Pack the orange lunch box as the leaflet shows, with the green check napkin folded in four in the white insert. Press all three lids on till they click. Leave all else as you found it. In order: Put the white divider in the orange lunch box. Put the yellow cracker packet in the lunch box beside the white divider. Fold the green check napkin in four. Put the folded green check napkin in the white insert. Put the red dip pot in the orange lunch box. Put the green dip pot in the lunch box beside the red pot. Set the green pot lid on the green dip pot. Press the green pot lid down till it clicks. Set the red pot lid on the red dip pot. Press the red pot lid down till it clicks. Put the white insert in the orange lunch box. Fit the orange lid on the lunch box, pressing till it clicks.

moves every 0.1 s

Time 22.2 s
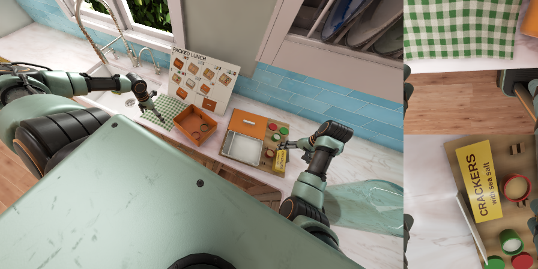C564 R611666304500600500416500554126t500425646i512574647m488574647e568620238 L424665364500600500583500445126t500575645i512426647m488426647e380563313 E533563

R500499498 L500498498
E491498
E469494
E437487
E402480
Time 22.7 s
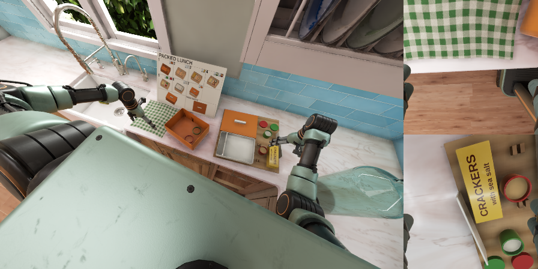C562 R600666319500600500409500542126t500425646i512574647m488574647e567621248 L406665352500600499590500457126t500575645i512426647m488426647e370564295 E524561

E374474
E356470
E353470
E361472
E382476
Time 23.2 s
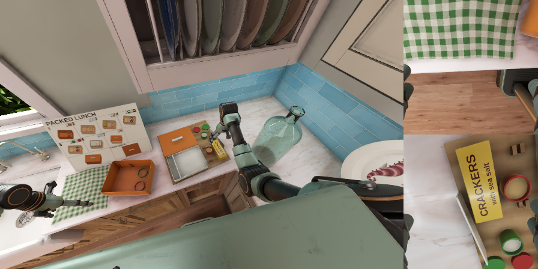C554 R516669366500600500404500472126t500425646i512574647m488574647e539624290 L349668263500600499596500527126t500575645i512426647m488426647e360567196 E483553

E415483
hold
hold
hold
hold
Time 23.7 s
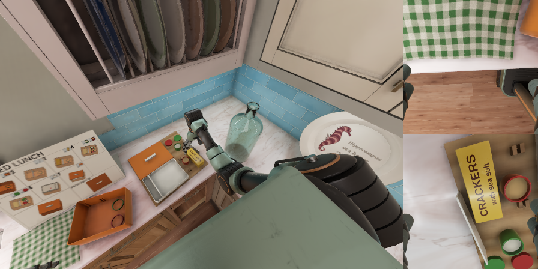C551 R486670367500600500413500451126t500425646i512574647m488574647e524624298 L346669229500600499588500548126t500575645i512426647m488426647e371568166 E470550

hold
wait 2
R507499506t500506500i500494500m500494500 L496496499
R513498513500499500500t500512500i500488500m500488500 L491494500499500500500
R522497523500498500500t500511500i500489500m500489500 L485492502498500499500
R529497531500497501500t500509499i500490499m500490499 L483491503497501498500
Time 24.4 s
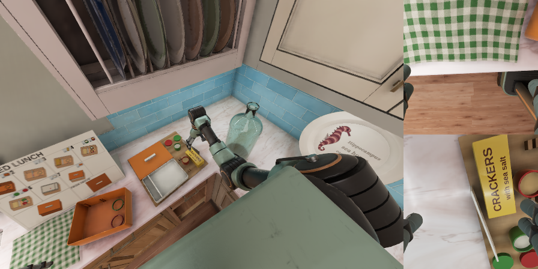C551 R492669374500600500414500449108t500437646i512562647m488562647e528623303 L341667230501600498587500548126t500575645i512426647m488426647e374574166 E470550

R536496538500495501500t500507500i500489500m500489500 L484492503
R538496540500494500500t500506500i500489500m500489500 L489494502498500500500
R541495543501494500500t500506500i500488500m500488500 L494496500499500500500
R540495541501495500500t500507500i500489500m500489500
R537495538500496500500t500507500i500489500m500489500
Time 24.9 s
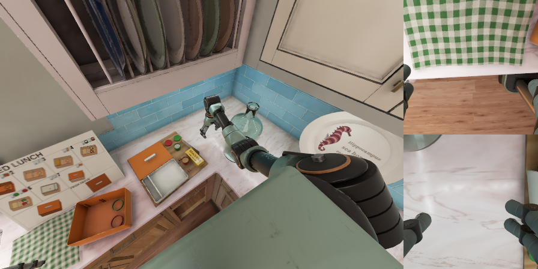C551 R509668392500600500419500442083t500446646i512546647m488546647e538613318 L336665230503600496588500548126t500575645i512426647m488426647e375584168 E470550

R533495534500496500500t500508500i500488500m500488500
R524496525t500509500i500488500m500488500
R517497518501498500500t500509500i500488500m500488500
R509498508t500509500i500488500m500488500
R504499502t500510500i500487500m500487500
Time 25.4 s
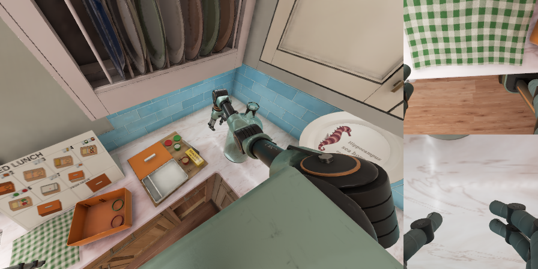C551 R520666404500600500421500438049t500460646i512527647m488527647e540603327 L336665230503600496588500548126t500575645i512426647m488426647e375584167 E470550

Rt500512500i500487500m500487500
Rt500512500i500494500m500494500
Rt500513500i500494500m500494500
R501499499t500513500
Rt500504499i500496499m500496499 L502498499
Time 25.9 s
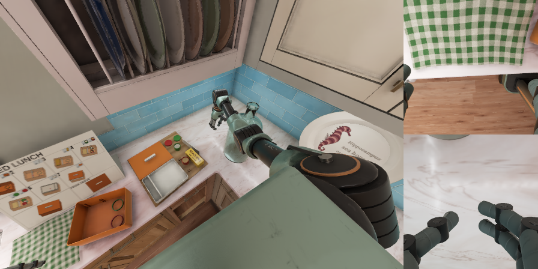C551 R520666405500600500421500438020t500479646i512516647m488516647e540603327 L336665230503600496588500548126t500575645i512426647m488426647e375584168 E470550

R502498498t500503500 L503497499
Rt500506498i500496498m500496498
Rt500517494i500488496m500488496
Rt500502500i500501501m500501501
Rt500507498i500496499m500496499
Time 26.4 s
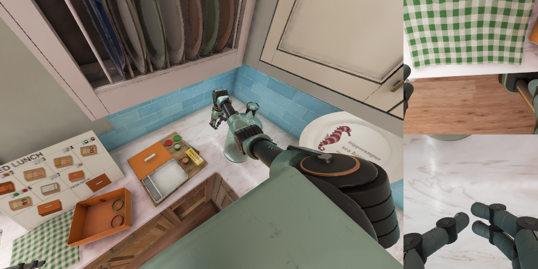C551 R520666404500600500421500438002t500490643i512508644m488508644e540604327 L336665230503600496588500548126t500575645i512426647m488426647e375583167 E470550

Rt500495503i500506502m500506502 B500501502
B499504510
L501499498 B496509523
B494514536
B492518548
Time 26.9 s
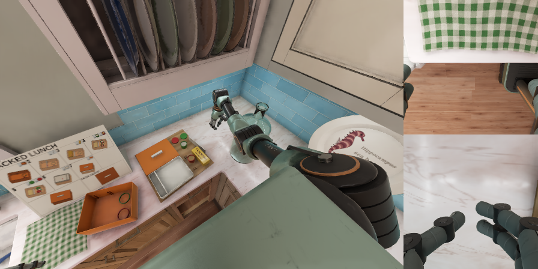C551 R520667404500600500421500438012t500485645i512514646m488514646e542604326 L336664229502600495588500548126t500575645i512426647m488426647e374582169 E470550

B491522559
B489525567
B488528574
B486529578
B486530581
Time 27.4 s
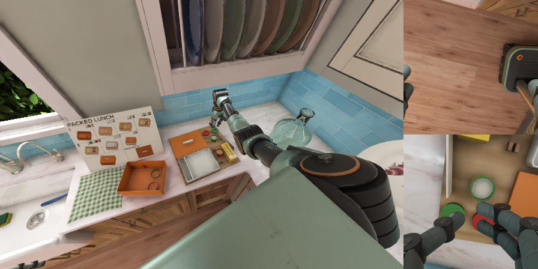C551 R520666404500600500421500438012t500485645i512514646m488514646e545604326 L337665230503600496588500548126t500575645i512426647m488426647e375582172 E470550

B486529580
B487528578
B487527574
B489525566
B491522559
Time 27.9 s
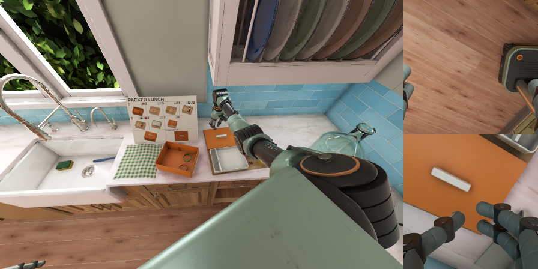C551 R520666404500600500421500438012t500485645i512514646m488514646e541604327 L337665230503600496588500548126t500575645i512426647m488426647e375582167 E470550

B493517546
B494513536
B496508522
hold
hold
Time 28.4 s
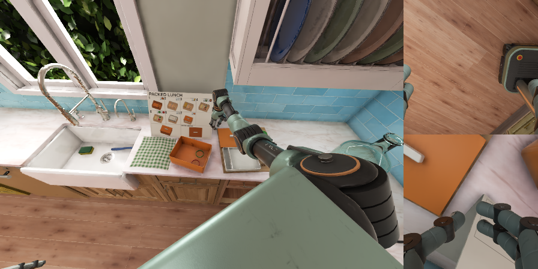C551 R521666405500600500421500438012t500485645i512514646m488514646e541604328 L337665231503600496588500548126t500575645i512426647m488426647e376582168 E470550

hold
hold
hold
hold
hold
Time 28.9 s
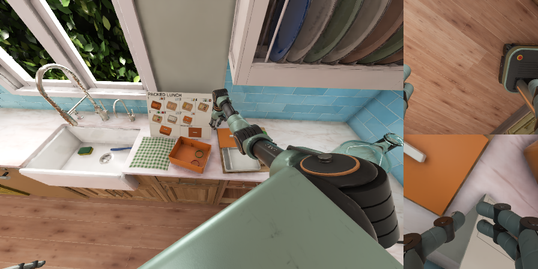C551 R520666404500600500421500438012t500485645i512514646m488514646e540604327 L336665230503600496588500548126t500575645i512426647m488426647e375582167 E470550

hold
hold
hold
hold
R509499497500501500500
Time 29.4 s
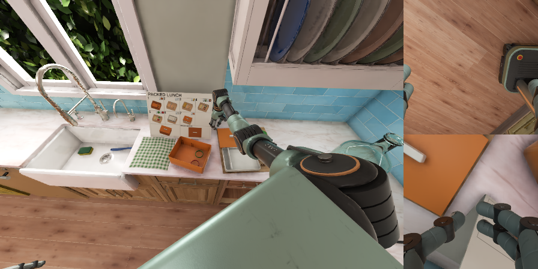C551 R520666404500600500421500438012t500485645i512514646m488514646e540604327 L336665230503600496588500548126t500575645i512426647m488426647e375582167 E470550

R518499494500502500500
R532500492500503500500
R541501490500505500500
R551501488500506500500
R555501487500507501500
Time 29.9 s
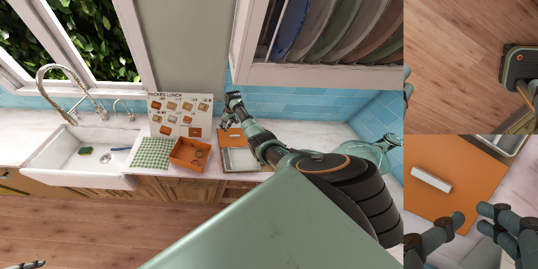C551 R540667400501600500417500445012t500485645i512514646m488514646e554608322 L336665230503600496588500548126t500575645i512426647m488426647e375582167 E470550

R557501487500509501500
R556501487500510500500
R556501487500510500500
R555501487500509500500
R556501486500510500500
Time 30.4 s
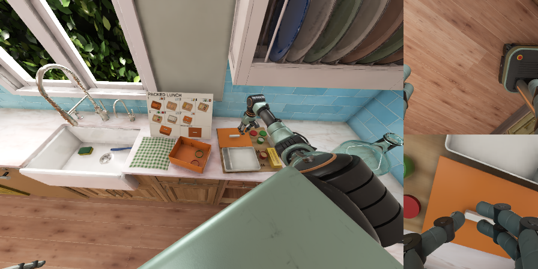C551 R568668393500600500409500460012t500485645i512514646m488514646e578606315 L336665230503600496588500548126t500575645i512426647m488426647e375583168 E470550

R556501487500510500500
R557500486500510500500
R557501486500509500500
R557501486500509500500
R556501487500509500500
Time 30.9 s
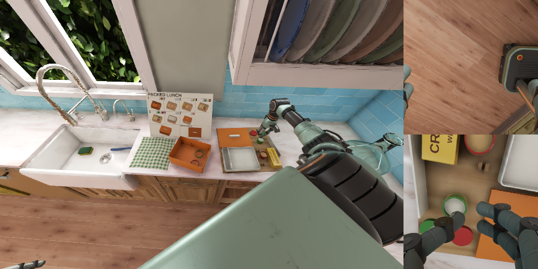C551 R597668386500600500403500476012t500485645i512514646m488514646e596596309 L336665230503600496588500548126t500575645i512426647m488426647e375583168 E470550

R552500488500507500500
R546500489500506500500
R534500491500504500500
R524500493500503500500
R513500496
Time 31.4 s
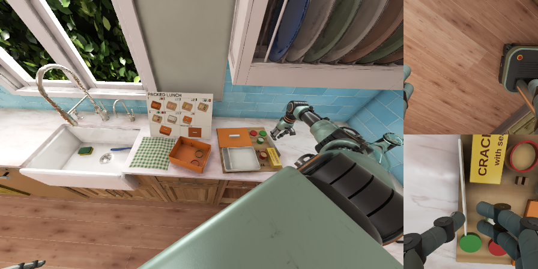C551 R615669382500600500401500484012t500485645i512514646m488514646e602589307 L336665230502600496588500548126t500575645i512426647m488426647e374583168 E470550

hold
R500499499
hold
R500500498
R501506498
R502514498
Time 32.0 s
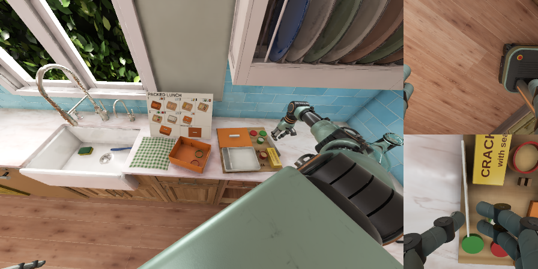C551 R616670382500600500401500484012t500485645i512514646m488514646e602589307 L336665230502600496588500548126t500575645i512426647m488426647e375583168 E470550

R503523499500501500500
R504528499
R503528499
R502525499
R501520499
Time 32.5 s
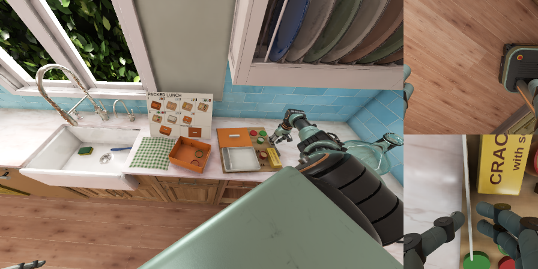C551 R617683382499600500401499485012t500485645i512514646m488514646e592597312 L336665230502600496588500548126t500575645i512426647m488426647e375583168 E470550

R500515499
R500509498
hold
hold
Rt500504500i500496500m500496500
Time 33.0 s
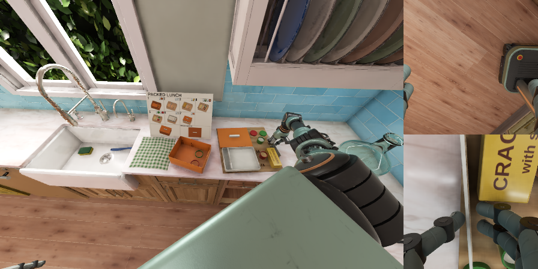C551 R617688381500600500401500485012t500485645i512514646m488514646e588598315 L336665230502600496588500548126t500575645i512426647m488426647e375583168 E470550

Rt500505500
Rt500505500i500495500m500495500
Rt500505500i500495500m500495500
Rt500505500i500495500m500495500
Rt500500499i500498500m500498500
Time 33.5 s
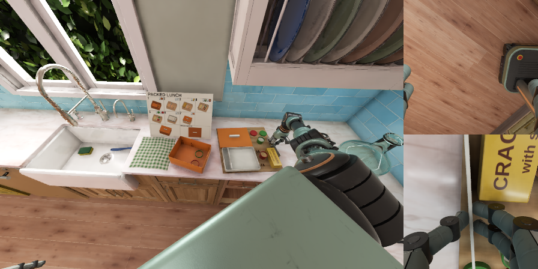C551 R617688382500600500401500485001t500491646i512509647m488509647e588598315 L336665230502600496588500548126t500575645i512426647m488426647e375583168 E470550

Rt500512494i500491496m500491496
Rt500524486i500482491m500482491
Rt500531479i500476486m500476486
hold
Rt500529481i500475486m500475486
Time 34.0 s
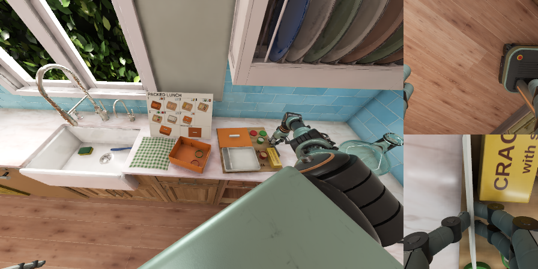C551 R617688381500600500401500485000t500493644i512507646m488507646e588598315 L336665230502600496588500548126t500575645i512426647m488426647e375583168 E470550

hold
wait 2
R501491499
R500483499
R496473499
R488469497
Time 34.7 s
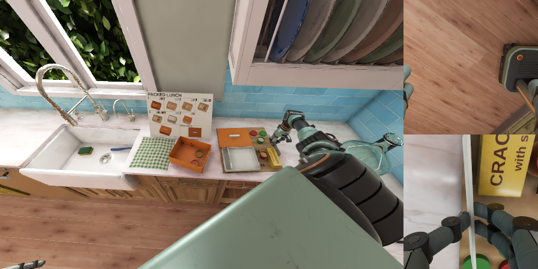C551 R617682382500600500401500485000t500493644i512507646m488507646e594596310 L336665230503600496588500548126t500575645i512426647m488426647e375583167 E470550

R475468496
R462472494500501501500
R453473494
R450475493
R449478494500500502500
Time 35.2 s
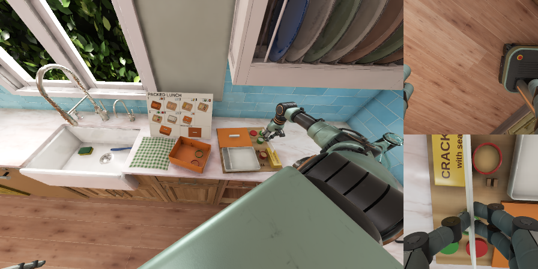C551 R597668380500600500401500486000t500493644i512507646m488507646e605588303 L336665230502600496588500548126t500575645i512426647m488426647e375583168 E470550

R448482493
R449487493
R446491493
R447495494500501501500
R446498493
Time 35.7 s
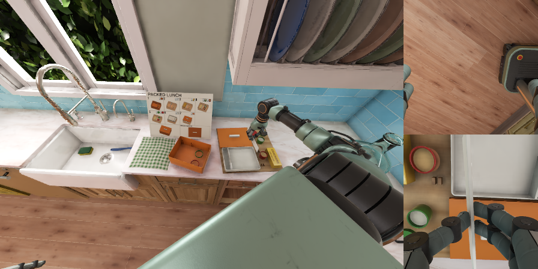C551 R570662377499600500401499486000t500493644i512507646m488507646e601595303 L336665230502600496588500548126t500575645i512426647m488426647e375583168 E470550

R445499493499501502500
R446499493
R446499493
R445499493500500501500
R446499493
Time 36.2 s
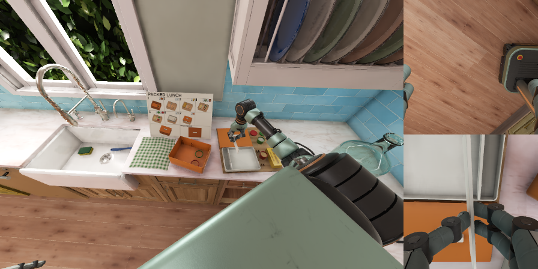C551 R542662374497600499401497487000t500493644i512507646m488507646e581613304 L336665230502600496588500548126t500575645i512426647m488426647e375583168 E470550

R447500493500500501500
R447500493500501501500
R447499493
R448500493500500501500
R446500493500500501500t500528482i500475485m500475485
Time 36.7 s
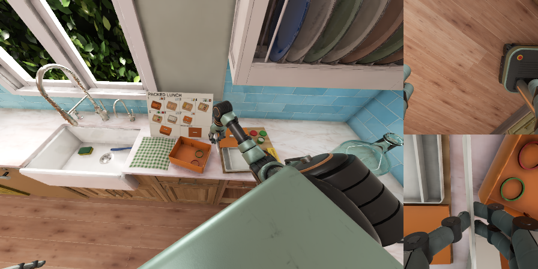C551 R514662371495600499401495488000t500493644i512507646m488507646e553624303 L336665230502600496588500548126t500575645i512426647m488426647e375583168 E470550

R447501493
R447502493500500501500
R448504493
R449505493500501501500
R453505494
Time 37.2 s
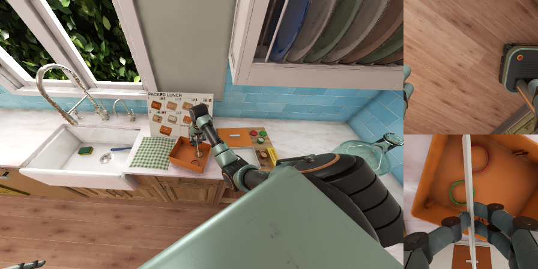C551 R486664368494600499401494489000t500493644i512507646m488507646e527624301 L336665230503600496588500548126t500575645i512426647m488426647e375583168 E470550

R458504495
R470503496501500501500
R480502497
R491501498500500501500
R498499499
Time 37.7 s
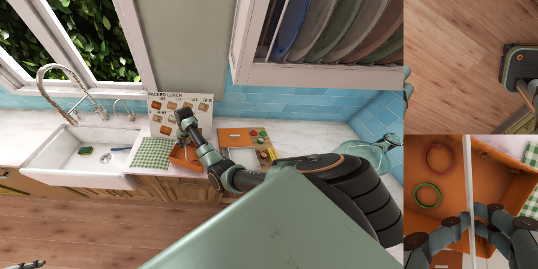C551 R471666366494600499401494489000t500493644i512507646m488507646e516621299 L337665230503600496588500548126t500575645i512426647m488426647e375582168 E470550

R502499499500500501500
hold
hold
R504501501499500503500
R507504503499501505500
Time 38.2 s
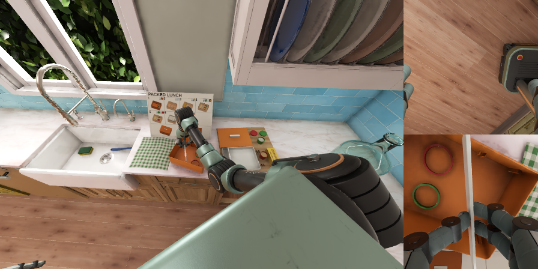C551 R471666366492600499401492489000t500493644i512507646m488507646e517621300 L337665230503600496588500548126t500575645i512426647m488426647e375583168 E470550

R508511503499504505500
R506516502500506504500
R504515500500510502500
R503510499500513501500
R501506499500517500500
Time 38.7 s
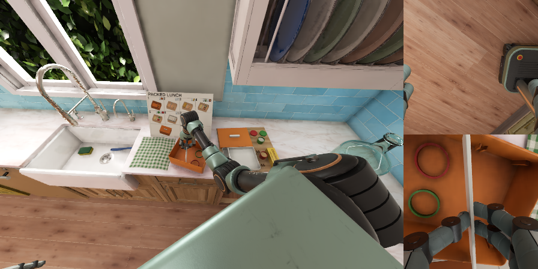C551 R473672367486599499401486500000t500493644i512507646m488507646e521623299 L336665230503600496588500548126t500575645i512426647m488426647e375582167 E470550

R501506499500518500500
R501506499500518500500
R503506499500516500500
R502506500501512500500
R502508499500508500500t500527483
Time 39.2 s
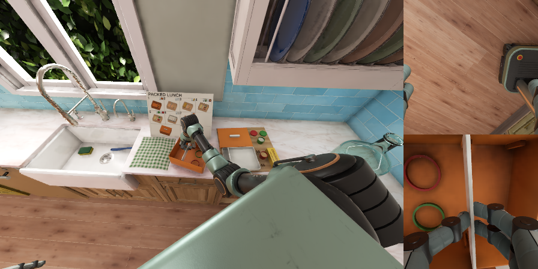C551 R473676367487599504406487531000t500493644i512507646m488507646e521624296 L337665230503600496588500548126t500575645i512426647m488426647e375583168 E470550

R502511499500504500500
R502514500
R502517500
R502520499
R502520499
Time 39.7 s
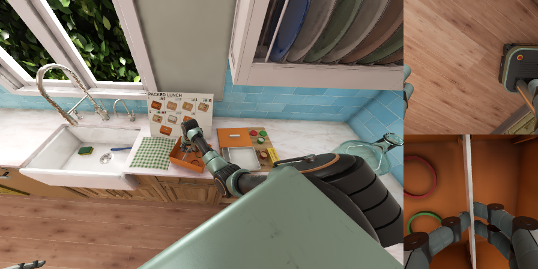C551 R473685367487599504407487534000t500493644i512507646m488507646e521625296 L337665230503600496588500548126t500575645i512426647m488426647e375583168 E470550

R502517499
R502510500
hold
hold
hold
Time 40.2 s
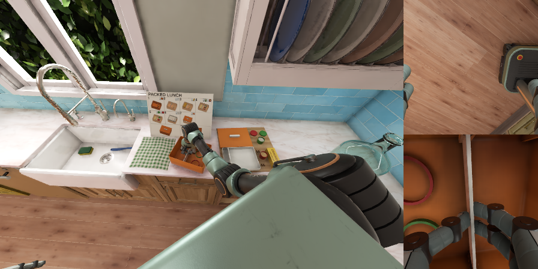C551 R473689367487599504407487534000t500493644i512507646m488507646e521624297 L337665230503600496588500548126t500575645i512426647m488426647e375583168 E470550

Rt500521488i500480489m500480489
Rt500507497i500493497m500493497
Rt500499500i500501500m500501500
Rt500498500i500502500m500502500
Rt500497500i500503500m500503500
Rt500496500i500504500m500504500
Rt500494500i500505500m500505500
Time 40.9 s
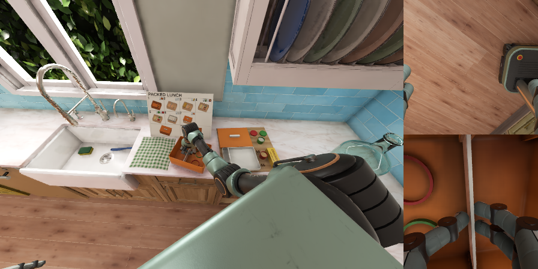C551 R473690367487599504407487534005t500489645i512511646m488511646e521624296 L337665230503600496588500548126t500575645i512426647m488426647e375583168 E470550

hold
Rm500503500
hold
Rt500499501i500501500
hold
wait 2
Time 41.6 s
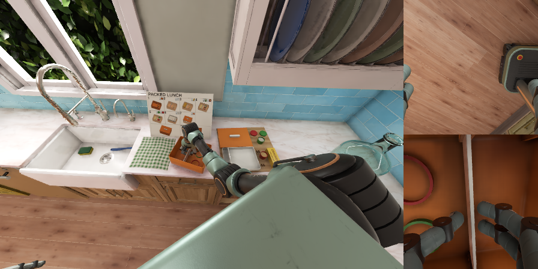C551 R473690367487599504407487534015t500483646i512515646m488515646e521624296 L337665230503600496588500548126t500575645i512426647m488426647e375583168 E470550

R501491499
R501481499
R504472499
R509467499t500496500i500504500m500504500
R520465499500504500500t500488500i500513500m500513500
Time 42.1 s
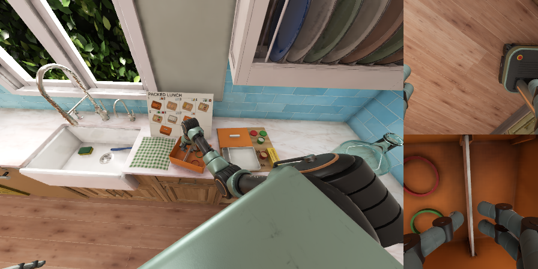C551 R474679367487599505407486534016t500483646i512516646m488516646e523625296 L337665230503600496588500548126t500575645i512426647m488426647e375583168 E470550

R531467499499508499500t500480500i500520500m500520500
R542470498499512499500t500475500i500525500m500525500
R549474497499513499500t500473500i500527500m500527500
R555478496499513499500t500473500i500527500m500527500
R557482497499512498500t500473499i500524500m500523500
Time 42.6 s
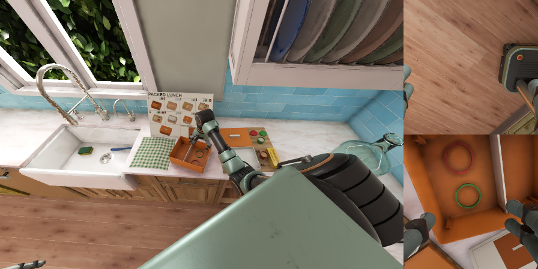C551 R492666366489599506414488550079t500451646i512547647m488547647e539628295 L337665230503600496588500548126t500575645i512426647m488426647e375583168 E470550

R558487497499512498500t500480499i500518500m500518500
R557491497498512499500t500489500i500514500m500514500
R558496496498513499500t500493499i500509499m500509499
R558498497498514499500
R560500497499516499500t500498500
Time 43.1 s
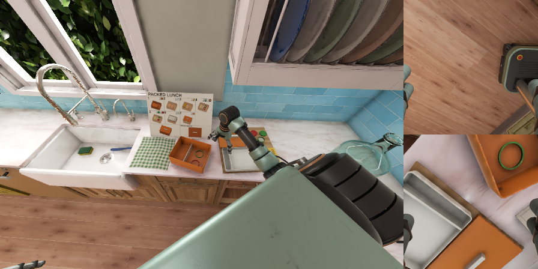C551 R525661364494600505429492570126t500425645i512573647m488573647e572622297 L336665230503600496588500548126t500575645i512426647m488426647e375583168 E470550

R558500497499516499500m500501500
R558500496498516499500
R558499497498516499500
R558498497498516498500
R556498497497516496500
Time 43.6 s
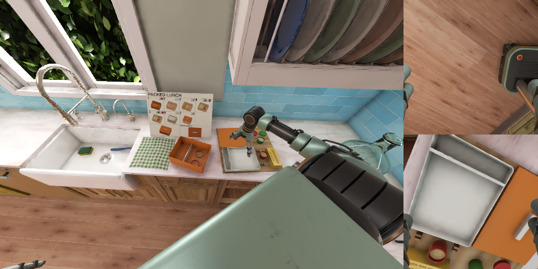C551 R551661362497600504449495586126t500424646i512574646m488574647e604594298 L336665230503600496588500548126t500575645i512426647m488426647e375583168 E470550

R555499497494515494500
R555501498490513492500
R556504498487512493500
R556507498487511496500
R556511497490512498500
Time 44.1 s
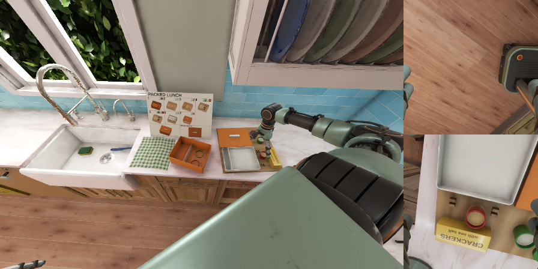C551 R579663361507599488472513595126t500425646i512574646m488574647e611578302 L336665230503600496588500548126t500575645i512426647m488426647e375583168 E470550

R555514496493513498500
R551516495496513497500
R546516496498512496500
R535513497500508497500
R524509498500505498500
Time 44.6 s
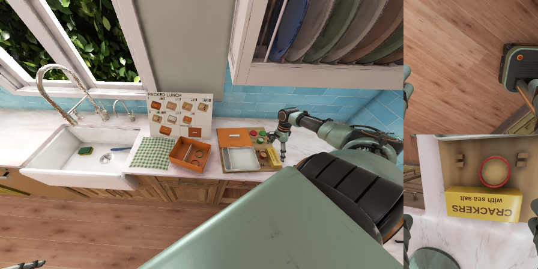C551 R606671359506597477495523597126t500425646i512574646m488574647e610581300 L336665230502600496588500548126t500575645i512426647m488426647e374583168 E470550

R513504498
R504501499
hold
hold
hold
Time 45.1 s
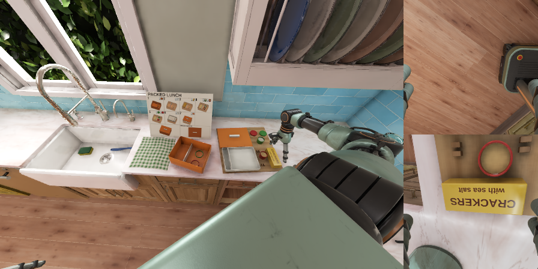C551 R610672359507597477497523597126t500425646i512574646m488574647e610582300 L336665230502600496588500548126t500575645i512426647m488426647e375583168 E470550

hold
Rt500499499i500501499m500501499
Rt500492495i500508496m500508496
Rt500483488i500518490m500518490
Rt500478483i500524485m500524485
Rt500481485i500521486m500521486
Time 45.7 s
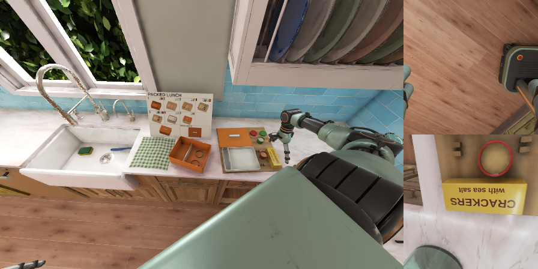C551 R610672359507597477497523597126t500409635i512590638m488590638e610582300 L336665230502600496588500548126t500575645i512426647m488426647e375583168 E470550

hold
hold
Rm500501498
hold
R501500499501500500500t500508506i500491505m500492505
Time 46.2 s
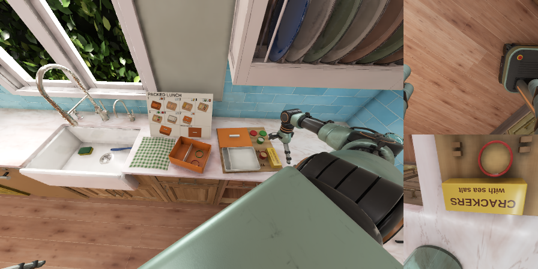C551 R610672359507597477497523597126t500398626i512602629m488601630e610582300 L336665230502600496588500548126t500575645i512426647m488426647e375583168 E470550

R501503499502500501500t500512510i500486508m500487508
R501506499504500501500t500512510m500487509
R501508499505500501500t500512509i500489507m500489507
R501509498506500502500t500506504i500495504m500493505
R501510498506500502500t500505504i500496503m500494504
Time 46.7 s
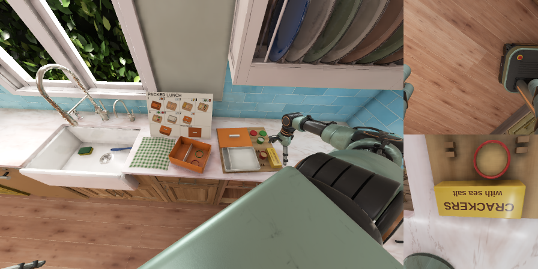C551 R610676359505599485497515599126t500414639i512586639m488585640e611580299 L336665230502600496588500548126t500575645i512426647m488426647e375583168 E470550

R501511499507500502500t500500501m500499500
R501511499507500503500t500503502i500497502m500496502
R501511499507500503500m500499501
R501510499507500502500t500505502i500499500m500498501
R501509498506500501500t500501500i500498501m500499500
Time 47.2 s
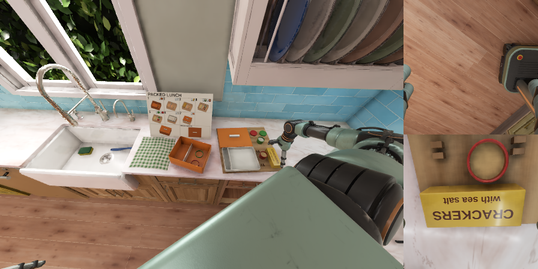C551 R610682359501600497496503600126t500418641i512583641m488581642e613577297 L336665230502600496588500548126t500575645i512426647m488426647e375583168 E470550

R501507499504500501500i500499501
R501508499503501501500m500501500
R501512499m500501500
R501514499
R500515499
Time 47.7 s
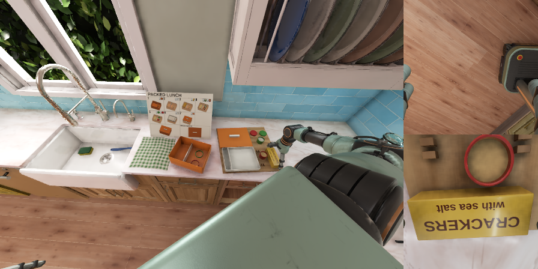C551 R610688359500600500497500600126t500418641i512582642m488582642e612584294 L336665230503600496588500548126t500575645i512426647m488426647e375583168 E470550

R500512499
hold
R501501499500499500500
hold
R500499499t500504503i500494503m500495503
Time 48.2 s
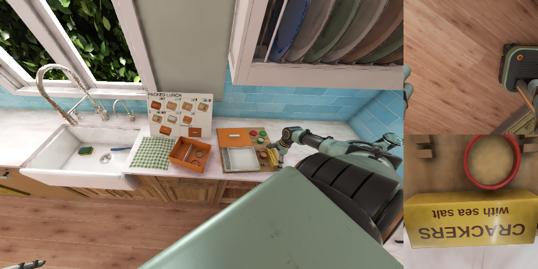C551 R610691359500600500496500600126t500418641i512582642m488582642e610589293 L336665230502600496588500548126t500575645i512426647m488426647e375583168 E470550

hold
Rt500504503i500495503m500495503
Rt500504502i500496502m500495502
Rt500504502i500496502m500495502
Ri500496501m500496501
Rt500499500i500501500
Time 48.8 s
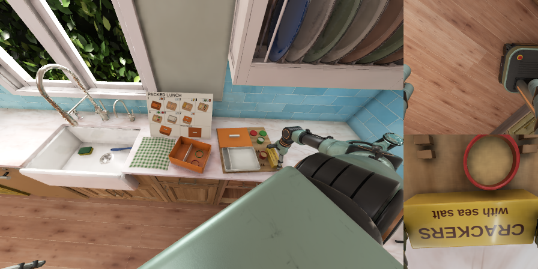C551 R610691359500600500496500600126t500423645i512575646m488575646e610589293 L336665230502600496588500548126t500575645i512426647m488426647e375583168 E470550

Rt500503501i500499501m500495502
Rt500507503i500496502m500494503
Rt500510503i500493503m500493503
hold
Rt500509503i500492503m500490502
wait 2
Rm500493502
R501496499
R501488499498500500500
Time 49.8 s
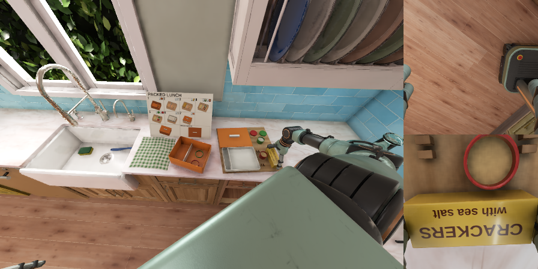C551 R610691359500600500496500600126t500427646i512572647m488570647e610588293 L336665230502600496588500548126t500575645i512426647m488426647e375583168 E470550

R501477500495501501500
R500464503491501501500
R496456504488501499500
R487452505486501495500t500509503m500493501
R474459503489502493500
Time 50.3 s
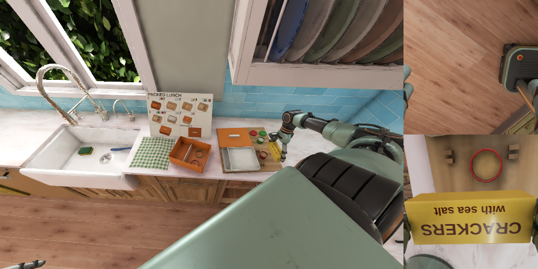C551 R608673361502599484498517599126t500427646i512571648m488570647e611578300 L336664230502600496588500548126t500575645i512426647m488426647e374583168 E470550

R460471503495503494500
R450483501501503497500
R445493500505504501500
R443497499510504504500
R443499498514504504500i500495501m500492503
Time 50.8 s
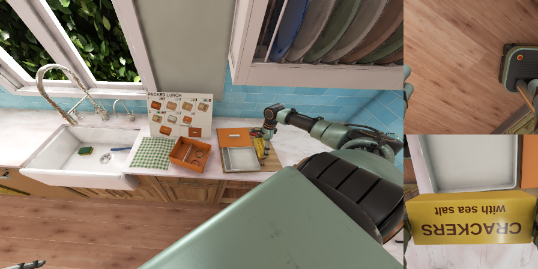C551 R580665362504599488505511599126t500428646i512571648m488570646e610581301 L336665230502600496588500548126t500575645i512426647m488426647e375583168 E470550

R446499497513504503500
R444499499509505503500
R442499502505505503500
R443499503502505502500
R442500503501505501500
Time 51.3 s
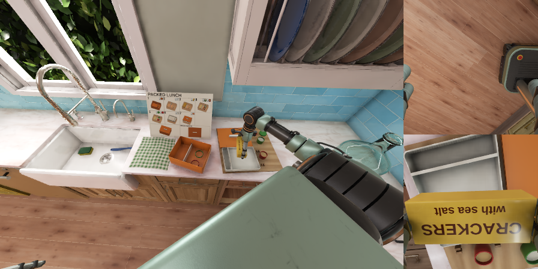C551 R551665364500600500514500599125t500428646i512571647m488570647e599602298 L336665230502600496588500548126t500575645i512426647m488426647e375583168 E470550

R442499503501505500500
R442499503500504500500
R443499502500504500500
R443499502500504500500
R445499502500504500500
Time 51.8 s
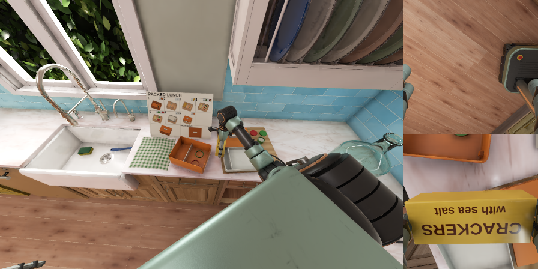C551 R521665366500600500522500598125t500428646i512571647m488570647e564624299 L336665230503600496588500548126t500575645i512426647m488426647e375583168 E470550

R445499503500504500500
R444500503500504500500
R443501503501504500500
R444501503501503500500
R445502503501503500500
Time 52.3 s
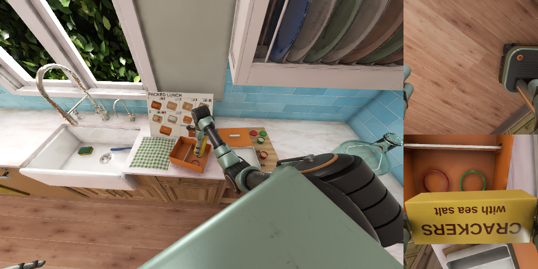C551 R494665368500600500528500596125t500428646i512571647m488570647e532625299 L336665230503600496588500548126t500575645i512426647m488426647e375583168 E470550

R446503503500504500500
R447505503500504500500
R451505503501504500500
R460504502501503501500
R470502501
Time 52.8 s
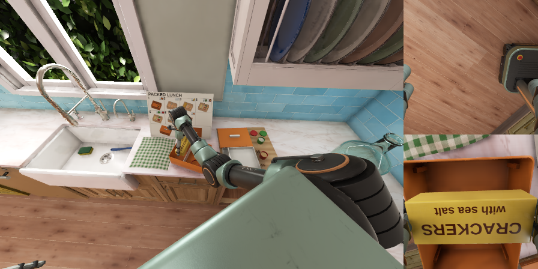C551 R467668370501600500534499594125t500428646i512571647m488570647e511617302 L337665230503600496588500548126t500575645i512426647m488426647e376582167 E470550

R484501501500501501500
R493500500
hold
hold
hold
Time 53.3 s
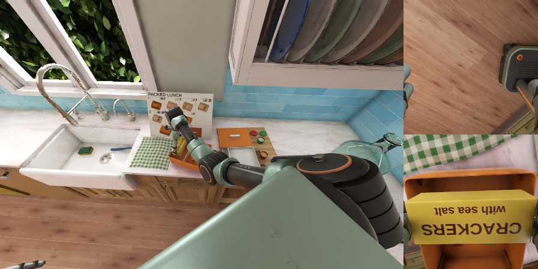C551 R463669370500600500534500594125t500428646i512571647m488570647e508614304 L337665230503600496588500548126t500575645i512426647m488426647e375582167 E470550

hold
R503505499
R505512499500499500500
R505521499
R503526500
R502530500
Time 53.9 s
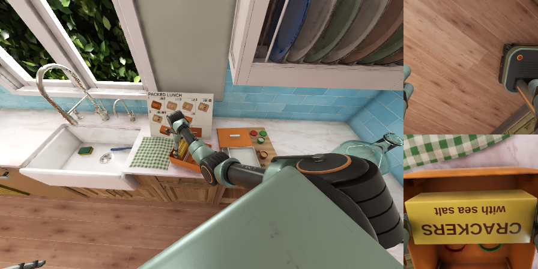C551 R464675370501600500534500594125t500428646i512571647m488570647e509615304 L337665230503600496588500548126t500575645i512426647m488426647e375582168 E470550

R501530500i500496501m500491502
R501526499
R501522499
R501516500
R502512499
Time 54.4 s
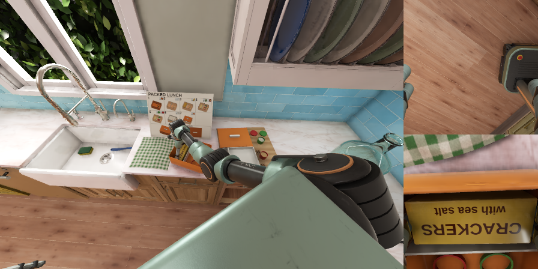C551 R464690370501600500534500594125t500428646i512571647m488569647e509613306 L337665230503600496588500548126t500575645i512426647m488426647e375582167 E470550

R502506499
hold
hold
hold
Rt500504502i500498501m500495502
R502500498t500499500i500500501m500500501
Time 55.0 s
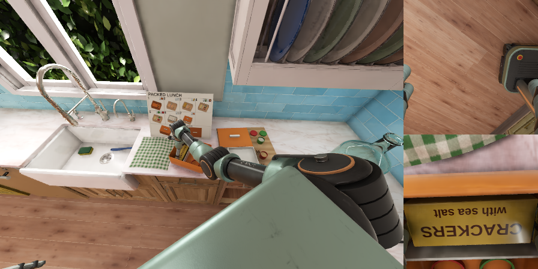C551 R464691370500600500534500594126t500427646i512571647m488570646e508612308 L337665230503600496588500548126t500575645i512426647m488426647e375583168 E470550

R502499498t500499500i500502500m500501500
Rt500499500i500502500m500502500
R501499499
hold
hold
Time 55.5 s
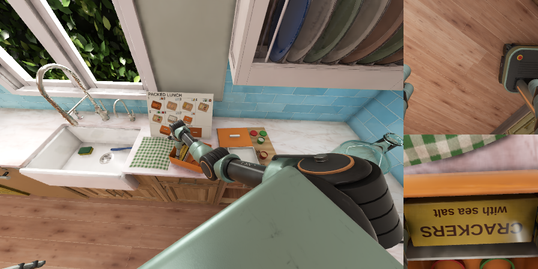C551 R464691370500600500534500594126t500425646i512574647m488573646e509612307 L337665230503600496588500548126t500575645i512426647m488426647e375582168 E470550

R501494499i500499500
R501488499m500498501
R501485499
R502486499
R502490499
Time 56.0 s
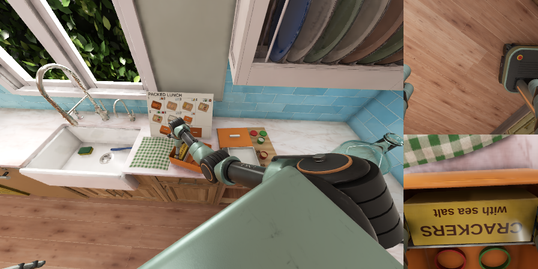C551 R464687370500600500534500594126t500425646i512574647m488573646e509614305 L337665230503600496588500548126t500575645i512426647m488426647e375582167 E470550

hold
Rm500498500
hold
Rm500498500
Rt500501499
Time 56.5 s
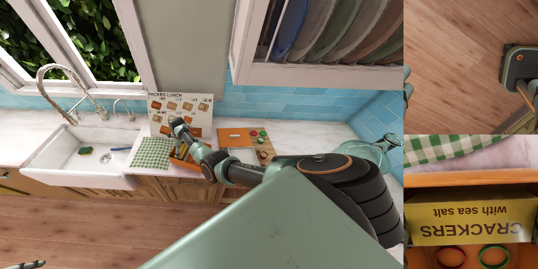C551 R464686370500600500534500594126t500424645i512574647m488572646e509614305 L337665230503600496588500548126t500575645i512426647m488426647e375582167 E470550

R501502499t500501500m500498501
R501507499t500501500
R502511499
R502512499
R502509499t500499499i500502499m500501501
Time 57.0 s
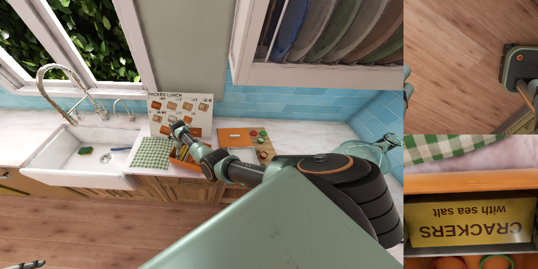C551 R464690369501600500534500594126t500424645i512574647m488572646e509613306 L337665230503600496588500548126t500575645i512426647m488426647e375582168 E470550

Rt500498499m500502501
Ri500503499
Rm500501500
Rt500498499i500503498
Rt500497499i500504498m500501499
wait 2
Rt500497498i500505498m500502499
Rt500496498
Rt500497498i500505498
Rt500497499i500506498m500502499
Rt500498499
Rt500499500
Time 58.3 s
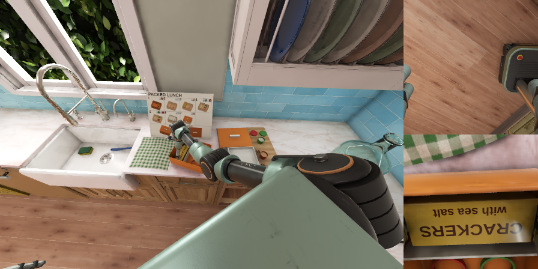C551 R464691369500600500534500594126t500425645i512575646m488575646e509613306 L337665230503600496588500548126t500575645i512426647m488426647e375582168 E470550

Ri500506497
Rt500499500
Rt500499500i500506497
Rt500499500
Rt500499500
Rt500499500
Rt500499500m500499500
hold
Rt500499499
hold
Rt500498499
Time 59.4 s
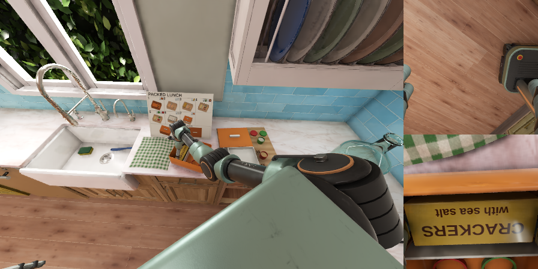C551 R464691370500600500534500594126t500427646i512577645m488576645e509613307 L337665230503600496588500548126t500575645i512426647m488426647e375582168 E470550

Ri500504498m500498501
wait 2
Ri500504498m500498501
hold
R501497500
R501492500m500498501
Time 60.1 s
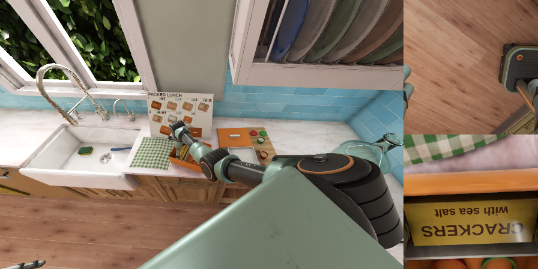C551 R464691369500600500534500594126t500427646i512576645m488575646e509613306 L337665230503600496588500548126t500575645i512426647m488426647e375582168 E470550

R501488500
R501486499
R501489499t500499499
R502493499i500503499m500501500
hold
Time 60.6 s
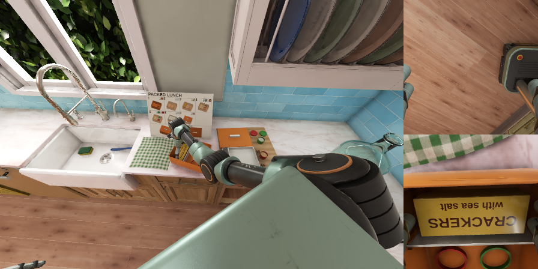C551 R464686370500600500534500594126t500427646i512577645m488574647e509614305 L337665230503600496588500548126t500575645i512426647m488426647e375582168 E470550

hold
Rt500498500
Rt500499500i500502499
hold
R502500500i500501499
hold
Ri500501500
hold
Rt500500501
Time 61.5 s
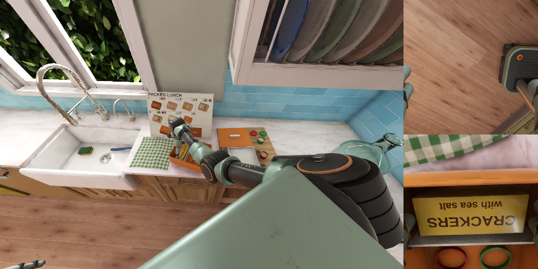C551 R464686370501600500534500594126t500427646i512577645m488575646e509614305 L337665230503600496588500548126t500575645i512426647m488426647e375582168 E470550

R501498499t500502501i500496501m500497500 L503498500t500496500i500504500m500504500
R501492499t500504501m500496501 L506497506500502500500t500488500i500512500m500512500
R501484499t500512503i500490503m500490503 L510496514500504500500t500488500i500512500m500512500
R501475499t500519504i500485505m500485504 L517495525500507500500t500490500i500511500m500511500
R500470499500499500500t500498498i500496500m500499499 L523494534500510500500t500493500i500511500m500511500
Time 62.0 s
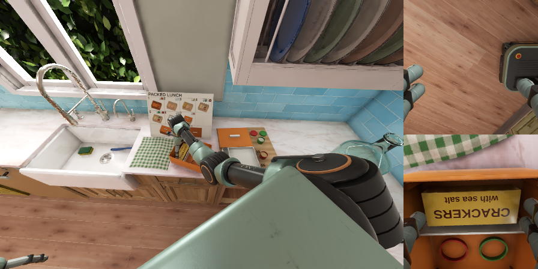C551 R464679370500600500534499594105t500442650i512565649m488562650e509615304 L341664238503600496591499541103t500561646i512441647m488441647e377590170 E470550

R497469499500496500500t500500496i500493498m500495497 L527492543501514500500t500495500i500511500m500511500
R495471499499493500500t500500496i500495497m500496497 L529491548501517499500t500495500i500511500m500511500
R492475498499488501500t500506498i500492498m500492498 L530492550500519499500t500494500i500511500m500511500
R491479497499484501500t500508499i500489499m500490499 L530492548500519499500t500492500i500511500m500511500
R490482496499482501500t500508500i500488500m500488500 L529492546503519500500t500491500i500511500m500511500
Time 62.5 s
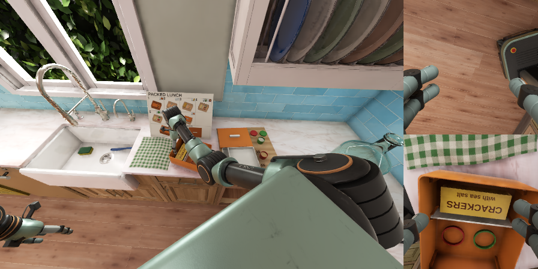C551 R460667369500600500518501598094t500443646i512555646m488555646e506613303 L354660260503600496599498515079t500553646i512456647m488456647e389614192 E470550

R491482497498482501500t500507500i500487500m500487500 L526492541505519500500t500491500i500512500m500512500
R491483497498482501500t500506500i500487500m500487500 L525493539507518500500t500491500i500510500m500510500
R491484496499482501500t500506500i500487500m500488500 L525493537508518500500t500492500i500505500m500505500
R491484497499482502500t500507500i500488500m500488500 L525494538508518503500t500492500i500503500m500503500
R492484497499482501500t500508500i500495500m500495500 L524494537507518505500t500497500
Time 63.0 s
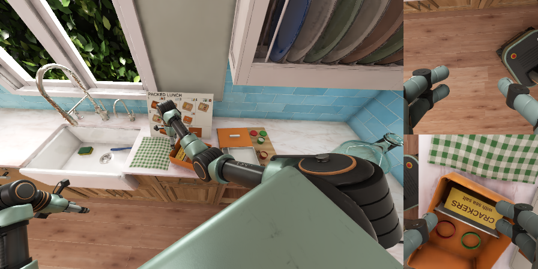C551 R454658367498600496482503598063t500455646i512534646m488535646e502609305 L368657282501600508598501478053t500539646i512468647m488468647e400624209 E470550

R491483497498482501500t500509500i500495500m500495500 L525493539505518504500t500492498i500508498m500508498
R490483497498482501500t500511500m500497500 L525493540503519503500t500496500i500501500m500501500
R491484497499484501500t500503500i500497500m500497500 L526493542502520503500t500495500i500499500m500499500
R491484497499486501500t500513498i500488498m500487498 L527493543501520503500
R493487497499490501500t500502500i500499500m500499500 L527492544499520503500
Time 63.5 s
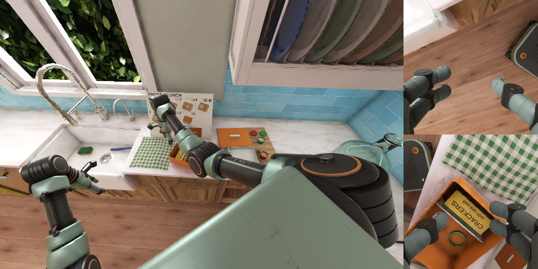C551 R449651366498600494457505590046t500466645i512528646m488529646e498605306 L379654301500599512586506450045t500533646i512470647m488470647e416627230 E470550

R495489498500493501500t500514497i500492498m500492498 L527492544498519502500
R498494498t500499501i500505501m500505501 L527492544495518502500
R500497499500499500500 L527492543492517502500
L526492544490517500500
L526492544491516498500
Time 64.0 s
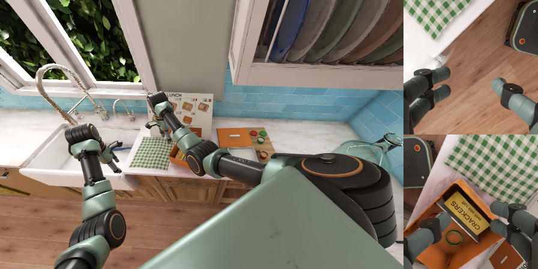C551 R447649366498600493451505587043t500469646i512529646m488530647e497603307 L392651324500600500565500424045t500532646i512470647m488470647e427615256 E470550

Rt500499500 L525493541495514498500
L524493538498512498500
R501498497 L519494529500509499500
L513495518501505499500
L507498508
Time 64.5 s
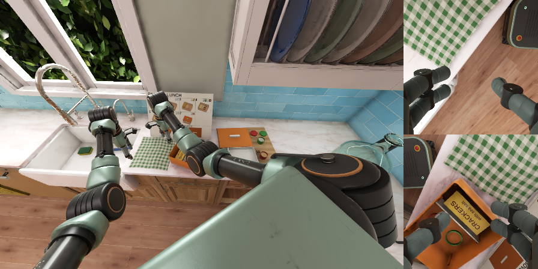C551 R447649365498600493451505587045t500468646i512530646m488530647e497603306 L403648342502600494550494413045t500532646i512470647m488470647e428600270 E470550

L502499502501501500500
hold
hold
hold
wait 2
R500498498 L500499497
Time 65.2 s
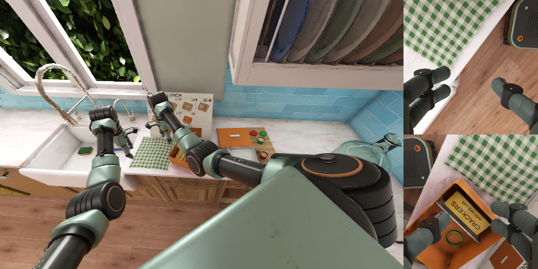C551 R447649365498600493451505587045t500468646i512530646m488530647e497603307 L403648343502600495549495413045t500532646i512470647m488470647e428599270 E470550

hold
L500499498
hold
hold
R501501499 L501501499
R501507499e500506503 L501507498e498505501
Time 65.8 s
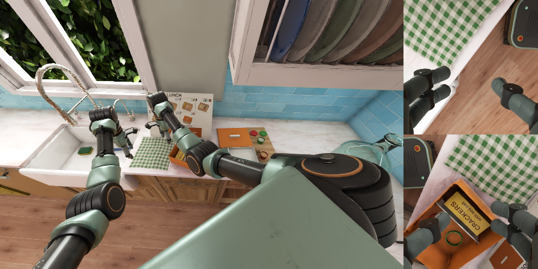C551 R447649365498600493451505587045t500468646i512530646m488530647e497603307 L403649343502600495549495413045t500532646i512470647m488470647e428599270 E470550

R501516499e500515503 L500515498e498514501
R501523498e500521502 L500523498e498520501
R501526499e501521502 L500526499e497520501
R501525499e500520502 L501525499e498520501
R501522499e500520503 L501522499e498519501
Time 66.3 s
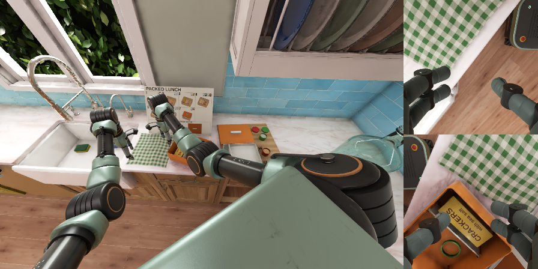C551 R447650365498600493451505587045t500468646i512530646m488530647e497603306 L403650342502600495549495413045t500532646i512470647m488470647e428599270 E470550

R501519499e500519503 L501519498e498519502
R501518498e500519503 L501518498e498519501
R501515498e499519503 L501515498e498519502
R500507499e499511503 L501507499e498511502
hold
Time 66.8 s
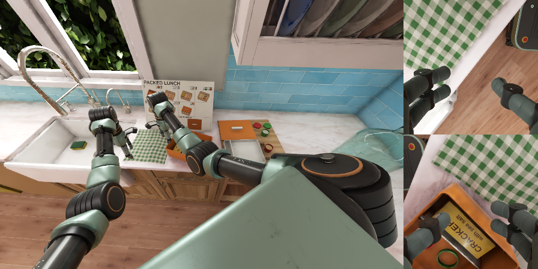C551 R447648365498600493451505587045t500468646i512530646m488530647e497603306 L403648343502600495549495413045t500532646i512470647m488470647e428599270 E470550

hold
hold
hold
hold
B501504497
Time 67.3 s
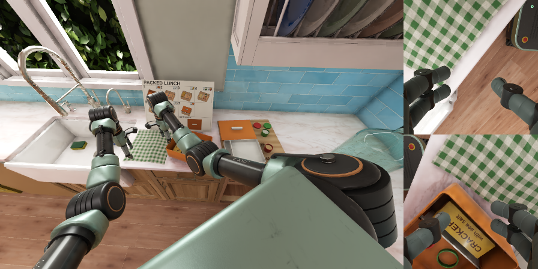C551 R447648365498600493451505587045t500468646i512530646m488530647e497603307 L403648343502600495549495413045t500532646i512470647m488470647e428599270 E470550

B503511490
B506521480
B508531471
B511540463
B513549455
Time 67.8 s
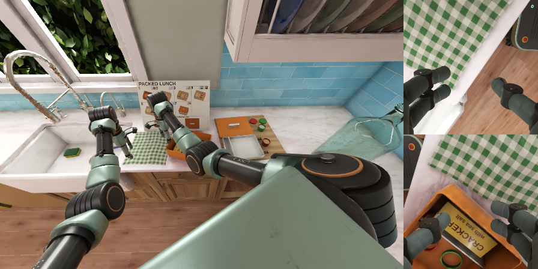C551 R446648365498600493451505587045t500468646i512530646m488530647e495603306 L402648343502600495549495413045t500532646i512470647m488470647e427599270 E470550

B516556449
B518561444
B520565440
R500500499 B521567436
B521569434
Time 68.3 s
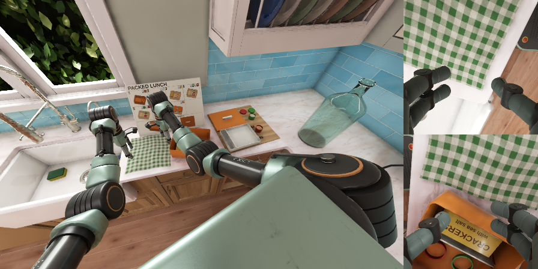C551 R447648366498600493451505587045t500468646i512530646m488530647e498603308 L403648343502600495549495413045t500532646i512470647m488470647e430599270 E470550

B521568436
B521569436
B520566439
B518560443
B516554449
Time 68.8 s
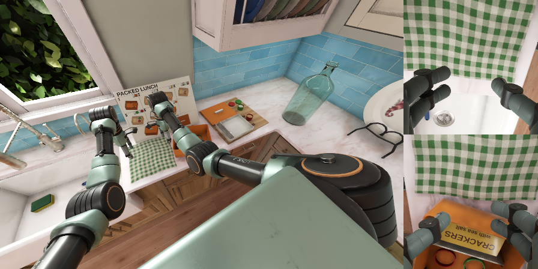C551 R447648365498600493451505587045t500468646i512530646m488530647e499603308 L403648343502600495549495413045t500532646i512470647m488470647e431599270 E470550

B514549453
B511541462
B509533470
B507524478
B503513487
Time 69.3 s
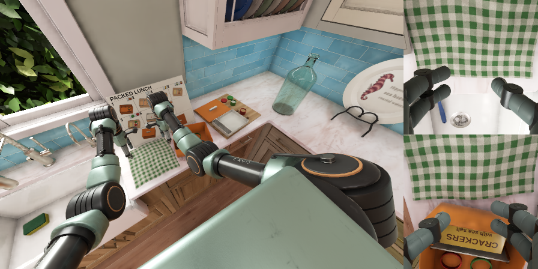C551 R448648365498600493451505587045t500468646i512530646m488530647e498603307 L404648343502600495549495413045t500532646i512470647m488470647e430599271 E470550

hold
hold
hold
hold
hold
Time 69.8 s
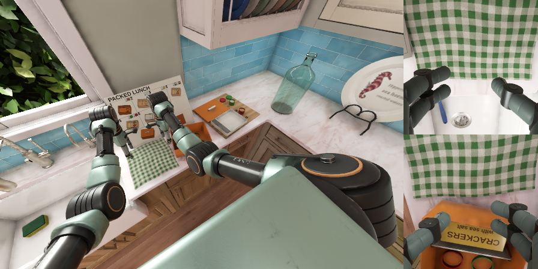C551 R447648365498600493451505587045t500468646i512530646m488530647e496603306 L403648343502600495549495413045t500532646i512470647m488470647e427599270 E470550

hold
hold
hold
hold
hold
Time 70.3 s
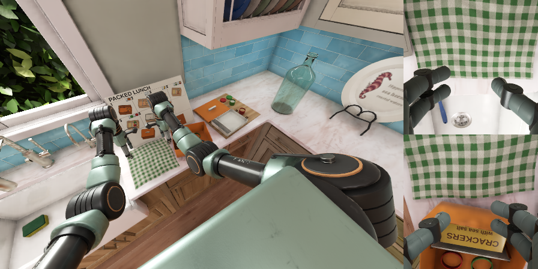C551 R447648365498600493451505587045t500468646i512530646m488530647e497603307 L403648343502600495549495413045t500532646i512470647m488470647e428599270 E470550

R499506498499500499500 L499506496
R497515496498499498500 L496514494501499500500
R494526495499498499500 L493526490502498501500
R492534493500497501500 L491534488504497502500
R493539492502497501500 L492540487503497502500
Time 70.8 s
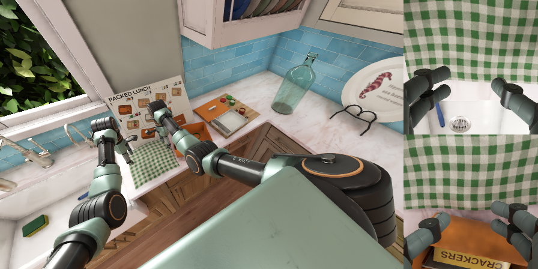C551 R444660363499600492449507586045t500468646i512530646m488530647e496602307 L400660339501600498552498414045t500532646i512470647m488470647e428605266 E470550

R495538493503498501500 L494538489503498501500
R497533495504498500500 L496533493
R499524498505499499500 L499525497
R501517499505500499500 L501517500
R502512499504500500500 L501512499
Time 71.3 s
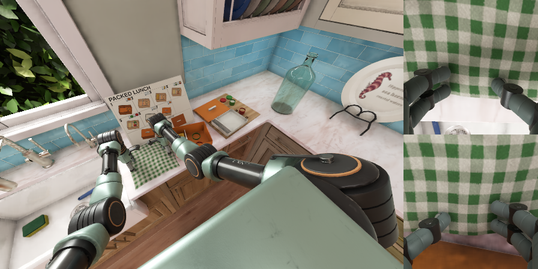C551 R443674363500600499447501585044t500468646i512530646m488529646e496604305 L399675337500600500553500415045t500532646i512470646m488470646e427609263 E470550

R502505499 L501505498
R502504498
hold
hold
Rt500504500i500497500m500497500 Lt500495500i500503500m500503500
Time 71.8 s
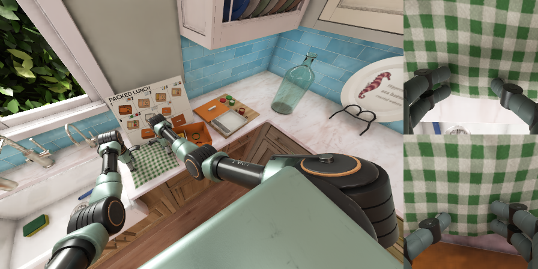C551 R442675363500600500447500585044t500469645i512530646m488530646e495604305 L398675338500600501553501415044t500531645i512470646m488470646e426608264 E470550

R502503499t500516496i500489498m500489498 L501503499t500484496i500512498m500511498
Rt500527490i500480494m500479494 Lt500472490i500521494m500521494
Rt500532486i500474492m500474492 Lt500468486i500526491m500526492
Rt500490504i500505503m500505503 Lt500510504i500494503m500495503
Ri500514506m500515506 Lm500485506
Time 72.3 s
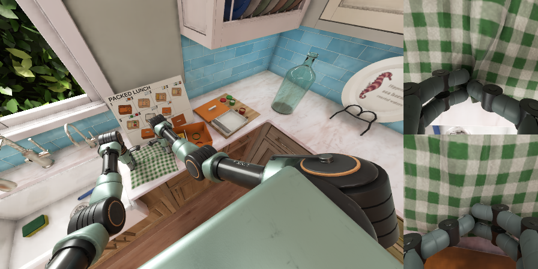C551 R443675363500600500447500585007t500488641i512513643m488512643e496605304 L399675337500600500553500415008t500512641i512487643m488487643e427608263 E470550

Ri500518506m500519506 Lt500524509i500483506m500480507
Ri500513504m500515504 Lt500511503i500488503m500485504
Rt500495501i500510502m500511502 Lt500507501i500491501m500489502
Rt500495501i500509502m500510502 Lt500505501i500493501
Rt500499500 Lt500505501m500492501
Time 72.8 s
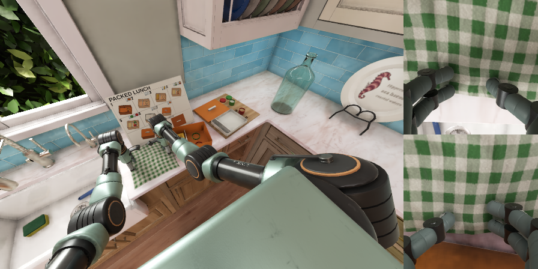C551 R442675363500600501447499585036t500474645i512526647m488527647e495605305 L398675338500600501553501415035t500526645i512473647m488474647e426608264 E470550

R500500500500500500500i500506501 L500500500500500500500
Rm500504501 Li500497501
Ri500503501
Ri500501500m500501500 Lt500502501i500499500m500497501
Ri500499500m500500501 Li500501500
R502501498m500499499 L501501498m500499501
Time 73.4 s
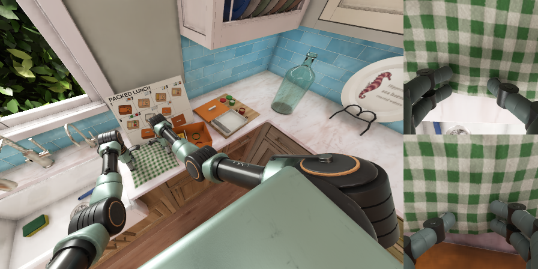C551 R442674363499600501447499585039t500474645i512529647m488530647e496605304 L398674338500600501553501415039t500527646i512472647m488471647e427609263 E470550

R502504497499500499500t500508498i500492498m500492498 L501503498499500500500i500503500
R503505497498501499500t500504500i500493499m500493499 L501505497t500501500m500500501
R503505497 Li500502499m500501500
Rt500499501i500499501m500499501 L501505497499500499500i500502499
Rt500512496i500491498m500491498 Lm500502500
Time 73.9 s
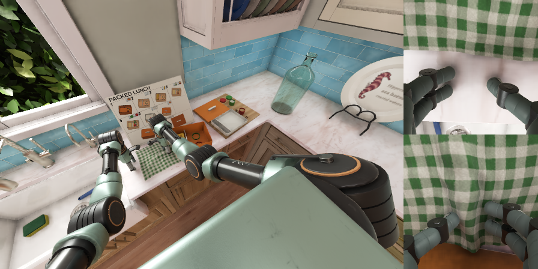C551 R442675363500600500448499585027t500479645i512523646m488523646e495605305 L398675338500600501553501415037t500527646i512475646m488472647e426608264 E470550

Rt500523490i500482494m500482494 Lt500501500
Rt500523490i500482494m500482494 Lt500499500m500503500
Rt500511497i500490498m500490498 Lt500499500
Rt500500502i500498501m500498501
Rt500497503i500501502m500501502 Lm500502500
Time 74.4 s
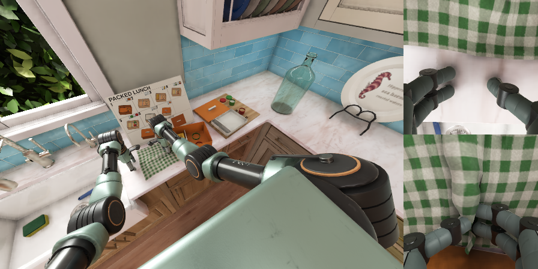C551 R443675363500600500448500585000t500494641i512510643m488509643e496605305 L398675338500600501553501415035t500527645i512475646m488474646e426608264 E470550

Rt500497503i500502502m500502502 Lt500499500
Rt500496503i500503502m500503502 Lt500499500
Rt500496502m500504502 Lm500502501
Rt500496502i500503502m500504502 Lt500499500
Rt500496502i500504502m500504502
Rt500496502
Rt500496502i500504502m500504502 Lt500498500
Rt500496502
Rt500496502
Lm500500501
hold
Lm500499500
hold
hold
Rt500496502 Lm500499501
hold
hold
Lm500498501
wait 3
Lt500500501
hold
hold
Lt500501500
Lm500498501
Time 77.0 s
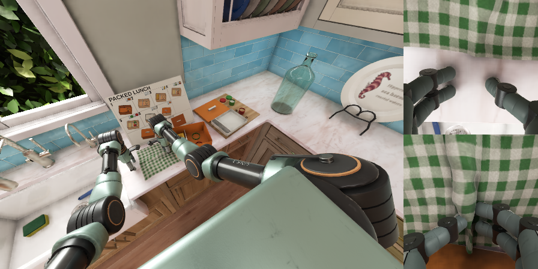C551 R443675363500600500448500585005t500490644i512512645m488512645e495604305 L398675338500600500553500415033t500525646i512475646m488475646e426608264 E470550

hold
Lm500497501
hold
Lt500501500
hold
hold
Lm500496502
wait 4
Lm500495502
Lt500501501
hold
hold
hold
Rt500495502i500504502m500504502 Lt500502500m500495501
Rt500492502i500505502m500505502
Rt500491502i500506502m500506502 Lm500494501
Rt500491501i500506501m500506501
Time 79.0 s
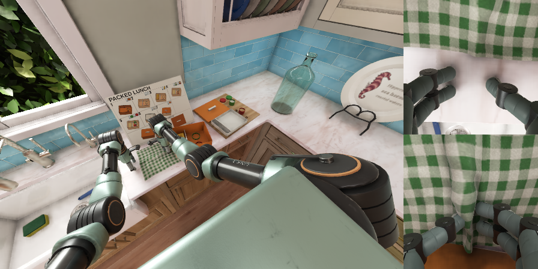C551 R443675363500600500448500585010t500486644i512514646m488514646e495604305 L398675338500600501553501415033t500526645i512475646m488475646e426608264 E470550

Rt500492501i500506501m500506501
Rt500493501i500506501m500506501
Rt500494502i500506502m500506502 Lt500502501m500495502
Rt500495502
Rt500501500i500499500m500499500
Rt500507498i500495499m500495499
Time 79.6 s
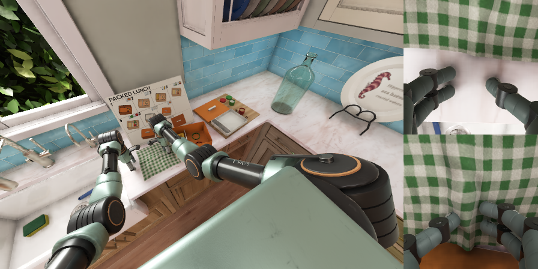C551 R443675363500600500448500585020t500480645i512518646m488518646e495604305 L398675338500600501553501415034t500526645i512475646m488475647e426608264 E470550

Rt500511497i500492498m500492498
hold
Rt500504499m500497500
Rt500499501i500500501m500500501 Lm500496502
Rt500497502i500502502m500502502
Rt500496502m500503502
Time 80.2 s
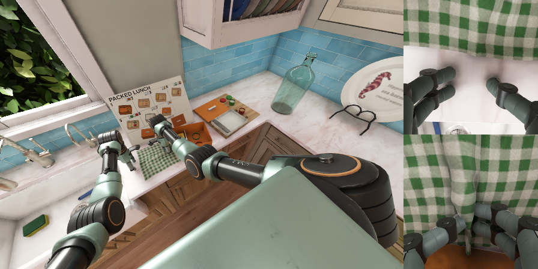C551 R443675363500600500448500585004t500489643i512510645m488510644e495604305 L398675338500600501553501415034t500526646i512475646m488475647e426608264 E470550

hold
Lt500502500
Rt500497502i500503502
Rm500503502 Lm500496501
Rt500497502
hold
Ri500502501
hold
Lt500501500
hold
hold
Lt500500501
hold
hold
Lm500497501
hold
hold
hold
Lm500498501
hold
Lt500499500
hold
hold
Lm500499501
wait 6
Lm500500501
Lt500499499
hold
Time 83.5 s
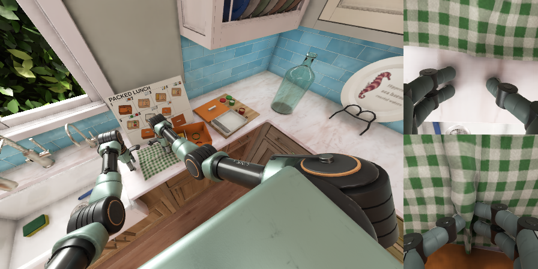C551 R443675363500600500448500585005t500488644i512510645m488510645e495604305 L398675338500600501553501415034t500526645i512475646m488475647e426608264 E470550

hold
Rt500496501i500503501m500503501
Ri500504501m500504501
Rt500495501i500505501m500505501 Lt500501501
Rt500495502i500505502m500505502
Rt500495502i500506502m500506502
Rt500495502m500506502
Rt500495502i500506502m500506502
Rt500495502m500506502
Rt500495502i500505502
Rt500495502i500505502m500505502
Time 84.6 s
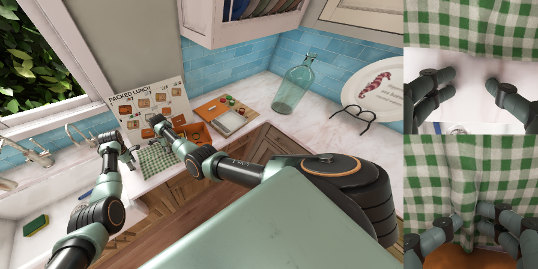C551 R443675363500600500448500585013t500484645i512515646m488515646e495604305 L398675338500600501553501415033t500525645i512475646m488475647e426608264 E470550

Lt500502500
hold
Rm500504502 Lm500498500
Rt500496502
hold
hold
Lt500502501m500499501
hold
hold
hold
Ri500502501m500503501
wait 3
Lm500500501
Rt500496501i500501501
Rm500502501
Rt500497501
Lt500502501
hold
Lm500499501
hold
Rt500498500i500501500
hold
hold
Rm500502501
Rt500499501
hold
hold
Rt500499501
hold
Rt500499501
Ri500500501 Lt500503500
hold
hold
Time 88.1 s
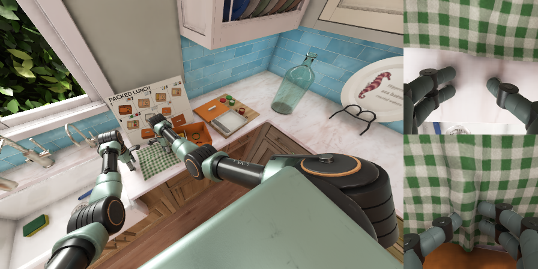C551 R442674363500600500448500585016t500483646i512516647m488516647e495604305 L398675338500600501553501415035t500527645i512475646m488475647e426608264 E470550

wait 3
Rm500501500 Lt500501500
Rt500502500i500498500m500499500
Rt500511496i500491497m500492497 Lt500500501
Rt500519491i500485494m500485494
Rt500520490i500484493m500484493
Rt500512495i500491497m500490497 Lt500499500
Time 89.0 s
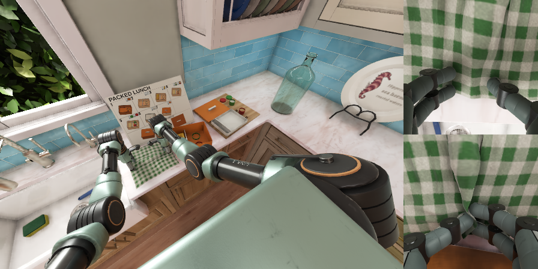C551 R443675363500600500448500585000t500494642i512507644m488506643e496604305 L398675338500600500553500415035t500527646i512475646m488475647e426608264 E470550

Rt500507497i500494499m500495499
Rt500505498i500496499m500497499
Rt500503499i500497500m500498500
Rt500500501i500500501m500500501
Rt500498501i500501501m500502501 Lt500499500
Rt500498502m500503502
Rt500497502i500502502
Ri500503502m500503502 Lt500498500
hold
hold
hold
Rt500497502
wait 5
Lm500500501
hold
hold
hold
Lt500498499
hold
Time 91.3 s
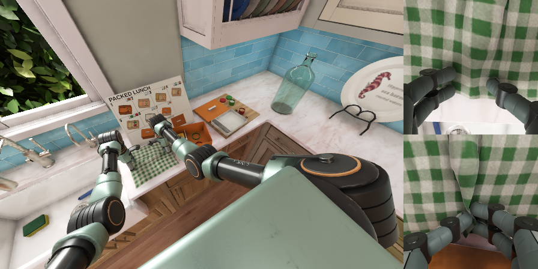C551 R443675363500600500448500585000t500493644i512507645m488507645e495604305 L398675338500600501553501415034t500526646i512475646m488475647e426608264 E470550

hold
Lt500501500
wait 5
Lm500499500
hold
hold
Lt500501501
hold
hold
Li500499501
Lt500502501m500500501
hold
hold
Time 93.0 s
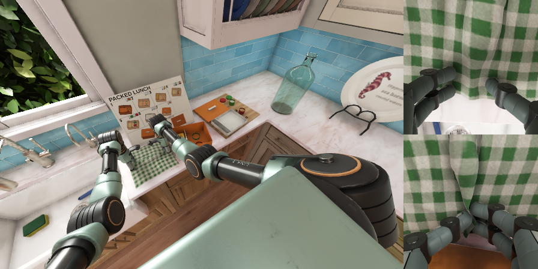C551 R443675363500600500448500585000t500493644i512508645m488508645e495604305 L398675338500600501553501415034t500526645i512475646m488475647e426608264 E470550

hold
hold
Lt500503501
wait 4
Lt500503500i500498500
Rt500496502
Rm500503502
Rt500495502i500503502
Lm500499501
Rt500494502i500504502m500504502
Rt500494502m500505502
Rt500494502i500505502
Rt500495502m500505502 Lt500501501
Rt500495503
Ri500505503m500505503 Li500500501
Ri500505502
Li500501500
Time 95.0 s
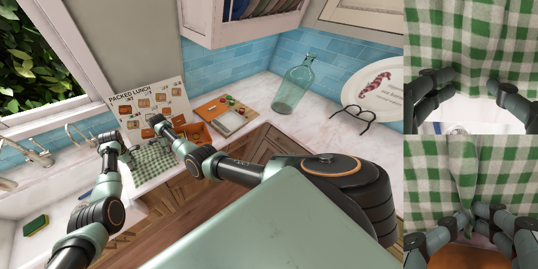C551 R442674363500600500448500585005t500489646i512511647m488510647e495604305 L398675338500600501553501415035t500526646i512475647m488475647e426608264 E470550

hold
Ri500503501
hold
Ri500502501m500504501 Lt500501500
Rt500497501
hold
Rm500504501
Ri500501501
hold
Rm500503501
hold
Rt500498501m500502501 Lm500499500
Lt500500501
Ri500501500
Rm500501501
hold
Rt500498501 Lt500501500
Rm500501501
Ri500500501
Rt500499501m500500501
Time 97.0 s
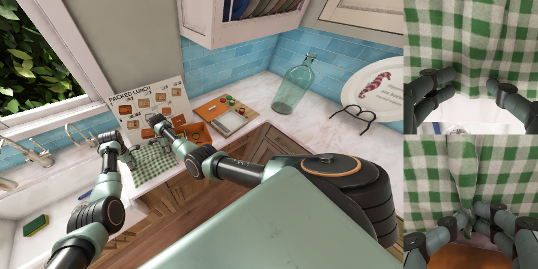C551 R442674363500600500448500585005t500488646i512510647m488510647e495604305 L398675338500600501553501415034t500526646i512475647m488475647e426608264 E470550

Ri500499500 Lm500500501
hold
hold
Rm500501500
hold
Rt500499500
hold
hold
hold
hold
Ri500501500
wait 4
Rt500504500i500496500m500496500
hold
Rt500504500i500496500m500496500 Lt500500499m500501500
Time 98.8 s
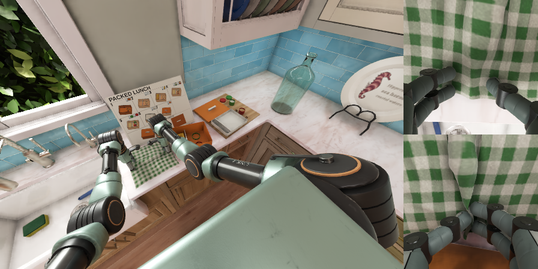C551 R443675363500600500448500585000t500492645i512507646m488507646e495604305 L398675338500600501553501415034t500526646i512475647m488475647e426608264 E470550

Rt500504501i500496501m500496501
Rt500499500i500496500m500496500
Ri500495500m500495500 Lm500500501
Rt500504499i500497499m500497499 Lt500500501i500499500
Rt500518492i500489494m500489494
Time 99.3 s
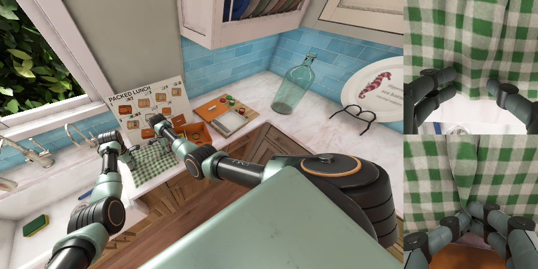C551 R442674363500600500448500585000t500491646i512504647m488504647e495604305 L398675338500600501553501415033t500526645i512476646m488476646e426608264 E470550

Rt500529484i500480489m500481489
Rt500533478i500475485m500476485
hold
hold
hold
Rt500531479
hold
Lm500499500
Lt500501500
Lm500499501
hold
Lt500502501
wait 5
Lm500498501
Lt500502501
hold
hold
Lt500503500
hold
hold
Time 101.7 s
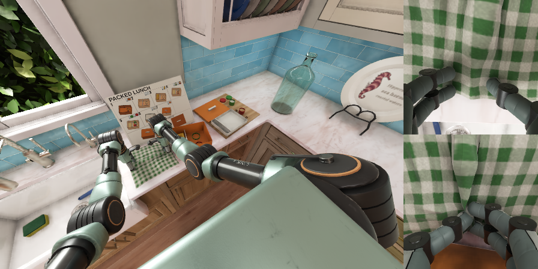C551 R442675363500600500448500585000t500493645i512505646m488504646e495604305 L398675338500600501553501415035t500527645i512475646m488475647e426608264 E470550

hold
hold
hold
Lt500501501
hold
hold
hold
Lm500498501
hold
hold
hold
Lt500501500
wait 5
Lt500500501
hold
hold
hold
R501498500499499501500 L500498499
R500490501498499502500 L499490501
R498481505498500503500 L497481504t500500499
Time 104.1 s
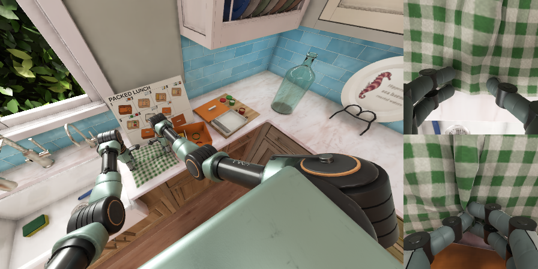C551 R443674363499600499447501585000t500494645i512505646m488504646e496605305 L398674338500600500553500415035t500526646i512475646m488474647e426608264 E470550

R497473507499501503500 L496474506m500501499
R494469510 L494470509
R492469512501500501500 L492469513
R490470515502500502500 L490470516501500501500
R489471517504500502500 L489470517502500501500
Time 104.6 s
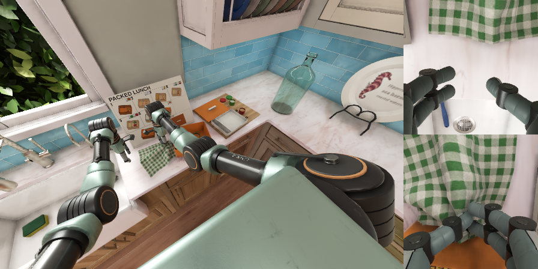C551 R439659369495600499448499585000t500494645i512505646m488504646e494598310 L394659344500600500553501415034t500526645i512475646m488475647e423600269 E470550

R490472516505500503500 L490471516504500502500
R491472514505500503500 L491472514505500503500
R493475511504500502500 L493476511505500503500
R496482507503500501500 L495482507505500502500
R498490503 L497490503
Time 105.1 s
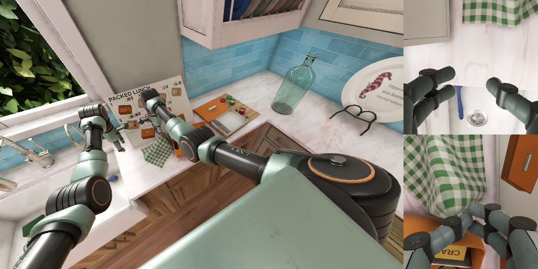C551 R434647377492599506448491585000t500494645i512505646m488504646e492590313 L390647352496600508553509415034t500526645i512475646m488475647e421593272 E470550

hold
R501499499
hold
hold
hold
hold
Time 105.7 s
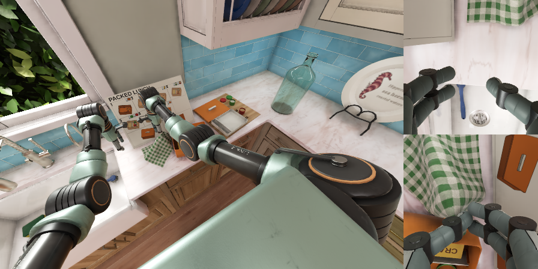C551 R434646377491599506448490585000t500494645i512505646m488503646e492590313 L389646352496600509553510415034t500526645i512475646m488475647e420593272 E470550

hold
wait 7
R503506496500500499500 L503507496499500499500
R504515493500500498500 L504515493497500497500
R506523489498500496500 L506523490495500495500
R508525487497500494500 L507525487495500494500
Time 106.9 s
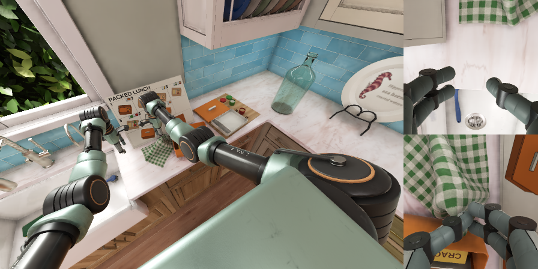C551 R435652375494600505448493585000t500494645i512505646m488503646e492591313 L390652350500600505553504415034t500526645i512475646m488475647e419592272 E470550

R511525484496500495500 L510526483497500495500
R512524481496500497500 L512524480499500497500
R514522478495500497500 L514522478
R515520477494500497500 L515520478
R515518479494500497500 L514518479499500499500
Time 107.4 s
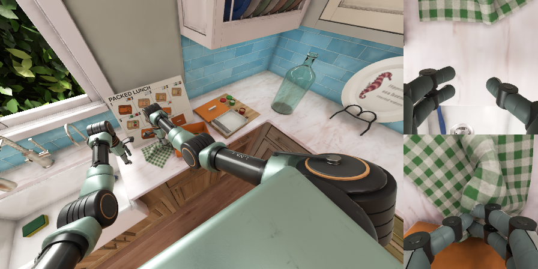C551 R441665366502600496447504585000t500494645i512505646m488503646e493597309 L396665341505600502553499415034t500526645i512475646m488475647e424605265 E470550

R514516480493500496500 L513516480
R513513481493500496500 L512514480498501498500
R512510482493500496500 L511511481498501497500
R511508482493500497500 L510508482499500496500
R510506484494500497500m500477486 L509507484500500496500t500496500i500503500m500504500
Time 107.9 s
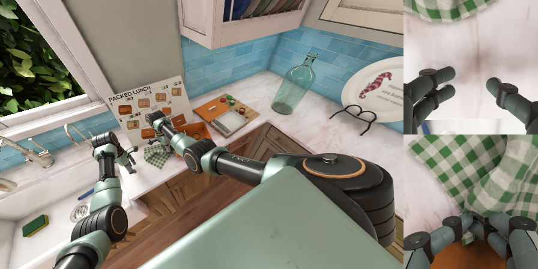C551 R446672357508599485448517584000t500494645i512505646m488503646e495600307 L402671332508600500552495415034t500526645i512475646m488475647e428614258 E470550

R507503490t500521487i500484491m500486492 L506503490500500497500t500496499m500503499
R503500495499500499500t500501496i500502497m500503498 Lt500486495i500511497m500511497
R501499498t500486500i500514500m500516500 L501499499t500497500i500502500m500502500
Rt500483501i500517501m500518501 Lt500489497i500509498m500509498
Rt500484502m500516502 Lt500505503i500497502m500497502
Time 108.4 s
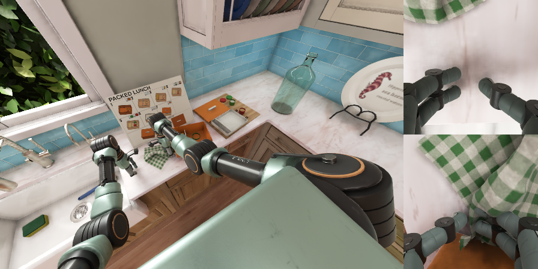C551 R448673354510598481449521583007t500487644i512512645m488512645e495601307 L404673329512599500552493415019t500517643i512481645m488482645e429615256 E470550

Rt500494501i500506501m500507501 Lt500506502
Rm500502500
R502499498m500499500 L501499498
R503499496498500500500 L502499496500500499500m500499500
R505499493497500500500 L504499493500500497500
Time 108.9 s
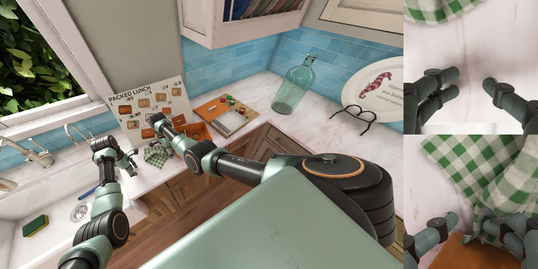C551 R448673354510598480449522583027t500477645i512521647m488521646e495601307 L404673329512599499552493415026t500522645i512479647m488479647e429616256 E470550

R507499491495500500500 L505499491500500496500
R508498489494500500500 L507498489499500496500
R507496490494500500500 L507495489499500496500
R506493491494500500500 L506493490500500495500
R506490492494500499500 L504490492501500495500
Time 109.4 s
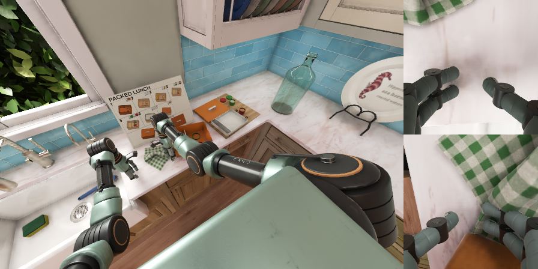C551 R451672350510596472449529581026t500477645i512521647m488521646e497603307 L406672325519598499552489415026t500522645i512479647m488479647e429618252 E470550

R505488493495500498500 L504489493501500496500
R504487494496500498500 L503488494
R503488495 L503489495
R503492497
R502497498 L501497499
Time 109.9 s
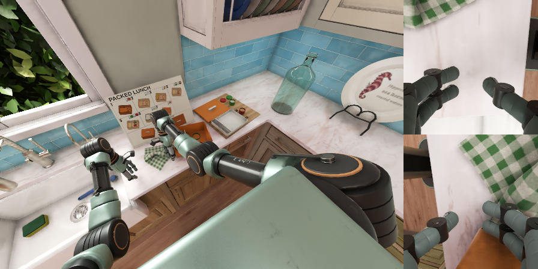C551 R452667347512593466449535579026t500477645i512521647m488521646e497603307 L408667322523597500551488415026t500522645i512479647m488479647e429620251 E470550

hold
hold
hold
hold
R501494498500500498500 L501491499t500505500i500495500m500495500
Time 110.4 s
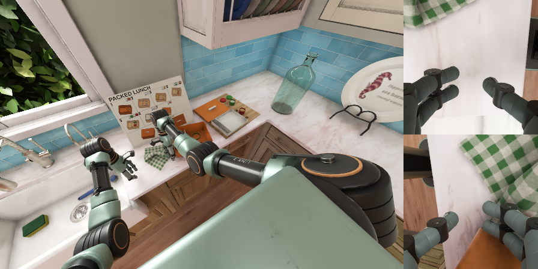C551 R453667347512593465449536579026t500477645i512521647m488521646e497603307 L408667322523597500551488415026t500522645i512479647m488479647e429619251 E470550

R501490498499500497500t500496500i500504500m500505500 L501483500500499499500
R500487499499499496500i500505500 L500481502500496498500
R500486500499499495500t500496500 L499484504500492498500
R500482500499498495500 L499489505499487499500
R501480501498497496500 L499493504498483500500
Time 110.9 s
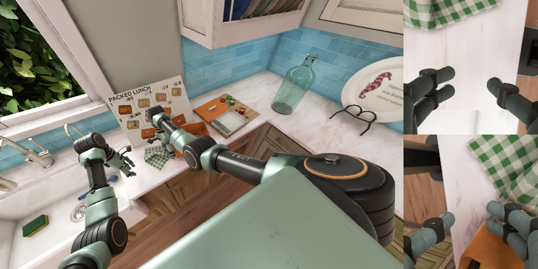C551 R452661348519591464451541577035t500473646i512526647m488525646e494598309 L407660324525597502560486421036t500527645i512474647m488474647e428618252 E470550

R501481501498495497500 L500496504498481500500
R501482502498493498500 L501497504498481500500
R501484502499491500500 L501498504497481500500
R501484503499489501500 L500498504497481501500
R501486504499488501500 L499498504497481501500
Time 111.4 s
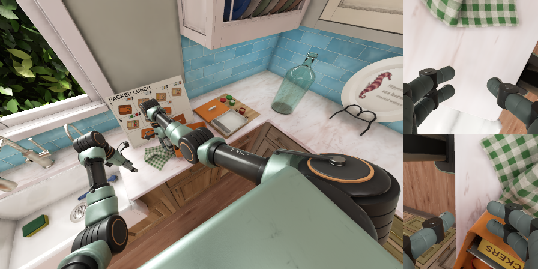C551 R452652350526590465442544569036t500473646i512526647m488526646e492591312 L407659326523597506583483446036t500527645i512474647m488474647e428618253 E470550

R500486506499488502500 L500498503497481501500
R501488506500488502500 L500498503497481501500
R501490506500488503500 L500498503497481501500
R502492505500488504500 L500498503497481501500
R502494505500489504500 L500498503497481501500
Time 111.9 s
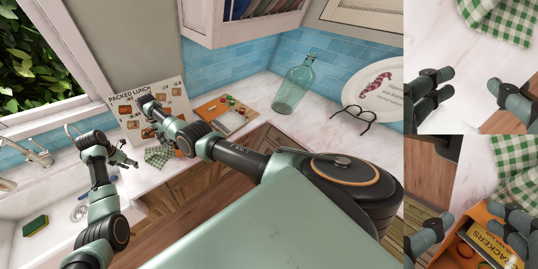C551 R452647354529591470427542554036t500473646i512526647m488526646e490586314 L406658328519598507596483479036t500527645i512474647m488474647e430617254 E470550

R502496504500489504500 L500498504497482502500
R501496504500489504500 L500498505497482502500
R501498504501489505500 L500498506496481501500
R501498504501489505500 L499498507496481500500
R502499504500489505500 L499497507496482500500
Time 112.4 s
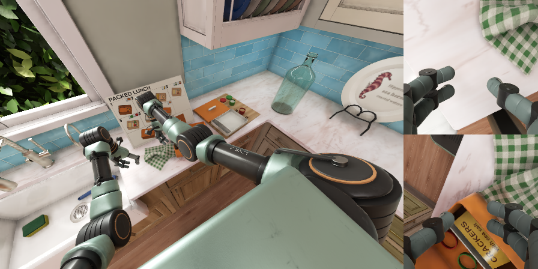C551 R452646357527593476414535538036t500473646i512526647m488526646e490589312 L406658332515599507598484513036t500527645i512474647m488474647e430615257 E470550

R501498505501489505500 L499497506495482501500
R502499506501489505500 L500498505495481501500
R501498506501490505500 L500498505495481501500
R502498506501490505500 L500498505496481501500
R501499506501490505500 L500497505496482502500
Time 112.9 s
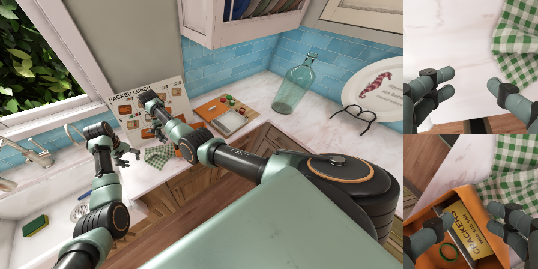C551 R451646361523596482406526521036t500473646i512526647m488526646e492592312 L405657335512599503588488546036t500527645i512474647m488474647e429611261 E470550

R501499507502489506500 L500498504496481502500
R501499507502490506500 L500498504496482502500
R502499506502490506500 L499498505496482502500
R501499505502490506500 L500498506496481502500
R501499504501491505500 L499497506496481503500
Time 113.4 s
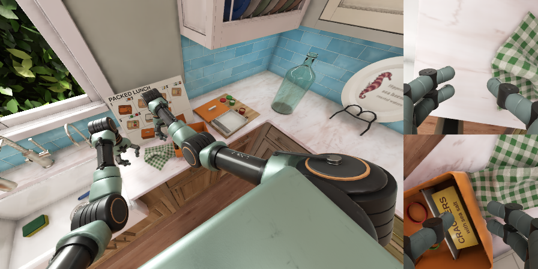C551 R451646365515598489401516504036t500473646i512526647m488526646e494596310 L404657338508600498568496573036t500527645i512474647m488474647e429606265 E470550

R501499503501492504500 L500498506497482503500
R501498503501493504500 L500498506498483503500
R501499502501494503500 L500498505498485503500
R501499501501495503500 L499497504498488503500
R501499501500496502500 L499497503499492502500
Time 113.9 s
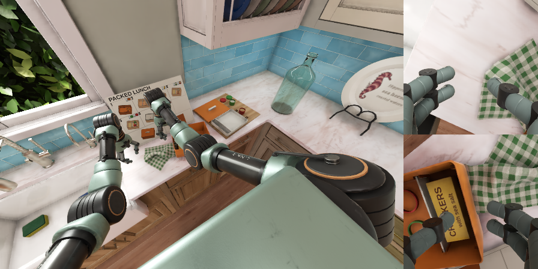C551 R451646367511599492401510493036t500473646i512526647m488526646e495598310 L404656341504600495546502589036t500527645i512474647m488474647e428601269 E470550

R501499500500498501500
hold
hold
L501499498
B499499499
B492494495
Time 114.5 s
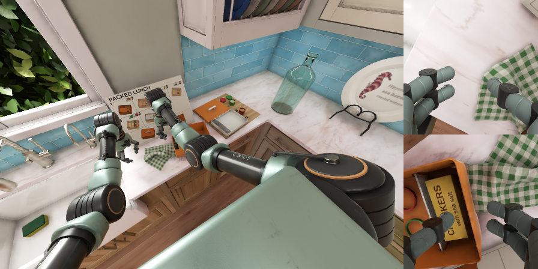C551 R451646367509599492401509490036t500473646i512526647m488526646e496598310 L404656342503600495542503591036t500527645i512474647m488474647e428601269 E470550

B480486487
B467477479
B460473474
B460473475
B467477479
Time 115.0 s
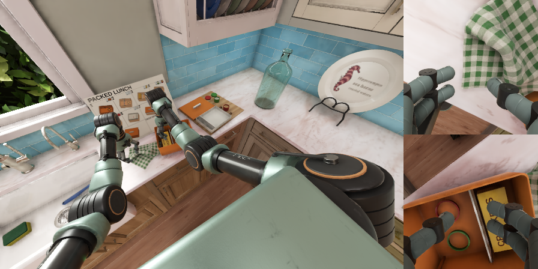C551 R451646367509599492401508490036t500473646i512526647m488526646e495599309 L404656342503600495542503591036t500527645i512474647m488474647e428601269 E470550

B481486488
hold
L489504502500499499500
hold
L501499499
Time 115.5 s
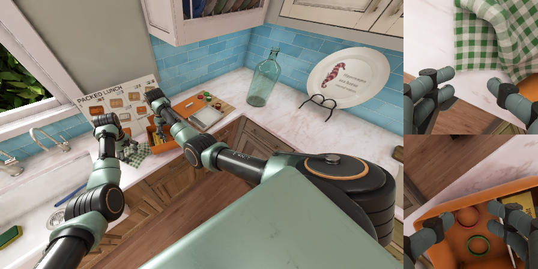C551 R451647367510599492401509490036t500473646i512526647m488526646e497597310 L404657342503600495541503591036t500527645i512474647m488474647e429600269 E470550

hold
hold
hold
hold
hold
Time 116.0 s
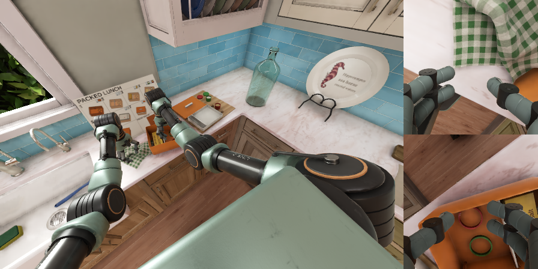C551 R451646368509599492401508490036t500473646i512526647m488526646e494598311 L403656342503600495541503591036t500527645i512474647m488474647e427601270 E470550

hold
L500506499501499501500
L500514499502498502500
L499526499503497502500
L497532500504497502500
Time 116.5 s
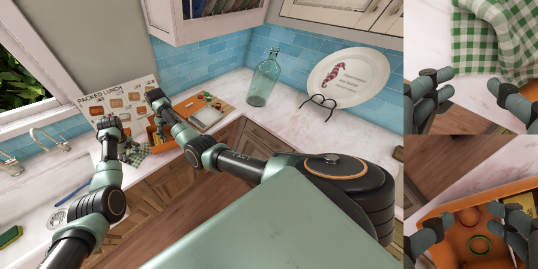C551 R451646367509599492401509490036t500473646i512526647m488526646e495598310 L403662343501600498539502592036t500527645i512474647m488474647e428602268 E470550

L498532500
L499526500
L500519499
L501512498
hold
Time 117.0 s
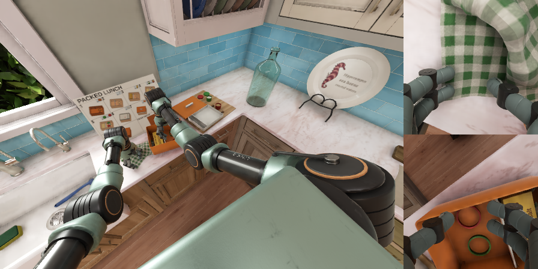C551 R451646367509599492401509490036t500473646i512526647m488526646e496598310 L402674343500600500538500593036t500527645i512474647m488474647e426601268 E470550

L502503497
hold
Lt500501501i500499500
Lt500497501i500503500m500503500
Lt500489497i500509498m500509498
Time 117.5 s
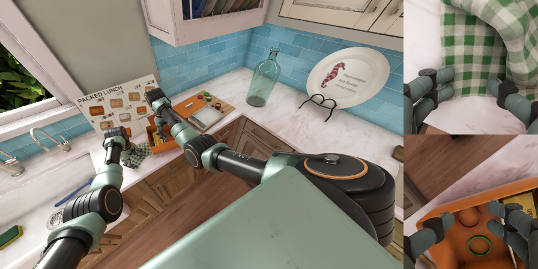C551 R451646368509599492401509490036t500473646i512526647m488526646e495598311 L402675344500600500538500593034t500526645i512475647m488475646e426601269 E470550

Lt500477491i500519494m500518494
Lt500473488i500522492m500522492
Lt500485494i500514496m500513496
Lt500499502i500503501m500503501
Lt500502503i500501501m500500502
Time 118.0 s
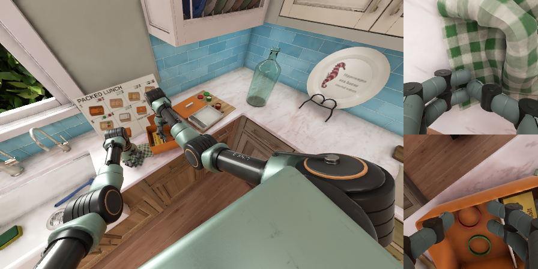C551 R451646367510599492401509490036t500473646i512526647m488526646e496598310 L402676343500600500538500593000t500505638i512492642m488492642e426601268 E470550

Lt500507504i500496502m500496502
Lt500512505i500490503m500491503
Lt500513505i500489504m500489504
Lt500512504i500489504m500489504
Lt500510503i500492503m500491503
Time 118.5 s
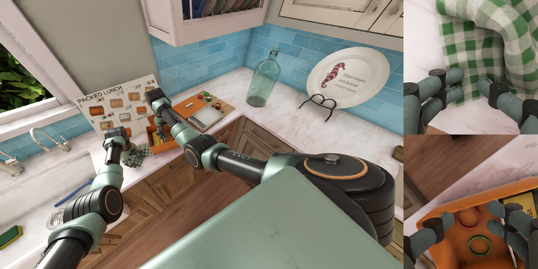C551 R451646368509599492401509490036t500473646i512526647m488526646e495598310 L402675344500600500538500593016t500517644i512484646m488484646e426601269 E470550

Lt500504501i500496501m500496501
Lt500491497i500506498m500506498
Lt500479492i500515495m500515495
Lt500471485i500523490m500523490
Lt500478488i500518492m500518492
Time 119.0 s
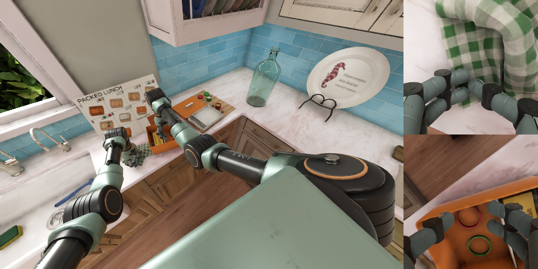C551 R451646368509599492401509490036t500473646i512526647m488526646e496598310 L402676343500600500538500593000t500504640i512492643m488493642e426601268 E470550

Lt500489495i500511496m500511496
L501499498t500488494i500512496m500511496
Lt500487493i500513495m500512495
Lt500482489i500517492m500516492
Lt500480489i500518492m500517492
Lt500480488i500518491
Lm500517491
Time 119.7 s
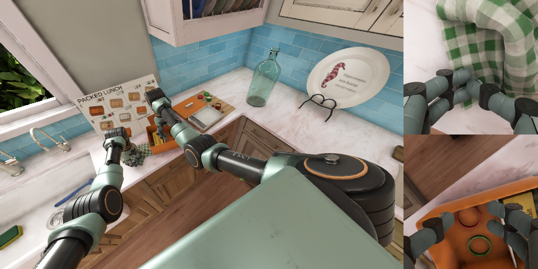C551 R451646368509599492401509490036t500473646i512526647m488526646e495598310 L402675343500600500538500593000t500504641i512493644m488494643e426601269 E470550

Lt500479487i500519491m500518491
hold
hold
Li500520490
Lm500519490
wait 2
L496496495
L491491492
L487487490
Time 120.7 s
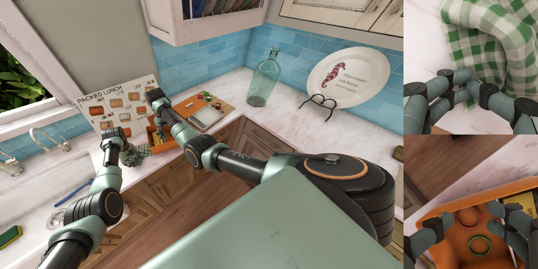C551 R451646367509599492401509490036t500473646i512526647m488526646e495598310 L400674342500600500538500593000t500504641i512493644m488494644e426603267 E470550

L486486488
L486488488500503500500
L487491489500507500500
L487494489500512500500
L487496489500515500500
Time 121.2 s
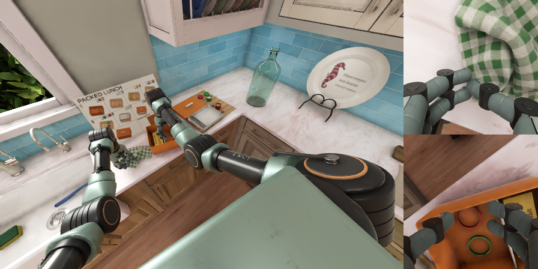C551 R451646367509599492401509490036t500473646i512526647m488526646e496598310 L392669336501600500548500587000t500504641i512493644m488494644e424607263 E470550

L487496489500518500500
L486496489500519501500
L488497488500519501500
L487497488500519500500t500478486
L488497489500517500500
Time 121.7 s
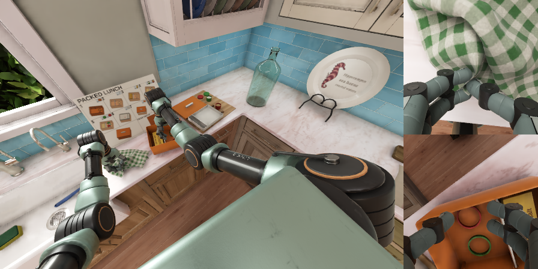C551 R451646367509599492401509490036t500473646i512526647m488526646e496598310 L385668331500600500575500567000t500504641i512493644m488494644e420610259 E470550

L489496490500515500500
L490497491500512500500
L492498493500508500500
hold
hold
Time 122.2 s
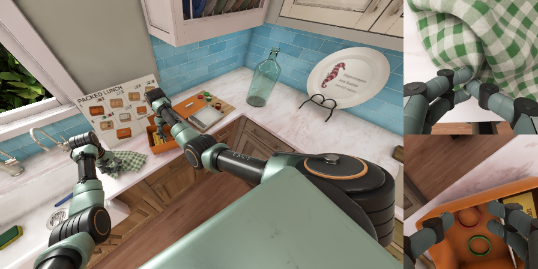C551 R451646367509599492401509490036t500473646i512526647m488526646e496598310 L381667328500600500584500555000t500504641i512493644m488494644e418611257 E470550

L501498499
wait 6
L501499499500503500500
L500499498500506500500
L498499498500510500500
L497499497500513500500
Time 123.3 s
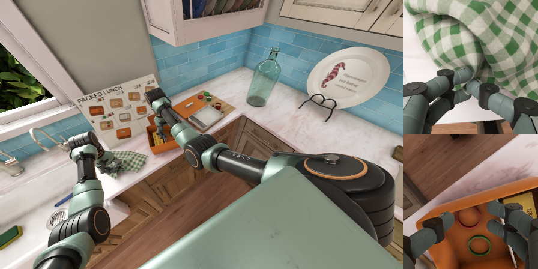C551 R451646367509599492401509490036t500473646i512526647m488526646e496598310 L381667328500600500587500550000t500504641i512493644m488494644e417611257 E470550

L497499497501516500500
L497499497501518500500
L497499497500519500500
L497498498500519501500
L497498498500519501500
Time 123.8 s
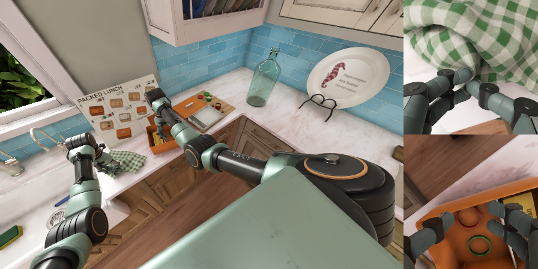C551 R451646367509599492401509490036t500473646i512526647m488526646e496598310 L379667327500600500598500522000t500504641i512494644m488494644e416611257 E470550

L497499498500519500500
L495499498500519500500
L493499498500519500500
L491498499500518500500
L490498500500519500500
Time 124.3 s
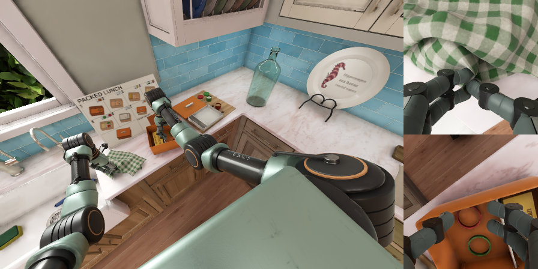C551 R451646367509599492401509490036t500473646i512526647m488526646e496598310 L376667327500600500599500488000t500504641i512494644m488494644e413609257 E470550

L491499501500519500500
L491499502501519500500
L490498502501519500500
L491498502500518500500
L491498503500517501500
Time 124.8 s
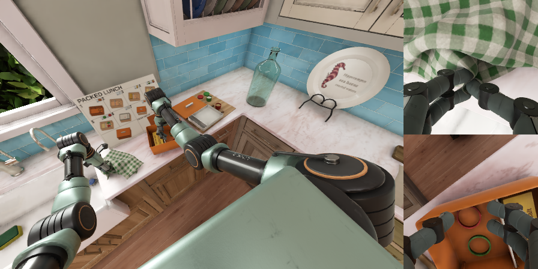C551 R451646367509599492401509490036t500473646i512526647m488526646e496598310 L370667329501600500588500453000t500504641i512494644m488494644e409605259 E470550

L493499502500515501500
L494499501500512500500
L496498501500508500500
L497498500
hold
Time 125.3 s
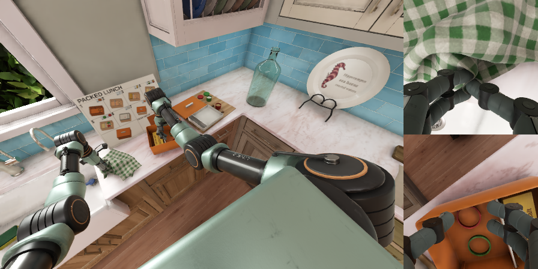C551 R451646367510599492401509490036t500473646i512526647m488526646e496598310 L367667330500600500578500437000t500504641i512494644m488494644e407600261 E470550

hold
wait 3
L502498498
hold
hold
hold
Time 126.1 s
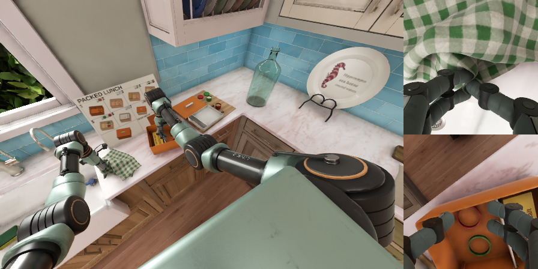C551 R451646367510599492401509490036t500473646i512526647m488526646e496598310 L366667330500600500578500437000t500504641i512494644m488494644e407601261 E470550

R501499499500501500500 L502503499t500482489i500516492m500516492
R501499499500502500500 L502506499t500497498i500503498m500502498
R502499499501503500500 L502506499t500516504i500486502m500486502
R502499499501504500500 L501504498t500523504i500481502m500480502
R502499499501505501500 Lt500523504i500481502m500481502
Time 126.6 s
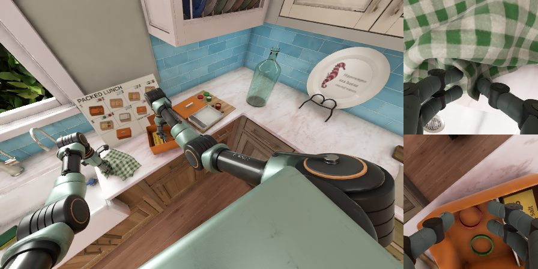C551 R451646367509599492401509495036t500473646i512526647m488526646e496599310 L366670330500600500578500437023t500520645i512480646m488480646e407600262 E470550

R502499499500505501500 L501498498t500512501i500490501m500490501
R502500499500506500500 L501491498t500504500
R502500499501507500500 L502483499500501500500
R502499499501507500500 L505477500500502500500
R502499499501507500500 L508476500500504500500
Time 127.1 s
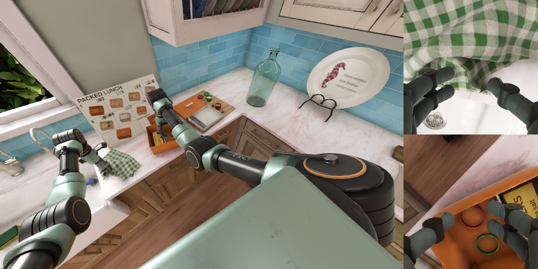C551 R452647368508599492401508507036t500473646i512526647m488526646e497600310 L367663330500600500577500436037t500528645i512474647m488474646e408601261 E470550

R502499500501508500500 L509481501500510500500
R502500499501509501500 L509489501500515500500
R502500499501509501500 L509494502500518500500
R502500499501509501500 L510496501500519500500
R501499499501509500500 L509496501500520500500
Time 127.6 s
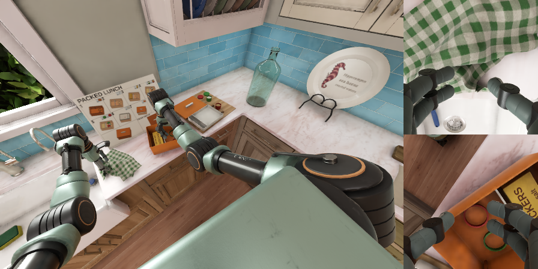C551 R452647368506600493403507523036t500473646i512526647m488526646e497601309 L371659331500600500556500417037t500528645i512474647m488474646e410603261 E470550

R501499499501509500500 L509496501500519500500
R501499499501508500500 L509497501500519500500
R502499499501508501500 L509497501500519500500
R502499499501509501500 L509497501500519500500
R502500499501509500500 L508497501500519500500
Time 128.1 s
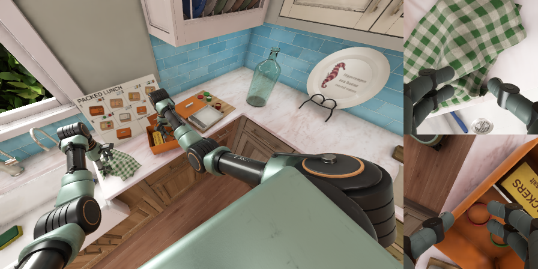C551 R452647368504600494408506538036t500473646i512526647m488526646e498602309 L375658332500600500524500403037t500528645i512474647m488474646e412604262 E470550

R501500499501509500500 L507498500500519500500
R501499499501509500500 L507498500500519500500
R501499499501508500500 L508497501500519500500
R502499499501508500500 L509497502501519500500
R502500499501509501500 L510497502501519500500
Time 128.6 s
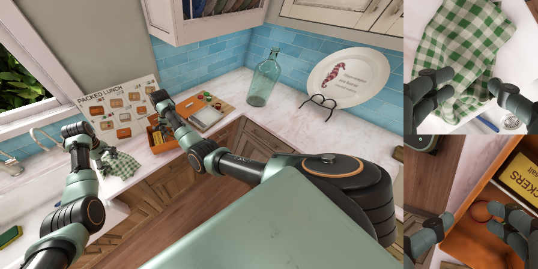C551 R452647368503600495415506552036t500473646i512526647m488526646e498603308 L379657334500600500490500401037t500528645i512474647m488474646e415604262 E470550

R502500499501509501500 L511497501500519500500
R502499499501509500500 L512496502500519500500
R501499499501509500500 L513496502500519500500
R501499499501508501500 L512497502500519500500
R501499499501508501500 L510497502500519500500
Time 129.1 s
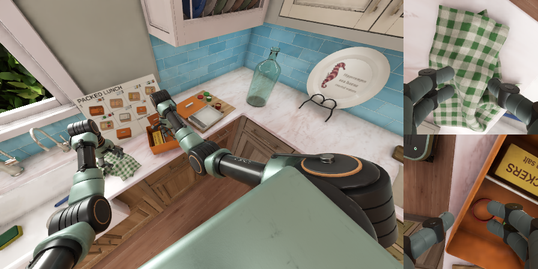C551 R453647368501600496424504565036t500473646i512526647m488526646e499604307 L385656335501600500457500410037t500528645i512474647m488474646e418605263 E470550

R502500499501509500500 L510497502500519500500
R502500499501509500500 L510496502500519501500
R501500499502509500500 L510497501500519501500
R501499500502509500500 L510497501500519500500
R501499499501508500500 L510497501500519500500
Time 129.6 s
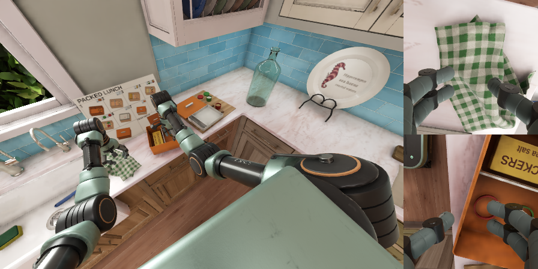C551 R453648368501600498434502575036t500473646i512526647m488526646e499605306 L389655336500600500432500427037t500528645i512474647m488474646e421606264 E470550

R501499499501508501500 L510497502500519500500
R502500499501508501500 L510497502500519500500
R502500500501507500500 L510496502500519500500
R502499500501506500500 L511496502500519500500
R501499499501506500500 L512497502500519500500
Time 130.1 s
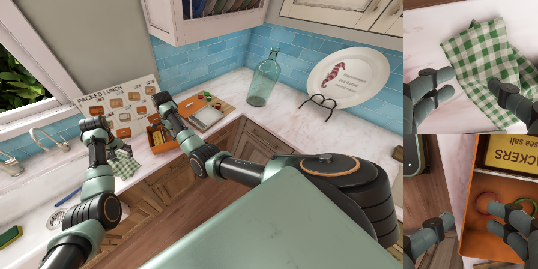C551 R453648369500600500445500584036t500473646i512526647m488526646e499606306 L394654338500600500409500458037t500528645i512474647m488474646e425605265 E470550

R501499498500505500500 L512497502501517500500
R501499498500504500500 L512497502501515500500
R501499499500503500500 L510497501500511500500
R501500499501503500500 L507497501500508500500
L503498500500504500500
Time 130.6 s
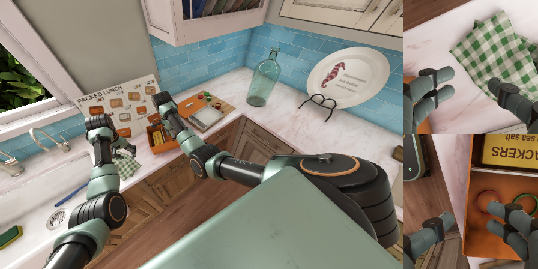C551 R453648369500600500451500587036t500473646i512526647m488526646e499606306 L399653340500600500402500478037t500528645i512474647m488474646e428605265 E470550

hold
L501499498
hold
B500501501
B500509509
B499524524
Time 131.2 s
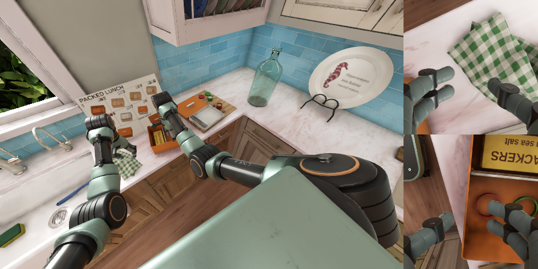C551 R453648369500600500451500587036t500473646i512526647m488526646e498606305 L399653339500600500402500479037t500528645i512474647m488474646e427605265 E470550

R498498497500500500500 B498541541
R492497494 B498550550
B498552553
B498547547
B498534534
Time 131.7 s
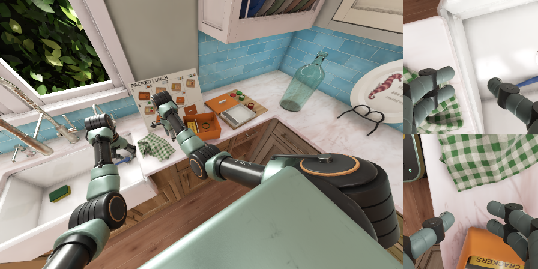C551 R455648369501600500451500587036t500473646i512526647m488526646e506606308 L400654340501600500402501478037t500528645i512474647m488474646e434606268 E470550

B499516517
hold
hold
hold
hold
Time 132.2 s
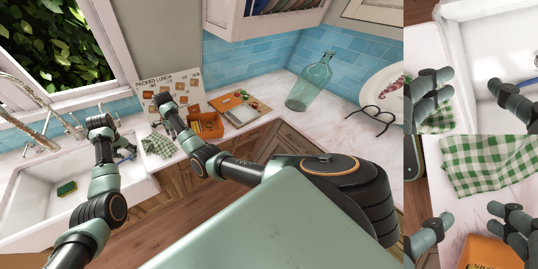C551 R453648369500600500451500587036t500473646i512526647m488526646e497606305 L399653339500600500402500479037t500528645i512474647m488474646e426605265 E470550

hold
hold
hold
hold
hold
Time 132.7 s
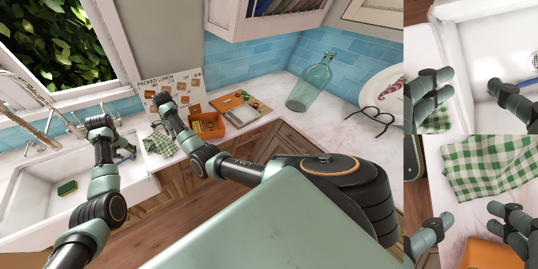C551 R453648369500600500451500587036t500473646i512526647m488526646e499606306 L399653339500600500402500479037t500528645i512474647m488474646e428606266 E470550

hold
R500506498500498500500t500503499i500497499m500498499
R500514498500496500500t500511497i500491498m500492498
R502526497500492500500t500504499i500497499m500498500
R503534499500489500500t500511496i500491497m500491498
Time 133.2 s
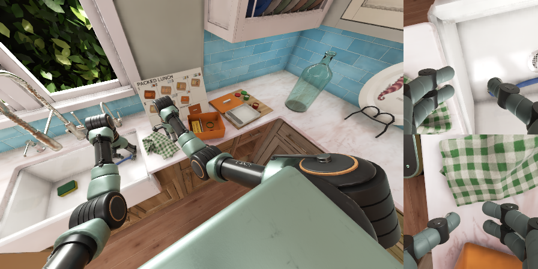C551 R454656369500600500444500583024t500479644i512521646m488521646e501608305 L399653340500600500402500479037t500528645i512474647m488474646e428605266 E470550

R504539499500490500500t500496502i500502501m500502501
R503539499500492501500
R502532498
R501524498
R500516499501500500500
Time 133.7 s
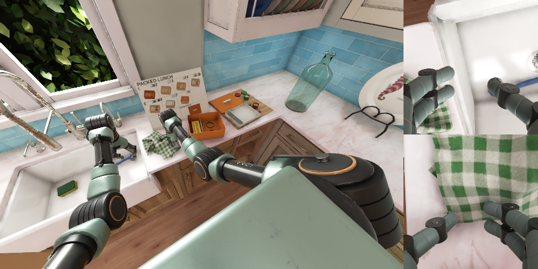C551 R454672368500600499437500577029t500476646i512522646m488523646e503610305 L399653339500600500402500478037t500528645i512474647m488474646e428605265 E470550

R500511499i500501500
R500505499
hold
hold
Rm500501501
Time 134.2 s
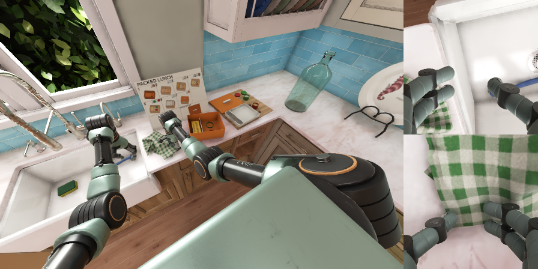C551 R454675369500600500437500577030t500476645i512522646m488523646e502609306 L399653340500600500402500479037t500528645i512474647m488474646e428605266 E470550

Rt500503500i500498501m500497501
Rt500512496i500492498m500493498
Rt500524490i500483494m500483494
Rt500528487i500479492m500479492
Rt500515494i500487496m500487496
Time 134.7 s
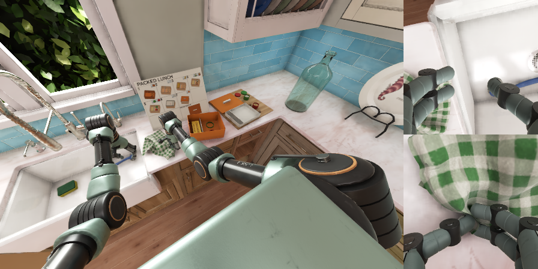C551 R454676369500600500437500577000t500496638i512508642m488508642e503609305 L399653339500600500402500478037t500528645i512474647m488474646e428605266 E470550

Rt500502501i500496500m500497500
Rt500498503i500499502m500500502
Rt500496504i500501502m500502502
Rt500495503
Rt500494503i500504502m500505502
Rt500491503i500508503m500507503
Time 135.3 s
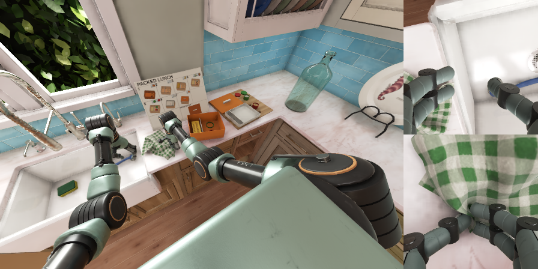C551 R454675369500600500437500577000t500492642i512508644m488508643e502609305 L399653340500600500402500479037t500528645i512474647m488474646e428605266 E470550

Rt500491503i500509503m500508503
Rt500491503i500509503m500508503
Rt500492503i500508503m500507503
Rt500501500i500500501m500500501
Rt500513495i500490497m500491497
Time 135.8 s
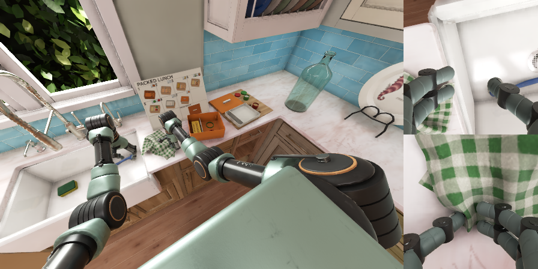C551 R454675369500600501437499577012t500485645i512514646m488514646e502609306 L399653340500600500402500479037t500528645i512474647m488474646e428605266 E470550

Rt500523489i500482493m500483493
Rt500522488i500482492m500483492
Rt500513494i500489496m500490496
Rt500519489i500483492m500485493
R502500498t500521487i500482491m500483492
Rt500521486i500481490
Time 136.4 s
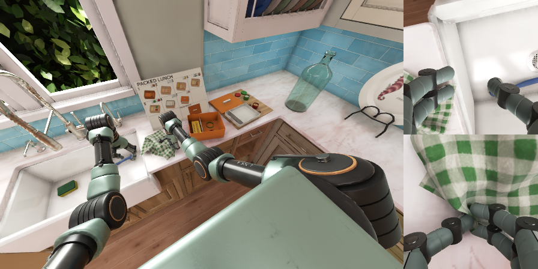C551 R454675369500600500437500577000t500495641i512507644m488505643e503609305 L399653340500600500402500478037t500528645i512474647m488474646e428605266 E470550

Rm500483491
Rt500522486i500480490
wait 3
R503495497
R505490496500499500500
R509488492500495500500m500483491
R513490488500492500500
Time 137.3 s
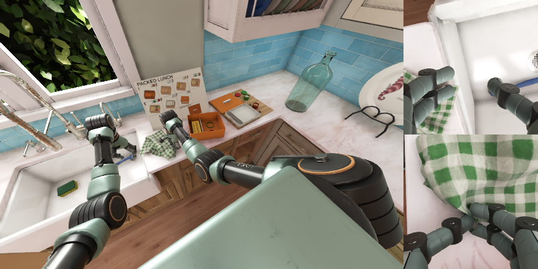C551 R455673368500600500436500577000t500495641i512507644m488505643e504612303 L399653339500600500402500478037t500528645i512474647m488474646e428605265 E470550

R516490490500491500500
R516490495500490500500
R515489505500489500500
R512489512500487499500
R509488519500486499500
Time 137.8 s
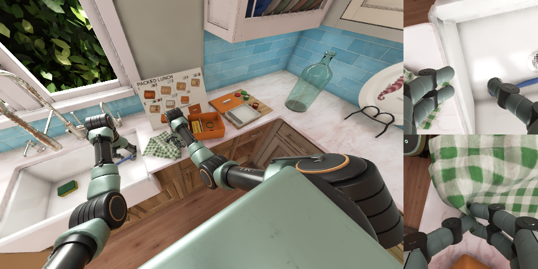C551 R462668367499600500423499564000t500495641i512507644m488505643e508615301 L399653340500600500402500479037t500528645i512474647m488474646e428605266 E470550

R507489520499486500500
R505489521500488500500
R503490521500488500500
R500491520500488500500
R498492519501488500500
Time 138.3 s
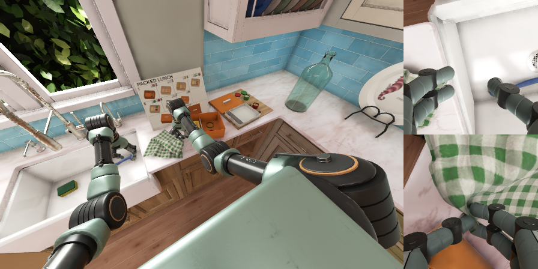C551 R465663379500600499409500542000t500495641i512507644m488505643e508608312 L399653339500600500402500478037t500528645i512474647m488474646e428605265 E470550

R498493516501490500500
R499495512500493500500
R500496506500496501500
hold
hold
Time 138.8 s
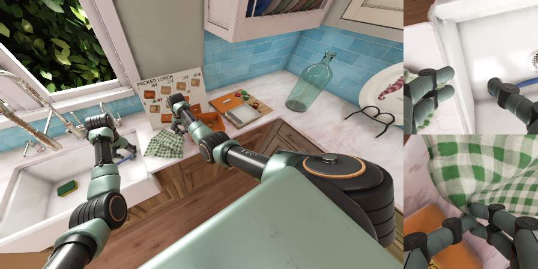C551 R464661385500600500405500532000t500495641i512507644m488505643e507602317 L399653339500600500402500478037t500528645i512474647m488474646e428605265 E470550

R500499498
hold
hold
hold
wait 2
R500499497
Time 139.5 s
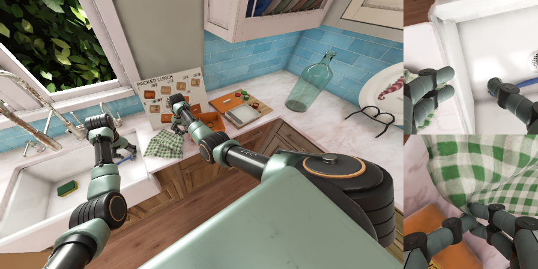C551 R464661385500600500405500532000t500495641i512507644m488505643e507602317 L399653339500600500402500479037t500528645i512474647m488474646e428605265 E470550

hold
hold
R501498499
hold
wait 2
R501497498500498501500
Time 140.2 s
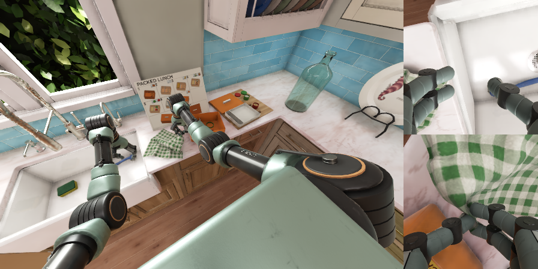C551 R464661384499600500405499531000t500495641i512507644m488505643e507602317 L399653339500600500402500478037t500528645i512474647m488474646e428605265 E470550

R501495498500496503500
R502493499499494506500
R502491500498492508500
R502491500498490509500
R502491500498488511500
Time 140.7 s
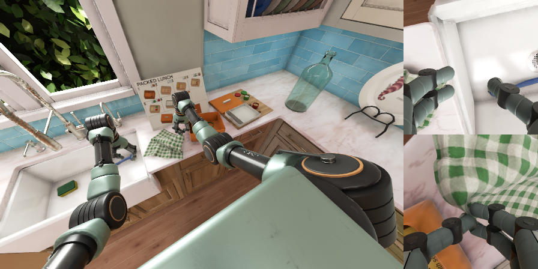C551 R464658385489599497403490520000t500495641i512507644m488505643e511604317 L399653339500600500402500478037t500528645i512474647m488474646e428605265 E470550

R502490499498487512500
R502490500498487512500
R502491500498488510500
R501492499498490509500
R501492499498493507500
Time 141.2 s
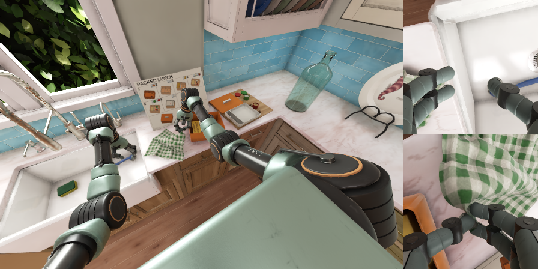C551 R464654385472595490404472500000t500495641i512507644m488505643e517605320 L399653339500600500402500478037t500528645i512474647m488474646e428605265 E470550

R501493499499495505500
hold
hold
hold
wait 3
B506498500
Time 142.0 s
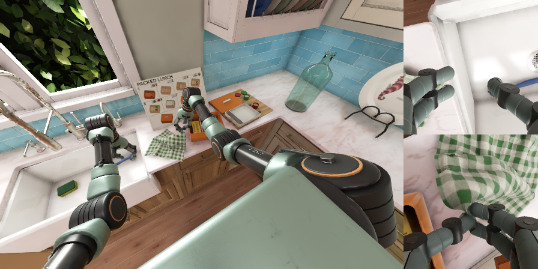C551 R464653385468594487406467496000t500495641i512507644m488505643e519604321 L399653339500600500402500478037t500528645i512474647m488474646e428605265 E470550

B517493500
B531487500
B541483500
B545481500
B542483500
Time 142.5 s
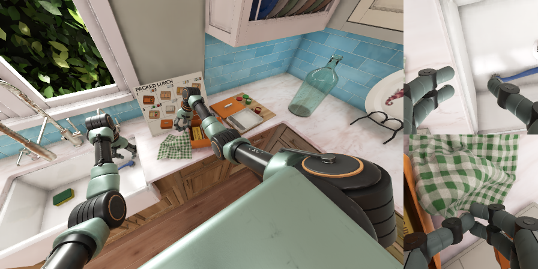C551 R464653386468594487406468496000t500495641i512507644m488505643e518604322 L399653340500600500402500479037t500528645i512474647m488474646e427605266 E470550

B532487500
B518493500
hold
hold
hold
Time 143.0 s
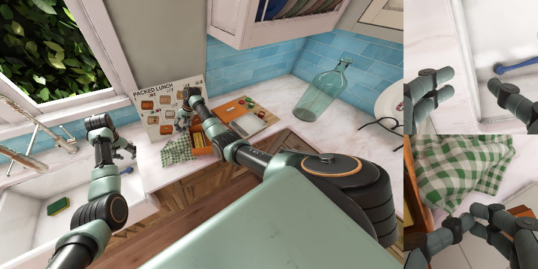C551 R465652384468594488406467496000t500495641i512507644m488505643e519605320 L399653338500600500402500478037t500528645i512474647m488474646e429606264 E470550

hold
hold
hold
hold
hold
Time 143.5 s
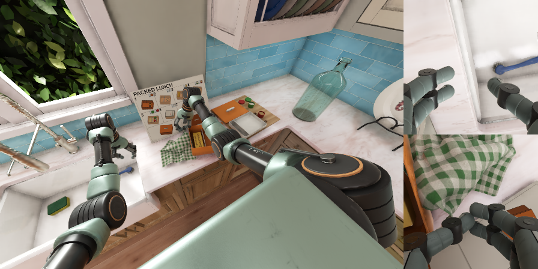C551 R464653385468594487406467496000t500495641i512507644m488505643e519604320 L399653339500600500402500478037t500528645i512474647m488474646e428605264 E470550

hold
hold
hold
hold
R496503496502500498500 L500499499500498500500t500496500i500503500m500503500
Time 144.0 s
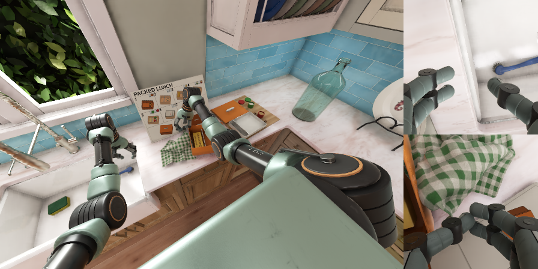C551 R464653385468594487406467496000t500495641i512507644m488505643e518604321 L399653340500600500402500479037t500528645i512474647m488474646e428605266 E470550

R492507491504500496500 L500499498500495500500t500493499i500506499m500506499
R488511485506500493500 L501499498500491500500t500498500i500503500m500503500
R486512484508501491500 L501499498500489500500t500492498i500507499m500507499
R487511486507501491500 L501498499499487500500t500501501i500499501m500499501
R490509489505500493500i500481490 L501499499499485500500
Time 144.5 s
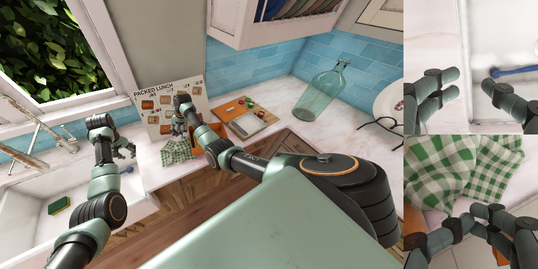C551 R460658381478598496403478494000t500495641i512507644m488505643e512609313 L399653339500600500406500466024t500521644i512480646m488480646e428605266 E470550

R495505493503500497500t500513492i500488494m500491495 L502499500499483500500i500497500
Rt500495501i500504500m500506501 L502499500500483500500
Rt500482504i500515502m500517503 L502498499500483500500
R501498499500500500500t500479505i500517503m500518504 L502498498500483500500
Rt500484503m500513502 L501499499499483500500
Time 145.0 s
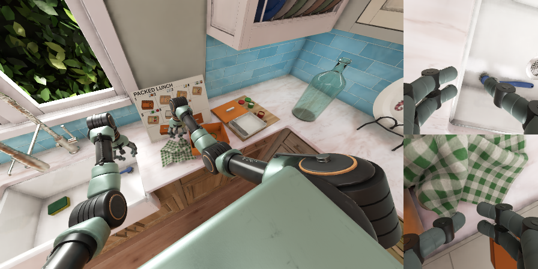C551 R458660378482598500402482494019t500481645i512518646m488518646e510610311 L400653340500600499422499437029t500524646i512477646m488477647e428605266 E470550

R500497499t500494501i500505501 L501499499499483500500
R500491499t500499500m500501500 L501499499499483500500
R500484498 L502499499499482500500
R499481496500504499500 L502499499500483500500
R497482494499508499500 L502498499500483500500
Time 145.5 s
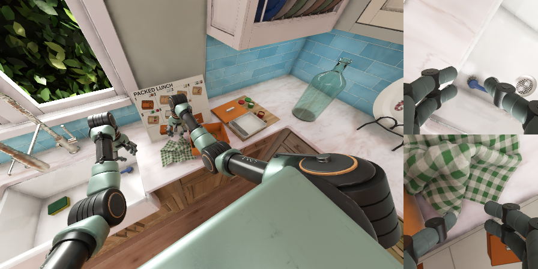C551 R457655378483599500402483496031t500475646i512523647m488523647e509609311 L400653340501600497445498416029t500524646i512477646m488477647e428603267 E470550

R496486493499513498500 L502499498499483500500
R497491493499517498500 L502499499499483500500
R497495493498519498500 L502499499500483500500
R497496494498519497500 L501499499500483499500
R497496494498519497500 L501499499500483499500
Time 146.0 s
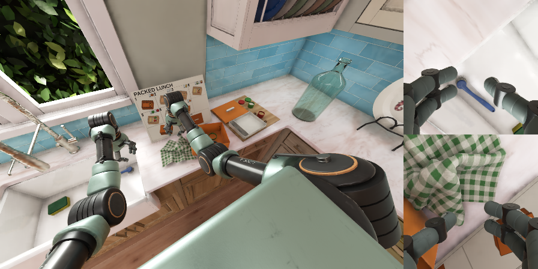C551 R456651376486599502403486521030t500475646i512523647m488523647e506609309 L401653340502600497470498405029t500524646i512477646m488477647e428603267 E470550

R497496493499520497500 L501499499499483499500
R497496494499519498500 L501498499500483500500
R497496494499519498500 L501498499500483500500
R497496494498519497500 L502499499500483499500
R497496494498520497500 L502499499499483499500
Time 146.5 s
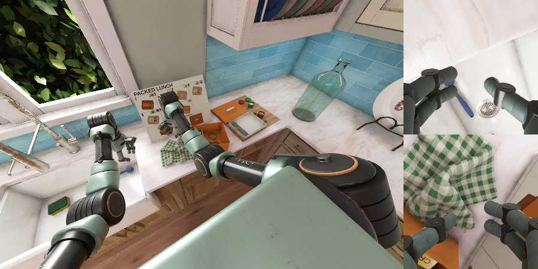C551 R454649373492600503418492556030t500475646i512523647m488523647e503608307 L402653340505600497504497400029t500524646i512477646m488477647e427603268 E470550

R497496494498520498500 L501499499499483499500
R497496494499519498500 L501499499500483500500
R497496494499519497500 L501499498500484500500
R497496493499519497500 L502499498500484499500
R497496493499517498500 L502498499500485499500
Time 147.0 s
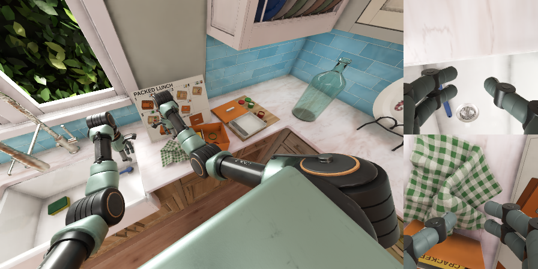C551 R452648371498600502442497581030t500475646i512523647m488523647e500606306 L402653340506600498533496406029t500524646i512477646m488477647e427603267 E470550

R497496493499515498500 L502499499500487500500
R497496495499512499500 L501499499499491500500
R498497496499509499500 L501499499499493500500
hold
hold
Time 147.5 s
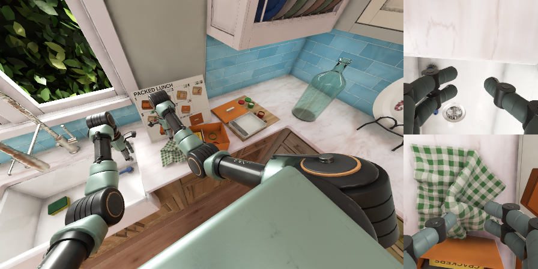C551 R451647369500600500458500591030t500475646i512523647m488523647e498605306 L403653341507600498548495412029t500524646i512477646m488477647e427603267 E470550

R501499498
hold
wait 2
R501499500
L500499499
hold
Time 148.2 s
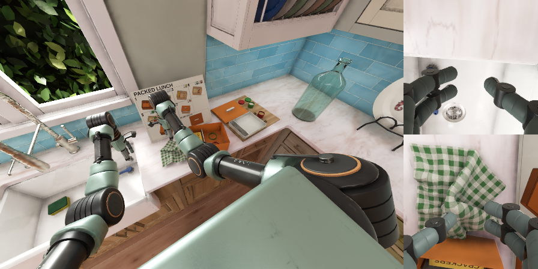C551 R451647369500600500458500591030t500475646i512523647m488523647e498605306 L402653341507600498548495412029t500524646i512477646m488477647e427603267 E470550

hold
L500499498
hold
B497497496
B487490483
B473481467
B463476456
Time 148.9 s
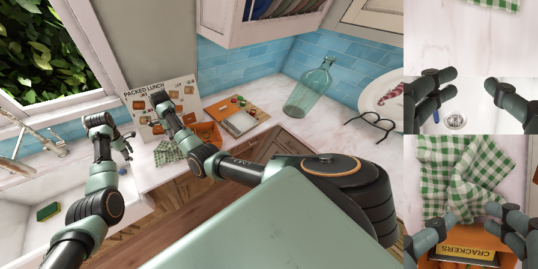C551 R453648368501600500458501591030t500475646i512523647m488523647e498605305 L404654340508600498548494412030t500524646i512477646m488477647e428603266 E470550

L511494497501500501500 B460474453
B466477459
B479485475
hold
hold
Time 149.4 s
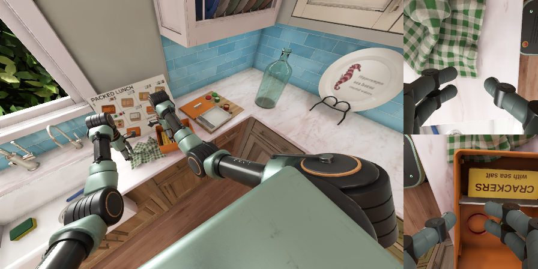C551 R449646369499600500458499591030t500475646i512523647m488523647e494604307 L400652341506600499548496412030t500524646i512477646m488477647e423603269 E470550

hold
hold
hold
hold
hold
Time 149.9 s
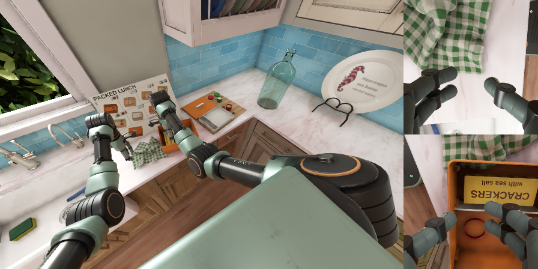C551 R451647368500600500458500591030t500475646i512523647m488523647e497605306 L402653340507600499548495412030t500524646i512477646m488477647e426603267 E470550

hold
hold
hold
L500505498500500501500
L502511497501501502500
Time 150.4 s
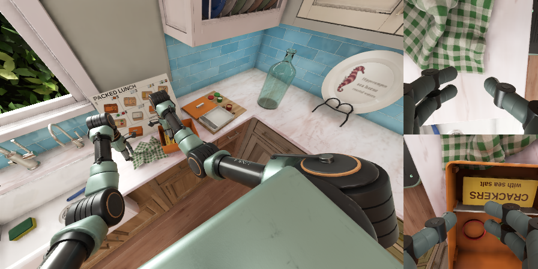C551 R451647369500600500458500591030t500475646i512523647m488523647e499605306 L402654341507600498548495412030t500524646i512477646m488477647e427603267 E470550

L501521496501501504500
L499528497501501505500
L498533497501501504500
L499531498501501503500
L500526498
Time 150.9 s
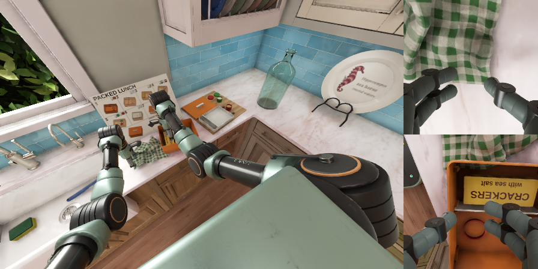C551 R451647369500600500458500591030t500475646i512523647m488523647e498605306 L401670340500600500546500411030t500524646i512477646m488477647e428606265 E470550

L501519498
L501513498
L501509498
L500504499
hold
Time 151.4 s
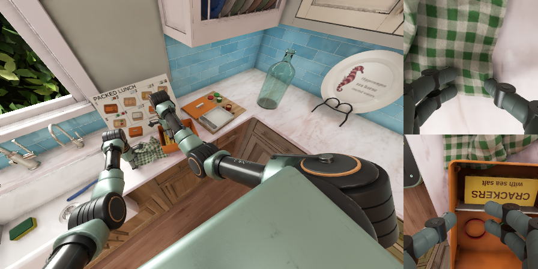C551 R451647369500600500458500591030t500475646i512523647m488523647e497605306 L401675341500600500546500411029t500524645i512477646m488477647e427606266 E470550

hold
Lt500497500i500503500m500503500
Lt500488496i500508498m500509497
Lt500476490i500517494m500518493
Lt500471486i500522491m500523491
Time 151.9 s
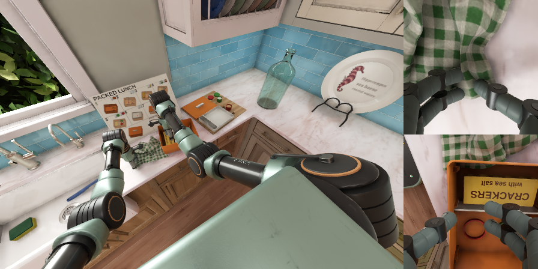C551 R451647369500600500458500591030t500475646i512523647m488523647e498605306 L401676340500600500546500411000t500507639i512489642m488490642e427605265 E470550

Lt500483492i500514495m500515495
Lt500496500i500505500m500506500
Lt500501503i500501502m500501502
Lt500504504i500499502m500499502
hold
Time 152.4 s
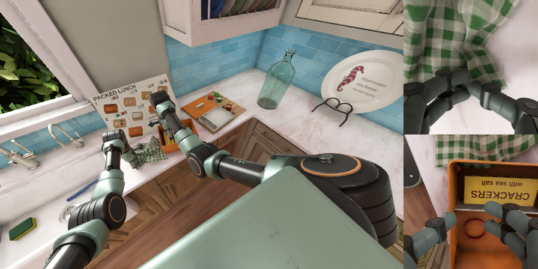C551 R451647369500600500458500591030t500475646i512523647m488523647e498605306 L401675340500600500546500411000t500506641i512492644m488493644e427606265 E470550

Lt500505502i500497501m500498501
Lt500508503i500494502m500494502
Lt500510504i500492503m500492503
Lt500509504m500492503
Lt500509503i500494502m500493502
Lt500503502i500500502m500499502
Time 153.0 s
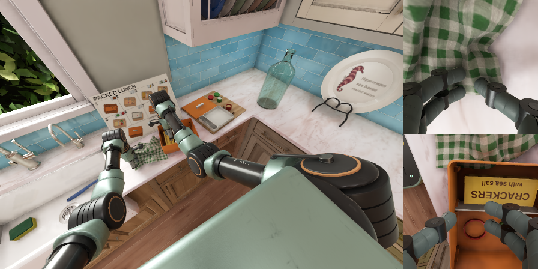C551 R451647369500600500458500591030t500475646i512523647m488523647e498605306 L401675340500600500546500411011t500514644i512486646m488486646e427606266 E470550

Lt500494498i500504499m500505499
Lt500484493i500512495m500512495
Lt500477488i500517492m500518492
Lt500486493i500511495m500511495
Lt500488494i500510496m500511496
Lt500480488i500517492m500517492
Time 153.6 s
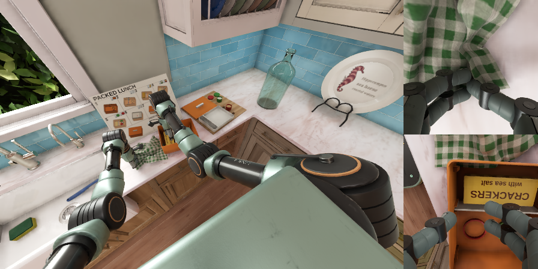C551 R451647369500600500458500591030t500475646i512523647m488523647e498605306 L401675340500600500546500411000t500504641i512493643m488494644e427606265 E470550

Lt500479486i500518491m500518491
Lt500479486i500518491m500518491
hold
hold
Li500518491
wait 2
L500495498
L500490498
L496485501501501500500m500518491
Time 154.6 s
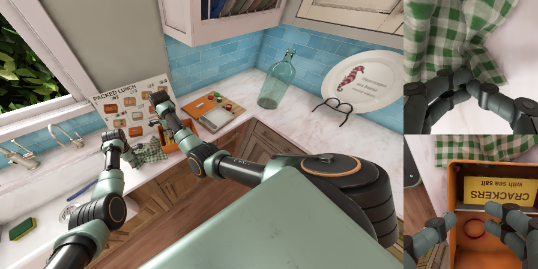C551 R451647369500600500458500591030t500475646i512523647m488523647e498605306 L401674340500600500546500411000t500504641i512493644m488494644e428606265 E470550

L492483504502502501500i500518491
L486485507502503501500t500479486
L485489508502503501500
L485492507503503501500
L489494505
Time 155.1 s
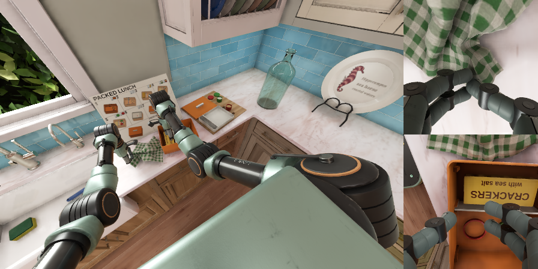C551 R451647369500600500458500591030t500475646i512523647m488523647e498605306 L395668344499600503542504409000t500504641i512494644m488494644e424602267 E470550

L493496502501501501500
hold
hold
hold
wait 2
L502499498
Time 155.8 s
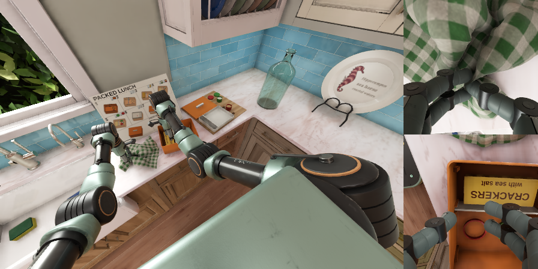C551 R451647369500600500458500591030t500475646i512523647m488523647e498605306 L393667345498600504541505409000t500504641i512494644m488494644e422601268 E470550

hold
hold
hold
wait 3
B495505502
B485516507
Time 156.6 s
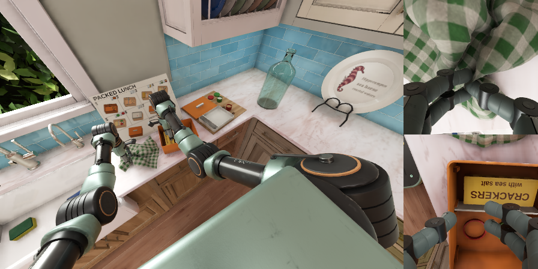C551 R451647368500600500458500591030t500475646i512523647m488523647e498605305 L393667344498600504541505409000t500504641i512494644m488494644e422601267 E470550

B476526511
B473530512
B478525510
B488515506
hold
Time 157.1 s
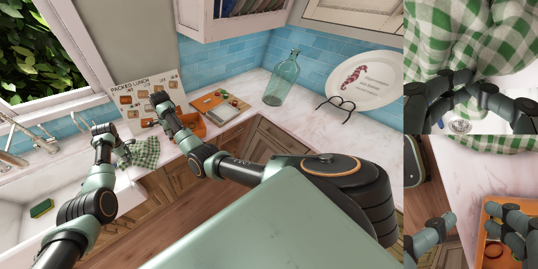C550 R451646370501600501458499591030t500475646i512523647m488523647e500605310 L394667346498600505541506409000t500504641i512494644m488494644e424602272 E470550

hold
hold
hold
hold
hold
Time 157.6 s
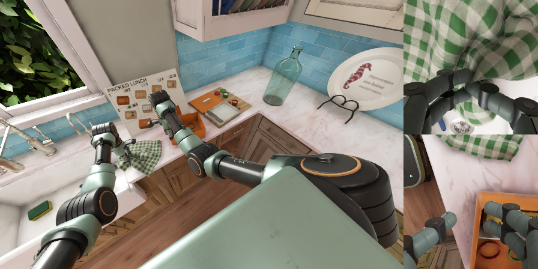C551 R451647368500600500458500591030t500475646i512523647m488523647e497605304 L393667344498600504541504409000t500504641i512494644m488494644e422601266 E470550

hold
hold
hold
hold
hold
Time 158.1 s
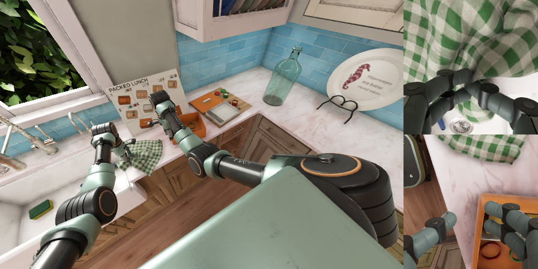C551 R451647369500600500458500591030t500475646i512523647m488523647e498605305 L393667345498600504541505409000t500504641i512494644m488494644e422601267 E470550

hold
hold
hold
Ri500501500m500501500 L501500499
R500499499t500493500i500508500m500508500 L501503499
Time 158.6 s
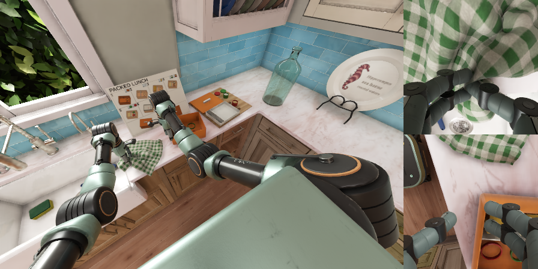C551 R451647369500600500458500591030t500475646i512523647m488523647e498605306 L393667345498600504541505409000t500504641i512494644m488494644e423601268 E470550

R498499498 L501507498
R497499497499499500500 L501509498
R497499497i500502500 L500509498t500479487
R498500497499499500500 L500505498t500488493i500510495m500510495
R498500497 L501501498t500505501i500495501m500495501
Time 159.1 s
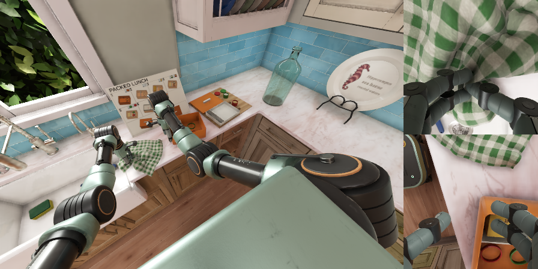C551 R449647368500600499457501590045t500469646i512530647m488530647e497604306 L393672345498600504541505409000t500504641i512493644m488494644e422600268 E470550

R498500497499499500500 Lt500518504i500485503m500484503
R498499497499499500500 Lt500521504i500483503m500482503
R497499497499499500500 Lt500516503m500487502
R496499497498498500500 Lt500506501i500494501
R496500497 Li500498500
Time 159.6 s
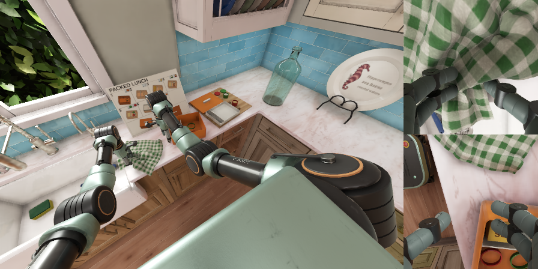C551 R448648367501600497455503589045t500468646i512530647m488531647e496602307 L393672345498600504541505409030t500524645i512477647m488477647e422600268 E470550

R496500497499499500500 L501497498
R497500496499499500500 L501491498
R497499496498498500500 L502483498t500504500i500496500m500496500
R498499497 L504473498t500507500i500493500m500493500
R498499498 L509466497499499499500t500507500
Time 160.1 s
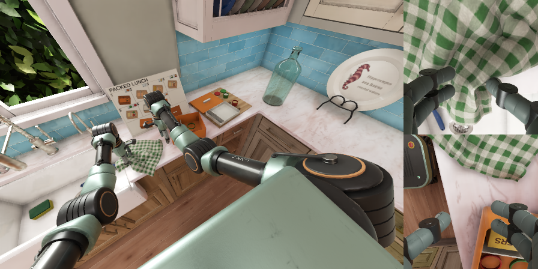C551 R446648366501600494453506588045t500468646i512530647m488531647e495600308 L394666344498600504541505409037t500528646i512474647m488473647e423602267 E470550

R498499497 L516464496496496497500t500504500
R498499497499499500500 L522466495494494495500
R498500497 L522472495495495496500
R499500498 L516482495496497497500
L509490497
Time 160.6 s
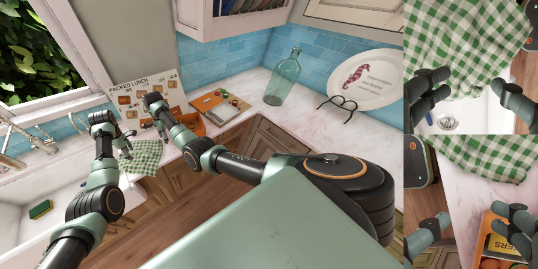C551 R444648365501600493452507588045t500468646i512530647m488531647e494599308 L402652342504600497548496412044t500531646i512470647m488470647e427601269 E470550

hold
hold
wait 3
R501499498 L500499498
hold
L500499498
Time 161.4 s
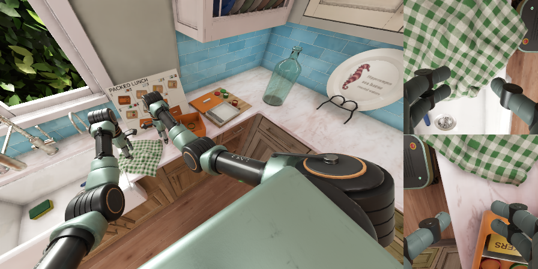C551 R444648365501600493452507588045t500468646i512530647m488531647e494599308 L403651342504600497548495412044t500531646i512470647m488470647e427600269 E470550

hold
hold
B500501500
B501505496
B504514490
B507525481
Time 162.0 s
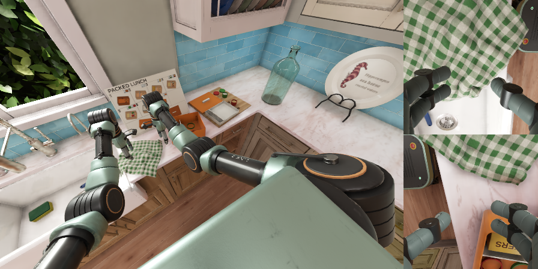C551 R443648365501600493452507588045t500468646i512530647m488531647e493599308 L402650342504600496548495412044t500531646i512470647m488470647e426600269 E470550

B510535474
B513543467
B516551461
B518557456
B520563451
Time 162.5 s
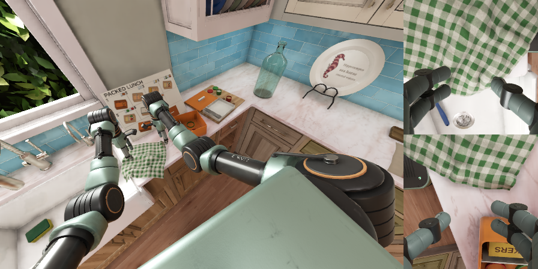C551 R443648365501600493452507588045t500468646i512530647m488531647e495599309 L402651343504600497548495412044t500531646i512470647m488470647e429600269 E470550

B522565449
B522566448
B522567448
B522567448
B521563450
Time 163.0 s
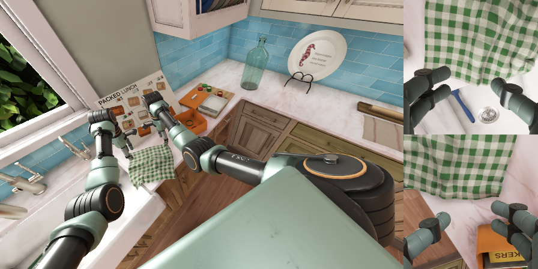C551 R444648365501600493452507588045t500468646i512530647m488531647e496599309 L403651343504600497548495412044t500531646i512470647m488470647e430600269 E470550

B519557455
B517553459
B514546464
B511537471
B508527479
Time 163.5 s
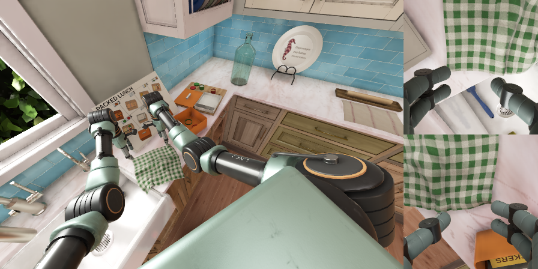C551 R444648365501600493452507588045t500468646i512530647m488531647e496599308 L403651342505600497548495412045t500531646i512470647m488470647e430600269 E470550

B505517487
hold
hold
hold
hold
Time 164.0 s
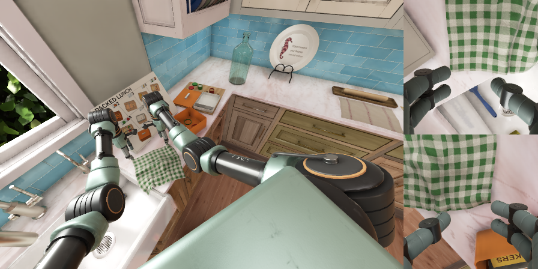C551 R444648365501600493452507588045t500468646i512530647m488531647e494599308 L403650342504600497548495412045t500531646i512470647m488470647e427600269 E470550

hold
hold
hold
hold
hold
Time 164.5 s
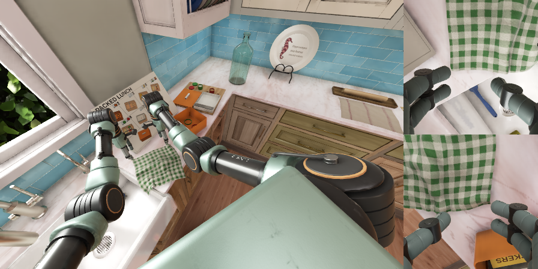C551 R444648365501600493452507588045t500468646i512530647m488531647e494599308 L403651342504600497548495412045t500531646i512470647m488470647e427600269 E470550

hold
hold
B496502498
B485507491
B470514482
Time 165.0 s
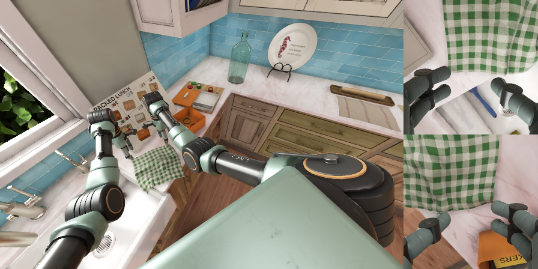C551 R444649364501600492452508588045t500468646i512530647m488531647e494599307 L403651341504600496548494412045t500531646i512470647m488470647e428600268 E470550

B459519476
B456520474
B462517478
B476511486
hold
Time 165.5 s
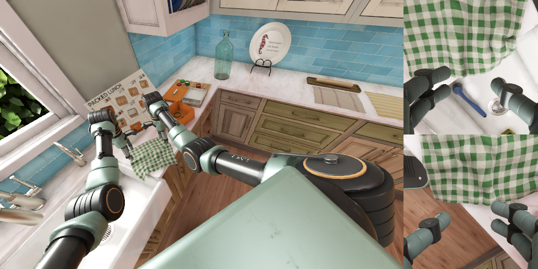C550 R443647367501600494452506588045t500468646i512530647m488531647e492599313 L402650345504600498548496412045t500531646i512470647m488470647e426601274 E470550

hold
hold
hold
hold
hold
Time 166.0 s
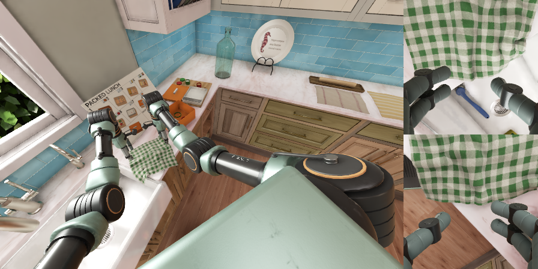C551 R444648364501600493452507588045t500468646i512530647m488531647e494599307 L403651342504600496548495412045t500531646i512470647m488470647e428600268 E470550

hold
hold
hold
hold
R501506500501499500500 L500506499
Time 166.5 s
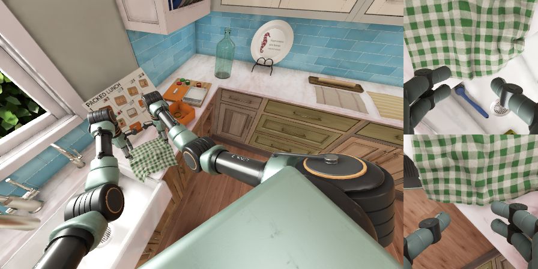C551 R444649365501600493452507588045t500468646i512530647m488531647e494599307 L403651342504600496548495412045t500531646i512470647m488470647e427600269 E470550

R501514499502498501500 L500513497501498501500
R500526500503497501500 L499523498502497502500
R500534503504496501500 L498531500503496503500
R500539504505496501500 L498536501502496503500
R500539503504497501500 L498536500501497502500
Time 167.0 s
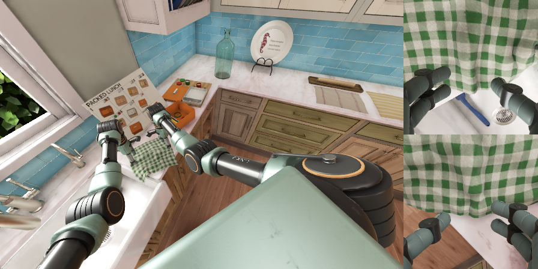C551 R443665367500600499447501585045t500468646i512530647m488531647e495601307 L401666343501600499553499415045t500531646i512470647m488470647e427602268 E470550

R500532501 L499528500
R501524499 L500521498
R501516498 L501515498
R501510498 L501510498
R501505498
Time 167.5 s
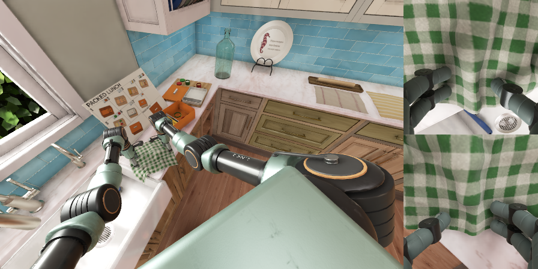C551 R443675368500600501447499585044t500468646i512530646m488530646e495599310 L401675344500600500553500415044t500531645i512471646m488471646e425600270 E470550

hold
L501504498i500499500m500499500
Ri500501500
Li500498501m500498501
Rt500503500i500498500m500497500 Lt500497500i500502501m500502501
Rt500512498i500491499m500492499 Lt500488497i500508499m500508499
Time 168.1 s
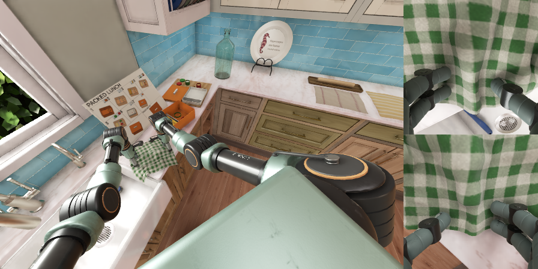C551 R442675369500600501447499585044t500469645i512530646m488530646e495598311 L400675344500600500553500415044t500531645i512470646m488470646e424600270 E470550

R501504498t500524492i500482496m500482496 Lt500475492i500518495m500518495
Rt500533486i500475492m500476492 Lt500471488i500524493m500524493
Rt500521492i500482495m500482495 Lt500482494i500516496m500516496
Rt500506500i500493499m500493499 Lt500496501i500506500m500506500
Rt500496505i500501503m500500503 Lt500505505i500499503m500498503
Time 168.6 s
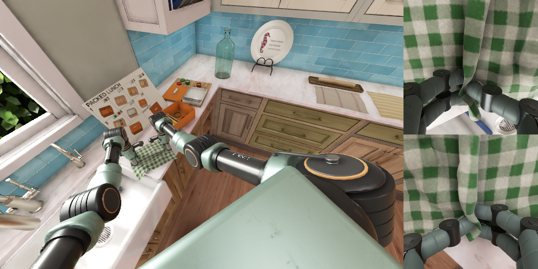C551 R443676368500600500447500585000t500495638i512508642m488509641e495598310 L401676344500600500553500415000t500504638i512491642m488492642e425600269 E470550

Rt500494505i500502503m500502503 Lt500506505i500498503m500497503
Rt500495504i500503503m500503503 Lt500506504i500497503
Rt500493503i500505502m500505502 Lt500506503i500495502m500495502
R502501498t500489503i500510503m500510503 Lt500511503i500490503m500490503
Rt500486503i500513503m500513503 Lt500514503i500487503m500487503
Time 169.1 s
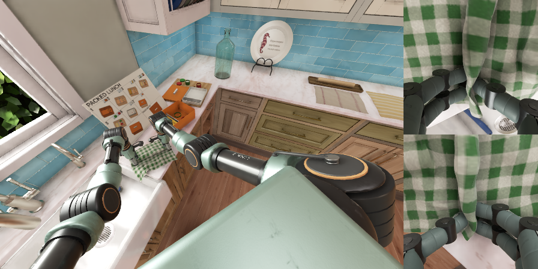C551 R442675368500600500447499585005t500489643i512511644m488511644e495598311 L401675344500600500553500415005t500511643i512489644m488489644e425600270 E470550

Rt500487503i500512503m500512503 Lt500513502i500488502m500488502
Rt500489502i500511502m500511502 Lt500511502i500489502m500490502
R502503498t500491502i500509502m500509502 Lt500509502i500491502m500492502
Ri500508501 L500503498m500493502
Rt500501501i500500501m500500501 Lt500499501i500500501m500500501
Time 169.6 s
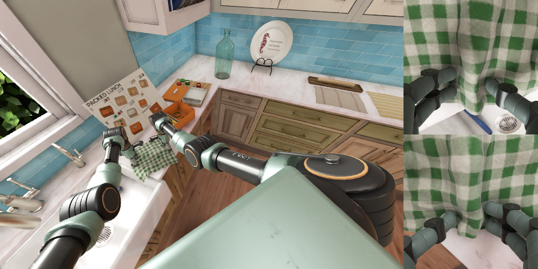C551 R442675369499600501447499585033t500474645i512524647m488524646e495598311 L401675344500600500553500415033t500526645i512476647m488476646e424600270 E470550

Rt500511497i500491498m500492498 Lt500488497i500508498m500508498
Rt500524491i500480494m500482494 Lt500475490i500519494m500518494
Rt500532484i500474490m500475490 Lt500468484i500526490m500526490
Rt500521490i500482494m500482494 Lt500480490i500518494m500518494
Rt500506499i500492499m500493499 Lt500495500i500507499m500507499
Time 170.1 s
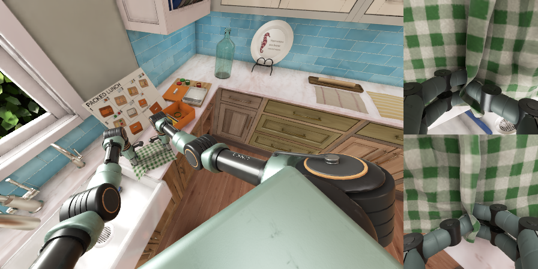C551 R443676368500600500447500585000t500496638i512507642m488508641e495598310 L401676343500600500553500415000t500504638i512492642m488493641e425600269 E470550

Rt500501502i500497501m500498501 Lt500500502i500503501m500502501
Rt500498503i500499501m500500502 Lt500503503i500500501m500499501
Rt500497503i500500501m500501502 Lt500504503i500500501m500499501
Rt500495502i500502501m500502501 Lt500505503i500498501m500497501
Rt500492503i500506502m500506502 Lt500508504i500494503m500494503
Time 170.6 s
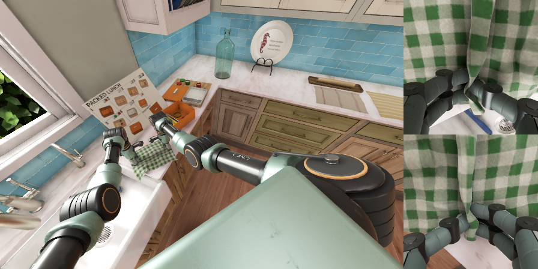C551 R443675368500600500447500585000t500493642i512507644m488507644e495598310 L401675344500600500553500415000t500507642i512493643m488493643e425600269 E470550

Rt500490504i500509503m500509503 Lt500510504i500491503m500491503
Rt500490504i500509503m500509503 Lt500510503i500491503m500491503
Rt500491503i500508503m500508503 Lt500509503i500492503m500492503
Rt500492502i500507502m500506502 Lt500507502i500494502m500494502
Rt500501500i500499500m500499500 Lt500498500i500501500m500501500
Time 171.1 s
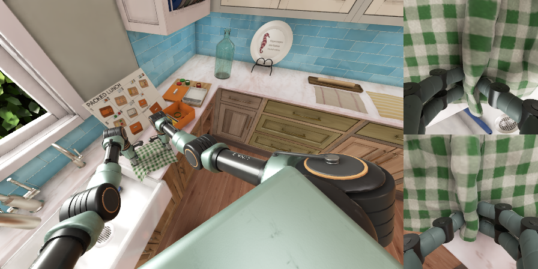C551 R442675369500600500447499585015t500484645i512515646m488515646e495598311 L401675344500600500553500415015t500517645i512485646m488485646e424600270 E470550

Rt500514495i500490497m500490497 Lt500485494i500512496m500511496
Rt500525488i500481492m500482492 Lt500474486i500520491m500520491
Rt500527485i500478490m500479490 Lt500474485i500521490m500521490
Rt500516491i500486494m500486494 Lt500484492i500513495m500513495
Rt500519489i500483493m500484493 Lt500481489i500516493m500515493
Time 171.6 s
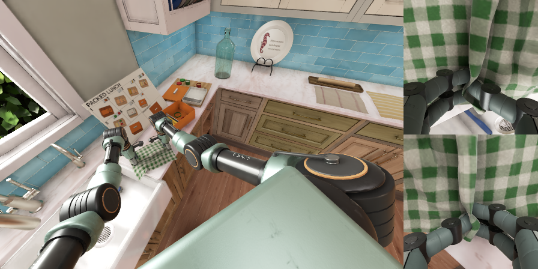C551 R443675368500600500447500585000t500496641i512507643m488507643e495598310 L401676344500600500553500415000t500505640i512493643m488494643e425600269 E470550

Rt500520487i500482491m500483492 Lt500480488i500517492m500516492
Rt500521487m500482492 Li500518491m500517491
Ri500481491 Lt500480487
Rm500482491
hold
Rt500522486
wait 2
R501494499501500501500 L500494499
R501487500501500502500 L500486500
R499478503502500503500 L498477503501500501500i500518491
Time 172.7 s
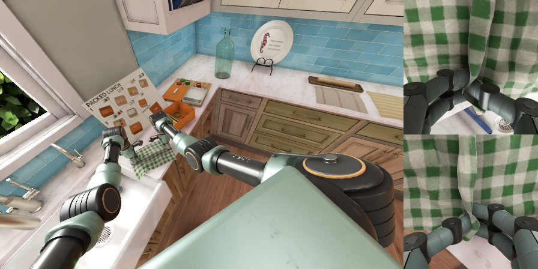C551 R443673368498600501447498585000t500496641i512507644m488506644e496601308 L401673344500600500553499415000t500504641i512494644m488494643e425600269 E470550

R497473505502500503500i500481490 L497473505
R494470509502500503500 L494471509502500502500
R491469513501500503500 L491469513503500503500t500479487i500518491
R491470516501500503500 L490470515504500501500
R491471516502500504500 L489471515505500499500m500518491
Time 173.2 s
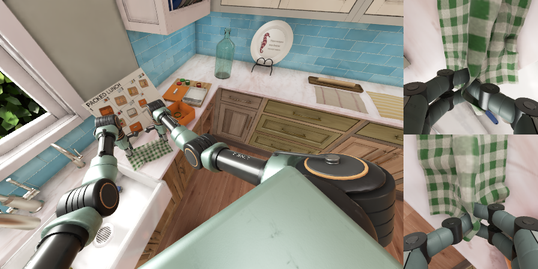C551 R439659374493600504447493584000t500496641i512507644m488506644e495597311 L397659350498600504553505416000t500504641i512494644m488494643e424595272 E470550

R491471516503500504500 L489470515507500499500
R491471514503500504500 L490471513507500500500i500519490
R493475511502500503500 L492475510505500501500
R495482508501500502500 L494481507504500502500
R498490504 L498490503502500502500
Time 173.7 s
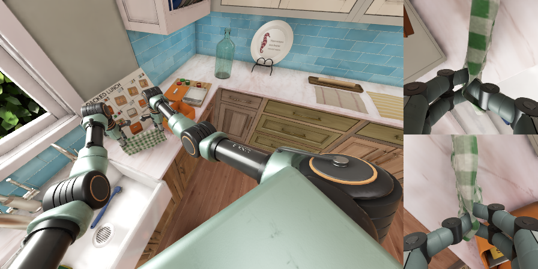C551 R434647382487599507447487584000t500496641i512506644m488506644e494587316 L392646357497599514553513416000t500504641i512494644m488494644e421590274 E470550

R500496500501500501500
R502499498 L501499499
hold
hold
hold
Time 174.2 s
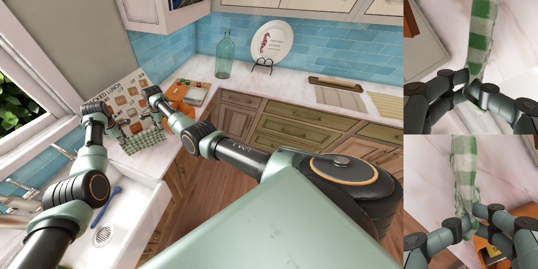C551 R434646382487599508448486584000t500496641i512506644m488506644e494588316 L392646358496599514553514417000t500504641i512494644m488494644e421589274 E470550

hold
L502499497
R502499497
hold
hold
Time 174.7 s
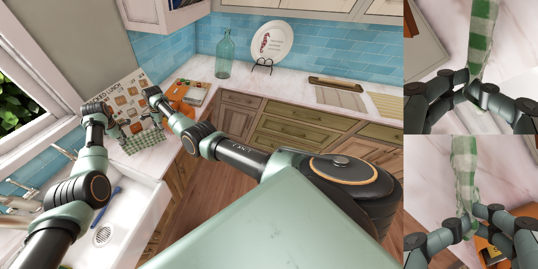C551 R434646382487599508448486584000t500496641i512506644m488506644e494588316 L392646358496599514553514417000t500504641i512494644m488494644e421590274 E470550

hold
hold
hold
hold
B500499501
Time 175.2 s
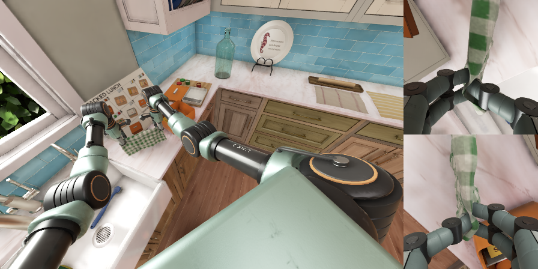C551 R434646382487599508448486584000t500496641i512506644m488506644e494588316 L392646358496599514553514417000t500504641i512494644m488494644e421590274 E470550

B500493506
B501484514
B503472523
B505462531
B507452539
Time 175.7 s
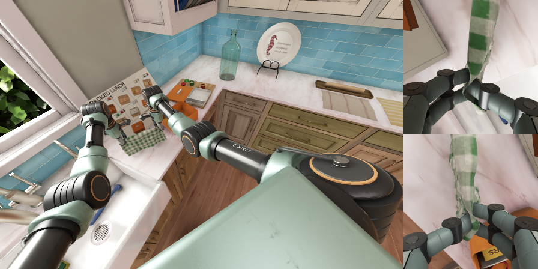C551 R434646383487599508448486584000t500496641i512506644m488507644e495588317 L393646358497599514553514417000t500504641i512494644m488494644e422590275 E470550

B508445546
B509439551
B509436555
B510431559
B511431559
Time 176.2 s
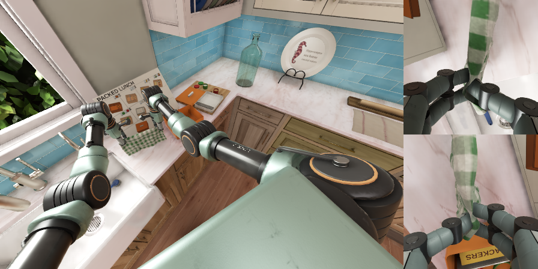C551 R434646382487599508448486584000t500496641i512506644m488507644e494588318 L392646358496599514553514417000t500504641i512494644m488494644e423590274 E470550

B511429559
B511431558
B509436554
B509441551
B507449544
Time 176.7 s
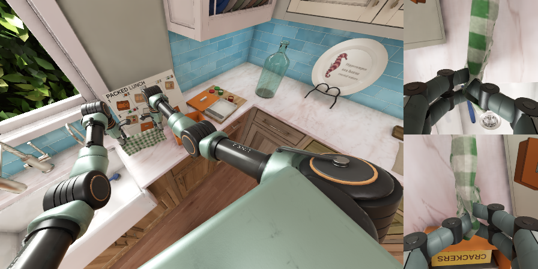C551 R433646382486599508448486584000t500496641i512506644m488507644e492588315 L391646358496599514553514416000t500504641i512494644m488494643e420590273 E470550

B506455538
B504465529
B503475522
B502485513
hold
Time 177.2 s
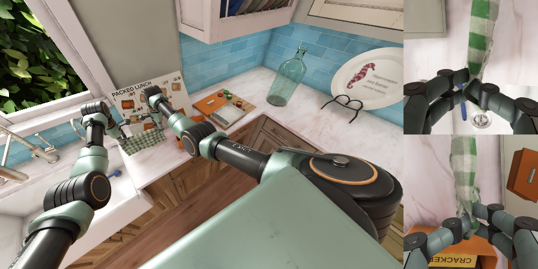C551 R433646382486599508448486584000t500496641i512506644m488507644e493588315 L391646357496599514553514416000t500504641i512494644m488494643e420590273 E470550

hold
hold
hold
hold
hold
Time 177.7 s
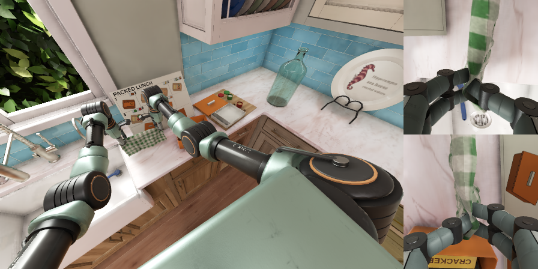C551 R434646382487599508448486584000t500496641i512506644m488507644e494588316 L392646358496599514553514417000t500504641i512494644m488494643e421590274 E470550

hold
hold
hold
R501499497 L500500497
R503506495500500499500 L502506495499500501500
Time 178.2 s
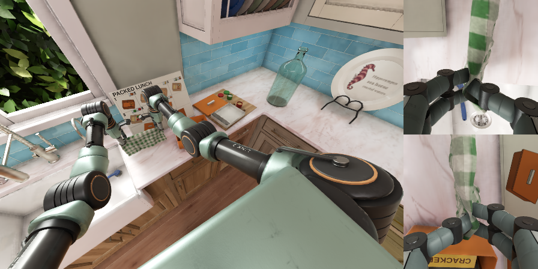C551 R434646382487599508448486584000t500496641i512506644m488507644e494588316 L392646358496599514553514416000t500504641i512494644m488494643e421590274 E470550

R505514492500500498500 L505514492498500501500
R508521489498500497500 L508521490496500500500
R510525487497500496500 L509525487495500500500
R512526484497500497500 L511526483495500499500
R513525481497500498500 L513525480496500499500
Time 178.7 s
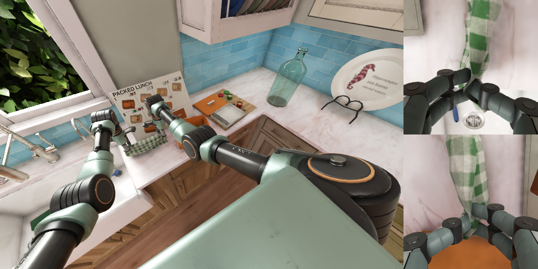C551 R437657377492600505447491584000t500496641i512506644m488507644e494593313 L395657353496600507553508416000t500504641i512494644m488494643e423594272 E470550

R514523478496500498500 L513522479497500498500
R515521478495499498500 L514521478497500497500
R515518478495499498500 L513519478496500495500m500518491
R514516480496500497500 L513516479496500494500
R512513481495500497500 L511513480496500495500
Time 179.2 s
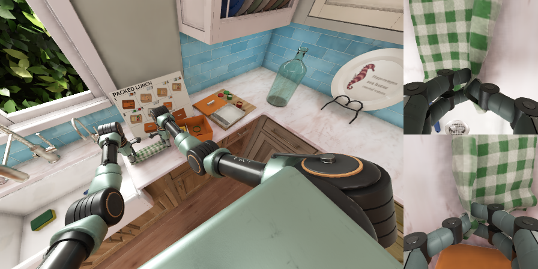C551 R443667368495600498446499584000t500496641i512506644m488507644e498604307 L401667344502600501553500415000t500504641i512494644m488495644e427604267 E470550

R512510482495500497500 L511511481496500496500
R512508483494500497500 L510508482495500496500
R510507484495500497500 L510507485495500496500i500519490
R506503491497500498500t500513493i500489495m500489495 L506503491t500487493i500512495m500510495
R503501496t500496500i500503500m500503500 Lt500504501i500497500m500496500
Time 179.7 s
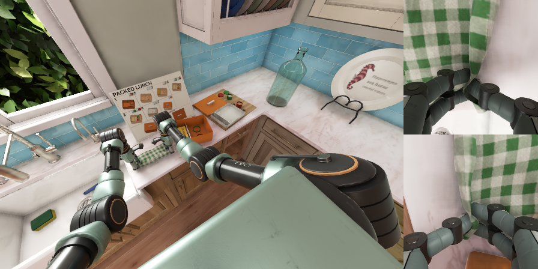C551 R449673359500599489447510584000t500496641i512506644m488507644e499607304 L407673335509599494553490416000t500504641i512494644m488495644e428607264 E470550

Rt500484504i500514503m500513503 L500499498t500516504i500487502m500486503
Rt500481505i500515503m500515503 Lt500519504i500485502m500484503
Ri500512502
Rt500494501i500505500m500505500 Lt500506501i500495501m500495501
Rt500499500m500501500
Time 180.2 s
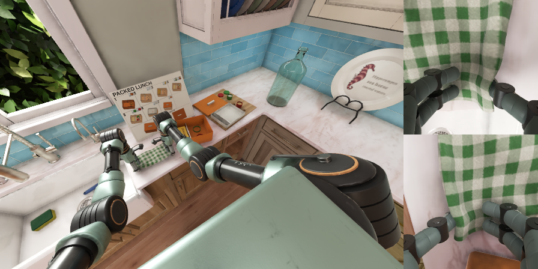C551 R449673359500599488447510584026t500478646i512521647m488521647e499607304 L406673335509599493553490416026t500522645i512480646m488479647e428608264 E470550

R501498498 L501498498
R503498495498500500500 L503498496499500499500
R505499492497500500500 L505499493498500497500t500499500
R506499491496500500500 L506499491497500496500
R506497491496500500500 L506498490497500495500
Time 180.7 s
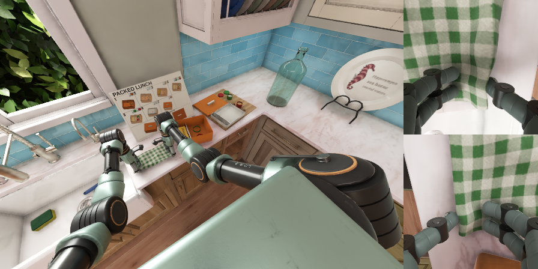C551 R450673357500599484447514583027t500477646i512521646m488521647e500608304 L408673332513599490552485416026t500522645i512479647m488479647e428608263 E470550

R506494491495500500500 L506495490498500495500
R507493490495500500500 L505493490498500495500
R506491491496500500500 L505490491499500496500
R505490492497500499500 L504488492500500496500
R503489494 L504488493501500496500
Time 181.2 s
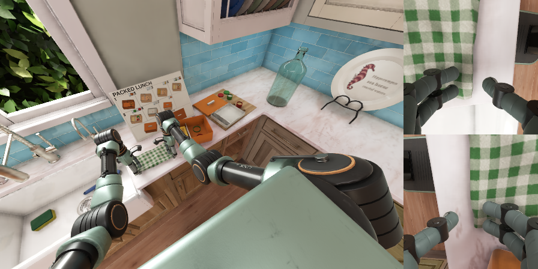C551 R453669353501597477447520582027t500477646i512521646m488521647e501610303 L411669328521597489551479417026t500522645i512479647m488479647e428611261 E470550

R503488495 L502489495501500497500
R502492497 L502493497
L501496498500500499500
hold
hold
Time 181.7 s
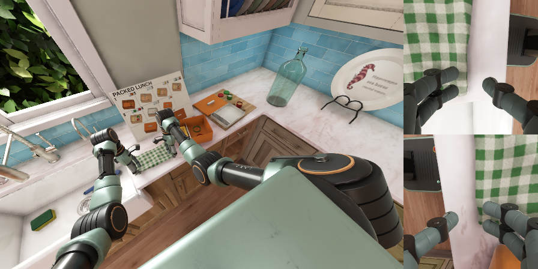C551 R453667352501597477447520582027t500477646i512521646m488521647e501611302 L411666328524597489551478416026t500522645i512479647m488479647e428611260 E470550

hold
hold
R500498499 L500499500
R499498500
L500499500
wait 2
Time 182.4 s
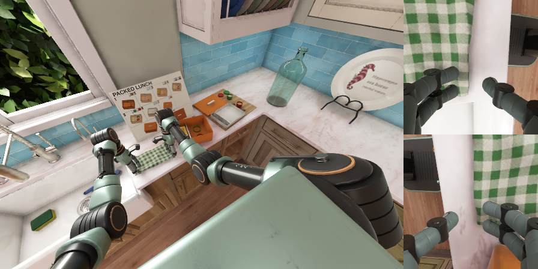C551 R453666352501597477447520582027t500477646i512521646m488521647e501610302 L411666328524597489551478417026t500522645i512479647m488479647e428611260 E470550

hold
R501491499 L500491498
R501484500500499500500t500496500i500504500m500504500 L498483496502499501500
R501481502501494501500t500488500i500512500m500512500 L489479491506498504500
R501483503502489502500t500489500 L480480483509496506500
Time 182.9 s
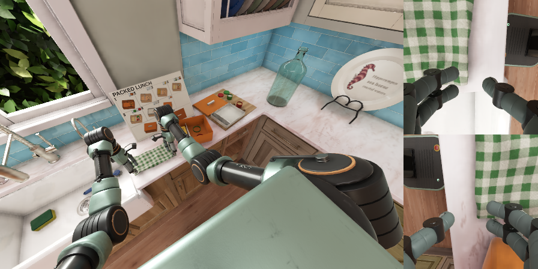C551 R453662353501597478444519581035t500473646i512525646m488525647e500610302 L409661327522597493552482416026t500522645i512479647m488479647e429613258 E470550

R500485504502484503500 L470479476512493508500
R499488505503482504500 L466480472513491508500
R499490505503481504500 L461479470511489508500
R500490505503481504500 L459478470509488507500
R500490506503480504500 L460479471507489506500
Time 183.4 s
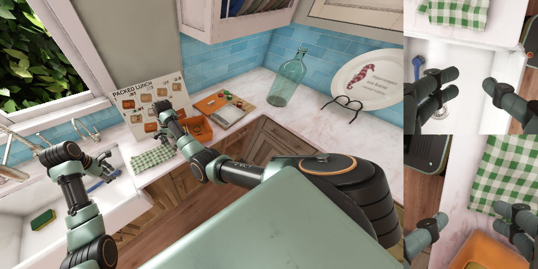C551 R453655357501599483419511557050t500466646i512533646m488533647e500609303 L388650313506598517568509427026t500522645i512479647m488479647e423624241 E470550

R501491506504481504500 L465482474506491505500
R501491505504481504500 L474485480505493504500
R501491504503481504500 L483489486503496503500
R501491505503481503500 L492494493
R501491506503481503500 L498498498
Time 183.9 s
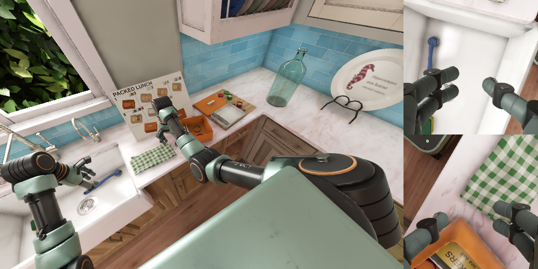C551 R452651360499599489404502527050t500466646i512533646m488533647e500609303 L377644306499597523573517433026t500522645i512479647m488479647e412625231 E470550

R501490506504481504500 L501499500
R501490506503481504500
R501490505503483504500
R500490505503485503500
R501492504502488502500
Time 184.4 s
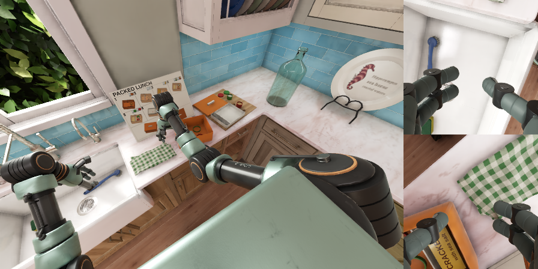C551 R452647363496600494400495496050t500466646i512533646m488533647e500608304 L377644305499597523573516433026t500522645i512479647m488479647e411625230 E470550

R501494503501492502500
R501496502501496501500
R501498500
hold
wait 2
B500500501
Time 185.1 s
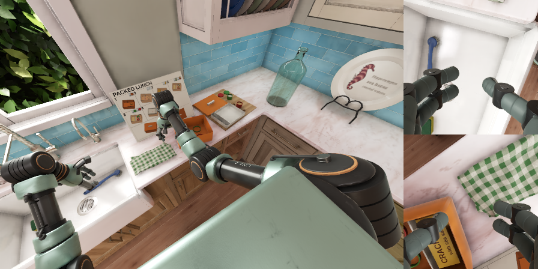C551 R452646364495600495401494490050t500466646i512533646m488533647e500608304 L377644306499597523573516433026t500522645i512479647m488479647e412625230 E470550

B499496508
B498487522
B496476538
B495468552
B495461563
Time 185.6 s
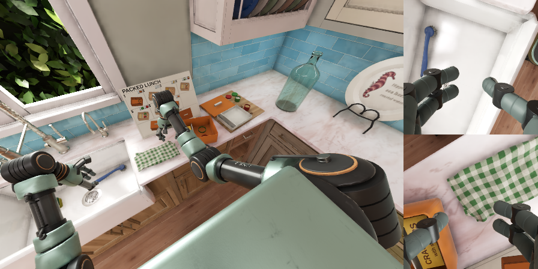C551 R453646364495600495401495490050t500466646i512533646m488533647e501608304 L378645306499597523573516433026t500522645i512479647m488479647e413625231 E470550

B495457570
B495455573
B495455574
B495457570
B495463561
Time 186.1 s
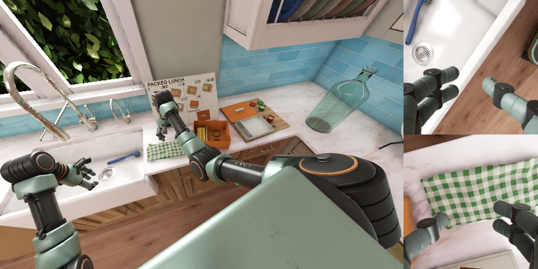C551 R452646364495600495401495490050t500466646i512533646m488533647e500608304 L377644306499597523573516433026t500522645i512479647m488479647e411625231 E470550

B496471548
B497480534
B499489519
hold
hold
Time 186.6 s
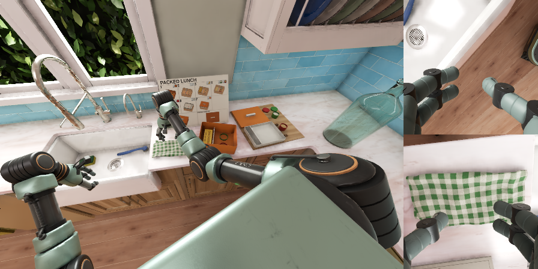C551 R452646364495600495401494490050t500466646i512533646m488533647e499608304 L377644306499597523573517433026t500522645i512479647m488479647e411625230 E470550

hold
hold
hold
hold
hold
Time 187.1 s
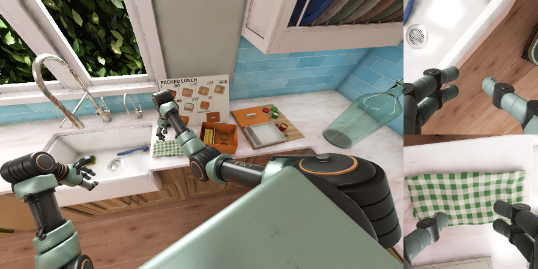C551 R452645364495600495401494490050t500466646i512533646m488533647e500608304 L377644305499597523573517433026t500522645i512479647m488479647e411625230 E470550

hold
hold
hold
R501506500
R501516502501500499500
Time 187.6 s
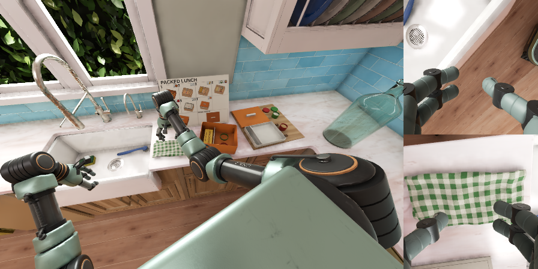C551 R452646364495600495401494490050t500466646i512533646m488533647e500608304 L377644306499597523573516433026t500522645i512479647m488479647e412625230 E470550

R501529505502500498500
R500538507504499497500
R500543507504499497500
R499541506503500498500
R500536504
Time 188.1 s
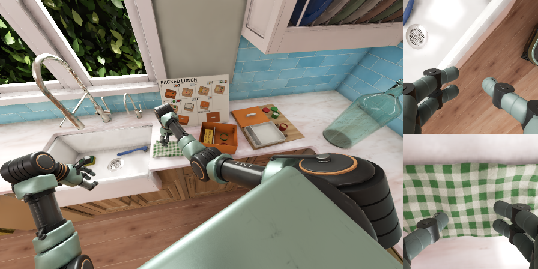C551 R452666368500600499401500490050t500466646i512533646m488533647e501608305 L377644305499597523573516433026t500522645i512479647m488479647e412625230 E470550

R501528501501500500500
R502519499
R501512499
R501506499
hold
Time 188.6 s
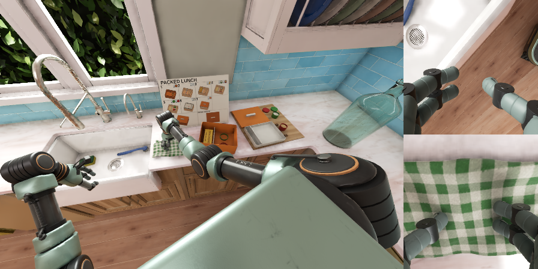C551 R451675369500600500401500490050t500465646i512533646m488532646e501607306 L377644306499597523573517433026t500522645i512479647m488479647e411625231 E470550

hold
Ri500500501
Rt500504500i500497501m500497501
Rt500513498i500492499m500491499
R502503499t500525492i500482495m500481495
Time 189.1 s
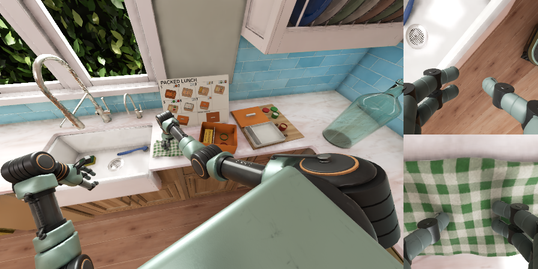C551 R451675369500600501401500490043t500469645i512530646m488530646e501607307 L377644306499597523573516433026t500522645i512479647m488479647e411625231 E470550

Rt500530489i500477493m500476493
Rt500518494i500484496m500484496
Rt500504501i500494500m500494500
Rt500496505i500500503m500501503
Rt500492505i500504503m500504503
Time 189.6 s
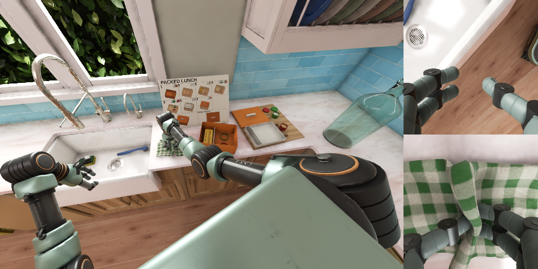C551 R451675368500600500401500490002t500492640i512511643m488510643e501607306 L377644305499597523573516433026t500522645i512479647m488479647e412625230 E470550

Rt500486504i500510503m500511503
Rt500483504i500514503m500515503
Rt500485503i500513503m500514503
Rt500488502i500511502m500512502
Rt500490502i500509502m500509502
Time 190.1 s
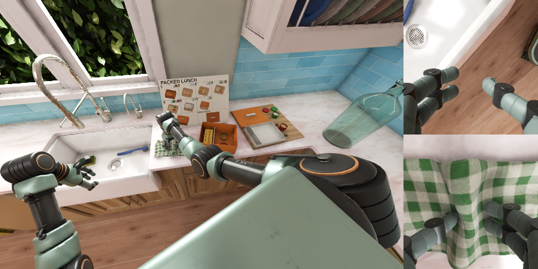C551 R451675369500600500401500490033t500474645i512524646m488524646e501607307 L377644306499597523573516433026t500522645i512479647m488479647e411625231 E470550

Rm500507501
Rt500501501i500499501m500499501
Rt500504500i500496500m500496500
Rt500505500m500495500
Rt500507498i500495499m500495499
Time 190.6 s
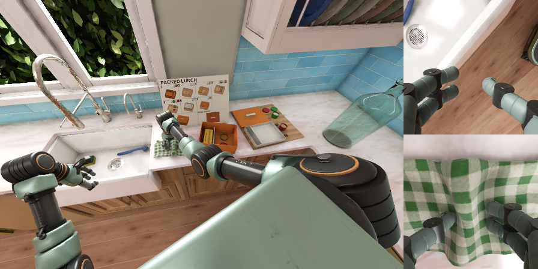C551 R451674369500600501401500490034t500474646i512524646m488525647e501607307 L377644306499597523573516433026t500522645i512479647m488479647e411625231 E470550

Rt500519494i500485496m500485496
Rt500528487i500478492m500478492
Rt500520492i500483495m500483495
Rt500506499i500493499m500493499
Rt500500502i500497501m500498501
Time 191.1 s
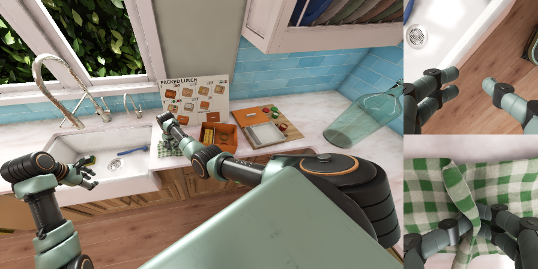C551 R451675368500600500401500490000t500494639i512509643m488509643e501607306 L377644306499597523573516433026t500522645i512479647m488479647e412625230 E470550

Rt500497503i500500501m500501501
Rt500491504i500506502m500506502
Rt500488505i500510503m500510503
Rt500488504i500511503m500510503
Rt500490503i500510503m500509503
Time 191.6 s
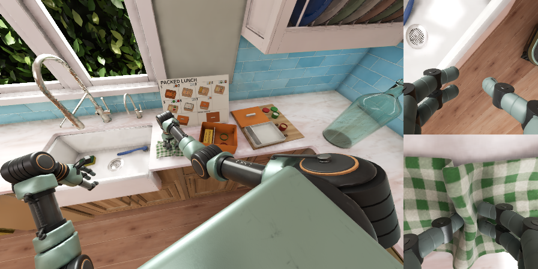C551 R451675369500600500401500490017t500483644i512516645m488517646e501607306 L377644306499597523573516433026t500522645i512479647m488479647e411625231 E470550

Rt500495502i500504502m500504502
Rt500508498i500494499m500494499
Rt500521492i500484495m500485495
Rt500529484i500477490m500477490
Rt500520489i500483493m500483493
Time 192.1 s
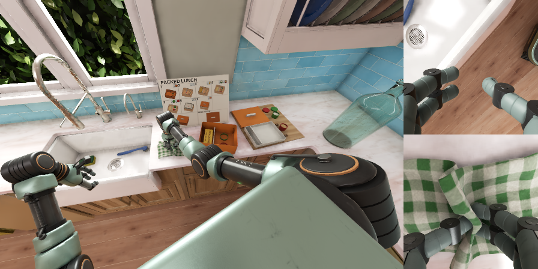C551 R451675368500600500401500490000t500495640i512508643m488508643e501607306 L377644306499597523573516433026t500522645i512479647m488479647e412625230 E470550

Rt500513494i500488495m500488495
Rt500513494i500487495m500487495
hold
Rt500518489i500483492m500483492
Rt500520488i500482491m500482491
Ri500481491m500481491
hold
hold
Rt500521487i500481490
Rm500481490
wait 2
R502493499
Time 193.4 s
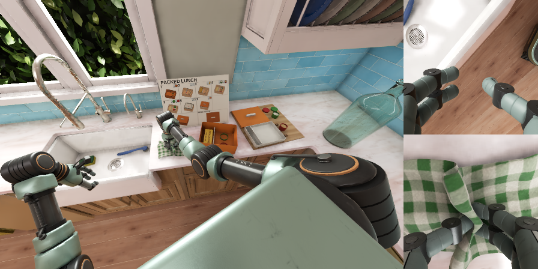C551 R451675369500600500401500490000t500496641i512507644m488508644e501607306 L377644306499597523573516433026t500522645i512479647m488479647e412625231 E470550

R502485499
R501475499
R501469498
R501465498
R501463499
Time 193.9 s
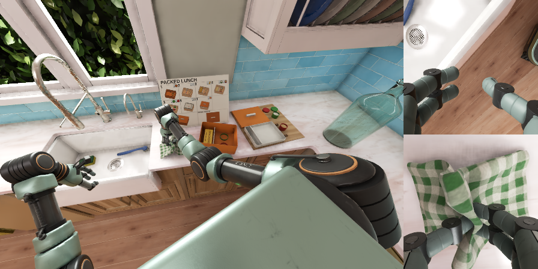C551 R452665368500600500401500490000t500496641i512507644m488508644e500608304 L377644305499597523573516433026t500522645i512479647m488479647e412625230 E470550

R501460499500499500500
R502458499
R505458500501499501500
R509461501503499503500
R516466501507499507500
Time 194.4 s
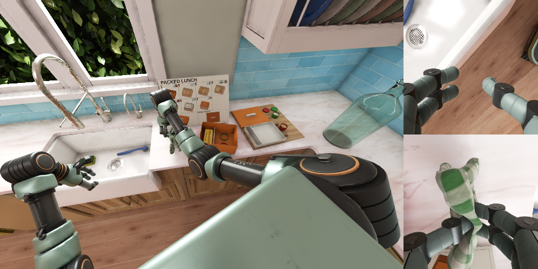C551 R452644368498600502401499488000t500496641i512507644m488508644e499607305 L377644305499597523573516433026t500522645i512479647m488479647e412625230 E470550

R523471501510499511500
R530477501512499511500
R536480503513499510500
R541482504510498510500
R544483505507498511500
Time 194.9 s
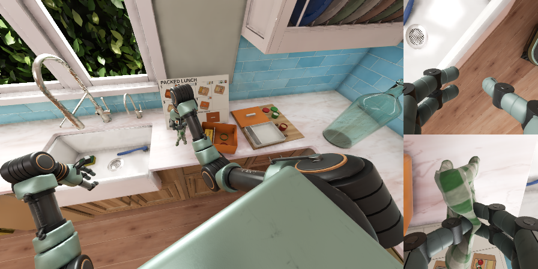C551 R468630370479595522403482484000t500496641i512507644m488508644e512619300 L377644306499597523573516433026t500522645i512479647m488479647e412625231 E470550

R545485506503498510500
R546488507501498507500
R546491507499497504500
R545495505497497501500
R545497506495498499500
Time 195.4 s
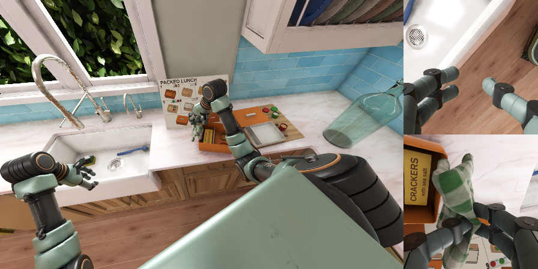C551 R488625373468592523406473480000t500496641i512507644m488508644e545621309 L377644306499597523573516433026t500522645i512479647m488479647e411625230 E470550

R545499506493498498500
R545499506494498496500
R544499506496498494500
R545499506499498492500
R545500505500499491500
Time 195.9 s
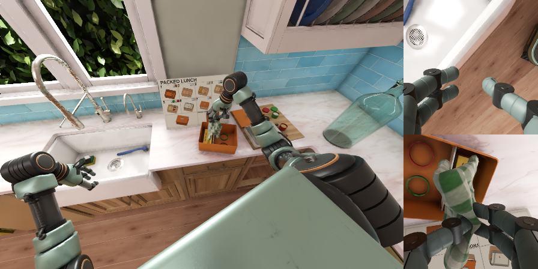C551 R514625377475596514405479478000t500496641i512507644m488508644e569611315 L377644306499597523573516433026t500522645i512479647m488479647e411625230 E470550

R545499505498499492500
R544499506496499493500
R545499506495499493500
R545500506495498493500
R545499506496498493500
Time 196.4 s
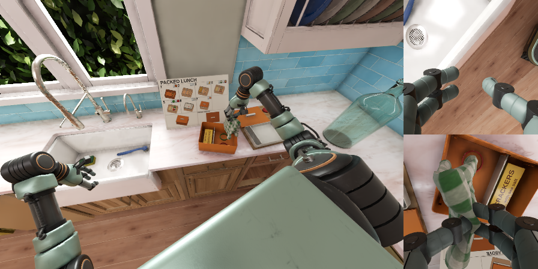C551 R537626380488599507403490477000t500496641i512507644m488508644e585599315 L377644306499597523573516433026t500522645i512479647m488479647e411625230 E470550

R544499505498499493500
R544499504500499493500
R544499504500499493500
R542499504500499495500
R540499505
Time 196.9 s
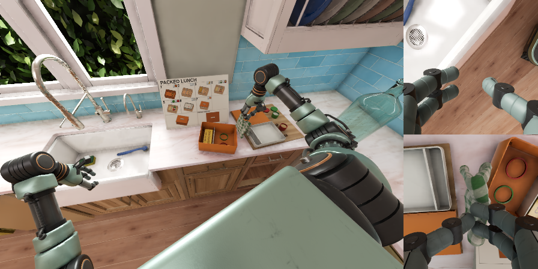C551 R560626383499600505403500475000t500496641i512507644m488508644e598587313 L377644306499597523573516433026t500522645i512479647m488479647e411625231 E470550

R532499503501500499500
R521499501
R511498500
R503498499
hold
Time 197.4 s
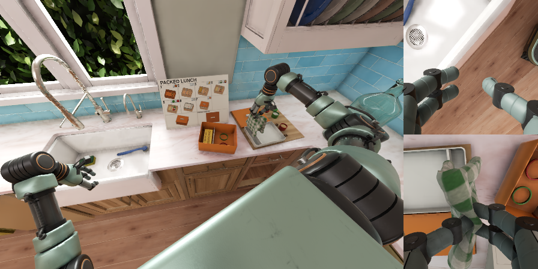C551 R570626385500600505403501475000t500496641i512507644m488508644e604577311 L377644306499597523573516433026t500522645i512479647m488479647e411625231 E470550

hold
hold
hold
R500499496
R500499496
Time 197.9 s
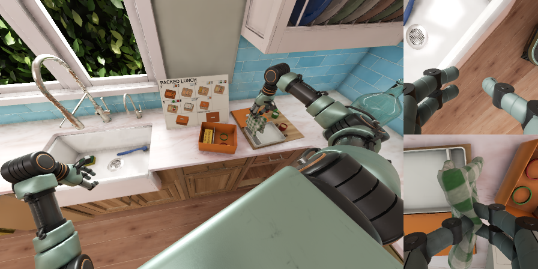C551 R570626385500600505403501475000t500496641i512507644m488508644e604577310 L377644306499597523573517433026t500522645i512479647m488479647e411625230 E470550

hold
hold
hold
hold
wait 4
R501499498
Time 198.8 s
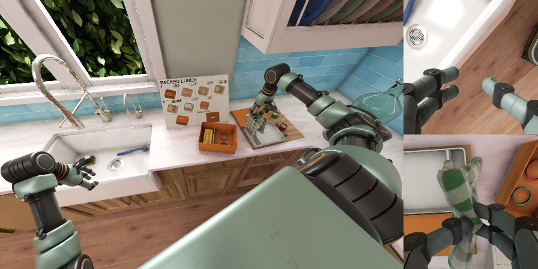C551 R570626385500600505403501475000t500496641i512507644m488508644e605576310 L377644306499597523573516433026t500522645i512479647m488479647e411625231 E470550

R505505499500499500500
R510512500
R515519502499500500500
R519524504499500500500
R521528504498500500500
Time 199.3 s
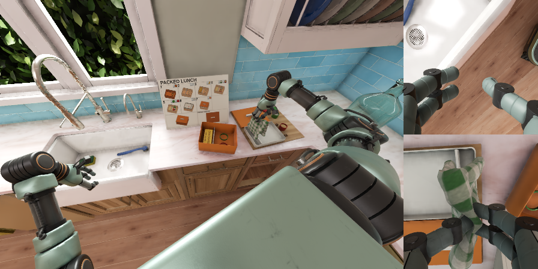C551 R577635387499600504403500474000t500496641i512507644m488508644e604579309 L377644306499597523573516433026t500522645i512479647m488479647e411625231 E470550

R521528504
R521528505499500499500
R522528505499500499500
R522528504498500500500
R523526505
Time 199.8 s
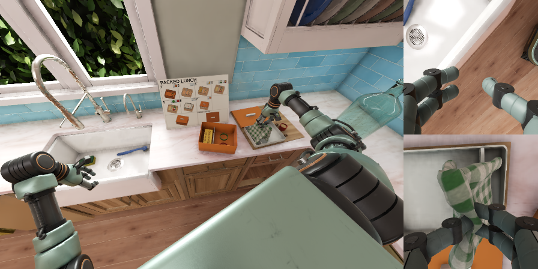C551 R589651390499600500403499474000t500496641i512507644m488508644e599588310 L377644306499597523573517433026t500522645i512479647m488479647e411625230 E470550

R522524505
R521520505
R522518504
R523517504
R523517504
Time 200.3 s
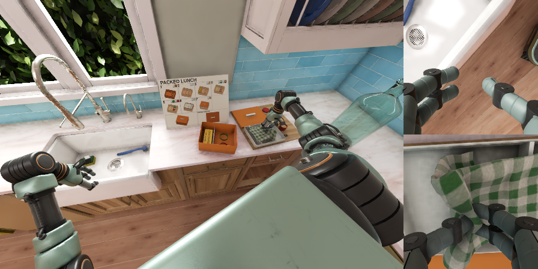C551 R600662393499600500403499474000t500496641i512507644m488508644e593593313 L377644306499597523573517433026t500522645i512479647m488479647e411625230 E470550

R522515505502500499500
R523516505504500499500
R523515504506500500500
R520513503507500500500
R516509502507500500500
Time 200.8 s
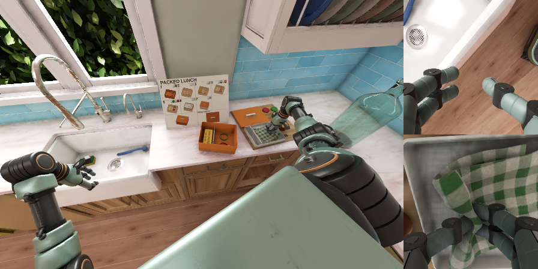C551 R611669396499600507403501474000t500496641i512507644m488508644e589593317 L377644306499597523573516433026t500522645i512479647m488479647e411625230 E470550

R508504500t500513493i500488494m500488494
R503500499t500496501i500502500m500502500
Rt500484504i500512502m500512502
Rt500482505i500514503m500513503
Rt500483504i500511502m500511502
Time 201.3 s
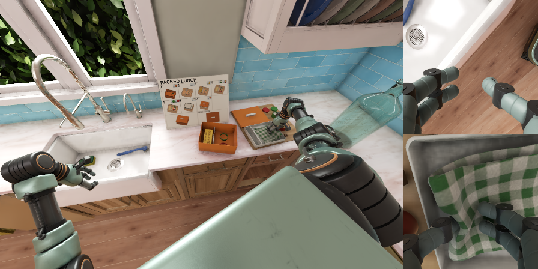C551 R613671396499599510403502474020t500481645i512518646m488518646e590593317 L377644306499597523573516433026t500522645i512479647m488479647e411625230 E470550

Rt500493502i500505501m500505501
Rt500499500m500501500
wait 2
Rt500501500
hold
R498499499
hold
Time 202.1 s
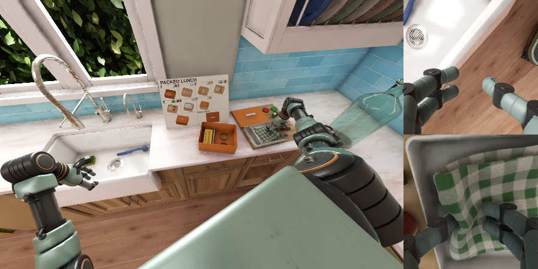C551 R613671396499599510403502474025t500478646i512520647m488521647e589593317 L377644306499597523573516433026t500522645i512479647m488479647e411625230 E470550

Ri500501500
hold
hold
R499490498
R499482498t500496500i500506500m500504500
R498477496501503500500t500488500i500513500m500512500
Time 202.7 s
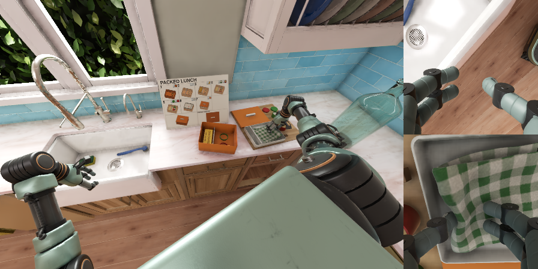C551 R613668396499599510403502474027t500477646i512522647m488521647e591592315 L377644306499597523573516433026t500522645i512479647m488479647e411625230 E470550

R495478493501507500500t500482500i500518500m500518500
R492482491500512500500m500515500
R491489491500516500500
R491494492500519500500
R491495492500520500500
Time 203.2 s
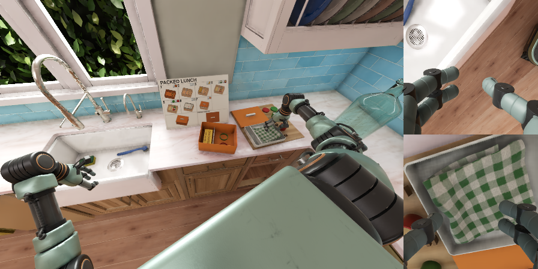C551 R609661393503599510400503501062t500460646i512539647m488539647e600589309 L377644306499597523573516433026t500522645i512479647m488479647e411625231 E470550

R491495492500520500500
R492496491500520500500
R492496491500520500500
R492496492501519500500
R493496492501519500500
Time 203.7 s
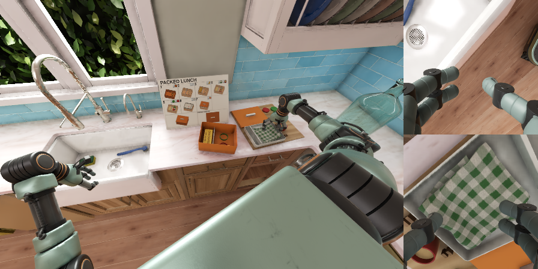C551 R604660390507599509406503535063t500460646i512539647m488540647e603586306 L377644306499597523573517433026t500522645i512479647m488479647e411625231 E470550

R493496493500520500500
R493496493500520500500
R493497493500520500500
R493496492500520499500
R493496492500520499500
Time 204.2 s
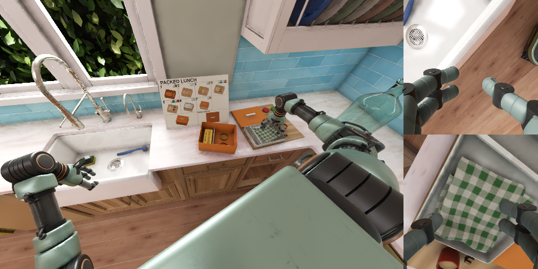C551 R601658387510599506425504566063t500460646i512539647m488540647e605585305 L377644306499597523573516433026t500522645i512479647m488479647e411625230 E470550

R492496491500520500500
R491496490500520500500
R489495489500520500500
R488495489500519500500
R488494489500520500500
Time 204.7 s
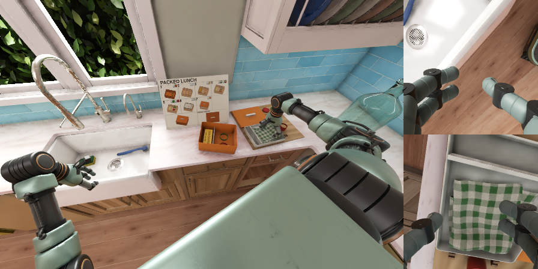C551 R596657382512599502452504588063t500460646i512539647m488540647e606583305 L377644306499597523573516433026t500522645i512479647m488479647e411625231 E470550

R490495490500520500500
R491495490500520499500
R491496490500520500500
R491496491500520500500
R492496492499519500500
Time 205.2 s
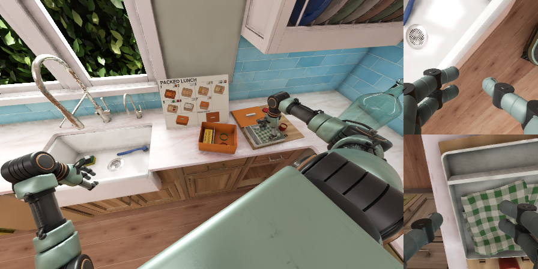C551 R591655378513599498486504599063t500460646i512539647m488540647e606583304 L377644306499597523573516433026t500522645i512479647m488479647e411625231 E470550

R491495492499519500500
R492495491500520500500
R492496491500520499500
R491496490500520499500
R490496490500520500500
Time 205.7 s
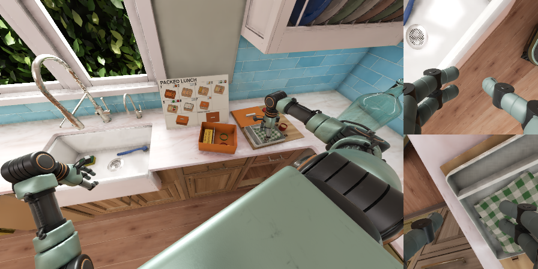C551 R587654375512599493521505598063t500460646i512539647m488540647e606584304 L377644306499597523573516433026t500522645i512479647m488479647e411625231 E470550

R491495490500520500500
R491495490499519500500
R490495490499519500500
R491496491500518500500
R492496491500516500500
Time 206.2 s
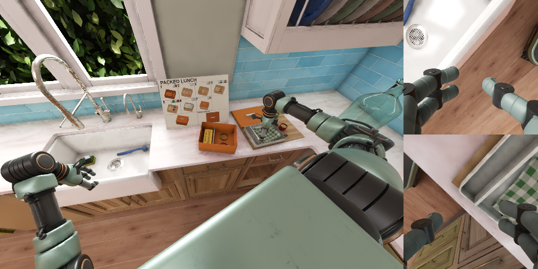C551 R583652371509599489550505587063t500460646i512539647m488540647e607582304 L377644306499597523573516433026t500522645i512479647m488479647e411625231 E470550

R493496492500512500500
R495497494500508500500
R497498496500505500500
hold
hold
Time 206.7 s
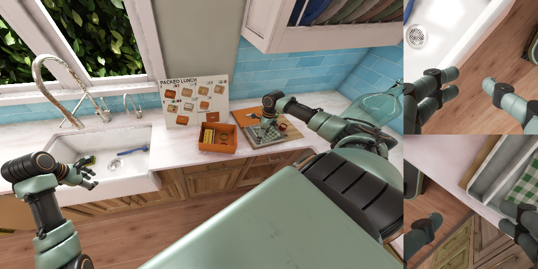C551 R580652369508599487561506579063t500460646i512539647m488540647e607580304 L377644306499597523573516433026t500522645i512479647m488479647e411625231 E470550

hold
hold
hold
R501498498
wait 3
B499498501
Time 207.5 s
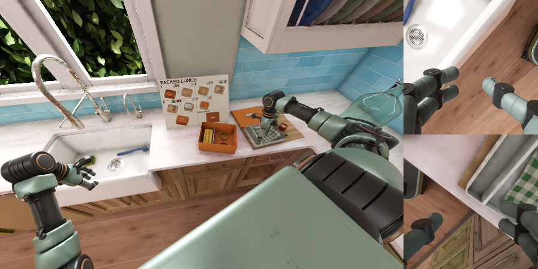C551 R581652369508599487561505579063t500460646i512539647m488540647e608580304 L377644306499597523573516433026t500522645i512479647m488479647e411625231 E470550

B496492504
B492483508
B487474512
B482464515
B478456519
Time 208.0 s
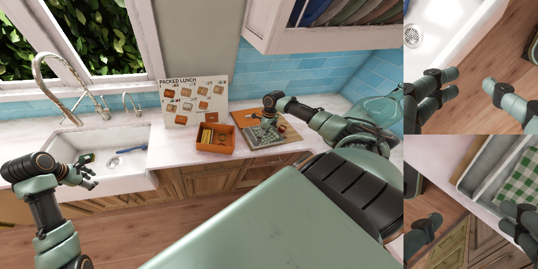C551 R581651369508599487561505579063t500460646i512539647m488540647e610580304 L378645305499597523573516433026t500522645i512479647m488479647e413625230 E470550

R504500498 B476449523
B474444526
B472440527
B470437528
B469435529
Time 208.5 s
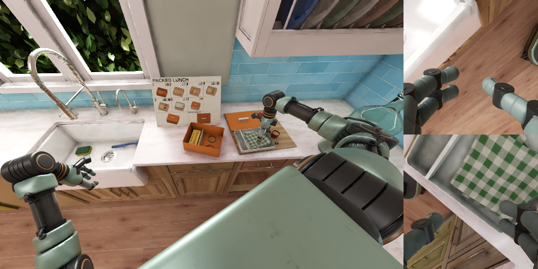C551 R581652369508599487561505579063t500460646i512539647m488540647e608580304 L377644306499597523573516433026t500522645i512479647m488479647e411625231 E470550

B469434530
B470436529
B471438528
B472442527
B475447524
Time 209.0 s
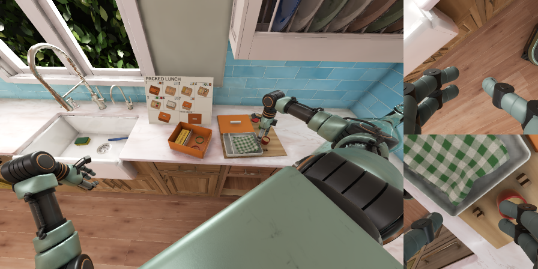C551 R580652369507599487561506579063t500460646i512539647m488540647e609580306 L377644306499597523573517433026t500522645i512479647m488479647e413625230 E470550

B478454521
B481460518
B484468515
B489477510
B493487506
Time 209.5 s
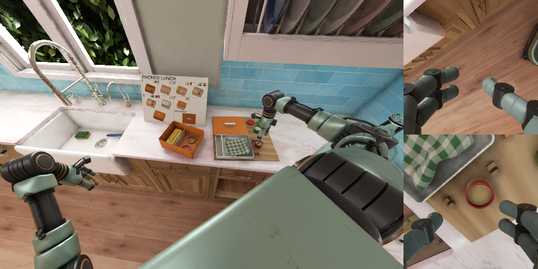C551 R580652369507599487561506579063t500460646i512539647m488540647e606580304 L376644306499597523573517433026t500522645i512479647m488479647e409625230 E470550

hold
hold
hold
hold
hold
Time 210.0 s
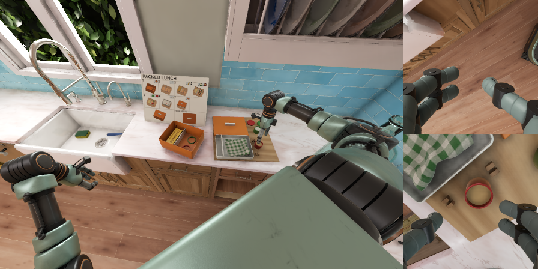C551 R581651369508599487561505579063t500460646i512539647m488540647e609580304 L377645306499597523573516433026t500522645i512479647m488479647e412625231 E470550

hold
hold
hold
hold
hold
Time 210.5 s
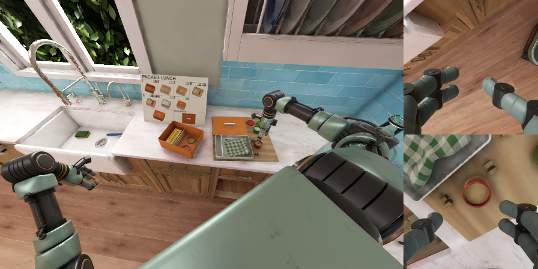C551 R580652369508599487561506579063t500460646i512539647m488540647e607580304 L377644306499597523573516433026t500522645i512479647m488479647e411625231 E470550

R501506498502498501500
R502514499504497501500
R504522499506495501500
R503526499508493502500
R503526499507494504500
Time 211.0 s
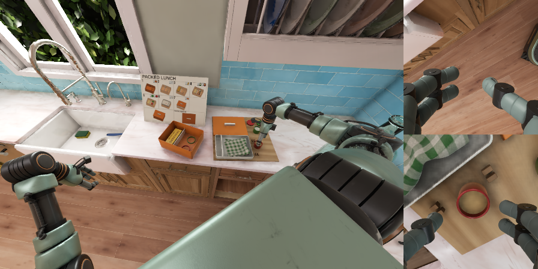C551 R582660369506600495555500583063t500460646i512539647m488540647e609580302 L377644306499597523573517433026t500522645i512479647m488479647e411625231 E470550

R501523499505497505500
R500519499502499504500
R500515499501500503500
R500509498
hold
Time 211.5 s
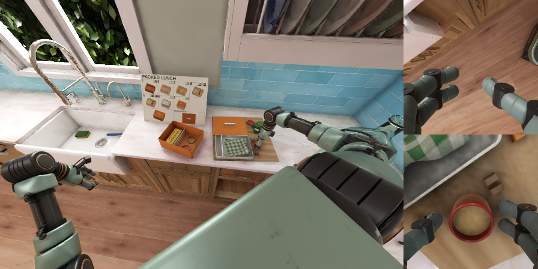C551 R582670370500600500553500585063t500460646i512539647m488540647e608586299 L377644306499597523573516433026t500522645i512479647m488479647e411625231 E470550

R500499498
Rt500504500i500496500m500496500
Rt500505500i500495500m500495500
Rt500505500i500495500m500495500
Rt500505500i500495500m500495500
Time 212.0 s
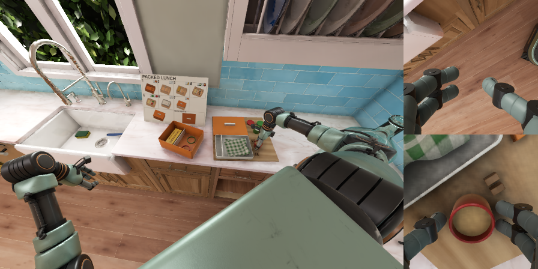C551 R582670370500600500553500585055t500464646i512535647m488536647e608586299 L377644306499597523573516433026t500522645i512479647m488479647e411625231 E470550

Rt500505500i500495500m500495500
Rt500505500i500495500m500495500
Rt500506500i500495500m500495500
Rt500506500i500495500m500494500
Rt500506500i500495500m500494500
Rt500502499i500499499m500499499
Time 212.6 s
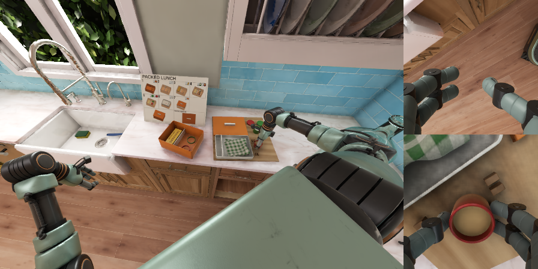C551 R582670370500600500553500585041t500471646i512529647m488528647e608586299 L377644306499597523573516433026t500522645i512479647m488479647e411625231 E470550

Rt500506498i500496499m500496499
Rt500510497i500493498m500493498
Rt500512497i500491498m500491498
hold
Ri500491498m500491498
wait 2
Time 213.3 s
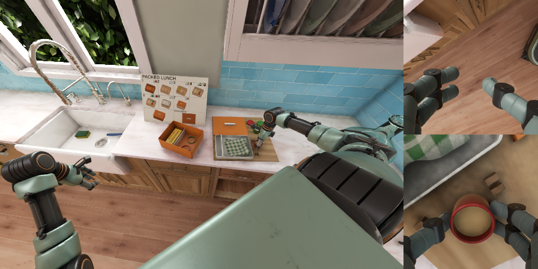C551 R582670370500600500553500585038t500473645i512528646m488528647e608586299 L377644306499597523573516433026t500522645i512479647m488479647e411625231 E470550

R499491499500500499500
R499482499499499498500
R499470499497498496500
R498462500495497495500
R492454501492494496500
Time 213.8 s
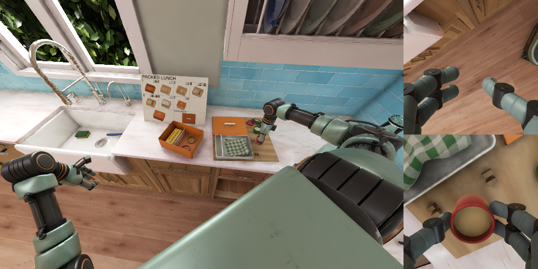C551 R581660370505600496551501586038t500473645i512528646m488528647e609579302 L377644306499597523573517433026t500522645i512479647m488479647e411625231 E470550

R485453500492491498500
R471464497498489500500
R460476495504487503500
R452487493507485505500
R451494493506484506500
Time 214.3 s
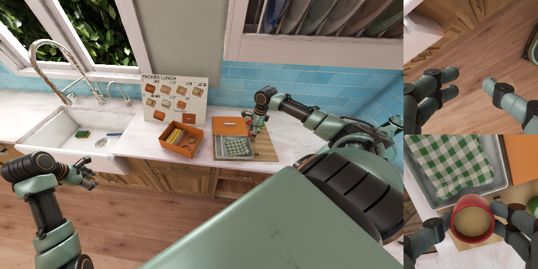C551 R563644369504600497529501596038t500473645i512528646m488528647e607581305 L377644306499597523573517433026t500522645i512479647m488479647e411625231 E470550

R449499494504483505500
R448500497502482503500
R449499498501482503500
R451498497501483504500
R455499496502483506500
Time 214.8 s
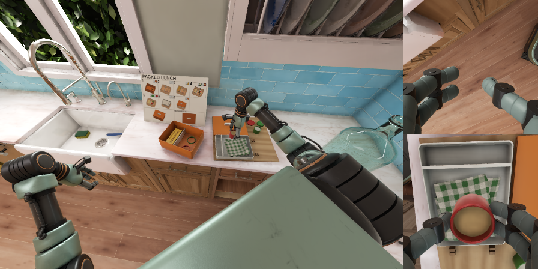C551 R537644368497600501498499600038t500473645i512528646m488527647e587607306 L377644306499597523573516433026t500522645i512479647m488479647e411625230 E470550

R456499495503483508500
R457499495504484508500
R456499496505484506500
R453500496507484505500
R450500495509485504500
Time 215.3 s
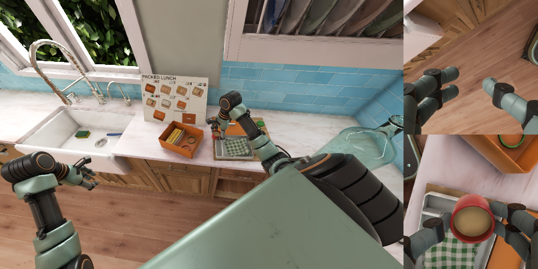C551 R513645367484598507469488594038t500473645i512528646m488527647e567619305 L377644306499597523573516433026t500522645i512479647m488479647e411625230 E470550

R448501494510487502500
R448501495509488500500
R447503496506487497500
R449504497503486494500
R454504497502486494500
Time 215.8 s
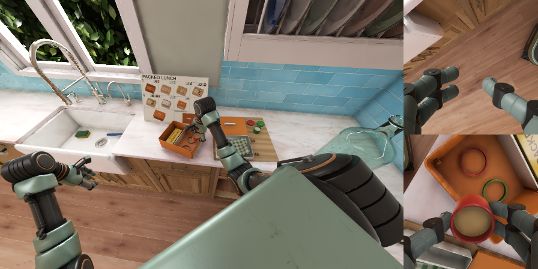C551 R489646366485598514450480584038t500473645i512528646m488527647e534627298 L377644306499597523573517433026t500522645i512479647m488479647e411625231 E470550

R460504497502487495500
R471504498502491497500
R480502498501494499500
R491501498
hold
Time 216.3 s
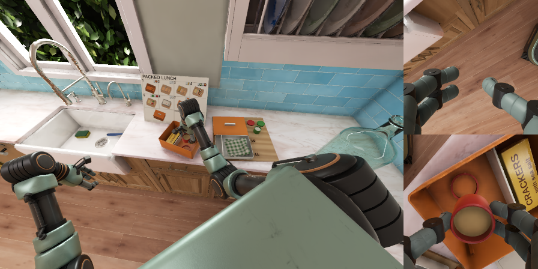C551 R475648366488598513437482575038t500473645i512528646m488527647e518624295 L377644306499597523573516433026t500522645i512479647m488479647e412625231 E470550

R501499500
hold
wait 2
R501499500
R502499500
R502499500
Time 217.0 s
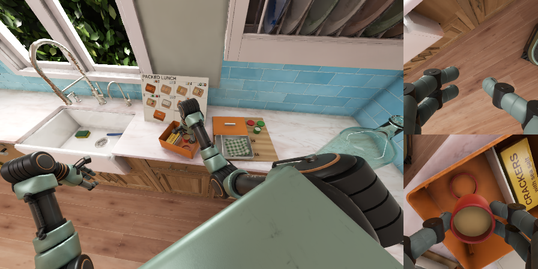C551 R475648366487598513437482575038t500473645i512528646m488527647e518624295 L377644306499597523573516433026t500522645i512479647m488479647e411625231 E470550

hold
hold
R497506498499500499500 L501499499
R493514497497500497500
R491525497494500495500
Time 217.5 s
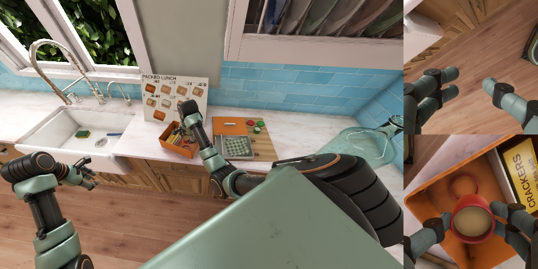C551 R473651366489599512437484576038t500473645i512528646m488527647e516623295 L377644306499597523573517433026t500522645i512479647m488479647e411625231 E470550

R492532498493500493500
R495535499493500493500
R498532499494500494500
R501523499496500497500
R502515499
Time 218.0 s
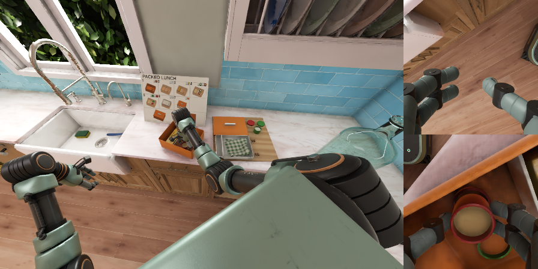C551 R471668365500600500436500577038t500473645i512528646m488527647e513620298 L378644305499597523573516433026t500522645i512479647m488479647e412625230 E470550

R502511499
R501510499
R501506499
hold
hold
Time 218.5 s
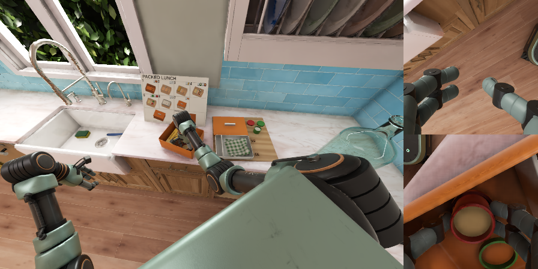C551 R471672365499600500436500577039t500472646i512529646m488528647e514621298 L377644306499597523573516433026t500522645i512479647m488479647e412625231 E470550

Rt500505499i500495499m500495499
Rt500499500i500499500m500499500
Rt500498500i500502500m500502500
Rt500498500i500503500m500503500
Rt500497500i500504500m500504500
Rt500493500i500506500m500506500
Ri500504500
hold
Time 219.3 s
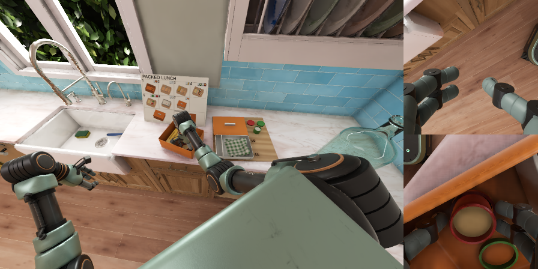C551 R471672365499600500436500577054t500464646i512535646m488535647e514621298 L377644306499597523573516433026t500522645i512479647m488479647e412625230 E470550

hold
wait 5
R500491499
R500483499
R500473499
R501467499t500496500i500504500m500504500
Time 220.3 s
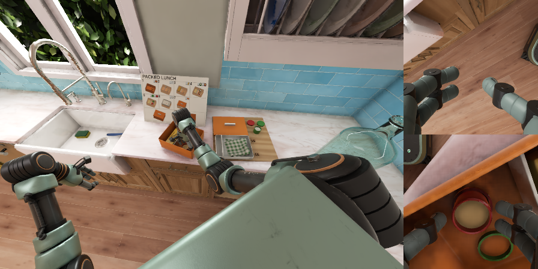C551 R471666365499600500436500577054t500464646i512535646m488535647e513620298 L377644306499597523573516433026t500522645i512479647m488479647e412625230 E470550

R503462499503501501500t500495500i500505500m500505500
R507461500505502504500t500496500
R520468504506503509500
R535478508504504511500
R546489512502505508500
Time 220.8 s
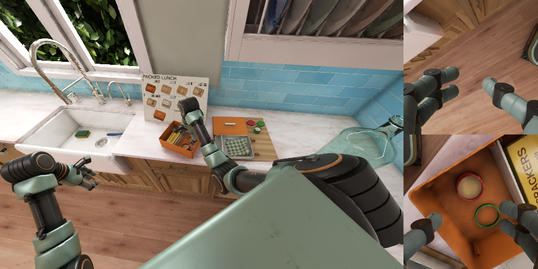C551 R479649367489599508440487579063t500459646i512540646m488540647e522623299 L378645306499597523573516433026t500522645i512479647m488479647e412625231 E470550

R552494514500505504500
R553498515499506502500
R554499515499507501500
R553499514498508498500
R552499514498508496500
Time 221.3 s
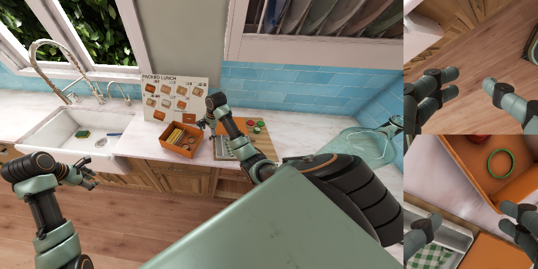C551 R505648374487599508449486585063t500459646i512540646m488540647e549622306 L377644306499597523573516433026t500522645i512479647m488479647e411625230 E470550

R553499515497508495500
R553499515496508495500
R553499515495508494500
R552499515494508494500
R552499515496508495500
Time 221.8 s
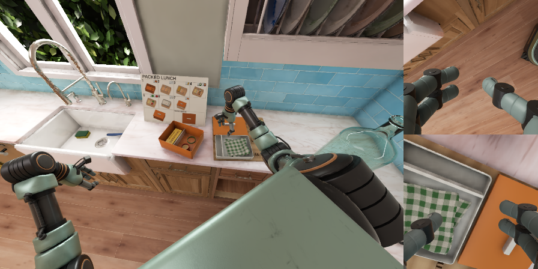C551 R532648382497600501462498592063t500459646i512540646m488540647e568613313 L377644306499597523573516433026t500522645i512479647m488479647e411625230 E470550

R551499514499507497500
R552499513500507498500
R554499513500507499500
R552500513500506500500
R553501514501505500500
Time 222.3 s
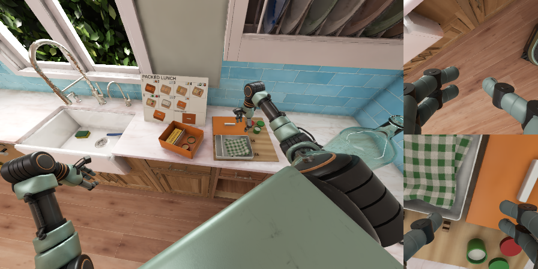C551 R559648390500600500473500596063t500459646i512540646m488540647e583602315 L377644306499597523573517433026t500522645i512479647m488479647e411625230 E470550

R553503514501505500500
R550504513500506500500
R547504512500507500500
R541504511501506499500
R531503507501504499500
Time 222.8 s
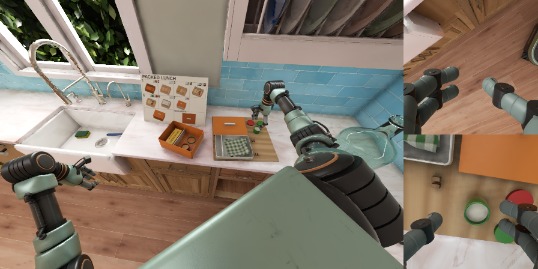C551 R584651397499600500484500599063t500459646i512540646m488540647e588594317 L377644306499597523573516433026t500522645i512479647m488479647e411625230 E470550

R521501504
R510500501500501499500
hold
hold
hold
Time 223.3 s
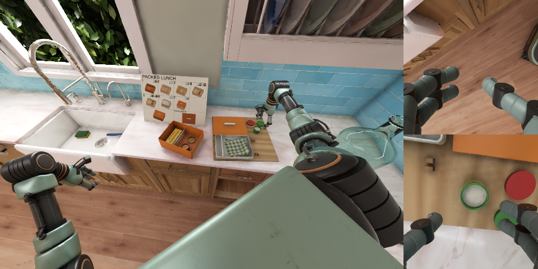C551 R590652399500600500486500599063t500459646i512540646m488540647e587593319 L377644306499597523573517433026t500522645i512479647m488479647e411625230 E470550

hold
hold
R499498498
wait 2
R499498498
hold
R499499498
R499505499501502500500
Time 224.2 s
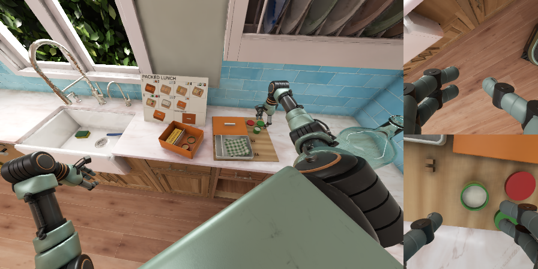C551 R590652399500600500486500599063t500459646i512540646m488540647e587593319 L377644306499597523573516433026t500522645i512479647m488479647e411625230 E470550

R499513500501503500500
R498522500500505501500
R497528501500506501500
R497528501500505500500
R498523500
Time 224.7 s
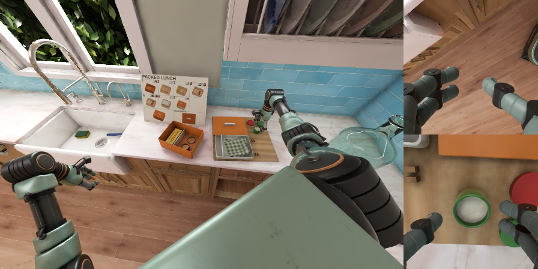C551 R589665400499600500494500600063t500459646i512540646m488540647e582596320 L377644306499597523573516433026t500522645i512479647m488479647e411625230 E470550

R498519499501501500500
R500515498
R500508498
hold
R499498499
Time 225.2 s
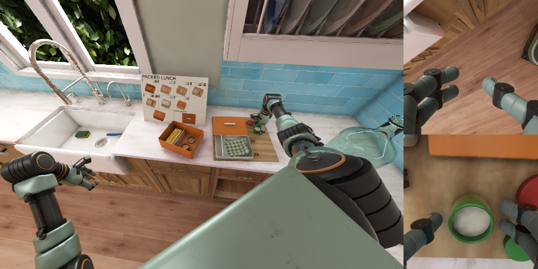C551 R589670400499600501494499600063t500459646i512540646m488540647e578597322 L377644306499597523573517433026t500522645i512479647m488479647e411625230 E470550

Rt500504500i500496500m500496500
Rt500505500i500495500m500495500
R500498498t500505500i500495500m500495500
Rt500505500i500495500m500495500
Rt500505500i500495500m500495500
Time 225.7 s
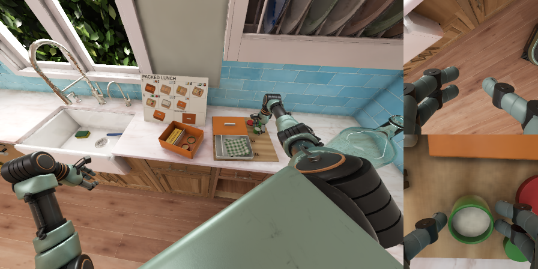C551 R589670400499600501495499600051t500465646i512534646m488534647e578597321 L377644306499597523573516433026t500522645i512479647m488479647e411625230 E470550

Rt500505500i500495500m500495500
Rt500505500i500495500m500495500
Rt500505500i500495500m500495500
Rt500505500i500495500m500495500
Rt500501500i500495500m500499500
Rt500504499i500498499m500497499
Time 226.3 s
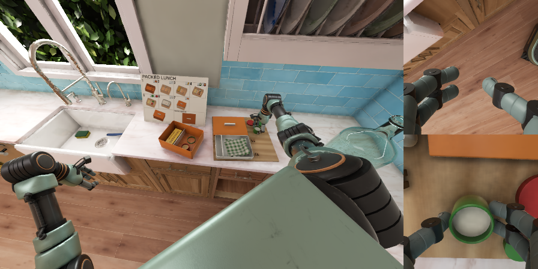C551 R589670400499600501495499600040t500470646i512527647m488528647e578597321 L377644306499597523573516433026t500522645i512479647m488479647e411625230 E470550

Rt500509497i500495498m500494498
Rt500513496i500493498m500491498
Rm500492498
Ri500492498m500491498
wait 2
R499491498
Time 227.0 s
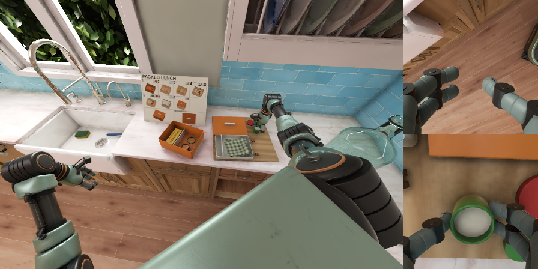C551 R589670400499600501495499600037t500473645i512527646m488527646e578597321 L377644306499597523573516433026t500522645i512479647m488479647e411625230 E470550

R497483498
R489474497500496500500
R479469495500492500500
R470465494500487500500
R464464493500484500500
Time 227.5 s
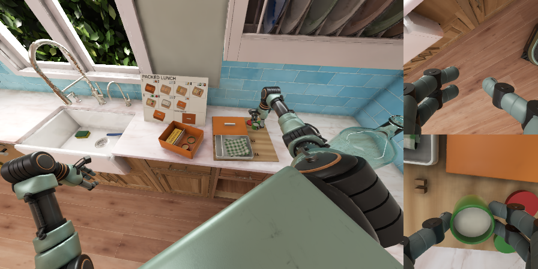C551 R581658399500600501484499599037t500473645i512527646m488527646e583597318 L377644306499597523573516433026t500522645i512479647m488479647e411625230 E470550

R459467493500483500500
R455471493500482500500
R452478492499483500500
R450483492499483500500
R450490492500482501500
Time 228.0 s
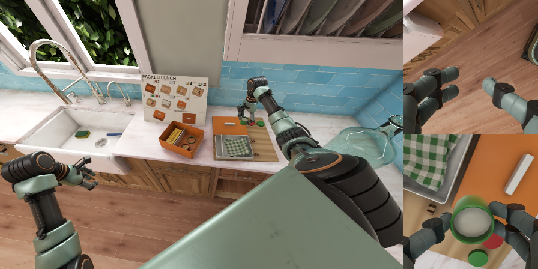C551 R558645396500600500455500589037t500473645i512527646m488527646e577601320 L377644306499597523573516433026t500522645i512479647m488479647e411625230 E470550

R451495493500481501500
R455498493500481500500
R458498493500482500500
R460498493500482500500
R459498493500481500500
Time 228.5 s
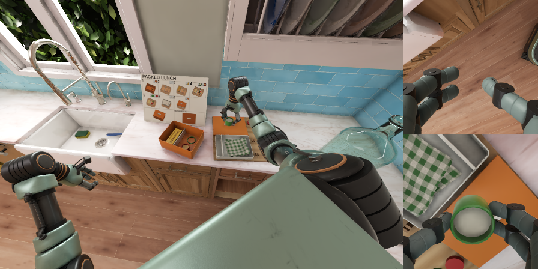C551 R535644393500600500428500569037t500473645i512527646m488527646e561608321 L377644305499597523573516433026t500522645i512479647m488479647e411625230 E470550

R459499494500481500500
R458499494500481501500
R456499493500481501500
R453499492501481500500
R449501492501482500500
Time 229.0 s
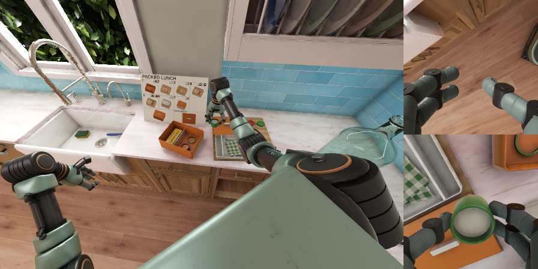C551 R512644391499600500409499541037t500473645i512527646m488527646e542611321 L377644305499597523573517433026t500522645i512479647m488479647e411625230 E470550

R448502492500484500500
R450503493500483500500
R455503493500482500500
R461504493500483500500
R467503495501486501500
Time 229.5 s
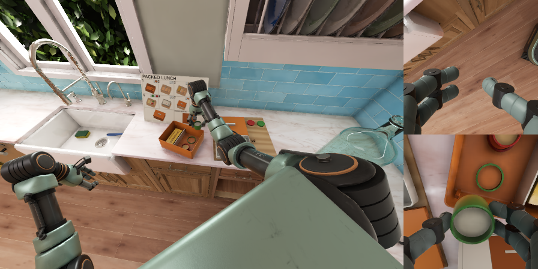C551 R488646388499600500401499511037t500473645i512527646m488527646e523608319 L378644305499597523573516433026t500522645i512479647m488479647e412625230 E470550

R474503495501489501500
R481502496500493500500
R490501497500497500500
hold
hold
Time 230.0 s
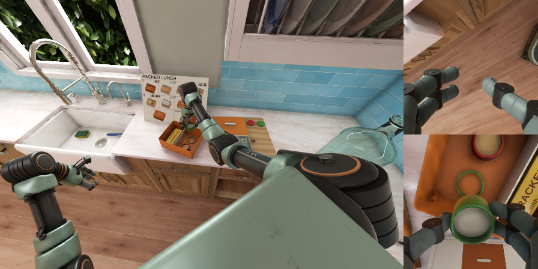C551 R479648387499600500400499500037t500473645i512527646m488527646e517607318 L378644305499597523573516433026t500522645i512479647m488479647e412625230 E470550

hold
R501499499500500500500
R501500498
R501505495
R501513491
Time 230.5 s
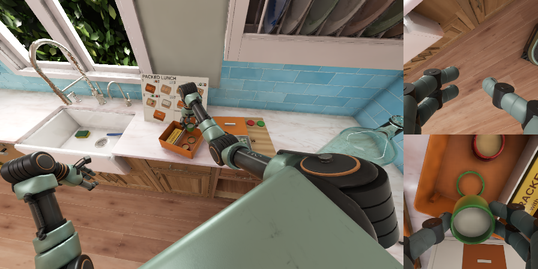C551 R479649386499600500400499500037t500473645i512527646m488527646e517607317 L377644305499597523573516433026t500522645i512479647m488479647e412625230 E470550

R501525489
R501533490
R501536493
R501532497500499500500
R501525499
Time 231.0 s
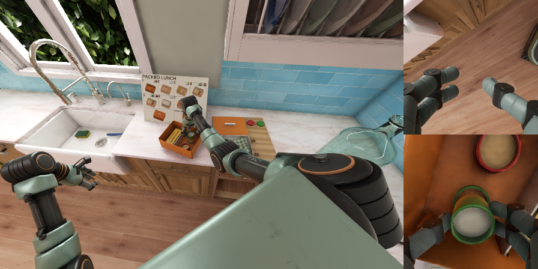C551 R479663383499600500400499500037t500473645i512527646m488527646e518612313 L377644305499597523573516433026t500522645i512479647m488479647e411625230 E470550

R501516500500500500500
R501511499
R501509499
R501506498
R500501499
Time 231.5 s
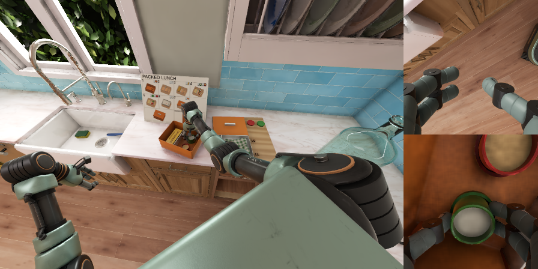C551 R480671383500600499400500499037t500473645i512527646m488527646e518612313 L377644305499597523573516433026t500522645i512479647m488479647e412625230 E470550

hold
hold
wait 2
R502499499t500510498
R502499500
hold
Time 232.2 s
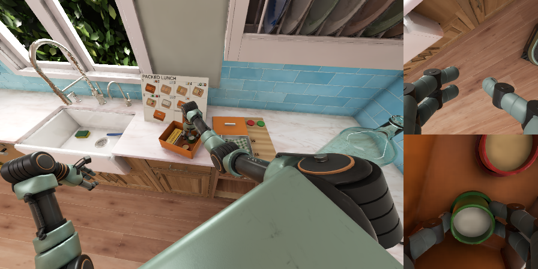C551 R480671383499600499400499499037t500473645i512527646m488527646e518612313 L377644305499597523573516433026t500522645i512479647m488479647e412625230 E470550

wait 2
Rt500505499i500496499m500495499
Rt500500499i500499500m500499500
Rt500499500i500502500m500502500
Rt500498500i500503500m500503500
Rt500497500i500504500m500504500
Rt500493500i500506500m500506500
hold
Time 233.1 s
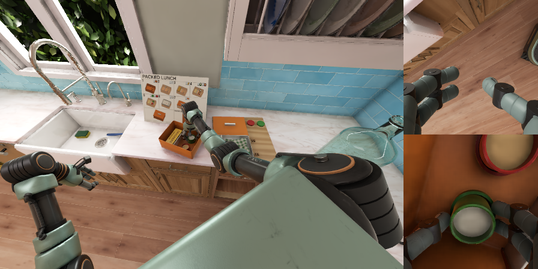C551 R480671383499600499400499499047t500468645i512532646m488532647e518612313 L377644305499597523573516433026t500522645i512479647m488479647e411625230 E470550

hold
hold
hold
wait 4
R501491499
R501482499
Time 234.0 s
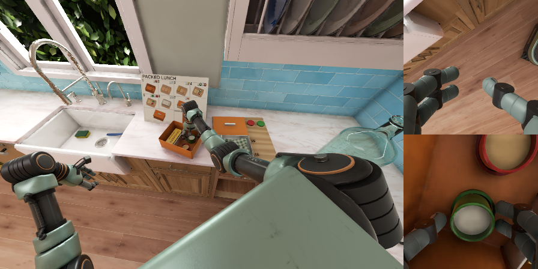C551 R480669383499600500400499499054t500464645i512535646m488535647e518612313 L377644305499597523573516433026t500522645i512479647m488479647e412625230 E470550

R501472499
R501465498t500496500i500505500m500504500
R504459498500502500500t500494500i500506500m500506500
R510458498500505500500
R528468498503508503500
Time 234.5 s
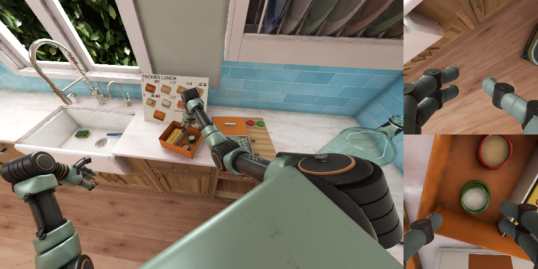C551 R482651383499600500400499504064t500459645i512540646m488540647e519612314 L378644305499597523573516433026t500522645i512479647m488479647e412625230 E470550

R547480496505510506500
R558492494504511506500
R559496494501511505500
R559499495499512502500
R557500495498513500500
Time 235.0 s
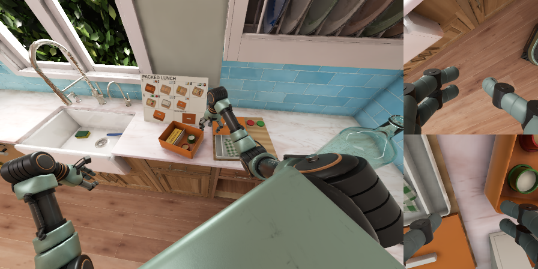C551 R510648381492600506403491523065t500458645i512540646m488541647e546619312 L377644305499597523573516433026t500522645i512479647m488479647e411625230 E470550

R557500495497514498500
R557499495496515497500
R557499495494515497500
R557499495493515497500
R558499496493516495500
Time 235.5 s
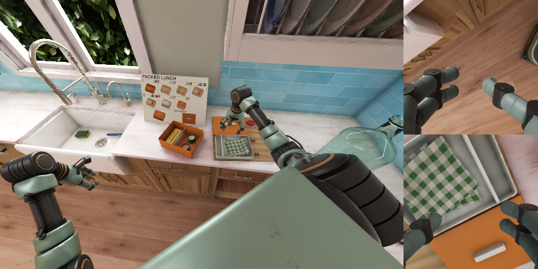C551 R537648378497600499411498546065t500458645i512540646m488541647e575611311 L377644306499597523573516433026t500522645i512479647m488479647e411625230 E470550

R556499496495516494500
R557499495497516495500
R556499494499515497500
R558499494499515498500
R556498494498514499500
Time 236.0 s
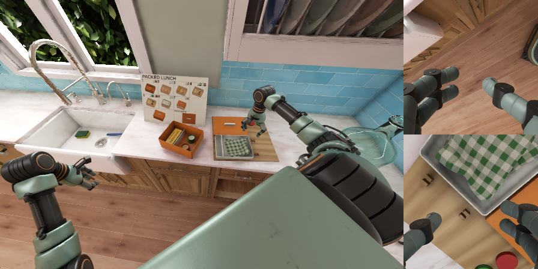C551 R569648376503600493430507571065t500458645i512540646m488541647e598593307 L377644306499597523573516433026t500522645i512479647m488479647e411625231 E470550

R556498495495513500500
R556499495493512500500
R556502495492511500500
R556505495493511499500
R555510494496510499500
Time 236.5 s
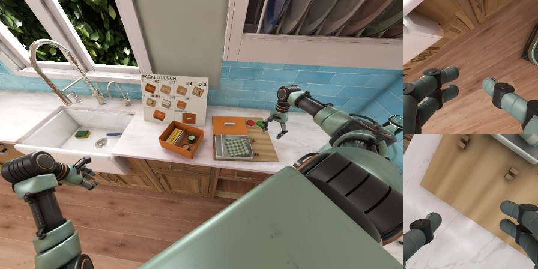C551 R595649374500598482445515582065t500458645i512540646m488541647e607579306 L377644306499597523573516433026t500522645i512479647m488479647e411625231 E470550

R555514494498510498500
R553518493500511498500
R549522493502512498500
R545523494505512497500
R540522495506510496500
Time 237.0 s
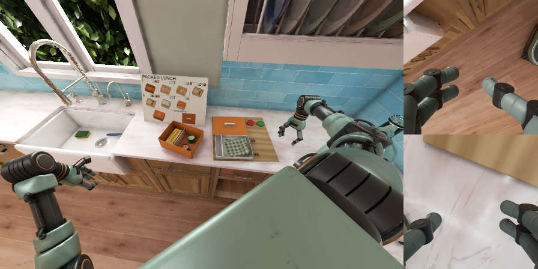C551 R622660371499599483463515592065t500458645i512540646m488541647e606581306 L377644306499597523573516433026t500522645i512479647m488479647e411625230 E470550

R530515496505507497500
R520510497503504498500
R509504498502502499500
hold
R500498498
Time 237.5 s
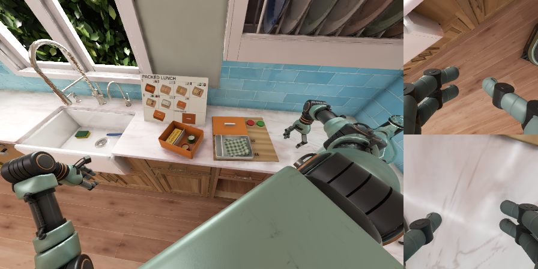C551 R632665371500599488470511595065t500458645i512540646m488541647e605583306 L377644306499597523573516433026t500522645i512479647m488479647e411625230 E470550

hold
hold
R499493498e499496501 L500494498e500494501
R499485498e499487501 L500486499e500486501
R499477498e499480501 L499478499e500479501
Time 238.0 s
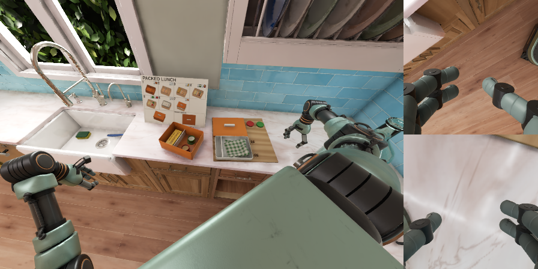C551 R632665371501599488470511595065t500458645i512540646m488541647e605584306 L377644306499597523573517433026t500522645i512479647m488479647e411626230 E470550

R499476498e499479501 L499478498e500478501
R500479498e499482501 L500480498e501480501
R500487498e499489501 L500488498e501487501
hold
hold
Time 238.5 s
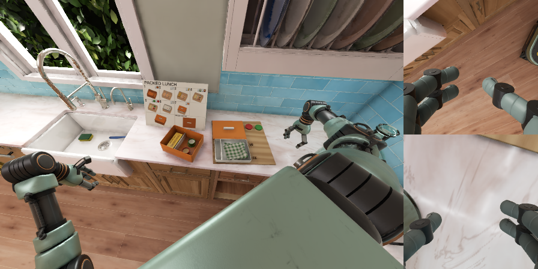C551 R632665371501599488470511595065t500458645i512540646m488541647e605583306 L377645306499597523573516433026t500522645i512479647m488479647e411625231 E470550

hold
hold
hold
B504497506
B516490520
B530482538
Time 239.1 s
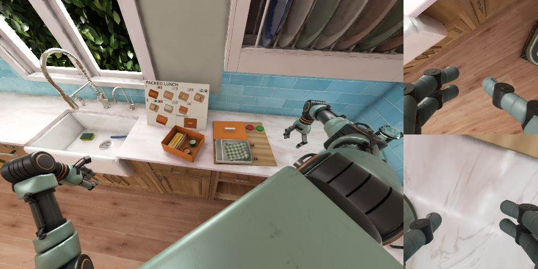C551 R632664372501599489470511595065t500458645i512540646m488541647e605583309 L377644307499597523573517433026t500522645i512479647m488479647e410625233 E470550

B541476551
B543475554
R498502505 B538478546
B526485533
hold
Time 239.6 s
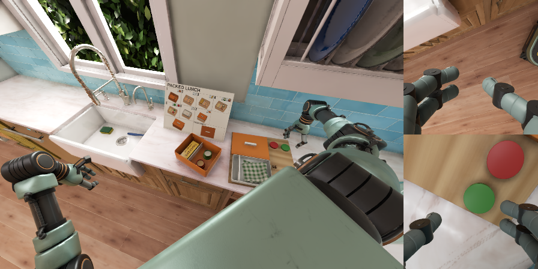C552 R631666369500599487470512595065t500458645i512540646m488541647e605583301 L377645304499598522573516433026t500522645i512479647m488479647e410625226 E470550

hold
hold
hold
hold
hold
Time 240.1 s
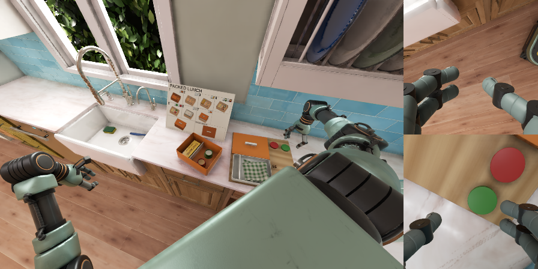C551 R632664372501599489470511595065t500458645i512540646m488541647e605583308 L377644307499597523573517433026t500522645i512479647m488479647e410625233 E470550

hold
hold
hold
hold
R500505496502501500500
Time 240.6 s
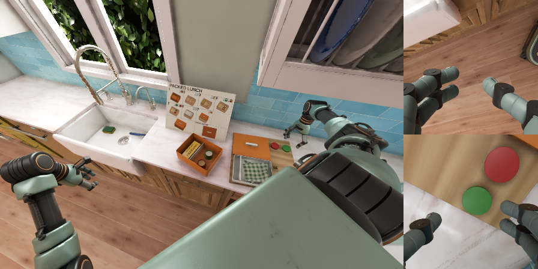C551 R632665371501599488470511595065t500458645i512540646m488541647e605583306 L377644305499597523573517433026t500522645i512479647m488479647e411625230 E470550

R501514499504503500500
R502523499507505500500
R503526498508506500500
R503526496507505500500
R502522497504503500500
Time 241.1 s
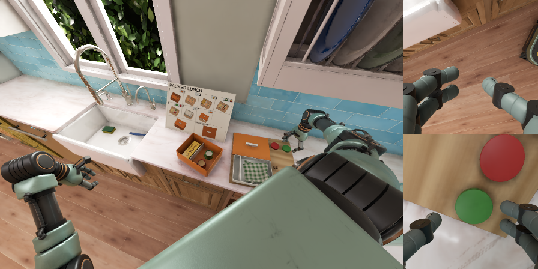C551 R633676370500600498478502597065t500458645i512540646m488541647e605587303 L377644306499597523573516433026t500522645i512479647m488479647e411625230 E470550

R500519498502501500500
R499516499
R499509499
hold
hold
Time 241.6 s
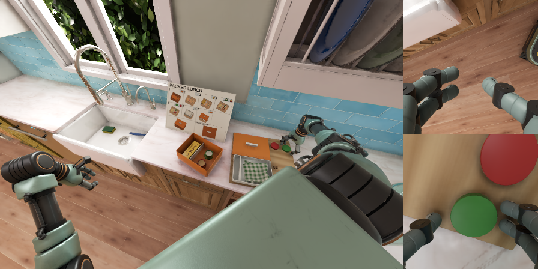C551 R633683371500600500479500598065t500458645i512541646m488540646e601592305 L377644306499597523573516433026t500522645i512479647m488479647e411625230 E470550

Rt500504500i500496500m500496500
Rt500505500i500495500m500495500
Rt500505500
Rt500505500i500495500m500495500
Rt500505500i500495500m500495500
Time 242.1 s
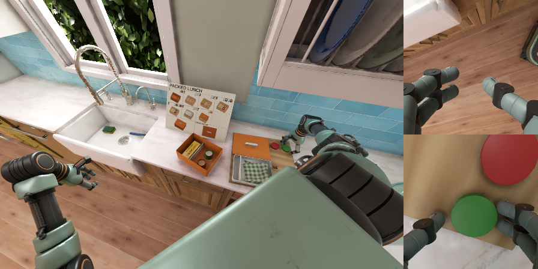C551 R633683371500600500478500598057t500463645i512536646m488537646e601592305 L377644306499597523573516433026t500522645i512479647m488479647e411625231 E470550

Rt500505500m500495500
Rt500505500i500496500m500495500
Rt500505500i500496500m500495500
Rt500505500i500500501
Rt500501500m500500501
Rt500510498i500493499m500494499
Rt500519495i500486497m500487497
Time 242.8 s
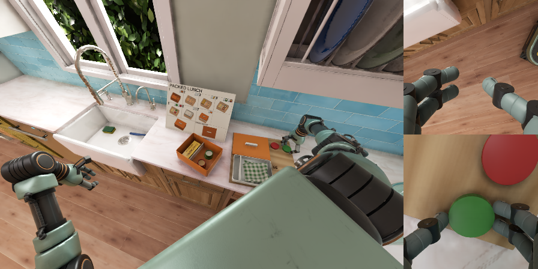C551 R633683371500600500479500598047t500468646i512532647m488532647e601592305 L377644306499597523573517433026t500522645i512479647m488479647e411625231 E470550

Rt500525492i500481495m500481495
Rt500523492
Rt500524492i500480495m500480495
hold
hold
R500492498
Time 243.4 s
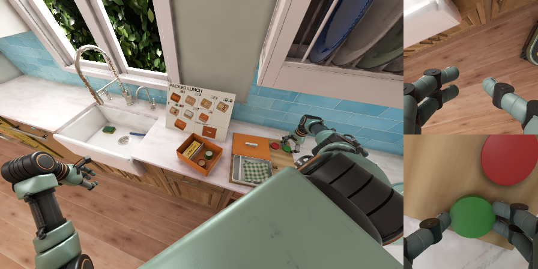C551 R633683371500600500479500598044t500470645i512531646m488531646e601592305 L377644306499597523573516433026t500522645i512479647m488479647e411625231 E470550

R498483498
R488473499499497500500
R475468497497494501500
R465465497493490501500 L499499498
R460465498489488501500
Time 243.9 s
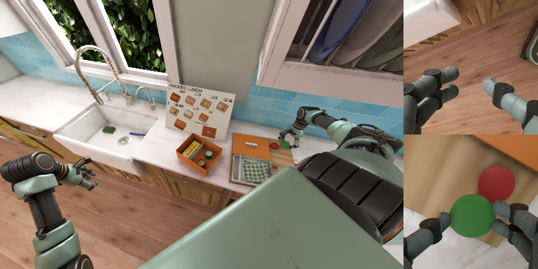C551 R623669370500600493469506595044t500470645i512531646m488531646e609581302 L377644306499597523573517433026t500522645i512479647m488479647e410625231 E470550

R457468500487488501500
R455472500487488500500
R451477498490489501500
R450482496495489502500
R447488494501488501500
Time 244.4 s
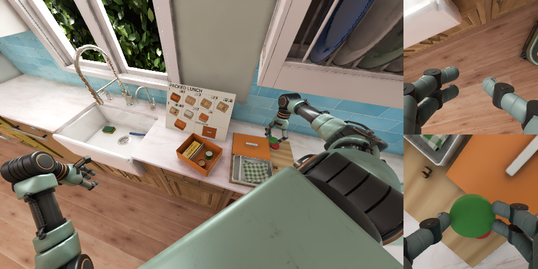C551 R598657370502597478449520584044t500470645i512531646m488531646e605584305 L377644306499597523573516433026t500522645i512479647m488479647e411625230 E470550

R447493493505487501500
R448496492509486500500
R452498493511486501500
R452499493512485503500
R451499493510485505500
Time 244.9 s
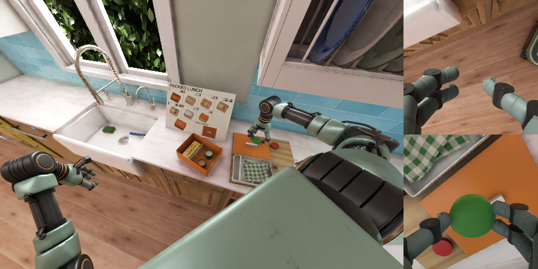C551 R573657368504600495429506570044t500470645i512531646m488531646e608581303 L377644306499597523573516433026t500522645i512479647m488479647e411625231 E470550

R449499494507484505500
R446499495503483504500
R444499496501484502500
R443499496500485501500
R442500495500486500500
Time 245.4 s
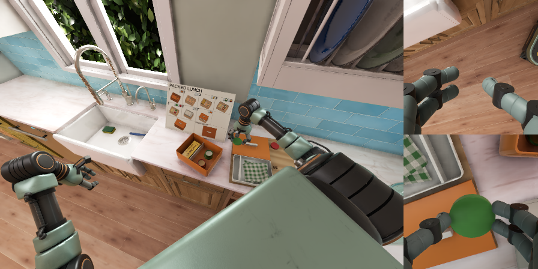C551 R547657367500600500413500550044t500470645i512531646m488531646e592606301 L377644306499597523573517433026t500522645i512479647m488479647e411625231 E470550

R444501495500488500500
R445503495501487502500
R446504495502486503500
R451505495502486503500
R456505496502488503500
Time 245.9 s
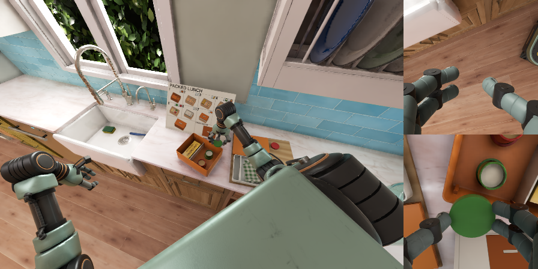C551 R517659365496600502403496526044t500470645i512531646m488531646e562624300 L377644306499597523573517433026t500522645i512479647m488479647e411625231 E470550

R467504497502491502500
R478503497501494501500
R489501498
hold
hold
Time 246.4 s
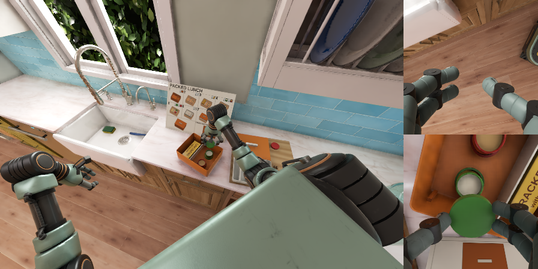C551 R509660365495600502402494519044t500470645i512531646m488531646e550627298 L377644306499597523573516433026t500522645i512479647m488479647e411625231 E470550

hold
hold
R499504495502500498500
R497509491503500495500
R494515486505500491500
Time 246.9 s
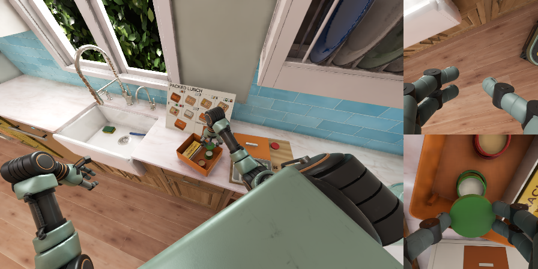C551 R508662363498600504402497518044t500470645i512531646m488531646e548628295 L377644306499597523573516433026t500522645i512479647m488479647e411625230 E470550

R493517485507501490500
R494520486507500491500
R497521490506500492500
R499519495504500495500
R500515498
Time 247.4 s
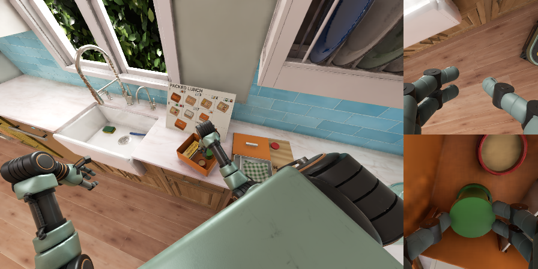C551 R506673358512598514402510519044t500470645i512531646m488531646e538632283 L377644306499597523573516433026t500522645i512479647m488479647e411625231 E470550

R503509502
R505504504500500501500
R504502503497500503500
R502501502494500505500
R503502502492500507500
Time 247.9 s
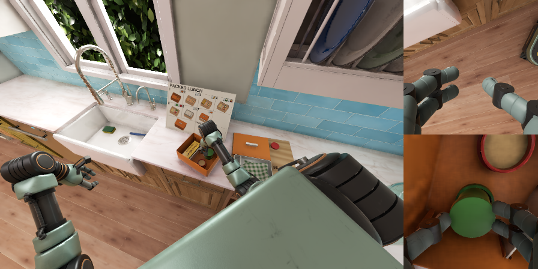C551 R507676360508599509402506519044t500470645i512531646m488531646e541632285 L377644306499597523573516433026t500522645i512479647m488479647e411625231 E470550

R503503501492500508500
R502503500493500506500
R500502499495500504500
R500501498
hold
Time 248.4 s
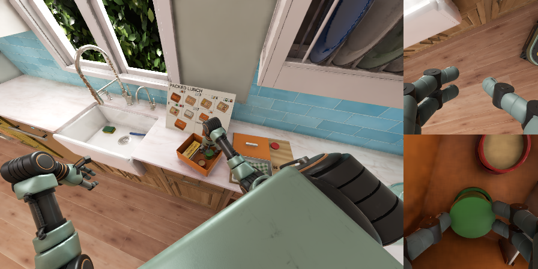C551 R507677360500600500402500518044t500470645i512531646m488531646e545630291 L377644306499597523573516433026t500522645i512479647m488479647e411625231 E470550

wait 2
Rt500512497i500490498m500490498
Rt500501500i500499500m500499500
Rt500499500i500501500m500501500
R501499499t500498500i500503500m500503500
R500496499t500497500i500503500m500504500
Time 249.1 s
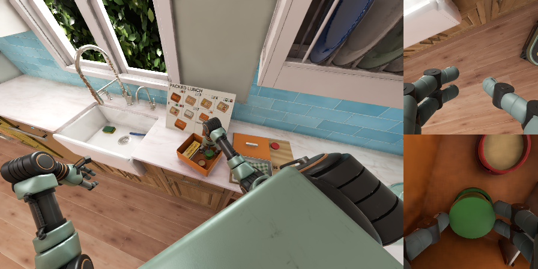C551 R507677360500600500402500518049t500467645i512533646m488533646e546630290 L377644306499597523573516433026t500522645i512479647m488479647e411625231 E470550

R500492499t500495500i500504500m500504500
R499490499
R499490499
hold
hold
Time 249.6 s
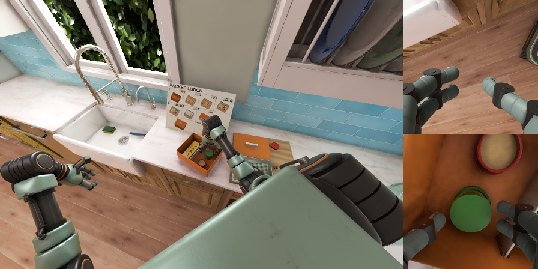C551 R507674359500600500402500518057t500462645i512536646m488537646e545630291 L377644306499597523573516433026t500522645i512479647m488479647e411625231 E470550

hold
Rt500505500i500495500m500495500
hold
Rt500505500i500495500
Rt500505500i500495500m500495500
Rt500505500i500495500
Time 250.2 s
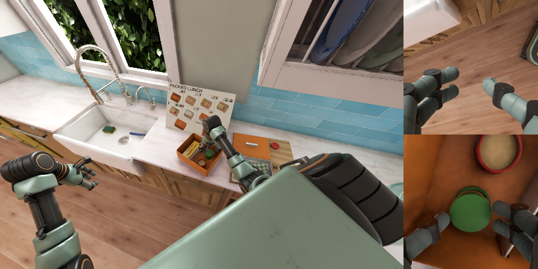C551 R507674360500600500402500518046t500468645i512531646m488532646e545630291 L377644306499597523573516433026t500522645i512479647m488479647e411625231 E470550

Rt500505500i500495500m500496500
Rt500505500i500495500m500496500
Rt500505500i500495500m500496500
Rt500505500i500495500m500496500
Rt500505500i500495500m500496500
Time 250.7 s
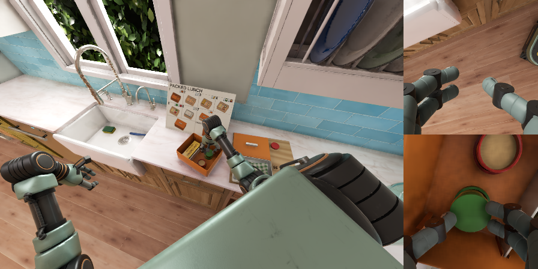C551 R507674360500600500402500518032t500476645i512524646m488526646e545630291 L377644306499597523573516433026t500522645i512479647m488479647e411625231 E470550

Rt500505500i500495500m500496500
Rt500505500i500495500m500496500
Rt500505500i500495500m500496500
Rt500505500i500495500m500496500
Rt500505500i500495500m500496500
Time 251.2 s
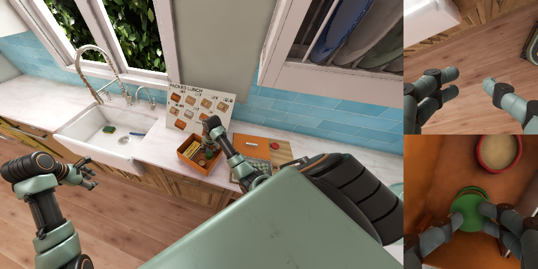C551 R507674360500600500402500518017t500484645i512516646m488520646e545630291 L377644306499597523573516433026t500522645i512479647m488479647e411625231 E470550

Rt500505500i500495500m500496500
Rt500505500i500495500m500496500
Rt500505500i500495500m500496500
Rt500505500i500495500m500496500
Rt500505500i500495500m500496500
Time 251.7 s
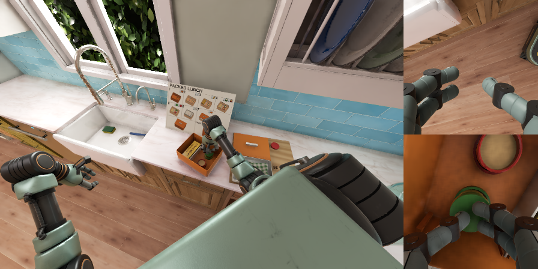C551 R507674360500600500402500518003t500491645i512509647m488514646e545630291 L377644306499597523573516433026t500522645i512479647m488479647e411625231 E470550

Ri500495500m500496500
Rm500496500
R501501499m500496500
R501506499m500496500
R501510499m500496500
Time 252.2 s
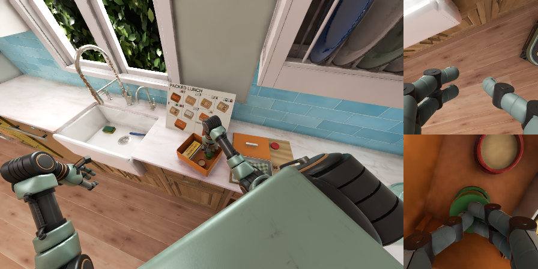C551 R507674360500600500402500518000t500494645i512505647m488508646e545630291 L377644306499597523573516433026t500522645i512479647m488479647e411625231 E470550

R500514499m500496500
R500518499t500511495i500491496m500493497
R501522499t500523487i500482491m500485492
R501524499t500530479i500476486m500479487
Rt500528481
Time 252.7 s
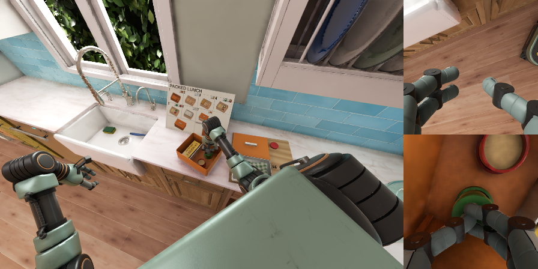C551 R506676362500600502402500518000t500499642i512500643m488502643e544630294 L377644307499597523573517433026t500522645i512479647m488479647e411625233 E470550

Rt500524484i500481490
Rt500519487m500486493
Rt500519488i500486493
R501520499
R501524499
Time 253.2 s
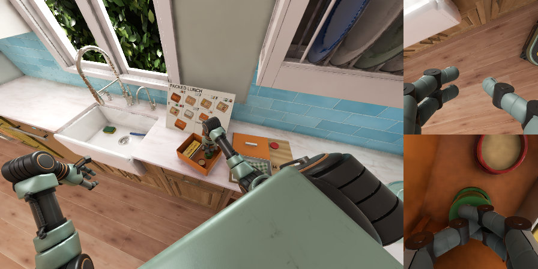C551 R506677362500600502402499518000t500504639i512495641m488499641e544630293 L377644307499597523573517433026t500522645i512479647m488479647e411625233 E470550

R501525499
hold
R501526499
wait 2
R501518499
R501509499
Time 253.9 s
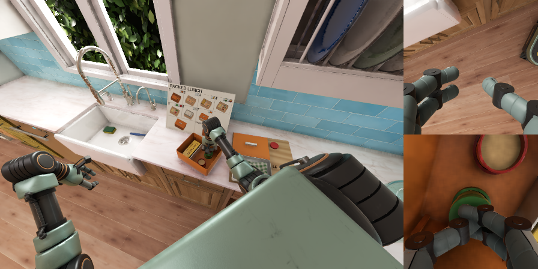C550 R506677363499600502402499518000t500504639i512495641m488499641e544630294 L377644307499597523573517433026t500522645i512479647m488479647e411625234 E470550

R501496499
R501482498499501500500t500518488i500487493m500487494
R503467499500503500500t500505496i500500499m500499499
R508459499501507500500t500477505i500524505m500522504
R523469504501512500500t500459505i500540505m500533504
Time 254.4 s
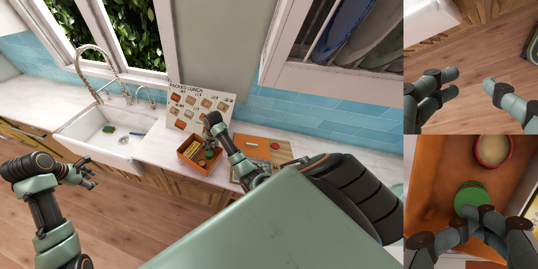C551 R508666360500600500403500523000t500502640i512499642m488503643e547629293 L377644305499597523573516433026t500522645i512479647m488479647e411625230 E470550

R538481511500516500500t500461506i500537505m500538504
R548492516499518500500t500470502i500531502
R550497517499518500500t500486500i500515500
R547500515500518500500
R543500513500519500500
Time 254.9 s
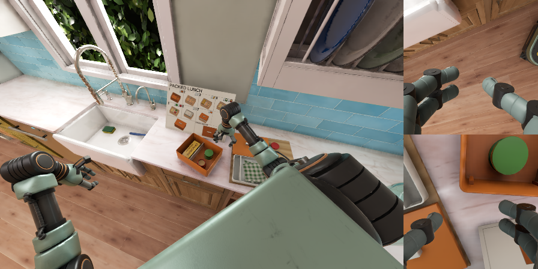C551 R529661367500600500414500551064t500459646i512540647m488540647e570621300 L377644306499597523573516433026t500522645i512479647m488479647e411625230 E470550

R541499512500519500500
R541498512500519500500
R544499512501519500500
R548499513501519500500
R552500510500518500500
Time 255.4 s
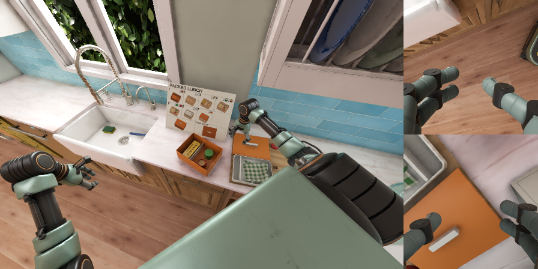C551 R552661374500600500436500577066t500458646i512540647m488541647e589607303 L377644306499597523573516433026t500522645i512479647m488479647e411625231 E470550

R553499507500516500500
R552499503500517500500
R548498499500518500500
R543499495500518500500
R544499494500519500500
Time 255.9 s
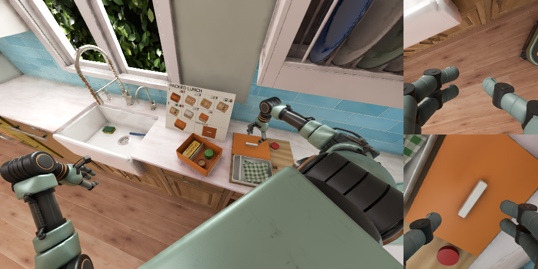C551 R577661376500600500463500593066t500458646i512540647m488541647e605587302 L377644306499597523573516433026t500522645i512479647m488479647e411625231 E470550

R545500495500518500500
R548501496500518500500
R549503498501518499500
R547503501501518499500
R542503502500516500500
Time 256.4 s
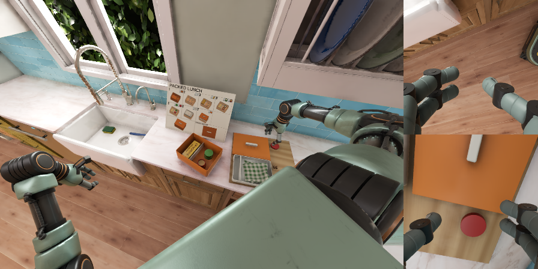C551 R602663375501600500496500600066t500458646i512540647m488541647e611569304 L377644306499597523573516433026t500522645i512479647m488479647e411625231 E470550

R536504502500514500500
R529504502500511500500
R520502501500507500500
R510500499
R503499498500501499500
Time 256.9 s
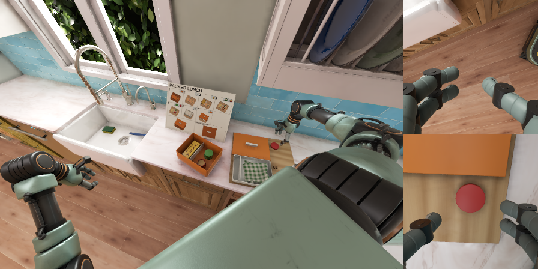C551 R615665377499600500513500599066t500458646i512540647m488541647e609577303 L377644306499597523573517433026t500522645i512479647m488479647e410625231 E470550

hold
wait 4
R499498498
hold
hold
hold
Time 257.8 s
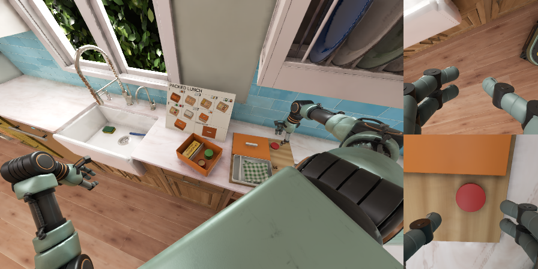C551 R616664377500600500513500599066t500458646i512540647m488541647e610577303 L377644306499597523573516433026t500522645i512479647m488479647e411625231 E470550

R500506497500501500500
R500514497501503500500
R500523497501505500500
R501527498500506500500
R500529497500505500500
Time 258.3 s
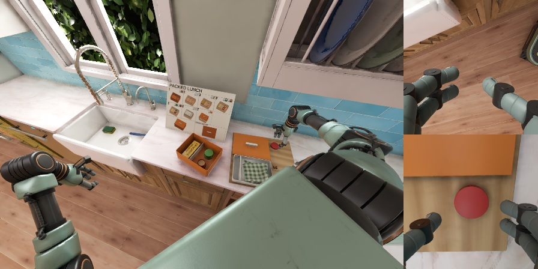C551 R616673376500600500519500598066t500458646i512540647m488541647e606587302 L377644306499597523573517433026t500522645i512479647m488479647e411625231 E470550

R499525498500503500500
R500519498
R499515498
R500508498
R500502499
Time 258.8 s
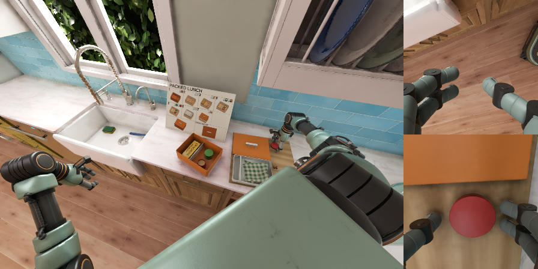C551 R616683376500600500522500598065t500458646i512540647m488540647e600595304 L377644306499597523573516433026t500522645i512479647m488479647e411625231 E470550

Ri500501500
Rt500504500i500496500m500496500
Rt500505500i500495500m500495500
Rt500505500i500495500m500495500
Rt500505500i500495500m500495500
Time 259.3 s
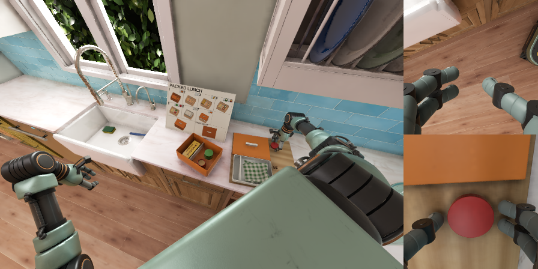C551 R616683377500600501522499598059t500461646i512538647m488538647e600595304 L377644306499597523573516433026t500522645i512479647m488479647e411625231 E470550

Rt500505500i500495500m500495500
Rt500505500i500495500m500495500
Rt500505500i500495500m500495500
Rt500505500i500495500m500495500
Rt500505500i500495500m500495500
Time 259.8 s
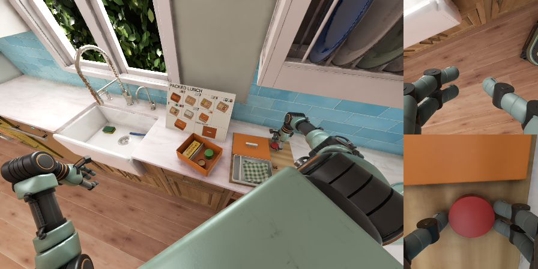C551 R616683377500600500522500598049t500467646i512532647m488532647e600595304 L377644306499597523573516433026t500522645i512479647m488479647e411625231 E470550

Rt500501500i500499500m500495500
Rt500506499i500497500m500497500
Rt500515496i500490498m500490498
Rt500524493i500483496m500483496
Rt500524492i500481495m500481495
Rt500524492i500480495m500480495
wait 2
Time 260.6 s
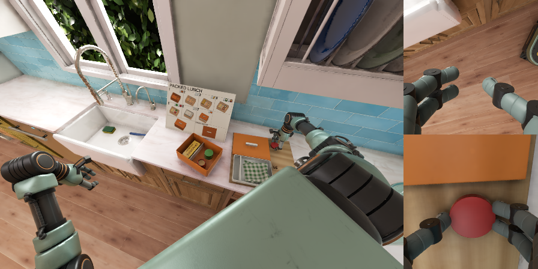C551 R616683377500600500522500598044t500470645i512531646m488531646e600595304 L377644306499597523573516433026t500522645i512479647m488479647e411625231 E470550

R500493497
R500483497
R501468498500499500500
R499459498498498501500t500519493i500484496m500483496
R495454499493497503500t500510498i500490498m500490498
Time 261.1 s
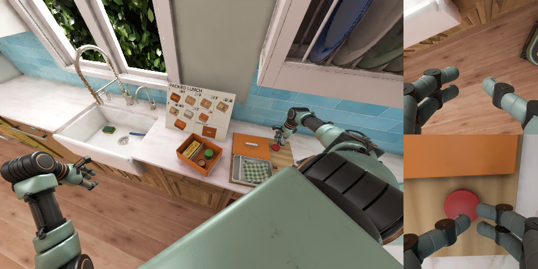C551 R616672376500600499520501598002t500493638i512512642m488512642e606586302 L377644306499597523573517433026t500522645i512479647m488479647e410625230 E470550

R489457498488496503500t500489508i500507505m500506505
R489472498491497502500t500490508i500505505m500505505
Rt500493506i500503504m500503504
R500498497499500500500t500501502i500498501m500497501
Rt500504500i500496500m500496500
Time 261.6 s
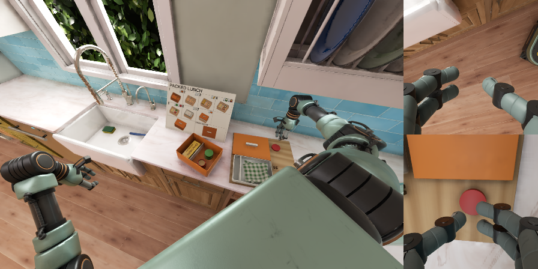C551 R613661376497599488517513598011t500486645i512514646m488514647e605583306 L377644306499597523573516433026t500522645i512479647m488479647e411625230 E470550

R500499498t500505500i500495500m500495500
Rt500505500m500495500
Rt500504500i500495500m500495500
Rt500504500i500495500m500495500
R500499498t500492500i500506500m500506500
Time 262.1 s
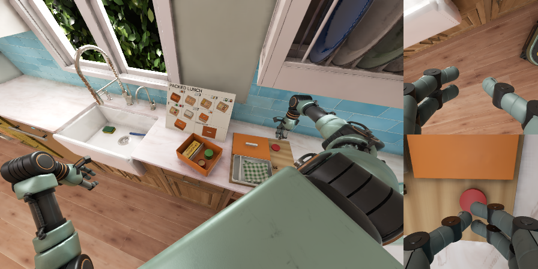C551 R613661376497599487517513598000t500493645i512508647m488507647e604584306 L377644306499597523573516433026t500522645i512479647m488479647e411625231 E470550

R501501497501500500500t500483500i500516500m500516500
R501504497t500476500i500524500m500524500
R501505497501501500500t500474500i500527500m500527500
R500505497501501500500t500480500i500520500m500521500
R501505496502501499500i500512500
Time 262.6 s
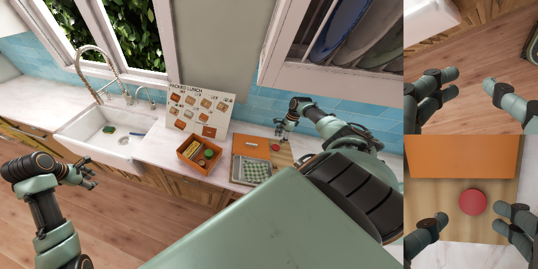C551 R614664376497599489518512598055t500463646i512536647m488535647e604585306 L377644306499597523573517433026t500522645i512479647m488479647e411625231 E470550

R501506496
R502508496502501499500
R502510496503501500500
R502511495504501499500
R503511495504501499500
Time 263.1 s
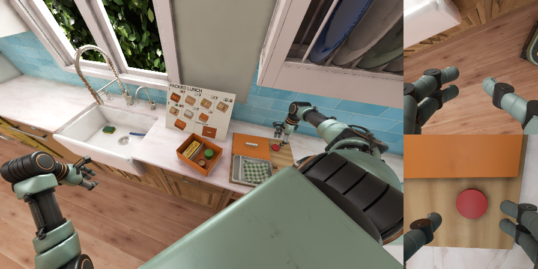C551 R615669374499600493519507598065t500458646i512540647m488540647e606585303 L377644306499597523573516433026t500522645i512479647m488479647e411625230 E470550

R502511495504501499500
R502510496503501500500
R501508497502501500500
R501506497502501500500
R501505497
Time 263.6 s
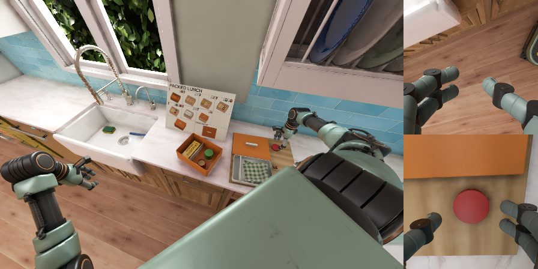C551 R616674374499600498521503598065t500458646i512540647m488540647e607586301 L377644306499597523573516433026t500522645i512479647m488479647e411625231 E470550

R501504497501501499500
R501505497501501499500
R501506497502500499500
R500509498
R499512498
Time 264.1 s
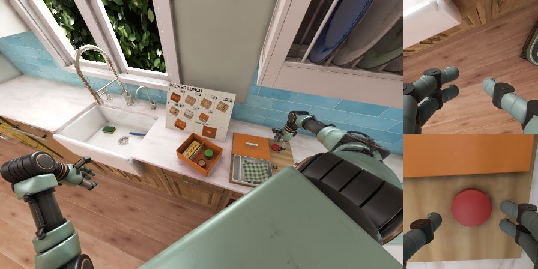C551 R616678373500600500521500598065t500458646i512540647m488540647e606588300 L377644306499597523573517433026t500522645i512479647m488479647e411625231 E470550

R499514498
R500513498
R500507499500500500500
Rt500502500i500499500m500499500
Rt500505500i500495500m500495500
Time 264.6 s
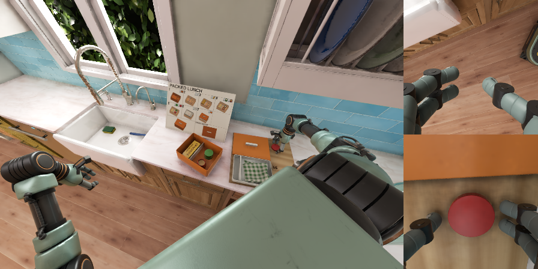C551 R617683374500600501522499598064t500459646i512540647m488540646e603593301 L377644306499597523573517433026t500522645i512479647m488479647e411625231 E470550

hold
Rt500505500
Rt500505500i500495500m500495500
Rt500505500i500495500m500495500
Rt500505500i500495500m500495500
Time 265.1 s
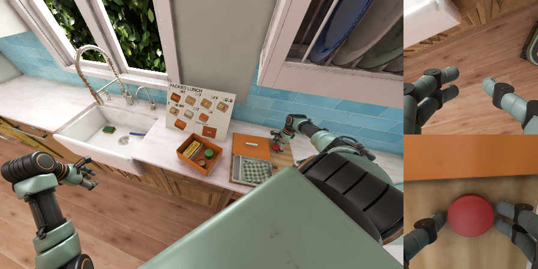C551 R617683374500600500522500598055t500464646i512535647m488535646e603593301 L377644306499597523573516433026t500522645i512479647m488479647e411625231 E470550

Rt500505500i500495500m500495500
Rt500505500i500495500m500495500
Rt500505500i500495500m500495500
Rt500501500i500495500m500495500
Rt500507498i500496499m500496499
Rt500517496i500489498m500489498
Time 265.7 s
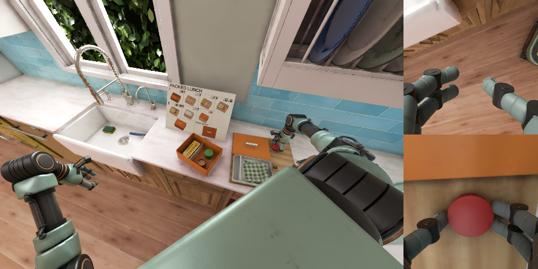C551 R617683374500600500521500598048t500466646i512531647m488531647e603593301 L377644306499597523573516433026t500522645i512479647m488479647e411625231 E470550

Rt500525492i500483496m500483496
Rt500524492i500482495m500482495
Rt500524492i500480495m500481495
hold
Rm500481495
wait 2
R500495497
R499487497
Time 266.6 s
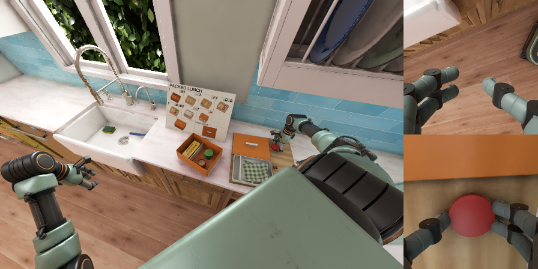C551 R616683373500600500522500598044t500469645i512531646m488530646e604592301 L377644306499597523573516433026t500522645i512479647m488479647e411625231 E470550

R492475497499499499500
R480466494498497498500
R469461492493494499500
R464460492488493501500
R458460493487492498500
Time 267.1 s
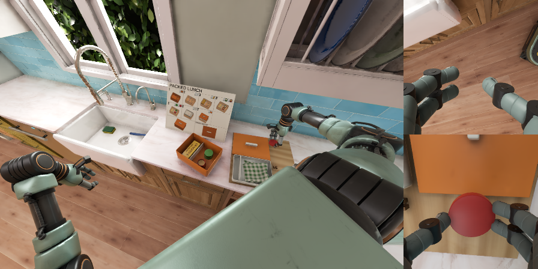C551 R604665371502599489513511598044t500469645i512531646m488530646e609580302 L377644306499597523573517433026t500522645i512479647m488479647e411625231 E470550

R455464491489492492500
R452472488494492491500
R449477486499492493500
R447485484505491498500
R446491482509490502500
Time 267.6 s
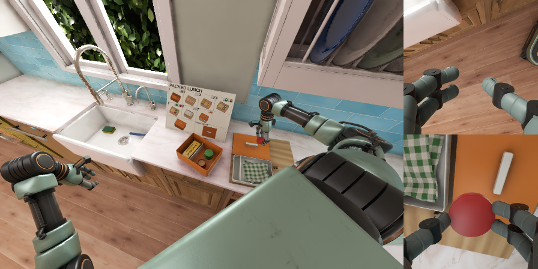C551 R578653365515598488499512599044t500469645i512531646m488530646e607583303 L377644306499597523573516433026t500522645i512479647m488479647e411625230 E470550

R446496481509489507500
R445498482507489511500
R445499484505489511500
R444500485503488509500
R446500486502489506500
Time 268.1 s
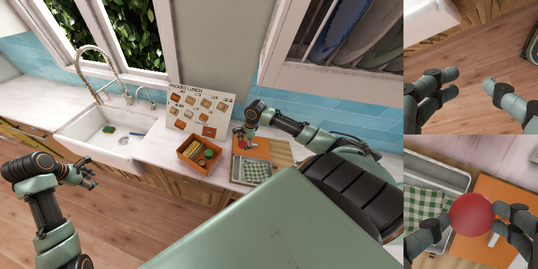C551 R552653358502600499481501598044t500469645i512531646m488530646e605591300 L377644306499597523573517433026t500522645i512479647m488479647e411625231 E470550

R445500486501489503500
R445500485502490503500
R445502485502491505500
R445505484504491505500
R446509484505491504500
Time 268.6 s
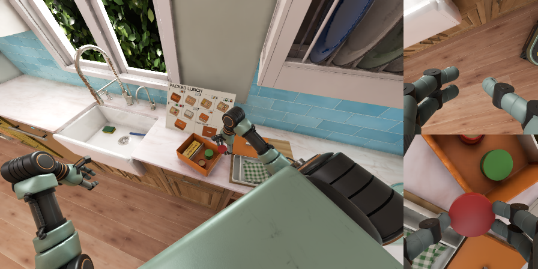C551 R524655352494600503464495593044t500469645i512531646m488530646e577621293 L377644306499597523573516433026t500522645i512479647m488479647e411625231 E470550

R449511485506492503500
R453512486505492501500
R462510489504493499500
R472508492502495499500
R485505495
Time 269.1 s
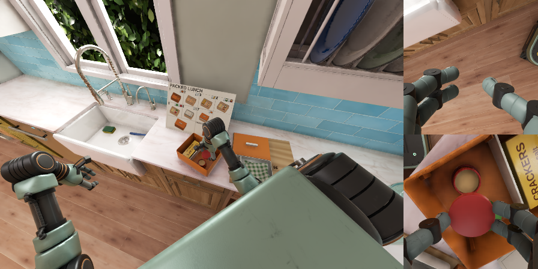C551 R502660347492599509452488587044t500469645i512531646m488530646e546633279 L377644306499597523573516433026t500522645i512479647m488479647e412625231 E470550

R495502498
hold
hold
R501499499
hold
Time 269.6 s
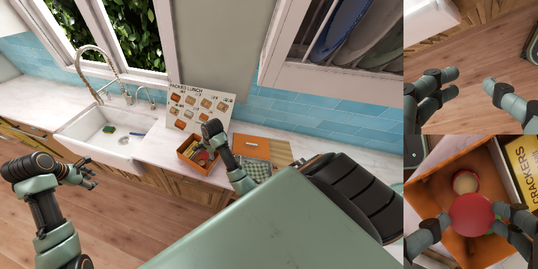C551 R500661346492599510452488587044t500469645i512531646m488530646e543634278 L377644306499597523573516433026t500522645i512479647m488479647e411625231 E470550

hold
R501500499
hold
hold
hold
R499503499498499501500
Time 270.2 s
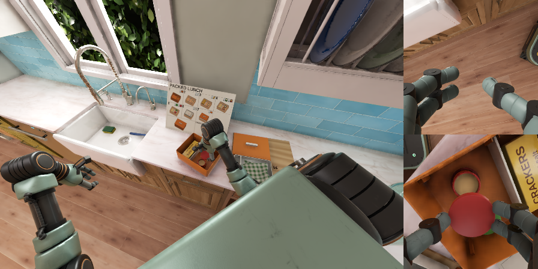C551 R501661346492599510452488587044t500469645i512531646m488530646e543634278 L377644306499597523573516433026t500522645i512479647m488479647e411625231 E470550

R496508498495499503500
R494513498491499505500
R493516498488499505500
R494520499488499503500
R495521499490499501500
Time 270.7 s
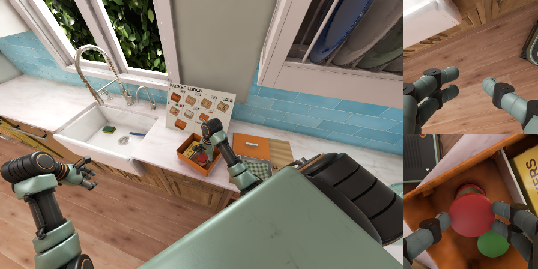C551 R497668345486599494451499587044t500469645i512531646m488530646e545632283 L377644306499597523573516433026t500522645i512479647m488479647e411625231 E470550

R497518499493500500500
R499514499497500500500
R499509497
R497505495
R497502496503500498500
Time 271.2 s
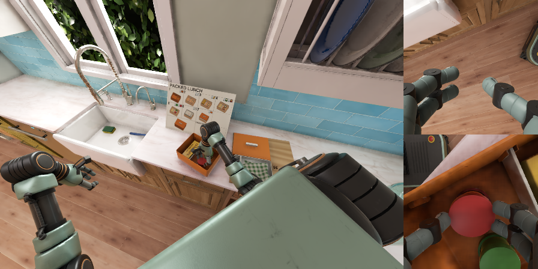C551 R496675345486598487450504587044t500469645i512531646m488530646e543632284 L377644306499597523573516433026t500522645i512479647m488479647e411625231 E470550

R498501497505500495500
R498502497507500492500
R498503497508500492500
R499503498507500493500
R501502499505500495500
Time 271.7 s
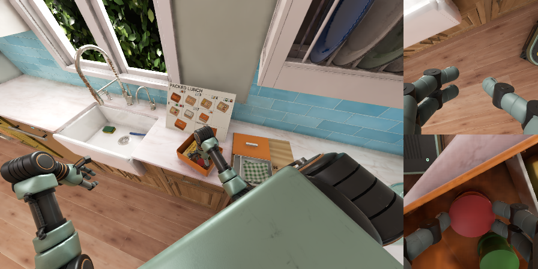C551 R495677344498600498451500587044t500469645i512531646m488530646e535633277 L377644306499597523573516433026t500522645i512479647m488479647e411625231 E470550

hold
hold
hold
Rt500518495i500484496m500485496
Rt500506499i500495499m500495499
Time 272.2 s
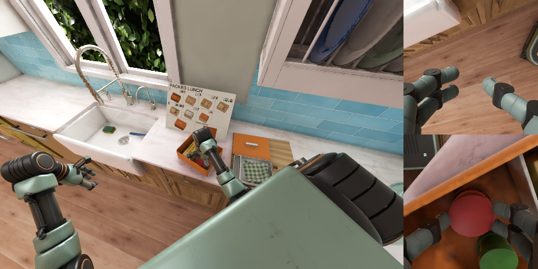C551 R495677344500600500450499587044t500469645i512531646m488530646e534633276 L377644306499597523573516433026t500522645i512479647m488479647e411625231 E470550

Rt500499500i500501500m500501500
Rt500498500i500502500m500502500
Rt500497500i500503500m500503500
Rt500497500i500504500m500504500
R501499499t500496500i500504500m500505500
Ri500502500
Rm500502500
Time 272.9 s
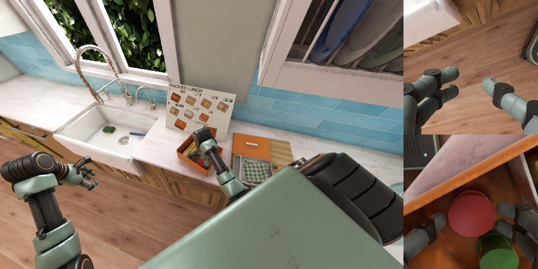C551 R495677344500600500451500587057t500463645i512536646m488537646e534633276 L377644306499597523573516433026t500522645i512479647m488479647e411625231 E470550

hold
hold
R500496499
R500492499 L501499499
R499490499
R499490499
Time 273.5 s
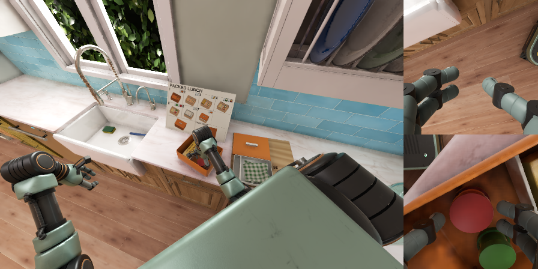C551 R495675344500600500451500587057t500462645i512536646m488537646e534633276 L377644306499597523573516433026t500522645i512479647m488479647e411625231 E470550

hold
hold
R501499499
Rt500505500i500495500m500495500
hold
hold
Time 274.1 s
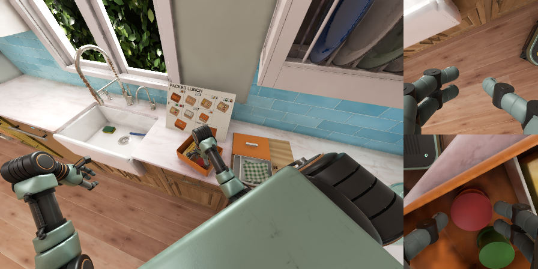C551 R495674344500600500451500587051t500466645i512533646m488534646e533633276 L377644306499597523573516433026t500522645i512479647m488479647e411625231 E470550

Rt500504500i500495500m500495500
Rt500504500
Rt500504500i500496500m500496500
Rt500504500i500495500m500496500
Rt500504500m500496500
Rt500504500i500496500m500496500
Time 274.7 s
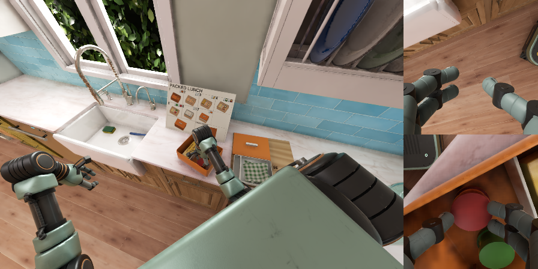C551 R495674344500600500451500587034t500474645i512525646m488526646e533633276 L377644306499597523573516433026t500522645i512479647m488479647e411625231 E470550

Rt500504500i500496500m500496500
Rt500504500i500496500m500496500
Rt500504500i500496500m500496500
Rt500504500i500496500m500496500
Rt500504500i500496500m500496500
Rt500504500i500496500m500496500
Rt500504500i500496500m500496500
Rt500504500i500496500m500496500
Rt500504500i500496500m500496500
Rt500504500i500496500m500496500
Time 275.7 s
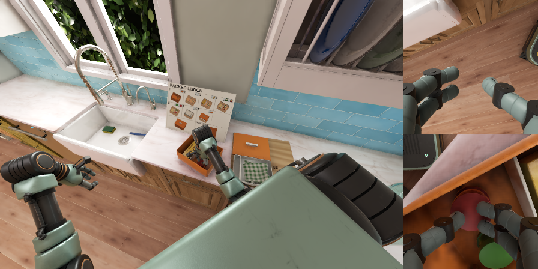C551 R495674344500600500451500587013t500485645i512515646m488515646e533633276 L377644306499597523573516433026t500522645i512479647m488479647e411625231 E470550

Rt500504500i500496500m500496500
Rt500504500i500496500m500496500
Rt500504500i500496500m500496500
Rt500504500i500496500m500496500
Rt500504500i500496500m500496500
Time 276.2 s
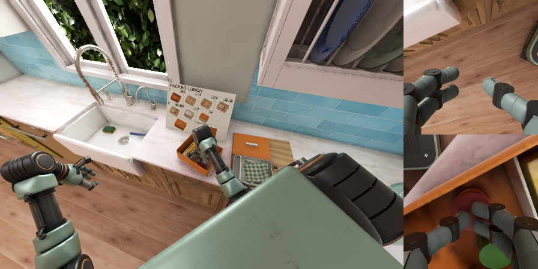C551 R495674344500600500451500587001t500491645i512509646m488509646e533633276 L377644306499597523573516433026t500522645i512479647m488479647e411625231 E470550

Rt500504500i500495500m500496500
Rt500501500i500499500m500498500
R500502499t500507497i500494498m500494498
R500506499t500518490i500486493m500486493
R501510499t500527482i500478488m500479488
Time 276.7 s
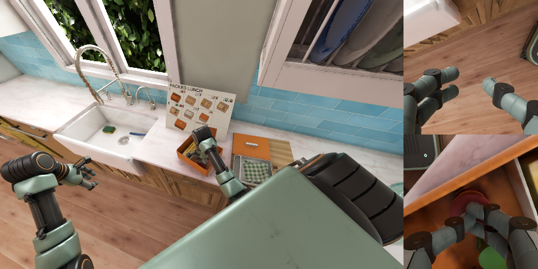C551 R495675344499600501451499587000t500498643i512503645m488503645e533633276 L377644306499597523573516433026t500522645i512479647m488479647e411625231 E470550

R502513499t500520487i500483491m500484491
R502517498t500524482i500480488m500480488
R503520497t500523483m500481489
R503521497t500522484i500481490m500482490
R504520496t500521486i500483491
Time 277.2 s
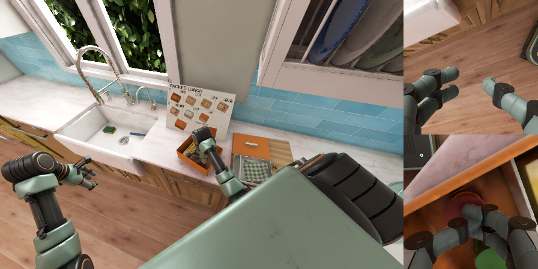C551 R494677347499600502451497587000t500502640i512499641m488499641e533633278 L377645306499597523573517433026t500522645i512479647m488479647e411625232 E470550

Rt500520487m500484492
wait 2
R504523495
R504525495
R505526495
hold
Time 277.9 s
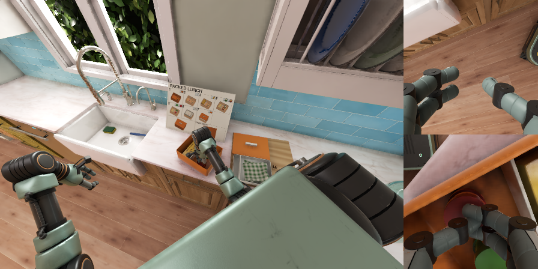C551 R494677347498600503451496587000t500502640i512499641m488500641e533633279 L377644307499597523573517433026t500522645i512479647m488479647e411625233 E470550

hold
R505519495
R505510495
R505498495498500499500
R507484495499499501500i500483492
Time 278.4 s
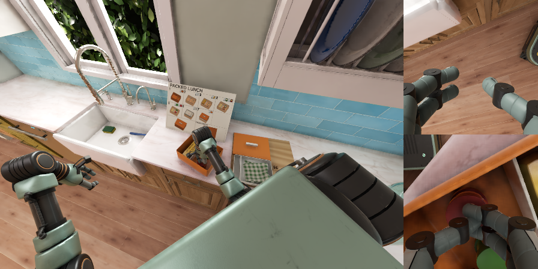C551 R495675344499600501451499587000t500503641i512499642m488500642e534633276 L377644306499597523573516433026t500522645i512479647m488479647e412625231 E470550

R515473497501495504500
R525467498502490505500m500483491
R534471501503486505500t500520485i500483490
R538475506503484504500
R538483512502483501500t500521485
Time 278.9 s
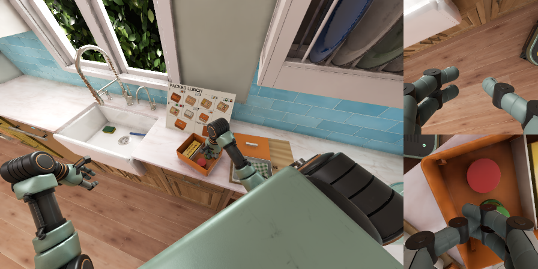C551 R509661346491600505434491574000t500502641i512499643m488499643e553633281 L377644306499597523573517433026t500522645i512479647m488479647e411625231 E470550

R536491516500483498500
R534497515499483496500t500519487i500485492m500485492
R535498511499482495500t500513491i500490495m500490495
R538499502499482495500t500508494i500494497m500494497
R540500495499482495500t500502498i500499500m500499500
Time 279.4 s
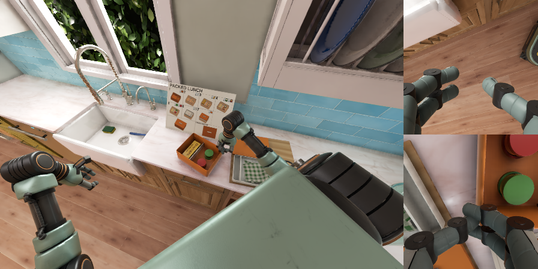C551 R528660350498600501413498550000t500501641i512500644m488500644e576623290 L377644306499597523573516433026t500522645i512479647m488479647e411625230 E470550

R538501489499482497500t500497501i500503502m500504502
R536502487499482498500t500495502i500505502m500506502
R537508487500482499500t500495502i500505502m500505502
R539514489500483500500
R537518492500484500500t500495501m500504502
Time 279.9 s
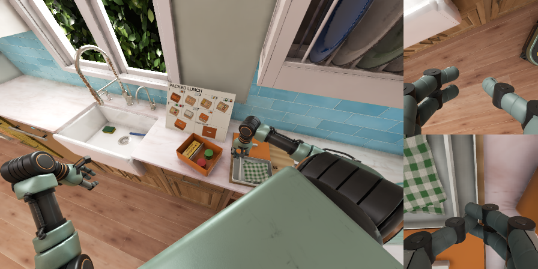C551 R545663345500600500403500523000t500499642i512502645m488503645e603601291 L377644306499597523573516433026t500522645i512479647m488479647e411625231 E470550

R532519495500486500500i500505502m500505502
R523516497500491500500t500494501
R516512498500494500500
R508506499m500505502
hold
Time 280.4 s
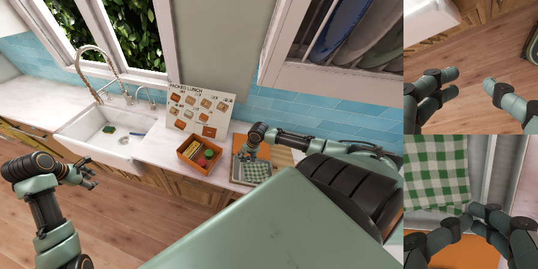C551 R556671344500600500400500507000t500494642i512505647m488507647e611588292 L377644306499597523573516433026t500522645i512479647m488479647e411625231 E470550

Rt500504498i500497498m500496498
Rt500517492i500487493m500486493
Rt500494503i500501501m500500501
R500494498t500494504e500495500 L500495499e500495501
R500487498t500495503e500488500 L500488499e500488501
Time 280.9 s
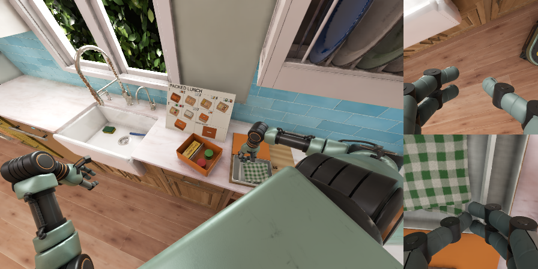C551 R556671344500600500400500507000t500492644i512506647m488506647e611588292 L377644306499597523573516433026t500522645i512479647m488479647e411626231 E470550

R501483499i500501500e500485500 L500483499e500483500
R500486499t500501501i500499500m500499500e499489499 L500486498e500486500
Rt500502501e499498498 Le500493500
R500498498t500505497i500494497m500493497
Rt500517490i500484492m500484492
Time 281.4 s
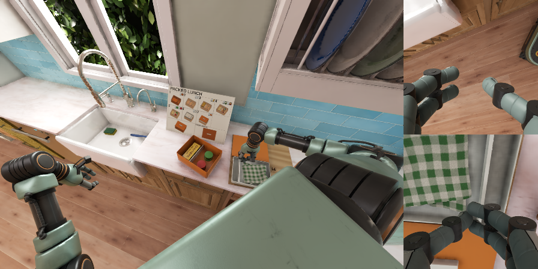C551 R556671344500600500400500507000t500494645i512504647m488504647e611588292 L377644306499597523573516433026t500522645i512479647m488479647e411625231 E470550

Rt500526481i500477486m500477486
Rt500523485i500480489m500481489
Rt500516491i500487493m500487493 B498500497
Rt500508495i500493496m500493496 B488501486
Rt500502499i500498499m500498499 B473502469
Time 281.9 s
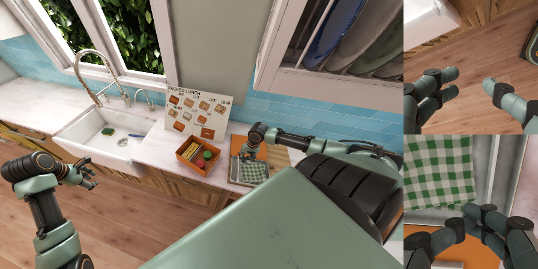C551 R557671343501600500400501507000t500498642i512500645m488500645e611587293 L378645305499597522573516433026t500522645i512479647m488479647e412625229 E470550

Rt500496501i500502501m500502501 B461504455
Rt500495502i500503502m500503502 B460504454
Rt500496501m500503501 B468503464
B483501482
hold
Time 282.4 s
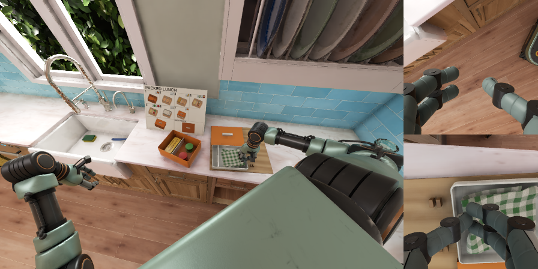C550 R555671346499600501400499507000t500493643i512503646m488504646e607588297 L376643308498597524573518433026t500522645i512479647m488479647e407625236 E470550

Ri500501500
Rt500505498i500497498m500496498
Rt500517491i500487493m500486493
Rt500526483i500479487m500478487
Rt500520487i500483490m500483490
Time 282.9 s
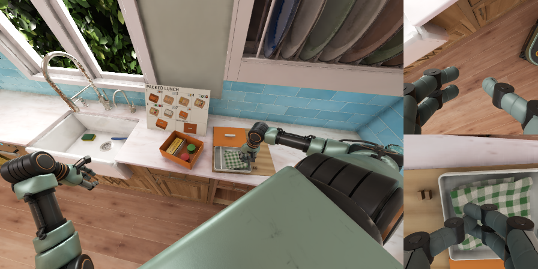C551 R556671344500600500400500507000t500500640i512500644m488500644e611587292 L378644305499597523573516433026t500522645i512479647m488479647e411625230 E470550

Rt500511493i500490494m500489494
Rt500504498i500495498m500495498
Rt500498501i500500501m500500501
Rt500493503i500504502m500504502
R501502499500500499500t500494502 L500499498
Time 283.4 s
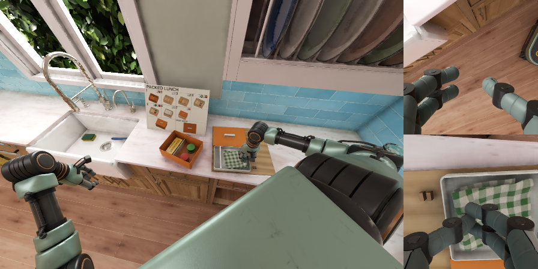C551 R556671344501600500400501507000t500496642i512502646m488502646e611588291 L377644306499597523573516433026t500522645i512479647m488479647e411625230 E470550

R502506497500500496500i500503501m500503501
R501511497500500493500
R499515498500500490500
R498517499499501490500t500510495i500491496m500491496
R498517499499501491500t500522488i500482490m500482490
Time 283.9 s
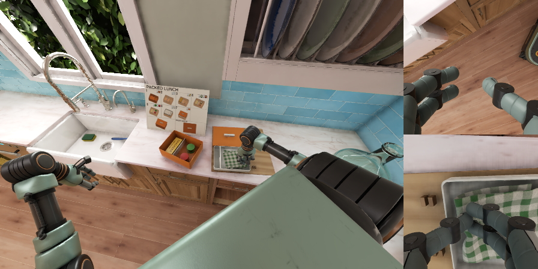C551 R556679345514599498401514508000t500495642i512502645m488502645e599608285 L377644306499597523573517433026t500522645i512479647m488479647e411625231 E470550

R500516499500500494500t500526482i500478486m500478486
R502515498t500518489i500484491m500484491
R503514498t500510494i500491495m500491495
R502513498t500511494i500489495m500489495
R501510499t500520487i500481489m500481489
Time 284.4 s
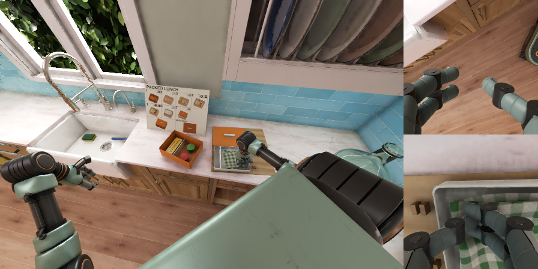C551 R557687344518598498402518508000t500499640i512500644m488499644e592616281 L377644306499597523573517433026t500522645i512479647m488479647e411625231 E470550

R500505499m500480488
Rt500520486i500481488
hold
Rt500520487
hold
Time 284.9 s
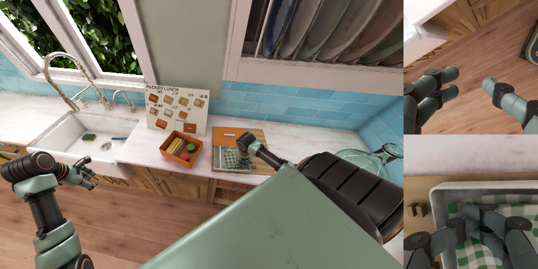C551 R557687344518598499402518508000t500500640i512498644m488498644e591617280 L377644306499597523573516433026t500522645i512479647m488479647e411625231 E470550

Rt500521487i500481488m500481488
R500495499
R500487499
R498478499t500517488i500484490m500484490
R495470499t500504497i500497497m500497497
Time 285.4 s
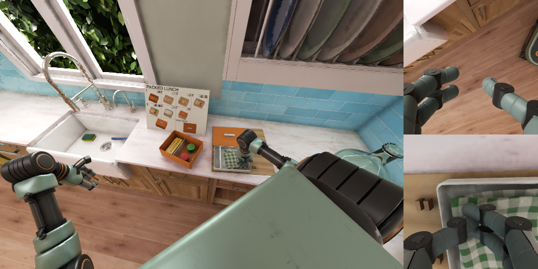C551 R557682344518598499402518508000t500501641i512499644m488499644e594615281 L377644306499597523573516433026t500522645i512479647m488479647e411625231 E470550

R487465501500500502500t500487504i500513502m500513502
R474465502500500505500t500481505i500518502m500518502
R461473504500500506500
R452485505500500507500
R449494505500500507500
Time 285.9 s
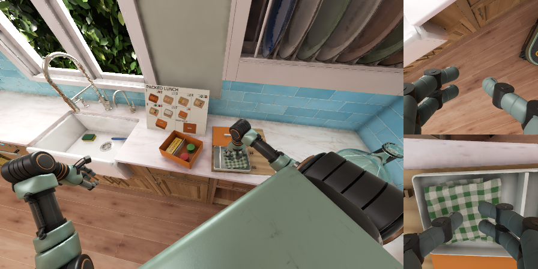C551 R539669347508600499401508508017t500482645i512517646m488517646e587618286 L377644306499597523573516433026t500522645i512479647m488479647e411625231 E470550

R451498504501500507500
R460499503501500506500
R472499502501500504500
R484499501500500503500
hold
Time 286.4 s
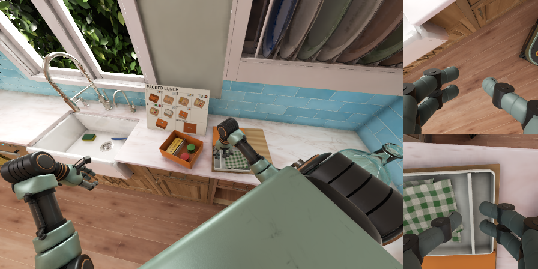C551 R523669349500600500400500508019t500481646i512518646m488517646e569628285 L377644306499597523573516433026t500522645i512479647m488479647e411625231 E470550

hold
hold
R500499499
R500502501
R500508505
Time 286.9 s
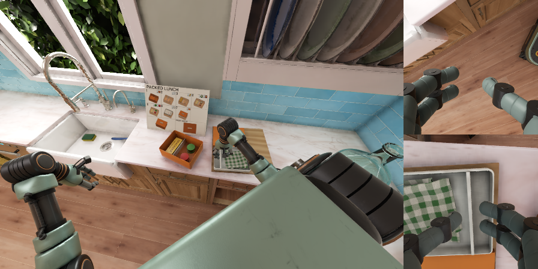C551 R523670349500600500400500508019t500481646i512518646m488517646e568628286 L377644306499597523573516433026t500522645i512479647m488479647e411625231 E470550

R501517511
R502525517
R503528517501500500500
R502527513
R501523506
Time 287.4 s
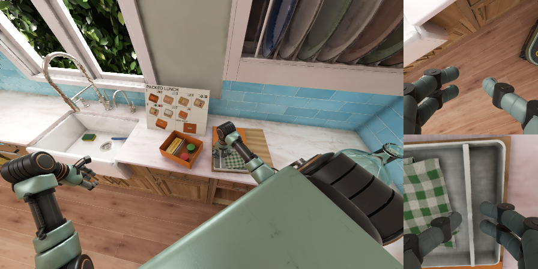C551 R524683357500600500400500508019t500481646i512518646m488517646e564628287 L377644306499597523573516433026t500522645i512479647m488479647e411625230 E470550

R500518502
R500512499
R501507498
Rt500505500i500497501m500497501
hold
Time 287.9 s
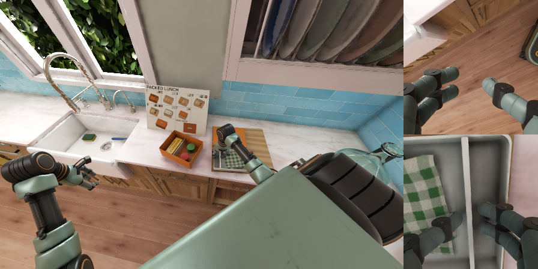C551 R523686358498600501400498508014t500484646i512515646m488515646e563629288 L377644306499597523573517433026t500522645i512479647m488479647e411625232 E470550

Rt500506500i500497501m500496501
Rt500505500i500496501m500496501
Rt500505500i500495500m500494500
Rt500505500i500494500m500499500
Rt500505500i500494500
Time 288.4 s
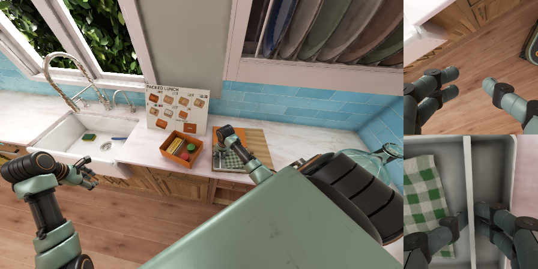C551 R524687357500600501400500508003t500490646i512510647m488511647e562629287 L377644306499597523573516433026t500522645i512479647m488479647e411625231 E470550

R502500499t500506497i500495497m500494497
Rt500518490i500485493m500484493
Rt500528482i500477487m500476488
Rt500529480i500474486m500475487
Rt500529480m500475487
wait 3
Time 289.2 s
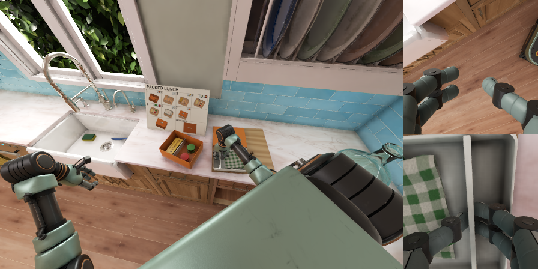C551 R524687357500600500400500508000t500493645i512509646m488509646e562629287 L377644306499597523573516433026t500522645i512479647m488479647e411625231 E470550

R500492499
R500484499
R500480499
R501481499
R500488499
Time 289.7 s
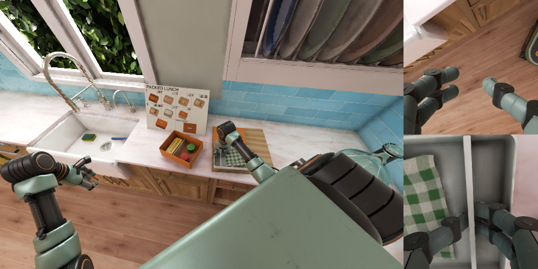C551 R524680357500600500400500508000t500493645i512509646m488509646e564628288 L377644306499597523573516433026t500522645i512479647m488479647e411625231 E470550

hold
R500498499
hold
R500497499
R500491499
R499485499500502499500
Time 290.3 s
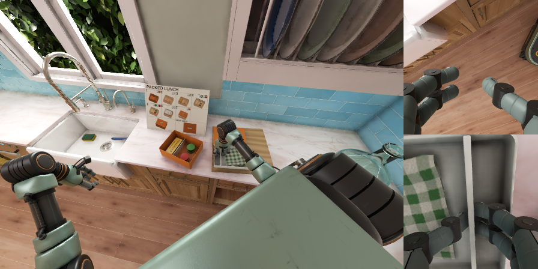C551 R524679357500600500400500508000t500493645i512509646m488509646e565628288 L377644306499597523573516433026t500522645i512479647m488479647e411625230 E470550

R497482499500507499500
R494483499500512500500
R493484500500517500500
R493485500500519499500
R493485500501520499500
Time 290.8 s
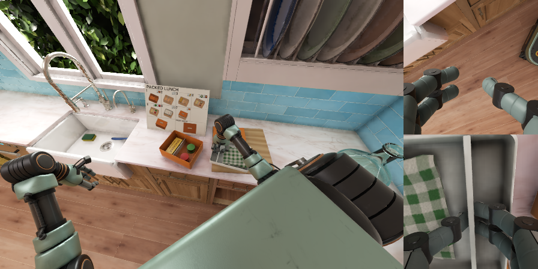C551 R521671357501600500405501530000t500493645i512509646m488509646e562628291 L377644306499597523573516433026t500522645i512479647m488479647e411625231 E470550

R493486499501520500500
R493486499500520501500
R493486499500519501500
R493486499500519502500
R492487500501519503500
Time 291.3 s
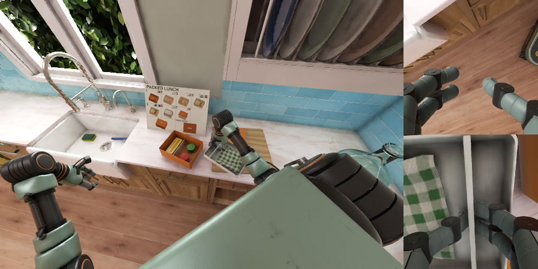C551 R517663358499600501423498564000t500493645i512509646m488509646e559628292 L377644306499597523573516433026t500522645i512479647m488479647e411625230 E470550

R491486500502519503500
R489487499502519503500
R489489499501519503500
R490492500500520502500
R491494500499520501500
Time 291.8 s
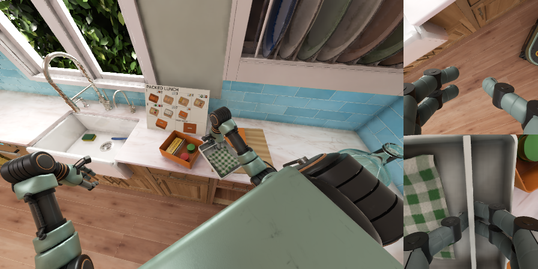C551 R512658358495600504450494587000t500493645i512509646m488509646e556628293 L377644306499597523573516433026t500522645i512479647m488479647e411625231 E470550

R491496499499520501500
R492496499500519501500
R493497499499519501500
R493498500499519501500
R493499500499520501500
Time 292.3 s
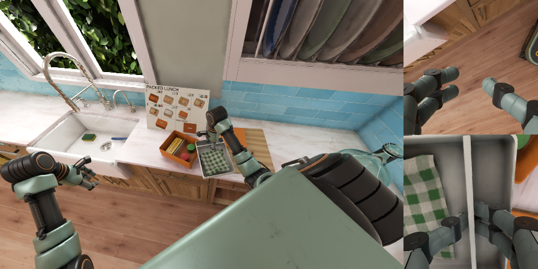C551 R507658359495600505483495598000t500493645i512509646m488509646e550629293 L377644305499597523573516433026t500522645i512479647m488479647e411625230 E470550

R492499500499520501500
R492499500498520501500
R492499500498520501500
R492500499498519501500
R492500499498519501500
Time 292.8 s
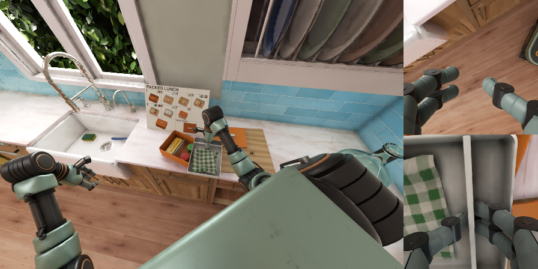C551 R503658359495600503518498598000t500493645i512509646m488509646e545629294 L377644305499597523573516433026t500522645i512479647m488479647e411625230 E470550

R492500500498519501500
R491499500498520501500
R490500500498519501500
R489500500498520501500
R488500501498520501500
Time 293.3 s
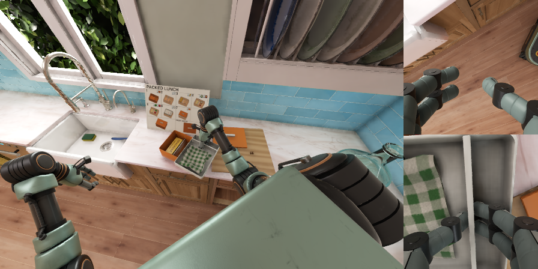C551 R498659360494600502552502586000t500493645i512509646m488509646e539629294 L377644305499597523573516433026t500522645i512479647m488479647e411625230 E470550

R488500501498520502500
R488500500497519502500
R489500500497519502500
R489500500498519502500
R491500500498519502500
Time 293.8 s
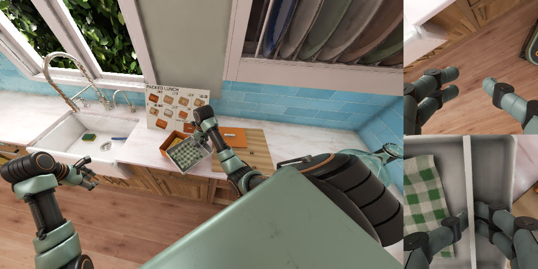C551 R491659360491600500578507563000t500493645i512509646m488509646e534628295 L377644305499597523573516433026t500522645i512479647m488479647e411625230 E470550

R491500500497519502500
R492500500497520501500
R492500500497519501500
R492499500497520501500
R492499500497519501500
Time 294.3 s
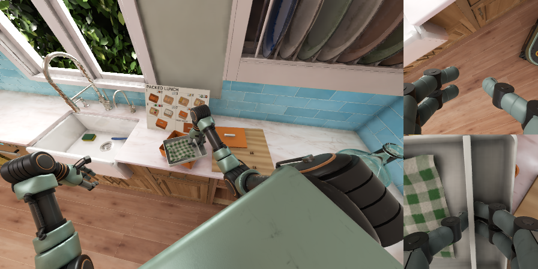C551 R487660361489599498594511531000t500493645i512509646m488509646e531627296 L378644305499597523573516433026t500522645i512479647m488479647e411625230 E470550

R491499500497519501500
R490499501497519501500
R490499501497520500500
R491500500497520500500
R491500500496519500500
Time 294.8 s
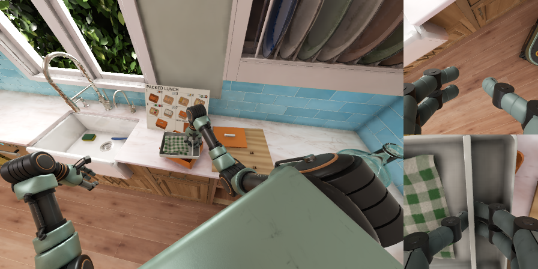C551 R482660361488599496599512497000t500493645i512509646m488509646e527625297 L378644305499597523573516433026t500522645i512479647m488479647e412625230 E470550

R492499500497519500500
R492499500497520499500
R493501500497519499500
R494502500498517499500
R495503500498516498500
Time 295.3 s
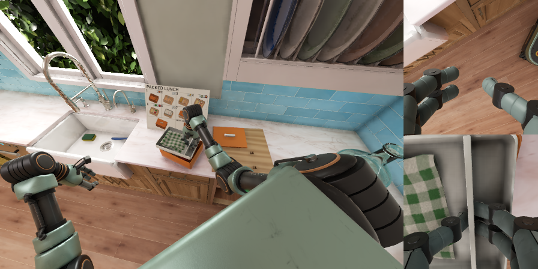C551 R478661362488599495594509467000t500493645i512509646m488509646e523624298 L378644305499597523573516433026t500522645i512479647m488479647e412625230 E470550

R497503499499512499500
R499502499499508499500
R500501499
R501500499500501500500
R501499499
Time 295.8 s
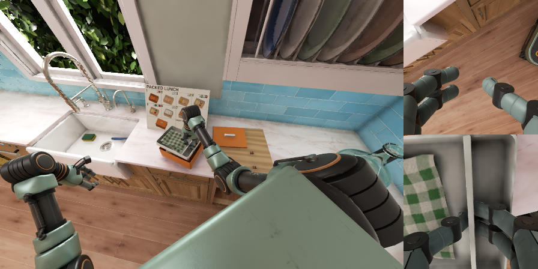C551 R477662362490599495589507455000t500493645i512509646m488509646e522623298 L378644305499597523573516433026t500522645i512479647m488479647e412625230 E470550

R501499499
hold
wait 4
R502503499
R503508500501501500500
R504511500
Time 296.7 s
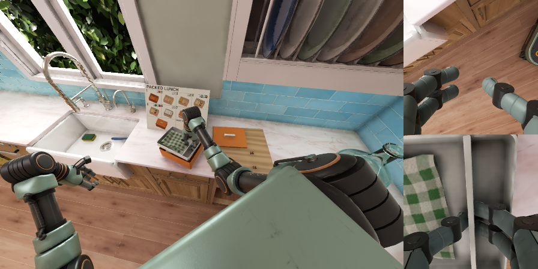C551 R477664362490599495589507454000t500493645i512509646m488509646e522624298 L378644305499597523573516433026t500522645i512479647m488479647e412625230 E470550

R505510501501500501500
R507506501i500474485m500476488
R509501502501500500500
R507500501501500498500
R504502500502500496500
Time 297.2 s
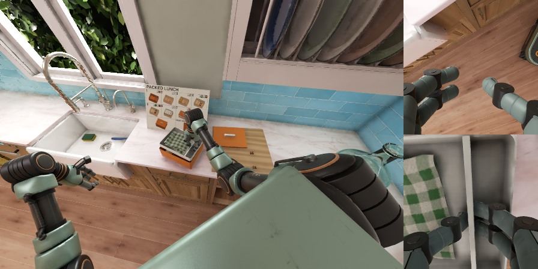C551 R480668363491600496589506454000t500492645i512508646m488509646e524625297 L377644305499597523573516433026t500522645i512479647m488479647e411625230 E470550

R501505499503500494500
R499507498504500493500
R498512498503500494500
R498517498
R500516499
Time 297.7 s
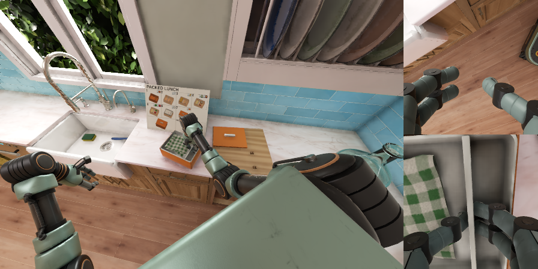C551 R480674363500600500589500454000t500493645i512509646m488509646e520625295 L378644305499597523573516433026t500522645i512479647m488479647e412625230 E470550

R501512499
R501506499
hold
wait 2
Rt500516492i500486494m500487495
Rt500499500i500499500m500499500
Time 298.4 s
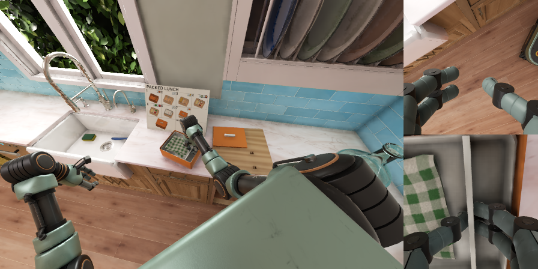C551 R480677363500600500589500454000t500492645i512509646m488509646e520625295 L378644305499597523573516433026t500522645i512479647m488479647e412625230 E470550

Rt500499500i500501500m500501500
Rt500498500i500503500m500503500
Rt500498500i500504500m500504500
Rt500494500i500506500m500506500
Rt500493500i500506500m500506500
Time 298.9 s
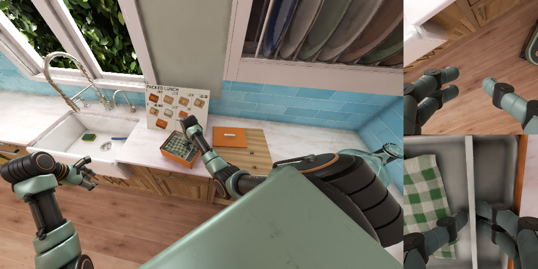C551 R480677363500600500589500454009t500487645i512513646m488513646e521625294 L378644305499597523573516433026t500522645i512479647m488479647e412625230 E470550

Rt500493500i500507500m500506500
Rt500494500m500506500
Ri500506501m500505501
Rt500499500i500503500m500503500
Rt500508498i500495499m500495499
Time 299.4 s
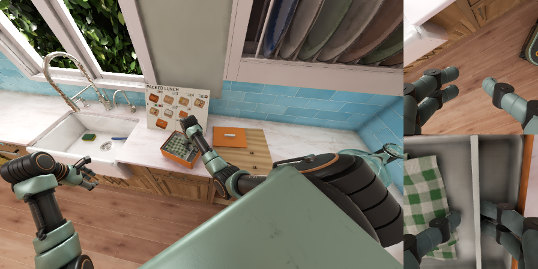C551 R480677363500600500589500454020t500480645i512517646m488517646e521625294 L378644305499597523573516433026t500522645i512479647m488479647e412625230 E470550

Rt500518494i500487496m500487496
Rt500525488i500481492m500481492
Rt500494503i500503502m500503502
Rt500489505i500507503m500507503
Rt500488505i500508503m500508503
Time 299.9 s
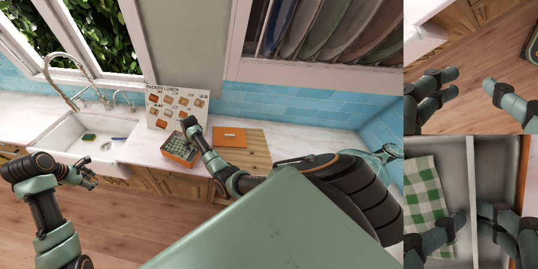C551 R480677363500600500589500454013t500485645i512514646m488514646e520625295 L378644305499597523573516433026t500522645i512479647m488479647e412625230 E470550

Rt500495501i500506501m500506501
Rt500498500
hold
Rt500501500m500503501
R502494499m500502501
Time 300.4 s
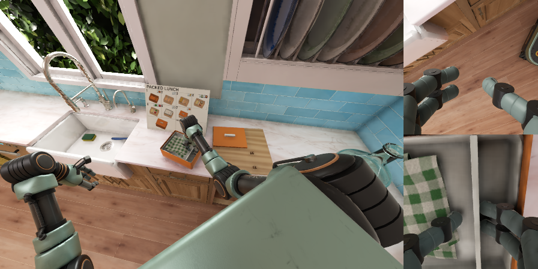C551 R480677363500600500589500454018t500482646i512517647m488517647e521625295 L378644305499597523573516433026t500522645i512479647m488479647e412625230 E470550

R502486499t500499500i500504501m500504501
R506480502500497500500t500493500i500510500m500510500
R512478505500492500500i500506500m500506500
R517481509500486500500i500503499m500503499
R518485510500482500500i500499499m500499499
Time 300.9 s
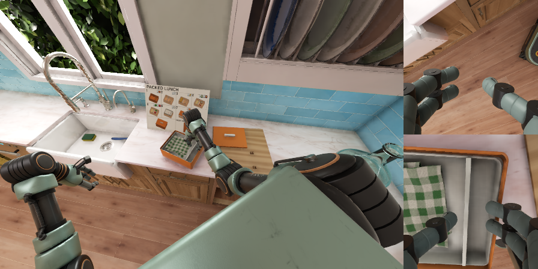C551 R485668366500600500595500467031t500476646i512524647m488524647e523624297 L378644305499597523573516433026t500522645i512479647m488479647e412625231 E470550

R518488510500481500500i500499500
R518490510500481500500
R522491511500480500500
R526492513500480500500
R529493515500480500500
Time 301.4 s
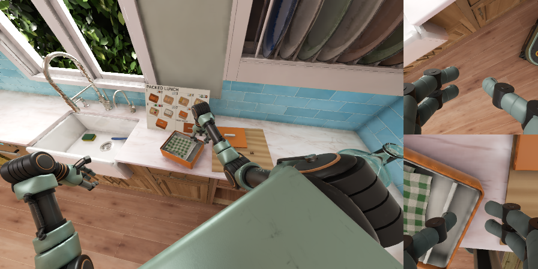C551 R496663372500600500600500502031t500475646i512524647m488524646e531623303 L378644305499597523573516433026t500522645i512479647m488479647e412625230 E470550

R528495515500480500500
R527497514500480500500
R526498513500480500500
R525498512500480500500
R523499512500480500500
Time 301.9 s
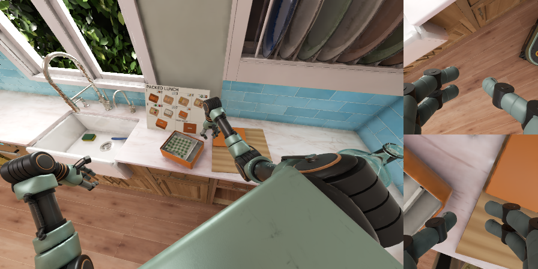C551 R509662379500600500593500537031t500475646i512524647m488524646e542621309 L377644305499597523573516433026t500522645i512479647m488479647e411625230 E470550

R521499511500481500500
R520499510501481500500
R520499510501480500500
R521499510500480500500
R522498511500480500500
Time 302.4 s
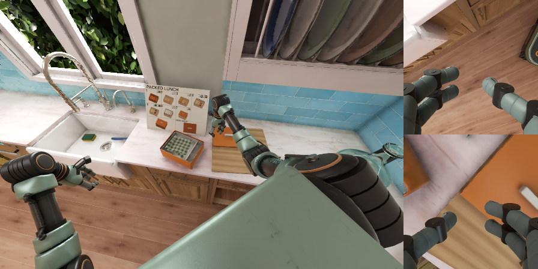C551 R520662386500600500574500567031t500475646i512524647m488524646e549618312 L377644305499597523573516433026t500522645i512479647m488479647e411625230 E470550

R523499512500480500500
R524500513500480500500
R526501513500480500500
R527502514500480500500
R529502515501480500500
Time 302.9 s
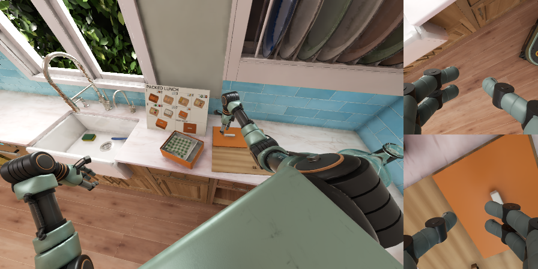C551 R533663393500600500545500589031t500475646i512524647m488524646e556613317 L377644305499597523573516433026t500522645i512479647m488479647e411625230 E470550

R526502514501481500500
R522503511500481500500
R519503509500481500500
R517502508500483500500
R514502506501486500500
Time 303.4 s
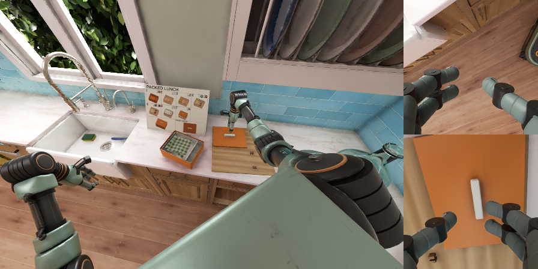C551 R544665399500600500515500599031t500475646i512524647m488524646e560608320 L377644305499597523573516433026t500522645i512479647m488479647e411625230 E470550

R511502505501490500500
R507501502
R504499500500498499500
hold
R499498498500500500500
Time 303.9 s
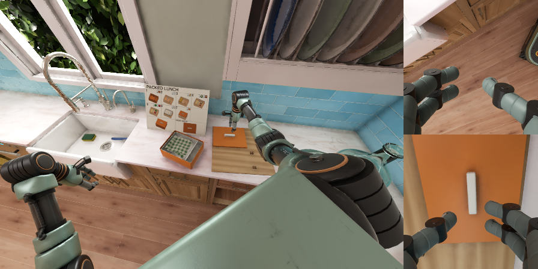C551 R546666400500600500507500600031t500475646i512524647m488524646e560607322 L377644305499597523573516433026t500522645i512479647m488479647e411625230 E470550

hold
R500499499
R500504499
R499511499
R498520499
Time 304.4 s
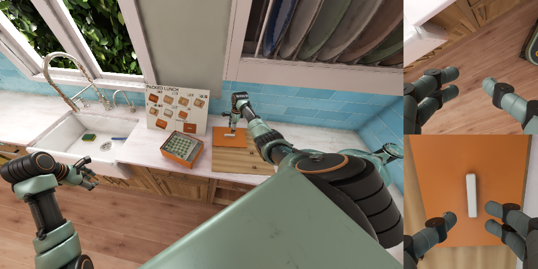C551 R546669400500600500508500600031t500475646i512524647m488524646e560607322 L377644305499597523573517433026t500522645i512479647m488479647e411625230 E470550

R497527500
R497528499
R498525499
R499520499
R500516499
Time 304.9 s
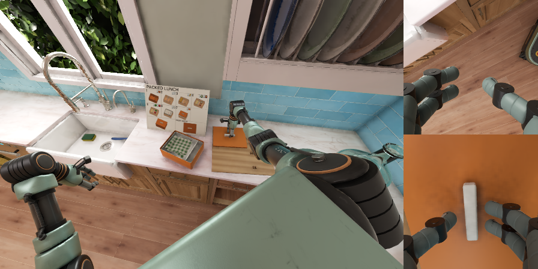C551 R545683401500600500508500600031t500475646i512524647m488524646e554607323 L377644305499597523573516433026t500522645i512479647m488479647e411625230 E470550

R500509498
R500503498
hold
Rt500502500i500498500m500499500
Rt500506500i500494500m500495500
R500499498
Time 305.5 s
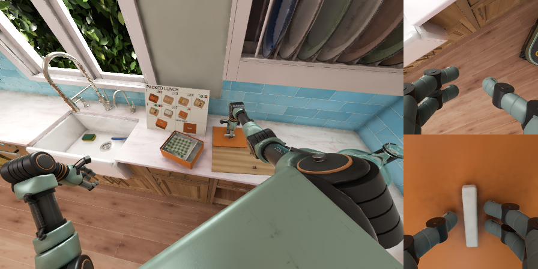C551 R545685401500600500508500600029t500477646i512523647m488523646e553607324 L377644305499597523573516433026t500522645i512479647m488479647e411625230 E470550

Rt500506500i500494500m500495500
Rt500506500i500494500m500495500
Rt500506500i500494500m500495500
R500498498t500506500i500494500m500495500
Rt500501499i500499499m500495500
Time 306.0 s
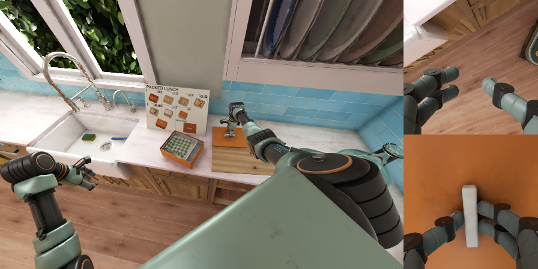C551 R545685401500600500508500600013t500485646i512515647m488515647e553607324 L377644305499597523573516433026t500522645i512479647m488479647e411625230 E470550

Rt500504498i500496498m500499499
Rt500516492i500487494m500489495
Rt500528485i500478490m500481491
Rt500533480i500473487m500476488
Rt500531481
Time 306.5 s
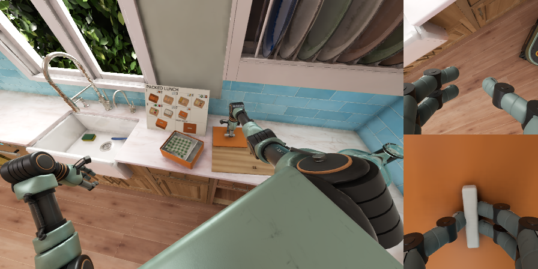C551 R545685401500600500508500600008t500488645i512513646m488514646e553607323 L377644305499597523573516433026t500522645i512479647m488479647e411625230 E470550

Rm500476488
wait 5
R500497498
hold
hold
hold
R500490498
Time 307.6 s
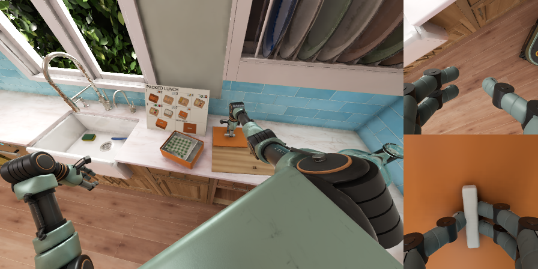C551 R545684401500600500508500600008t500488645i512513646m488514646e553607323 L377644305499597523573516433026t500522645i512479647m488479647e411625230 E470550

R500481498
R501467498500501500500
R500457497500502500500
R499448494500502499500
R495448487499503500500
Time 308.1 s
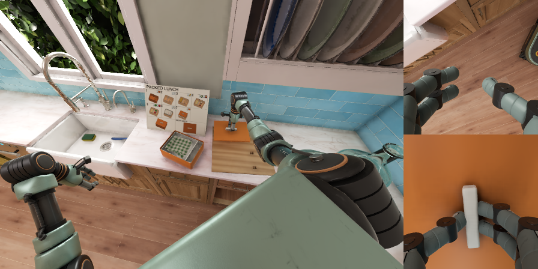C551 R544665399501600500510500599008t500488645i512513647m488514646e559608321 L377644305499597523573516433026t500522645i512479647m488479647e411625230 E470550

R490457473499504500500
R484471460498506499500
R477484450498507499500
R472493450498507501500
R463499459499506504500
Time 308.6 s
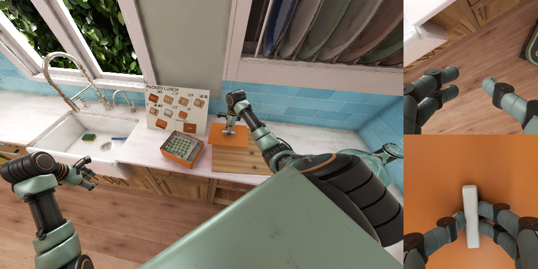C551 R535655381501600498519501598008t500488645i512513647m488514646e567614311 L377644305499597523573516433026t500522645i512479647m488479647e411625230 E470550

R454499470499506506500
R446499485499507507500
R444499496499507505500
R443499503498506503500
R442499504498506501500
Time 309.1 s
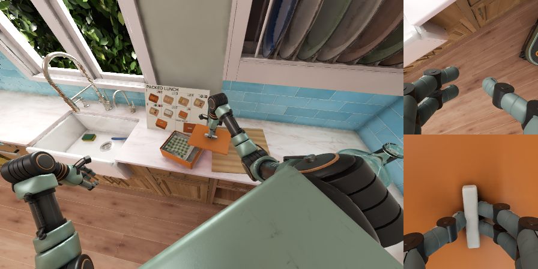C551 R506655375492600496531506595008t500488645i512513647m488514646e548621309 L377644305499597523573516433026t500522645i512479647m488479647e411625230 E470550

R443499504498506498500
R444499503497506496500
R442500500497505494500
R444503496497505492500
R448505492498505494500
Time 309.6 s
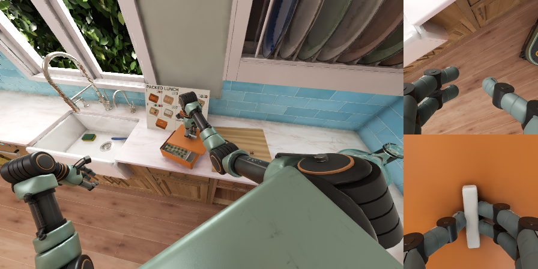C551 R477656375501600491541508591008t500488645i512513647m488514646e518613312 L378644305499597523573516433026t500522645i512479647m488479647e412625230 E470550

R456505491499505497500
R467504491499504500500
R479502492
R491501495t500529482i500473486m500475487
hold
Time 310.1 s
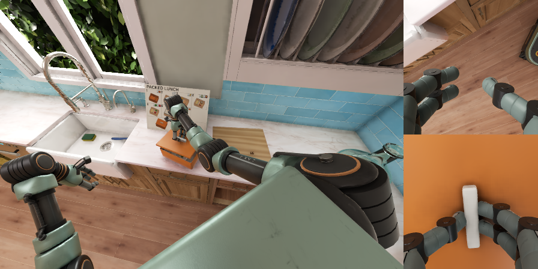C551 R464658372502599490545509589008t500488645i512513647m488514646e507607312 L378644305499597523573516433026t500522645i512479647m488479647e412625230 E470550

hold
hold
R501499499
R501499499501500500500
R501500499503501499500
R501503499504501499500
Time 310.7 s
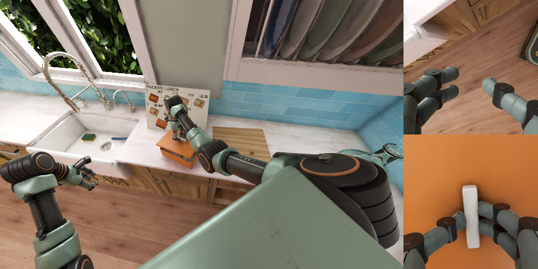C551 R464659373502600492546506588008t500488645i512513647m488514646e506607311 L378644305499597523573516433026t500522645i512479647m488479647e412625230 E470550

R501509498503501499500
R501514498
R503513496
R504508492501500500500
R505503489
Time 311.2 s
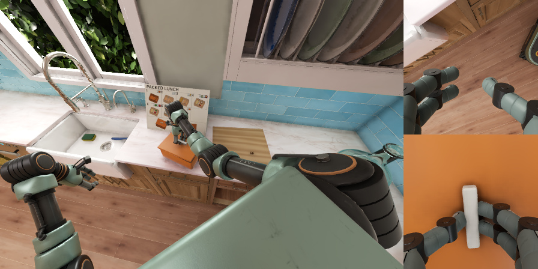C551 R464665371503600495547503588008t500488645i512513647m488514646e507610308 L378644305499597523573516433026t500522645i512479647m488479647e412625230 E470550

R504502488501500500500
R503504490503499501500
R502506492506499501500
R502506494507500501500
R501504496506500501500
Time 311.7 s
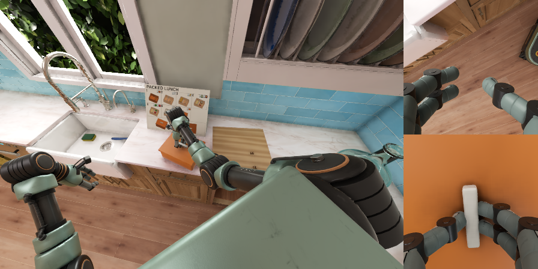C551 R465667368502600503546496589008t500488645i512513646m488514646e509616300 L378644305499597523573516433026t500522645i512479647m488479647e412625230 E470550

R501502497
hold
hold
R501507498
R501513498
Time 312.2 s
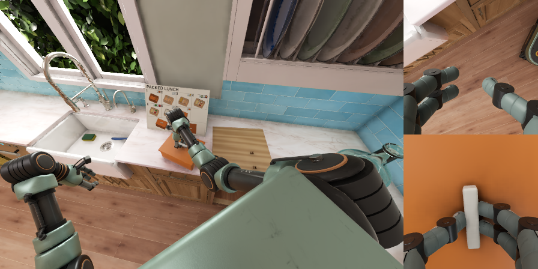C551 R465668368501600505546495589008t500489644i512513646m488514646e508617299 L378644306499597523573517433026t500522645i512479647m488479647e411625231 E470550

R501518498t500528484m500474487
R502522498t500530482i500473487m500476489
R502522498
hold
hold
R502524499
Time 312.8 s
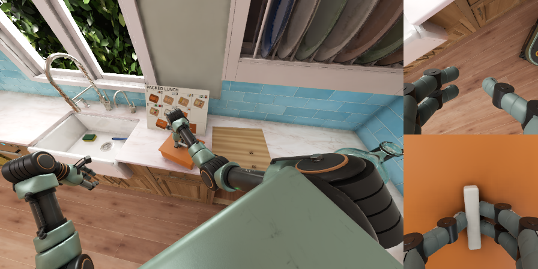C551 R464668370501600506546494588008t500489643i512514646m488515646e508617302 L377644307499597523573517433026t500522645i512479647m488479647e411625233 E470550

R502525499
hold
R502525499
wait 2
R502521499
R502516499
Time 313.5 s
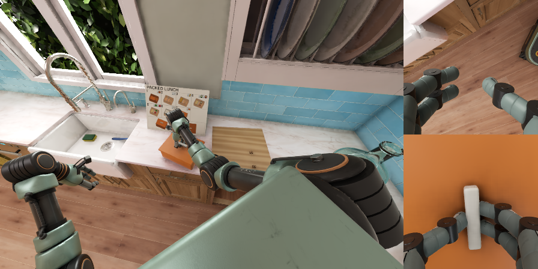C551 R464668371501600506546494588008t500490643i512514646m488515646e508617303 L377644307499597523573517433026t500522645i512479647m488479647e411625233 E470550

R502509499
R502503498
R502498498
R501494498
R501494498
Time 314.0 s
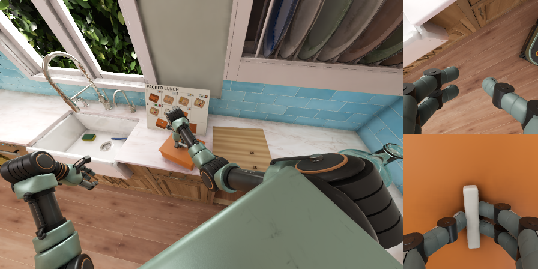C551 R465668368502600505546495589008t500489644i512514646m488514646e509617299 L377644306499597523573516433026t500522645i512479647m488479647e412625230 E470550

R501494498
hold
hold
hold
hold
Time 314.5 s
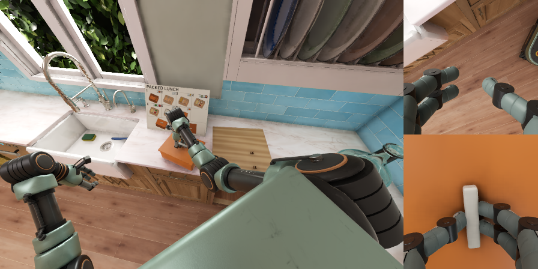C551 R465667368501600505546495589008t500489644i512514647m488514646e509617299 L378644305499597523573516433026t500522645i512479647m488479647e412625230 E470550

hold
hold
hold
R501495498
R501494498
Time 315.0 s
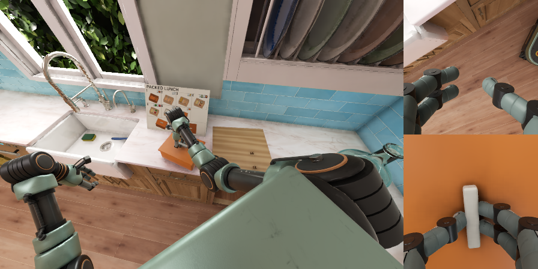C551 R465666368501600505546495589008t500489644i512514647m488514646e509617299 L378644305499597523573516433026t500522645i512479647m488479647e412625230 E470550

R501494499
hold
hold
hold
hold
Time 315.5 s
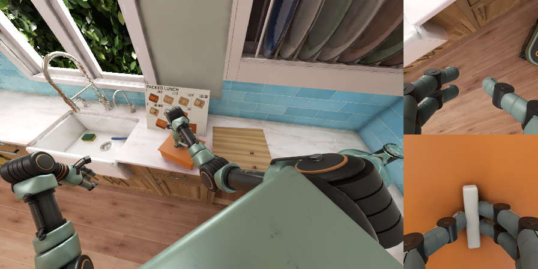C551 R465666368501600505546495589008t500489644i512514647m488514646e509617299 L378644305499597523573516433026t500522645i512479647m488479647e412625230 E470550

R501499499
R501502498
R501504498
R501503498
R501501499
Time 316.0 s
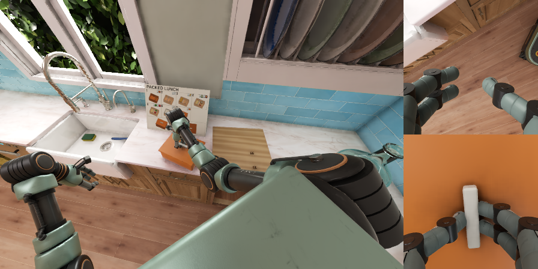C551 R465668368501600505546495589008t500489644i512514647m488514646e509618299 L378644305499597523573516433026t500522645i512479647m488479647e412625230 E470550

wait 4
Rt500524487i500480491m500481492
R501499499t500508497i500493498m500493498
Rt500499500i500501500m500501500
Rt500498500i500502500m500502500
Rt500497500i500503500m500503500
Rt500497500i500504500m500504500
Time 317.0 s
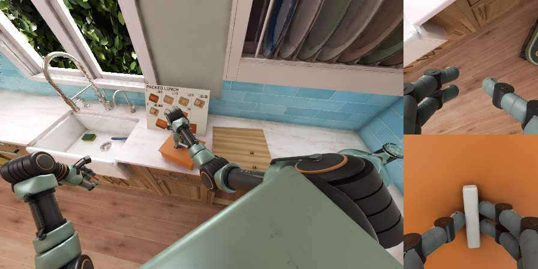C551 R465668368501600505546495589013t500486645i512516647m488516646e509617299 L378644305499597523573516433026t500522645i512479647m488479647e412625230 E470550

Rt500491500i500508499m500508500
Rt500490500m500505500
Rt500490501i500504500m500503500
Rt500492501m500501500
R502500500t500494501
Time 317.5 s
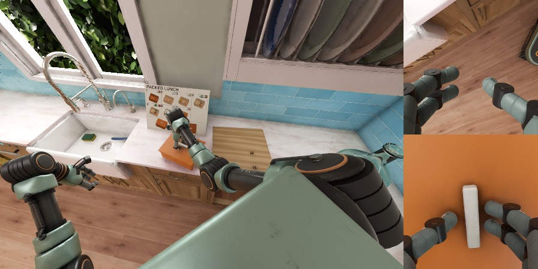C551 R465668368501600505546495589030t500476645i512524647m488523647e509617299 L378644305499597523573516433026t500522645i512479647m488479647e412625230 E470550

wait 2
Rt500498501
hold
Rt500499501
R501497498
R501490498t500500501
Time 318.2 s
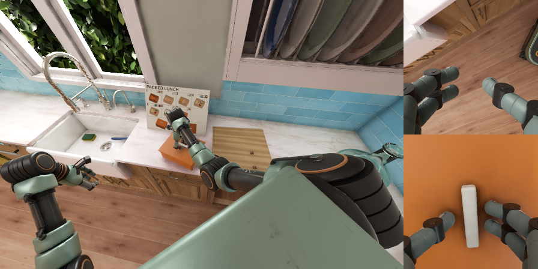C551 R465667368501600504546496589034t500473646i512524647m488523647e509617299 L378644305499597523573516433026t500522645i512479647m488479647e412625230 E470550

R504481497t500492500i500509500m500510500
R511473493500500501500t500488500i500514500m500515500
R521473486501500503500t500490499
R532477479503500506500
R537483475505500508500
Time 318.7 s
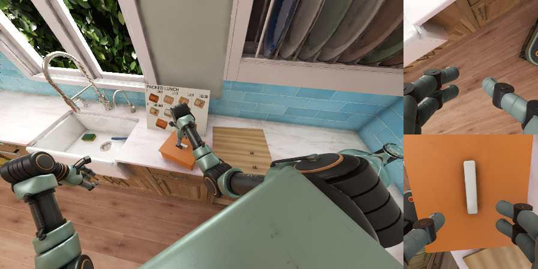C551 R471657364498600506546496589057t500462646i512536647m488536647e514622294 L378644305499597523573516433026t500522645i512479647m488479647e412625230 E470550

R538485475507500507500
R531488479507500505500
R523491484506500502500i500501500
R514494490505501501500
R507497495
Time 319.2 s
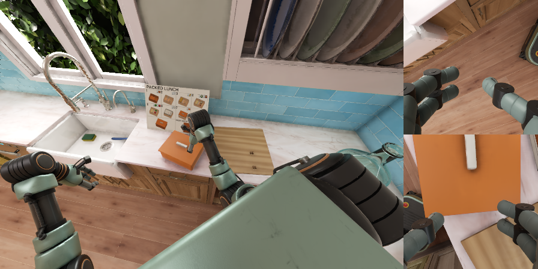C551 R486651354489598518547489588060t500461645i512538647m488538647e525631281 L377644306499597523573516433026t500522645i512479647m488479647e411625231 E470550

hold
hold
hold
hold
hold
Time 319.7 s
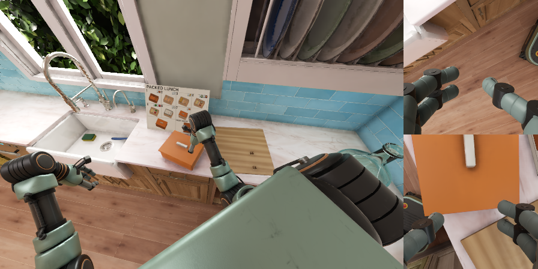C551 R487651354489598519548489587060t500461645i512538647m488538647e526631280 L377644306499597523573516433026t500522645i512479647m488479647e411625231 E470550

hold
hold
hold
hold
hold
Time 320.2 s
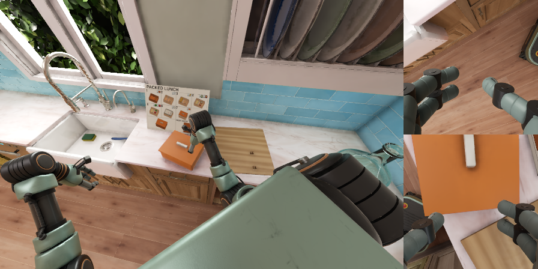C551 R487651354489598519548489587060t500461645i512538647m488538647e526631280 L377644306499597523573516433026t500522645i512479647m488479647e411625231 E470550

done
